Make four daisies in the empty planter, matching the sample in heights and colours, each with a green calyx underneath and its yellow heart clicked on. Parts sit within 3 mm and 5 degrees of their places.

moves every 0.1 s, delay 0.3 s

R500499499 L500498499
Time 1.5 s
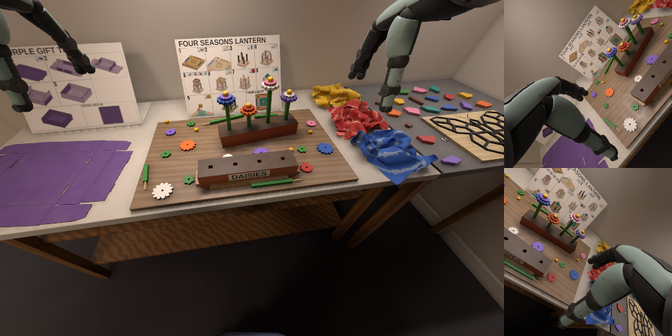C547 R537527314500600500501500600081t513490603i518589604m503590605e604506266 L439522305500600500499500400081t513510603i518411604m503410605e379514257

hold
R498500498499501502500
R494503497497502504500 L501499498
R490506496495503507500e497501504
R486509494493504510500e498501503
R482511492490505513500e497502505
R478512490487508516500e496503507
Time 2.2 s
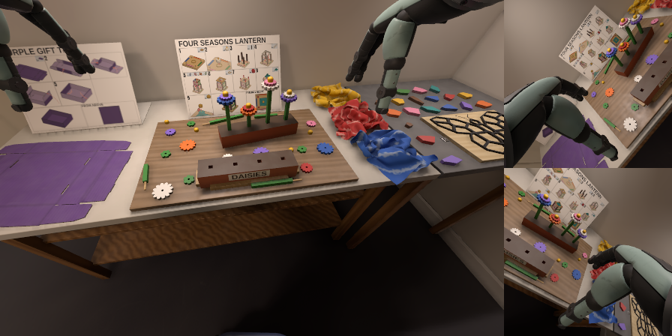C547 R535529314496600497503504600081t513490603i518589604m503590605e603507267 L440522305500600500499500400081t513510603i518411604m503410605e379514257

R474513488484510518500e494504509
R471513486480513519500e494505510
R469512484476516521500e494506510
R467510482472519522500e494506510
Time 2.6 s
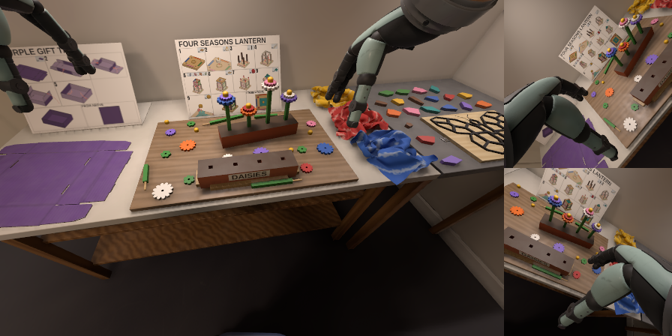C547 R527534311477596484510519598081t513490603i518589604m503590605e602507268 L440522305500600500499500400081t513510603i518411604m503410605e379514257

R465508481468523521500e492507512
R464504481463527521500e493507511
R464502482457530519500e492510513
R464498485452533517500e491511514
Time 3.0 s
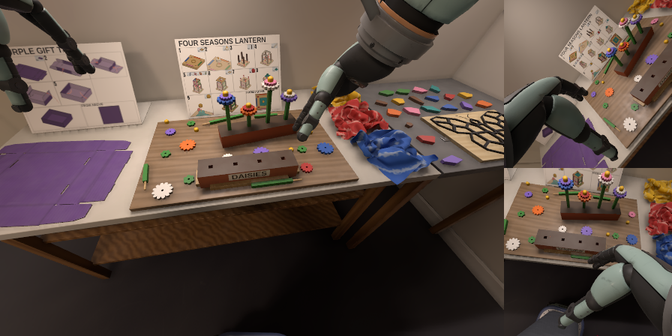C547 R510539302439569461521562576081t513490603i518589604m503590605e599510273 L440522305500600500499500400081t513510603i518411604m503410605e379514257

R465496490447536514500e491509512
R468495495441537510500e490511513
R470495500436537506500e489513514
R472496506431538503500e490513513
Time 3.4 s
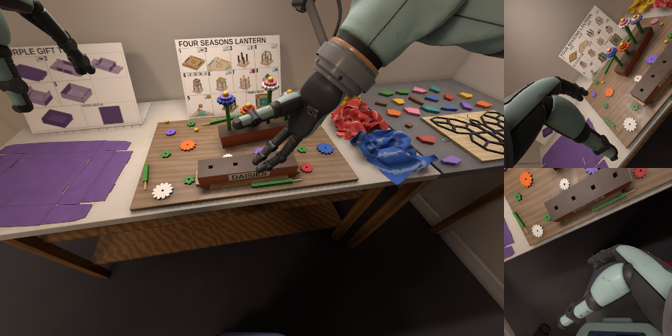C547 R493538296408522468521598507081t513490603i518589604m503590605e595513278 L440522305500600500499500400081t513510603i518411604m503410605e379514257

R474499512427538500500e490515513
R476502518424537499500e489515514
R478505525422538500500e490515512
R480507534424540501500e490515511
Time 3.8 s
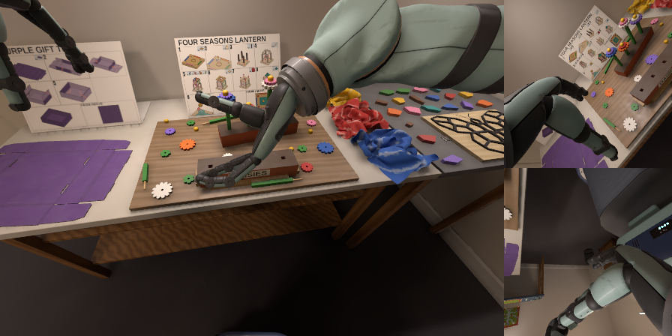C547 R480536297401504509496566425081t513490603i518589604m503590605e592516282 L440521305500600500499500400081t513510603i518411604m503410605e379514257

R484511540430541501500
R491514540440541501500
R499518537451540499500
R506522531459538497500
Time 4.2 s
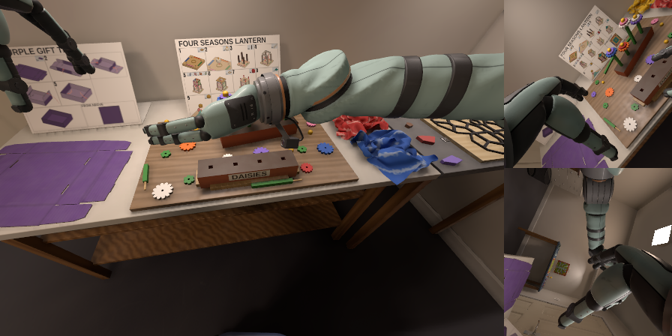C547 R470541313421546541439455435081t513490603i518589604m503590605e585523288 L440522305500600500499500400081t513510603i518411604m503410605e379514257

R511525524464536495500e491508506
R516528516467534493500e493507505
R519529508470532492500e491506505
R522528501473529490500e492504504
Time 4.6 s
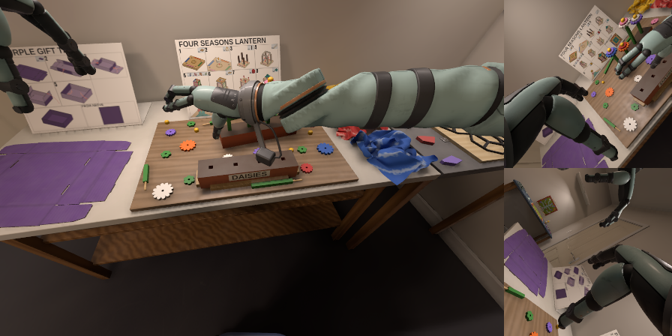C547 R470552328447578534424439522081t513490603i518589604m503590605e582525291 L440522305500600500499500400081t513510603i518411604m503410605e379514257

R523526495476526489500e491504504
R523524491479524488500e491504504
R523520488481521488500e492502503
R522516486484518488500e493503503
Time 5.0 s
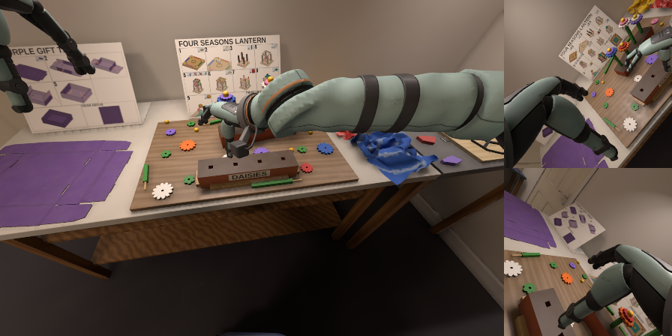C547 R479566331470594514441470576081t513490603i518589604m503590605e579527292 L440522305500600500499500400081t513510603i518411604m503410605e379514257

R520512486487515488500e493503503
R518509487489512489500e492503503
R516506488492510490500e494501502 L501498499
R513504489494508491500e495502502
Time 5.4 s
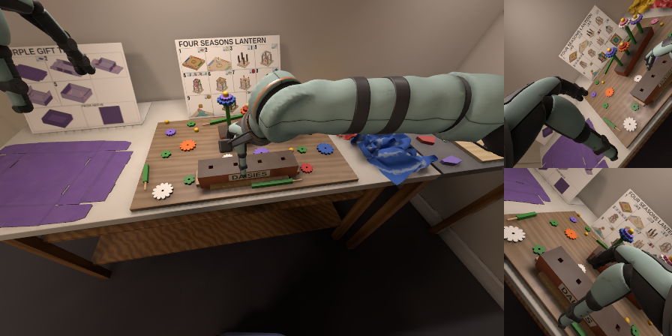C547 R488574326486599495463499593081t513490603i518589604m503590605e577528293 L440522305500600500499500400081t513510603i518411604m503410605e379514257

R510502492495506493500e495503502
R508501494496504495500e497501501
R506500496498502497500e498502501
R503499497
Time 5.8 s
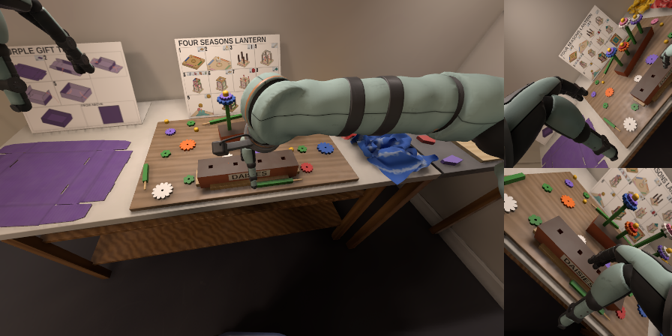C547 R495578320499599483480516597081t513490603i518589604m503590605e575528294 L440521305500600500499500400081t513510603i518411604m503410605e379514257

hold
R501498499
hold
hold
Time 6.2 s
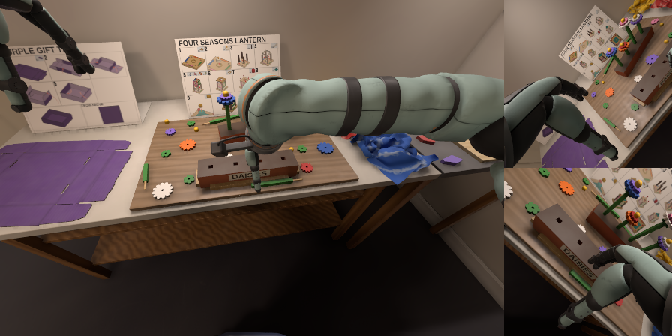C547 R498579319503598480485521597081t513490603i518589604m503590605e575529294 L440521305500600500499500400081t513510603i518411604m503410605e379514257

hold
hold
R501497498
R502497498
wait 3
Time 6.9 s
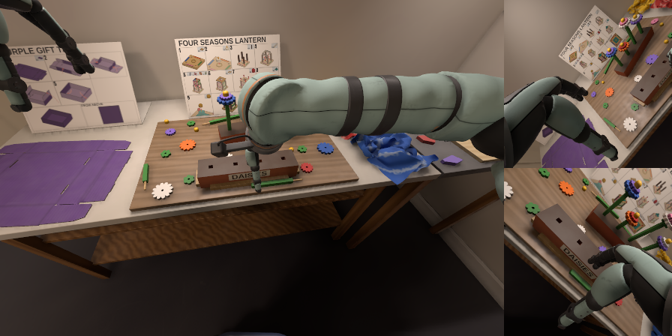C547 R498578318503598480485521597081t513490603i518589604m503590605e575528294 L440522305500600500499500400081t513510603i518411604m503410605e379514257

hold
Li501500500
Lm501500500
Li502500500m502500500
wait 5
Rt506503501i500503499m500501500
Rt531522501i501508497m500508499
Rt548548489i503520488m500521494
Rt541569472i504526481m500528489
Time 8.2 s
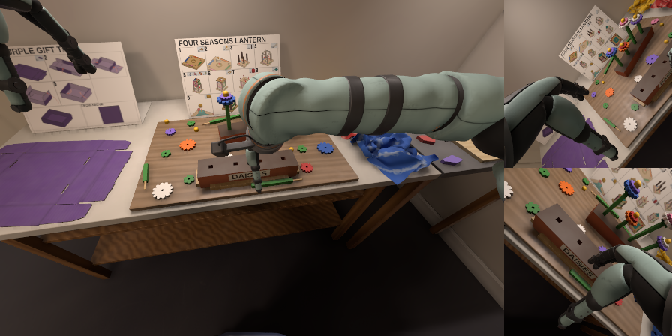C547 R498578319503598480485521597081t514490604i518590604m503590605e575528294 L440522305500600500499500400081t513510603i520411604m505410605e379514257

Rt509574461i504523481m500525486
Rt489553469i502514487m500518487
Rt482527484i501504496m500508493
Rt488509496i501502498m500501499
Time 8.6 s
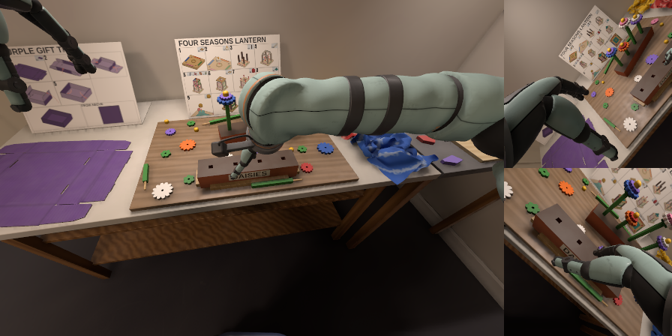C547 R498578319503598480485521597045t568558579i521613590m503619595e575528294 L440522305500600500499500400081t513510603i520411604m505410605e379514257

Rt495498505i501494505m500476515
Rt492491511i502486511m501429511
Rt486486514i502479514m501413476
Rt481487510m501438452
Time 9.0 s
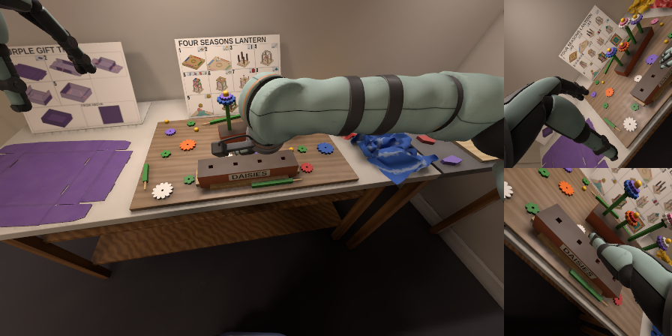C547 R498578319503598480485521597021t549584565i523616587m503620594e575528294 L440522305500600500499500400081t513510603i520411604m505410605e379514257

Rt485490504
Rt491495502i500494502
Rt496498500m500500494
Rt500498501m500501495
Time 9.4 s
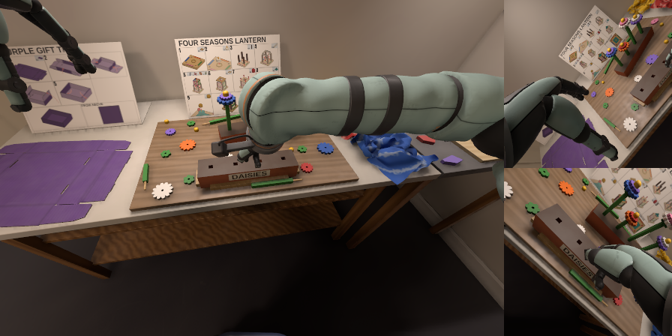C547 R498578319503598480485521597000t533571579i525597600m504534566e575528294 L440522305500600500499500400081t513510603i520411604m505410605e379514257

R500501499t501498500
R500505499t500498500m500500498
R501512499t500499500
R501520499
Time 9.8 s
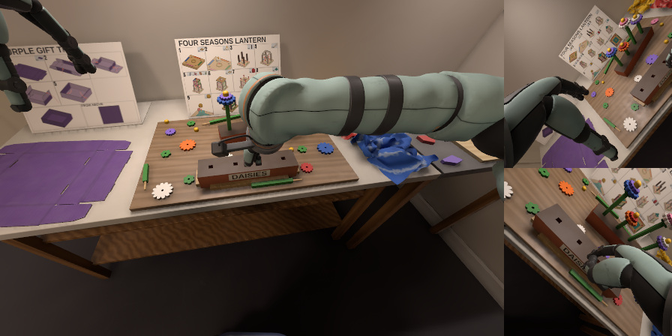C547 R498579319503598480485521597000t528567579i524592601m505534554e575529294 L440522305500600500499500400081t513510603i520411604m505410605e379514257

R501523499500500500500
R501523499
R501518498
R501511498
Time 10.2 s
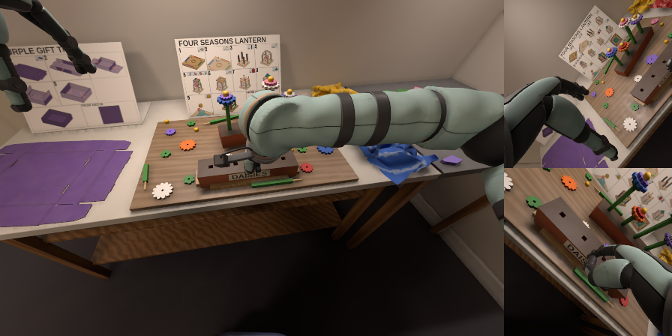C547 R498587319503598479485521597000t527566579i524592601m505534554e575534295 L440522305500600500499500400081t513510603i520411604m505410605e379514257

R501505499
hold
hold
hold
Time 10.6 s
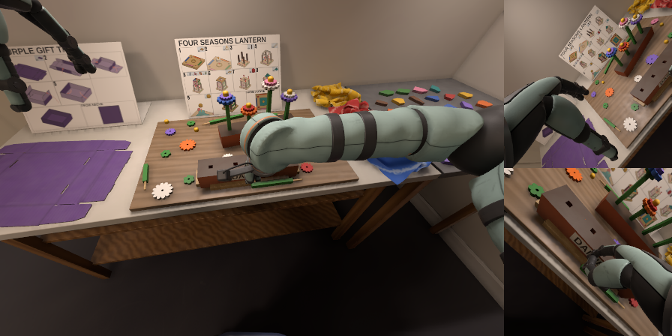C547 R498593319503598479485521597000t527566579i524592601m505534554e575538295 L440521305500600500499500400081t513510603i520411604m505410605e379514257

R500499499
hold
R501500499
R501501498
R501501498
R501501499
R501502499
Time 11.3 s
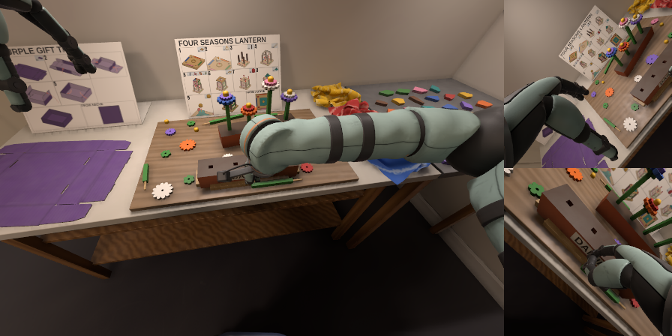C547 R498594319503598479485521597000t527566579i524592601m505534554e575538296 L440522305500600500499500400081t513510603i520411604m505410605e379514257

R500502499
R500502499
R501502499
R501503499
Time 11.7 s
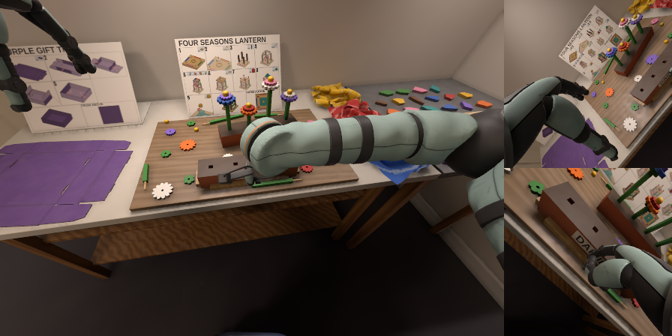C547 R498595318503598479485521597000t527566579i524592601m505534554e575539296 L440522305500600500499500400081t513510603i520411604m505410605e379514257

R501503499
R501502499
R501502499
R500503499
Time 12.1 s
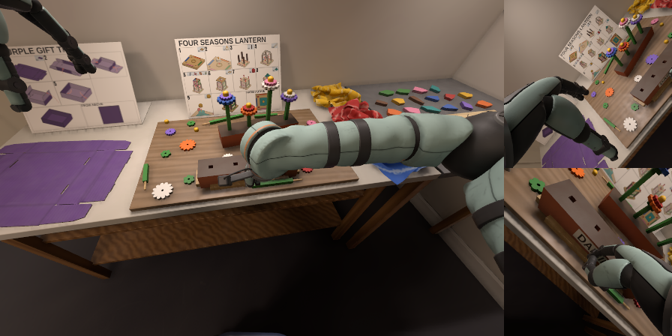C547 R498597319503598479485521597000t527566579i524592601m505534554e574540296 L440522305500600500499500400081t513510603i520411604m505410605e379514257

R500503499
R501502499
R501502499
R501502499
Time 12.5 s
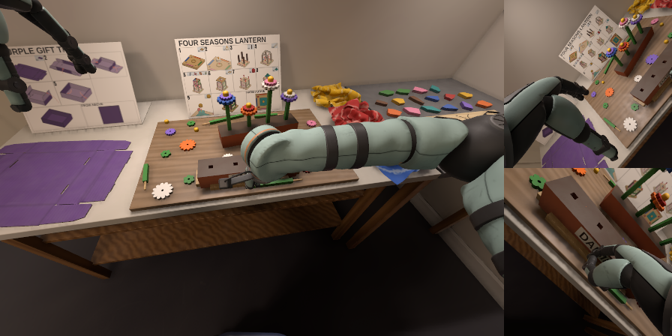C547 R498599319503598479485521597000t527566579i524592601m505534554e574541296 L440522305500600500499500400081t513510603i520411604m505410605e379514257

R501502499
R501502499
R501502499
R501502499
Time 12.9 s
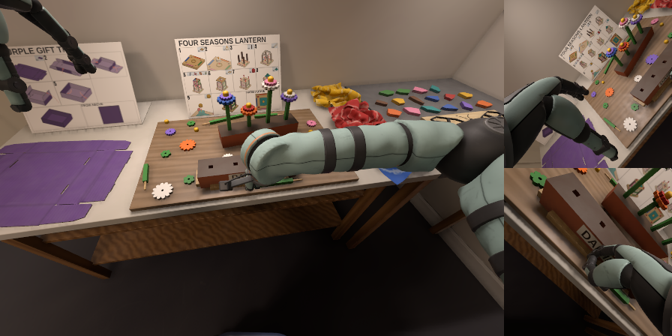C547 R498600319503598479485521597000t527566579i524592601m505534554e574542296 L440522305500600500499500400081t513510603i520411604m505410605e379514257

R500501498
R500501498
R501501499
hold
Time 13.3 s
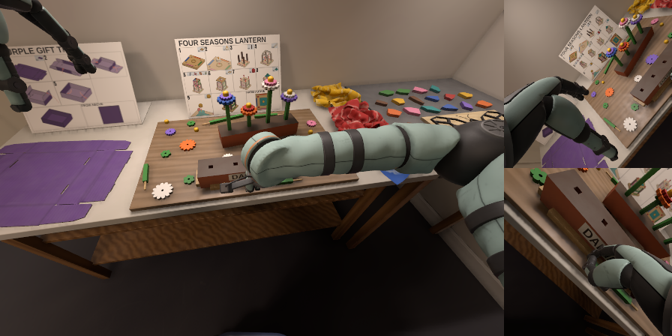C547 R498602319503598479485521597000t527566579i524592601m505534554e574543296 L440522305500600500499500400081t513510603i520411604m505410605e379514257

R501500499
R501500499
hold
R501499499
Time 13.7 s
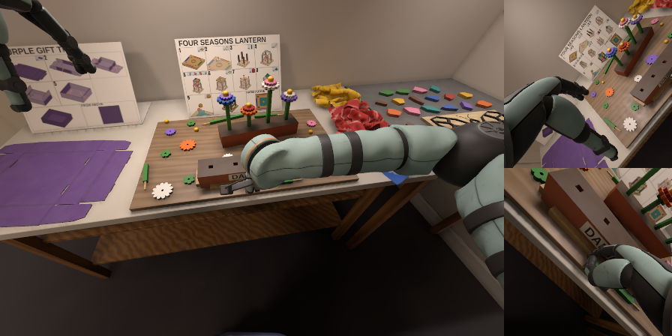C547 R498603318503598479485521597000t527566579i524592601m505534554e574544296 L440522305500600500499500400081t513510603i520411604m505410605e379514257

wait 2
R502501499
R504502500
R507501500
R510499500
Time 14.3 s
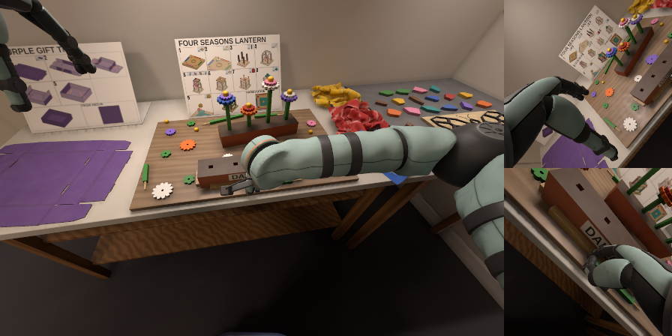C547 R498603318503598479485521597000t527566579i524592601m505534554e574544296 L440522305500600500499500400081t513510603i520411604m505410605e379514257

R513498500
R513498501
R508499500
R503499499
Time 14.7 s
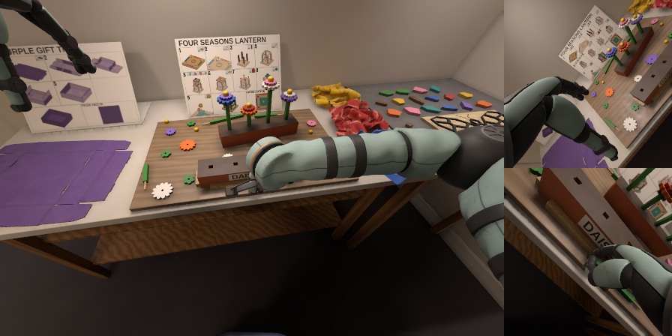C547 R501604319503598479485521597000t527566579i525592601m505534554e578545295 L440522305500600500499500400081t513510603i520411604m505410605e379514257

hold
hold
R508498499
R516498500
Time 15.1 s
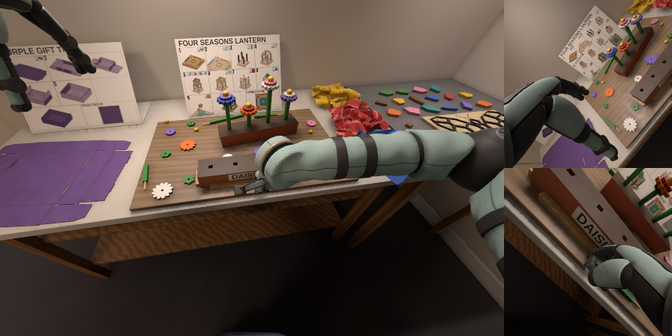C547 R504604319503598479485521597000t527566579i525592601m505534554e580545294 L440522305500600500499500400081t513510603i520411604m505410605e379514257

R518499500
R517499499
R511498499
hold
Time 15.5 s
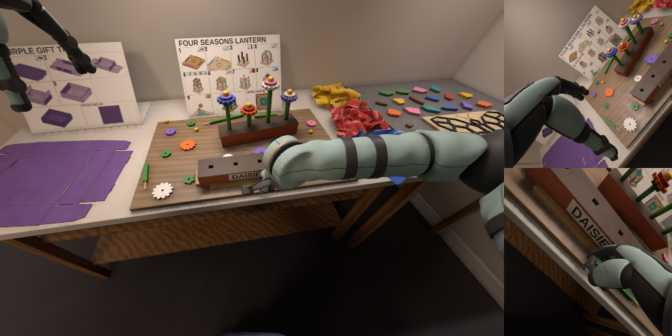C547 R509604320503598479485521597000t527566579i525592601m505534554e585545293 L440521305500600500499500400081t513510603i520411604m505410605e379514257

R500499499500500499500
hold
hold
R508498501
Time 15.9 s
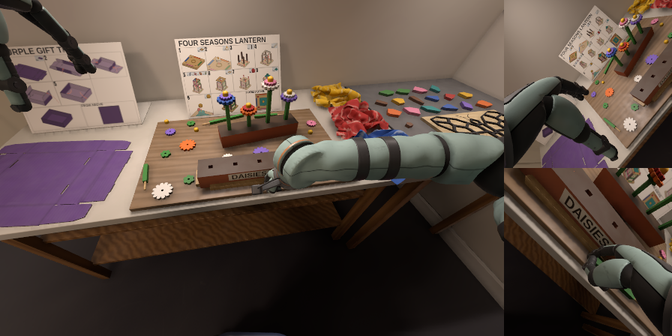C547 R512604320503598479485521597000t527566579i525592601m505534554e587545292 L440521305500600500499500400081t513510603i520411604m505410605e379514257

R515498503
R517498504
R516499503
R510499501
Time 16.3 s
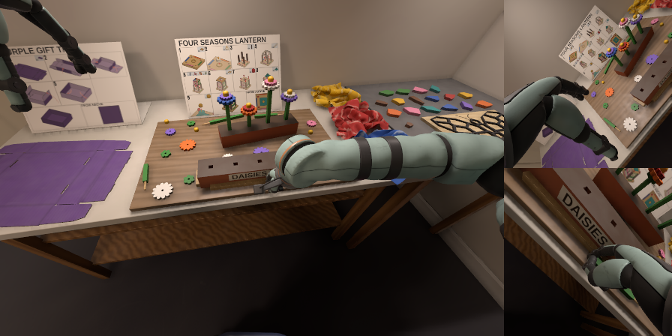C547 R514604320504598479485521597000t527566579i525592601m505534554e588545291 L440522305500600500499500400081t513510603i520411604m505410605e379514257

hold
hold
hold
R505498500
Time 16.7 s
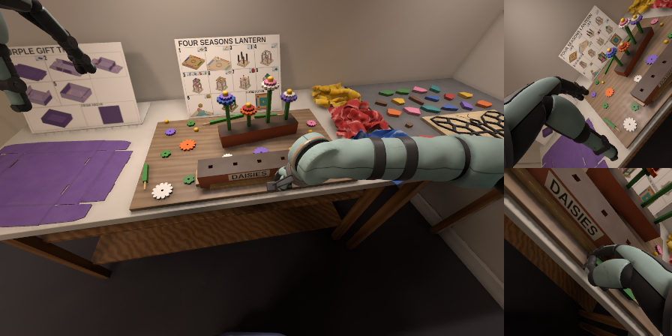C547 R519604322504598479485521597000t527566579i525592601m505534554e593545289 L440521305500600500499500400081t513510603i520411604m505410605e379514257

R510498501
R514499501
R515499502
R514498502
R511498501
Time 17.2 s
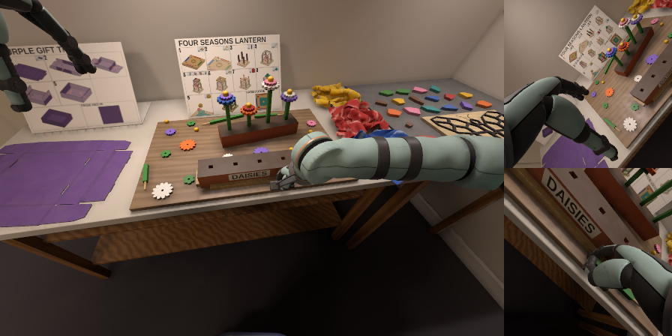C547 R521604322504598479485521597000t527566579i525592601m505534554e594545288 L440522305500600500499500400081t513510603i520411604m505410605e379514257

R506499500
hold
hold
R500498499
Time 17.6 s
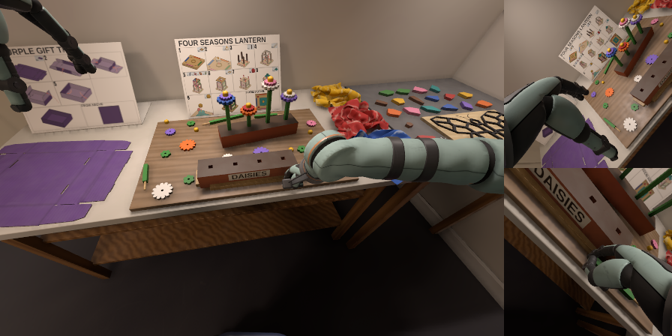C547 R527604323504598479485521597000t527566579i525592601m505534554e599544285 L440521305500600500499500400081t513510603i520411604m505410605e379514257

hold
hold
R500498499
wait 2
R500494499
R500488499
R500481499
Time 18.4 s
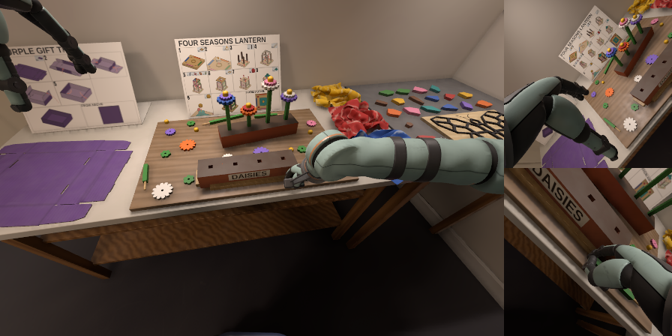C547 R527604323504598479485521597000t527566579i525592601m505534554e599544285 L440521305500600500499500400081t513510603i520411604m505410605e379514257

R500477499
R500481499
R500487499
R500493499
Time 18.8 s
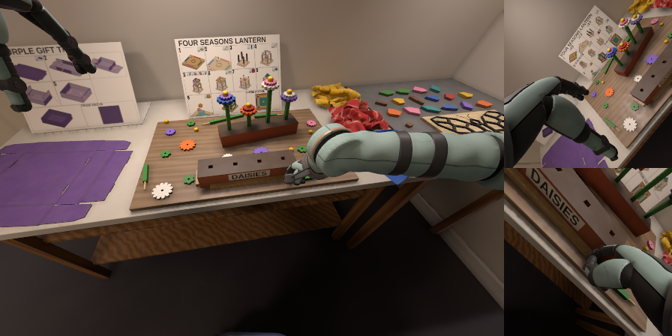C547 R527598323504598480485521597000t527566579i525592601m505534554e599540284 L440521305500600500499500400081t513510603i520411604m505410605e379514257

hold
hold
hold
hold
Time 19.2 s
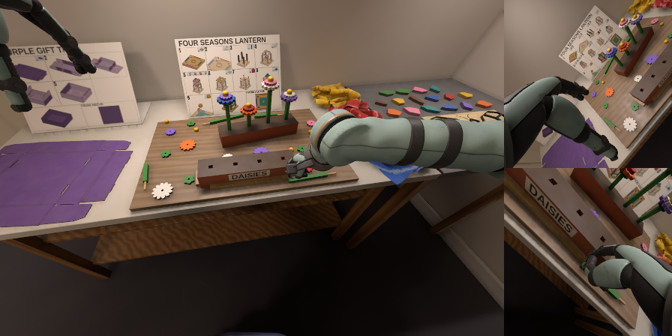C547 R527594323504598479485521597000t527566579i525592601m505534554e599538284 L440522305500600500499500400081t513510603i520411604m505410605e379514257

Rt500498502i499500501m500500501
Rt499487513i498499501m500499510
Rt494460526i497498502m500509534
Rt490438523i497497502m500535547
Rt488440511i497498502m501554538
Rt490459499m501541518
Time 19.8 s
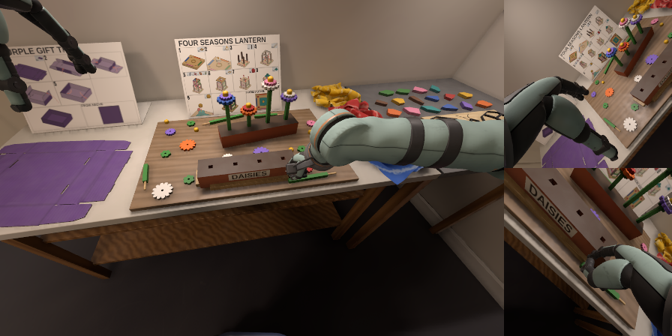C547 R527594323504598479485521597000t526552593i523592603m504532568e599538284 L440521305500600500499500400081t513510603i520411604m505410605e379514257

Rm500525502
Rm500511499
hold
hold
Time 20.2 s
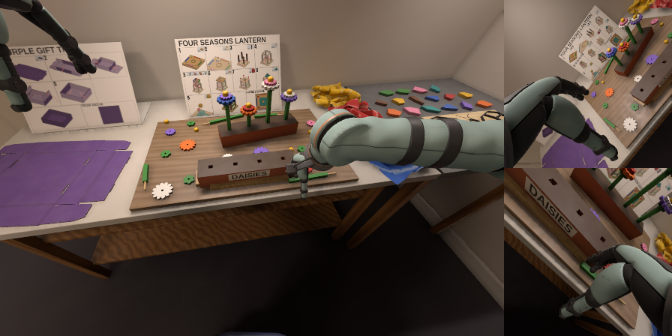C547 R527594323504598479485521597080t514493604i520588605m505583606e599538284 L440521305500600500499500400081t513510603i520411604m505410605e379514257

hold
R505496502501500502500t500509501i500494501m500494500 L498503501t500495501i500508501m500506500
R511493506502500504500t500514501i500489501m500488500 L496509505500502500500t500489501i500514501m500511500
R520491512503500507500t500514500i500490500m500488500 L493519510501509501500t500488501i500513500m500512500
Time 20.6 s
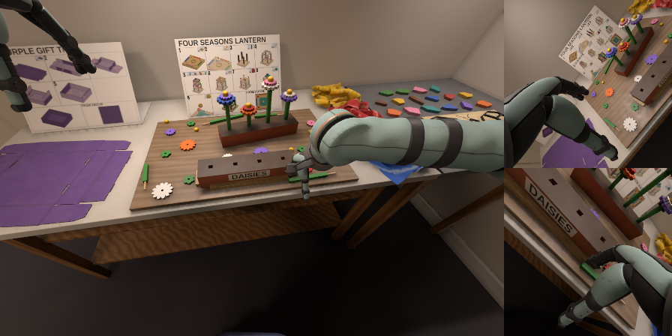C547 R527594323504598479485521597081t513490603i520588605m505589605e599538284 L440521305500600500499500400081t513510603i520411604m505410605e379514257

R530491519505499510500t499511500i501494499m500488500 L489529515502515502500t500488500i500511500m500512500
R537495524506499513500t499511500i501493499m500488500 L486538519502520503500t500489500i500512500m500512500
R539500526507499514500t500514500i500490500m500488500 L484543521502524503500t500488500i500512500m500512500
R536504523506500513500i500489500m500488500 L483546522503525503500t500488500i500511500m500512500
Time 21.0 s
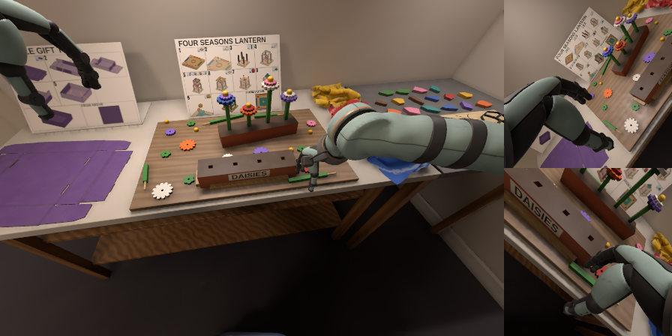C547 R533592328496598483483516597060t513504605i519576606m505577605e604539280 L437529309499600501489501401063t513499605i520425605m505422605e376518256

R529507519505500510500t500504500i500489500m500495500 L483547521503525503500t500489500i500505500m500505500
R519507512504500507500t500503500i500495500m500495500 L484547520502525503500t500497500i500503500m500505500
R510505506502500504500t500499500m500499500 L484548520502525503500t500497500m500504500
R504502502t500505499i500498499m500496499 L485549520503525503500t500498499i500503499m500502499
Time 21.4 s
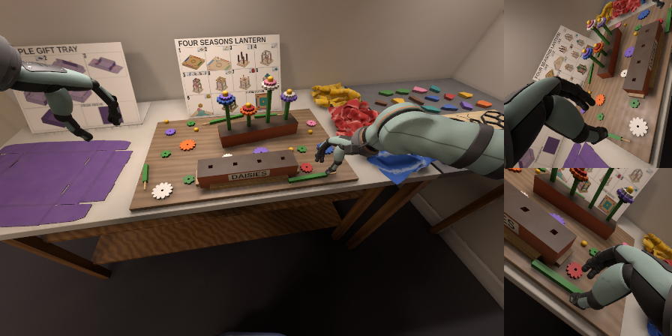C547 R549593340475597492480503598032t513518605i520563606m505562605e617545267 L428551320495600506451502413032t513483605i520440605m505437605e369529248

Rt500501500i500497500m500498500 L485549519503525503500t500493498i500504499m500503499
R500499499t500503500i500497500 L485548518503525503500t500499500i500501500m500501500
Rt500499500i500499500 L487546516503524503500t500497500i500501500m500502500
L490539513503520503500t500502501i500498501m500500501
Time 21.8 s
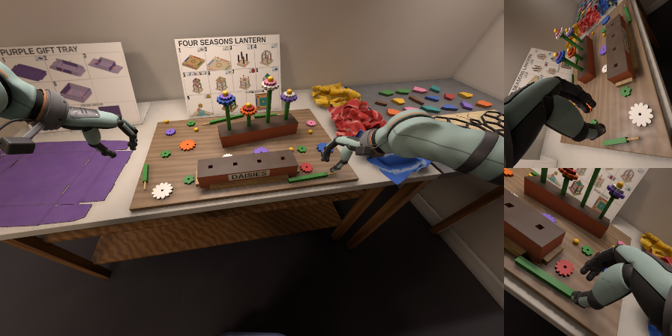C547 R552595342472596494479501598027t513520604i520560605m505559605e618546266 L422570329494599510425502434027t513480604i520442605m505441605e368536248

Rt500499500 L492531510502515503500
L495520506501509502500
L497511503
L499504501501501501500
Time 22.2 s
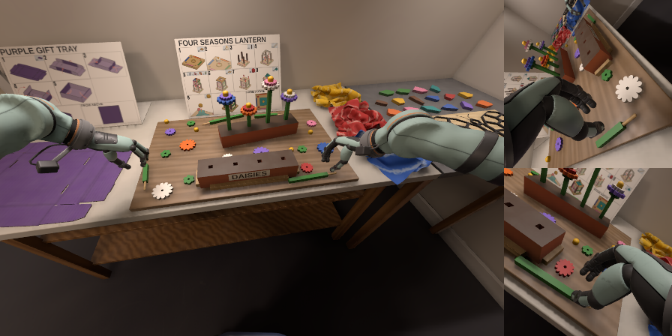C547 R552595342472596494480501598026t513520604i520558605m505559605e618546265 L417592336495599516407501464025t513479604i520442606m505442605e370552256

hold
hold
hold
hold
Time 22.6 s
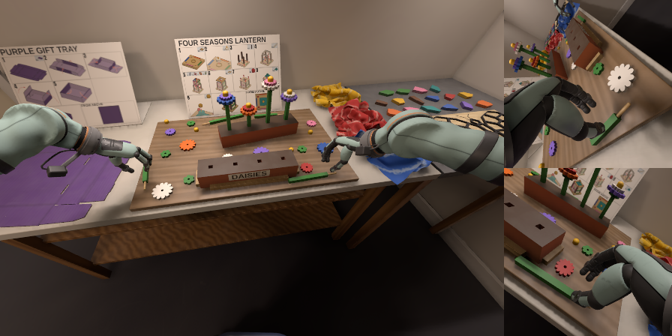C547 R552595342472596494480501598026t513520604i520558605m505559605e618546266 L416595338494598516405500467026t513480605i520442606m505442606e370555257

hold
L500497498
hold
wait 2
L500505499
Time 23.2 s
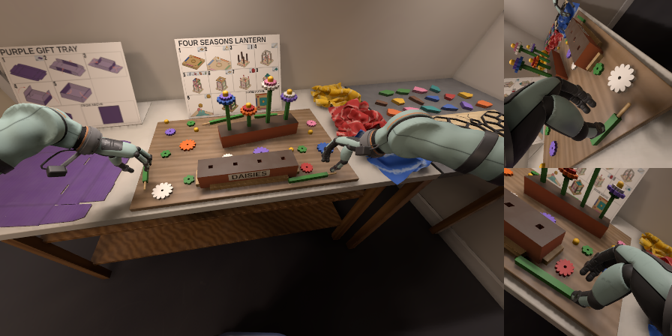C547 R552595342472596494480501598026t513520604i520558605m505559605e618546266 L416595337494598517405500467026t513480605i520442606m505442606e370554257

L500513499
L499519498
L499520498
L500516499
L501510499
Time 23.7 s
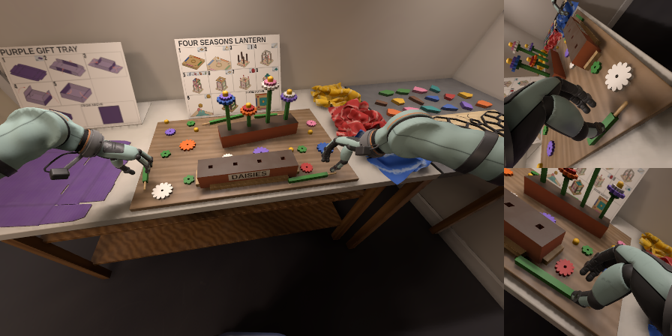C547 R552595342472596494480501598026t513520604i520558605m505559605e618546266 L415599337494598517406500467026t513480605i520442606m505442606e370557256

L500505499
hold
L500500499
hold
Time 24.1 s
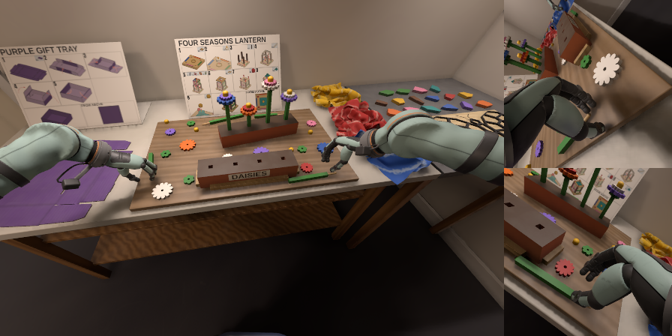C547 R552595342472596494480501598026t513520604i520558605m505559605e618546266 L415606337494598517406500467026t513480605i520442606m505442606e371560256

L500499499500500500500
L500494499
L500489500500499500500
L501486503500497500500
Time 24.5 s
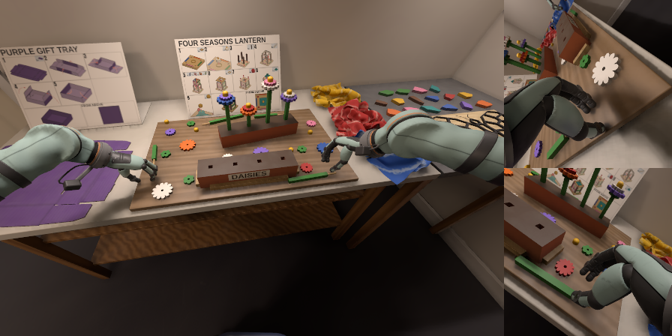C547 R552595342472596494480501598026t513520604i520558605m505559605e618546266 L415606337494598517406500467026t513480605i520442605m505442606e370560256

L502486506499494499500
L503487512498489498500
L504488517498485498500
L505488519498484498500
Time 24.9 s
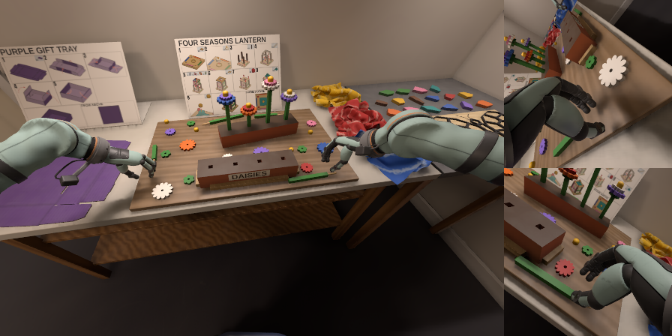C547 R552595342472596494480501598026t513520604i520558605m505559605e618546266 L416601339494599516407501463026t513480605i520442606m505442606e371558257

L505489519498483497500
L505490520498483497500
L505491520497483498500
L505493519497482498500
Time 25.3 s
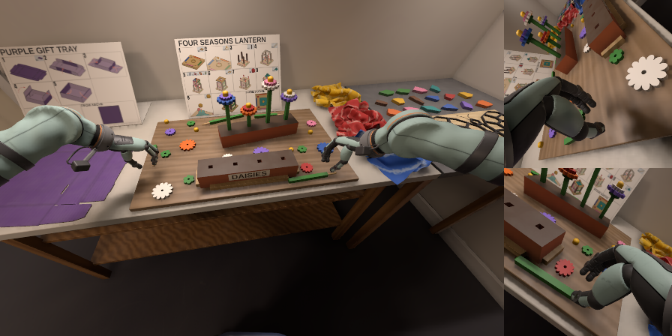C547 R552595342472596494480501598026t513520604i520558605m505559605e618546266 L418597347495599510419502441026t513480605i520442606m505442606e374557263

L505494520498482498500
L505495520498483498500
L505497519498484498500
L504498516499486498500e512497514
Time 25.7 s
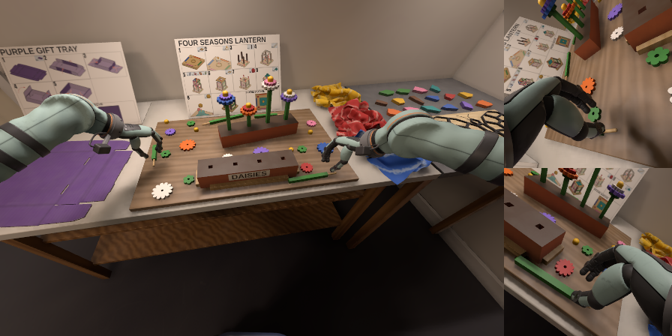C547 R552595342472596494480501598026t513520604i520558605m505559605e618546265 L420594357497600504438501422026t513480605i520442606m505442606e378556270

L503499512499488498500
L502500508499492499500
L502501504500495500500
L501500501
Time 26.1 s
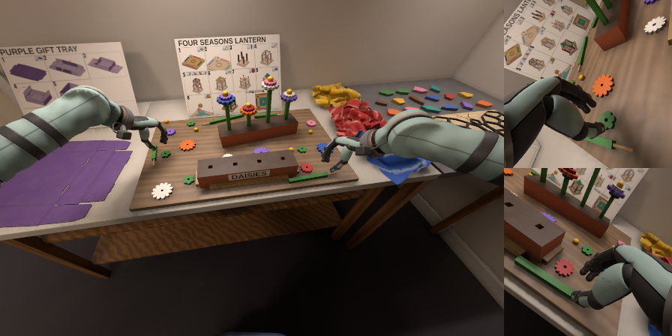C547 R552595342472596494480501598026t513520604i520558605m505559605e618546265 L421594364499600501454500411026t513480605i520442606m505442606e382555274

L500499500
hold
hold
R499505499501500497500
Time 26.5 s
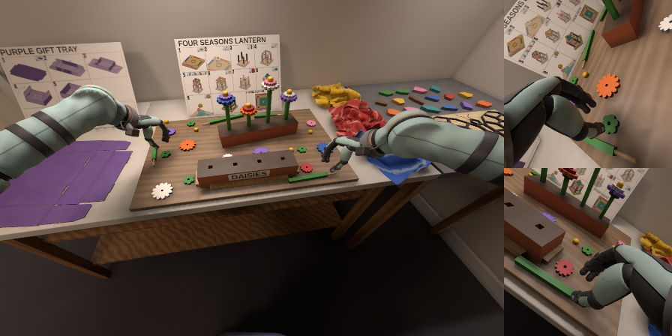C547 R552595342472596494480501598026t513520604i520558605m505559605e618546265 L422595366500600500461500408026t513480605i520442606m505442606e384555276

R499513499502500493500
R499518499502499492500
R499520499502499494500
R499517498502500496500
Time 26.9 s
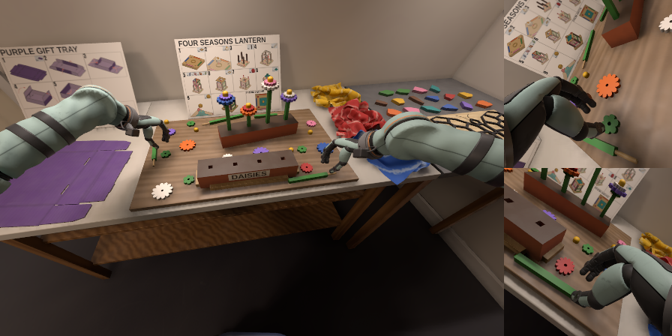C547 R552598342477597495480500598026t513520604i520558605m505559605e617547266 L422595366500600500460500408026t513480605i520442606m505442606e384555276

R500511498
R500504499 L500498498
hold
hold
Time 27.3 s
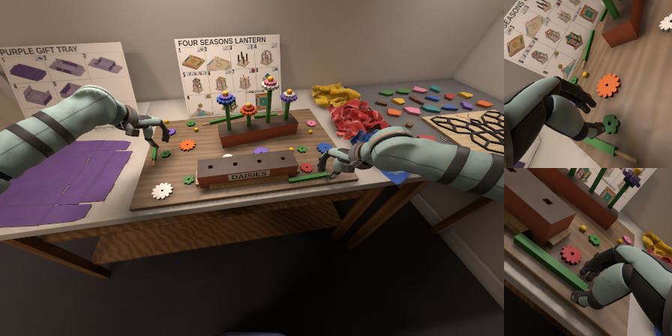C547 R552605342483598497479499598026t513520604i520558605m505559605e616550268 L422595366500600500460500408026t513480605i520442606m505442606e384555276

hold
R501500499t500505500i500495500m500496500
R501499499
Rt500505500i500495500m500496500
Rt500504500i500495500m500496500
Rt500504500i500495500m500496500
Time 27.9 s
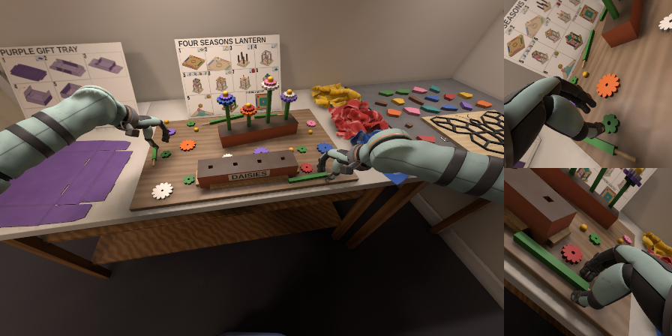C547 R552606342483599497479499598022t513522604i520556605m505557605e616551268 L422595366500600500460500408026t513480605i520442606m505442606e384555276

Rt500504500i500495500m500496500
Rt500504500i500495500m500496500
Rt500499500i500499500m500496500
Rm500496500
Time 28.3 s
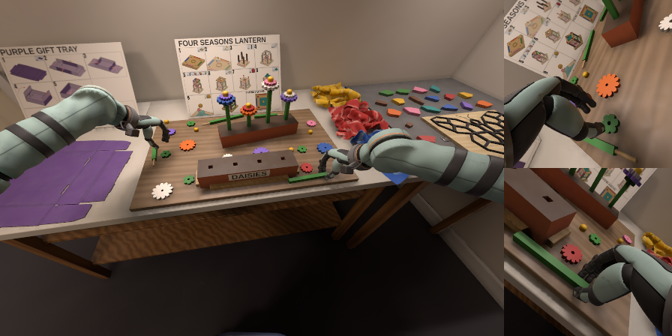C547 R552606342483599497479499598012t513527604i520550606m505553605e616551268 L422595366500600500460500408026t513480605i520442606m505442606e384555276

Rm500495500
hold
R500499498t500503500i500498500m500500499
R500497498t500508498i499496499m500499499
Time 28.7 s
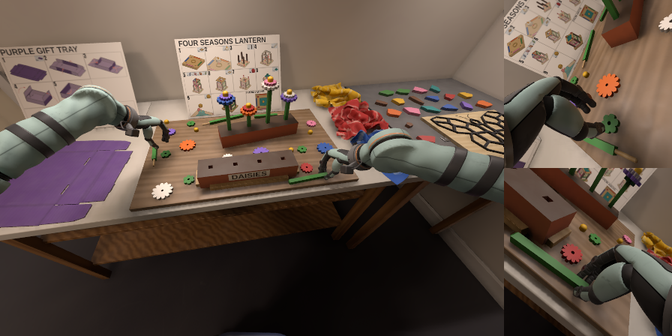C547 R552606342483599497479499598011t513526605i520549606m505550605e616551268 L422595366500600500460500408026t513480605i520442606m505442606e384555276

R501492499t501512497i499494498m500497498
R500484499500500498500
R499477499501500495500t501506498i499496499m500497499
R498470499502500489500
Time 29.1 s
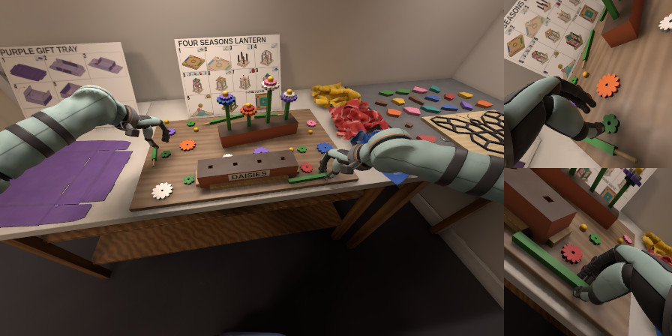C547 R552605342483599497479499598009t513527605i520548606m506549605e616550268 L422595366500600500460500408026t513480605i520442606m505442606e384555276

R496465498503500482500
R493462499504501478500
R491462500504501476500t501508498i499496498m499497499
R486463501504500475500t501509498
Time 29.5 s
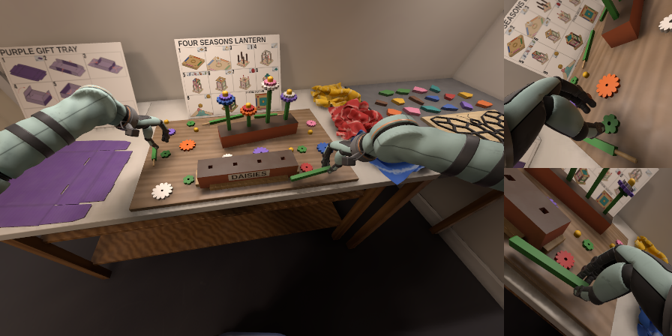C547 R552595342495600499479500598008t513527604i520548606m506549605e614544271 L422595366500600500460500408026t513480605i520442606m505442606e384555276

R481465502504500475500t501510497i499495498m499496498
R477466502505501474500
R474468503505501474500t501508498m500497499
R472471504505500475500
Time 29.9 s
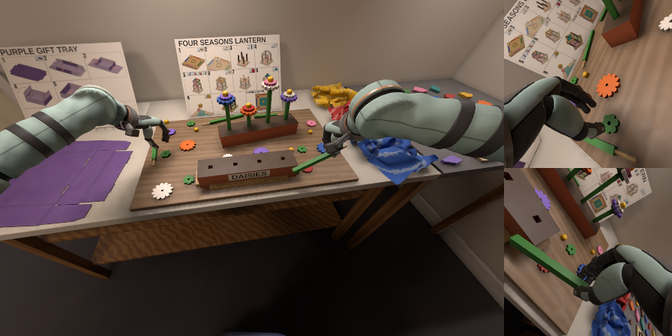C547 R548579343531595506480501598008t513528604i520548605m505549605e602534281 L422595366500600500460500408026t513480605i520442606m505442606e384555276

R471473504504500475500t501506498i499496498
R469476504505501475500i499496499
R468480504505501475500
R468485504505500476500t501508498
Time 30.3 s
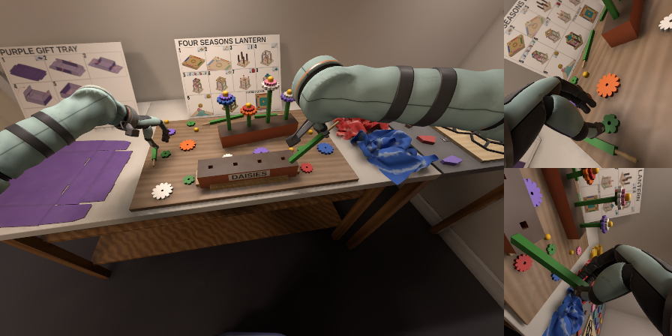C547 R539567345561578511481501598008t513528604i520548605m505549605e586526289 L422595366500600500460500408026t513480605i520442606m505442606e384555276

R470492504505500478500t500509497i499495498
R476501503504500480500m500496498
R484508502503500483500e462509501
R492515500503500486500t501508498m500497498e469509500
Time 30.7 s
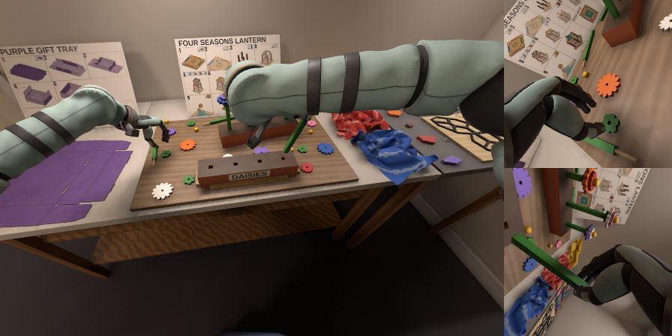C547 R524557348588545515483501599008t513528604i520548606m505548605e555519293 L422595366500600500460500408026t513480605i520442606m505442606e384555276

R497520498503500488500t501506499i500497499m500498499
R500517498t501507499
R501512498t501507498
R502505498500500500500
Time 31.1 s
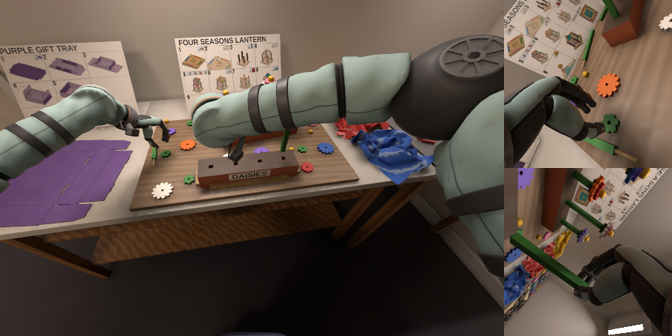C547 R518561349597521515484500599008t512527604i520548605m505548605e541522293 L422595365500600500460500408026t513480605i520442606m505442606e385554276

hold
R501499498
hold
hold
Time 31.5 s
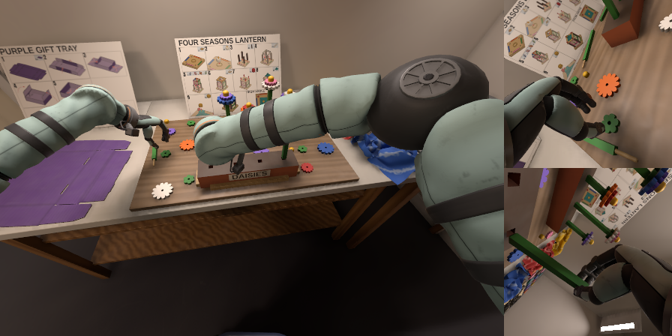C547 R518566349597517515484500599008t513528604i520548605m506549605e540524293 L422595365500600500460500408026t513480605i520442606m505442606e384555276

hold
hold
R502499498
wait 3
R501499499502498501500 L501506499t500505500i500495500m500495500
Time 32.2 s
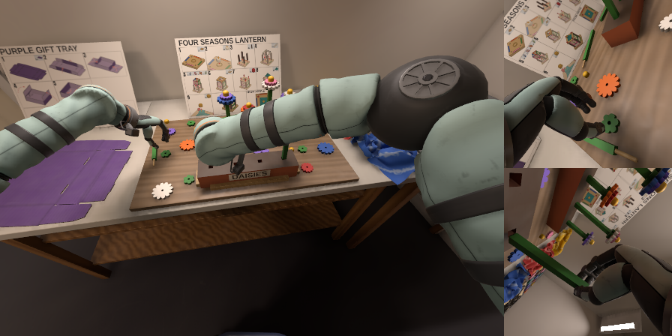C547 R518566349597517516484500599008t513528604i520548605m506549605e541524293 L422595365500600500460500408026t513480605i520442606m505442606e384555276

R502499499504497501500 L501513499t500508500i500492500m500492500
R502500498503499501500 L500518499
R502500498 L500521499499500500500
R501502498 L501517499
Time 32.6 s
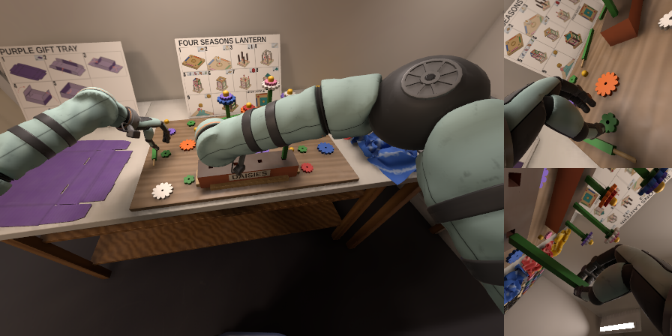C547 R518566349597517518482497598008t513528604i520548605m506549605e541524294 L422598366500600500460500408034t513484605i520437606m505437606e385556276

R501505499 L501511499
R501507498
R501508498 L501500498
R501508499
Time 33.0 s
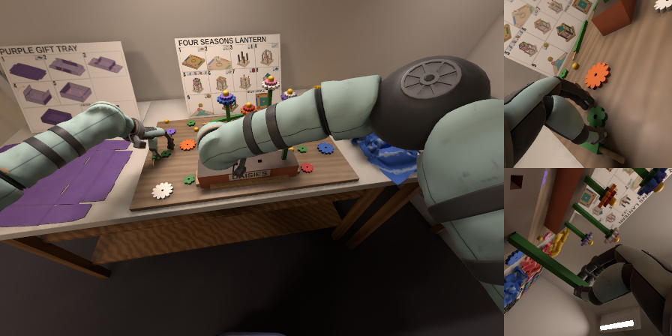C547 R518568349597518518482496598008t513528604i520548605m506549605e541524294 L422606366500600499460499408041t513487605i520434606m505434605e385560276

R501507499 L501500499500500500500
R501505498
R501504498 Li500500499
hold
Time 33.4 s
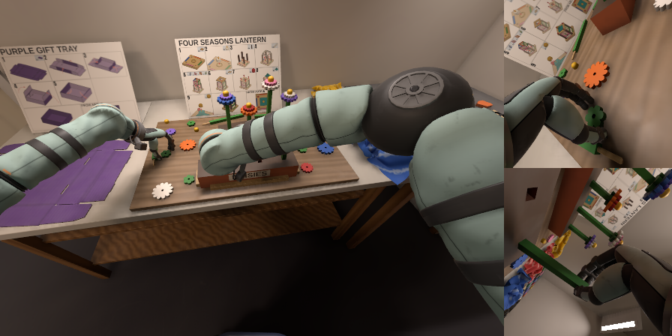C547 R518572349597518518482496598008t513528604i520548605m506549605e540527294 L422606366500600500460500408041t513488605i520434606m505434605e385560276

hold
hold
R501499499t501505499i499497499 L501498498t500497500i500502501m500503500
Rt500502500i500499500m500499500 L501497498t500495500i500504501m500505500
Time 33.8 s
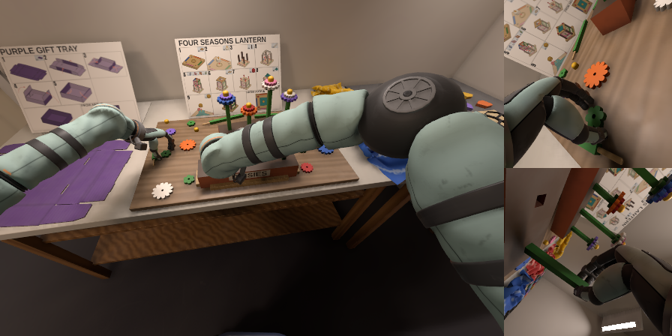C547 R518573349597518518482496598008t513528604i520548605m506549605e540528295 L422606366500600500460500408041t513488605i520434605m505434605e385560276

Rt500499500i500501500m500501500 Lt500495500i500505500
Rt500499500i500501500m500502500 Lt500495500i500505500m500505500
Rt500498500i500502500m500502500 Lt500496500i500505500m500505500
Rt500498500i500503500m500503500 Lt500496500i500505500m500505500
Rt500495500i500507500m500506500 Lt500501500i500505500m501500500
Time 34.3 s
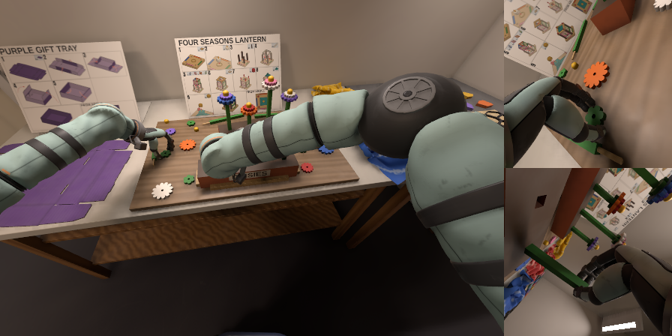C547 R518573349597518518482496598011t513526605i520549606m506550605e540528294 L422606366500600500460500408031t513483605i520439605m505439605e385560276

R500498498t500490500i500512500m500511500 Lt500497499i500501499m500501499
R496496497t500485500i500516500m500515500 Lt501492498i500502499m500503498
R493493497t500482500i500518500m500517500 Lt501489498m500504499
R494490498500499503500t500482500i500518500m500518500 L501495498t500493499
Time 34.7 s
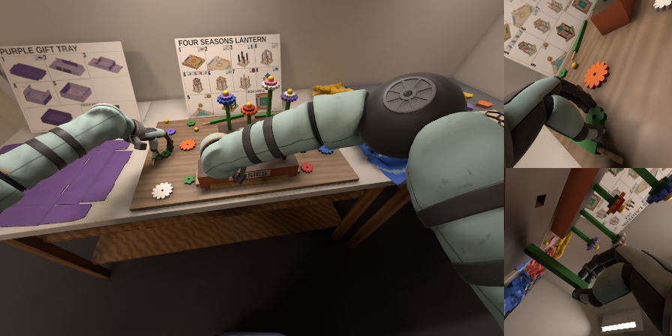C547 R518573349597518518482496598019t512523605i520554606m506555605e540528294 L422606366500600500460500408029t513483605i520442606m506441606e385560276

R499487500499499506500t500489500 L502491498
R510484505496498511500 L505485498
R521482509494498517500 L511480497
R529482512494498522500 L524476495
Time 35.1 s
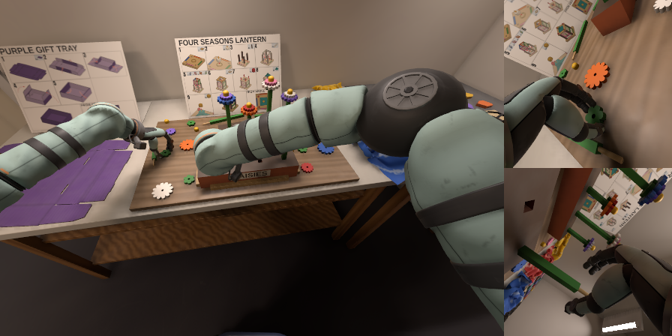C547 R516570349596521519482496598061t512502605i520576606m506576605e539527294 L422605365500600500460500408027t513481604i520442605m506441605e385560276

R533485514493497525500 L535472493500499500500
R535495515492496525500 L540470492
R535506516492496525500 L543469491t501492499i499504500
R535517516493496526500 L544470491t501491498i499504499m499505498
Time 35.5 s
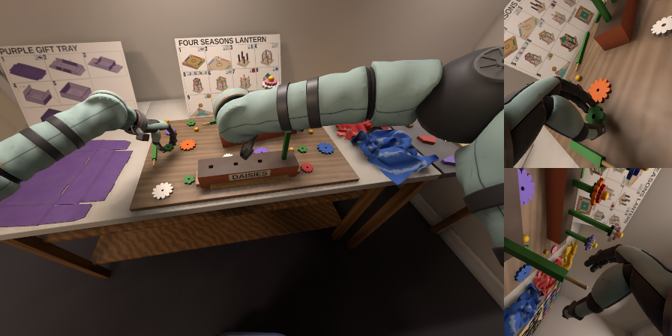C547 R526564354583552519478500598068t512499605i520580606m506580605e561522294 L431595364500600500461500408027t513481604i520442605m506441605e386555278

R535525516493496526500 L544470491500499500500
R535530515492496526500 L545471491t501491498
R535532515492496526500 L545472491
R536532516492496525500 L546473491
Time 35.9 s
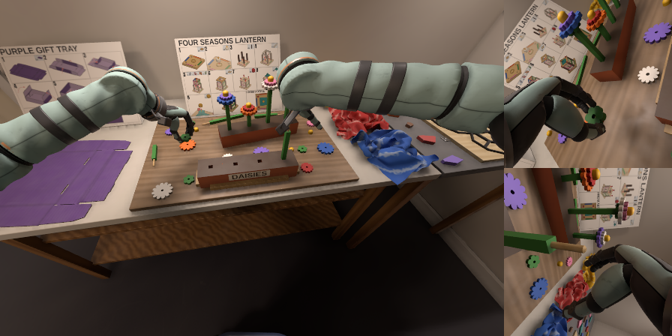C547 R538570361559579516472502596068t512499605i520580606m506580605e579527292 L448584361500600500462500408027t513481604i520442605m505442605e391551282

R534531515492496525500 L546475490
R529527513494497522500 L547476490500499499500t500492498m500504499
R523522510496498517500 L547477491t500491498
R515515506497499511500 L547479491
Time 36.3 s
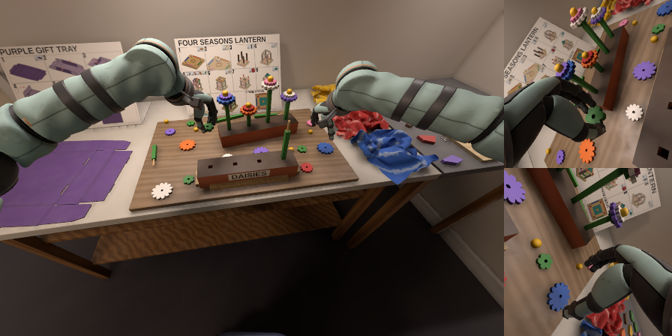C547 R554587369520598505465502594068t512499605i520580606m506580605e598542285 L470571357500600500462500407027t513481604i520442605m505442605e404542291

R508509503498499507500 L548481490t500492499
R502504500 L548482489500499500500t500494499i500503500m501503499
R499500499 L548483489
L546485490
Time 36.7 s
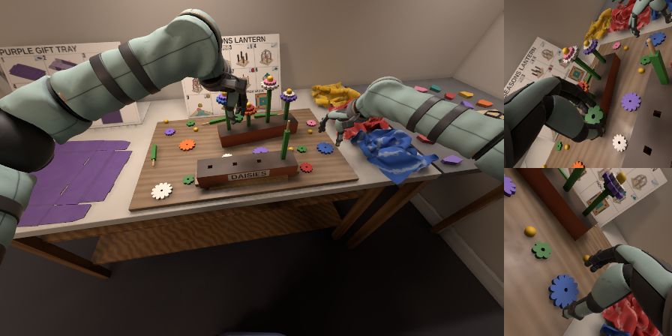C547 R561594372502600500463500593068t512499605i520580606m506580605e600548284 L489563354500600500463500407027t513481604i520442605m505442605e415537295

L543487491t500493499m500504499
L534491493
L523496494t501492499
L511502496t501493499
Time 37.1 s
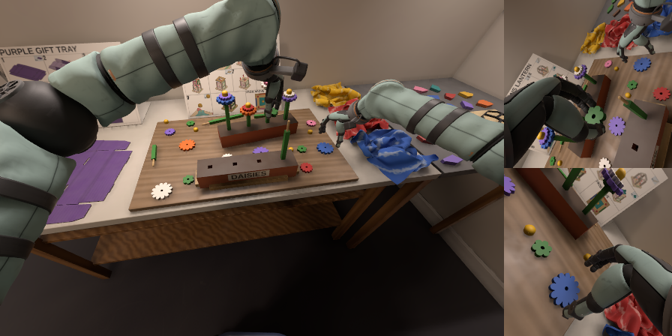C547 R561595373500600500462500593068t512499605i520580606m506580605e599549284 L513556350500600499464499407027t513481604i520442605m506441605e438530298

L503505498
hold
L499500499501499500500
hold
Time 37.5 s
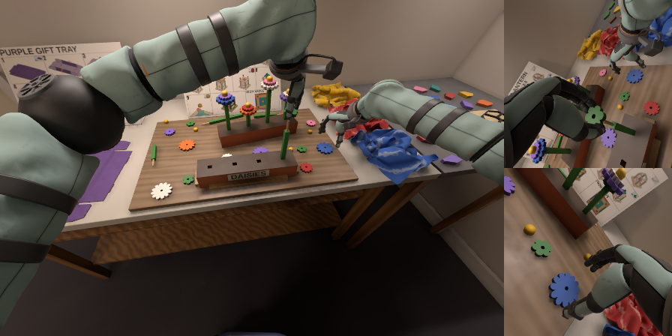C547 R561595373500600500462500593068t512499605i520580606m506580605e599549284 L519556349500600499464499407027t513481605i520442605m506441605e444529298

hold
hold
hold
R498498499 L497499499
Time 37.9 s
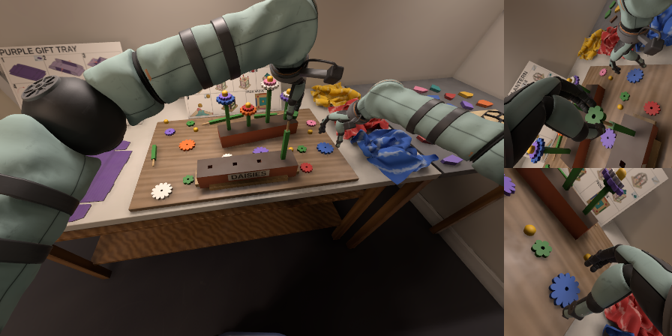C547 R561595373500600500462500593068t512499605i520580606m506580605e599549284 L520557349500600500465500406027t513481605i520442605m506441605e444530298

R497498499 L497499498
R497498498
L498498498
hold
hold
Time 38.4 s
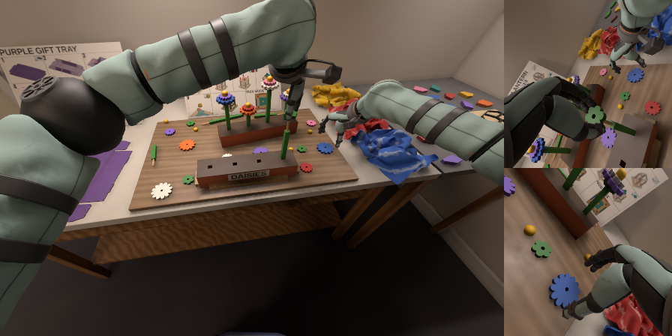C547 R561595373500600500462500593068t512499605i520580606m506580605e599549284 L519557349500600500465500406027t513481605i520442605m506441605e444530298

R499505499 L499504499500498498500
R499512499 L499509499499496497500
R499517499 L498509500
R500518499 L498507499500499499500
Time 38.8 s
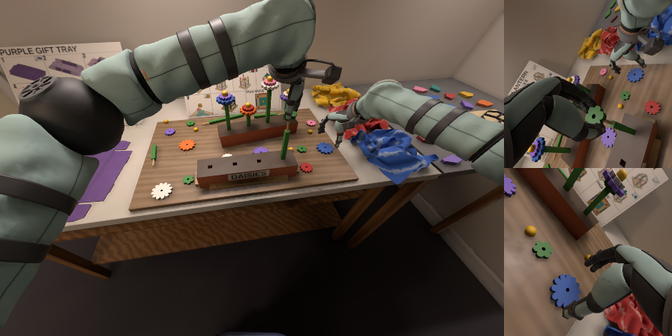C547 R560596373500600500462500593068t512499605i520580606m506580605e599550284 L519558349500600500465500406027t513481605i520442605m506441605e443530298

R500515498 L499508498
R499509498 L499510498
R499504499500500500500 L499510499
L499510499
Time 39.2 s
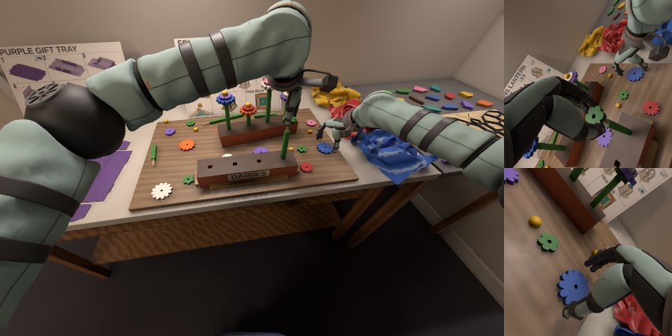C547 R561604373500600500462500593068t512499605i520580606m506580605e599554284 L519562349503600499469500405027t513481605i520442605m506441605e442533298

L499508499
L499505499
L499501499
hold
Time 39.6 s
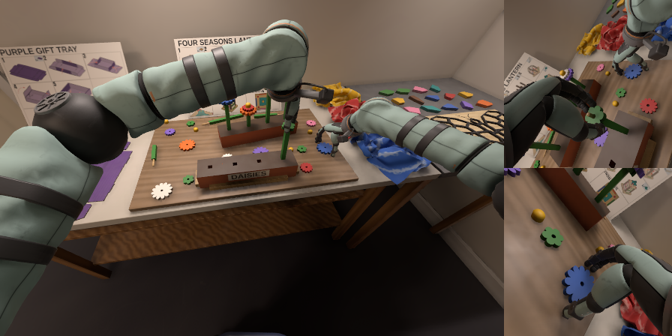C547 R561606373500600500462500593068t512499605i520580606m506579605e599555284 L519567349503600500469501405027t513481605i520442605m506441605e442535299

R499499498
hold
Rt500501500i500499500m500497501 Lt501495499i499502499m500503499
Rt500503500i500497500m500495501 L499499499t500498500i500501500m500501500
Rm500495500 Lt500501500i500499500m500499500
Rt500503500i500497500 Lt500501500i500499500m500498500
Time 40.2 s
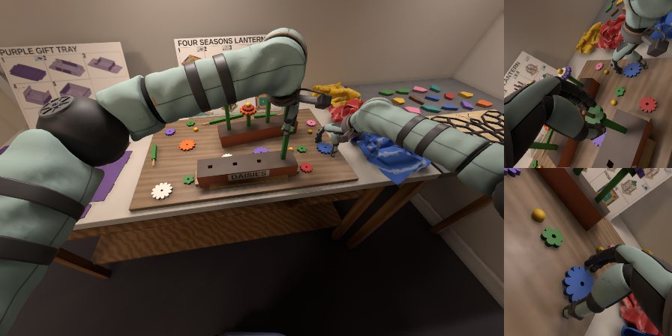C547 R560606373500600500462500593068t512499605i520580606m505579605e599554284 L519568349503600500469500405027t513481605i520442605m506441605e441536299

Rt500503500i500497500m500495500 Lt500502500i500498500m500498500
Ri500497499m500495500 Lt500502500i500497500m500497500
Rt500503499i500497499m500495500 Lt500504500i500494500m500496500
Ri500496500m500495500 Lm500496500
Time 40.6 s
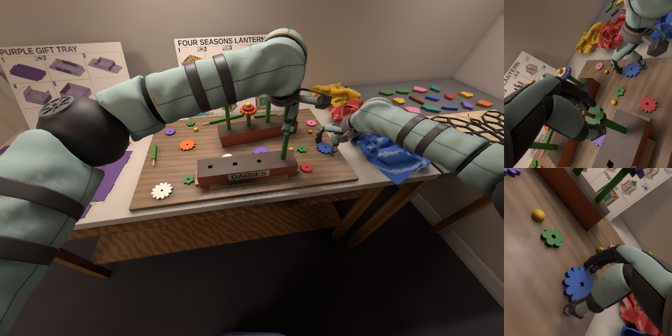C547 R560606373500600500462500593061t513503605i520576606m505577605e599554284 L519569349503600499469500405030t513483605i520441605m506440605e442536299

Rt500504499i500494500m500495500 Li500497500
Rt500505500i500494500m500495500 L499493499
Rt500501500i500499500m500495500 L497488499
Ri500501500m500495500 L491487499500502500500
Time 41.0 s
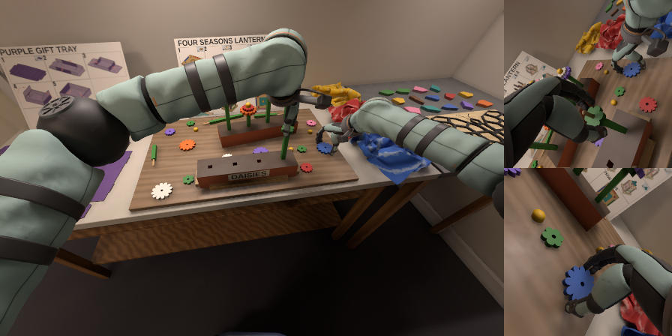C547 R560606373500600500462500593055t513506604i520572605m505574605e599554284 L519569349503600500469500405038t513486605i520435605m506436605e441536299

Rm500495500 L482488500501504501500m499500500
R499496498t500502500i500499500m500500501 L469493502502507501500
R498492498t500507500i499497500m500498500 L458499504501510501500e461507498
R496485497t501511500i499495500m500497499 L452503504501512502500
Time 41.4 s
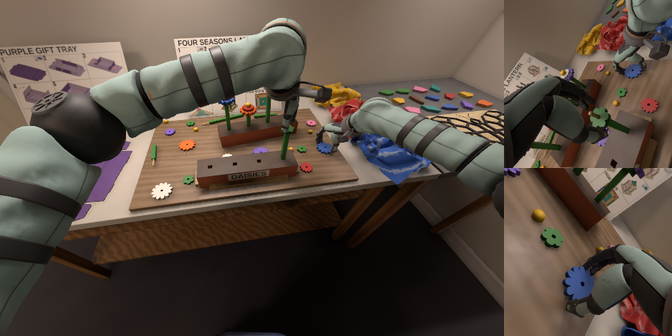C547 R560606373500600500462500593052t512506604i520571605m506571605e599554284 L518565349503600500467501405040t513487605i520435605m506435605e440535299

R493478495500499500500t501511500i499494500m500495499 L450505504502512502500
R485471491500497500500t501511500 L450506504502512502500
R478465487500495500500i500494500 L451506504502512502500
R474462484500494500500t500510499m500495499e498480502 L451507504502513502500
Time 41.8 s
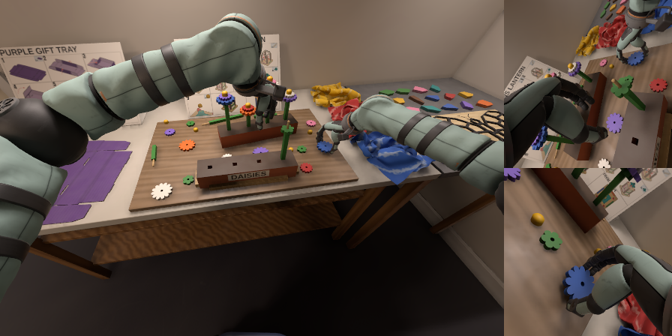C547 R560603373500600500462500593050t512508604i520570605m506571605e599553284 L501565351501600502454502411040t513487605i520435605m505435605e424537298

R472461483500494500500 L451508504501513503500
R471460483499494500500 L451509504501512503500
R471460483499493500500 L452511504502512502500
R472460483500493500500 L452513504502512502500
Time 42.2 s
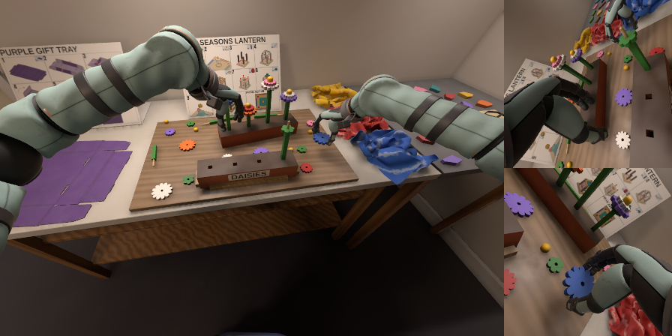C547 R550587367500600500455500589049t512508604i520570605m506571605e600543283 L477569353498600506436503423040t513487605i520435605m505435605e402544290

R472461483500494500500 L453514504502512502500
R471462482500494501500 L454515504502512502500
R471465482500493501500 L454516504502513503500
R472472483499494500500 L455518504502513503500
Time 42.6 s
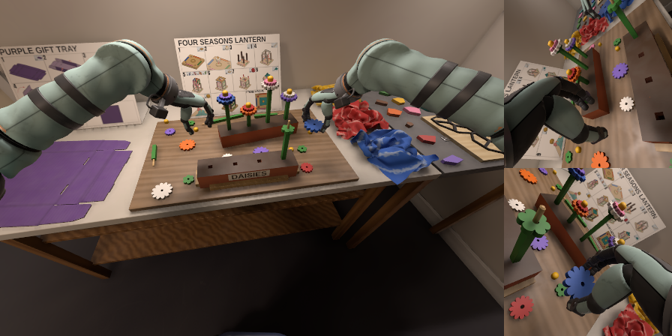C547 R539572361501600500448500585049t512508604i521570605m506570605e598537284 L458573355497600509424503435040t513487605i520435605m505435605e393549285

R474481484499495500500 L455519504502512503500
R479491486500496500500 L457520504502512503500
R484499489 L459520504502512502500
R492505494 L465518503502510502500
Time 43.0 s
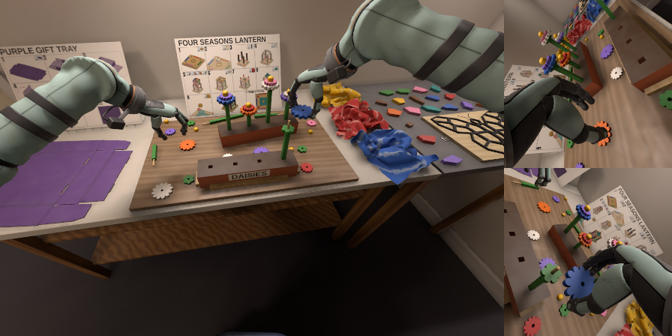C547 R525557352500600500439501579049t512508604i521570605m506570605e592529286 L435582358496599513412502453040t513487605i520435605m505435605e386555278

R498507497 L473515502502508502500
L483510501501504502500
L490506500
L496502499500500501500
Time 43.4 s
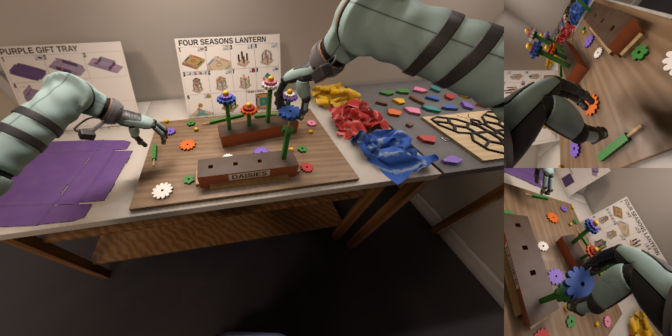C547 R519557349501600500437500578049t512508604i521570605m506570605e591529287 L418592360496599516405501468040t513487605i520435605m505435605e386559277

hold
R501499499
hold
hold
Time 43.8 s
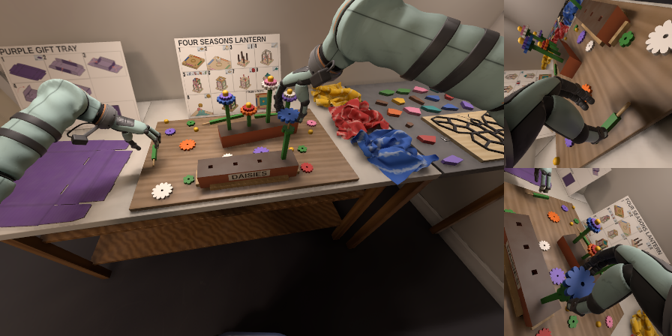C547 R519558349500600500437500578049t512508604i521570605m506570605e591529287 L413595360495599516405500470040t513487605i520435605m505435605e386560277

hold
Rt502511500
R503499499 L503497498
hold
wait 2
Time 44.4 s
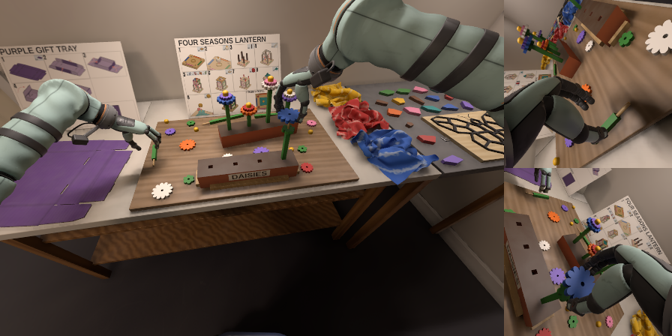C547 R519558349500600500437500578049t513508605i521570605m506570605e592529287 L414594360495598516405500470040t513487605i520435605m505435605e386560277

R501501498499501501500 L500504499t500496500i500504500m500504500
R501504498499502502500 L500509499t500494500i500505500m500505500
R501505498 L500513500i500505500m500505500
R501506498t500510499m500495500 L500515500t500495500i500506500m500505500
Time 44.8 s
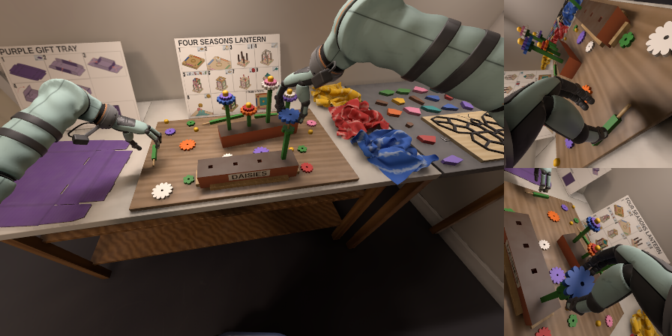C547 R520559349500600499438501578049t513508605i521570605m506570605e592530287 L414595360495599516405500470038t513486605i520436605m505436605e386561277

R501506498 L500516499t500499500i500501500m500501500
R501506499 L500515499t500494499i499503499m500503499
R501506499 L501510499t500498500i500501500m500502500
R500507498 L501506498t500497500i500502500m500502500
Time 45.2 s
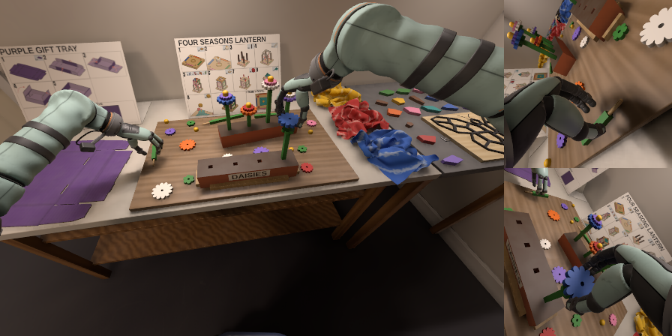C547 R520562349499600499438500579049t513508605i521570605m506570605e593531286 L414602361495599516405500470027t513481605i520442606m505441605e386563277

R501505498 Lt500494498i500504499m500503499
R501503499 Lt499500500i501500500m501500500
Lt500502500
Li500499501m500499501
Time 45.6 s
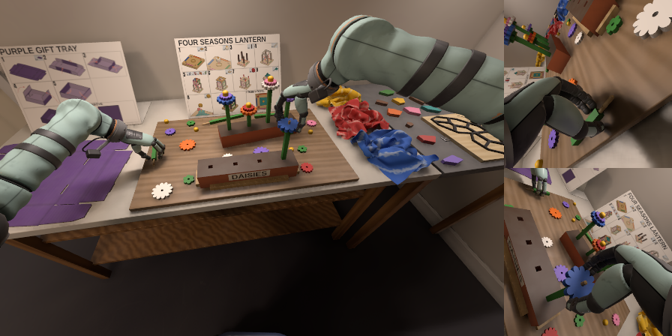C547 R520565349499600499438500579049t513508605i521570605m506570605e593533287 L414606361495598517405500470022t513477605i520443605m505443605e387566277

R500499499 Li500499501
hold
hold
Li500498500
Rt500505500i500497500m500497500 L500499499t500496500i500505500m500506500
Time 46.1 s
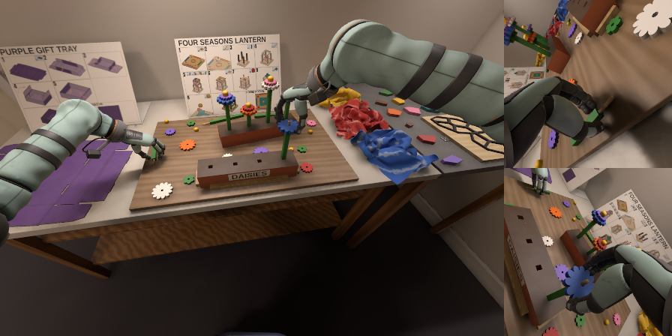C547 R520566349499600499438500579049t513508605i521570605m506570605e593533287 L414606361495598517405500470022t513478604i520444605m505443606e387566277

R500499499t500501500i500499500m500499500 L500498499
Rt500499500i500501500m500501500 L499497499t500496500m500506499
Rt500499500i500502500m500502500 Lt500496500i500506499m500506499
Rt500498500i500503500m500503500 Li500506500m500505500
Rt500497500i500503500m500503500 Lt500499500m500502500
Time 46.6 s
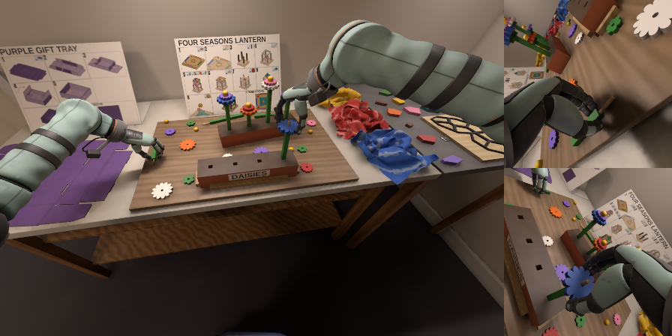C547 R520566349499600499438500579051t513507605i521570605m506571606e593533287 L414606361495599516405500470015t513475604i520447606m505448606e387566277

Rt500495500i500505500m500505500 Lt500498500i500500499
Ri499504500 Lt500493498i499501498m500502498
R501496499t500498500 Lt501489497i499502499m500504498
R501491499 Li499503499
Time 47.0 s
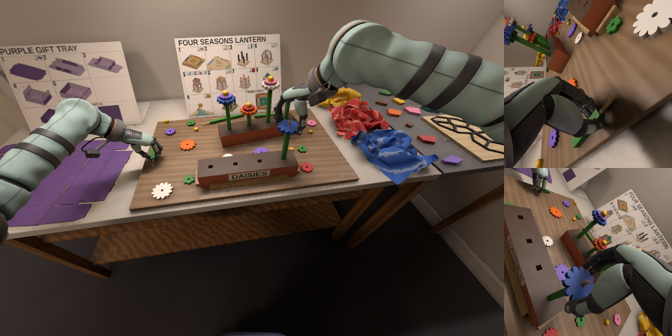C547 R520566349499600499438500579057t513504605i521574605m506574606e593533287 L413606361495599516405500470010t513474605i520452606m505452606e387566276

R504489502 L501496498i499505499m500505498
R509490508 L501493498
R514499514 L503490499500500499500m499505498
R519513519 L506486498499499498500
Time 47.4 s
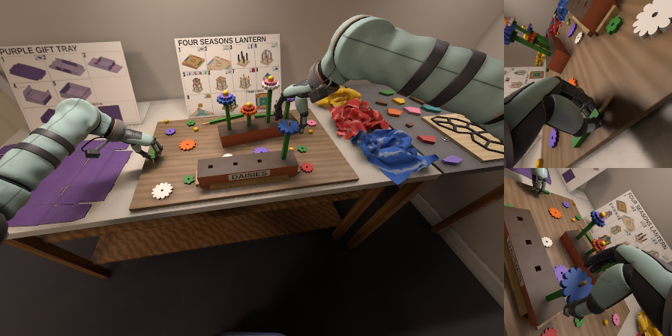C547 R520564349499600499438500579063t513502605i520577606m506577606e593532287 L413605361495599516405500470008t513472604i520451605m506452605e387566276

R522526522e499515503 L513483497497495495500
R522535522501500499500e498520504 L521482496494491491500
R521539521e497525505 L528481494492488487500
R521541521 L534480493490485484500
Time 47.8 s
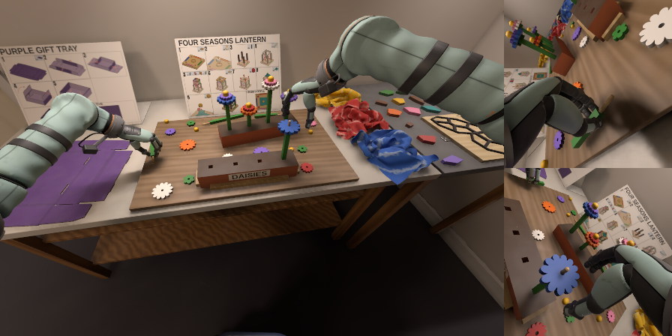C547 R528569358499600498438500579063t513502605i520577605m506577606e593536287 L416600360498599514406503467008t513472604i519451605m505452605e387564277

R519538520 L536479493489484483500e500497500
R517532516501501499500 L537479493489485482500e500497500
R512524511 L537480492489485481500
R507515506 L536483492489485482500
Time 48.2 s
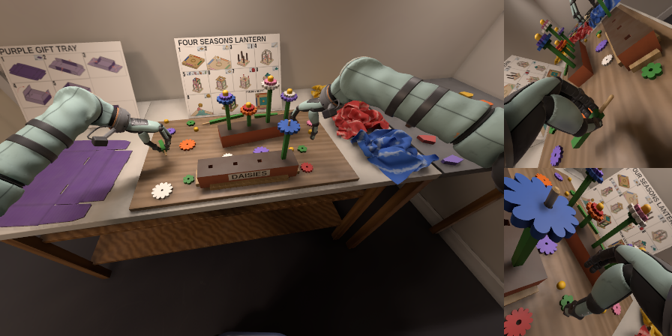C547 R537587368499600499438501579063t513502605i520577605m506577606e592547289 L431592358518598502417516446008t513472604i519451605m505452605e385562276

R504506502 L536484492489485482500
R502502500 L537485492489485481500
L537487492490485481500
L537488492490485481500
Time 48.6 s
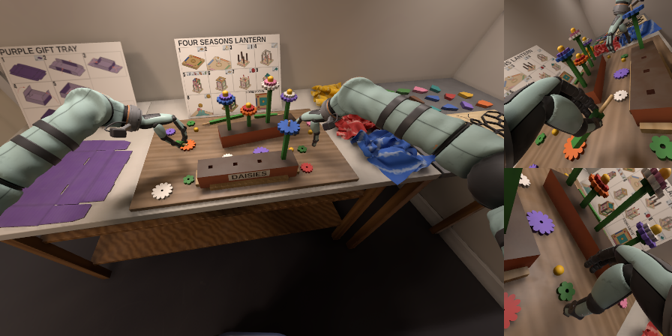C547 R540595372500600499439501579063t513502605i520577605m506577606e590551289 L446585355542591494436525428008t513472604i519451605m505452605e384562275

L537489492489486481500
R500498498 L537490491489486481500
L537490492490485481500
L537491491490486480500
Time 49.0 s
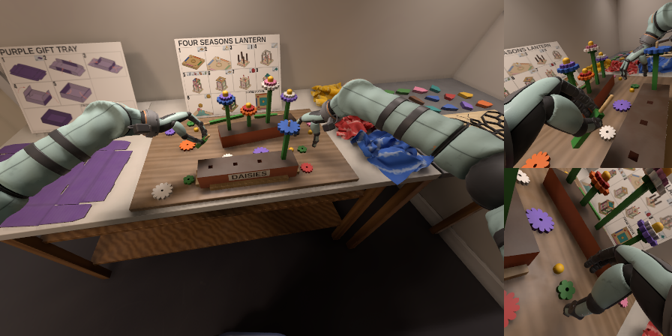C547 R540596372500600500439501579063t513502605i520577605m506577606e590551290 L465579352570571493465526410008t513472604i519451605m505452605e384564274

L538493489490487480500
L540495489490488480500
L537497491490487481500
L531499493491487482500
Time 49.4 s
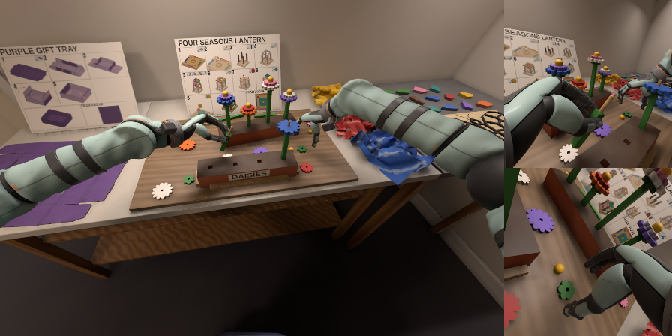C547 R540595372500600500439501579063t513502605i520577605m506577606e590551290 L480576349586550500489519402008t513472604i519451605m505452605e385562276

L525501494493489485500t499492497
L519503495495492489500
L512505497497496493500
L505507498499498497500
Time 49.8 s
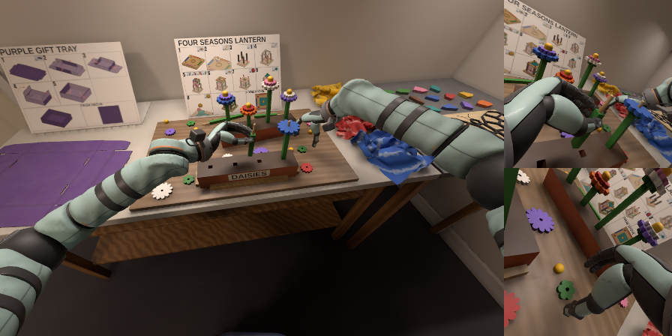C547 R540596372500600499439501579063t513502605i520577605m506577606e590551289 L496574346596525511510505401008t513472604i519451605m505452605e398585276

L501507499500499499500
hold
hold
hold
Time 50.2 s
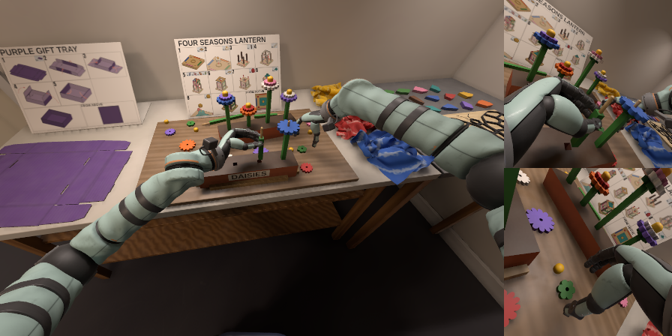C547 R540596372500600500439501579063t513502605i520577605m506577606e590551290 L500577345597518516516500401008t512472604i519452605m505452605e407597273

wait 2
R499498499 L498499499t501491498
hold
R499498498
R499498498
hold
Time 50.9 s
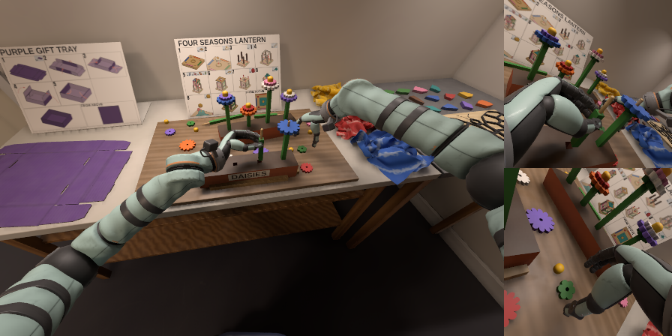C547 R540595372500600500439501579063t513502605i520577605m506577606e590551290 L500578346597517516516500401008t512472604i519452605m505452605e407598273

Rt500502500i500498500m500498500 L500499499
R500501499t500508500i500492500m500492500 L499502500502499500500
R500504499t500502500i500501500m500498500 L499506501503498499500
R499506498t500505500i500498500m500498499 L499506500
R499508498t500501500i500498500m500498500 L500505499
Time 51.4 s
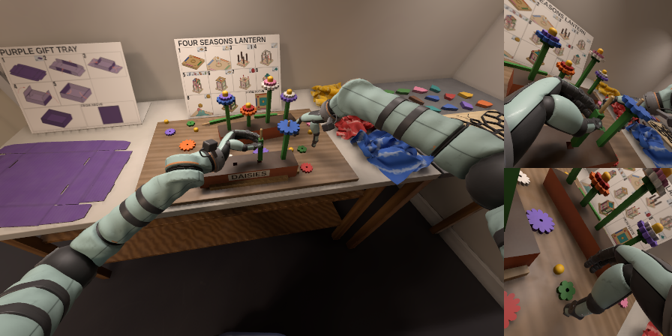C547 R540596372500600500439501579061t513503605i520576605m506576606e590552290 L500578346597517516517500401008t512472604i519452605m505452605e407599272

R500509499t500504500m500495500 L500506499
R500510499501500500500t500504500i500496500m500495500 L500508499
R500510499t500504500i500496500m500495500 L500508499
R500509498t500503500i500496500 L500507499
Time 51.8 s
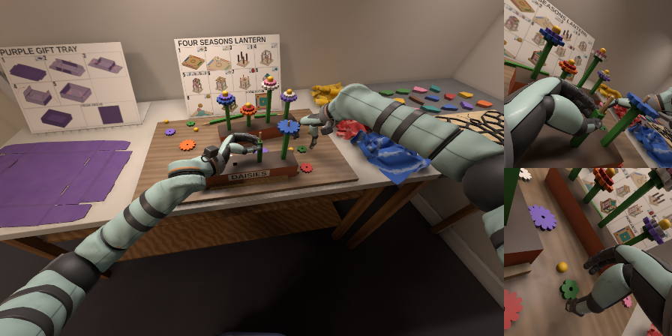C547 R540599372500600500439501579052t513507605i520572606m506572605e590554290 L500582346597516518518502402008t512472604i519452605m505452605e408601270

R500507498t500503500i500499500 L500505499
R500506499t500501500i500498500 L500503498
R500504499t500502500m500498500 L500501498
Rt500500499m500501500
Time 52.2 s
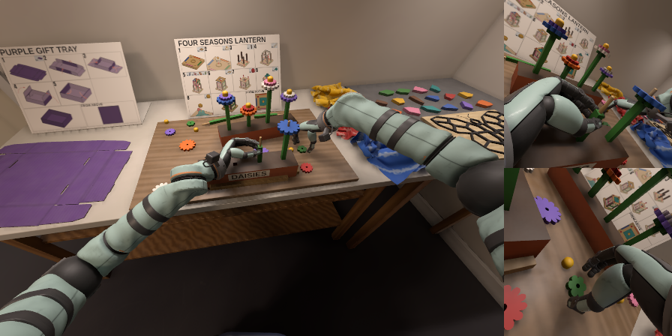C547 R540604372500600500439500579043t513511605i520567606m506566605e590556289 L500586346597516518518502402008t512472604i519452605m505452605e409603269

R500501498t500501500m500501500
hold
hold
R499500499t500505500i500495500m500495500 L500499500t501496499i500502499m500502499
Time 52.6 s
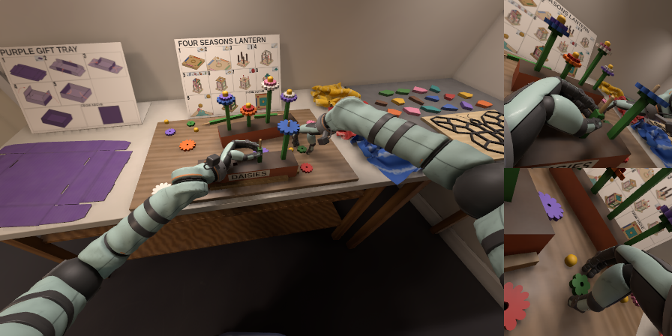C547 R540606372500600501439500579041t513513604i520567606m506566605e590557290 L500587346597516518518502402008t512472604i519452605m505452605e409603268

L500500500t500501500i500501500m500501500
R500499498i500495500m500495500 Li500499500m500499500
Rt500505500i500494500m500495500 Lt500501500i500498500m500498500
Rt500504500i500494500m500495500 Lt500502500i500497500m500497500
Rt500504500i500493500m500495500 Lt500503500i500497500m500497500
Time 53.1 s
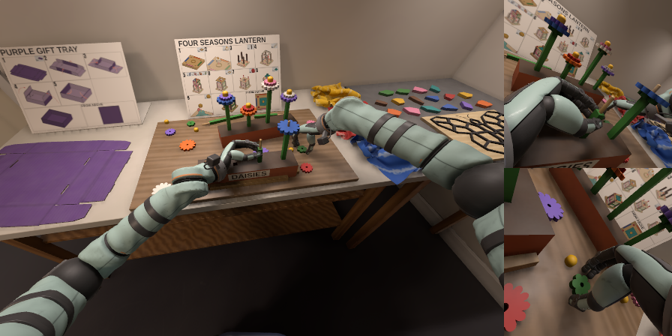C547 R540606372500600500439500579035t513515605i520565606m506562605e589557290 L500587346597516518518502402010t513474605i520451605m505452605e409603268

Rt500499500i500493500m500501500 Lt500508500i500491500m500491500
Ri500492500m500501500 L499498499t500512500i500486500m500486500
Rt500502499i500496499m500498499 L495495498t500516500i500483500m500483500
Rt500507499i500496499m500496499 L490492497500500501500t500518500i500482500m500482500e487489503
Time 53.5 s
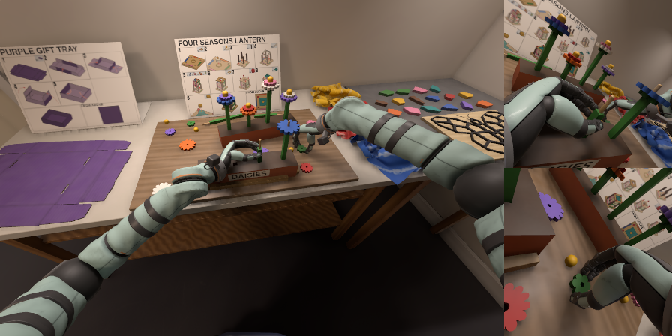C547 R540606372500600500439500579029t513518605i520560606m506558606e590557289 L500587346597516518518502402015t512476605i520449605m505449605e409603268

R500497498t501512498i499495498m500494498 L483489500500501504500i500487500m500486500e478479508
R500493498t501512498i499493498 L479488504500502509500t500507500e473468512
R498484498500501500500 L474489510500504515500
R496474496500504500500t501508499i499496499m500496499 L469491515500505521500
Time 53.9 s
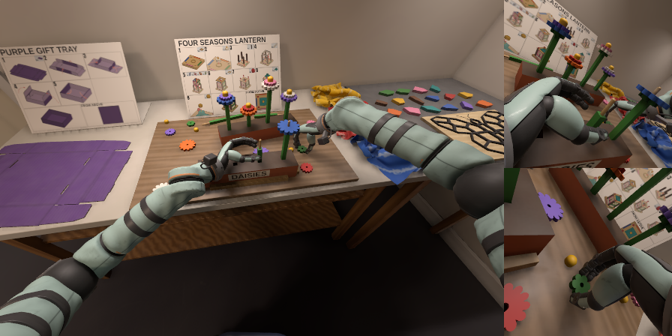C547 R540606372500600500439500579027t513518604i521557606m506558605e590557289 L496585346597518518518502402055t512495605i520427606m505428606e403599269

R491464492500510500500 L466493518500505525500
R486455489500516500500t501509498 L464494520500506526500
R483450488500519500500t501510498 L464496520500506526500
R482448487500521500500t501511498i499495499e490463503 L465498520500505526500
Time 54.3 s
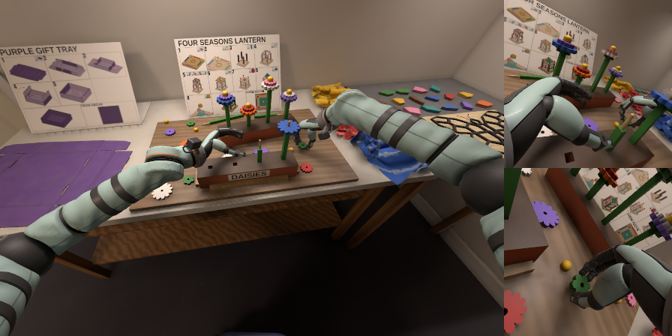C547 R539598371500600500443500582027t513518605i520556606m506557605e591551289 L484583351590542512511506401064t512499605i520423606m505422606e390573276

R481448487499522500500t501511498m499495499e485462503 L466501520500505526500
R480449486499521500500e481464503 L466503519500506527500
R477455484500520500500 L467506519500506527500
R473463481500520500500m500495498 L468509519501505526500
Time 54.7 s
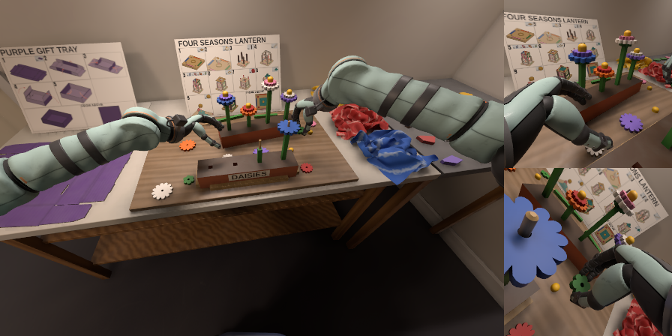C547 R531577366500600501469500595026t513518605i520557606m506558605e589535290 L467583361568573506500508400064t512499605i520423606m505422606e388553280

R469477478500520500500 L469512519501505526500
R465491475500519500500 L469513518500505526500
R465505475500519500500 L474513515500504522500
R467515476500518500500 L480511512501503518500
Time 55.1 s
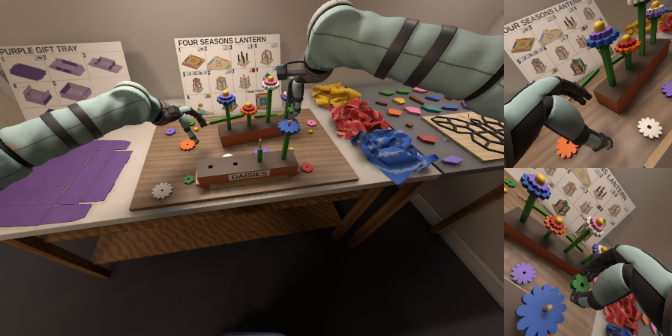C547 R522560360501600500496500600026t513518605i520557606m505557605e582523290 L453587368539592502489506401064t512499605i520423606m505422606e391549283

R474520481500515501500 L487509508501502513500
R482522486500512501500 L494505504500501507500
R491518492 L498502501
R498511496t501508499i500496499m500497499 L501499499501500501500
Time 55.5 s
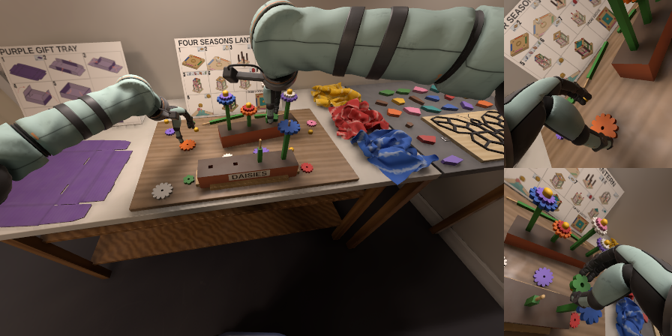C547 R505563348501600500527499596026t513518605i520557606m505557605e565516291 L439593376505600500481501402064t512499605i520423606m505422606e398549288

R501506498
hold
R501498499500501500500m500496499
hold
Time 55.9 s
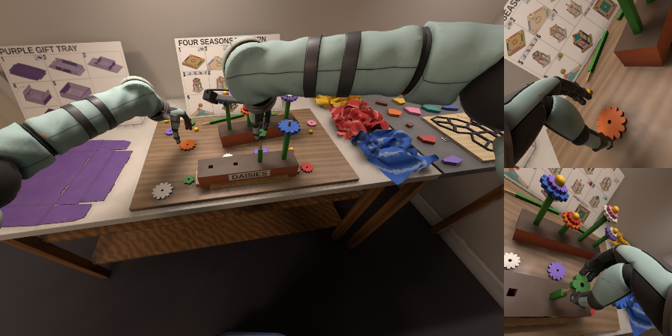C547 R502570346500600500535500594027t513518605i520557606m505558605e562517292 L438595377500600500480500402064t512499605i520423606m505422606e398549288

hold
hold
hold
R502499499
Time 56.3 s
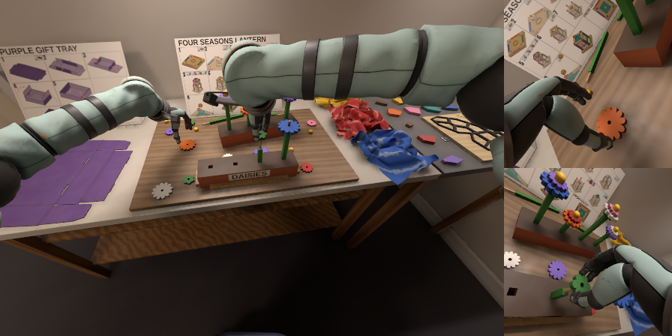C547 R502570346501600500536500593027t513518605i520557606m505558605e561517292 L438595377500600500480500402064t512499605i520423606m505422606e398549288

L502498498
hold
hold
hold
R502502499499502498500 L501505499
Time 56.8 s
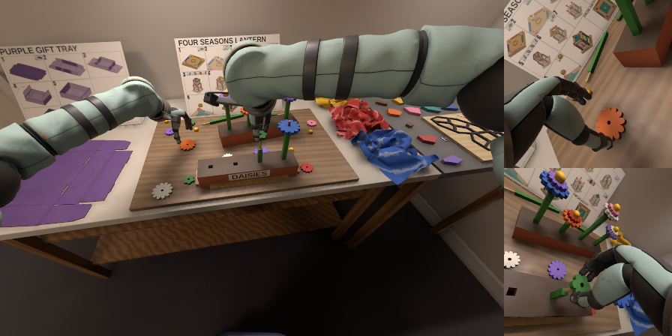C547 R502571346501600500536500593027t513518605i520557606m505558605e561517292 L438595377500600500480500402064t512499605i520423606m505422606e398549288

R502505499499503497500 L501513499
R500506499500502498500 L500519500
R500507499500501499500 L500521499
R501508499 L501516499
R501510499 L501510498
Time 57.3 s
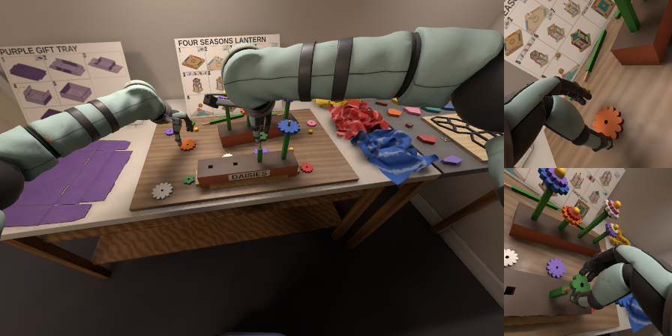C547 R502572346503600499538500592027t513518605i520557606m505558605e559518293 L438599377500600500480500402064t512499605i520423606m505422606e399552288

R501511498 L501504498500501501500
R501510498
R501507499
R501504499 Lm501501500
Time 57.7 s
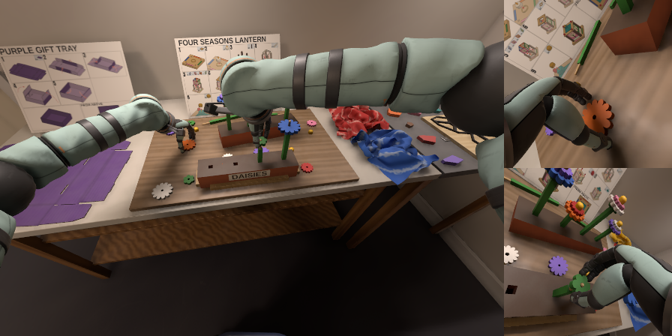C547 R502577346504600499539500592027t513518605i520557606m505558605e559520294 L438606377500600500480500402064t512499605i520423606m505422605e399555288

R501501499
hold
R501499499
hold
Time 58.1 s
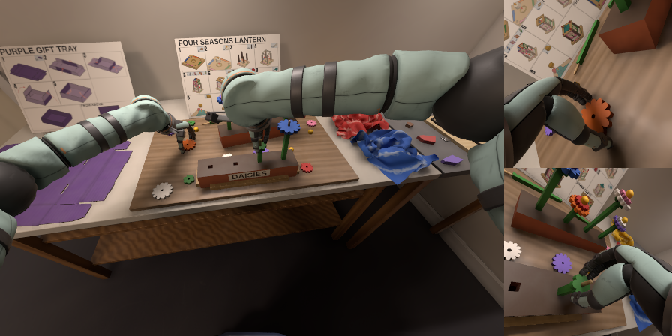C547 R502580346504600499539500592027t513518605i520557606m505558605e559522294 L438606377499600500479500402064t512499605i520423606m505422605e399555288

Rt500506499i499497499m500497499 Lt500499500i500502500m500503500
Rt500502500i500499500m500499500 L501498499t500497500i500504500m500505500
R501499499t500499500i500501500m500501500 L501497499
Rt500499500i500501500 Lt500497500i500504500m500505500
Rt500498500i500502500m500502500 Lt500497500i500504500m500505500
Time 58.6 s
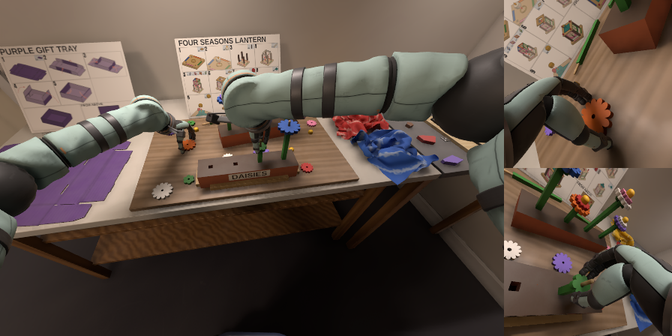C547 R502581346504600499539500592027t513518605i520557606m505558605e559522294 L438606377499600500479500402063t512499605i520424606m505422605e400555288

Rt500498500i500503500m500503500 Lt500497500i500504500m500505500
Rt500495500i500507500m500506500 Lt500497500i500504500m500505500
Rt500497500 L501498498t500501500i500504500m501500500
Rt500499500 Li500504500m500499500
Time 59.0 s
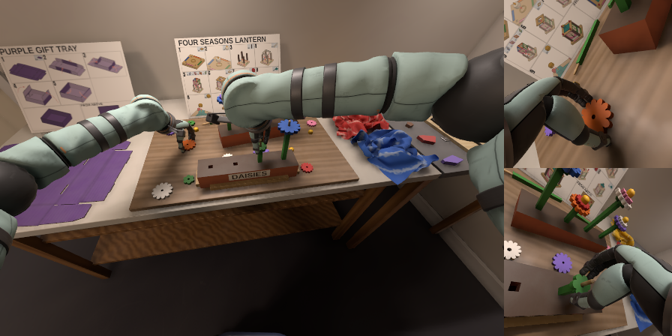C547 R502581346504600499539500592031t513516605i520559606m505560605e559522294 L438606377499600500479500402054t512495605i520429606m505429605e400555288

R501493498 Lt500497500i500500499m500502500
R501486498 Lt501491500i500501500m500504500
R502475498500497500500 Lt501489500i500502500m500505499
R505466497500494501500 Li500504500
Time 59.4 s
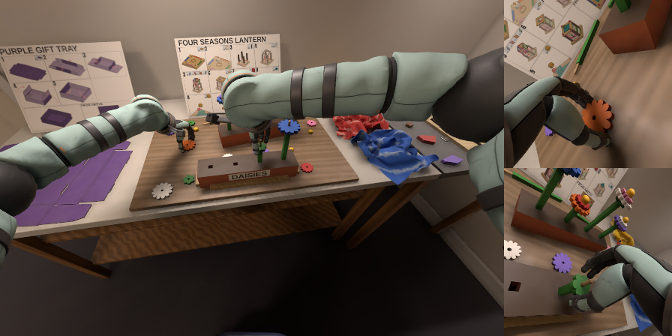C547 R502581346504600499539500592040t512513605i520565606m505565605e559522294 L438606377499600500479500402053t512496605i520432606m506430605e400555288

R510462494500491501500 L501495498t500491500i500505500m500506499
R516464490500489500500 L502491498
R525471486500489500500 L504486497500499500500
R532480481500488501500 L508482495t500490499
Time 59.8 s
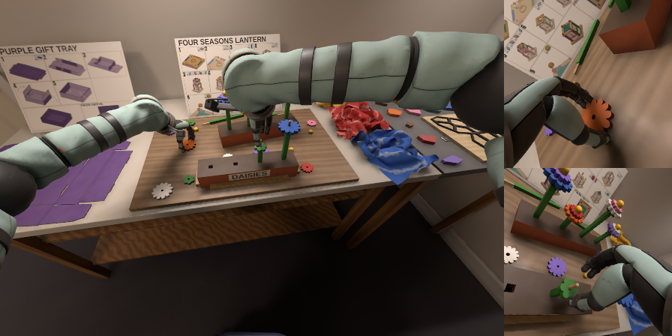C547 R503571346503600499534500594040t512513605i520565606m505565605e562517292 L438606377500600500479500402050t513494605i520431605m506431605e400555288

R539490477499488501500 L518478490500497500500
R543499475499488501500 L528475485500495500500e506484504
R544504475499487501500 L534472482500494500500
R545506474499487500500 L537471481500494500500
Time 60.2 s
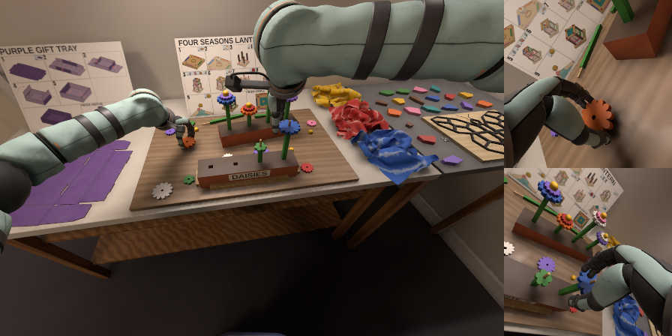C547 R515558339502600500515499599040t512513605i520565606m505565605e583513285 L441600376500600500481500402050t513494605i520432606m506432605e399551288

R544508474499488500500 L538472480499494500500
R543508475499488501500 L538472480499493500500
R543507475499488501500 L539474480500493500500
R541507476499488500500 L540476479500493500500
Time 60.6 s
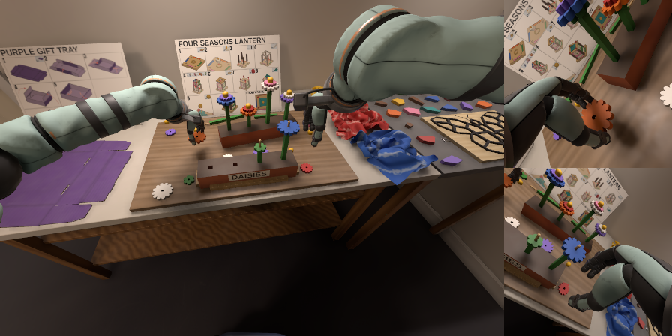C547 R531560330502600500498500600040t512513605i520565606m505565605e600517276 L453590370500600500489500401050t512494604i520432606m506431605e401545290

R535506479499490500500 L540477479500493499500
R529504482499492500500 L540478479500493499500
R519502488500495500500 L540480478500494500500
R511501493500498500500 L540481479500494500500
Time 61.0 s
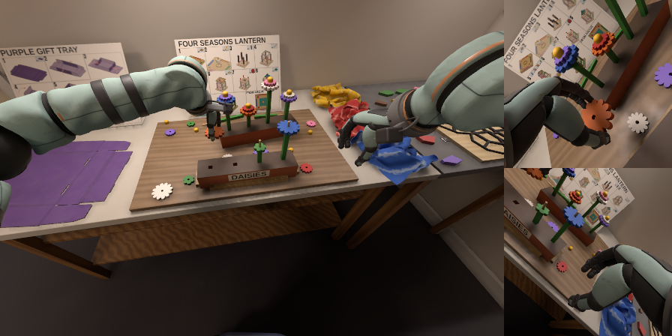C547 R552565318501600500477500597040t512513605i520565606m505565605e621523252 L473578360500600500501500400050t512494604i520432606m506431605e412535294

R504500496 L538485480499494500500t501490500
L534488482500495500500
R499499499 L525494486500496500500
L517500490500497499500
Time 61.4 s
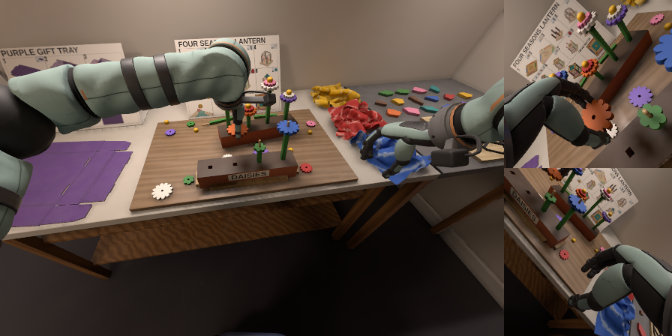C547 R560566314500600500471500596040t512513605i520565606m505565605e624524244 L491570352500600500511500401050t512494604i520432606m506431605e427527297

L508504494
L501506497
L499504499
hold
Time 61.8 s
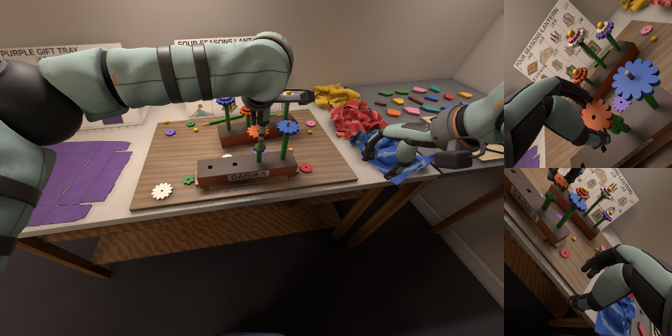C547 R560566314500600500471500596040t512513605i520565606m505565605e624524244 L502569346500600500516500401050t513494605i520432606m506431605e434525297

hold
hold
hold
hold
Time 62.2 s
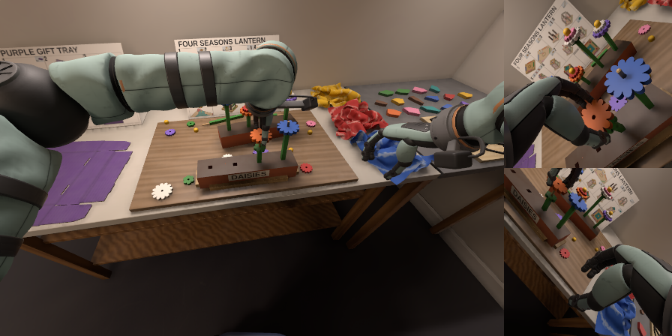C547 R560566314500600500471500596040t512513605i520565606m505565605e624524244 L502571346500600500516500401050t513494605i520432606m506431605e434526297

R497498499 L497499499
L496499499
R498498499
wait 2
L499502500
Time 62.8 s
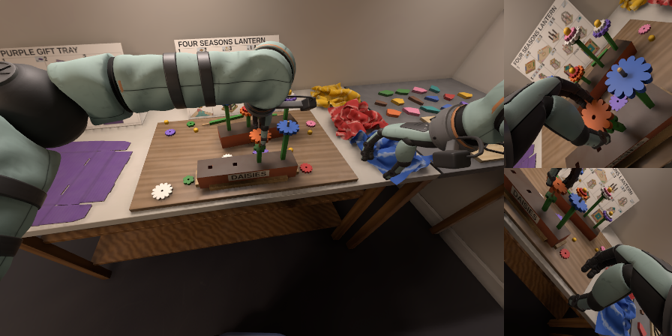C547 R559566314500600500471500596040t512513605i520565606m505565605e624524244 L501571346500600500516500401050t513494605i520432606m506431605e434526297

L499506501501499499500
L499507500
L499506499
L499506499
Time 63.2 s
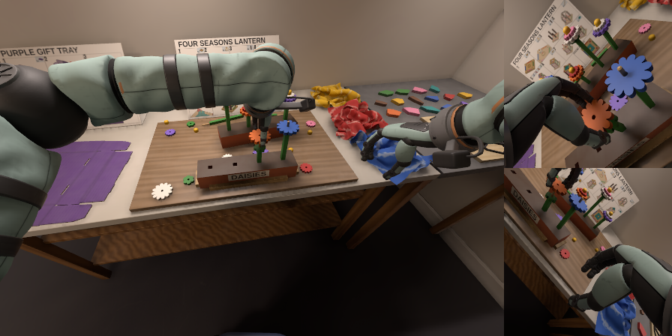C547 R559566314500600500471500596040t512513605i520565606m505565605e624524244 L501572347501600501517500401050t513494605i520432606m506431605e434527298

L499506499
L499506498
L499506498
L499505499
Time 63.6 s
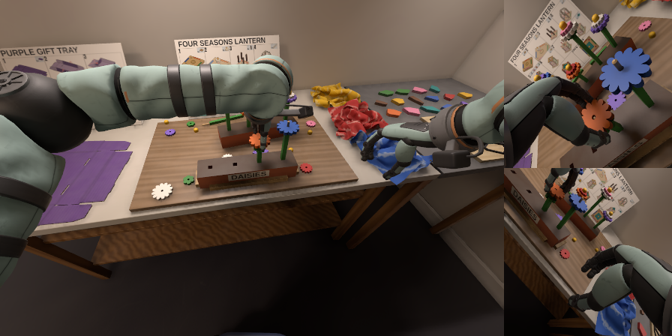C547 R559566314500600500471500596040t512513605i520565606m505565605e624524244 L501576347501600501517501401050t513494605i520432606m506431605e433529298

L499504499
hold
hold
hold
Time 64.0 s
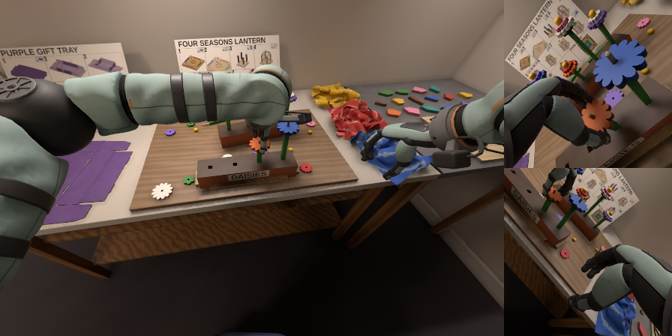C547 R559566314500600500471500596040t512513605i520565606m505565605e624524244 L501579347501600501517501401050t513494605i520432606m506431605e433531298

R504497500499502500500t500507500i500494500m500495500 L499499499t501495500i499502500m500503500
R510495501499504501500 Lt500499500i500501500m500501500
R519492504499508502500t500507500i500493500m500494500 Lt500501500i500499500m500499500
R529490506498512502500t500502499i500498499m500499499 Lt500501500i500498500m500498500
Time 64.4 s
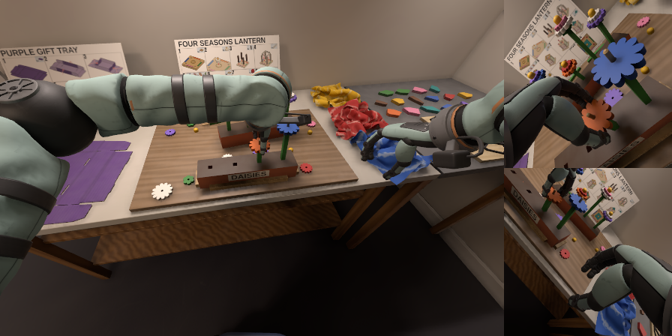C547 R560566314500600499472501596037t513514605i520564606m505564606e624524244 L501579347501600501517501401050t513494605i520432606m506431605e433531298

R536490507497515502500t500507498i499496499m500497499 Lt500502500i500497500m500497500
R539491508496517503500t500502500i500498500m500497500 Lt500503500i500497500m500497500
R541493509496518503500t500502500i500498500m500499500 Lt500504500i500493500m500494500
R541495509497518502500t501505499i500497499m500497499 Lt500502500
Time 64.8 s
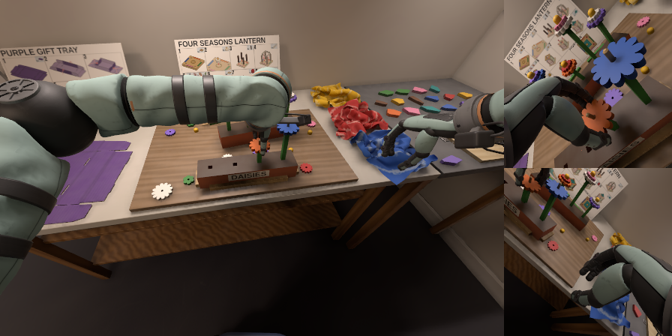C547 R570563316497600497486503599026t513521605i520558605m505559605e625523240 L501579347501600501517501401054t513496604i520430606m506430605e433531298

R541498509497517502500t500499500i500501500m500499500 L499495499
R541500508497517503500i500501501 L499490499
R541502508497518503500 L499485499
R541505508497518502500 L498482498
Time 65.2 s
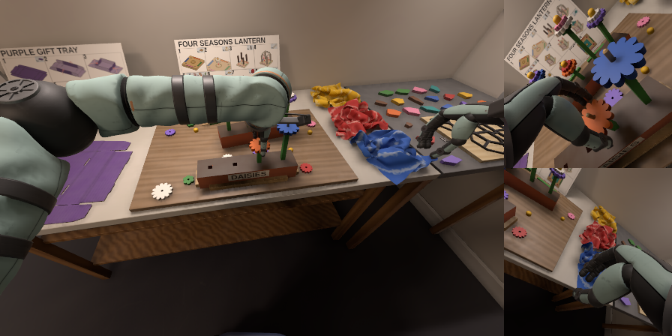C547 R591561321489599492515509598018t513525604i520555605m505556604e626524235 L501579347501600501517501401063t513499605i520423606m506424605e433530298

R541507508497517502500 L498484499
R539509508497517502500 L499488499
R534509507497515502500
R528508506498512501500
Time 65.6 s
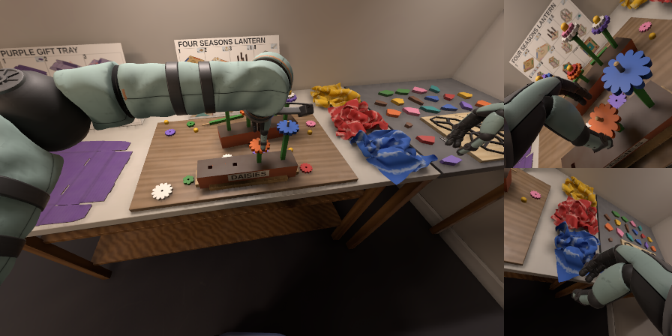C547 R607563325483598491538515591021t513523604i520557606m505556605e626524235 L501573347501600501517501401063t513499605i520423606m506423605e433528298

R519506504499508501500
R510503501500505500500
R503500500
hold
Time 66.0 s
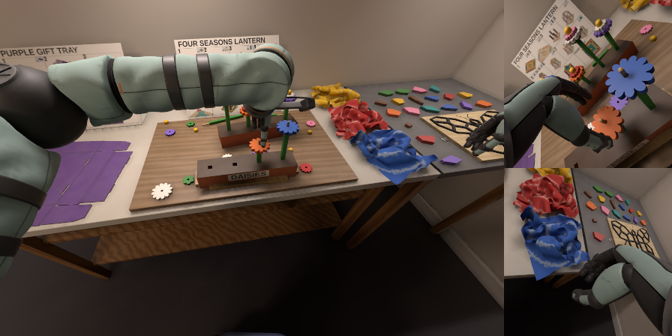C547 R621568328477597491555521581021t513522604i520556606m505556605e626526238 L501571347501600501517501401063t513499605i520423606m506423605e433526297

R499498499500500500500
hold
hold
L499498499
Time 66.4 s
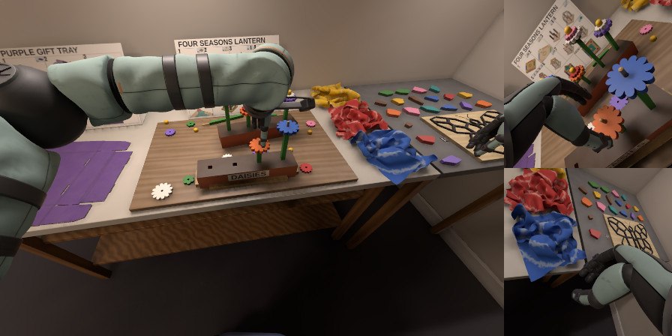C547 R623569328477597491557521579021t513522604i520556606m505556605e626526238 L501571347501600501517501401063t513499605i520423606m506423605e433526297

B502498506
B506496516
B510493528
B513490539
B517487548
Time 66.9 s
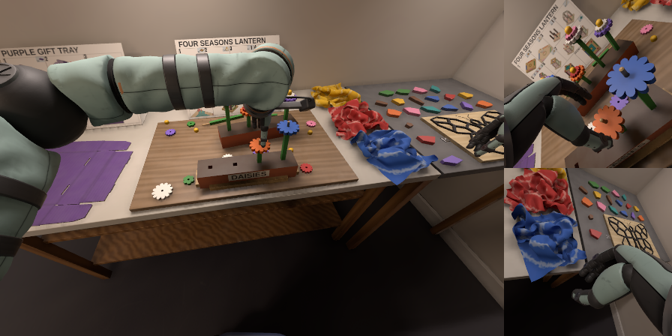C547 R623569328477597491557521579021t513522604i520556606m505556605e626526239 L501571347501600501517501401063t513499605i520423606m506423605e433527298

B520485557
B522484564
B524483570
B526482574
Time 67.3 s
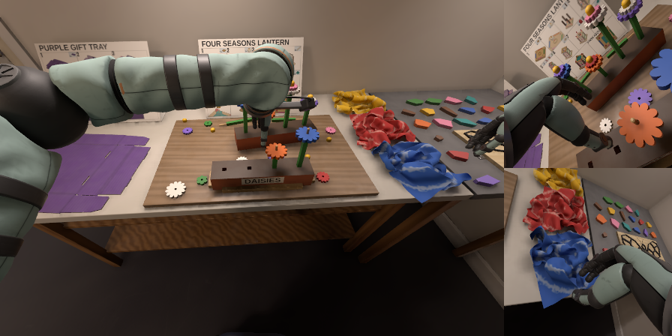C547 R623569329477597491557521579021t513522604i520556606m505556605e626526243 L501571347501600501517501401063t513499605i520423606m506423605e432527297

B527481576
B528481577
B527482575
B525482572
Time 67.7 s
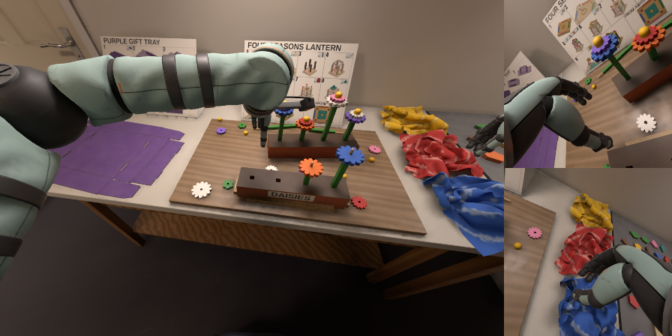C547 R623569329477597491557521579021t513522604i520556606m505556605e626526244 L501571347501600501517501401063t513499605i520423606m506423605e431527297

B523483567
B521485561
B519487552
B516489543
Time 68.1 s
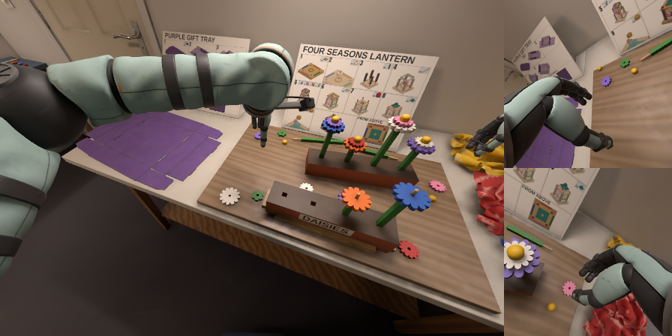C547 R623569328477597491557521579021t513522604i520556606m505556605e626526238 L501572347501600501517500401063t513499605i520423606m506423605e433526297

B511491533
B507494522
B504497511
hold
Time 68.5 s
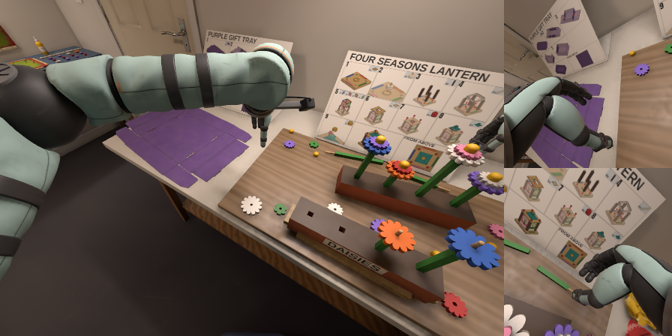C547 R623569328477597491557521579021t513522604i520556606m505556605e626526239 L501571346501600501517500401063t513499605i520423606m506423605e432526296

hold
hold
hold
R499503500
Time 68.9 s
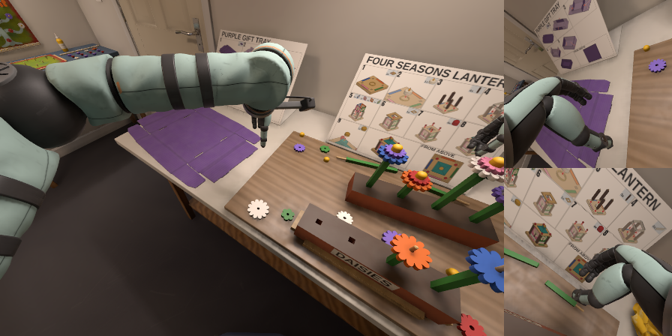C547 R623569328477597491557521579021t513522604i520556606m505556605e626526238 L501571346501600501517501401063t513499605i520423606m506423605e433526297

R500508499
R500517499
R500526500
R500534500
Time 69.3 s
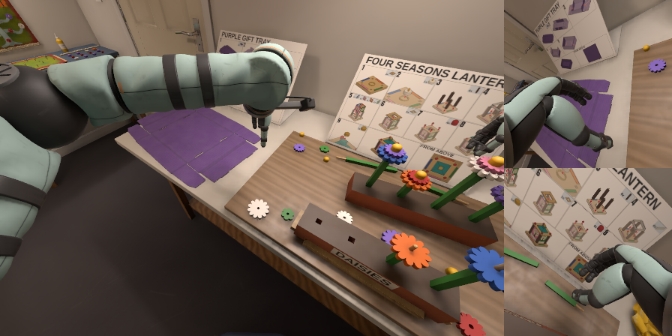C547 R623570328477597491557521579021t513522604i520556606m505556605e626526238 L501571347501600501517501401063t513499605i520423606m506423605e433526297

R501537500
R501533500
R500525499
R499516499
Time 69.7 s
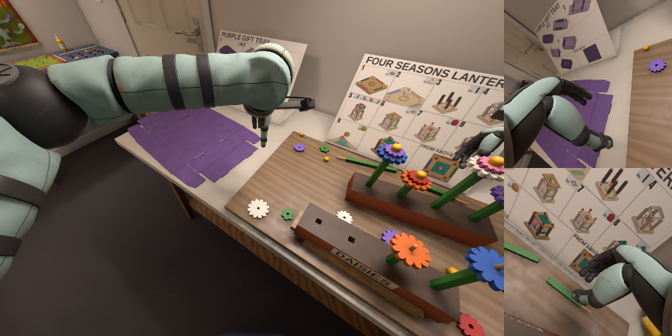C547 R624584329477597491557521579021t513522604i520556606m505556605e626529240 L501571347501600501517501401063t513499605i520423606m506423605e433526297

R499509499
R499503499
hold
hold
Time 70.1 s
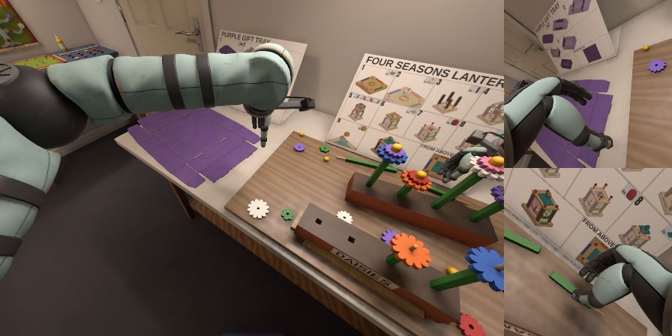C547 R624594329477597491557521579021t513522604i520556606m505556605e627531241 L501571347501600501517501401063t513499605i520423606m506423605e433526297

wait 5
R500504499500501500500
R500512499
R500517498
R499519499
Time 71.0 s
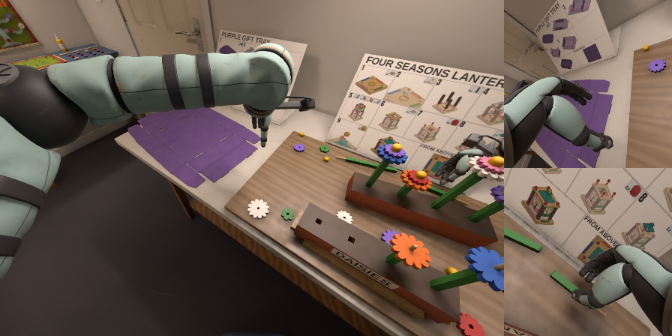C547 R624595329477597491557521579021t513522604i520556606m505556605e627531241 L501571347501600501517501401063t513499605i520423606m506423605e433526297

R499515499
R499510498
R499504498
hold
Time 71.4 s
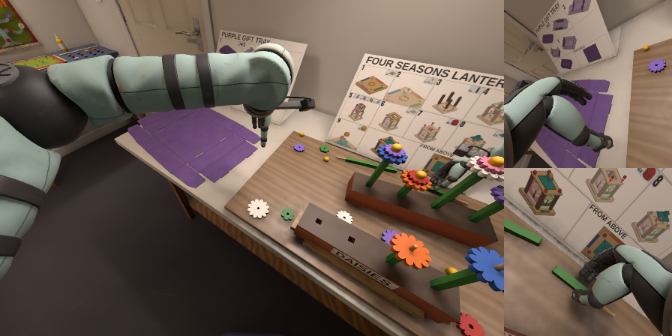C547 R625604329476597491558521579021t513522604i520556606m505556605e627534243 L501571347501600501517501401063t513499605i520423606m506423605e433526297

Ri500500499m500501501
hold
Rt500502500i500496500m500499501 L499498499t500497500i500501500m500503500
Rt500505500m500496501 L497494500500499500500t500491500i500507500m500508500
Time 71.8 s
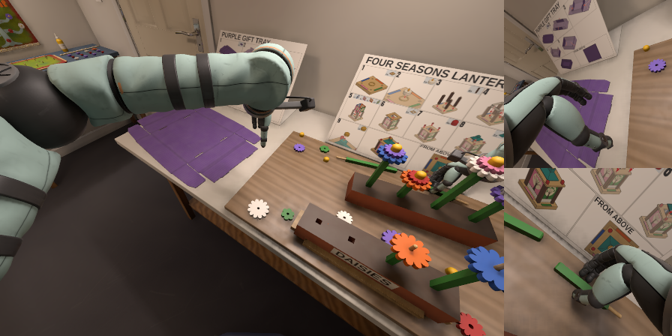C547 R625606329477597492558521579021t513522604i520556605m505556605e627534243 L501571347501600501517501401063t513499605i520423606m506423605e434526297

R499499499i500495500 L493489502500498499500t500488500i500510500m500512500
Rt500504500i500494499m500496500 L487482505499496498500t500488500i500510500m500512500
Rt500504500i500494500m500496500 L481476508499494498500t500489500i500510500m500512500
Rt500502500m500496500 L474472512499492497500t500490500i500511500m500506500
Rt500501500i500499500m500501501 L470471513498490497500t500497500i500506500m500505500
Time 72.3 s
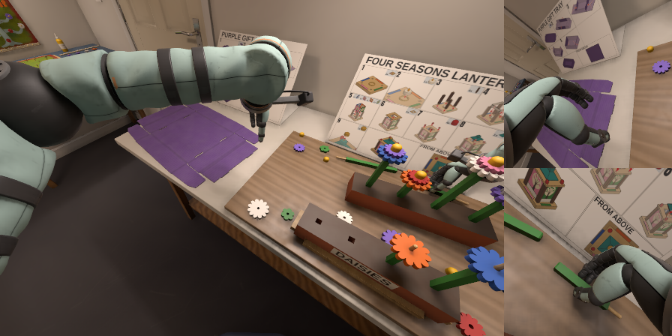C547 R625606329477597492558521579012t513527604i520551605m505551605e627534243 L498567348503600500520500402042t513488605i520432606m506435606e432524297

Rt501505498i499498498m500500499 L471476513498490497500t500497500i500505500
Rt501510497i499497498m500498498 L476483511498492497500t500498499i500503499m500503499
Rt501510497i499496498m500497498 L483489507499495498500t500493499i499505499m499504499
R499497499 L489494504500497499500t500499500i500501500m500501500
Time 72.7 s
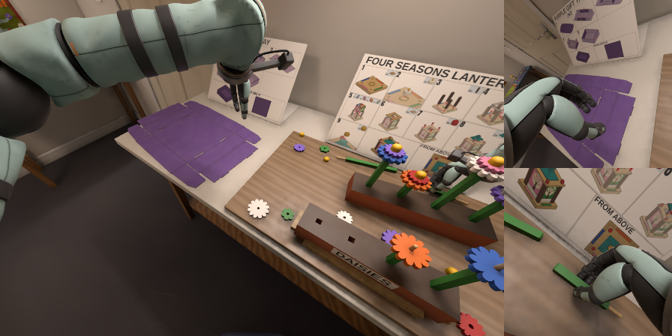C547 R625606329477597491558521579010t513527605i520549605m505550605e627534243 L487556354507600498534496406026t513480605i520442606m506443606e427520294

R499494499 L494497501500498500500i500499500m500499500
R499490499
R498482499501500499500 Lm500499500
R496472500501499499500
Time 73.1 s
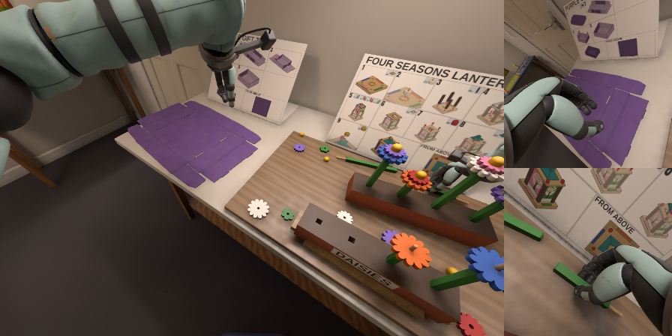C547 R625605329477597491558521579008t513529604i520549605m506550604e627534243 L482554356509600497539494408020t513477604i520444605m505445605e425519294

R491461503502497498500
R484453507503494496500
R474454511506489494500
R464460514508485492500
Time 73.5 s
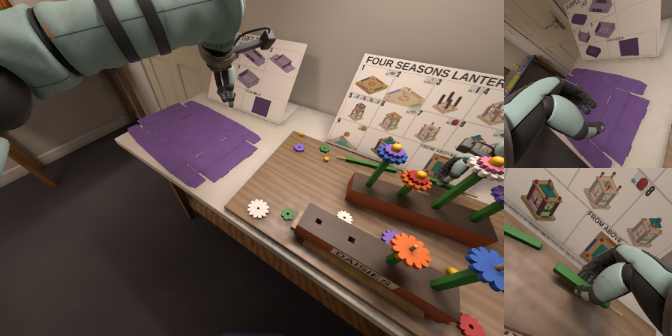C547 R623594330478597493557518580008t513529604i520549605m506550604e627531241 L482553356509600497539494408022t513478604i520444605m505444605e425519294

R457469516510483490500
R452478516511481488500e495498515
R450483514512479487500
R450484512512479488500
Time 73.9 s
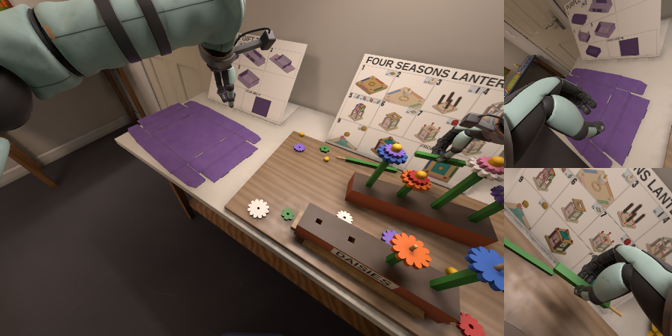C547 R609577336491600501540502592008t513529604i520549605m506550604e626529242 L482554356509600497539494408022t513478604i520444605m505444605e425519294

R451486509512480488500
R452487507513480488500
R452487505513480488500
R452488503513480487500
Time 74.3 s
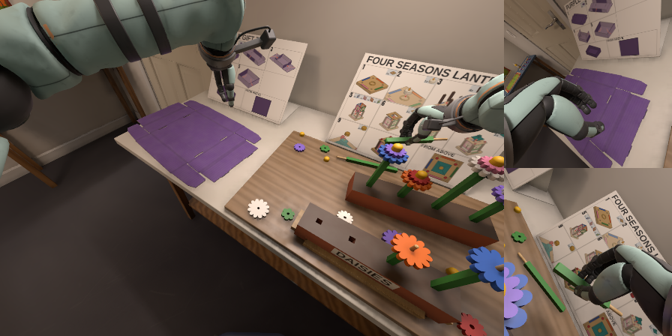C547 R588570343508598519508480598008t513529604i520549605m506550604e624529248 L482553356509600497539494408022t513478604i520444605m505444605e425519294

R453488500513480487500
R454488498513480488500
R454488496513480488500e492504517
R455488494513480487500e491502517
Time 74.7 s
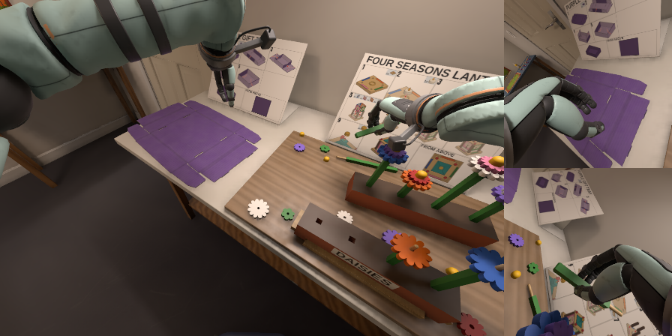C547 R567565345518589542473463589008t513529604i520549605m506550604e621531255 L482553356509600497539494408022t513478604i520444605m505444605e425519294

R455489491513480487500
R455489489513481487500 L499499499
R456489487514481488500
R457489485514480488500
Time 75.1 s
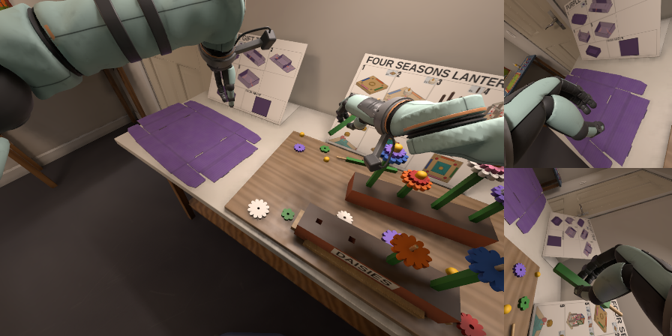C547 R548560344518575564441456567008t513529604i520549605m506550604e618532262 L482553356509600497539494408022t513478604i520444605m505444605e425519294

R457489482514481487500
R457489480514481487500e487500516
R458489479514481488500e487499515
R459490477514481488500e488498514
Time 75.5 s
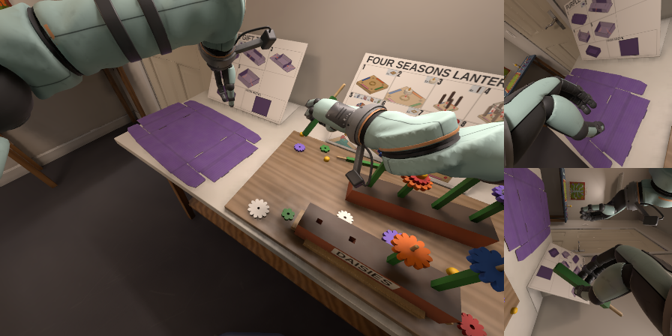C547 R531556339510558580419458541008t513529604i520549605m506550604e615534267 L482553356509600497539494408022t513478604i520444605m505444605e425519294

R459492474514481488500
R460492472515481488500
R460493470515481488500
R462494470514482488500
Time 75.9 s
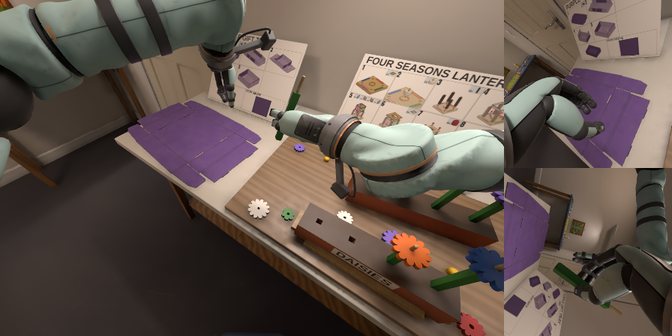C547 R512551330495539592405470507008t513529604i520549605m506550604e609533274 L482554357509600497539494408022t513478604i520444605m505444605e425519294

R467495473512484490500
R473496477510487492500
R482498483507492494500
R490498489504495497500e493494503
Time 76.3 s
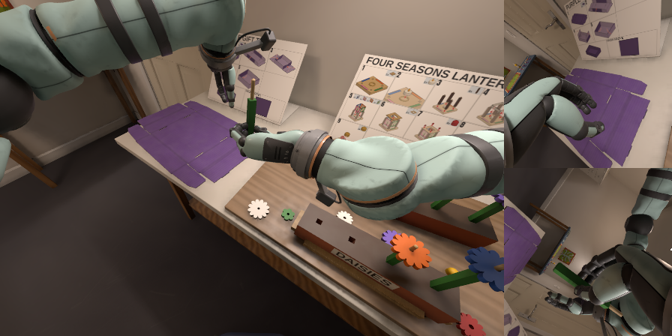C547 R493548316472519594404492473008t513529604i520549605m506550604e600531282 L482554357509600497539494408022t513478604i520444605m505444605e425519294

R496498495502497499500
R499498498
hold
hold
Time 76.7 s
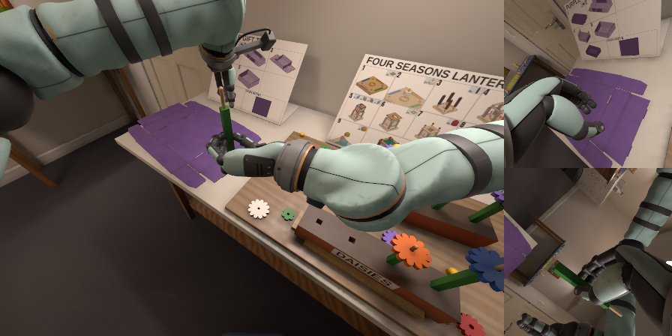C547 R487548311464514592407500464008t513529604i520549605m506550604e596528284 L482554357509600497539494408022t513478604i520444605m505444605e425519294

hold
hold
R500499499
R500500498
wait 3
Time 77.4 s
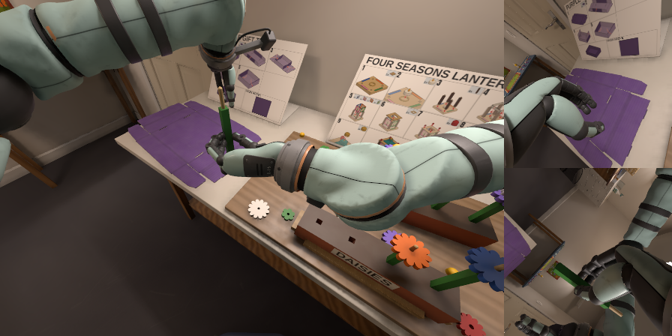C547 R487548311464514592407500464008t513529604i520549605m506550604e596528284 L482554357509600497539494408022t513478604i520444605m505444605e425519294

B500501498
B500504493
B500508484
B501513475
B501517467
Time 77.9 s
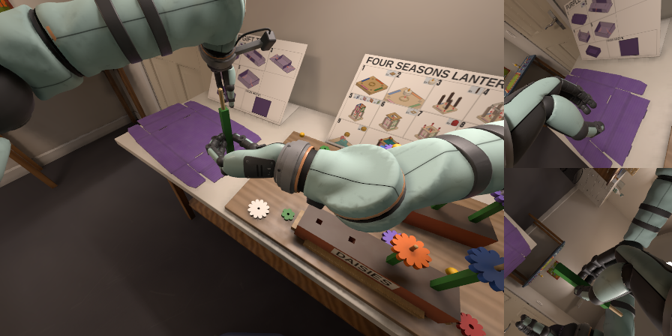C547 R487548311464514592407500464008t513529604i520549605m506550604e596528283 L482554357509600497539494408022t513478604i520444605m505444605e425519294

B501521460
B501525453
B502529446
B502531440
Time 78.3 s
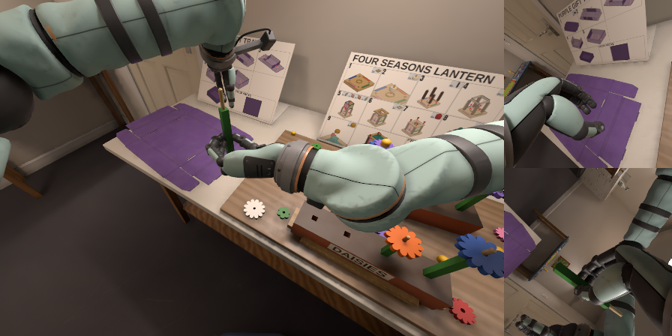C547 R487548311464514592407500464008t513529604i520549605m506550604e596528282 L482554357509600497539494408022t513478604i520444605m505444605e425519295

B502534434
B503536430
B504539426
B503540423
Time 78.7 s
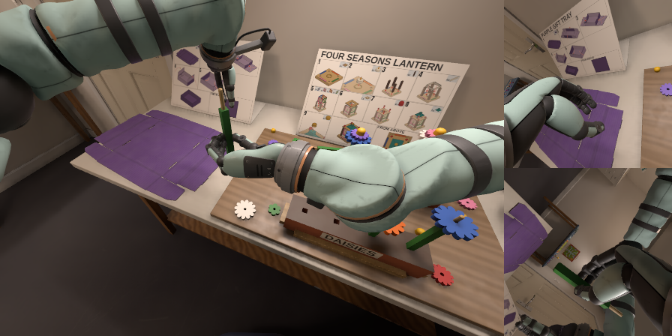C547 R487548311464514592407500464008t513529604i520549605m506550604e596528281 L482554357509600497539494408022t513478604i520444605m505444605e426519296

B503542420
B504542420
B504542419
B504542420
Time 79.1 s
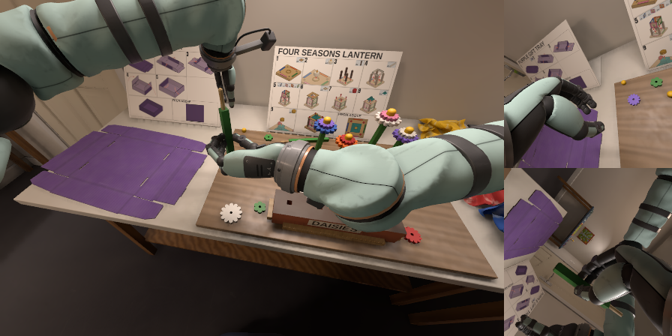C547 R487548311464514592407500464008t513529604i520549605m506550604e596528284 L482554357509600497539494408022t513478604i520444605m505444605e425519294

B504541421
B503539424
B503538427
B503536430
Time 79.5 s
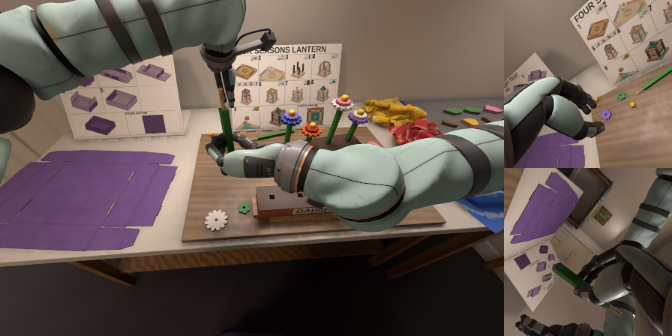C547 R487548311464514592407500464008t513529604i520549605m506550604e596528281 L482554357509600497539494408022t513478604i520444605m505444605e426519296

B503533435
B502531441
B501528448
B501524454
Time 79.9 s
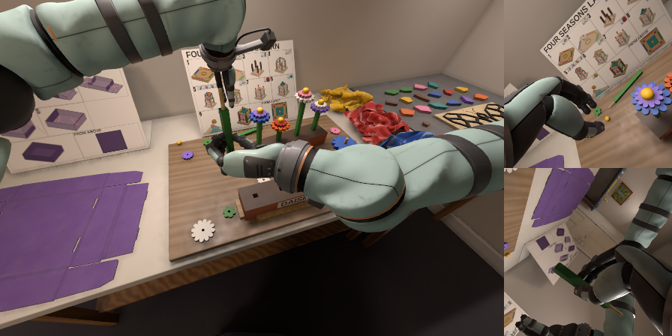C547 R487548311464514592407500464008t513529604i520549605m506550604e596528284 L482554357509600497539494408022t513478604i520444605m505444605e426519294

B501520462
B501516470
B501512477
B500507485
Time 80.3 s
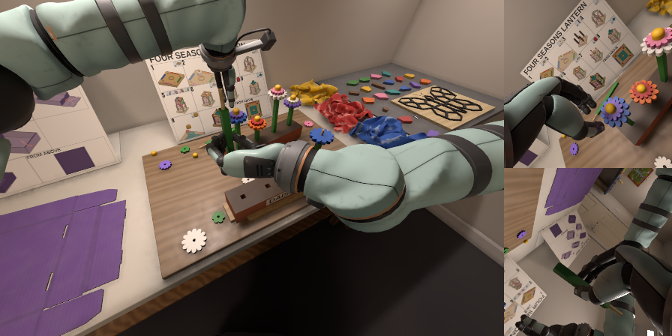C547 R487548311464514592407500464008t513529604i520549605m506550604e596528284 L482554357509600497539494408022t513478604i520444605m505444605e426519294

hold
hold
hold
hold
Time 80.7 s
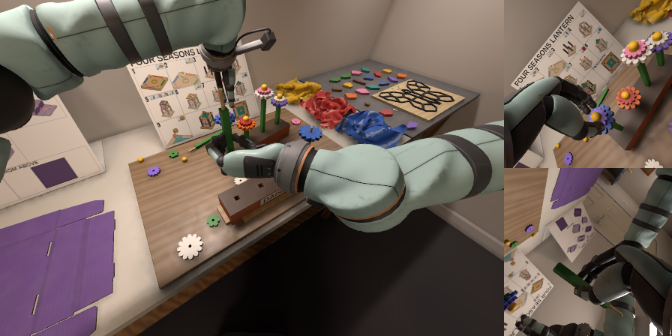C547 R487548311464514592407500464008t513529604i520549605m506550604e597528284 L482554356509600497539494408022t513478604i520444605m505444605e426519293

hold
hold
hold
hold
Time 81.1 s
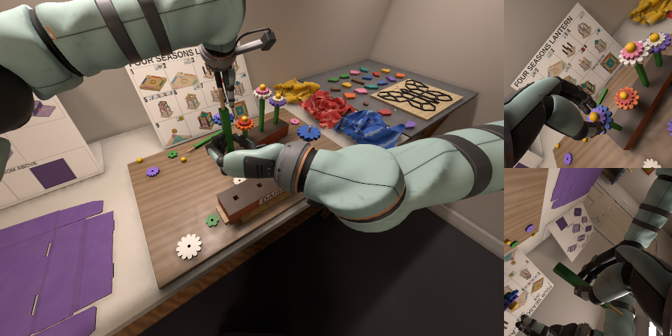C547 R487548311464514592407500464008t513529604i520549605m506550604e596528284 L482554357509600497539494408022t513478604i520444605m505444605e425519294

R500501499
R500505499
R500512499
R499519500
R499529500
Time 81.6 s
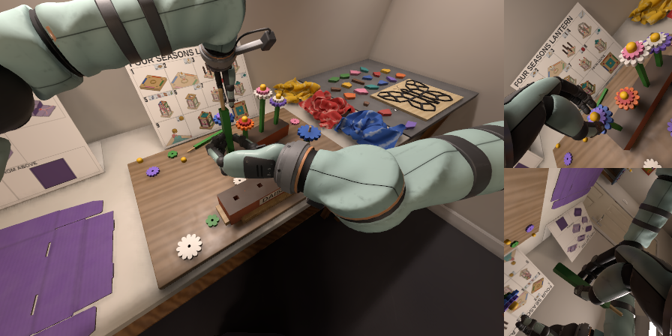C547 R487549311464514592407500464008t513529604i520549605m506550604e596529284 L482554357509600497539494408022t513478604i520444605m505444605e425519294

R500538500
R501543501e500540503
R501544501e500538500
R500538500
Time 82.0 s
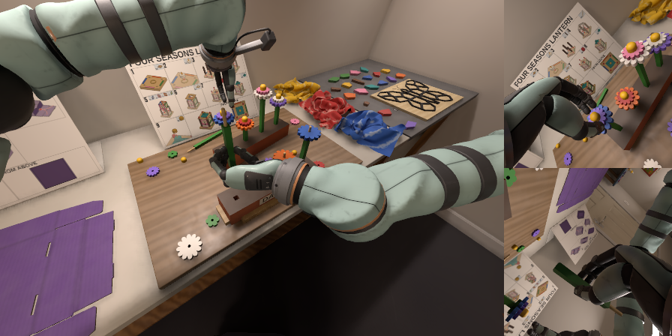C547 R487560312464514592407500464008t513529604i520549605m506550604e596542286 L482554357509600497539494408022t513478604i520444605m505444605e425519294

R500530499
R500520499
R500511499
R499504499
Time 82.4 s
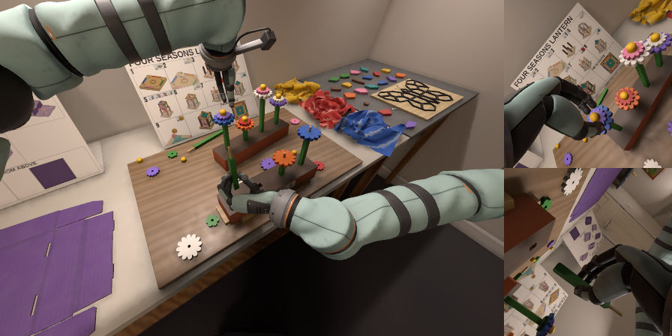C547 R487579312464514592407500464008t513529604i520549605m506550604e596557286 L482554357509600497539494408022t513478604i520444605m505444605e425519294

R499500499
hold
hold
R500500499499499500500
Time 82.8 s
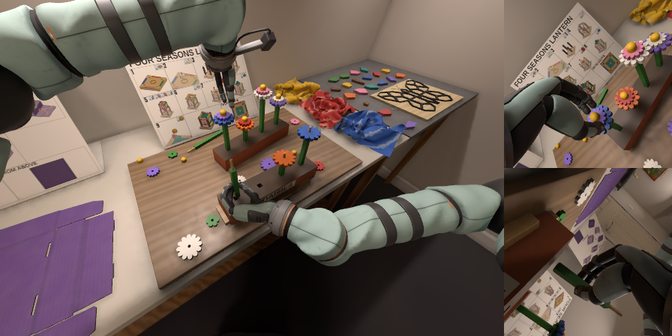C547 R487584312464514592407500464008t513529604i520549605m506550604e596560285 L482554357509600497539494408022t513478604i520444605m505444605e425519294

R500501499499497501500
R500501500499495502500
R500501500499496501500
R500503499499498501500
R499505499
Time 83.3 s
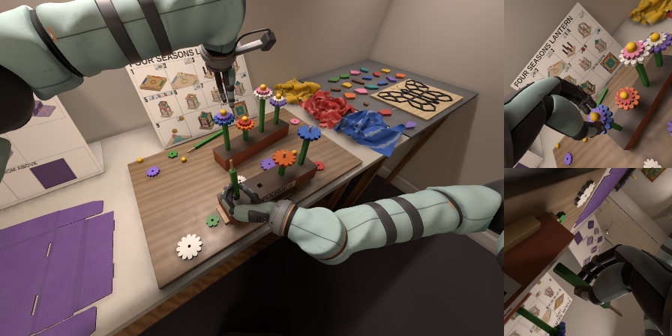C547 R487584312461514591408498461008t513529604i520549605m506550604e597561284 L482554357509600497539494408022t513478604i520444605m505444605e425519294

R499506499
R500507499
R500508499
R499507499
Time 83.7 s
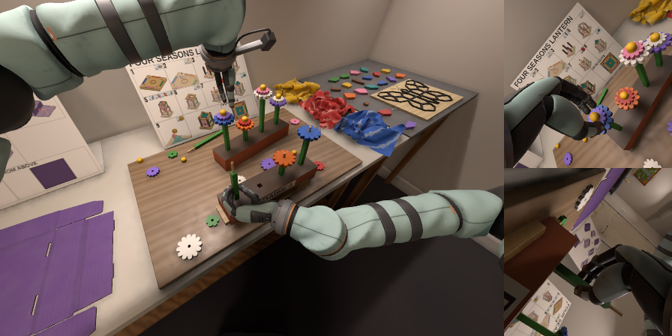C547 R487587313458515590409497458008t513529604i520549605m506550604e598564283 L482554357509600497539494408022t513478604i520444605m505444605e425519294

R499506499
R500504499
hold
hold
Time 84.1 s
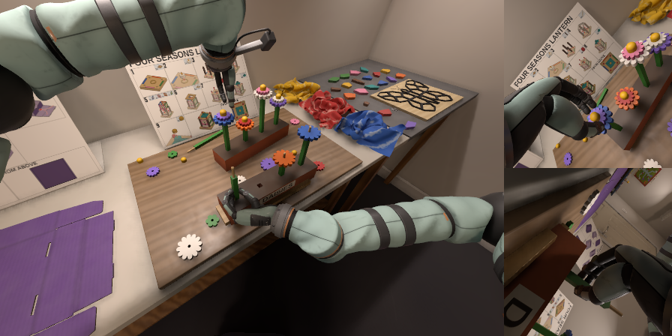C547 R487590313458515590409497458008t513529604i520549605m506550604e598566283 L482554357509600497539494408022t513478604i520444605m505444605e425519294

hold
Rt501504499i500498499m499498499 L495499501500498499500
R499499499t499500500i500499500m500499500 L489499504499496499500
Rt500499500i500501500m500501500 L480501509499494498500
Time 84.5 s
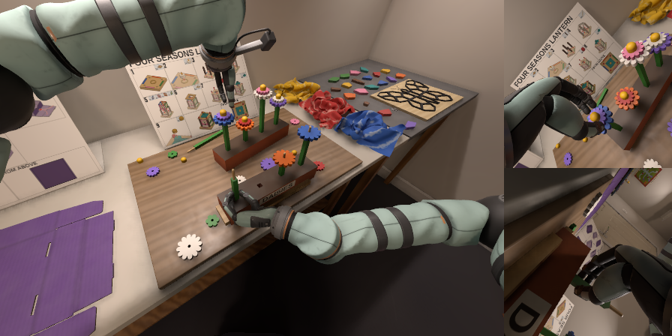C547 R487592313458515590409497458008t513529604i520549605m506550604e598568282 L482554357509600497539494408022t513478604i520444605m505444605e425519294

R500499499t500498500i500502500m500502500 L473504514499491497500
Rt500498500i500503500m500503500 L468513517498489496500
Rt500497500i500503500m500503500 L467522517498489496500
Rt500492500i500509500m500509500 L469530515498490497500
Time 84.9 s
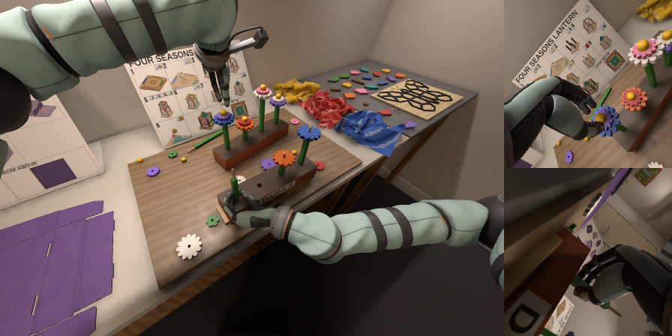C547 R487592313458515590409497458011t512527604i520550605m506551605e598568282 L476555360512599497545492411022t513478604i520444605m505444605e422520294

R500498498t500487500i500514500m500514500 L473535513498491497500
R501496494t500487500i500514500m500513500 L476537512499492498500
R503492491 L477538511499492498500
R505485491499501500500m500503501e504486501 L477539511499492498500
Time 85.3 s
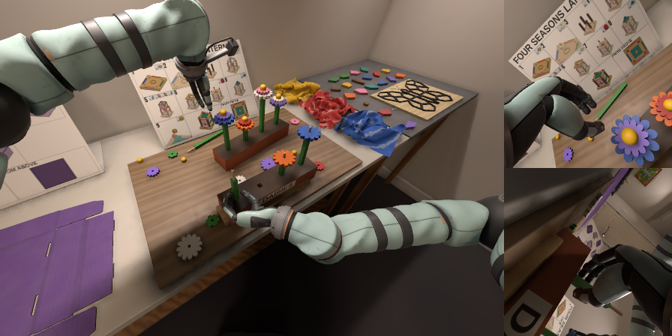C547 R487592313458515590409497458023t512521604i520557605m506558605e598568282 L462566367518598495558485420022t513478604i520444605m505444605e417528294

R505477492497502501500e503480503 L478538510499492498500
R503466498493505502500e500472506 L481532508499494498500
R502456503488509503500e496463509 L485525507500495498500
R504452507485512504500e495458507 L491516504
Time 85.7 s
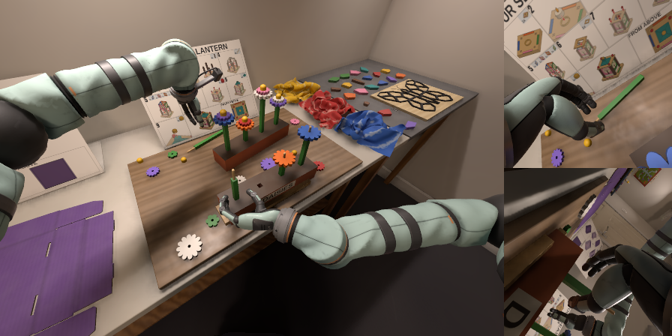C547 R489589310459516590409497459045t512511604i520568605m506568605e599565282 L453582373522598495566482427022t513478604i520444605m505444605e415535295

R506456512484512504500e497458502 L495509501500498500500
R510465520485512504500e501463498 L498503499
R515475527485512504500
R523482536483513504500
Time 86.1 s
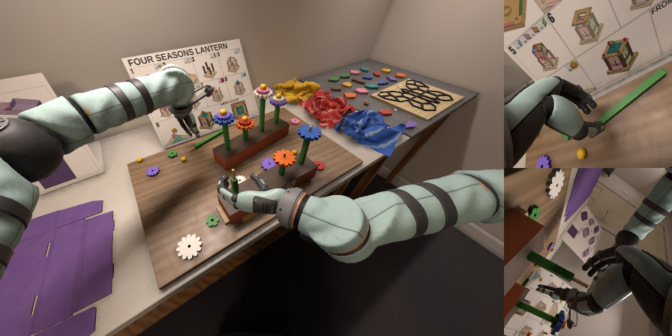C547 R491569312471532590404485475045t512511604i520569605m506568606e598544285 L447594376525597496571479433022t513478604i520444605m505444605e415542296

R530485541482514505500
R535488540482514505500
R538488537482514504500
R541488533481514504500
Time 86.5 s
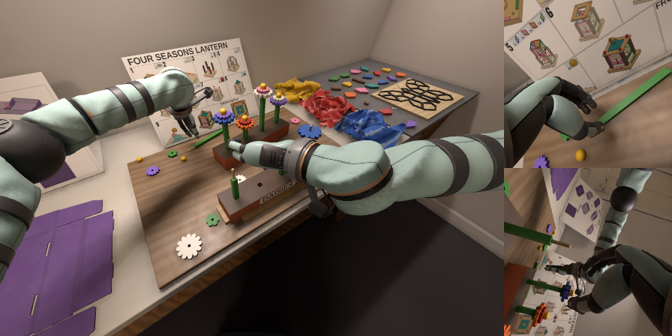C547 R498560323484550585403477495045t512511604i520569605m506568606e601534282 L446595376524597496572479434022t513478604i520444605m505444605e415542296

R543490529481514504500e505477485
R545496524481513504500
R545504520481513505500
R542516516481513504500
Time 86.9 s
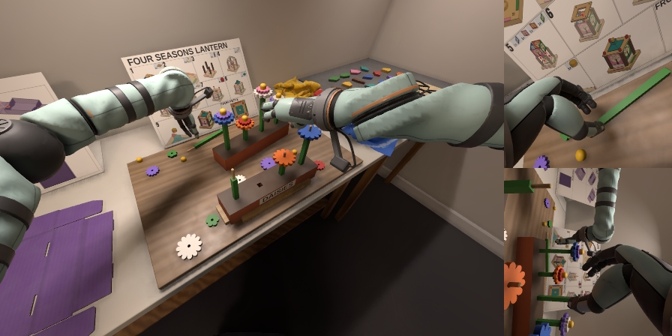C547 R518556342497574567407473526045t512511604i520569605m506568606e606522273 L446595376524597496572479434022t513478604i520444605m505444605e415542296

R538526513481513504500
R530537508481513504500
R521544505481513504500
R515547503482513503500
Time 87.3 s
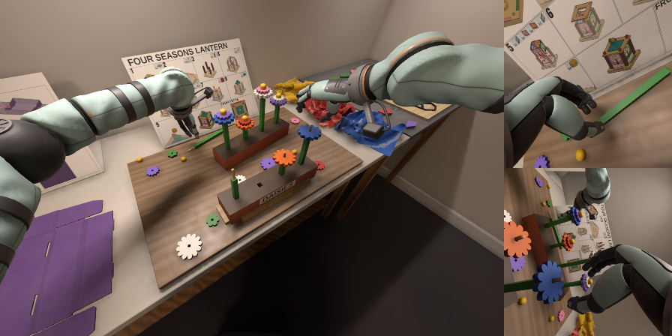C547 R535559349502589546415477548045t512511604i520569605m506568606e609520270 L446595376524597496572479434022t513478604i520444605m505444605e415542296

R513546503483512503500e491514515
R511540502485510503500e491514514
R508532501488508502500e491513513
R505521500494505501500
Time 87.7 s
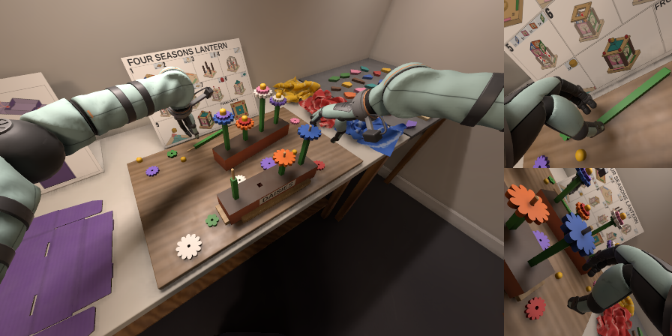C547 R546582352502599515430491571045t512511604i520569605m506568606e607527274 L446595376524597496572479434022t513478604i520444605m505444605e415542296

R503511499
R501504498500500500500
hold
hold
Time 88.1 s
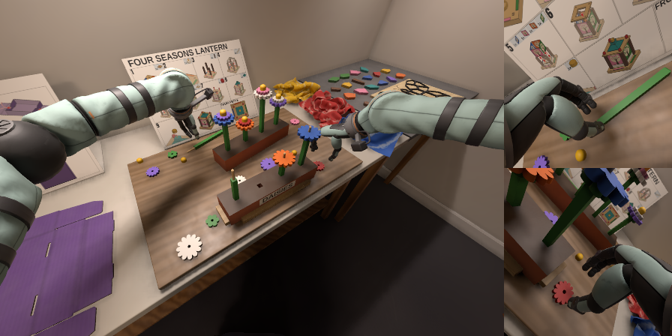C547 R550595353500600500437500578045t512511604i520569605m506568606e606532277 L446595376524597496572479434022t513478604i520444605m505444605e415543296

hold
hold
hold
L501499498
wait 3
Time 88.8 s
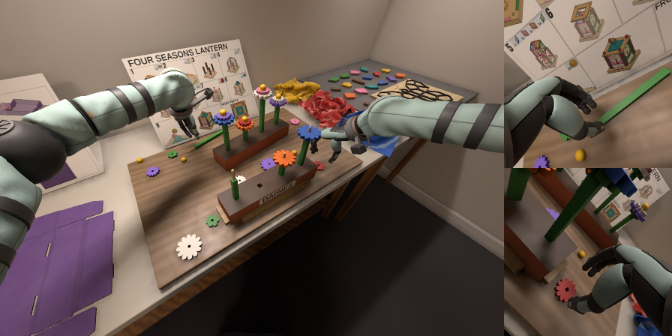C547 R550596352500600500437500578045t512511604i520569605m506568606e606532277 L446595376524597496572479434022t513478604i520444605m505444605e415543296

L498505499
L498512499
L498517499
L498520498
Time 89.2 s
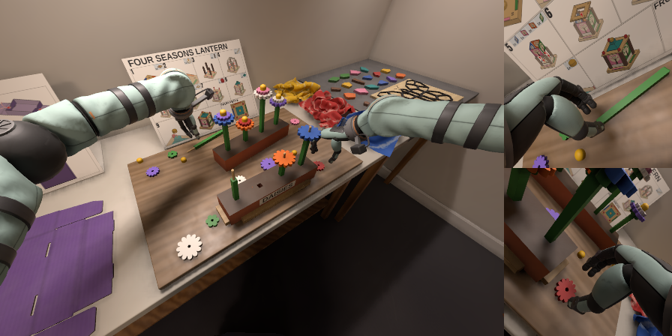C547 R550596352500600500437500578045t512511604i520569605m506568606e606532277 L447596376524597496572479434022t513478604i520444605m505444605e415543296

L499516498
L499510498
L499504498
hold
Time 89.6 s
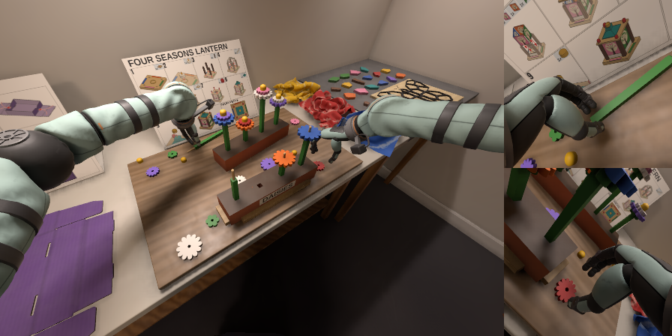C547 R550596352500600500437500578045t512511604i520569605m506568606e606532277 L446605376524597496572479434022t513478604i520444605m505444605e415548296

Lm500499501
hold
Lt500497500i500502500m500501501
Lt500495500i500504500m500504501
Lt500495500i500504500
Lt500496500i500505500m500504500
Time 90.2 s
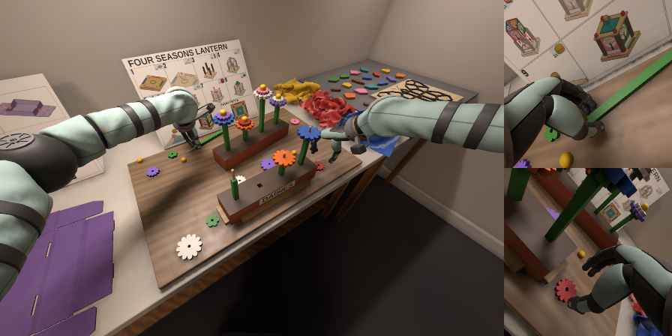C547 R550596353500600500437500578045t512511604i520569605m506568606e606532277 L446606376524597496572480433022t513478604i520444605m506444605e415548296

Lt500496500i500505500m500505500
Lt500496500i500505500
Lt500501500i500505500m500499500
Lt500496498i500501499m500500499
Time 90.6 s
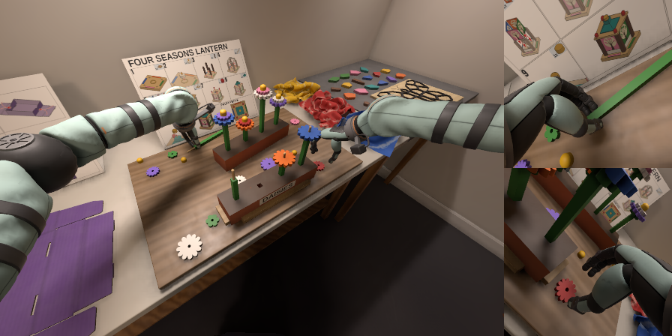C547 R550596353500600500437500578045t512511604i520569605m506568606e606532277 L446606376524597496572479433012t513473605i520449605m506449605e415548296

L500499499t500491497i499502499m499502499
Lt501488497m499504499
Lt501490497i499503498
Li499504498
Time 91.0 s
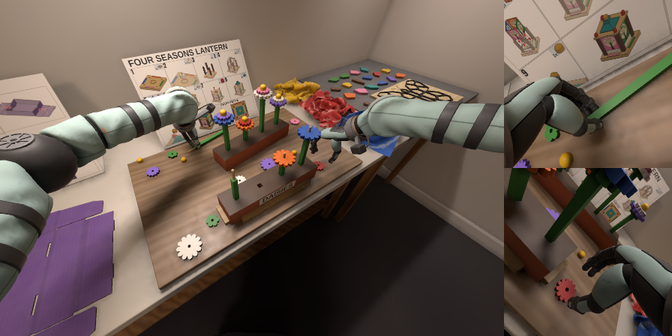C547 R550596353500600500437500578045t512511604i520569605m506568606e606532277 L446606376524597496572479434010t513473604i520451605m506450604e415548296

hold
Lt501492498i499505499
hold
hold
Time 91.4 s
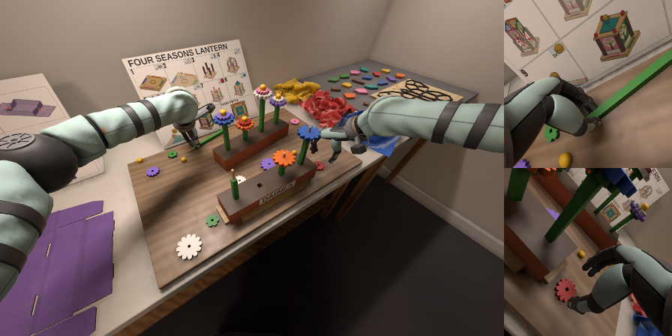C547 R550596353500600500437500578045t512511604i520569605m506568606e606532277 L446606376524597496572479434008t513471604i520450605m505450605e415548296

hold
hold
L500498498
L500496498
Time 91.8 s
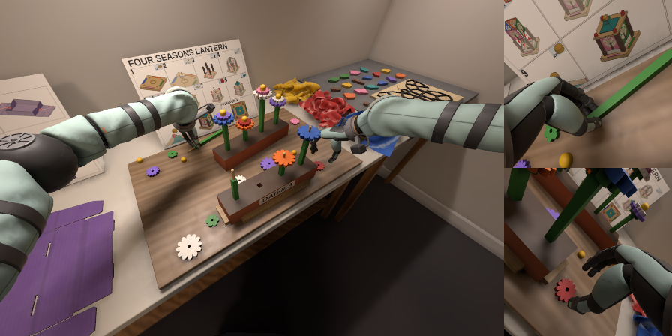C547 R550596353500600500437500578045t512511604i520569605m506568606e606532277 L446606376524597496572479434008t513471604i520451605m505450605e415548296

L500492499
L501483498501502501500
L504475497501504503500
L511465496501509509500
L516456495501514514500
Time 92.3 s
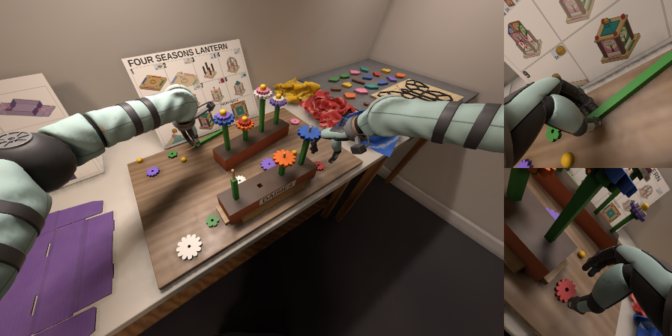C547 R550596352500600500437500578045t512511604i520569605m506568606e606532276 L446603376524597497571480433008t513471604i520450605m505450605e415547296

L519452493502517517500
L520451492502518518500e516474501
L519450492502517518500e517475500
L518450492503517518500e516477499
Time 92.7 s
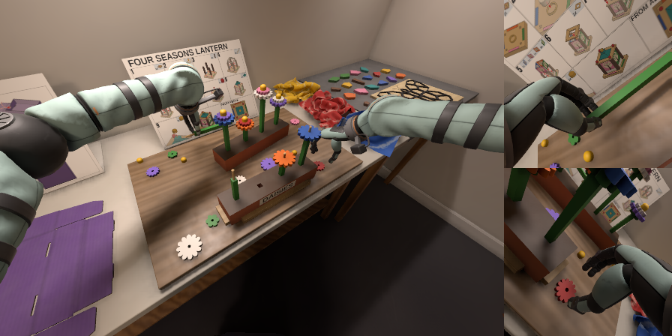C547 R550596352500600500437500578045t512511604i520569605m506568606e606532277 L451588375508600496562492422008t513471604i520450605m505450605e417540296

L519450492503518519500e517478498
L519451491502517519500e519479498
L519452489502516519500
L519454488502516519500
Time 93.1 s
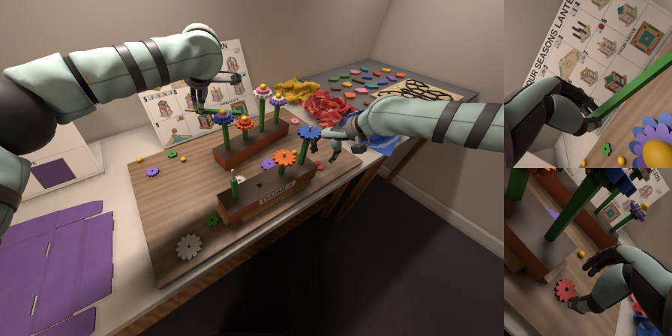C547 R550596352500600500437500578045t512511604i520569605m506568606e606532277 L458566372479598501538510408008t513471604i520450605m505450605e423528296

L522461486503516518500
L526471482503515518500t500492497m500504498
L532483476503514518500
L536493470503515519500
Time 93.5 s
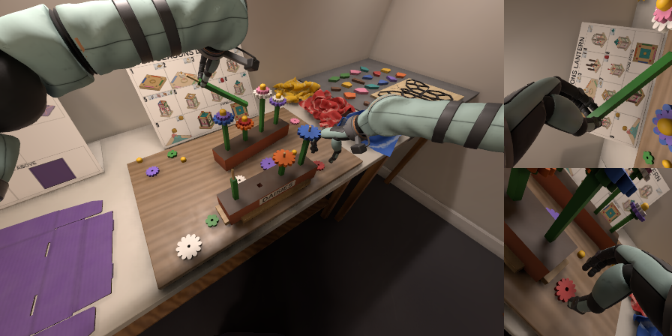C547 R550596352500600500437500578045t512511604i520569605m506568606e606532277 L468544368451586515506521402008t513471604i520450605m505450605e430516293

L537500465503515520500
L536504461503515520500
L533506458503515520500
L529507456503515520500
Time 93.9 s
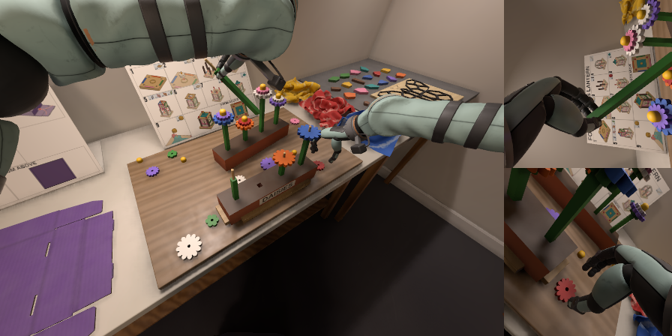C547 R550596352500600500437500578045t512511604i520569605m506568606e606532277 L481539358435570530480523405008t513471604i520451605m505450605e435513292

L524509456503514520500
L520514457503513519500
L515523461503513519500
L510530467503512518500
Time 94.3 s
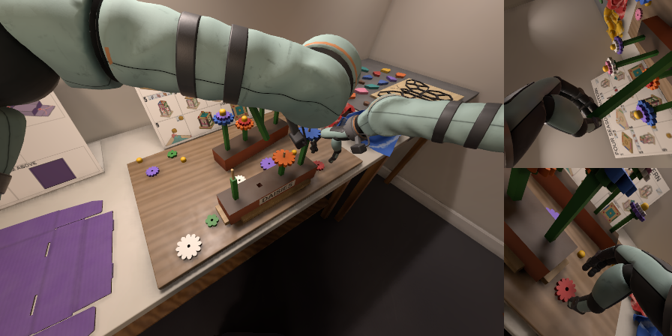C547 R550596352500600500437500578045t512511604i520569605m506568606e606532277 L495541341426545550452517414008t513471604i520451605m505450605e443509290

L507530475503510515500
L504527482502507511500
L501520490501503506500
L500512496500501502500
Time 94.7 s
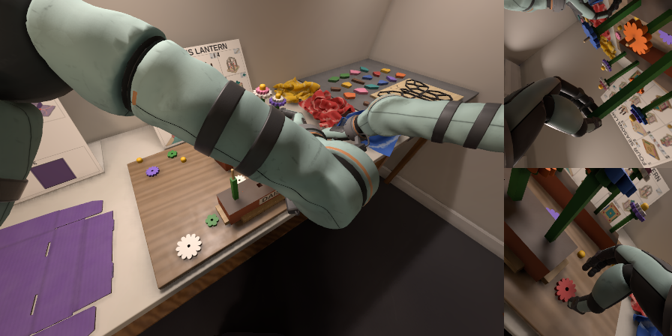C547 R550596353500600500437500578045t512511604i520569605m506568606e606532277 L503553325429518568431503427008t513471604i520451605m505450605e455507288

L499505498
hold
hold
hold
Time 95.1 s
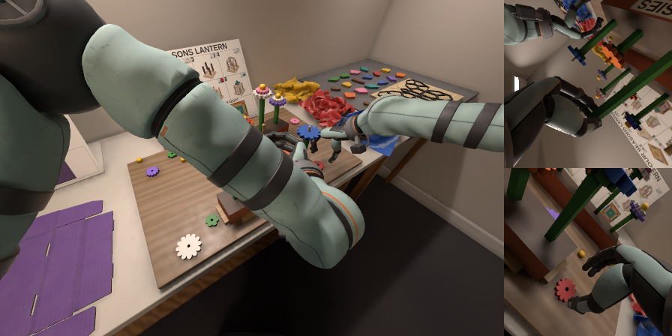C547 R550596353500600500437500578045t512511604i520569605m506568606e606532277 L503560322430513570429500430008t513471604i520451605m505450605e459509288

R499506499 L498499498500502499500
R498513499 L498500498500505499500t500493498
R498518499 L497500499500506500500
R498520499 L496501499500506500500
R499516499 L497501499500506499500
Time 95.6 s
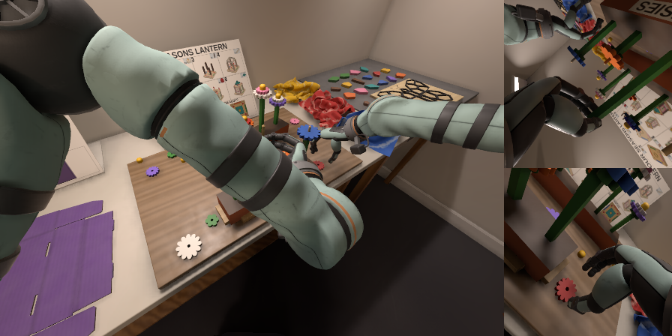C547 R550598353500600500437500578045t512511604i520569605m506568606e605534278 L503560322432514572427500431008t513471604i520451605m505450605e457510289

R499510499 L498500498500506499500
L498502498
R499501498m500501500 L498505499
L499507499
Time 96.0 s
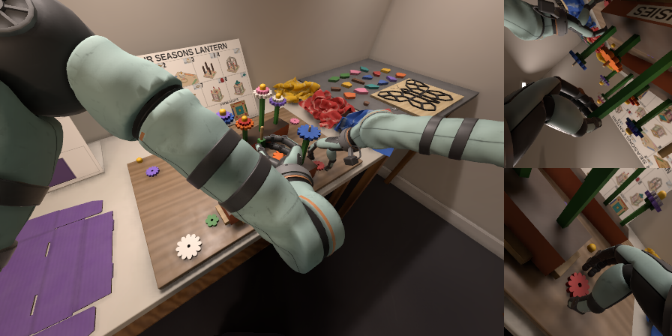C547 R550606353500600500437500578045t512511604i520569605m506568606e605537279 L503561323439515578421501439008t512471604i520451605m505450605e452512291

Rt501499500m500501500 L500508499
L499508500
L499508499
L499506499
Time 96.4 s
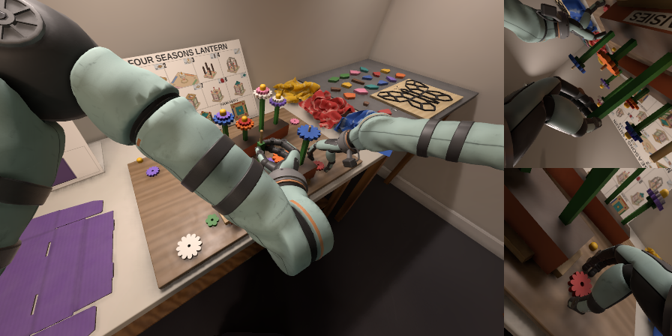C547 R550606353500600500437500578045t512511604i520569605m505568605e605537279 L503564323441515579420501440008t512471604i520451605m505450605e453514292

L499503499
Rt501499501 L499501499
Rm500502501
Ri499500501
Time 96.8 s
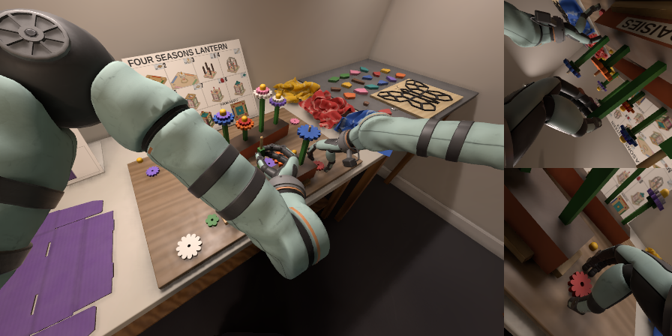C547 R550606353500600500437500578045t512510604i520568605m505568605e605537279 L503567323441515579420501440008t512471604i520451605m505450605e454515292

Rt501498500
Rt501502500i500497500m500498500 Lt500495499i500504499m500503499
R499500498t501504500i500495500m500495500 L499499499t500498500i500501500m500501500
L499500499t500501500i500499500m500499500
R499499498i500495500m500495500 Li500498500m500499500
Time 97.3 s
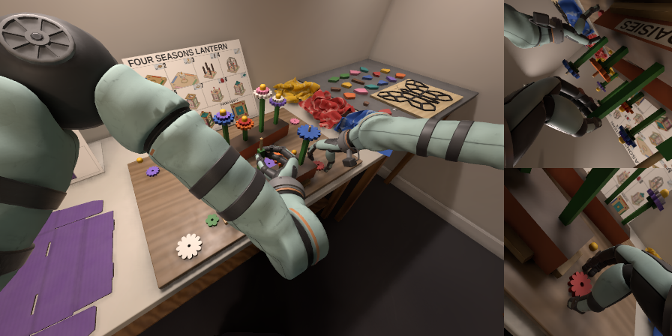C547 R550606353500600500437500578046t512510605i520569606m505569605e605537279 L503568323441515579420501440009t512472604i520451605m505450605e454516293

Rt500504500i500494500m500495500 Lt500502500i500498500m500498500
Rt500505500i500494500m500495500 Lt500502500i500497500m500497500
Ri500493500m500495500 Lt500505500i500493500m500494500
Rt500501500i500492500m500499500 Lt500511500i500488500m500489500
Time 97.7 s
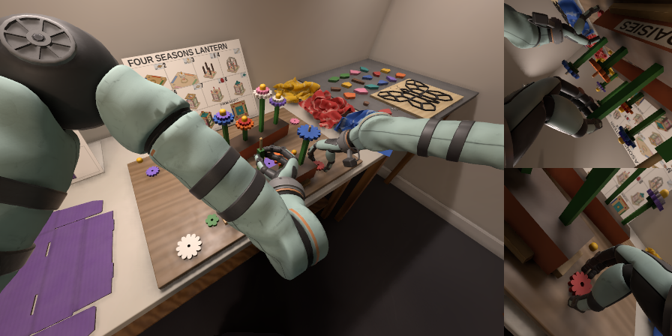C547 R549606353500600500437500578038t512513605i520564606m505562605e605537279 L503568323441515579420501440012t512473604i520449606m505449605e454516292

Ri500492499 L499498498t501512500i500488500m500488500
Rt500504499i500496499m500498499 L502496495
Rt501509499i499495499m500496499 L504492492
R500497498t501514498i499494499m500495499 L504486491500500499500t500502500
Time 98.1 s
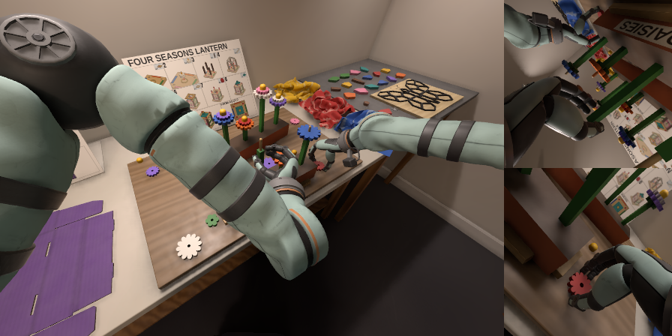C547 R549606353500600500437499578034t512513605i521559606m505561606e605537279 L503568323441515579420501440032t512483604i520438606m505438605e454516292

R500492499 L502479492498499497500
R499483499t501512498i499493498m500495498 L496471498496497494500
R498474498m500494498 L489466504493496491500
R496464497500501499500t501510498i499494498m500495498e498483498 L482473509492496489500
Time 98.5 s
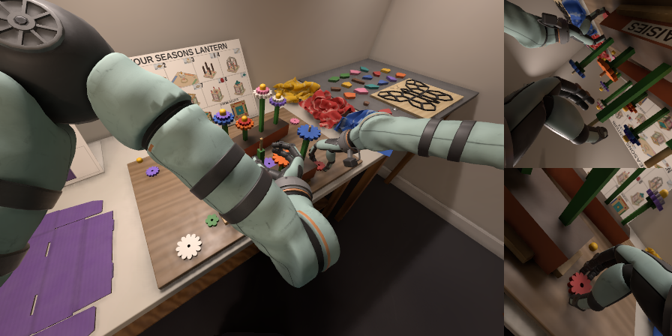C547 R550605353500600500437500578032t512515605i520559606m505560606e605537278 L504563320440517579420501439041t513487604i520434606m505434605e454512290

R494455497500502500500t501508499i499495499m500496499e497478497 L476482513492495488500
R494451497500502500500 L469495518491494487500
R495448496500502500500t501509499i499496499 L463506522489494485500
R494448496 L458513525488494484500
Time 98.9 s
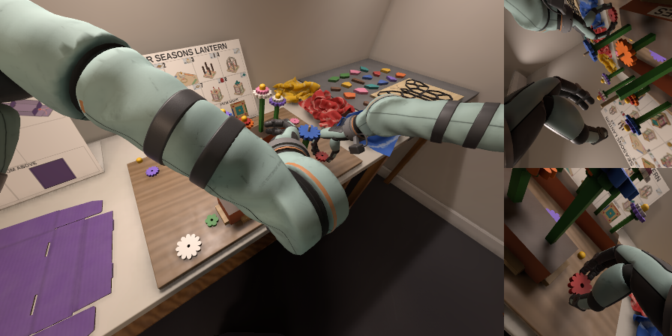C547 R548590352500600500438500579032t512514605i520558606m505559605e605529276 L497552324440535571425506434041t513487604i520434606m505434605e440507290

R492449495500501500500t501510499i499495499 L456517526488493484500
R488453493500502500500t501509499 L455518527488493483500
R483458490499502500500e489480500 L455518526488493483500
R473468485499502500500e487480501 L456519526488493483500
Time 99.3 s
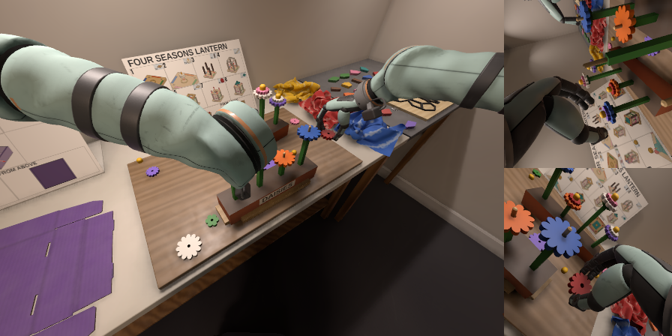C547 R546568351500600501440499580032t512514605i520559606m505559605e605520273 L480559334445561557434510425041t513487604i520434606m505434605e416516290

R465479480500502500500 L457521526488493483500
R460493477 L458525525488493483500
R460504476500501500500t501511498 L459527524488493483500
R464515479500502500500t501512498i500494499m500495499 L460528525488493483500
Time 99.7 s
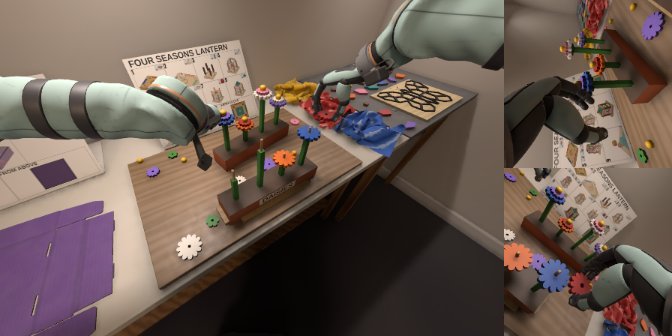C547 R535555345500600500443500582032t512514605i520559606m505560605e601512273 L461569346459583538446511417041t513487604i520434606m505434605e397526284

R471524483 L461528524488494484500
R481528488500501501500 L462528523488494484500
R490528493e492506509 L464527522489494484500
R496521496t501510499 L470523519491494487500
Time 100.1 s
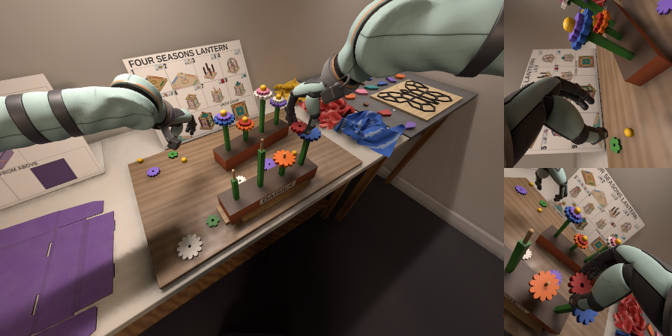C547 R521560337500600500445500583032t512515605i520559606m505560605e596509275 L446581355476595519456507410041t513487604i520434606m505434605e389533280

R500512498t501508499i499495499m500496499 L476518515493496490500
R501505498 L485511509497498495500
R501501498 L492507503499499499500
L497502500
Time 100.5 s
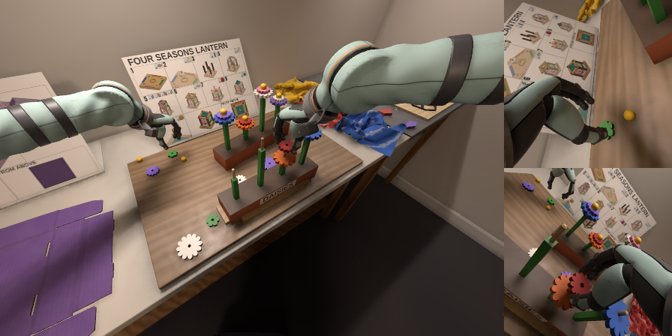C547 R517570334500600500445500584032t512514605i521559606m505560606e593511278 L430593365499600501466500406041t513487604i520434606m505434605e386541278

hold
hold
hold
hold
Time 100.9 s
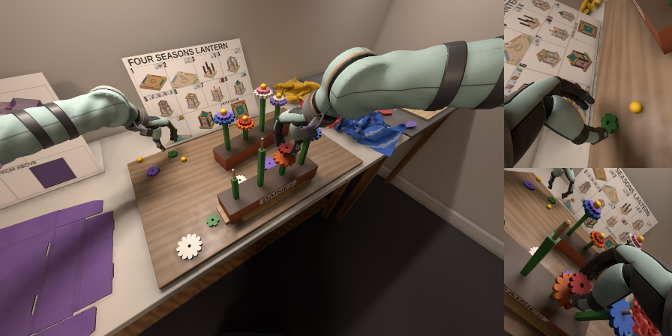C547 R517571334500600500445500584032t512514605i521559606m505560606e593511278 L428596366500600500466500406041t513487604i520434606m505434605e386543279

R501498499 L502498499
R502498499
hold
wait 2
R499502499501502499500 L500505499
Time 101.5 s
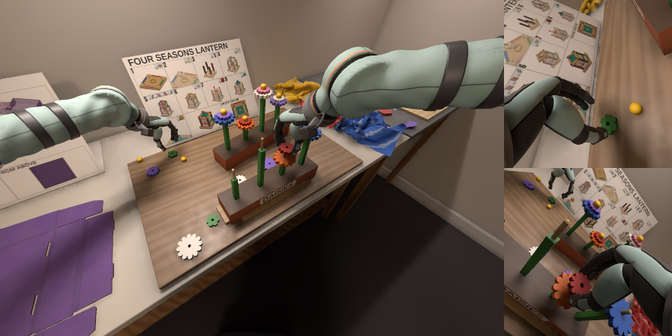C547 R517571334500600500445500584032t512514605i521559606m505560606e594511278 L428596366500600500466500406041t513487604i520434606m505434605e386543279

R498505499502504498500 L499513499
R498506499502503498500 L498518499501500499500
R499506499 L498520499
R500506498 L500516499
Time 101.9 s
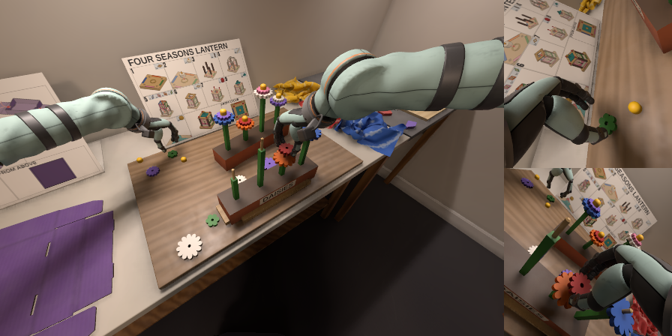C547 R517572334501600501447499585032t512514605i521559606m505560606e593511278 L428598366500600500466500406041t513487604i520434606m505434605e386543279

R501506498 L501510499
R501505499 L501503498
R501503499 L501500498
hold
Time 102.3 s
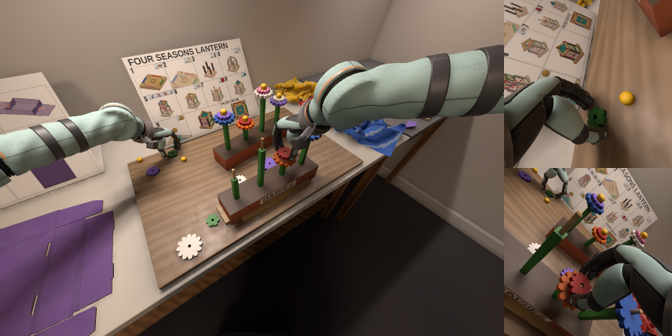C547 R516576334502600502449499586032t512514605i521559606m505560606e592512280 L428606366501600501466501406041t513488604i520434606m505434605e387548279

hold
hold
R500500499t501505499i499498499m500498499 Lt500495500i500506500m500505500
Rt500499500i500499500m500499500
Ri500501500m500501500 Lm500505500
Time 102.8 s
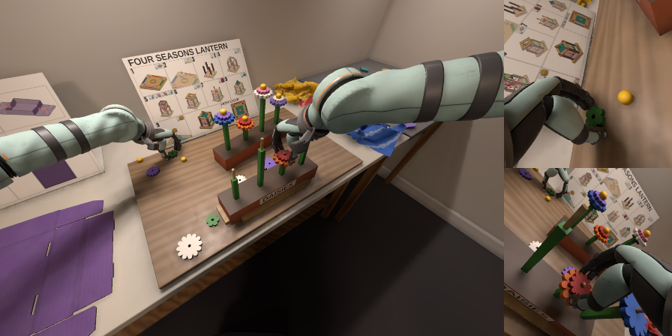C547 R516577334502600502448499586032t512514605i521559606m505560606e592512280 L427606366501600500466501406040t512487604i520434606m505434605e387548279

Rt500499500i500502500m500502500 L500499499t500495500i500506500m500505500
Rt500498500i500503500m500503500 Li500506500m500505500
Rt500497500i500503500m500503500 Lt500495500i500506500m500505500
Rt500492500i500512500m500509500 Lt500499500i500507499m500502500
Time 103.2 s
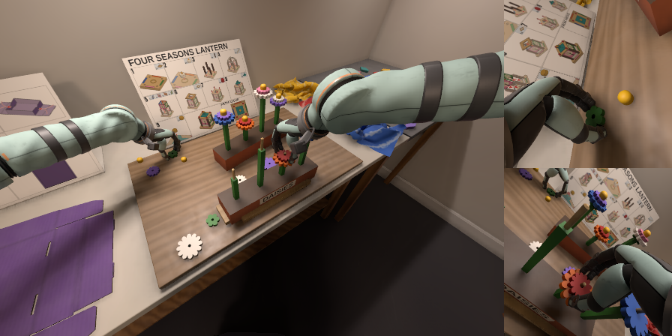C547 R516577334502600502448499586035t512512605i521560606m505560606e591513281 L427606366501600500466501406033t512485605i520440606m505440605e387548279

R501498499t500485499i500519499m500513500 Lt500496499i500503499
R500494499t501486499i499519498m500513499 Lt501492499i499504499m500502499
R499488498t500495500i499508500m500508500 Lt501488498i499505499m500504499
R494485493500499500500t500501500i499500500 L501496498
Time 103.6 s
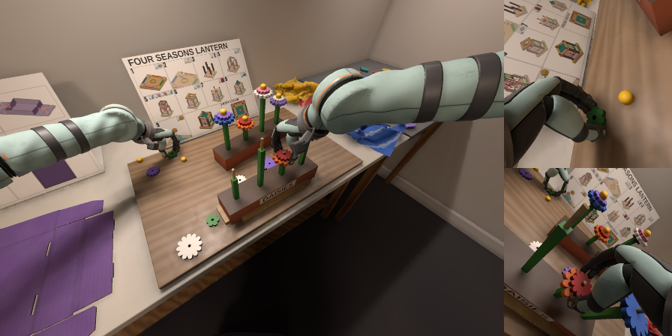C547 R516577334502600502448499586043t512509605i521565606m506565606e591513280 L427606366501600501466501406028t512484605i520444606m505443605e387548279

R487484488500498500500t500503500m500501500 L501492498t501488498i499506499m500505499
R477483480500497500500i500497500 L504485496500501500500i499507498m500505498
R469483473500496501500 L510478493500504500500
R464490469499495501500 L520471488500509500500
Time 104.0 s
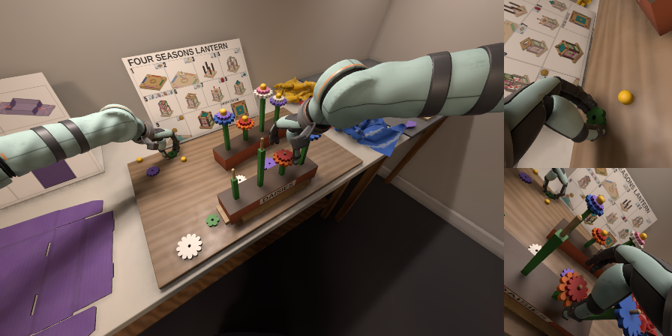C547 R515573333502600502448499585068t512499604i520580605m506578606e591511279 L427606366501600500466501406027t512483605i520444606m505443605e386548279

R462499468499495500500 L529467483500514500500t501490499i499505499m500504499e502485500
R463507468500495500500 L534464480500517500500t501491499
R464513469500495501500 L536463479500518500500t501490498
R465519470499495501500 L537464479499518500500t501489497i499506498
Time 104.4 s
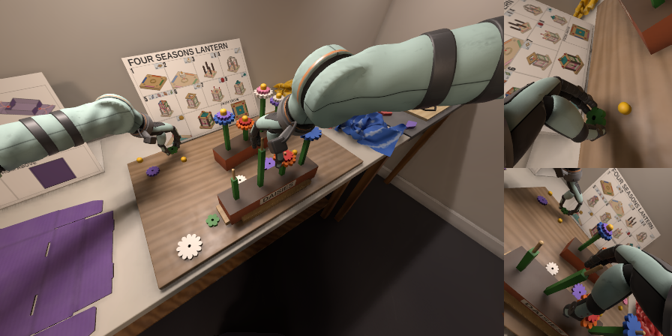C547 R502568323501600502443499582064t513501604i520577605m506578605e584505280 L432598363501600500460501408026t512483605i520445606m505444605e386544278

R466522471499495501500e465506512 L537463479499518500500m500505498
R467525472499495501500e464508511 L537463479500518500500t501489498
R469526472499495501500 L537464478500519500500
R470527472500495501500 L538467477499519500500
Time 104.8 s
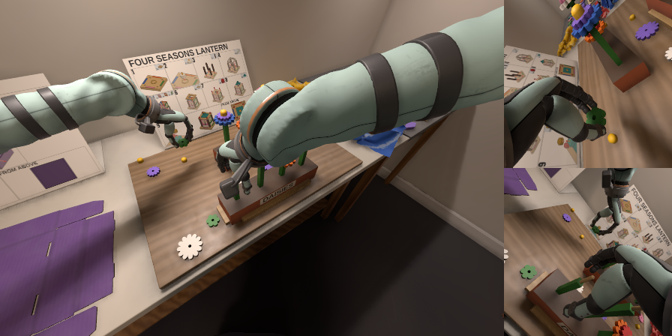C547 R486574310501600501437500578064t513501604i520577605m506578605e570504285 L447583355500600500437501422027t512483605i520444606m505443605e387538279

R470526473500495501500 L540469477500518500500
R474522477499495501500 L542472476500518500500
R479517482 L544475475500518500500t501490498i500505499m500504499
R487512487500498501500 L544477475499518499500t501492499i500504499m500503499
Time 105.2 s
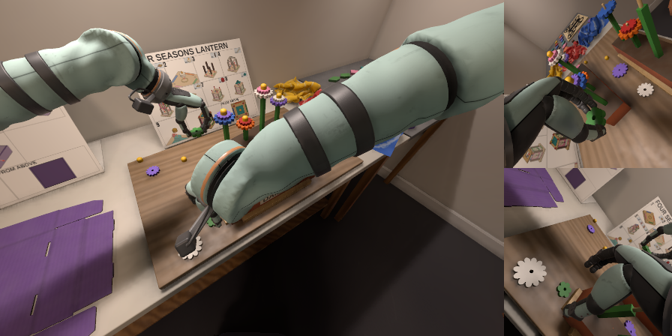C547 R470587296501600501431500572064t513501604i520577605m506578605e549510289 L466566345500600500416500446026t512483604i520445605m506444605e395532284

R493507492 L543478475499518499500t501491499e528490513
R498503496 L543480475500517500500
L540483477500516500500
L532489481500512500500
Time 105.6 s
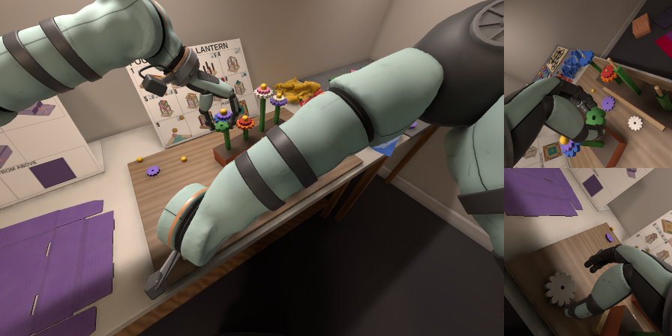C547 R461595289500600500428500569064t513501604i520577605m506578605e541515290 L485555334500600500404500471027t512483605i521445606m506444605e406527289

L523496486500508500500
L513503491
L505506496500501499500
hold
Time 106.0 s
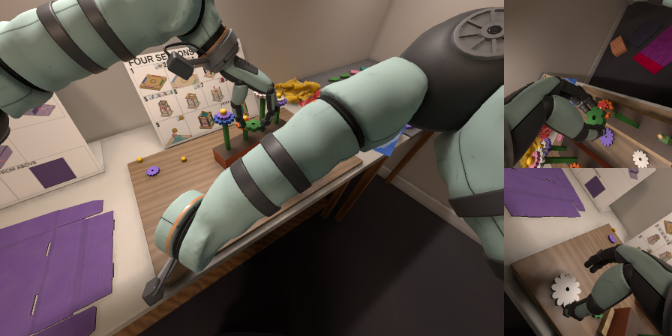C547 R461596288500600500428500569064t513501604i520577605m506578605e540515291 L499550326500600500400500490027t512483605i521444606m506443605e414525293

R500498499 L500500499
L501499499
hold
R501500499 L501499499
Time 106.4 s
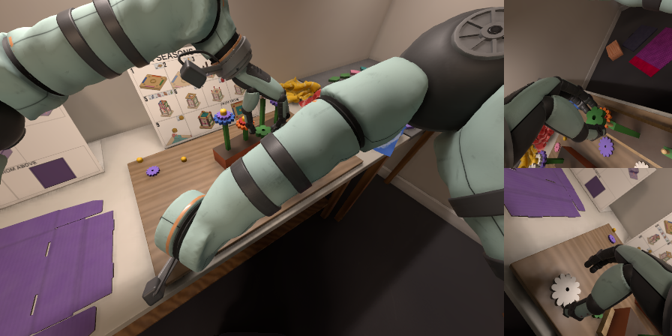C547 R461596288500600500428500569064t513501604i520577605m506578605e540515290 L502552324500600500400500494027t512483605i521444606m506443605e416526293

R501506499 L500503499501499500500
R500512499 L500507499502498500500
R500517499 L500508498
R501520499 L500507499501499500500t502491498
R501516499 L500508499
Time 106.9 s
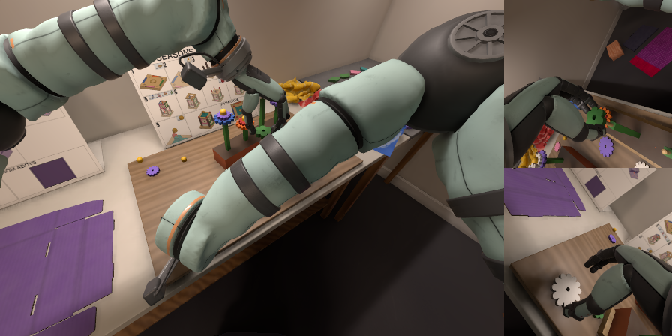C547 R461598288500600500428500569064t513501604i520577605m506578605e539518291 L502553324500600501400501493027t512483605i521444606m506443605e415527294

R500510499 L501510499
R500504499 L501511498
L501511498500500501500
R501500498500500499500 L500508499
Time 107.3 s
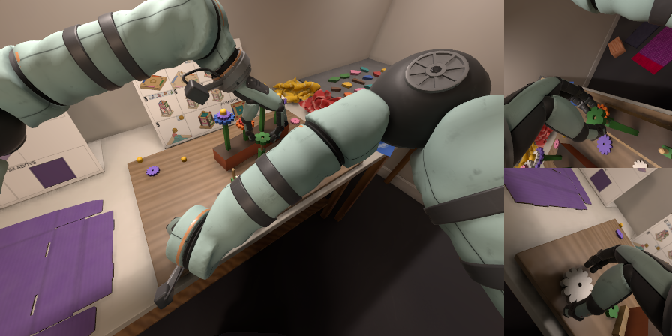C547 R461606288500600500427500569064t513501604i520577605m506578605e538524293 L502557324500600502400501492027t513483604i521444606m506443605e414529294

L501504499
R501500499 L501501499
hold
hold
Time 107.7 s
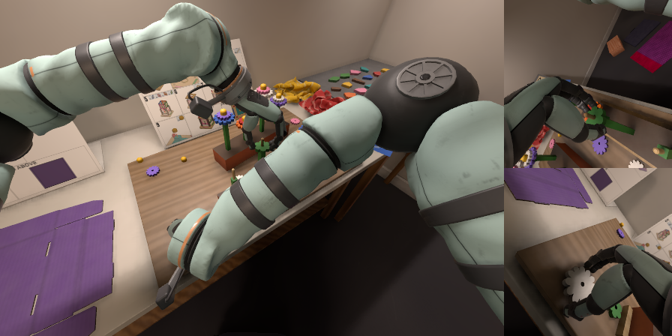C547 R460606288500600500428500569064t513501604i520577605m505578605e538524293 L502562324500600502400500492027t513483604i521444606m506443605e414531294

Rt500504500i500496500m500497500 Lt501494499i499504499
Rt500507500i500494500m500495500 L500499499t500498500i500501500m500501500
Ri500494500 Lt500501500i500499500m500499500
Rt500506500i500494500m500495500 L501499499t500501500i500498500m500498500
Rt500506500i500494500m500495500 Lt500501500i500498500m500498500
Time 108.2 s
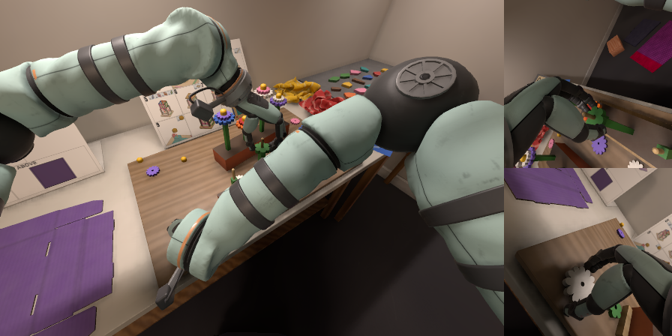C547 R461606289500600501428500569059t513504604i520574605m506577605e538524293 L502563324500600502400500492028t513484605i521444606m506443605e414532294

Rt500501500i500498500m500495500 Lt500502500i500498500m500497500
Ri500499500m500495500 Lt500505500i500493500m500493500
Rm500495500 L500497499t500503500i500493500
L500493499t499500500i499495500
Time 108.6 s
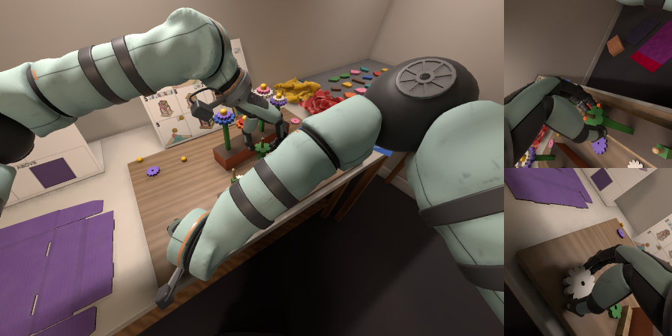C547 R461606289500600500428500569052t513508604i520572605m506573605e538524293 L502563324500600502400500492032t513485605i521442606m506441605e414532294

Rt500505500i500498500m500499500 L500487499500499500500t500499500
R501496499t500509500i500496500m500498500 L498478499500496500500
R502492499t501512500i500495500m500496500 L493473498500492500500t500499500
R504483501500501500500t501510500 L484476498500488500500
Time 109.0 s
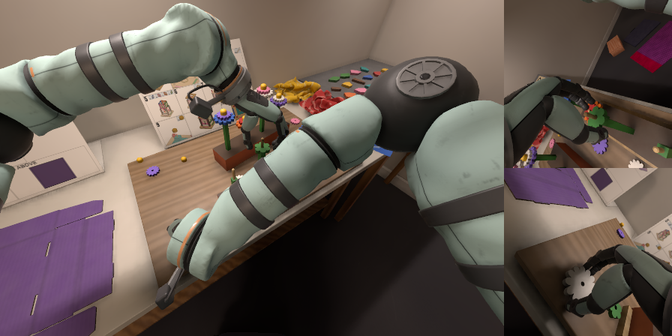C547 R461606289500600501428500569052t513507604i520571605m506571605e538524293 L502561324500600502400500492040t513488605i520435606m506435605e414531294

R507474505t501510499i499494500m500494499 L476482499500486500500
R514466511500502500500 L468489500500484500500
R521459516500504500500e529469491 L462495500499483500500
R524456518500505500500 L459498499499482500500
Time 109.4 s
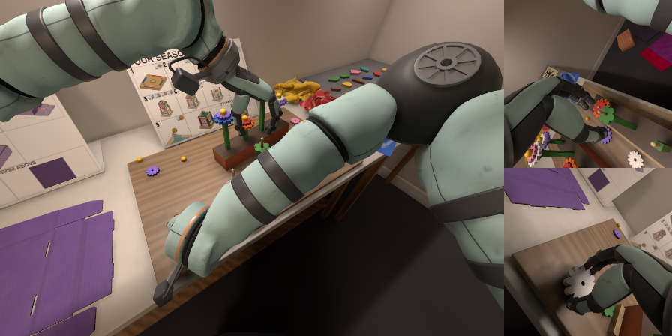C547 R462600290500600500428500570050t513509605i520571605m506572605e541519292 L495551324500600502403500475039t513487605i520435606m506435605e408523290

R524455519500505500500 L458499499500482500500
R524455520500505500500 L459500500500483500500
R524455520500505500500 L460500500499483501500
R526457521500505499500 L465501500499485501500
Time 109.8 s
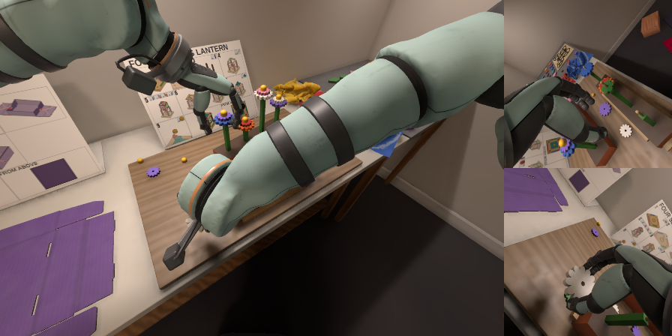C547 R472582298500600500433500574049t513509604i520571605m506571605e555506288 L477550325500600502414501449039t513486605i520435606m506435605e393522280

R528459522500504499500 L471501500500488500500
R531463524500504500500 L480501499500493500500
R533466527500505500500 L488501499500497501500
R533472527500505500500 L495500499
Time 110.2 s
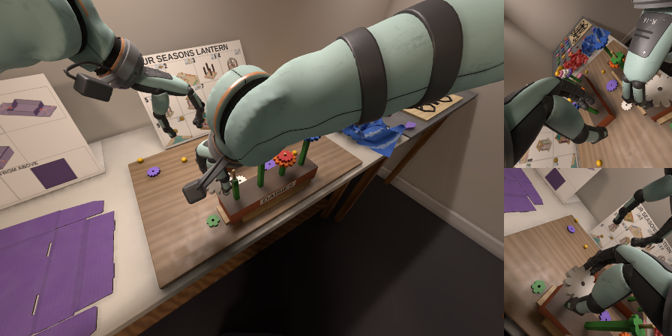C547 R483563308500600500438500579049t513509604i520571605m506571605e569499281 L461551325501600501427501431039t513486605i520435606m506435605e383522269

R531479526500504499500
R526488521501503499500
R519497514501503500500
R511504507
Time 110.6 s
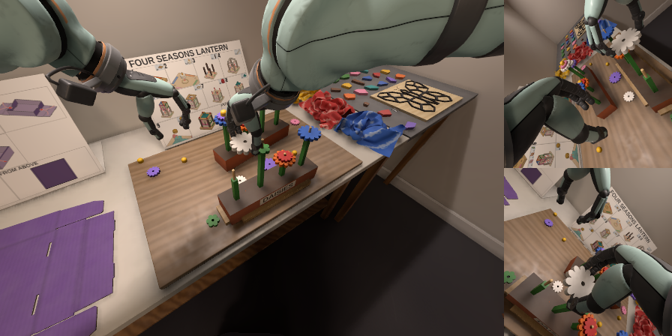C547 R495552319500600500443500582049t513509604i520571605m506571605e578498278 L457552325500600501429501429039t513486605i520435606m506435605e381522267

R504507502
hold
R500501498
hold
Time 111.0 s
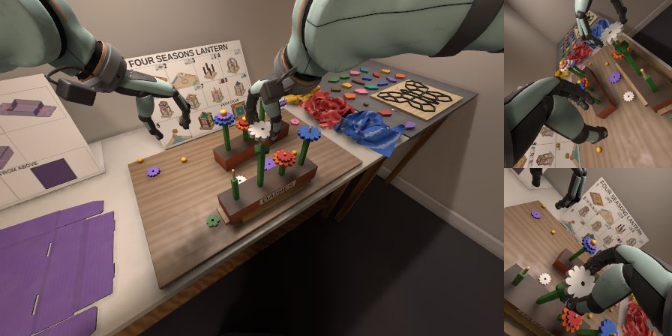C547 R502552325500600500446500584049t513509604i520571605m506571605e584501277 L457552325500600501429501429039t513486605i520435606m506435605e381522267

hold
R500501498
R500505498500501500500
R500506498
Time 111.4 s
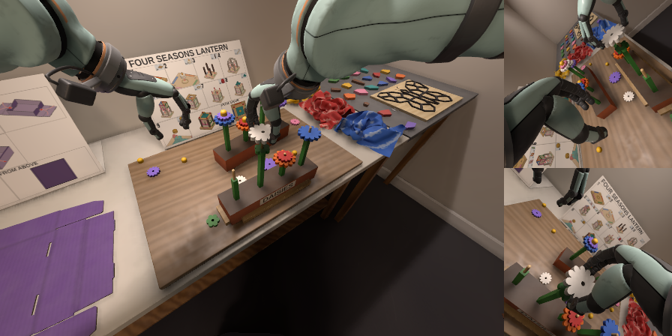C547 R502553325500600500446500584049t513509604i520571605m506571605e584501277 L457552325500600501429501429039t513486605i520435606m506435605e381522267

R500506498
R501506499
R501506499
R501506499
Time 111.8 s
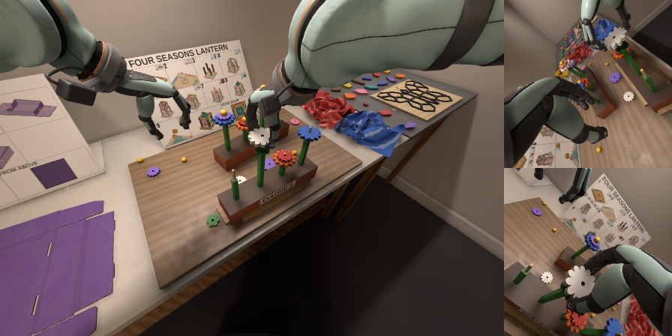C547 R502556324500600500447500585049t513509604i520571605m506571605e584502278 L457552325500600501429500429039t513486605i520435606m506435605e381522267

R501506499
R500505499
R500504498
hold
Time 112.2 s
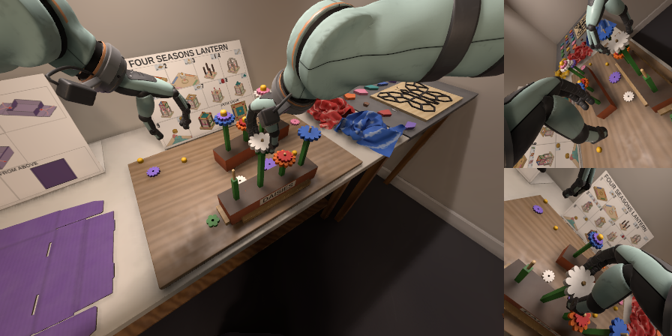C547 R502559324500600500447500585049t513509604i520571605m506571605e584503279 L457552325500600501429501429039t513486605i520435606m506435605e381522267

R501499499
hold
hold
R501499499t500508500i500496500m500496500 L496500502500499500500t500497500i500504500m500503500
Rt500503500i500499500m500499500 L490503506500497500500t500495500i500506500m500505500
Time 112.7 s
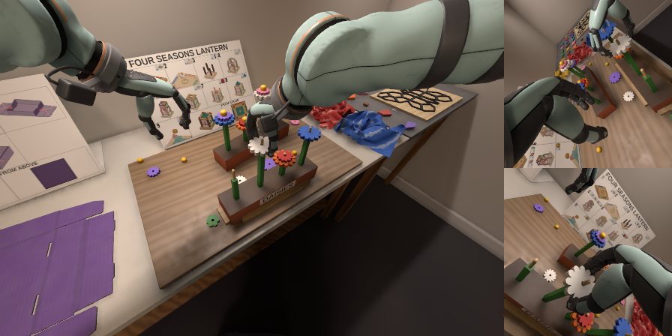C547 R502561324500600500447500585049t513509604i520571605m506571605e584504279 L457552325500600501429501429039t513486605i520435606m506435605e381522267

Rt500499500i500501500m500501500 L481507512500496500500t500495500m500505500
Rt500499500m500501500 L472511517500494500500i500502499m500502499e494505494
R500499499t500498500i500502500m500502500 L466516520500493500500t500493499i500504499m499503499e494506494
Rt500498500i500503500m500503500e498499500 L463520522500492500500t500499500i500501500m500501500
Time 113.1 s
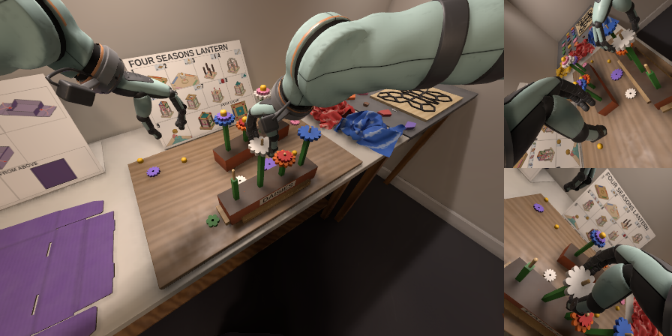C547 R502561324500600500447500585051t513508604i520571605m506572605e584504279 L452554328500600501432500427031t513483605i520440606m506439605e380523266

Rt500494500i500505500m500505500 L463523523500492500500t500496499i500502500m500502500
R501498498t500495500 L463525523501492500500t500502500i500499500m500500501
R501494498m500502500 L464526522501492500500
R502488499500501500500 L466528521500493501500
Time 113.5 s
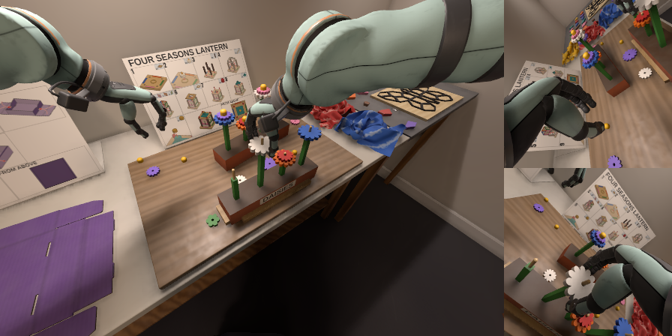C547 R502561324500600500447500585058t513505604i520575605m506575605e583503279 L437563338500600500441500420025t513479604i520442605m505441605e377526262

R508482499500504500500 L468529520500493501500i500499500
R514478499500506500500 L468530520501493500500
R519479498500508500500 L469531519501493500500
R521482498500509500500 L471532518500493501500
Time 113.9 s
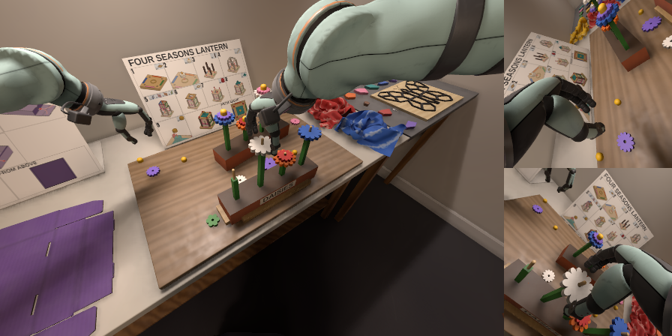C547 R503556324500600500449500586063t513501604i520577605m506577605e584501277 L421576348500600499450500413027t513480604i520441605m505441606e375532262

R516489499500507500500 L476528515500494501500
R510495499500505500500 L481523513501496500500
R506498499 L487516508501497500500
L494509504e504502506
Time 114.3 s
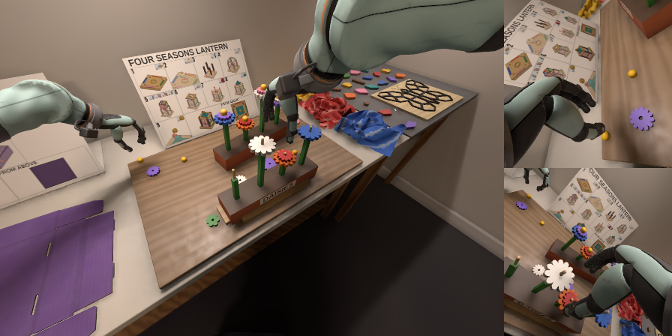C547 R510550324500600500458500591063t513501604i520577605m506577605e588498273 L408589355500600499458499409027t513480604i520441605m505441606e376537265

L498502501e503500504
hold
hold
hold
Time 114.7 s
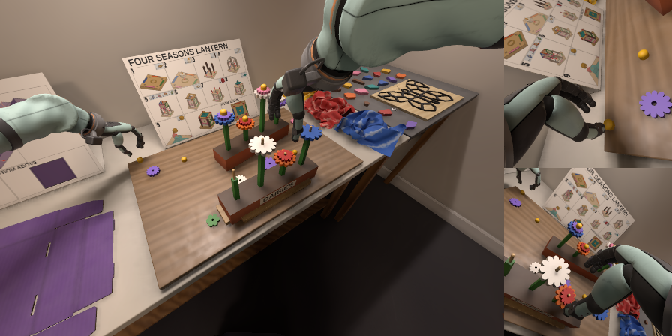C547 R512549324500600500461500592063t513501604i520577605m506577605e589498271 L403596359501600500461500408027t513480604i520441605m505441606e377541267

L501505499
L500512498500500501500
L499516498
L500517499
L501514499
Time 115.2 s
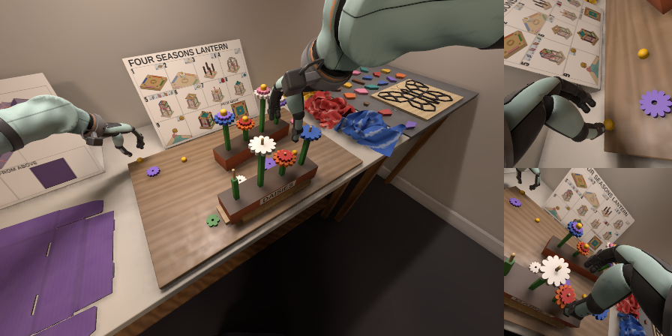C547 R512549324500600500461500592063t513501604i520577605m506577605e589498271 L403598359500600500461500408027t513480604i520441605m505441606e377542267

L501509499
hold
L501499498
hold
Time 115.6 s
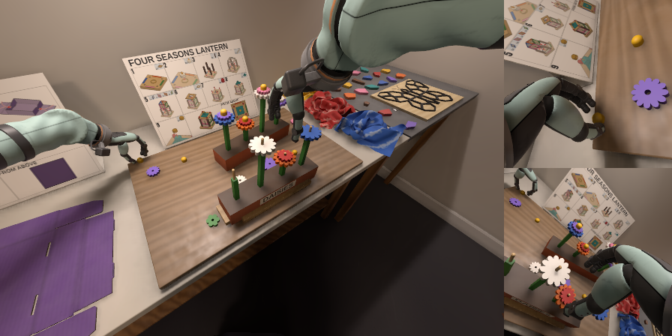C547 R512549324500600500461500592063t513501604i520577605m506577605e589498271 L403605359500600500461500408027t513480604i520441605m505441606e377545268

hold
L500499499t500498500i500502500m500504499
Lt500496500i500504500m500506499
Li500504500m500505500
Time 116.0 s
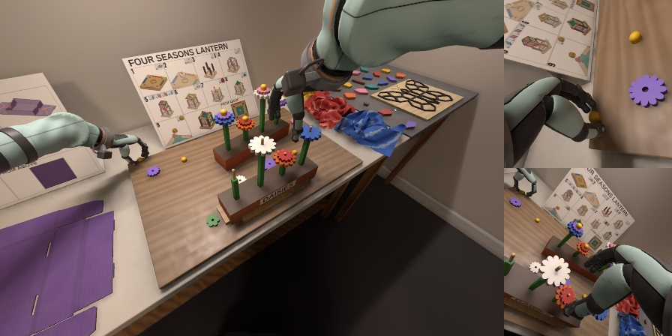C547 R512549324500600500461500592063t513501604i520577605m506577605e589498271 L403606359500600500461500408027t513480604i520441605m505441606e377545268

L501498499t500496500i500504500m500504500
Lt500497500i500504500m500504500
Lt500497500i500504500m500505500
Lt500497500i500504500m500505500
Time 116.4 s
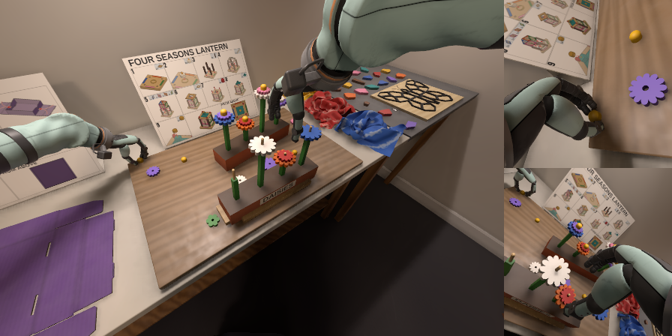C547 R512549324500600500461500592063t513501604i520577605m506577605e589498271 L402606359500600500461500408018t513476604i520445605m505447605e377545268

Lt499501500i500504500m500499500
Li500505500
L501498499t500497499i500501500m500503499
L501495499t501491498i499501499m500505498
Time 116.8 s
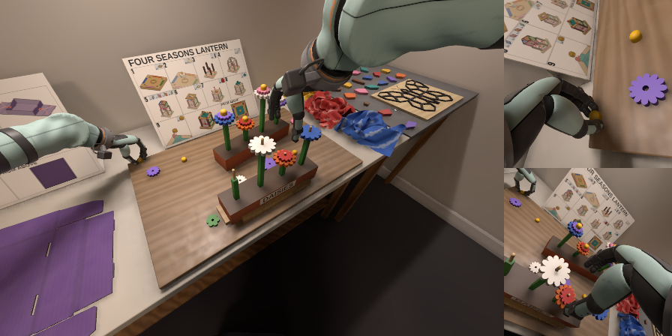C547 R512549324500600500461500592063t513501604i520577605m506577605e589498271 L402606359500600500461500408013t513475605i520449605m505450606e377545268

L502492499t501492499m500504499
L504487498500499500500m500503499
L508482496t501493498i500503499m500504499
R501498498 L518478492
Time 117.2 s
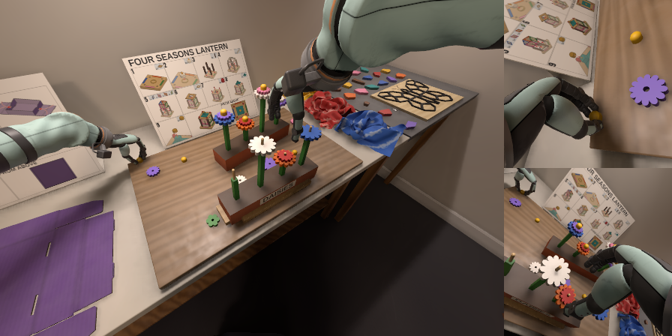C547 R512549324500600500461500592063t513501604i520577605m506577605e589498271 L402605359500600500461500408012t513475604i520450605m505450605e377545268

L529475489500499500500
L536472487t500493498i499504499
L539471486500499500500t500492498m499505498
L541472485500499500500t500491498
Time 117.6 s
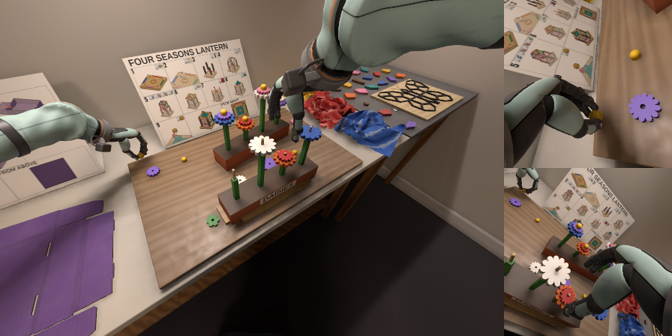C547 R512549324500600500461500592063t513501604i520577605m506577605e589498271 L410597356500600500463500407012t513474604i520450605m506450606e376540266

L541472485500499500500e508487508
L541473485500499500500e509485508
L542475485500498499500
L543477484
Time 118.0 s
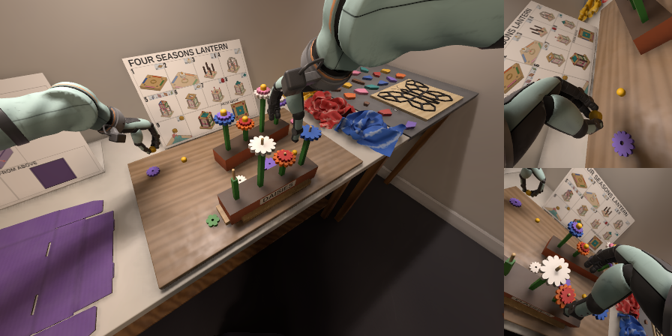C547 R512549324500600500461500592063t513501604i520577605m506577605e589498271 L427585350499600501464500407011t513474604i520450605m505451605e378533267

L544479484499499500500
L545481484499499500500
L545483484500499500500
L545484484500499500500
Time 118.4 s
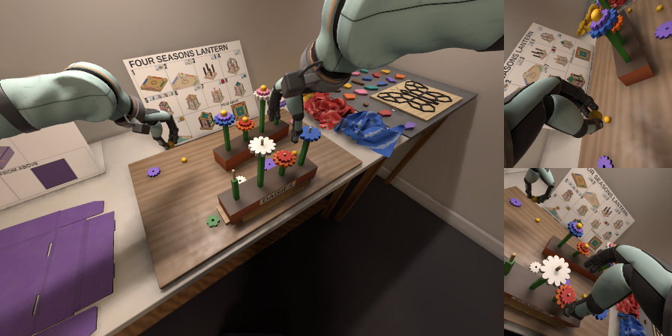C547 R512550324500600500461500592063t513501604i520577605m506577605e589498272 L446575344500600500467500406011t513474604i520450605m505451605e383528272

L544486484500499499500
L538490485500499499500
L531493488500499500500
L521495492
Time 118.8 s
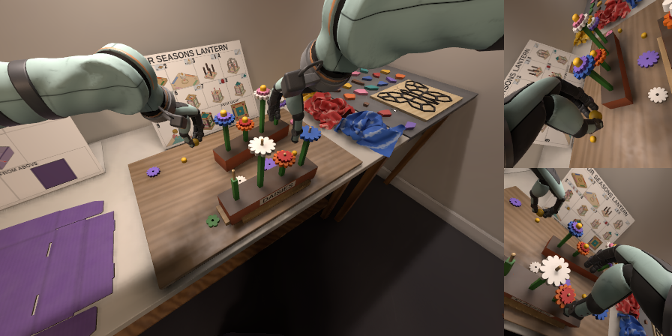C547 R512550324500600500461500592063t513501604i520577605m506577605e589498271 L466569338500600500468500405011t513474604i520450605m505451605e392524280

L513497495
L506498497
hold
hold
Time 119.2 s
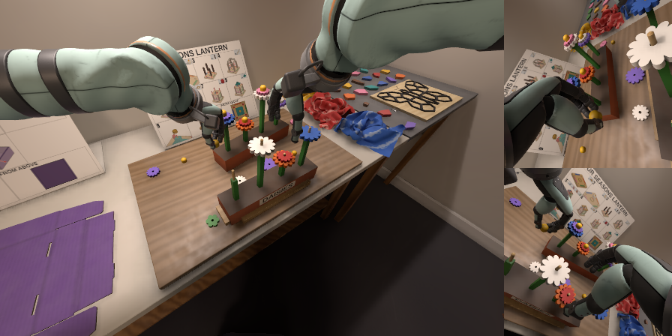C547 R512550324500600500461500592063t513501604i520577605m506577605e589498271 L476567334500600500469500405011t513474604i520450605m505451605e399521284

hold
hold
L499498499
hold
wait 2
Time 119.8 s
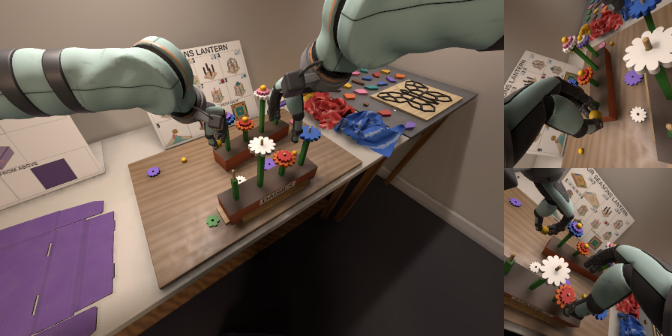C547 R512550324500600500461500592063t513501604i520577605m506577605e589498271 L476567334500600500469500405011t513474604i520450605m505451605e399521284

L500499499 B500497502
B500490510
B501480520
B502469530
B503459539
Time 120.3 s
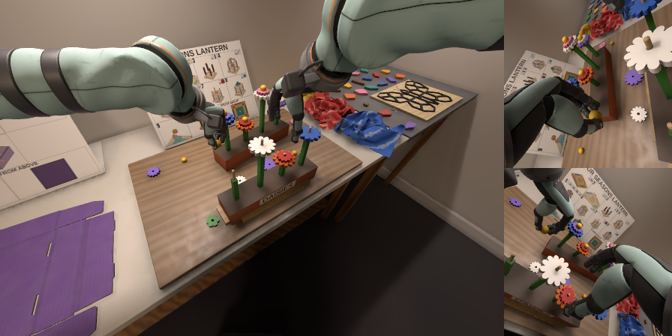C547 R512550324500600500461500592063t513501604i520577605m506577605e590498272 L476567334500600500469500405011t513474604i520450605m505451605e400521283

B504451547
B505445554
B505440559
B506436562
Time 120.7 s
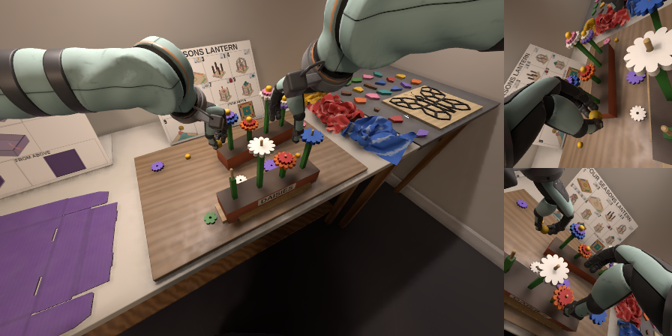C547 R512550324500600500461500592063t513501604i520577605m506577605e590498272 L477567334500600500469500405011t513474604i520450605m505451605e401521284

B506435564
B506435563
B506438560
B505442557
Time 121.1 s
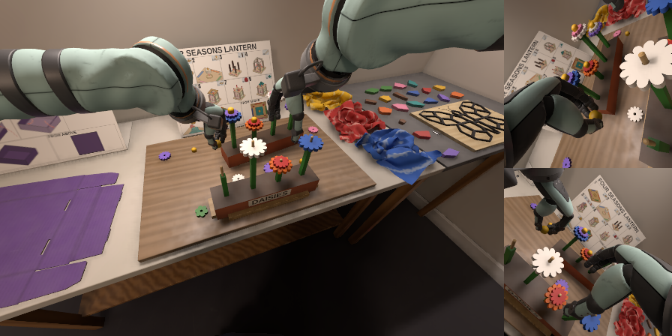C547 R512550324500600500461500592063t513501604i520577605m506577605e591498274 L476567334500600500469500405011t513474604i520450605m505451605e401521282

B504448551
B504455544
B503464535
B502473526
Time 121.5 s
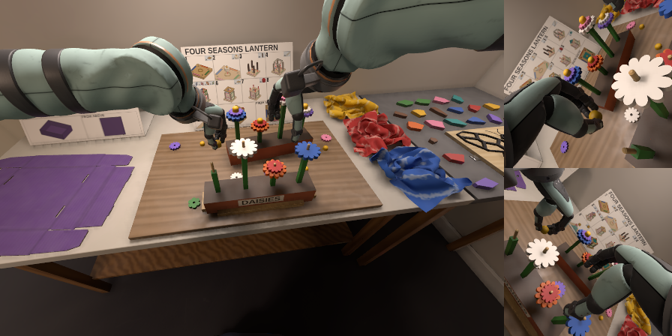C547 R512550324500600500461500592063t513501604i520577605m506577605e589498273 L476567334500600500469500405011t513474604i520450605m505451605e399521282

B501484516
B500494506
hold
hold
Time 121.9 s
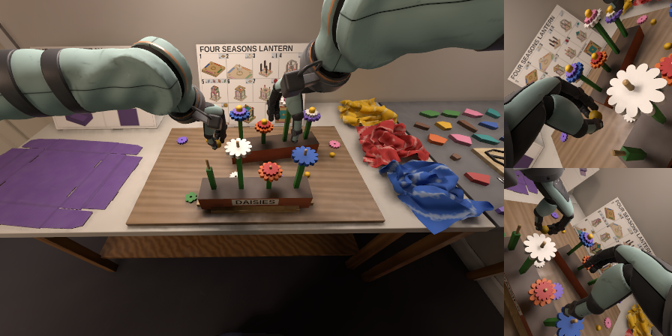C547 R511550324500600500461500592063t513501604i520577605m506577605e588498272 L476567334499600500469500405011t513474604i520450605m505451605e398521284

hold
hold
hold
hold
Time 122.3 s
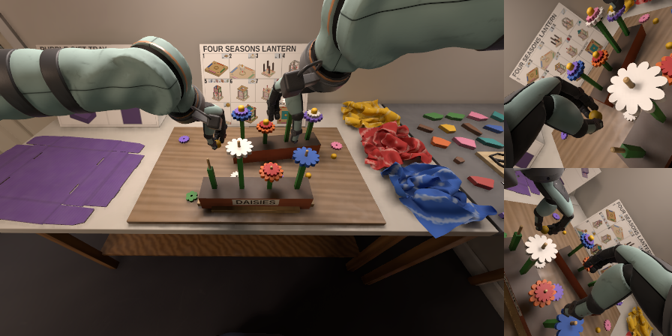C547 R512550324500600500461500592063t513501604i520577605m506577605e589498272 L476567334500600500469500405011t513474604i520450605m505451605e400521284

hold
R500498498t500501500i500499500m500499500
R505497497t500505500i500495500m500495500 L501496498
R512496496 L503492498
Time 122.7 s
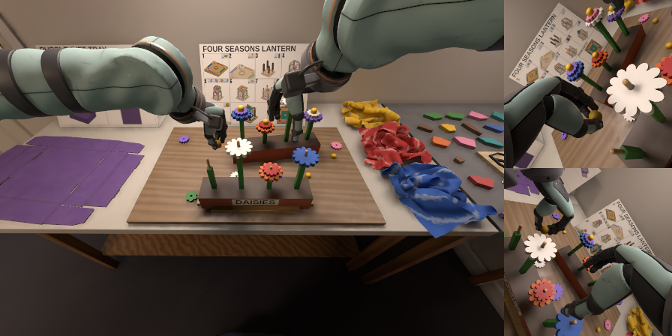C547 R512550324500600500461500592063t513501604i520577605m506577605e589498271 L476567334500600500469500405011t513474604i520450605m505451605e399521284

R524496492t500505500i500495500m500495500 L506486497
R534497489t500505500i500496500m500495500 L509480496t499492497i499505498m500505497
R541502487500501500500t500502500i500499500m500499500 L515475493500499500500
R544507486t500507500i500497500m500497500 L521473491
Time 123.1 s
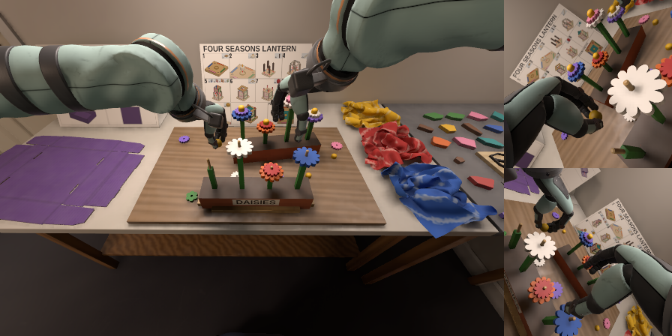C547 R514549323500600500461500592056t513505604i520573605m506573605e591498270 L477566334500600500469500405011t513474604i520450605m505451605e400521284

R539511487t500501500i500499500m500499500 L528476489500499500500
R530512490499501499500t500505500i500497500m500497500 L534484487500499500500
R519509494t500499500i500499500m500499500 L535498487501499500500
R510506496 L533510487501498500500
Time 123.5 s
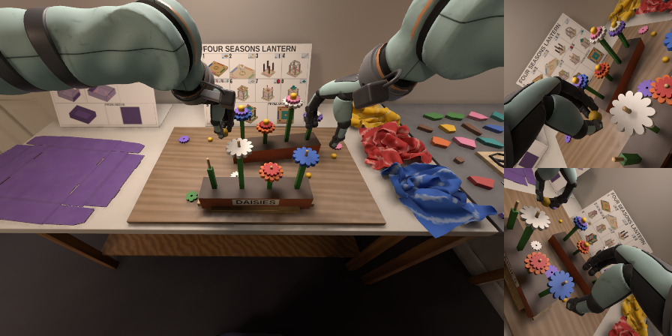C547 R533551318499600501462499592046t513511605i520569605m506569605e609506258 L484555331500600500470500405011t512475604i520451605m505451605e408513285

R504502497i500501500m500501500 L529522488
L525530490500499499500
L518531492
L511527494t501490498i500503499m500504499
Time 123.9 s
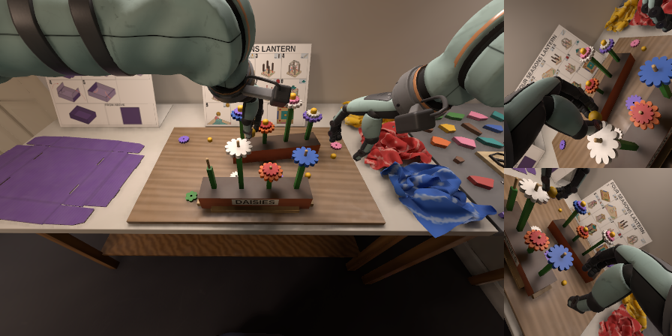C547 R541556316500600500462500593045t513511605i520568605m506568605e613509254 L499556326499600501473501404011t512475604i520451605m505451605e421511289

R498498499 L505518496500500500500
L501511498
L499504499
hold
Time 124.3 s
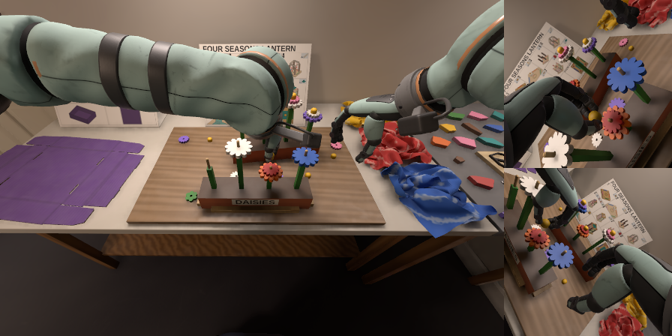C547 R541556315500600500463500593046t513510605i520569605m506569605e613509254 L507569323500600501473501404011t512474604i520451605m505451605e427515293

hold
hold
hold
hold
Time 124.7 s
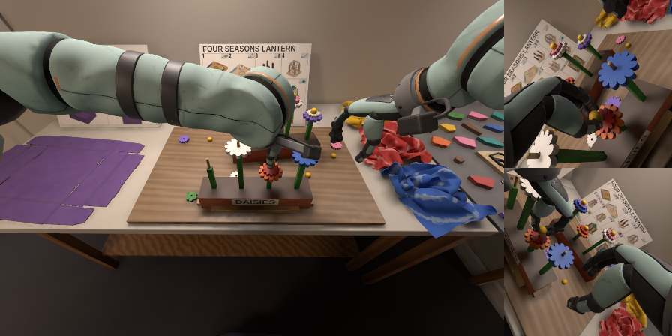C547 R541556315500600500463500593046t513510605i520569605m506569605e613509254 L507572323500600500473500404011t512474604i520450605m505450605e427516293

R498498499 Lt502491498i499504499m500506498
L498499499
hold
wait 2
L500501499499500500500
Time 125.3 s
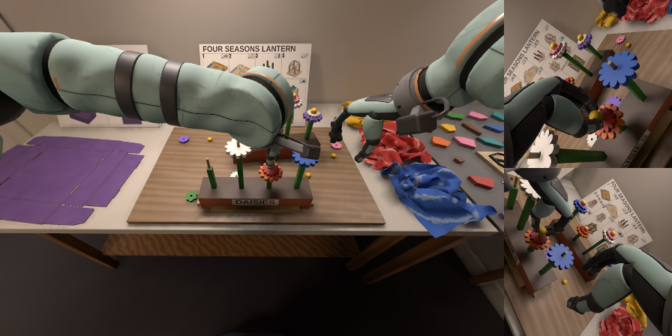C547 R541555316500600500463500593046t513510605i520569605m506569605e613509254 L507572323500600501473500404011t513474605i520450605m505451605e427516293

L501503500498500501500
L501504500
L500505499
L499504499
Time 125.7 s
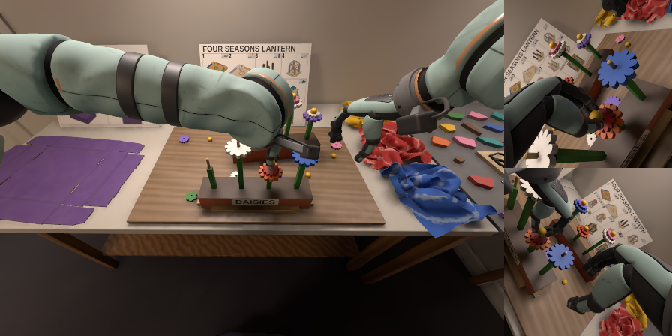C547 R541555316500600500463500593046t513510605i520569605m506569605e613509255 L507573323499600499473499404011t513474605i520450605m505451605e427517294

L499502499
L499501498
hold
hold
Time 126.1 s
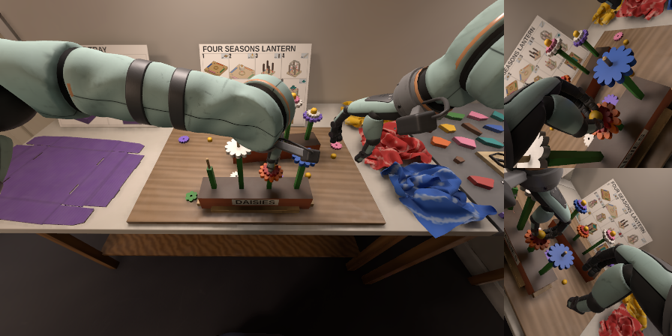C547 R541555316500600500463500593046t513510605i520569605m506569605e613509254 L508575324499600499473498404011t513474605i520450605m505451605e428518294

hold
Lt500495499i499502500m500502499
Lt500499500i500501500m500501500
Lt500501500i500499500m500499500
Lt500501500i500498500m500498500
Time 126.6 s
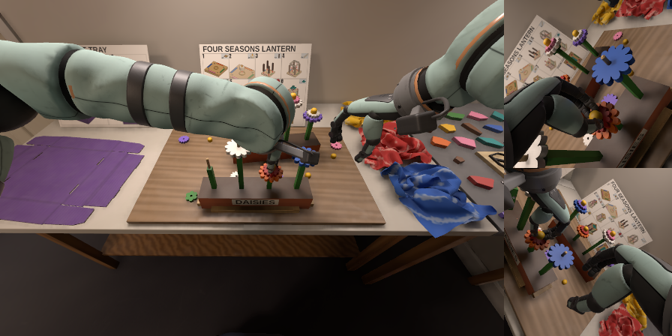C547 R541555316500600500463500593046t513510605i520569605m506569605e613509254 L508575323499600499473498404011t513474605i520450605m505451605e428518294

Lt500502500i500497500m500498500
Lt500503500i500497500m500497500
L499498499t500504500i500495500m500493500
Lt500502500
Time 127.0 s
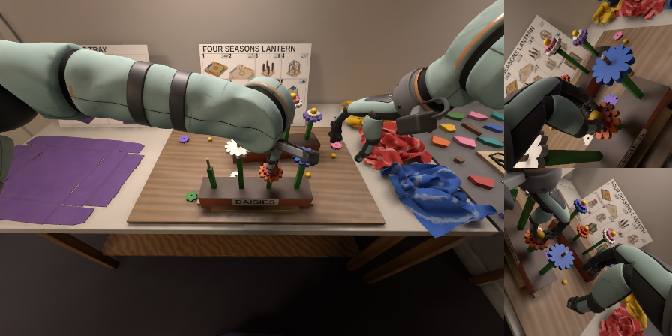C547 R541555316500600500463500593046t513510605i520569605m506569605e613509255 L508575323499600499473498404015t513476605i520448606m505449606e428518294

Li500497500
hold
hold
hold
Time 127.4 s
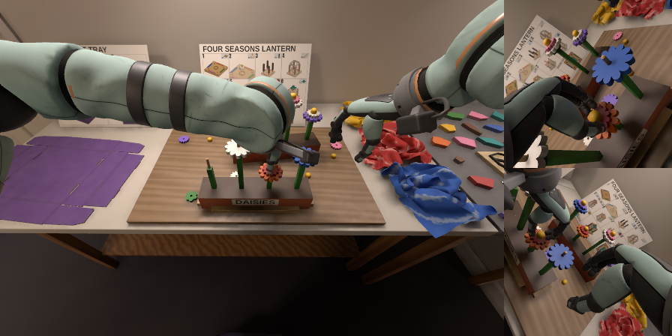C547 R541555316500600500463500593046t513510605i520569605m506569605e613509254 L507575323499600499473498404023t513480605i520444605m505444606e428518294

L499497499
L499495499501500499500
L498492498
L498489496501500499500
L497489493
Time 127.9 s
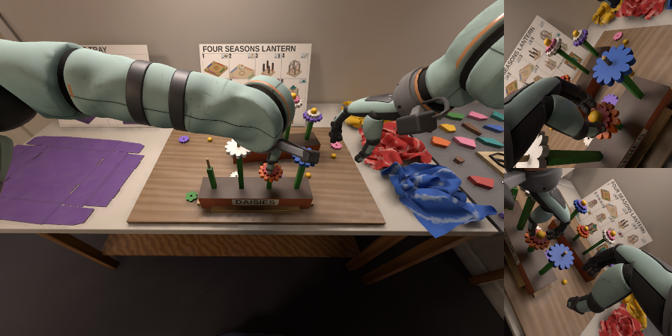C547 R541555316500600500463500593046t513510605i520569605m506569605e613509254 L507575323499600499473499404025t513480605i520443605m505442606e427518294

L496492488
L496495488
L498498493
L499501497
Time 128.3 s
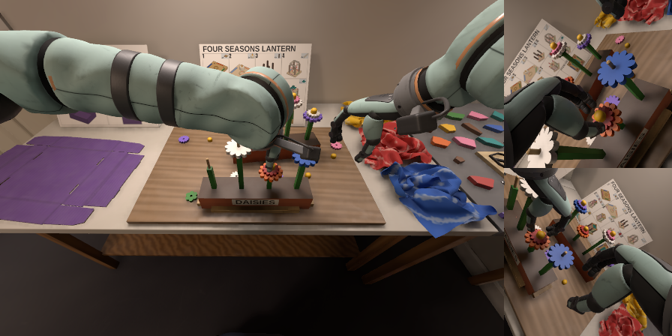C547 R541555316500600500463500593046t513510605i520569605m506569605e613509254 L507571321500600500473500404025t513480605i520443605m505442606e426515292

L499502499
L499504499
L499507498
L499509498
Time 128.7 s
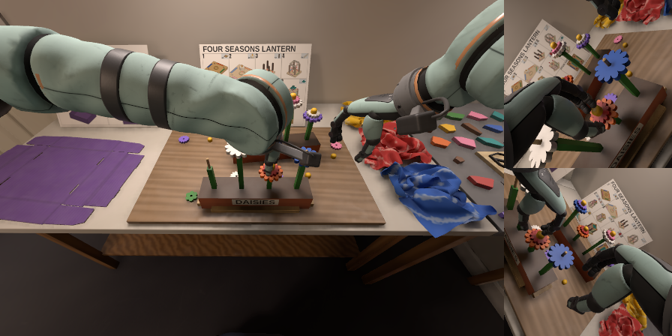C547 R541555316500600500463500593046t513510605i520569605m506569605e613509255 L506572319500600500473500404025t513480605i520443605m505442606e426515292

L499511499i500499500m500499500
L499511499
L498511500
L498507500i500497501
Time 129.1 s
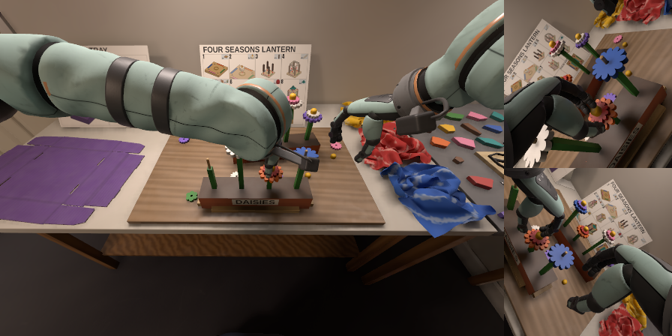C547 R541555316500600500463500593046t513510605i520569605m506569605e613509255 L506573320501600501473501404023t513480605i520444605m505444605e426516293

L498501499i500496502m501497502
L499495499m501496502
L499489498
L499487498
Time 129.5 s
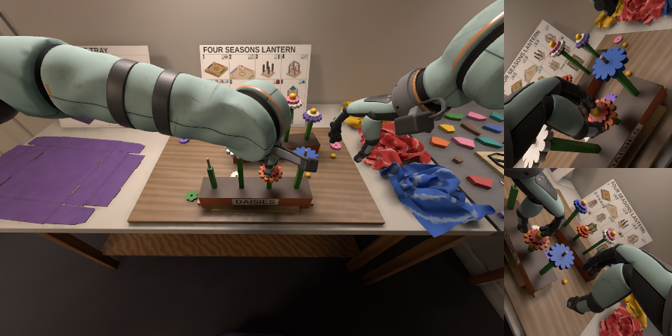C547 R541556316500600500463500593046t513510605i520569605m506569605e613509256 L506573320501600501473502404023t513480605i520444604m505444604e426516294

L499491498i500501500m500501500
Lm499502499
Li500502499
hold
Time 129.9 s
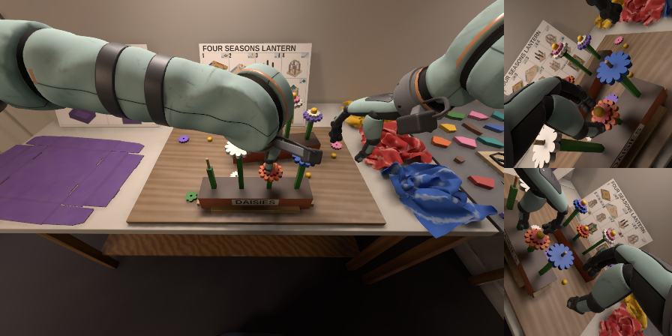C547 R541555315500600500463500593046t513510605i520569605m506569605e613509254 L506569319500600500473500404026t513480605i520441606m506441606e425513292

hold
R501500504 L498493499t500502499i500497500m500498500
R505502511500498500500 L496486498500499500500t500507499i500492500m500492500
R511505521500497500500 L491477499500497500500t500508499i500492500m500492500
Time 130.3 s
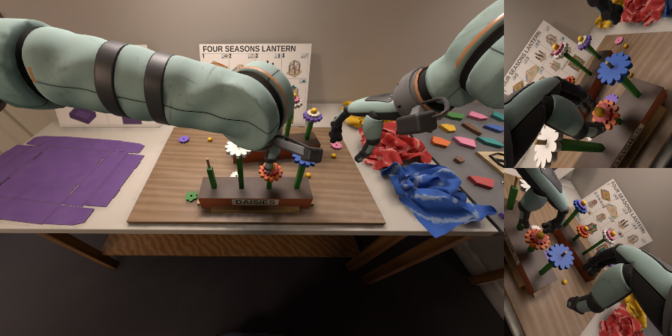C547 R541555316500600500463500593046t513510605i520569605m506569605e613509254 L506569319500600500473500404025t513480605i520443605m505442605e425513292

R516509531501496500500e498507510 L483470501500496500500t500506500
R518514538501495500500 L474469502500495500500
R520517542500495500500 L465473502500494500500
R521520543501494500500 L459483502500493500500
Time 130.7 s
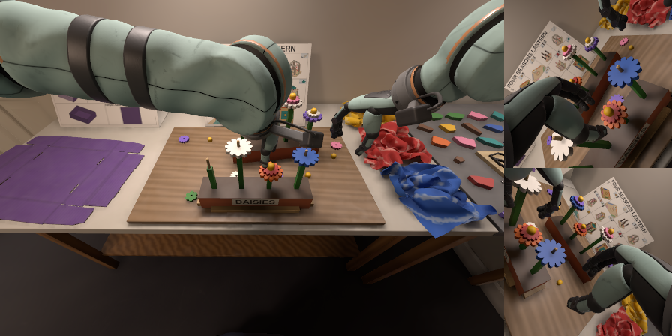C547 R545558325500600500459500591046t513510605i520569605m506569605e613511257 L502560319500600500477500403039t513487604i520435605m505435605e422509288

R521522542501494500500 L456495503500493500500
R520524541501495500500 L457509503500493501500
R520526540501495499500 L458522503500492501500
R519528539501495499500 L462531503499492500500
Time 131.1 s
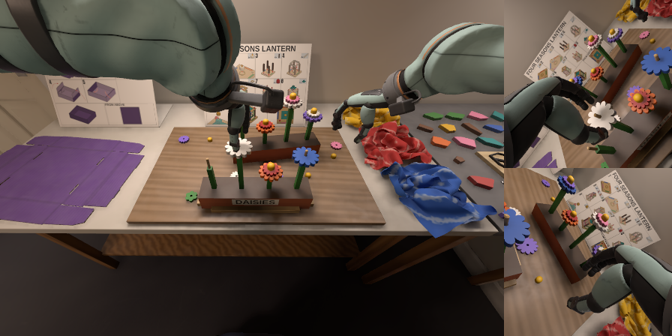C547 R554566342500600499452500588046t513510605i520569605m506569605e611515263 L488553320501600500485500401041t513488604i520434605m505434605e412506283

R519530538501495500500 L467537502499493500500
R519531536501496500500e481530528 L471541501500493501500
R517531535501496500500e476531528 L475542501500493501500
R515528530501496500500 L476542501500493500500
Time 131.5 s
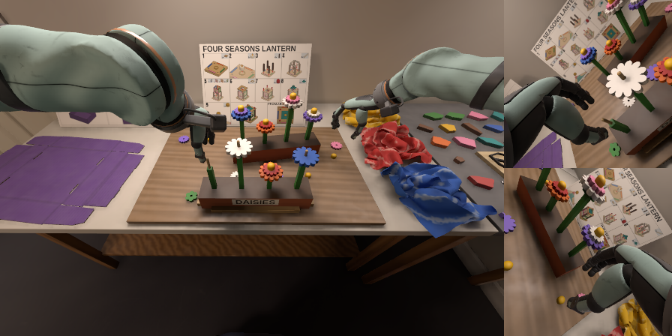C547 R564580362500600499444501583046t513510605i520569605m506569605e606528276 L469566322501600500498500400041t513488604i520434605m505434605e396513278

R512524524501497499500 L477541501500493500500
R508516515501498499500 L480536500500494500500
R504510507 L484529499500496500500
R501504501 L490519499
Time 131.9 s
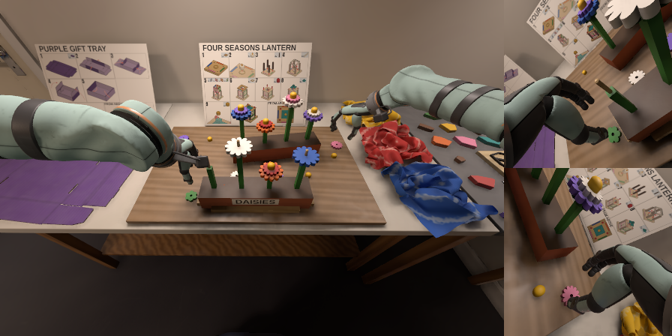C547 R571593376500600499439501579046t513510605i520569605m506569605e596540286 L458585323500600500509500400041t513488604i520434605m505434605e390522277

L495511499500499500500
L498504499
hold
hold
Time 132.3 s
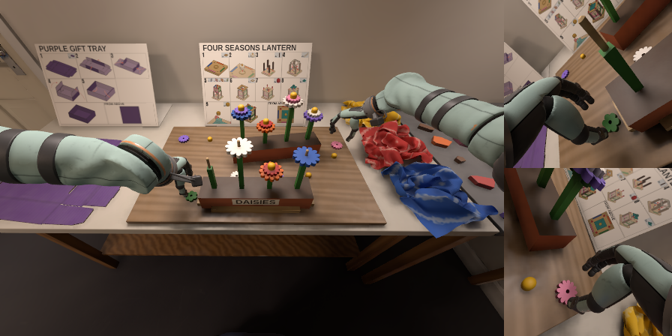C547 R572596378500600500439500579046t513510605i520569605m506569605e593544288 L453595323500600500513500401041t513488604i520434605m505434605e388528277

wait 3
R500497497 L501499499
hold
hold
L500498499
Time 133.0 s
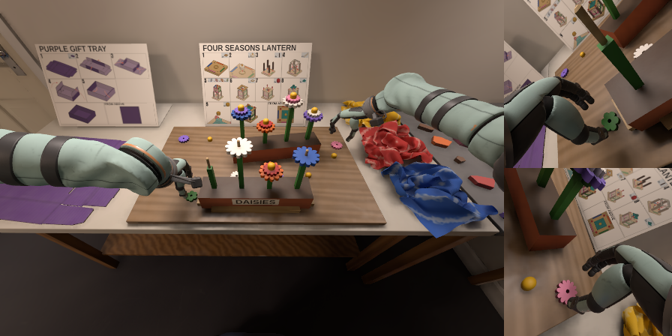C547 R572596378500600500439500579046t513510605i520569605m506569605e593544288 L453596323500600500513500401041t513488604i520434605m505434605e388528277

hold
R499502498
R500509499
R500516499
R500520499
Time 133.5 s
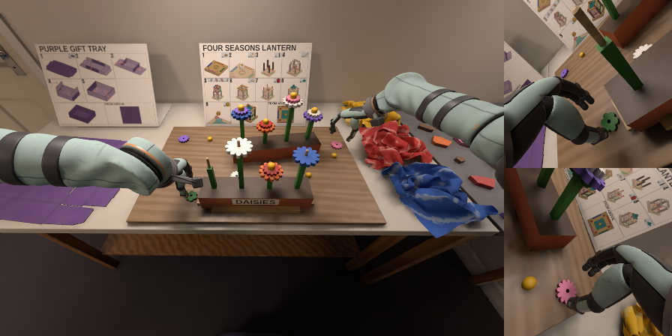C547 R572596378500600500439500579046t513510605i520569605m506569605e593544288 L453596323500600500513500401041t513488604i520434605m505434605e388528277

R500518498501499500500
R500513498
R500507498
hold
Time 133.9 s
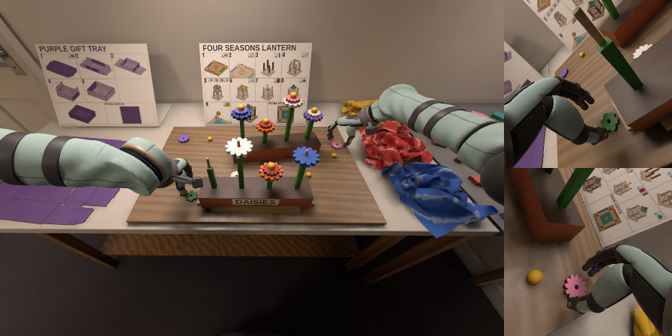C547 R572604378500600500438500579046t513510605i520569605m506569605e592548289 L453596323500600500513500401041t513488604i520434605m505434605e388528277

hold
hold
R500500498t500503500i500497500m500498500
R501499498t500505500i500495500m500495500
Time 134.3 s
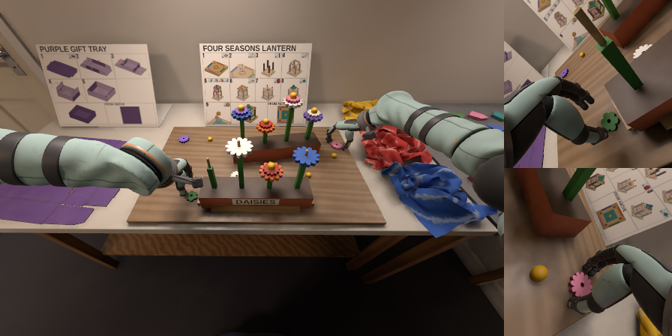C547 R572606379500600501438500578046t512510604i520569605m506569605e592551289 L453596323500600500513500401041t513488604i520434605m505434605e388528278

hold
R500498498t500505500i500495500m500495500
Ri500495500m500495500
Rt500504500i500495500m500495500
Rt500499500i500495500m500495500
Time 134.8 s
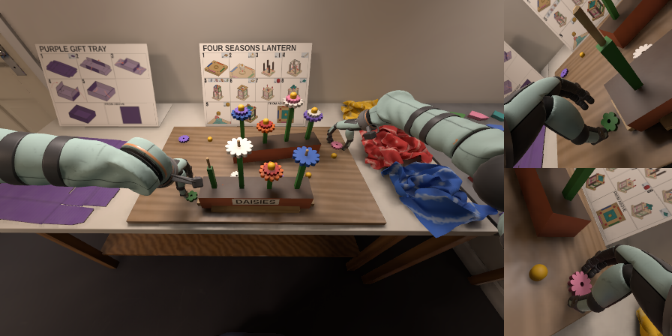C547 R573606378500600500438500578039t513513605i520565605m506564605e592550289 L453596323500600500513500401041t513488604i520434605m505434605e388528277

Rt500502500i500499500m499500500
Rt501507499i499498499m500499499
Rt501512498i499497499m500498499
R499495498m500497499
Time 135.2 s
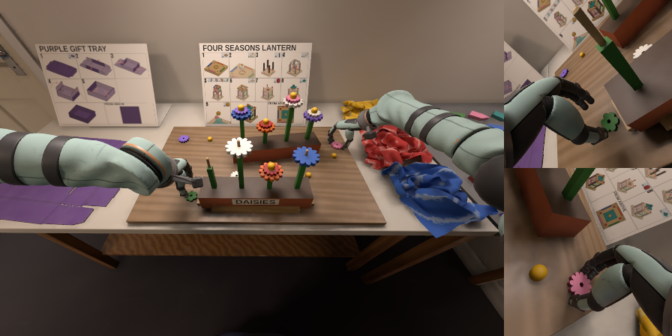C547 R572606378500600500438500578034t512513605i520560606m505560605e592550289 L453596323500600500513500401041t513488604i520434605m505434605e388528277

R499491497i500495499m500495499
R497483496
R494474494500499500500t500506499i500496499m500497499
R489464491500497501500
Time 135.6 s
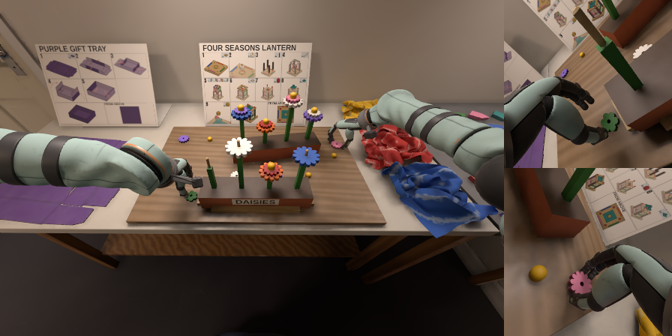C547 R572605378500600500438500578032t513516604i520561605m505561605e592550289 L453596323500600500513500401041t513488604i520434605m505434605e388528277

R484456488500496501500
R481452486500496500500t500508499m500497499e502472497
R480451485499496500500t500509499i499496500
R478452484499495500500t501510498i499495499m500496499
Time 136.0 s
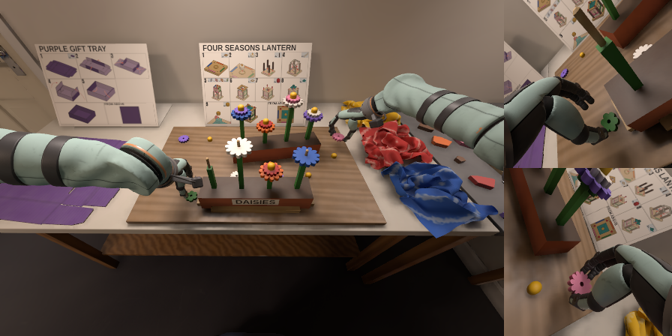C547 R568591375500600501435499576033t513515604i520560605m505560605e596541286 L453596323500600500513500401041t513488604i520434605m505434605e388528277

R475456483500495500500
R470462480500495500500t501510499
R464470475500495500500
R460478472500495500500
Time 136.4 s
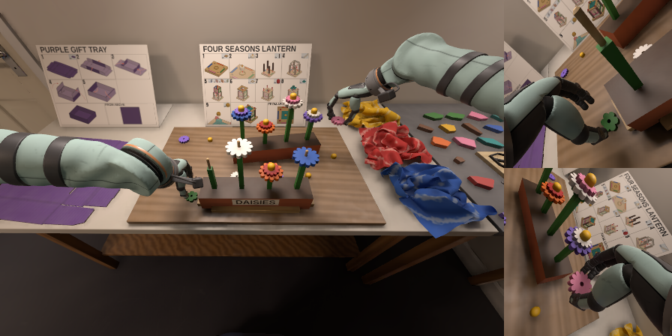C547 R558571369500600501430500571032t513516604i520561605m506561605e597529283 L453596323500600500513500401041t513488604i520434605m505434605e388528278

R458484471499495501500e496486498
R457487471499495501500e492486500
R456489470500495500500e490487502
R456490470500495500500e490490502
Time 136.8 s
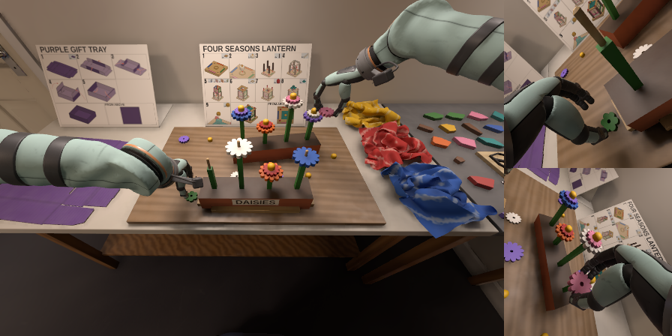C547 R541561358500600500425500566032t513516605i520561605m506561605e597522281 L453597324500600500513500401041t513488604i520434605m505434605e388529278

R457488471499495501500e487488503
R457488471499495501500
R457488470500495500500
R457490470500496500500
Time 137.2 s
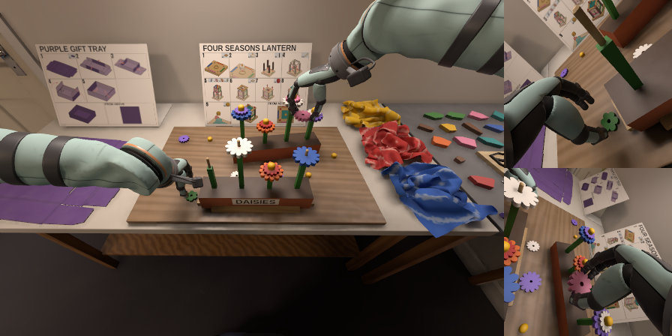C547 R522556344500600500420500560032t513516605i520561605m506561605e594515280 L453596323500600500513499401041t513488604i520434605m505434605e388528277

R458489471500496501500
R460490473500495501500
R464492475500495500500
R472496480
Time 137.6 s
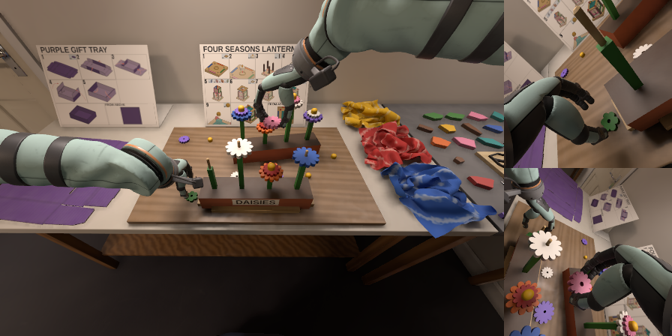C547 R505553334500600500417500556032t513516605i520561605m506561605e588511282 L453596324500600500513500401041t513488604i520434605m505434605e388528278

R481500486499498501500t500506499i500496500m500497500e487495502
R491504492e493499502
R498506496e497503503
R501504499t500507499e499504503
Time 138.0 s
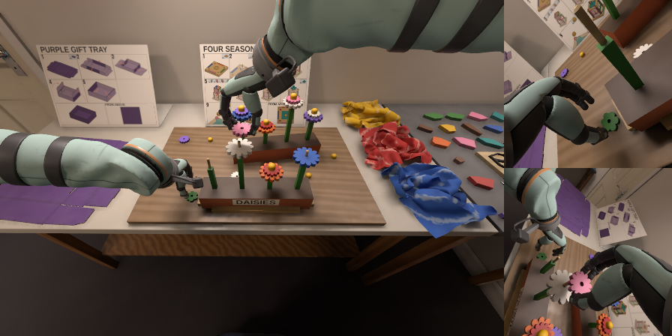C547 R491551324501600500414500551032t513516605i520561605m506561605e579507283 L453596324500600500513500401041t513488604i520434605m505434605e388528278

Re499504503
hold
hold
hold
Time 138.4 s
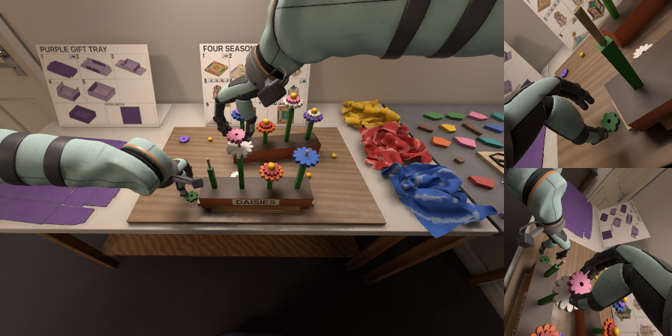C547 R489553323500600499414500550033t512515605i521561606m506561605e577506283 L453596323500600500513500401041t513488604i520434605m505434605e388528278

hold
R502499500
hold
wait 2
R502501499502499500500 L501505499501500501500
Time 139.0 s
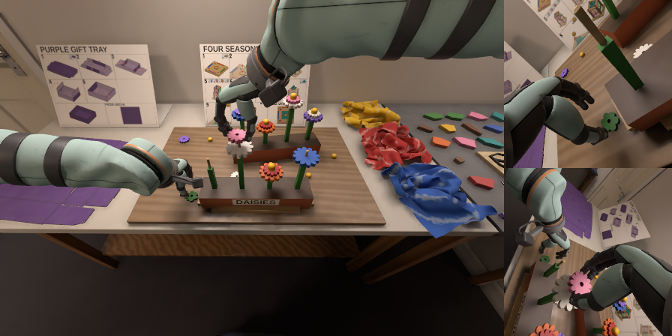C547 R489553323500600499414500550033t512515605i521561606m506561605e578506284 L453596323500600500513500401041t513488604i520434605m505434605e388528278

R502504499503498500500 L501513499
R502506498502499500500 L502518500
R501506499 L502520500
R500506499 L501516499
R500506498 L500510499
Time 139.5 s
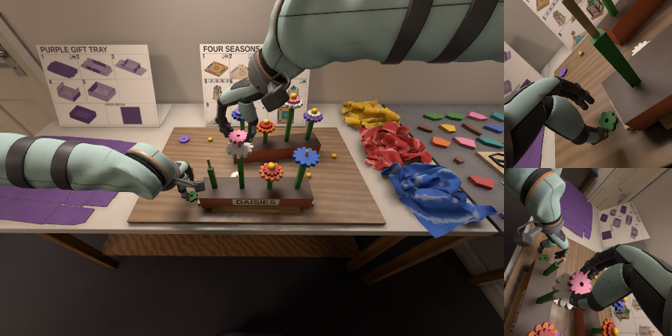C547 R490555324500600502413499549033t512515605i521561606m506561605e579507284 L453600324500600500513500401041t513488604i520434605m505434605e389532280

R501504498 L500504499
R501503499
hold
Rt502507499i499496499m500496499
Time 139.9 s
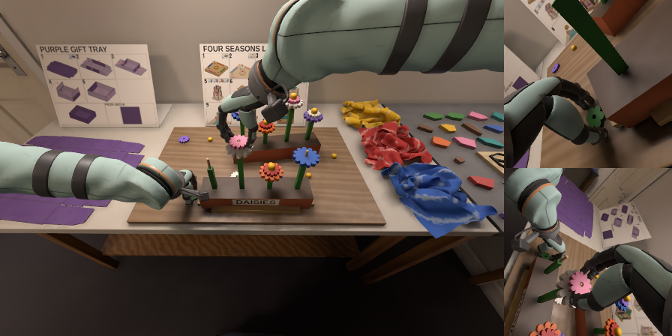C547 R490558323500600502413499549033t512515605i521561606m506561605e579508284 L454607324500600500513500401041t513488604i520434605m505434605e390535281

hold
hold
Rt500504500i500498500m500499500 Lt500494500i500505500m500504500
R500499499t499500500i501500500m500501500
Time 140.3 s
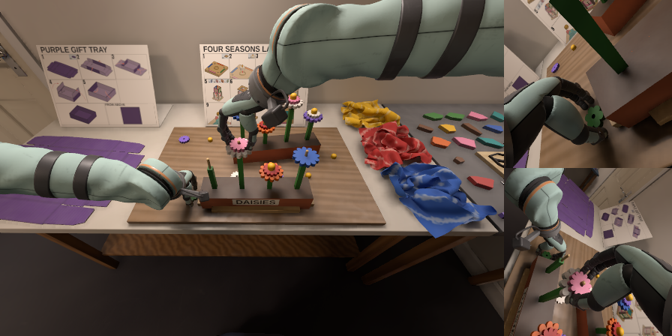C547 R490559324500600502413499549033t513515605i520560605m506560605e579509285 L454607324500600500513500401041t513488604i520434605m505434605e390535281

Rt499499500i500501500 Lm500505500
Rt499499500i500502500m500502500 Li500504500m500504500
R501499499t500498500i500502500m500502500 Lt500495500i500504500m500504500
Rt500497500i500503500m500503500 Lt500495500i500504500m500504500
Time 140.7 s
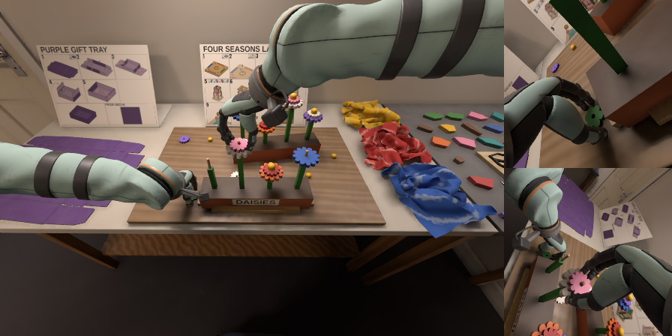C547 R490559324500600502413499549034t513514605i521561606m506561606e579509285 L454607324500600500513500401036t513486605i520438605m505437605e390535281

Rt500492500i500509500m500509500 Lt500494500i500504500m500504500
R500498499t500488500i500513500m500514500 Li500504500m500504500
R500494499i499512500 L500500499501499500500t500498499i500504500m500504500
R501489500 L500499499t500495499i499500500m501500500
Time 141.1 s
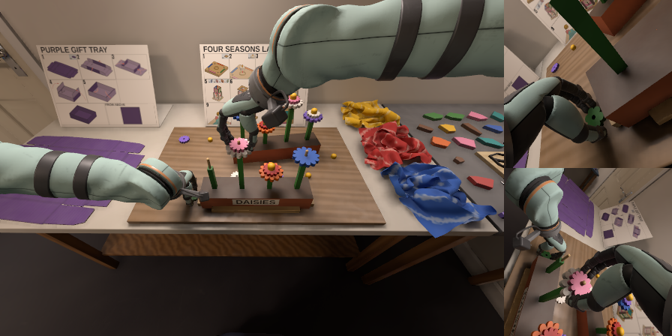C547 R490559324500600502413499549039t513512605i521563606m506563606e579509285 L454607324500600500513500401031t513485605i520442605m505442605e390535281

R506486504500497500500t500498500 L500497499t501491498i499501499m500501499
R512486509500494500500 L500493499t501487498i499503499m500503499
R520491516500490500500 L501485499500501500500m500505498
R527500520500487500500 L502478499500503500500t500493499i500504499m500504498
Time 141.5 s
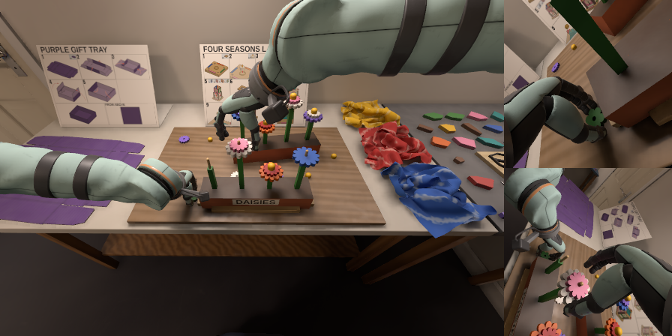C547 R490557324500600502413499549063t512501605i520577606m506577606e579508284 L454607324500600500514500401028t512485605i520445605m505444605e390535281

R527511520500485500500 L504470499500508500500e495482491
R524521519500484500500 L505463499500513500500m500504499
R519530515499483499500 L507460499500516500500
R514537510499483499500 L510460499500517500500
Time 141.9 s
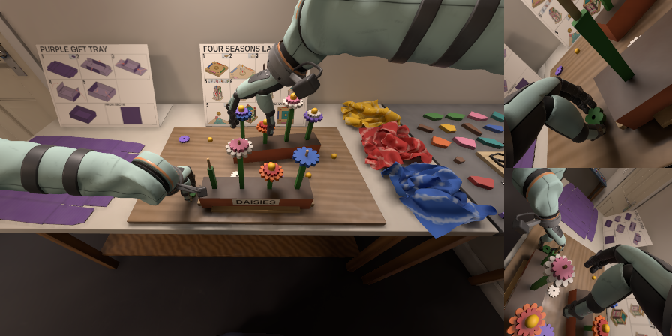C547 R499555331499600502406499533064t512500605i520578606m506577606e585517286 L454600324500600501510501400027t513483604i520444605m505443605e388530278

R511541508500483500500 L512461499500517500500
R511542508500483500500e493531510 L513461499500517500500
R510541508500483499500e489529509 L514461499500516500500
R510539507500483499500 L515464498500516500500
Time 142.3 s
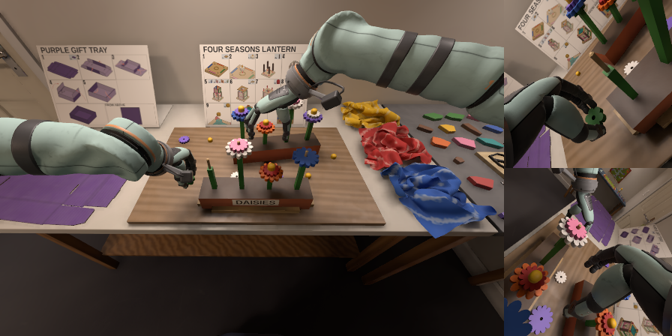C547 R507570338500600501400500507064t512500605i520578606m506577606e585532291 L458583324500600501486501401027t513483604i520444605m506443605e386523273

R509535506500486500500 L516470498500515500500
R507529504500489500500e488528505 L517477498500513500500
R505519502 L518488499499510500500
R503511501501498500500 L517497499500506500500
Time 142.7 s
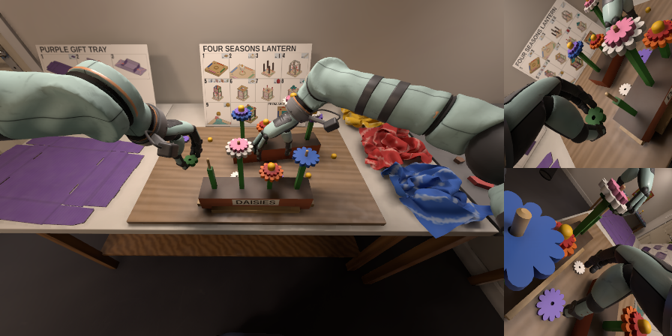C547 R512588342500600500402500482064t512500605i520578606m506577606e581544294 L464567323500600501461501408027t513483604i520444605m506443605e387518271

R501504499 L510503498500503499500
R500500498 L503505498
L500503499
hold
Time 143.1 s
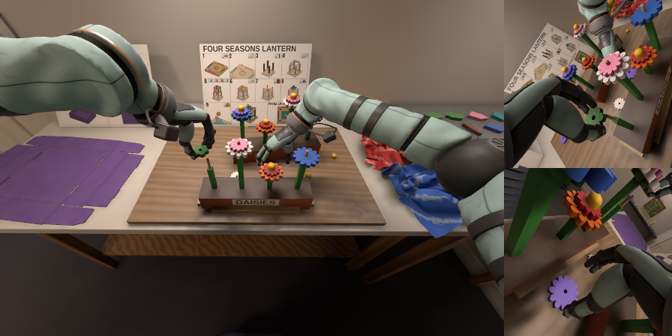C547 R513596343500600500403500474064t512500605i520578606m506577606e580549294 L471563323500600500450500413027t513483604i520444605m506443605e390517274

hold
hold
R501505499 L502503499502497501500
R501512499500500499500 L504507499504495502500
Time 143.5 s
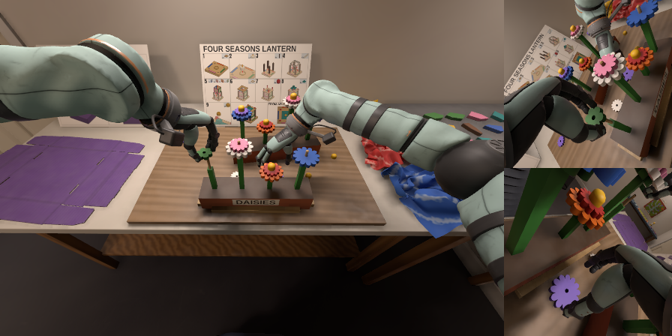C547 R513596343500600500404500474064t512500605i520578606m506577606e580550294 L471565323501600500450500414027t513483604i520444605m506443605e390518275

R501518499 L503508499
R501520499 L501507499501499500500
R500516499 L500508499
R500510498 L500510499
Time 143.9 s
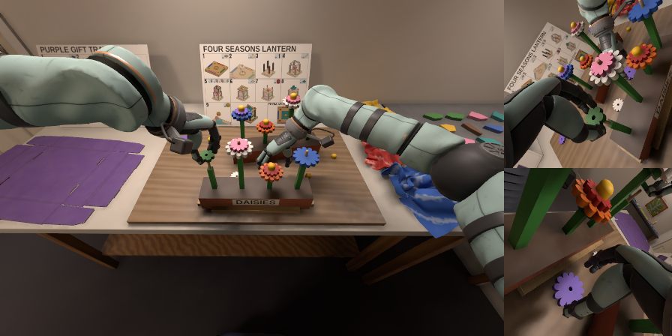C547 R513600343501600500404501474064t512500605i520578606m506577606e579551295 L472567324499600503453502412027t513483604i520444605m506443605e391518276

R500504498 L501511498t501493499
L501510498
Rm500501500 L500507499
L500505500
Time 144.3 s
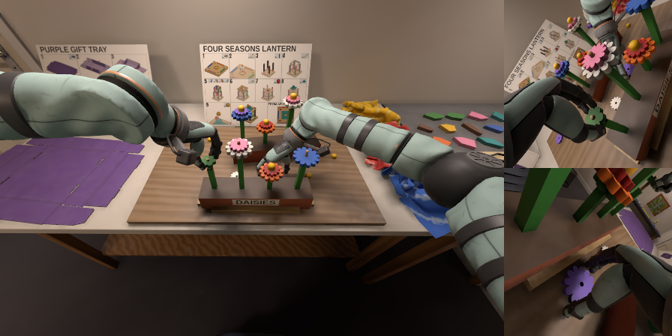C547 R513607343500600500404500474064t512500605i520578606m506577605e579556294 L472573324499600504454503411027t513483604i520444605m506443605e391521277

hold
Rt500499500i500501500
Rt500504500i500499500m500498500
Rt501508500i500496500m500496500
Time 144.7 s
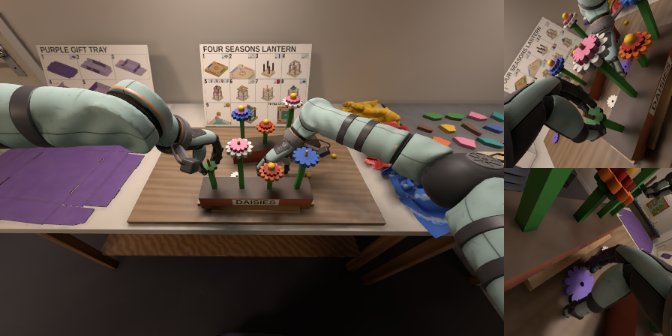C547 R513607343500600500404500474064t512500605i520578606m506577605e579556294 L472576324499600504454503411027t513483604i520444605m506443605e391522278

Rt501508500m500495500 Lt501495500i500502500
Rt500508500i500496500m500494500 L500499499t500498500i500501500m500501500
R501499499t500508500i500495500m500494500 Lt500501500i500499500m500499500
Rt500508500i500494500m500494500 Lm500498500
Rt500507500i500494500m500494500 Lt500502500i500498500m500498500
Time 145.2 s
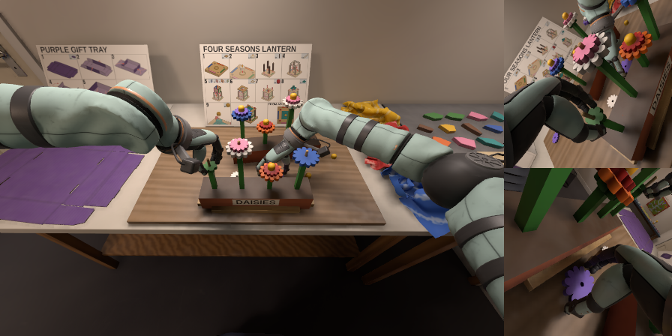C547 R513607343500600500404500474058t513505605i520576606m506575605e579556294 L472576324499600504454503411027t513483605i520444605m506443605e391522278

Rt500508500m500493500 L501499499t500502500i500497500m500497500
Rt500508499 Lt500505500i500492500m500493500
Lt500506500i500490500m500491500
Rt500509499 L500498499t500503500
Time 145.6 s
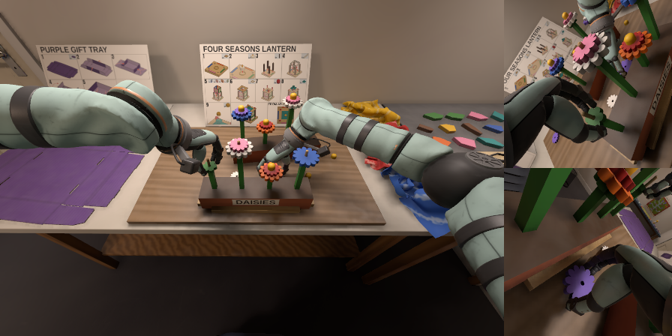C547 R513607343500600500404500474051t513508605i520572605m506571605e579556294 L472576324499600504454503411031t513485605i520442605m506441605e391522278

L500493499
L500487500
L499482503500499500500e502490497
L496479506
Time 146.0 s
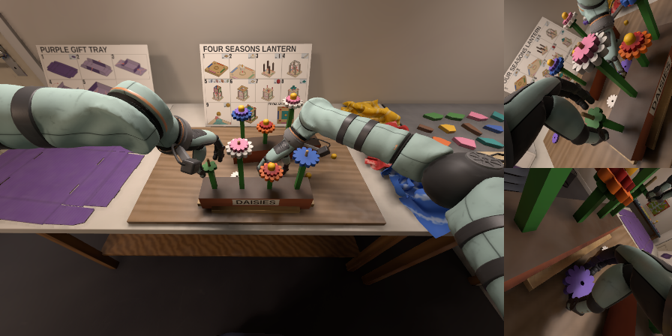C547 R513607343500600500404500474050t513508605i520571606m506571605e579556294 L472575324499600504454503411045t513490605i520433605m506432605e391522278

R501497499 L492484512500499500500
R501492499 L487492520500498500500
R500483498500502500500 L482501527500497500500
R498474497500505500500 L479508532500496500500
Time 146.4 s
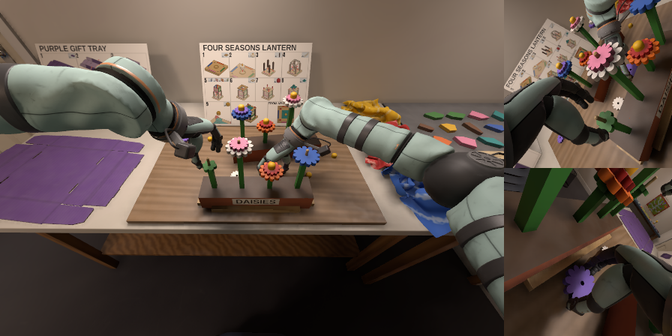C547 R513606343500600500404500474050t513508605i520571606m506571605e579555294 L471568326499600503455503411046t513490605i520432605m506432605e391518276

R496463496500511500500e507477498 L477512536500496500500
R493454495500517500500e509469497 L476515538500496500500
R490448494500521500500e509467495 L475516538500496500500
R487447493500524500500e505464495 L475516538500496500500
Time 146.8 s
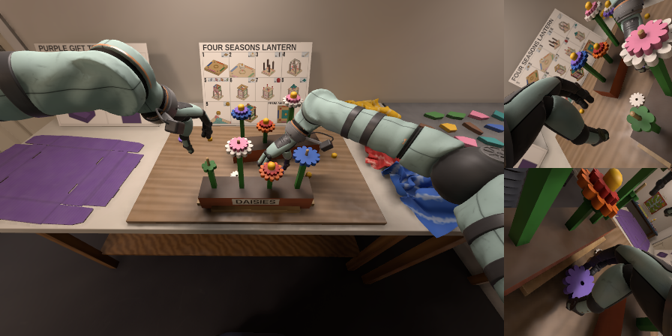C547 R513598343500600500402500480050t513508605i520571606m506571606e582549293 L462570339499600502459502409046t513490605i520432605m506432605e390522277

R483447491500524500500e500461494 L475516539500496500500
R480448489500524501500e496460493 L475517539501496500500
R478450488500524501500 L476517538501496500500
R475454487499523500500 L477519537500495500500
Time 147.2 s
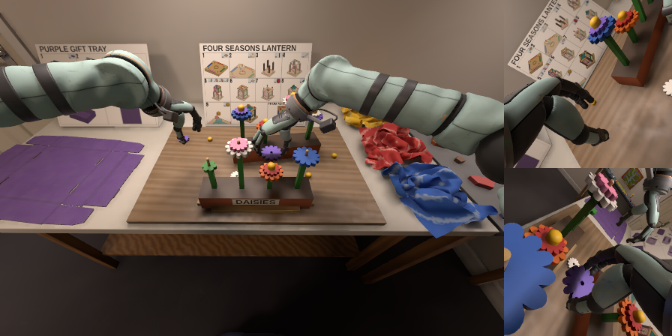C547 R508576340501600500401501513050t513508605i520571606m506570606e585532291 L451577356499600501464500407046t513490605i520432605m506432605e392529281

R469463484499523500500 L477520537501495500500
R463475481500523501500 L478521535501496500500
R458488479500523501500 L481519530501497500500
R456499478500523500500 L485516523501498500500
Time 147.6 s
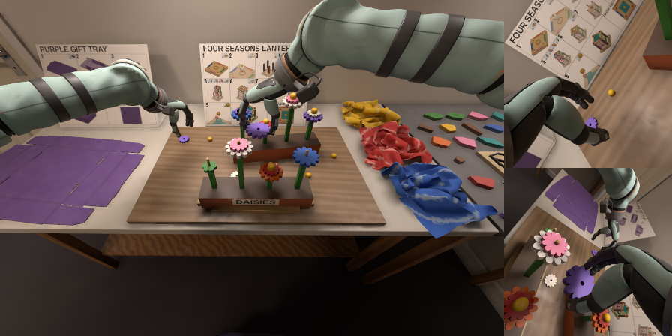C547 R499557336501600500410501543050t513508605i520571606m506570606e582518288 L442585372500600500469500405046t513490605i520432605m506432605e396535286

R463510480500521500500 L491511515501498500500
R471517484501518501500e462485494 L496507507
R483523490501515501500 L500503502
R492524494500512501500
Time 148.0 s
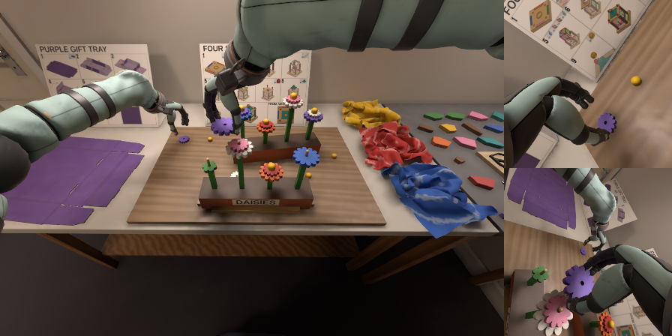C547 R479553327501600500433501574050t513508605i520571606m506571606e562501284 L432595386501600499474500403046t513490605i520432605m506432605e407545293

R497519497500507500500
R500512498500502500500
R501505498
hold
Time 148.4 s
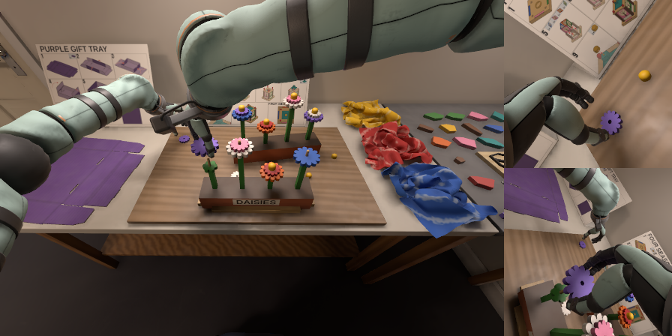C547 R472562323500600500449500586050t513508605i520571606m506571606e554498282 L431596388501600500475500403046t513490605i520432605m506432605e409546294

Rt501508500i500496500m500493499
hold
hold
hold
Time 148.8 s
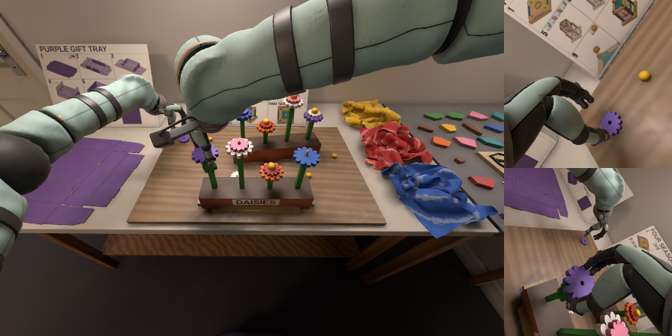C547 R471565323500600500450500587050t513508605i520571606m506570606e552499283 L431596388500600500475500403046t513490605i520432605m506432605e408546293

L502498497
hold
hold
hold
R503502499502500499500 L501505497500500501500
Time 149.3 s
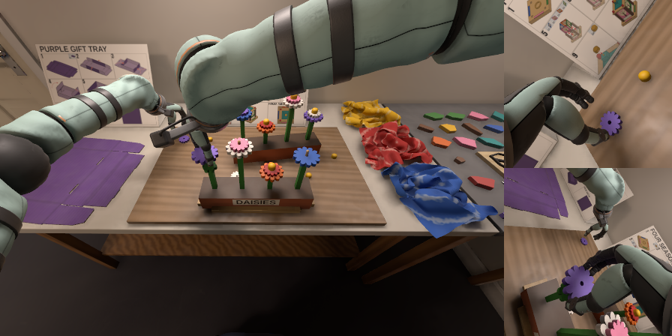C547 R471565323500600500450500587050t514508605i520570606m506570605e552499283 L432596388501600500475500403046t513490605i520432605m506432605e408546293

R504505499503499498500 L501512497
R503506499 L501517498
R501506499t499510499m500494498 L502519498
R501506499 L502516498
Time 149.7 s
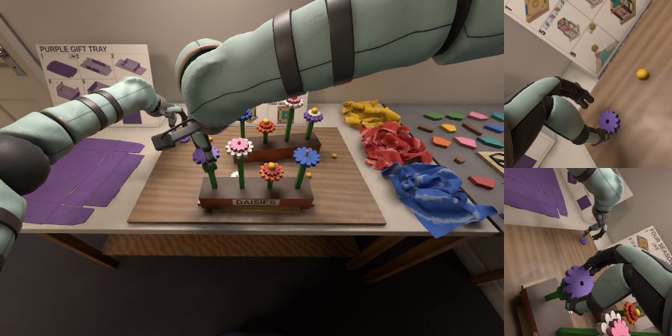C547 R472567323502600502450499587050t514508605i520570606m506570605e552499283 L432599387500600500475500403046t513490605i520432605m506432605e408547293

R501506498 L501510498
R501506498
R501506498 L501500497
R501505499
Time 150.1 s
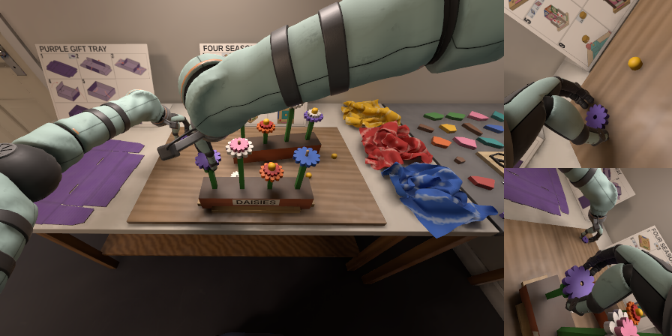C547 R472570323502600502450499586050t513508605i520570606m506570605e551500284 L432607387500600500475500403046t513490605i520432605m506432605e409552294

R501504500
hold
Lt500501500
hold
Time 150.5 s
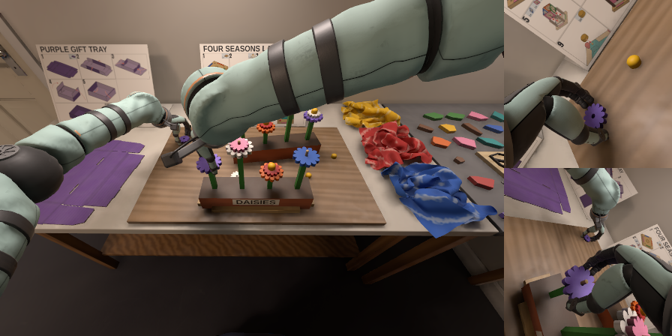C547 R472573323502600503450499586050t513508605i520570606m506570605e551502285 L432607387500600500475500403046t513490605i520432605m506431605e409552294

hold
R501499499t500507500i499498500m500496499 L501499498t500497500i500503500m500503500
Rt500502500i500499500m500498500 Lt500495500i500505500m500505500
Rt500499500i500501500m500501500 Li500505500
R501499499t500499500 Li500505500m500505500
Rt500499500i500502500m500502500 Lt500495500i500505500m500505500
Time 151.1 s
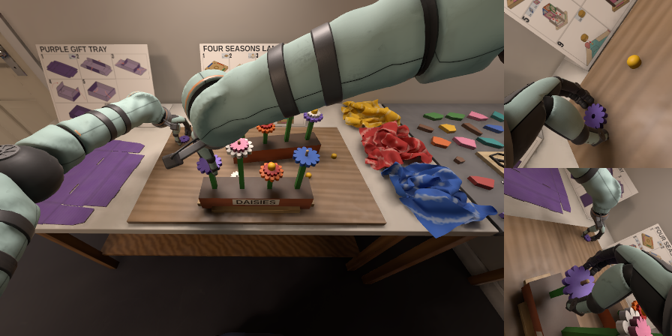C547 R472573323502600503450499586051t513507605i520571606m506570605e551502285 L432607388500600500475500403043t513489605i520434605m506433605e409552294

R501499499t500498500i500503500m500502500 Li500505500m500505500
Rt500495500i500505500m500505500 Lt500495500i500505500m500505500
R501498499t500496500m500505500 L501499499t500499500i500501500m500505500
R501493499 L501496499t500497500i499501500m500501500
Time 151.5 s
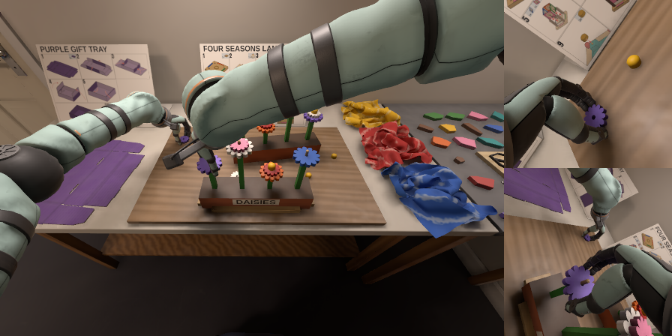C547 R472574323502600503450499586054t513505605i520573606m506572605e551502285 L432607387500600500475500403035t513487605i520440605m506439605e409552294

R502486499 L501492498t500492499i499503499m500502499
R505475499 L504485495t501487498i499505499m500503498
R510465498 L509479492500501500500t501489498e498487499
R518463498500501500500 L517474486500504500500t501489498i500506499m500506499
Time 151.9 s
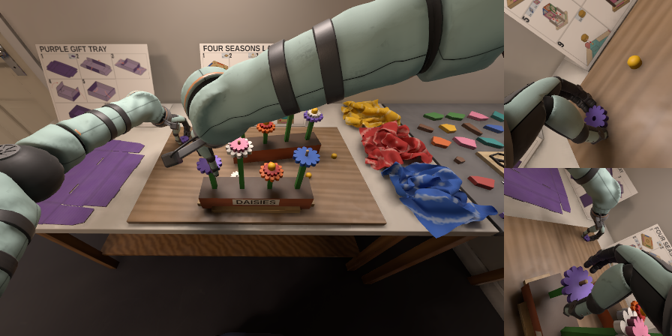C547 R472572323502600502450499586062t513502605i520576606m506577605e551502284 L432606387500600500475500403034t513487605i520441606m506440606e410552294

R525466499 L526470480500507500500
R535476501500502500500e530493491 L531468477500509500500
R543487504500503500500e535497491 L533466477499509500500
R548496506499503500500e539504493 L534466476499509500500
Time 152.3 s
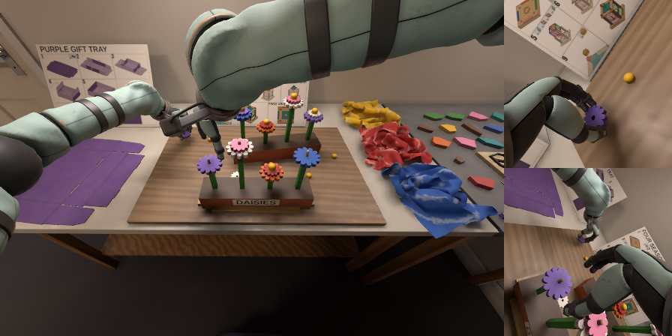C547 R478558323502600503450499587063t513502605i520577606m506577605e557497281 L437598384500600500471500404032t513485605i520442605m506440605e406546293

R551501507499502500500e541509494 L534466475500510500500
R551503509500502500500e540511493 L534465476500510500500
R550504511500503500500 L534465476499509500500
R549507514499503500500 L534466475499509499500
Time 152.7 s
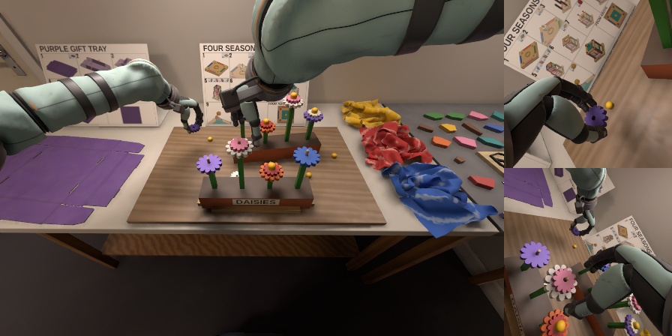C547 R497553326501600502453499588063t513502605i520577606m506577605e573494276 L451584374499600500458500409032t513486605i521442605m506441606e403537290

R548509516499503500500 L534467475500510499500
R545513518500503500500 L534469475500510500500
R543518519500503500500 L536472474499510500500
R540521520 L539481473499509500500e516489504
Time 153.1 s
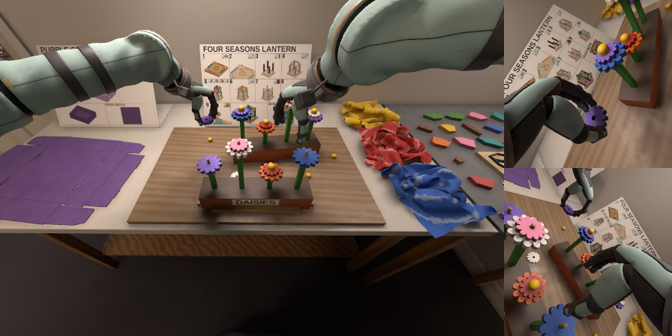C547 R521557333501600501457499590063t513502605i520577606m506577605e594502272 L468568363500600501444500417032t513486605i521442605m506441606e404528289

R539522522500502499500 L540488471500509500500e516490504
R538523523500503500500 L541492470500510500500e517494505
R536524524500503500500e506517505 L541495470500510499500e519496506
R534525525500502500500e502516508 L542496470499509499500
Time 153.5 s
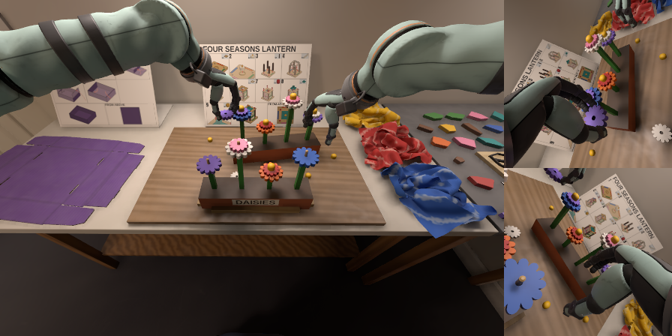C547 R540567342501600501460500592063t513502605i520577606m506577605e602511270 L485559351499600501433500426032t513486605i521442605m506441606e410522290

R532526525500502500500 L541496470499509500500
R528531524501502500500 L541496469500509500500
R524533522501502500500 L541496470500509499500
R519531518 L537496472500509499500
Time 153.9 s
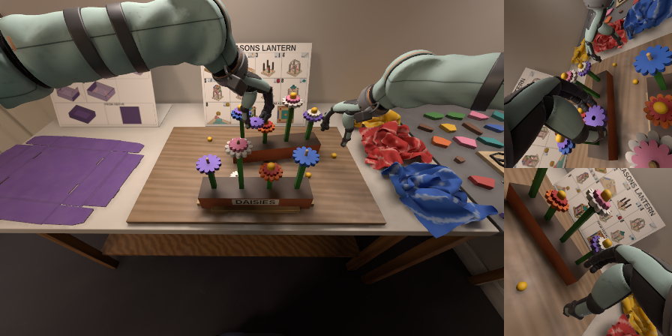C547 R553577352500600500463500593063t513502605i520577606m506577605e605516271 L501557339499600500424500435032t513486605i521442605m506441606e416519291

R514526514 L533496475500508499500
R508517509501501500500 L525498480500506499500
R503510504 L517501486500504500500
R500504501 L508505492
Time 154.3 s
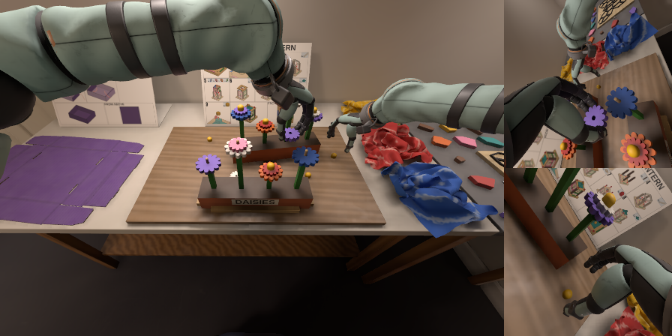C547 R564593362500600500465500594063t513502605i520577606m506577605e604528277 L521556326500600500415500447032t513486605i521442605m506441606e430517294

L501507497
R499498499 L498504499
hold
hold
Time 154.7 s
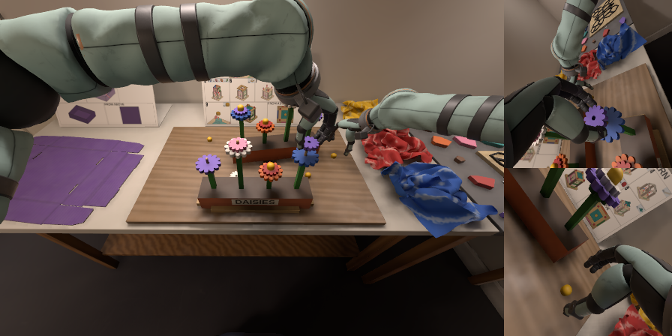C547 R566596364500600500466499594063t513502605i520577606m506577605e604530278 L526558322499600500413500451032t513486605i521442605m506441606e433517294

hold
hold
hold
R497498498 L497499500
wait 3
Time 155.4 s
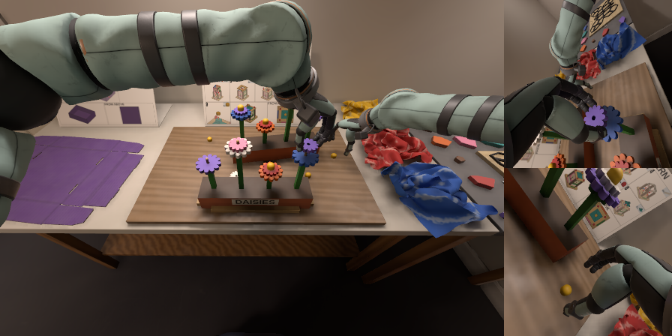C547 R566596364500600500466499594063t513502605i520577606m506577605e604530278 L526559323500600500413500450032t513486605i521442605m506441606e433518294

R499499499t500504500i500497500m500495501 L500500499501498499500
R499501499t500510500i500491500m500490501 L500501499501496499500t502489499m499506498
R499503499t500512500i500489500m500488500 L500501498501495499500
R499504499499500499500t500511500i500489500m500488500 L500502498502496499500
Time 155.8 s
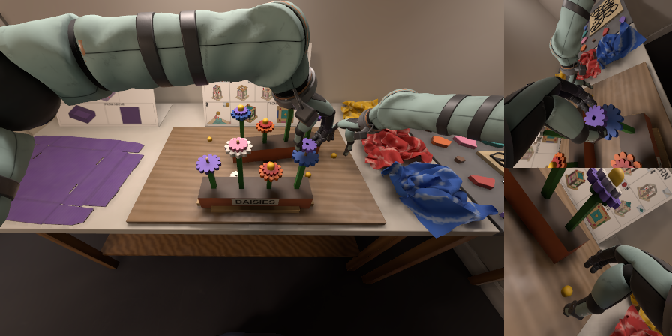C547 R565596364500600500466499594063t513502605i520577606m506577605e604530278 L525559323500600500413500450032t513486605i521442605m506441606e433518294

R499505499t500510500m500494500 L500504499
R499506499t500503500i500494500m500495500 L499505499500499500500
R499506499t500503500 L499506499
R499506498i500497499m500497499 L499506499
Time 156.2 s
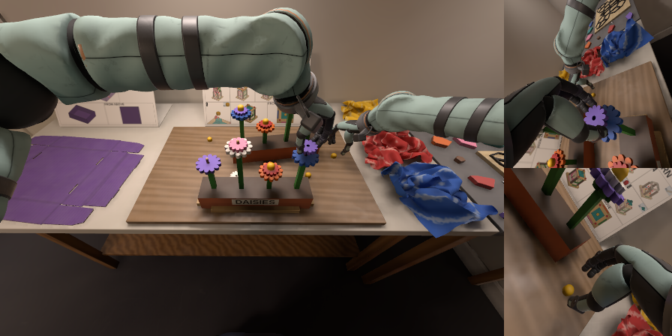C547 R565598364500600499466501594037t513514605i520564606m506563606e603531279 L526561323501600503417502445032t514486605i521442605m505441605e433517294

R499506498t500507499i500496499m500496499 L499504499
R499506499t500501500i500499500m500499500 L499502498
R499505499m500501500 L499501498
R499504499i500501500
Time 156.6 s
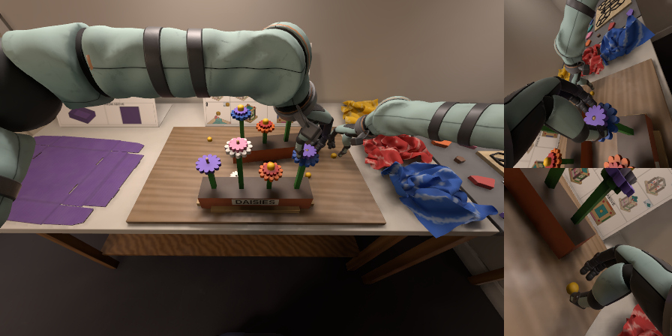C547 R565601364500600499466501594029t513518605i520560605m506560605e603532279 L526564323501600502417502444032t514486605i521442605m505441605e433518295

R499503499t500499500m500501500 Lt500489498m500505498
R499502498
R499501498
R499500499
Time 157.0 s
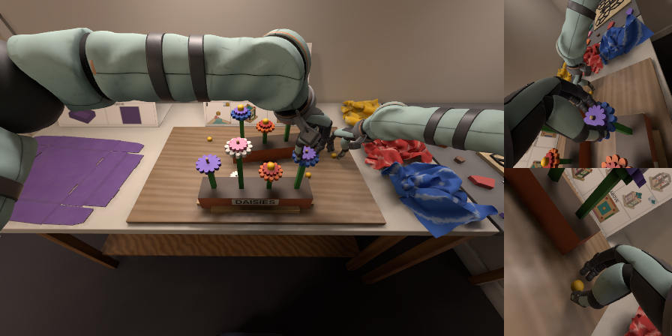C547 R566605364500600499466501594027t513519605i520558605m506559605e603534280 L526565323501600502417502444032t514486605i521442605m505441605e433519295

R499499499
hold
hold
R499499498t500506500i500496500m500496500 L499499499t500494499i499503499m500503499
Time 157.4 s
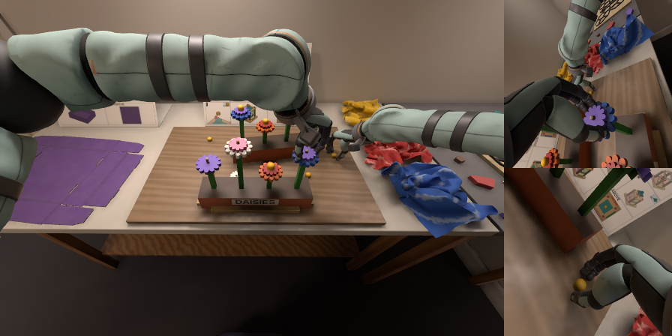C547 R566606364500600499466501594027t513519605i520559605m506559605e602534280 L526565323501600502417502444032t513486605i521442605m505441605e433519295

Re496499503 Lt501500500i500501500m500501500
Rt500505500i500496500m500496500 Lt500501500i500499500m500499500
Rt500505500i500496500m500496500 Lt500501500i500498500m500498500
Rt500505500i500496500m500496500 Lt500501500i500497500m500497500
Rt500505500i500496500m500496500 L499499499t500502500i500497500m500497500
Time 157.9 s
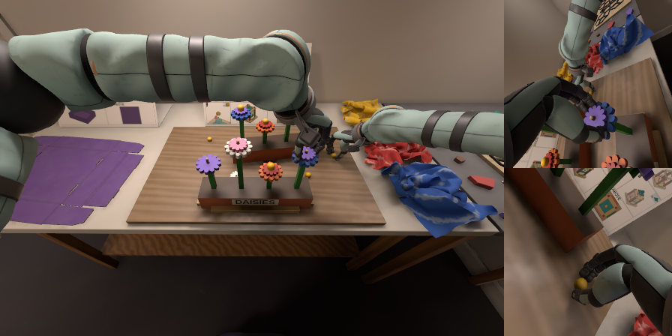C547 R566606364500600500466501594018t513524605i520555605m506555605e602534281 L526565323501600502417502444034t514488605i521442606m505441605e433519295

Rt500501500i500501500m500499500 Lt500505500i500491500m500493500
Rt500505498i499499499m500499499 L499498499t499503500
Rt501509497i499497499m499497498 L499493499t499500500m500495500
Rt501510497i499495499m499496498 L497487499
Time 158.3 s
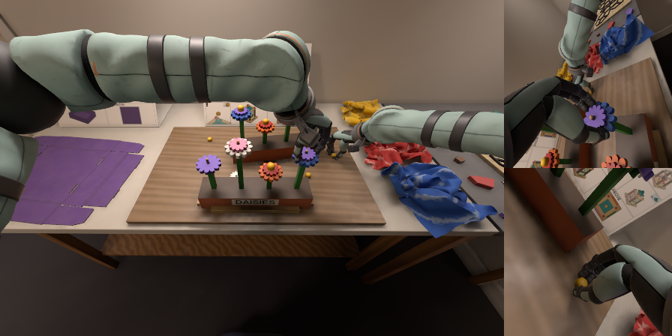C547 R566606364500600499466501594013t513527605i520552605m506553605e602534281 L526565323501600502417502444041t513490605i521437606m505436605e433519295

R499495498 L490484502500503500500
R498491498m500496499 L481484506500508500500i499500500
R495484496 L468487512500513500500
R491478492 L458491517500517500500
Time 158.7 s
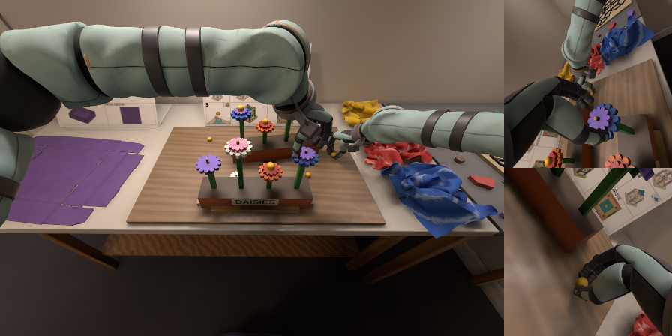C547 R566606364500600499466501594011t513529604i520553605m505553605e602534280 L525562323501600502417502445047t513490605i521431605m505431605e433518294

R484471484500498500500 L455495519500520500500
R478465477500497500500 L457501518499520501500
R475463473500497500500 L464513515499519501500
R473462472500496500500 L470526512500519501500e490526502
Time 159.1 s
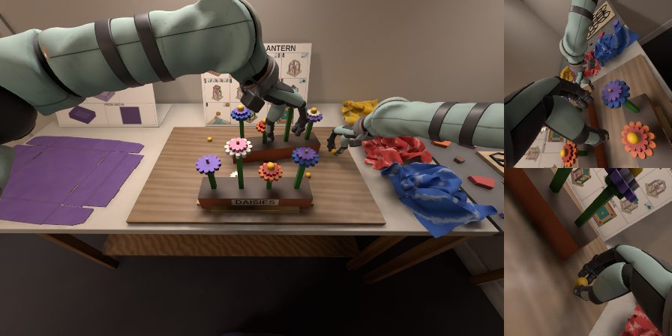C547 R562597361500600500465500594011t513529604i520552605m505552605e604528278 L508557331501600502405502468046t513490605i520431605m505431605e419525294

R472462471500496500500 L474537510500520501500
R471463471499496500500 L476545510500521501500
R470464470499496500500 L479548509500522501500
R470465469499496500500t500508497e495480492 L481547507500521501500
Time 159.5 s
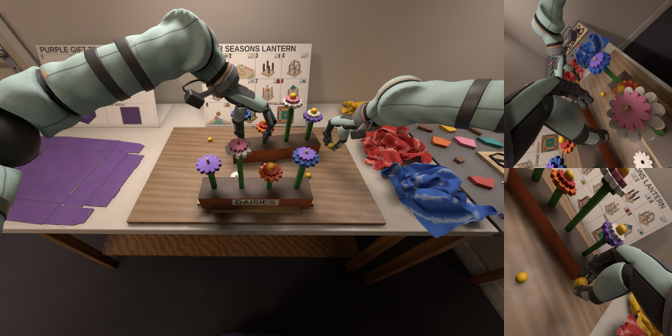C547 R551582349501600501460499592011t513528604i520552605m505552605e606519272 L494569337501600501400501497046t512490605i520431605m505431605e413537295

R470466469499496500500e493481494 L485540505500517500500
R470467468499497501500e492482495 L489531504500513500500
R471470470500497501500 L493520502501507501500
R473476472500497500500 L496512500501503501500
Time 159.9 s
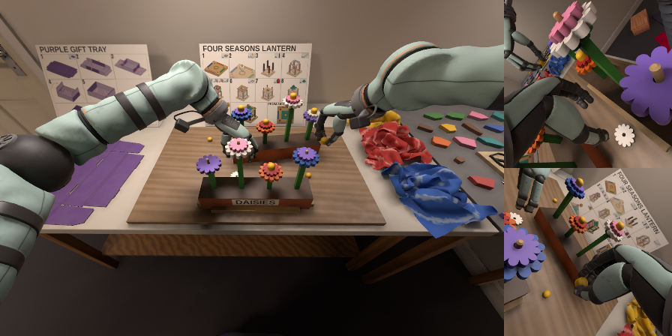C547 R540568338501600500456500590011t513529604i520552605m505552605e605512268 L487587340501600500403501525046t512490605i520431605m505431605e414548296

R479485478499497500500 L498505499
R485494485
R492502491500499500500
R497506496
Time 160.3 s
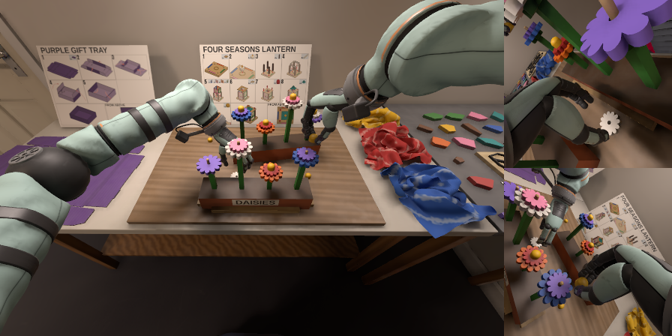C547 R527557325500600500451500587011t513529604i520552605m505552605e601504266 L484597342500600500406500535046t512490605i520431605m505431605e417555297

R500505498
R500501499
hold
hold
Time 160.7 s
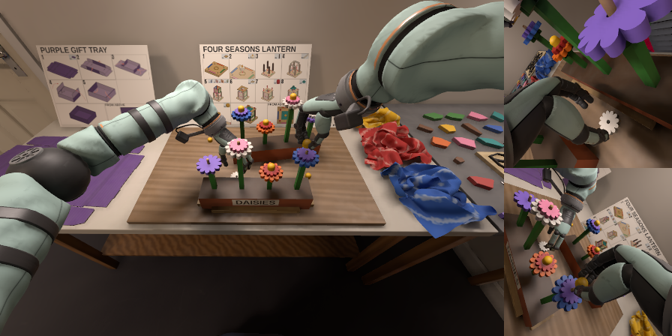C547 R525559323500600500450500587011t513529604i520552605m505552605e601503266 L484597342500600500406500535046t512490605i520431605m505431605e417555296

Rt500507498i499495498
hold
R500499499
R501499499 L501499499
hold
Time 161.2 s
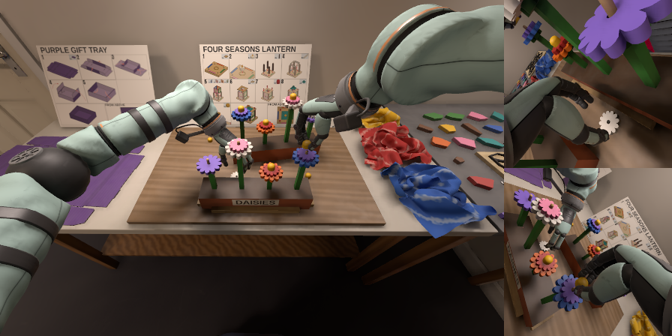C547 R525559323500600500450500587011t513528604i520552605m505552605e601503266 L484596342500600500406500535046t512490605i520431605m505431605e417555296

hold
hold
R500502498 L499505498
R501506497501500501500 L499513498
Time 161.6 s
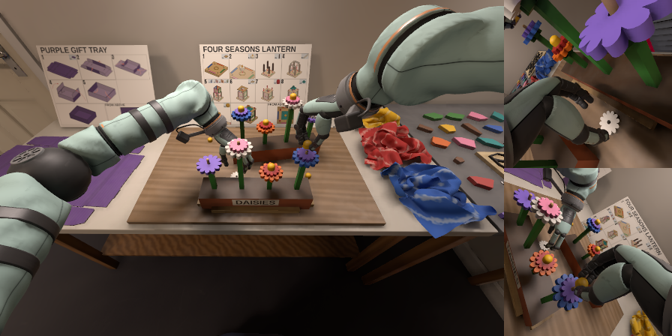C547 R525559323500600500450500587011t512528604i520552605m505552605e601504266 L484597342500600500406500535046t512490605i520431605m505431605e417555296

R501506498 L500518499500499500500
R501505499 L501519499
R500503499 L500516499
R500502498 L500510498
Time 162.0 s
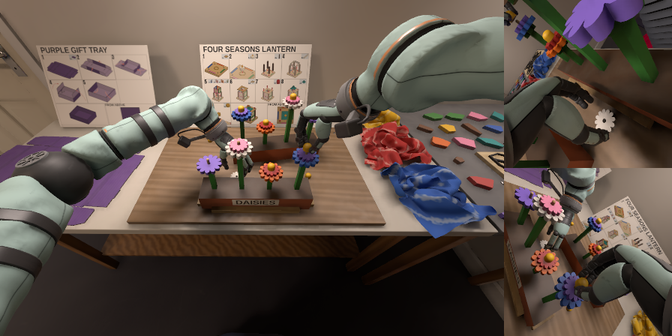C547 R526562323499600501450499587011t512528604i520552605m505552605e602505266 L484602342500600500406500534046t512490605i520431605m505431605e417558296

L499504498
hold
L500500499
hold
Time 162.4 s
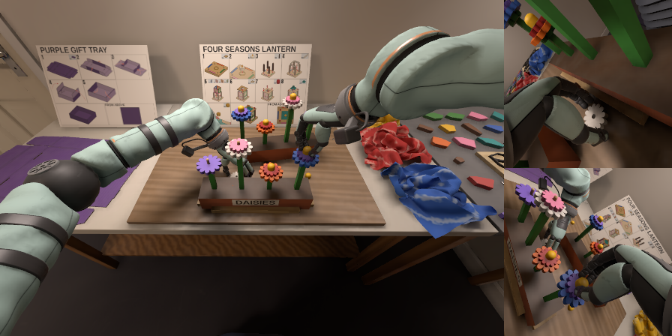C547 R526563323499600501450499587011t512528604i520552605m505552605e602505266 L484607342500600500406500534046t512490605i520431605m505431605e417561296

Rt500506498i500497499 Lt501500500
Rt500502500i500499500m500499500
Rt500499500i500501500m500501500
Rt500499500m500502500 L499500499
Rt500498500i500502500m500502500 Li501499500
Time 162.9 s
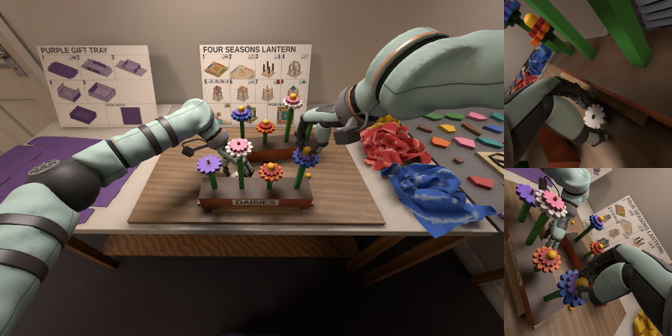C547 R526563323499600501450499587012t512528604i520552605m505552605e602505267 L484607342500600500406500534046t512490605i520432605m505432605e418561296

Rt500498500i500503500m500503500
Rt500497500i500504500m500503500
R499498499t501496500i500502500
Ri500501500 Lt501499499
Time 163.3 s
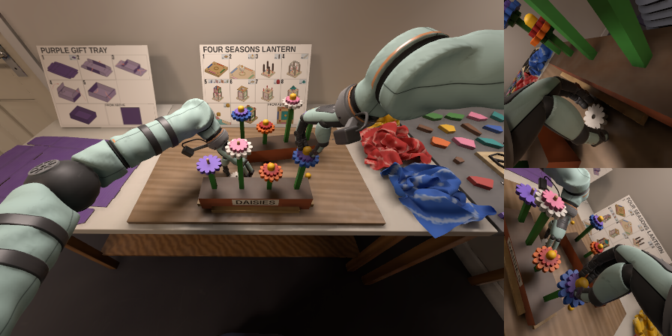C547 R526563323499600501450499587017t512525604i520554605m505555605e602505267 L484607342500600500406500534046t512490605i520431605m505432605e417561296

Ri500501500m500501500
hold
R499496500 Li499500500
R499493501499500500500 Lt500501501m500499501
R500490499
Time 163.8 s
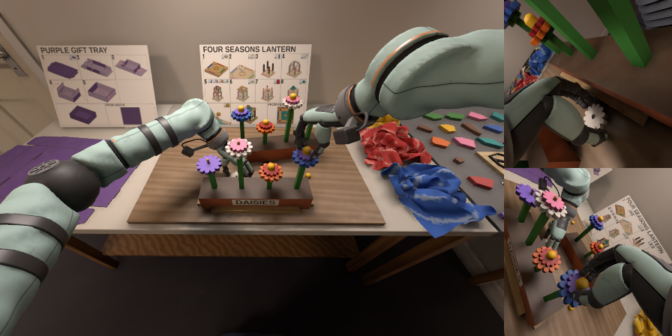C547 R526563323499600501450499587023t513522604i520557605m505557605e602505267 L484607342500600500406500534046t513489604i521431605m505431605e417561296

R501489496
R504491492500500499500
R506493489
R504497491 Lt499501500
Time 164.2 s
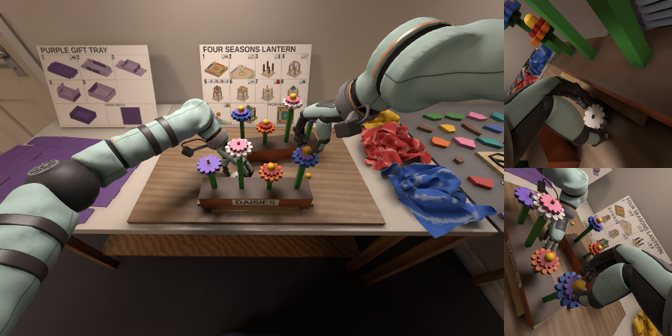C547 R526560323499600500450500587023t513522604i520557605m505558605e602504266 L484607342500600500406500534046t513490605i520431605m505431605e417561296

R502500495
R500502498
R500503499
R500505500
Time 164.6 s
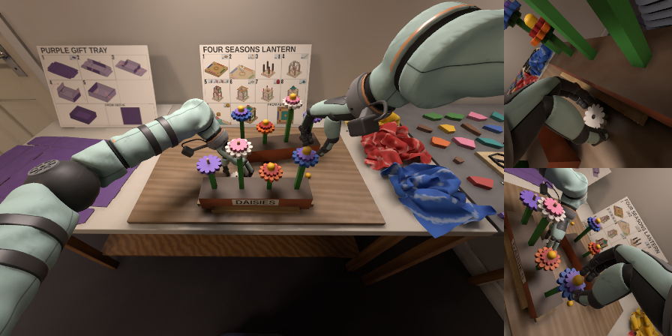C547 R527559319500600500450500587023t513522604i520557605m505558605e604504263 L484607342500600500406500534046t513490605i520431605m505432605e417561296

R500508499
R499510499
R500512500i500502501e497501504
Rm501504502
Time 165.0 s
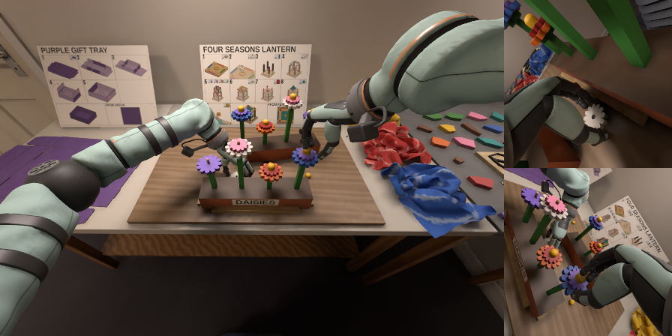C547 R528560320500600500450500587022t513522604i520557604m505556604e604505264 L484607342500600500406500534046t513490605i520431605m505432605e417561296

R501509500i500504502m501505503
R502504500m501506503 Lt501500500
R502498500i500505502m501506503
R501492500i500504502m501506503 Lm500498500
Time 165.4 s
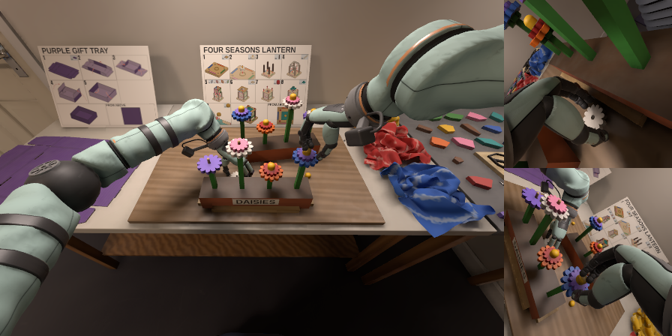C547 R527561320499600502450498587020t513522604i520555604m505554603e604504265 L484607342500600500406500534047t512490605i520431605m505431605e418562297

R500487500m501504502 Lt500499500
R499489499i500499500m500499500
R499495498i500497499m499497499
Lm500499500
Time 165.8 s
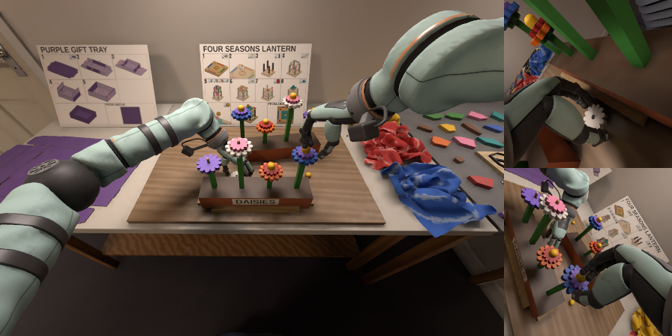C547 R528559319500600500450500587026t513522604i520560606m506561607e604503263 L484607342500600500406500534047t514490605i520431605m506431605e417561296

Rm500498499
Rm500499499 Li501501500
R500498499t500498500i500501499m500501499 Lt499497500i501503500m500502501
R500494500i500501500 Lt499495500i500505500m500505500
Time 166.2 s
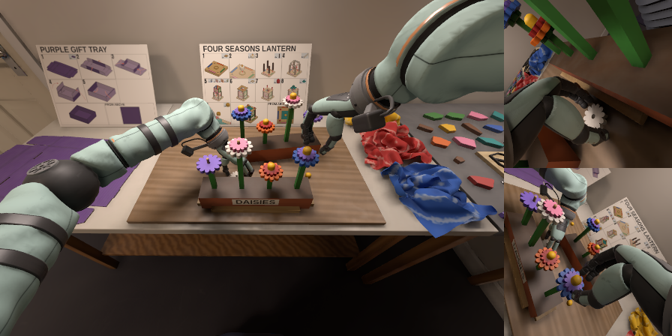C547 R528557319500600500450500587024t513521604i520558606m505558606e604503262 L484607342500600500406500534047t513490605i520431605m505431605e417561296

R501492502 Li500505500
R505496510i500501500 Lt500495500i500505500m500505500
R509504518500499500500 Li500505500m500505500
R512519524500498500500 Li500505500m500505500
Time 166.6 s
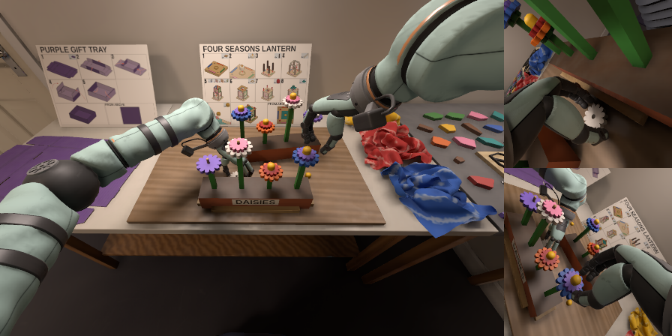C547 R528556319500600500450500587026t512520604i520559605m505559605e604503262 L484607342500600500406500534042t513488605i520435605m506432605e417561296

R514532527500498500500 Lt500495500i500505500m500505500
R513541525501497500500 Lt500495500i500506500m500505500
R511545520501497500500e499522517 L500500499t500499500i500506500m500499500
R509547517501497500500e497521517 Lt500497499i499502499m500501499
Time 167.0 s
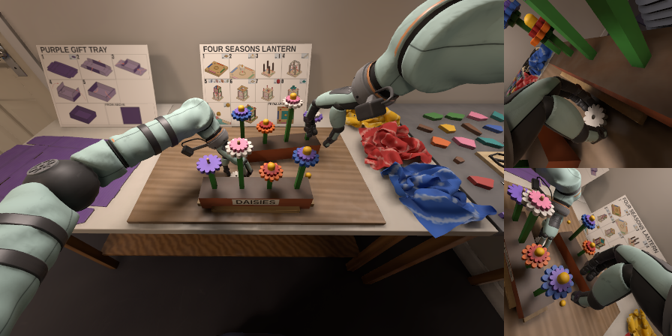C547 R531559327500600500449500586027t512520604i520559605m505559605e604506265 L484607342500600500406500534036t512487605i520439606m506438605e417561296

R508547516501498500500e497523517 L499500499t500492499i499503499m500503499
R506541514500498500500e496522516 L499497499t501488498i499505499m500505499
R505534511500498500500e495519514 L499493499t501487498i499506499
R504523506 L499485499500498500500m500505499
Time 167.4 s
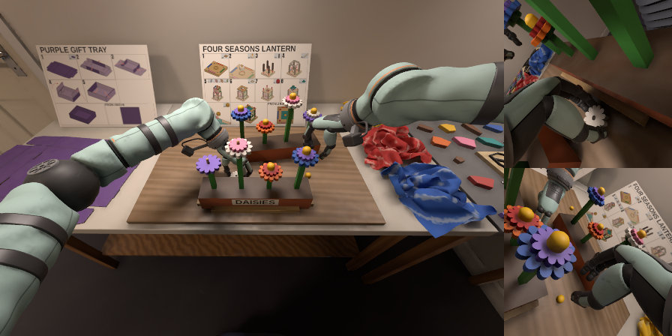C547 R537582338500600500445500583027t512520604i520559605m505559605e604518273 L484607342500600500406500534034t512486605i520441606m506439605e417561296

R502513502 L499478498500496500500t501492499i499504499m500504499e496487501
R500504500 L499470497500489500500
L498466496500482500500
L497462496500478500500i500505499
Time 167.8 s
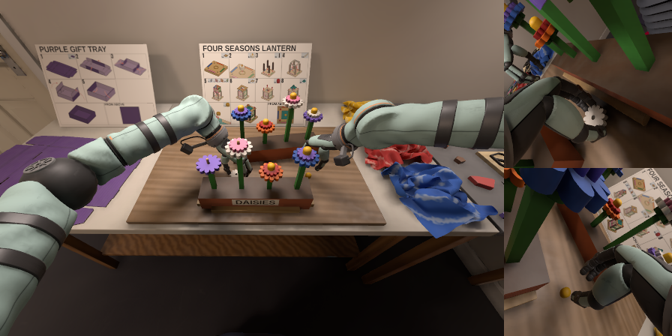C547 R539595342500600499443500582027t512520604i520559605m505559605e603523276 L484603341500600500405500532032t512485605i520441606m506440605e416557295

L497460496500477500500t501491499m499505499
R500499499 L498460496500476499500t501490499i499506499
L498460495500475499500t501489498
L497460495499475500500m500505498
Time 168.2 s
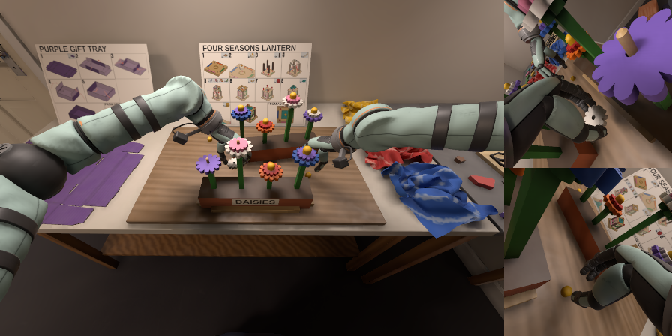C547 R539596342500600500443500582027t512520604i520559605m505559605e603523277 L483588340499600500400499504032t513485605i520441606m506440605e407547293

L496460494499476500500e493467491
L495462492500475500500
L492465488500475500500
L488474483500476500500
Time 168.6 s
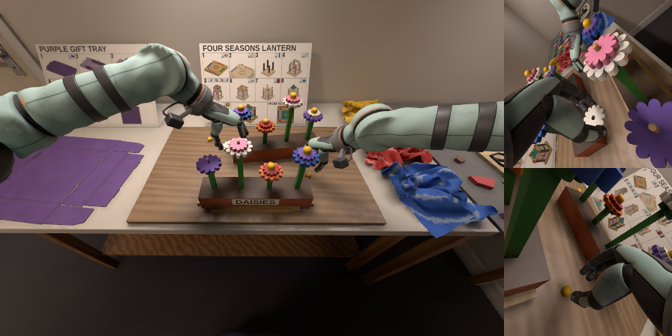C547 R540596342500600500443500582027t512520604i520559605m505559605e603523277 L482570339500600500406500467032t513485605i520441606m505440605e401533289

L485483479500477500500
L484495476499478500500
L484506476499479500500
L487513481500483500500
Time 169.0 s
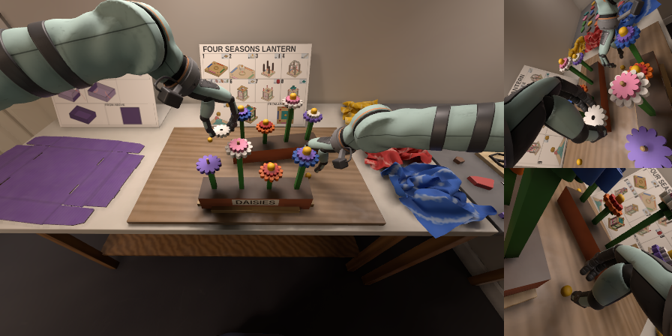C547 R539596343500600500443500582027t512520604i520559605m505559605e603524277 L478558333500600501424500435032t513485605i520441606m505440605e395521281

L491517486500487500500
L496515492499492500500
L499510497t500492499i500504499m500503499
L500505499
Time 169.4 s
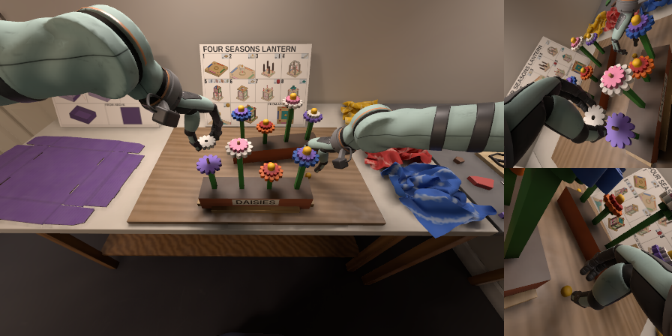C547 R540596343500600500443500582027t512520604i520559605m505559605e603524277 L472561325500600501446501416032t513485605i520441606m505440605e390519276

Lm500504499
Lt500492499
hold
R500500499
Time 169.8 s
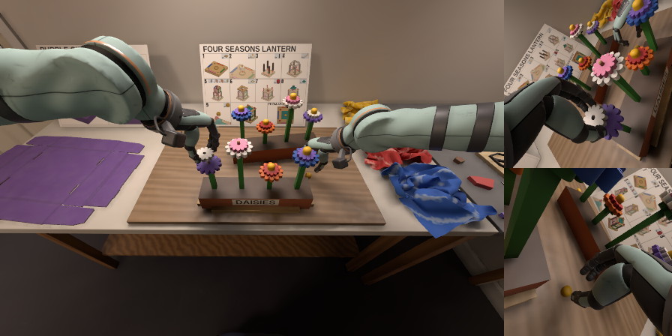C547 R539596343500600500443500582027t512520604i520559605m505559605e603524277 L471566323500600500450500413032t512485605i520441606m505440605e390520276

R500505499 L502501500501498500500
R500512499 L503504500501497500500
R500517499 L502505500
R501518499 L500506499
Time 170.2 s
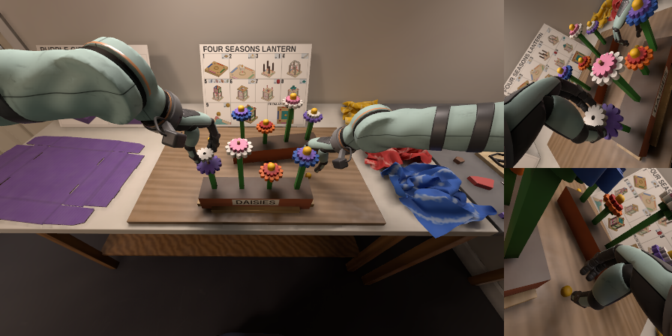C547 R540597343500600500443500582027t512520604i520559605m505559605e603524277 L471566324500600500450500413032t512485605i520441605m505440605e390520276

R500514499501499500500 L500506498
R500510498 L500505498
R500504498 L500504499
L500504499
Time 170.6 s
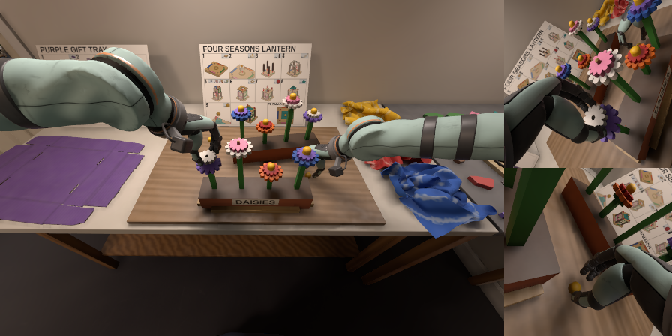C547 R540604343500600500443500582027t512520604i520559605m505559605e602527279 L472569324500600501452500412032t512485605i520441605m505440605e391521277

hold
hold
hold
R500499499t500505500i500496500m500496500 Lt500496500i500502500m500502500
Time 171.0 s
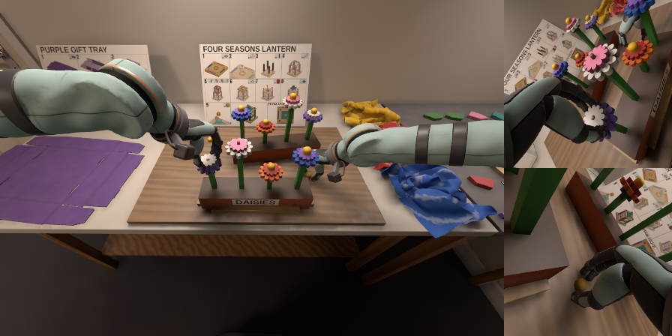C547 R540607343500600500442500582027t512520604i520559605m505559605e602529279 L472571324500600500452500412032t512485605i520441605m505440605e391522278

R499500499 L500499499t500499500i500501500m500501500
Ri500496500m500496500 Lt500501500i500499500m500499500
R500499499t500504500i500496500m500496500 Lt500501500i500498500m500498500
Rt501504500i500496500m500496500 Lt500502500i500497500m500497500
Rt500505500i500496500m500496500 Lt500503500i500497500m500497500
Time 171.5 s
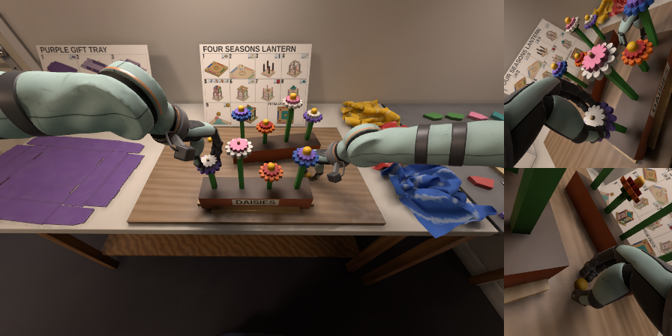C547 R540607343500600500443500582022t512522604i520556605m505556605e602529280 L472571324500600501452500412033t512486605i521441606m505439605e391522278

Rt500505500i500495500m500496500 Lt500504500i500493500m500495500
Rt500504500i500495500m500495500 Lt501502500
Rt500503499i500499500m500499500 L500494499m500497500
Rt501507498i499499499m500499499 L499488500
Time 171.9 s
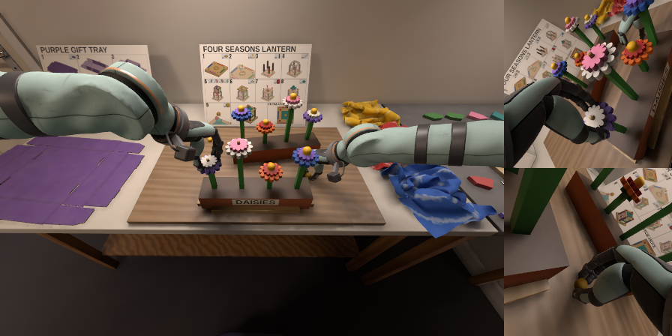C547 R540607343500600500442500582015t512525605i520552605m505552605e602529280 L472572324500600501452500412039t512488605i521438606m505436605e391522278

R500497499t501512497i499497499m500497498 L498484505500499500500i499499500
R500492499t501512497i499496499m500496498 L497484511500498500500
R499483499i499495498m500494498 L495491521500497500500t500499500
R498475498500501500500 L492500529500495500500
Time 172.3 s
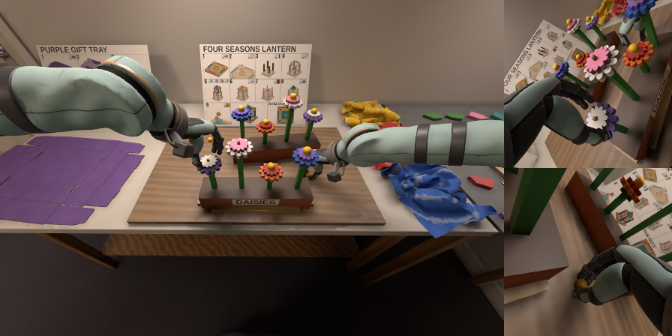C547 R540607343500600500443500582012t513526605i520550605m505551605e602529280 L472568324500600501452500412045t513490605i521432606m505432605e391520277

R495465497 L490508535501494500500e508508510
R490456495500501500500 L489514540501494500500e510511513
R486451493500502500500 L489518541501494499500e512515515
R483451492 L489520542501494500500
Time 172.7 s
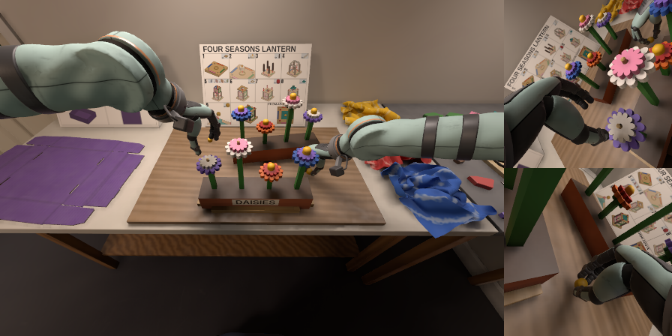C547 R539599343500600500443500582011t513527605i520550605m506551606e603524277 L469567335500600500458500409045t513490605i520432606m505432605e393522280

R481452492500501500500 L489520542501494500500
R478453491500502500500e486477498 L490521542501493500500
R472458488e481476500 L490522541501493500500
R467464486500501500500 L489522540501494500500
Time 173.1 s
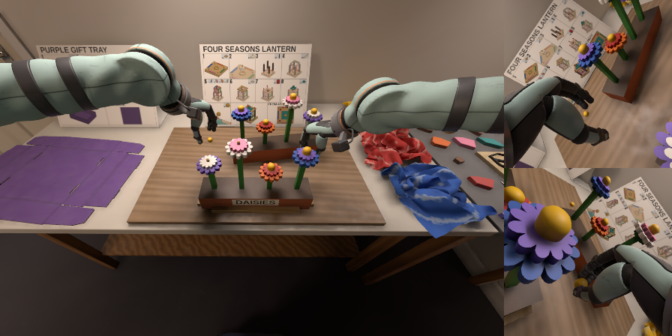C547 R533578340500600501445499583011t513527605i520550605m506551606e601514274 L465575354500600500466500406045t513489605i520432606m505432605e399528286

R461471484500502500500 L489523539501494500500
R457478482 L491523537501494500500
R455482481500501500500 L492521531501495500500
R455483482500502500500 L494518524502496500500
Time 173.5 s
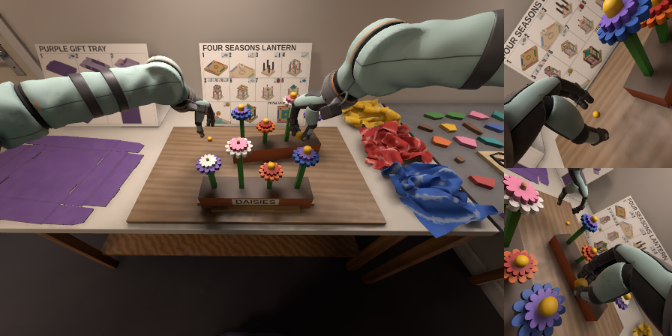C547 R520560335500600501447499585011t513527605i520550605m506551606e592503274 L460585372500600499475499403045t513489605i520432606m505432605e408537293

R458484483e464484504 L496512515502497500500
R464487484500501501500e469487502 L498508507
R473492487
R482497491 L501500499
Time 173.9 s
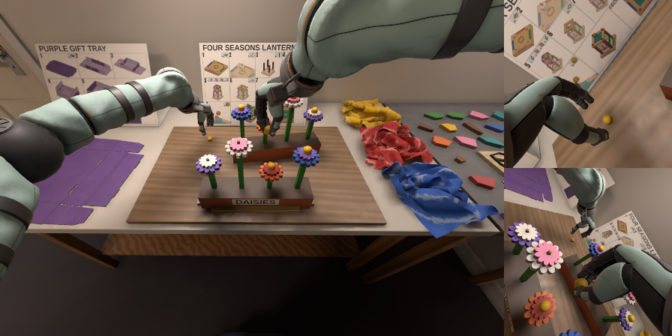C547 R503554328501600501449500586011t513527605i520550605m506551606e581497275 L457593384500600499481499402045t513489605i520432606m505432605e416543296

R492503496
R498507499
R501504499
R501500498
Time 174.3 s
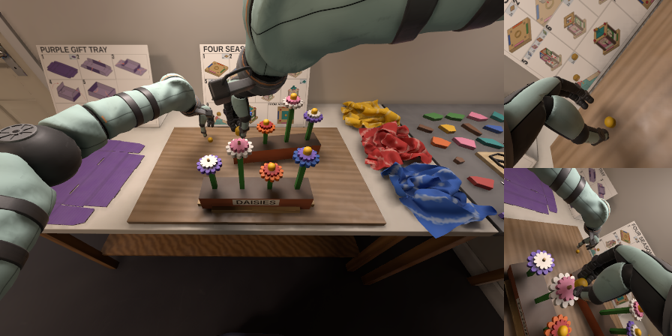C547 R489551323500600501450500587011t513527605i520550605m506551606e570493276 L456596387500600500482500402045t513489605i520432606m505432605e419545297

hold
hold
L500498498
Ri499496499m499494497
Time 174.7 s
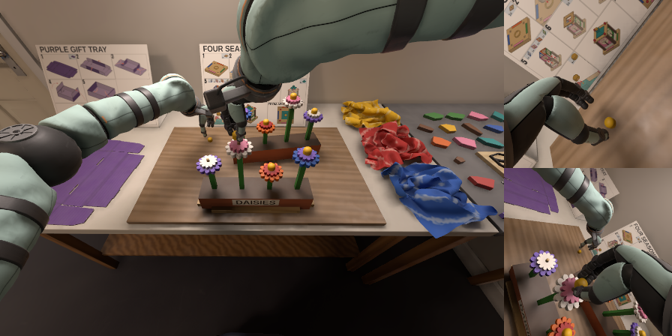C547 R489553323500600500450500587011t513527605i520550605m506551606e569493276 L456596387500600500483500402045t513489605i520432606m505432605e419545297

hold
R501499499
hold
hold
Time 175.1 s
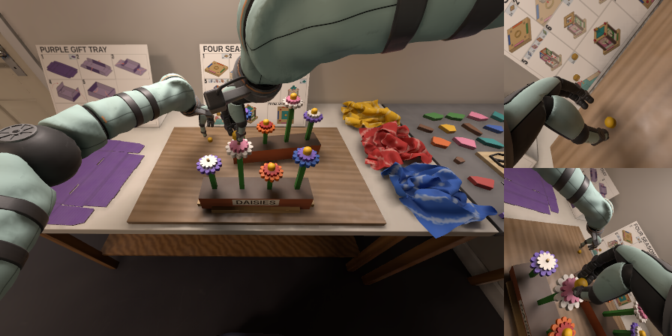C547 R489553323500600500450499587011t513527605i520550605m505550605e569493276 L456596387500600500483500402045t513489605i520432606m505432605e419545297

R502501499499501500500 L501501498t500498500i500503500m500503500
R503504499498501500500 L501504498t500495500i500505500m500505500
R502505499 L501508498m500505500
R501505499 L501510498t500495500i500506500m500505500
R500504499 L501510498t500495500i500505500m500504500
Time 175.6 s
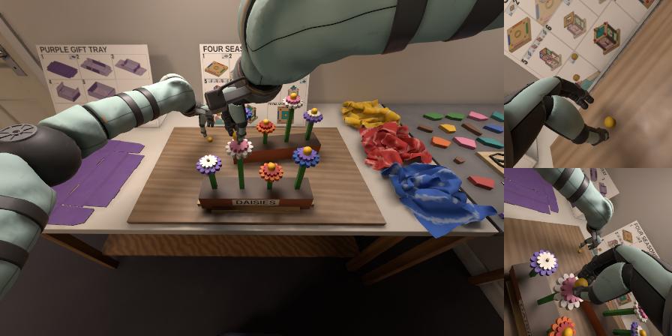C547 R490554323500600499451500587011t513527605i520550605m505550605e570494277 L456597387500600500483500402043t513488605i520433606m505434605e419546297

R500502499 L501510498500501501500t500498499i500502499m500502499
L501510498t500494499i500504499m500504499
R501499499 L501508498500500500500t500499500i500502500m500501500
Rt499510497 L500505498t500495500i500503500m500502500
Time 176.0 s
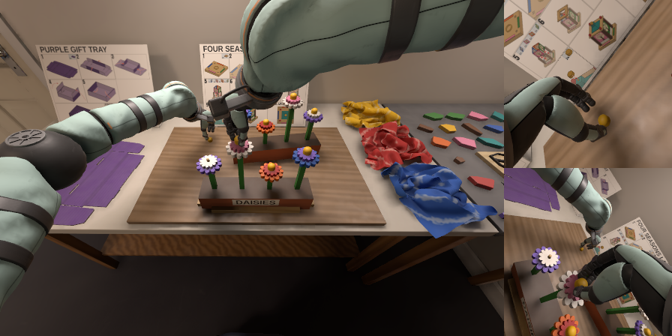C547 R490556323500600499451501587011t513527605i520550605m505550605e570494277 L456602387500600500483500402032t513483605i520439606m505439605e419548297

L500502498t500501500i500499500m500499500
L500500498m500499500
hold
hold
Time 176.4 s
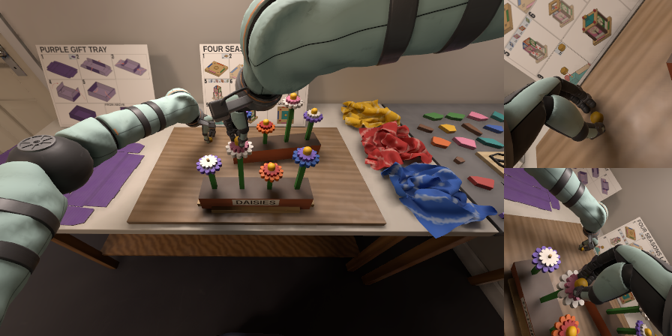C547 R490557323500600499451501587011t512527605i520550605m505550605e570495277 L456606387500600500482500402024t513479604i520443605m505442605e420551298

hold
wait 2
L501498497
hold
hold
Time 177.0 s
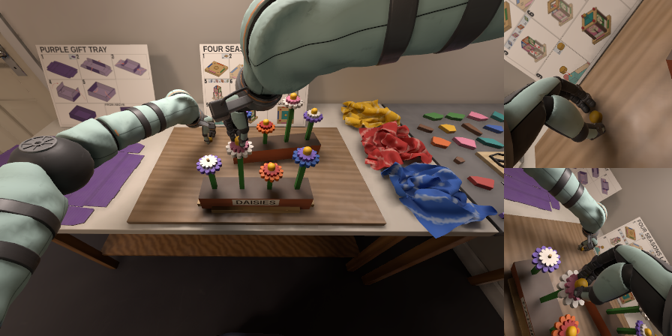C547 R490557323500600499451501587011t512527605i520550605m505551605e570495277 L456606387500600500482500402028t513481604i520441605m505441605e420551298

hold
Rt500505499i500498500m500497499
Rt501500500i500499500m500499500
Rt500499500i500501500m500501500
Rt500499500i500502500m500502500
Rt500498500i500503500m500503500
Rt500498500i500503500m500503500
Rt500496500i500505500m500505500
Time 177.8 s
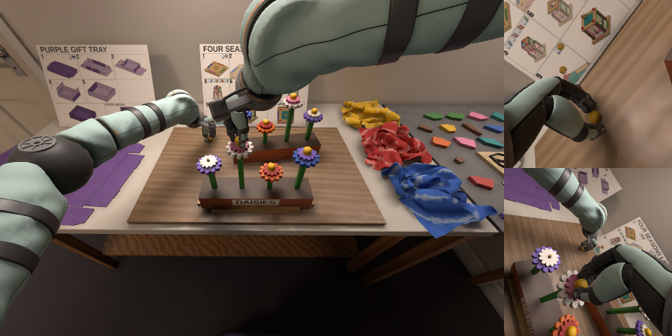C547 R490557323500600499451501587014t512525605i520551606m505552605e570495277 L457606387500600500482500402028t513481604i520441605m505441605e420551298

hold
Ri500503500
hold
hold
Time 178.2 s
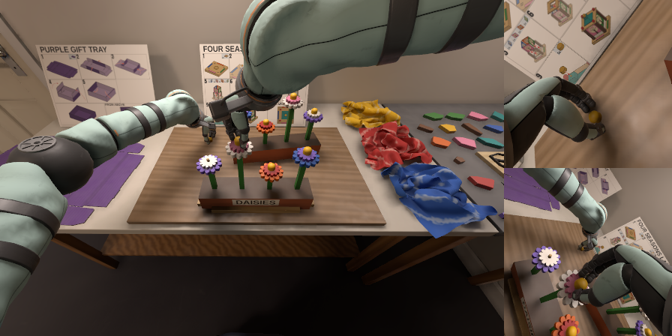C547 R490557323500600499451501587022t512521605i520556606m505557605e570495277 L457607387500600500482500402028t513481604i520441605m505441605e420551297

Rt501500500
R500498498
R500495498501500500500
R501492498
R502489496
R503489493
R506491489
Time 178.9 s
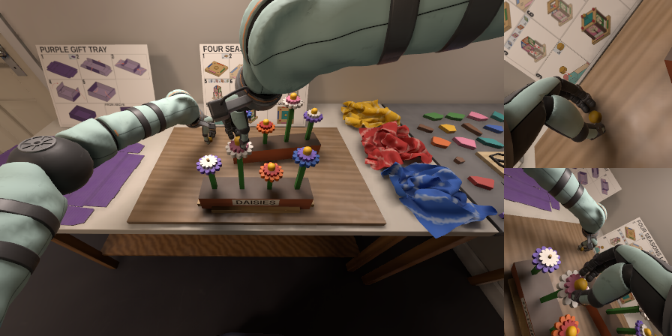C547 R490556323500600499451501587024t513521605i520557606m505558605e570494277 L457607387500600500482500402028t513481604i520441605m505441605e420551297

R506495489
R504499493
R502501497
R501502499
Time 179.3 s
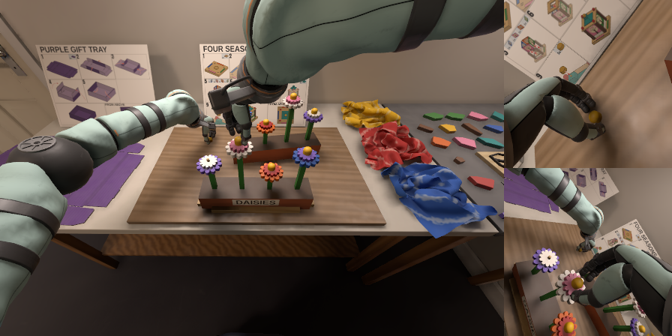C547 R491552320500600500451500587024t513521605i520557606m505558605e572492275 L457607387500600500482500402028t513481604i520441605m505441605e420551297

R500504499
R500507498
R500509498i500501500
R501512499500499500500
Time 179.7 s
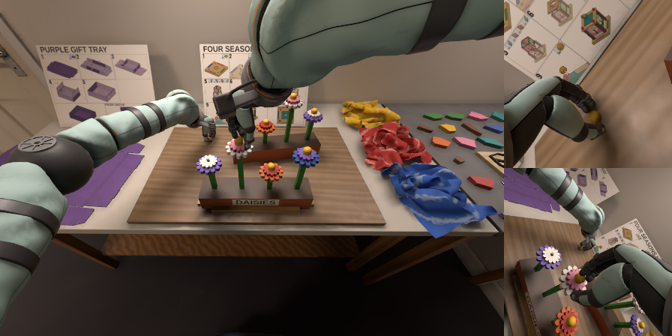C547 R492553319500600499451500587024t513521605i520557606m505558605e573492274 L457607387500600500482500402028t513481604i520441605m505441605e420551298

R501512500m501502501
Rm501504502
R501505500i499503501m501506504
R501499500m501507504
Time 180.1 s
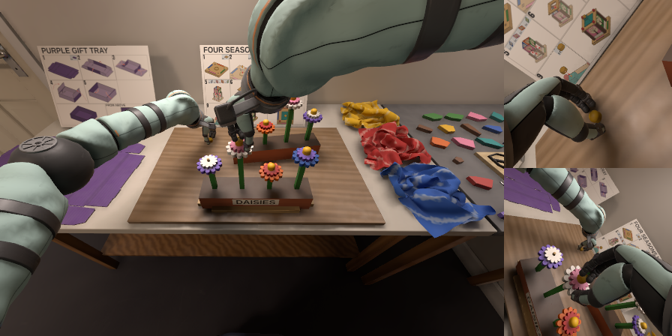C547 R492555320499600501450498587022t513521605i520556605m505554603e573493276 L457606387500600500482500402028t513481604i520441605m505441605e420551299

R501493500
R500488499m501505503
R500487497m501502501
R501492497i500499499m500498499 L500496497
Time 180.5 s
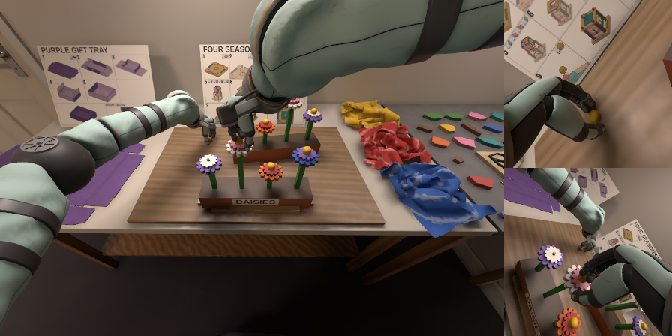C547 R492554319499600501450499587024t513521605i520558606m505556604e573493275 L457607387500600500482500402028t513481604i520441605m505441605e420551298

hold
hold
hold
hold
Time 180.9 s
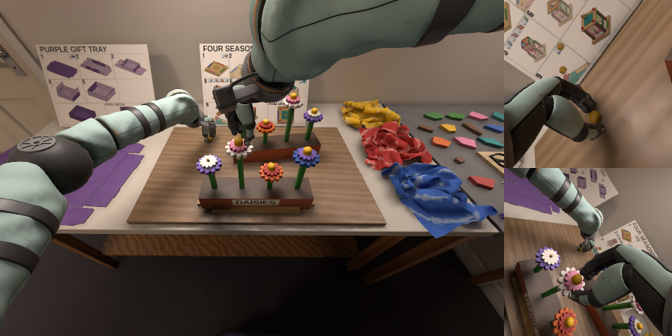C547 R492551319500600500450500587025t513521605i519558605m506559606e573492274 L457606387500600500482500402028t513481604i520441605m505441605e420550298

hold
R500498498
hold
hold
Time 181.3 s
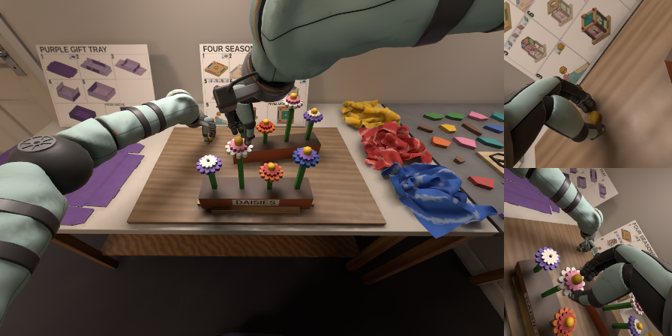C547 R492551319500600500450500587025t513521605i519558605m506558606e573492274 L457606387500600500482500402028t513481604i520441605m505441605e420551297

hold
R502495499t500496500i501504501m500503500 L500499498t500496500i500504500m500504500
R504490499500501500500t500490500i501510501m500509500e499496496 Lt500495500
R509483499500504500500t500486499i500515500m500514499e502493492 L500499498i500504500m500504500
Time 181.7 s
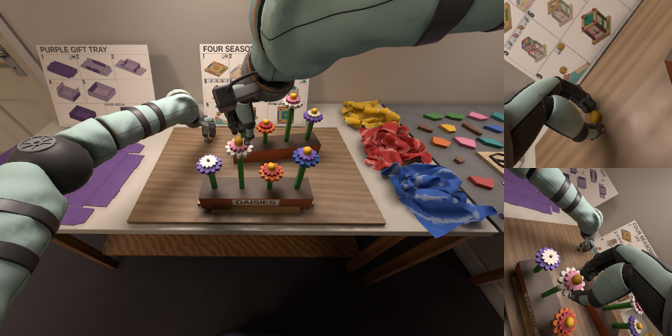C547 R492551319500600500450500587025t513521605i519558605m506558606e573492274 L457606387500600500482500402028t513481604i520441605m505441605e420551298

R514478498500508500500t500483500i500517500m500517500e506493490 Lt500496500i500504500m500504500
R517478498500509500500t500482500i500517500m500518500 Lt500497500i500504500m500504500
R517482499500508499500t500486500i500512500m499513500 Lt500497500i500504500m500504500
R514489499500505499500i500507499 Lt500496500i500504500m500505500
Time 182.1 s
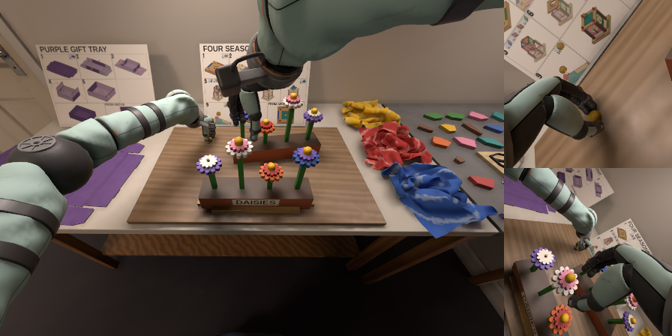C547 R495545319500600500454500589047t513510605i520570606m506570605e574490271 L457607387500600500482500402019t513476604i520445605m505445605e420551297

R510495499500502500500 Lt500501500i500505500m500499500
R505498499m500501500 Lt500498499i500501499m500501499
L500498499t500493498i500501499m500502499
L500495499t501492498m500503499
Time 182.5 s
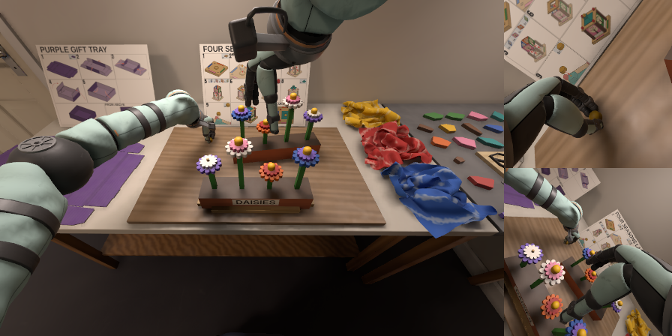C547 R501539319500600500463500593078t513494605i520585605m505585605e578487266 L456607387500600500482500402013t513474605i520449606m505449606e420551298

L501491497t500496499m500502500
L502485492t500496499m500503499
L503478487t500495499i499503499e490484497
L505472476500501500500
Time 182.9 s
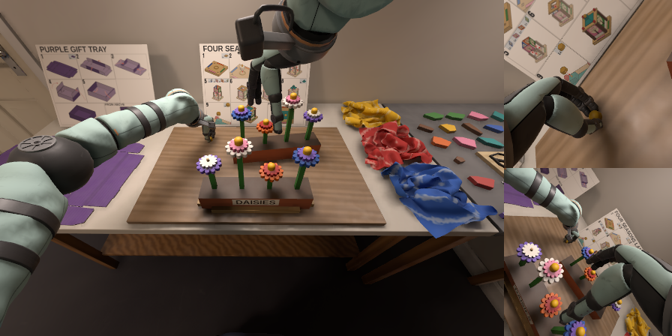C547 R502539319500600500463500593080t513493604i520586605m505585606e579487266 L457605387500600500482500402012t513473604i520449605m505448605e420550297

L507469465500502500500t501494498
L509466459t501493498i499503499m500504498
L510465457499502500500t501492498i499504499
L510466457
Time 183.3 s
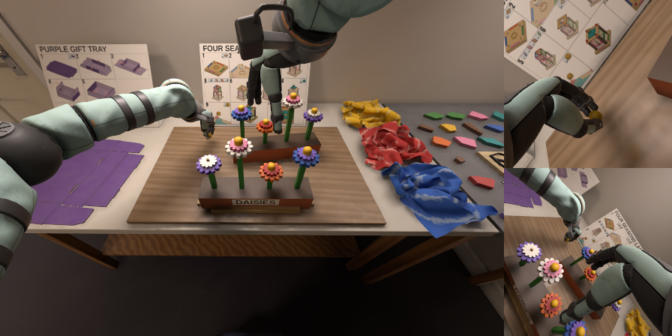C547 R502539319500600500463500593080t513493604i520586605m505585606e579487266 L459594377500600501481501402012t513473604i520449605m506449605e410540294

L511468456499502500500
L511469454499502500500e486476485
L511470453499502500500e490475486
L511471453499502500500
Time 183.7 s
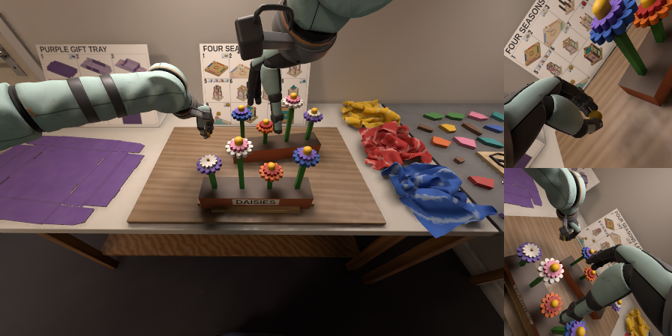C547 R502539319500600500463500593080t513493604i520586605m505585606e579487266 L463582361500600501479501402012t513473604i519449605m506449605e403532289

L511473453499502500500
L511476454
L510481458499502501500
L508488467
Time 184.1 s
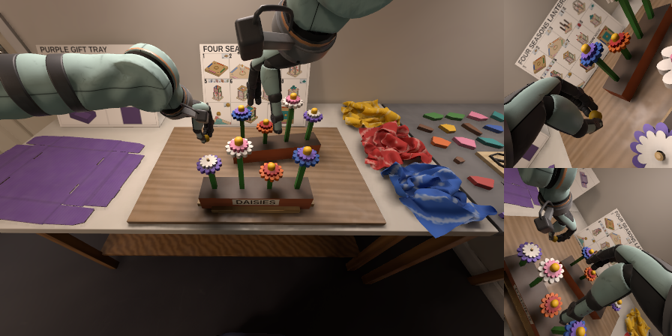C547 R502539319500600500463500593080t513493604i520586605m505585606e579487266 L468568339500600501476501403012t513473604i519449605m506449605e396519280

L506495477
L504502487
L502506495
L501504498
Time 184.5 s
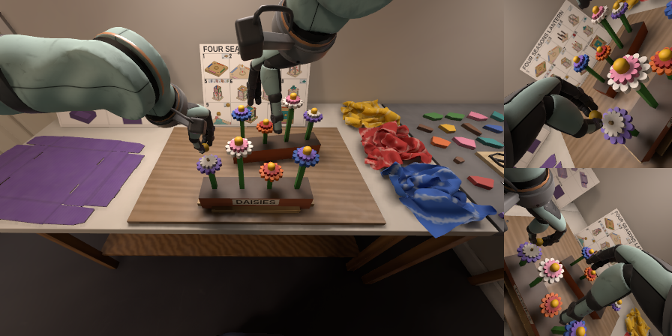C547 R502539319500600500463500593080t513493604i520586605m505585606e579487267 L471563324499600501474501403012t513473604i519449605m506449605e394514277

hold
R501498498
hold
hold
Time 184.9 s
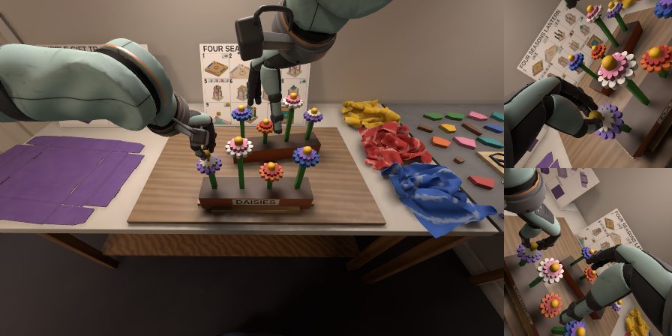C547 R502539319500600500463500593080t513493604i520586605m505585606e579487266 L472565323499600500474500403012t513473604i519449605m506449605e395515277

hold
L500499500
hold
L501499500
hold
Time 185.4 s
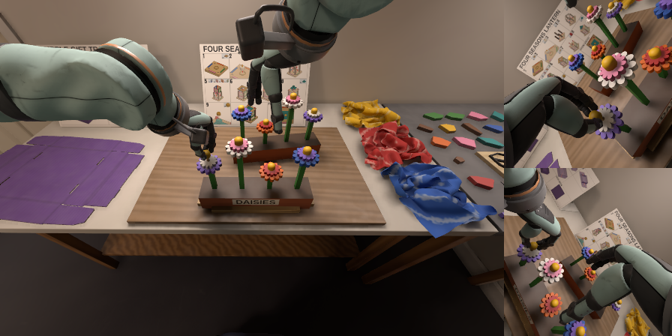C547 R502539319500600500463500593080t513493604i520586605m505585606e579487266 L472565323499600500474500403012t513473604i519449605m506449605e395515277

hold
hold
L500501498
L500504498
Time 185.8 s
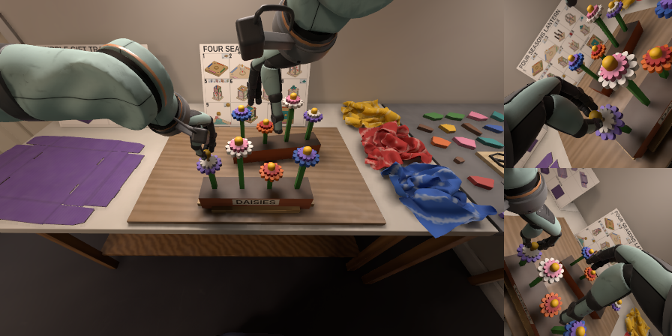C547 R502539319500600500463500593080t513493604i520586605m505585606e579487266 L472566324499600500474500403012t513473604i519449605m506449605e395515277

L500505499
L501504499
L501503499
L500502499
L500501498
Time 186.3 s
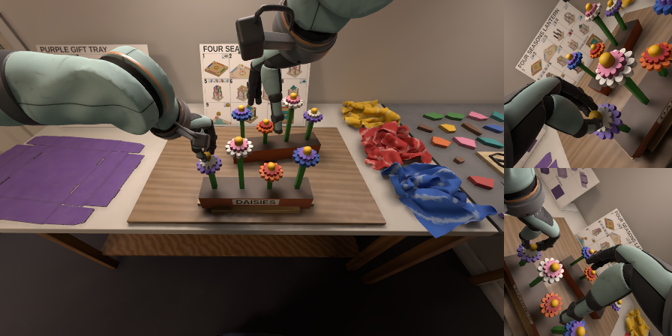C547 R502539319500600500463500593080t513493604i520586605m505585606e579487266 L472568323499600500474500403012t513473604i519449605m506449605e395516278

hold
hold
hold
Lt500496499i500502499m500502499
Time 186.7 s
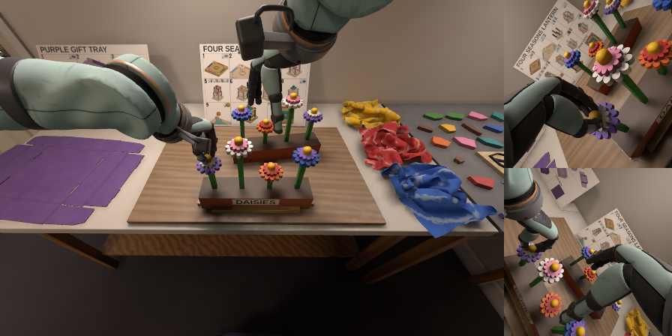C547 R502539319500600500463500593080t513493604i520586605m505585606e579487266 L472569323499600500474500403012t513473604i519449605m506449605e395516278

Lt499500500i500501500m500501500
Lt500501500i500499500m500499500
Lt500501500i500498500m500498500
Lt500502500i500497500m500497500
Lt500503500i500497500m500497500
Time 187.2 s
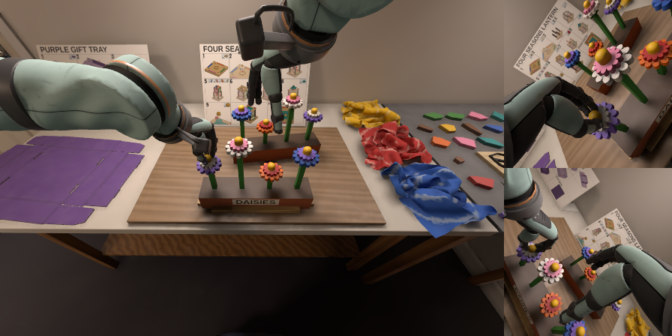C547 R502539319500600500463500593080t513493604i520586605m505585606e579487266 L472569323499600500474500403013t513474604i520449605m506449605e395516278

Lt500503500i500496500m500496500
hold
Li500497500
Lt500501500
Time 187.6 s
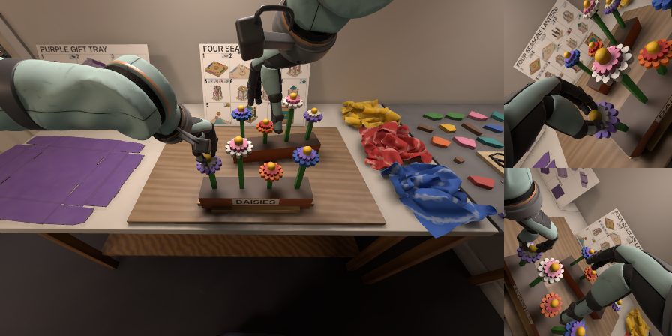C547 R502539319500600500463500593080t513493604i520586605m505585606e579487266 L472569323499600500474500403018t513476604i520446605m506446605e395516278

L501497500
L501495500
L500492499
L499490497
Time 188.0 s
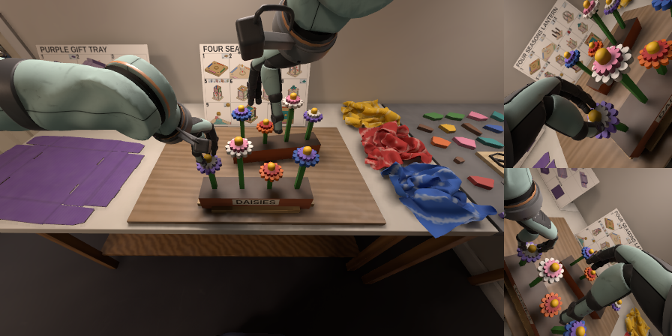C547 R502539319500600500463500593080t513493604i520586605m505585606e579487266 L472569323499600500474500403023t513478604i520442605m506443605e395516278

L498490492
L497491488
L498494488
L499498492
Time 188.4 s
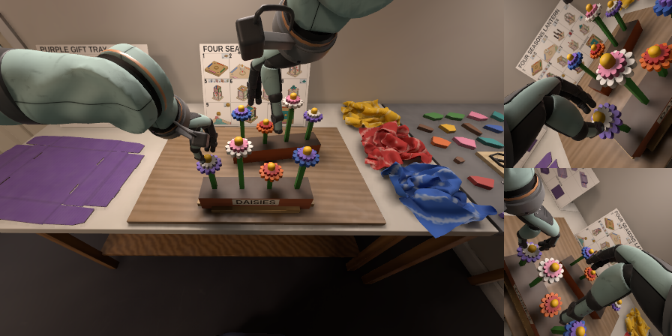C547 R502539319500600500463500593080t513493604i520586605m505585606e579487266 L471566323499600500474500403024t513479604i520442605m506443605e394515277

L500501497499500500500
L500503499
L500504499
L501507499
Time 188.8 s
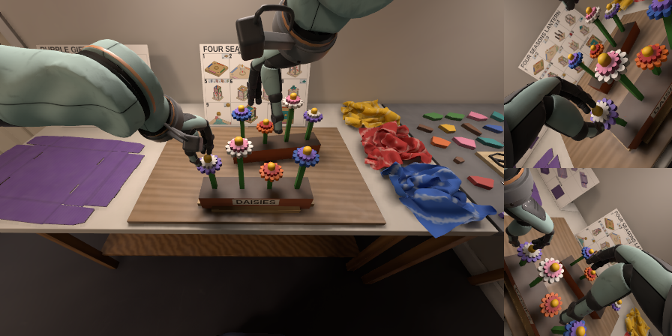C547 R502539319500600500463500593080t513493604i520586605m505585606e579487266 L471565319499600500474500403024t513479604i520442605m506443605e393514275

L501508498
L500510498
L499511500m500497502
Lm500496503
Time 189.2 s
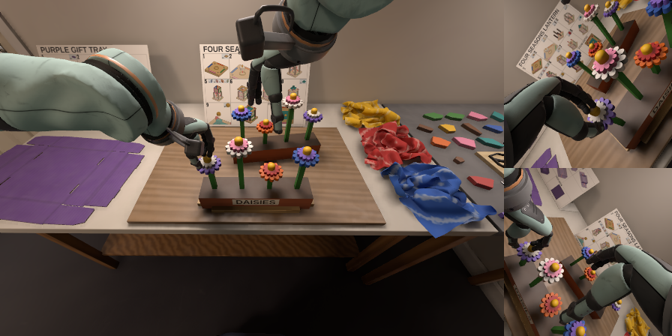C547 R502539319500600500463500593080t513493604i520586605m505585606e579487267 L471567319500600500474500403023t513479604i520443605m506444604e393515276

L499507500i501497502m500494503
L499501500i501496502m500493504
L499494500i501496502m500492504
L500488499m500493504
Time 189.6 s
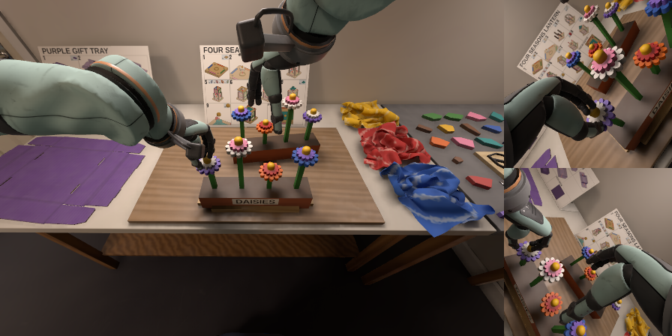C547 R502540320500600500463500593080t513493604i520586605m505585606e579488268 L471567320500600502474502403021t513479604i520445604m505447603e392516277

L501487498i499500500m500495502
Li499501499m500501499
Li500502499m500503498
Lm500503498
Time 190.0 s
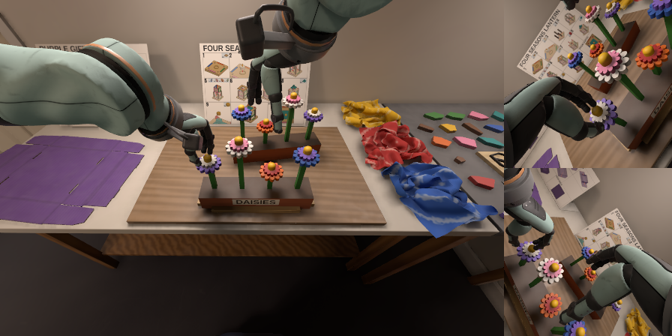C547 R502539319500600500463500593080t513493604i520586605m505585606e579487266 L471564319500600500474500403027t513479604i521441606m505439607e393514275

L500499499m500502499
R503498500 L499497499t500506500i500494500m500495500
R507497499 L498495498t500512500i500488500m500489500
R516495498501501500500 L492493497t500516500i500484500m500485500
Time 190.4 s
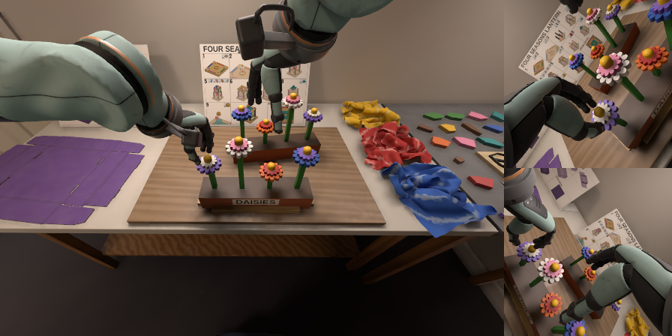C547 R502539319500600500463500593080t513493604i520586605m505585606e579487266 L471563319500600500474500403025t513479604i520442605m505441605e393513275

R527494499 L482491497500501500500t500518500i500483500m500483500
R536493499500502500500 L472492496500502500500t500518500i499486501m500483500
R543495499 L462495494500502500500i499491500
R547497500500502499500e536520490 L457498493500502500500i500494499
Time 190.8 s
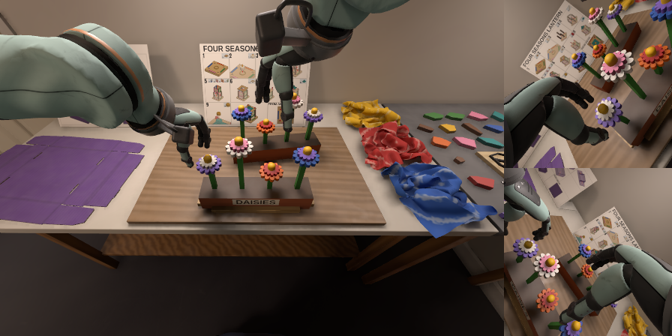C547 R509538319499600501464499593080t513493604i520586605m505585606e585488264 L466561318500600500473500404057t512495605i520426606m505426606e389514271

R548500500500503499500 L456502494500502500500i500498499
R548504500 L461506495
R548506500499502500500 L468508495500501500500
R547509500499503500500 L477508496
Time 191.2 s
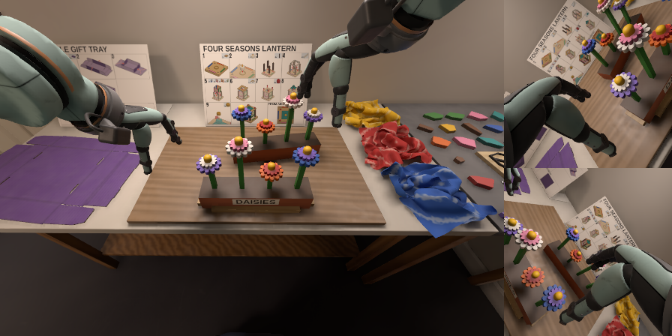C547 R526537319500600501466499594080t513493604i520586605m505585606e597493260 L451560316500600500471500404078t512507604i520418606m505415606e379517260

R545512500500503499500 L486506497
R540513500500502499500 L493503499
R533512500500502499500
R524509500
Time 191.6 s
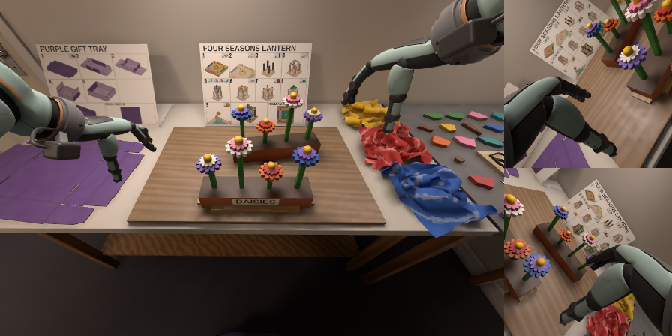C547 R550542320499600500470500595080t513493604i520586605m505585606e614505250 L437564315501600500469500405078t512507604i520418606m505415606e371521246

R514505499
R507502499
R502500499
hold
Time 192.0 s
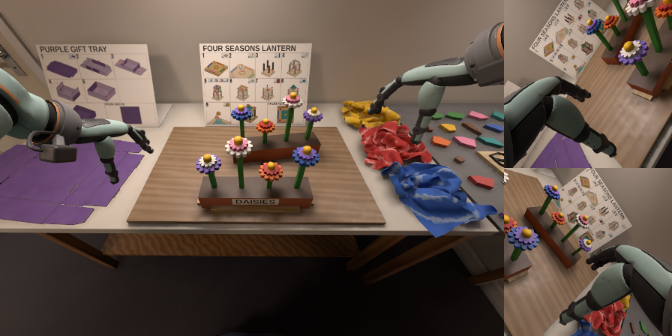C547 R560546320500600500472500596080t513493604i520586605m505585606e619511245 L436565315500600500469500405078t512507604i520418606m505415606e370522246

hold
hold
L500498498
hold
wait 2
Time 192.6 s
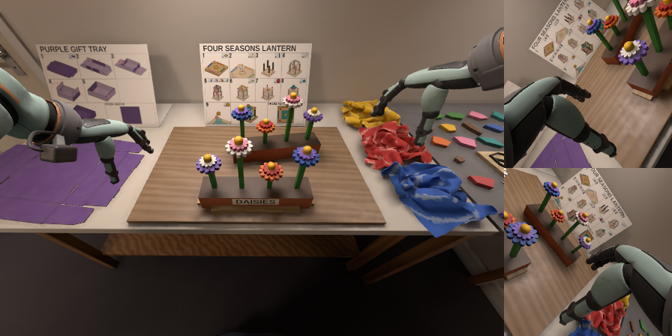C547 R561547320500600500472500596080t513493604i520586605m505585606e619511245 L436565315500600500469500405078t512507604i520418606m505415606e371522246

hold
hold
hold
hold
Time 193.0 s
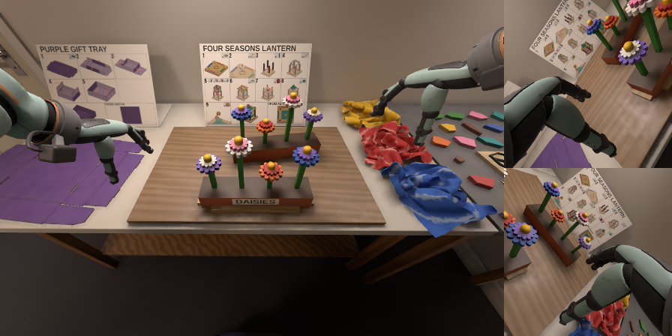C547 R561546320500600500472500596080t513493604i520586605m505585606e619511245 L436564315500600500469500405078t512507604i520418606m505415606e371522246

hold
hold
hold
hold
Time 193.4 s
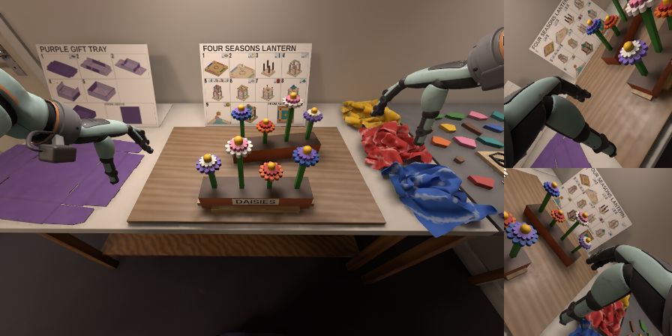C547 R561546320500600500472500596080t513493604i520586605m505585606e619511245 L436564315500600500469500405078t512507604i520418606m505415606e371522246

done
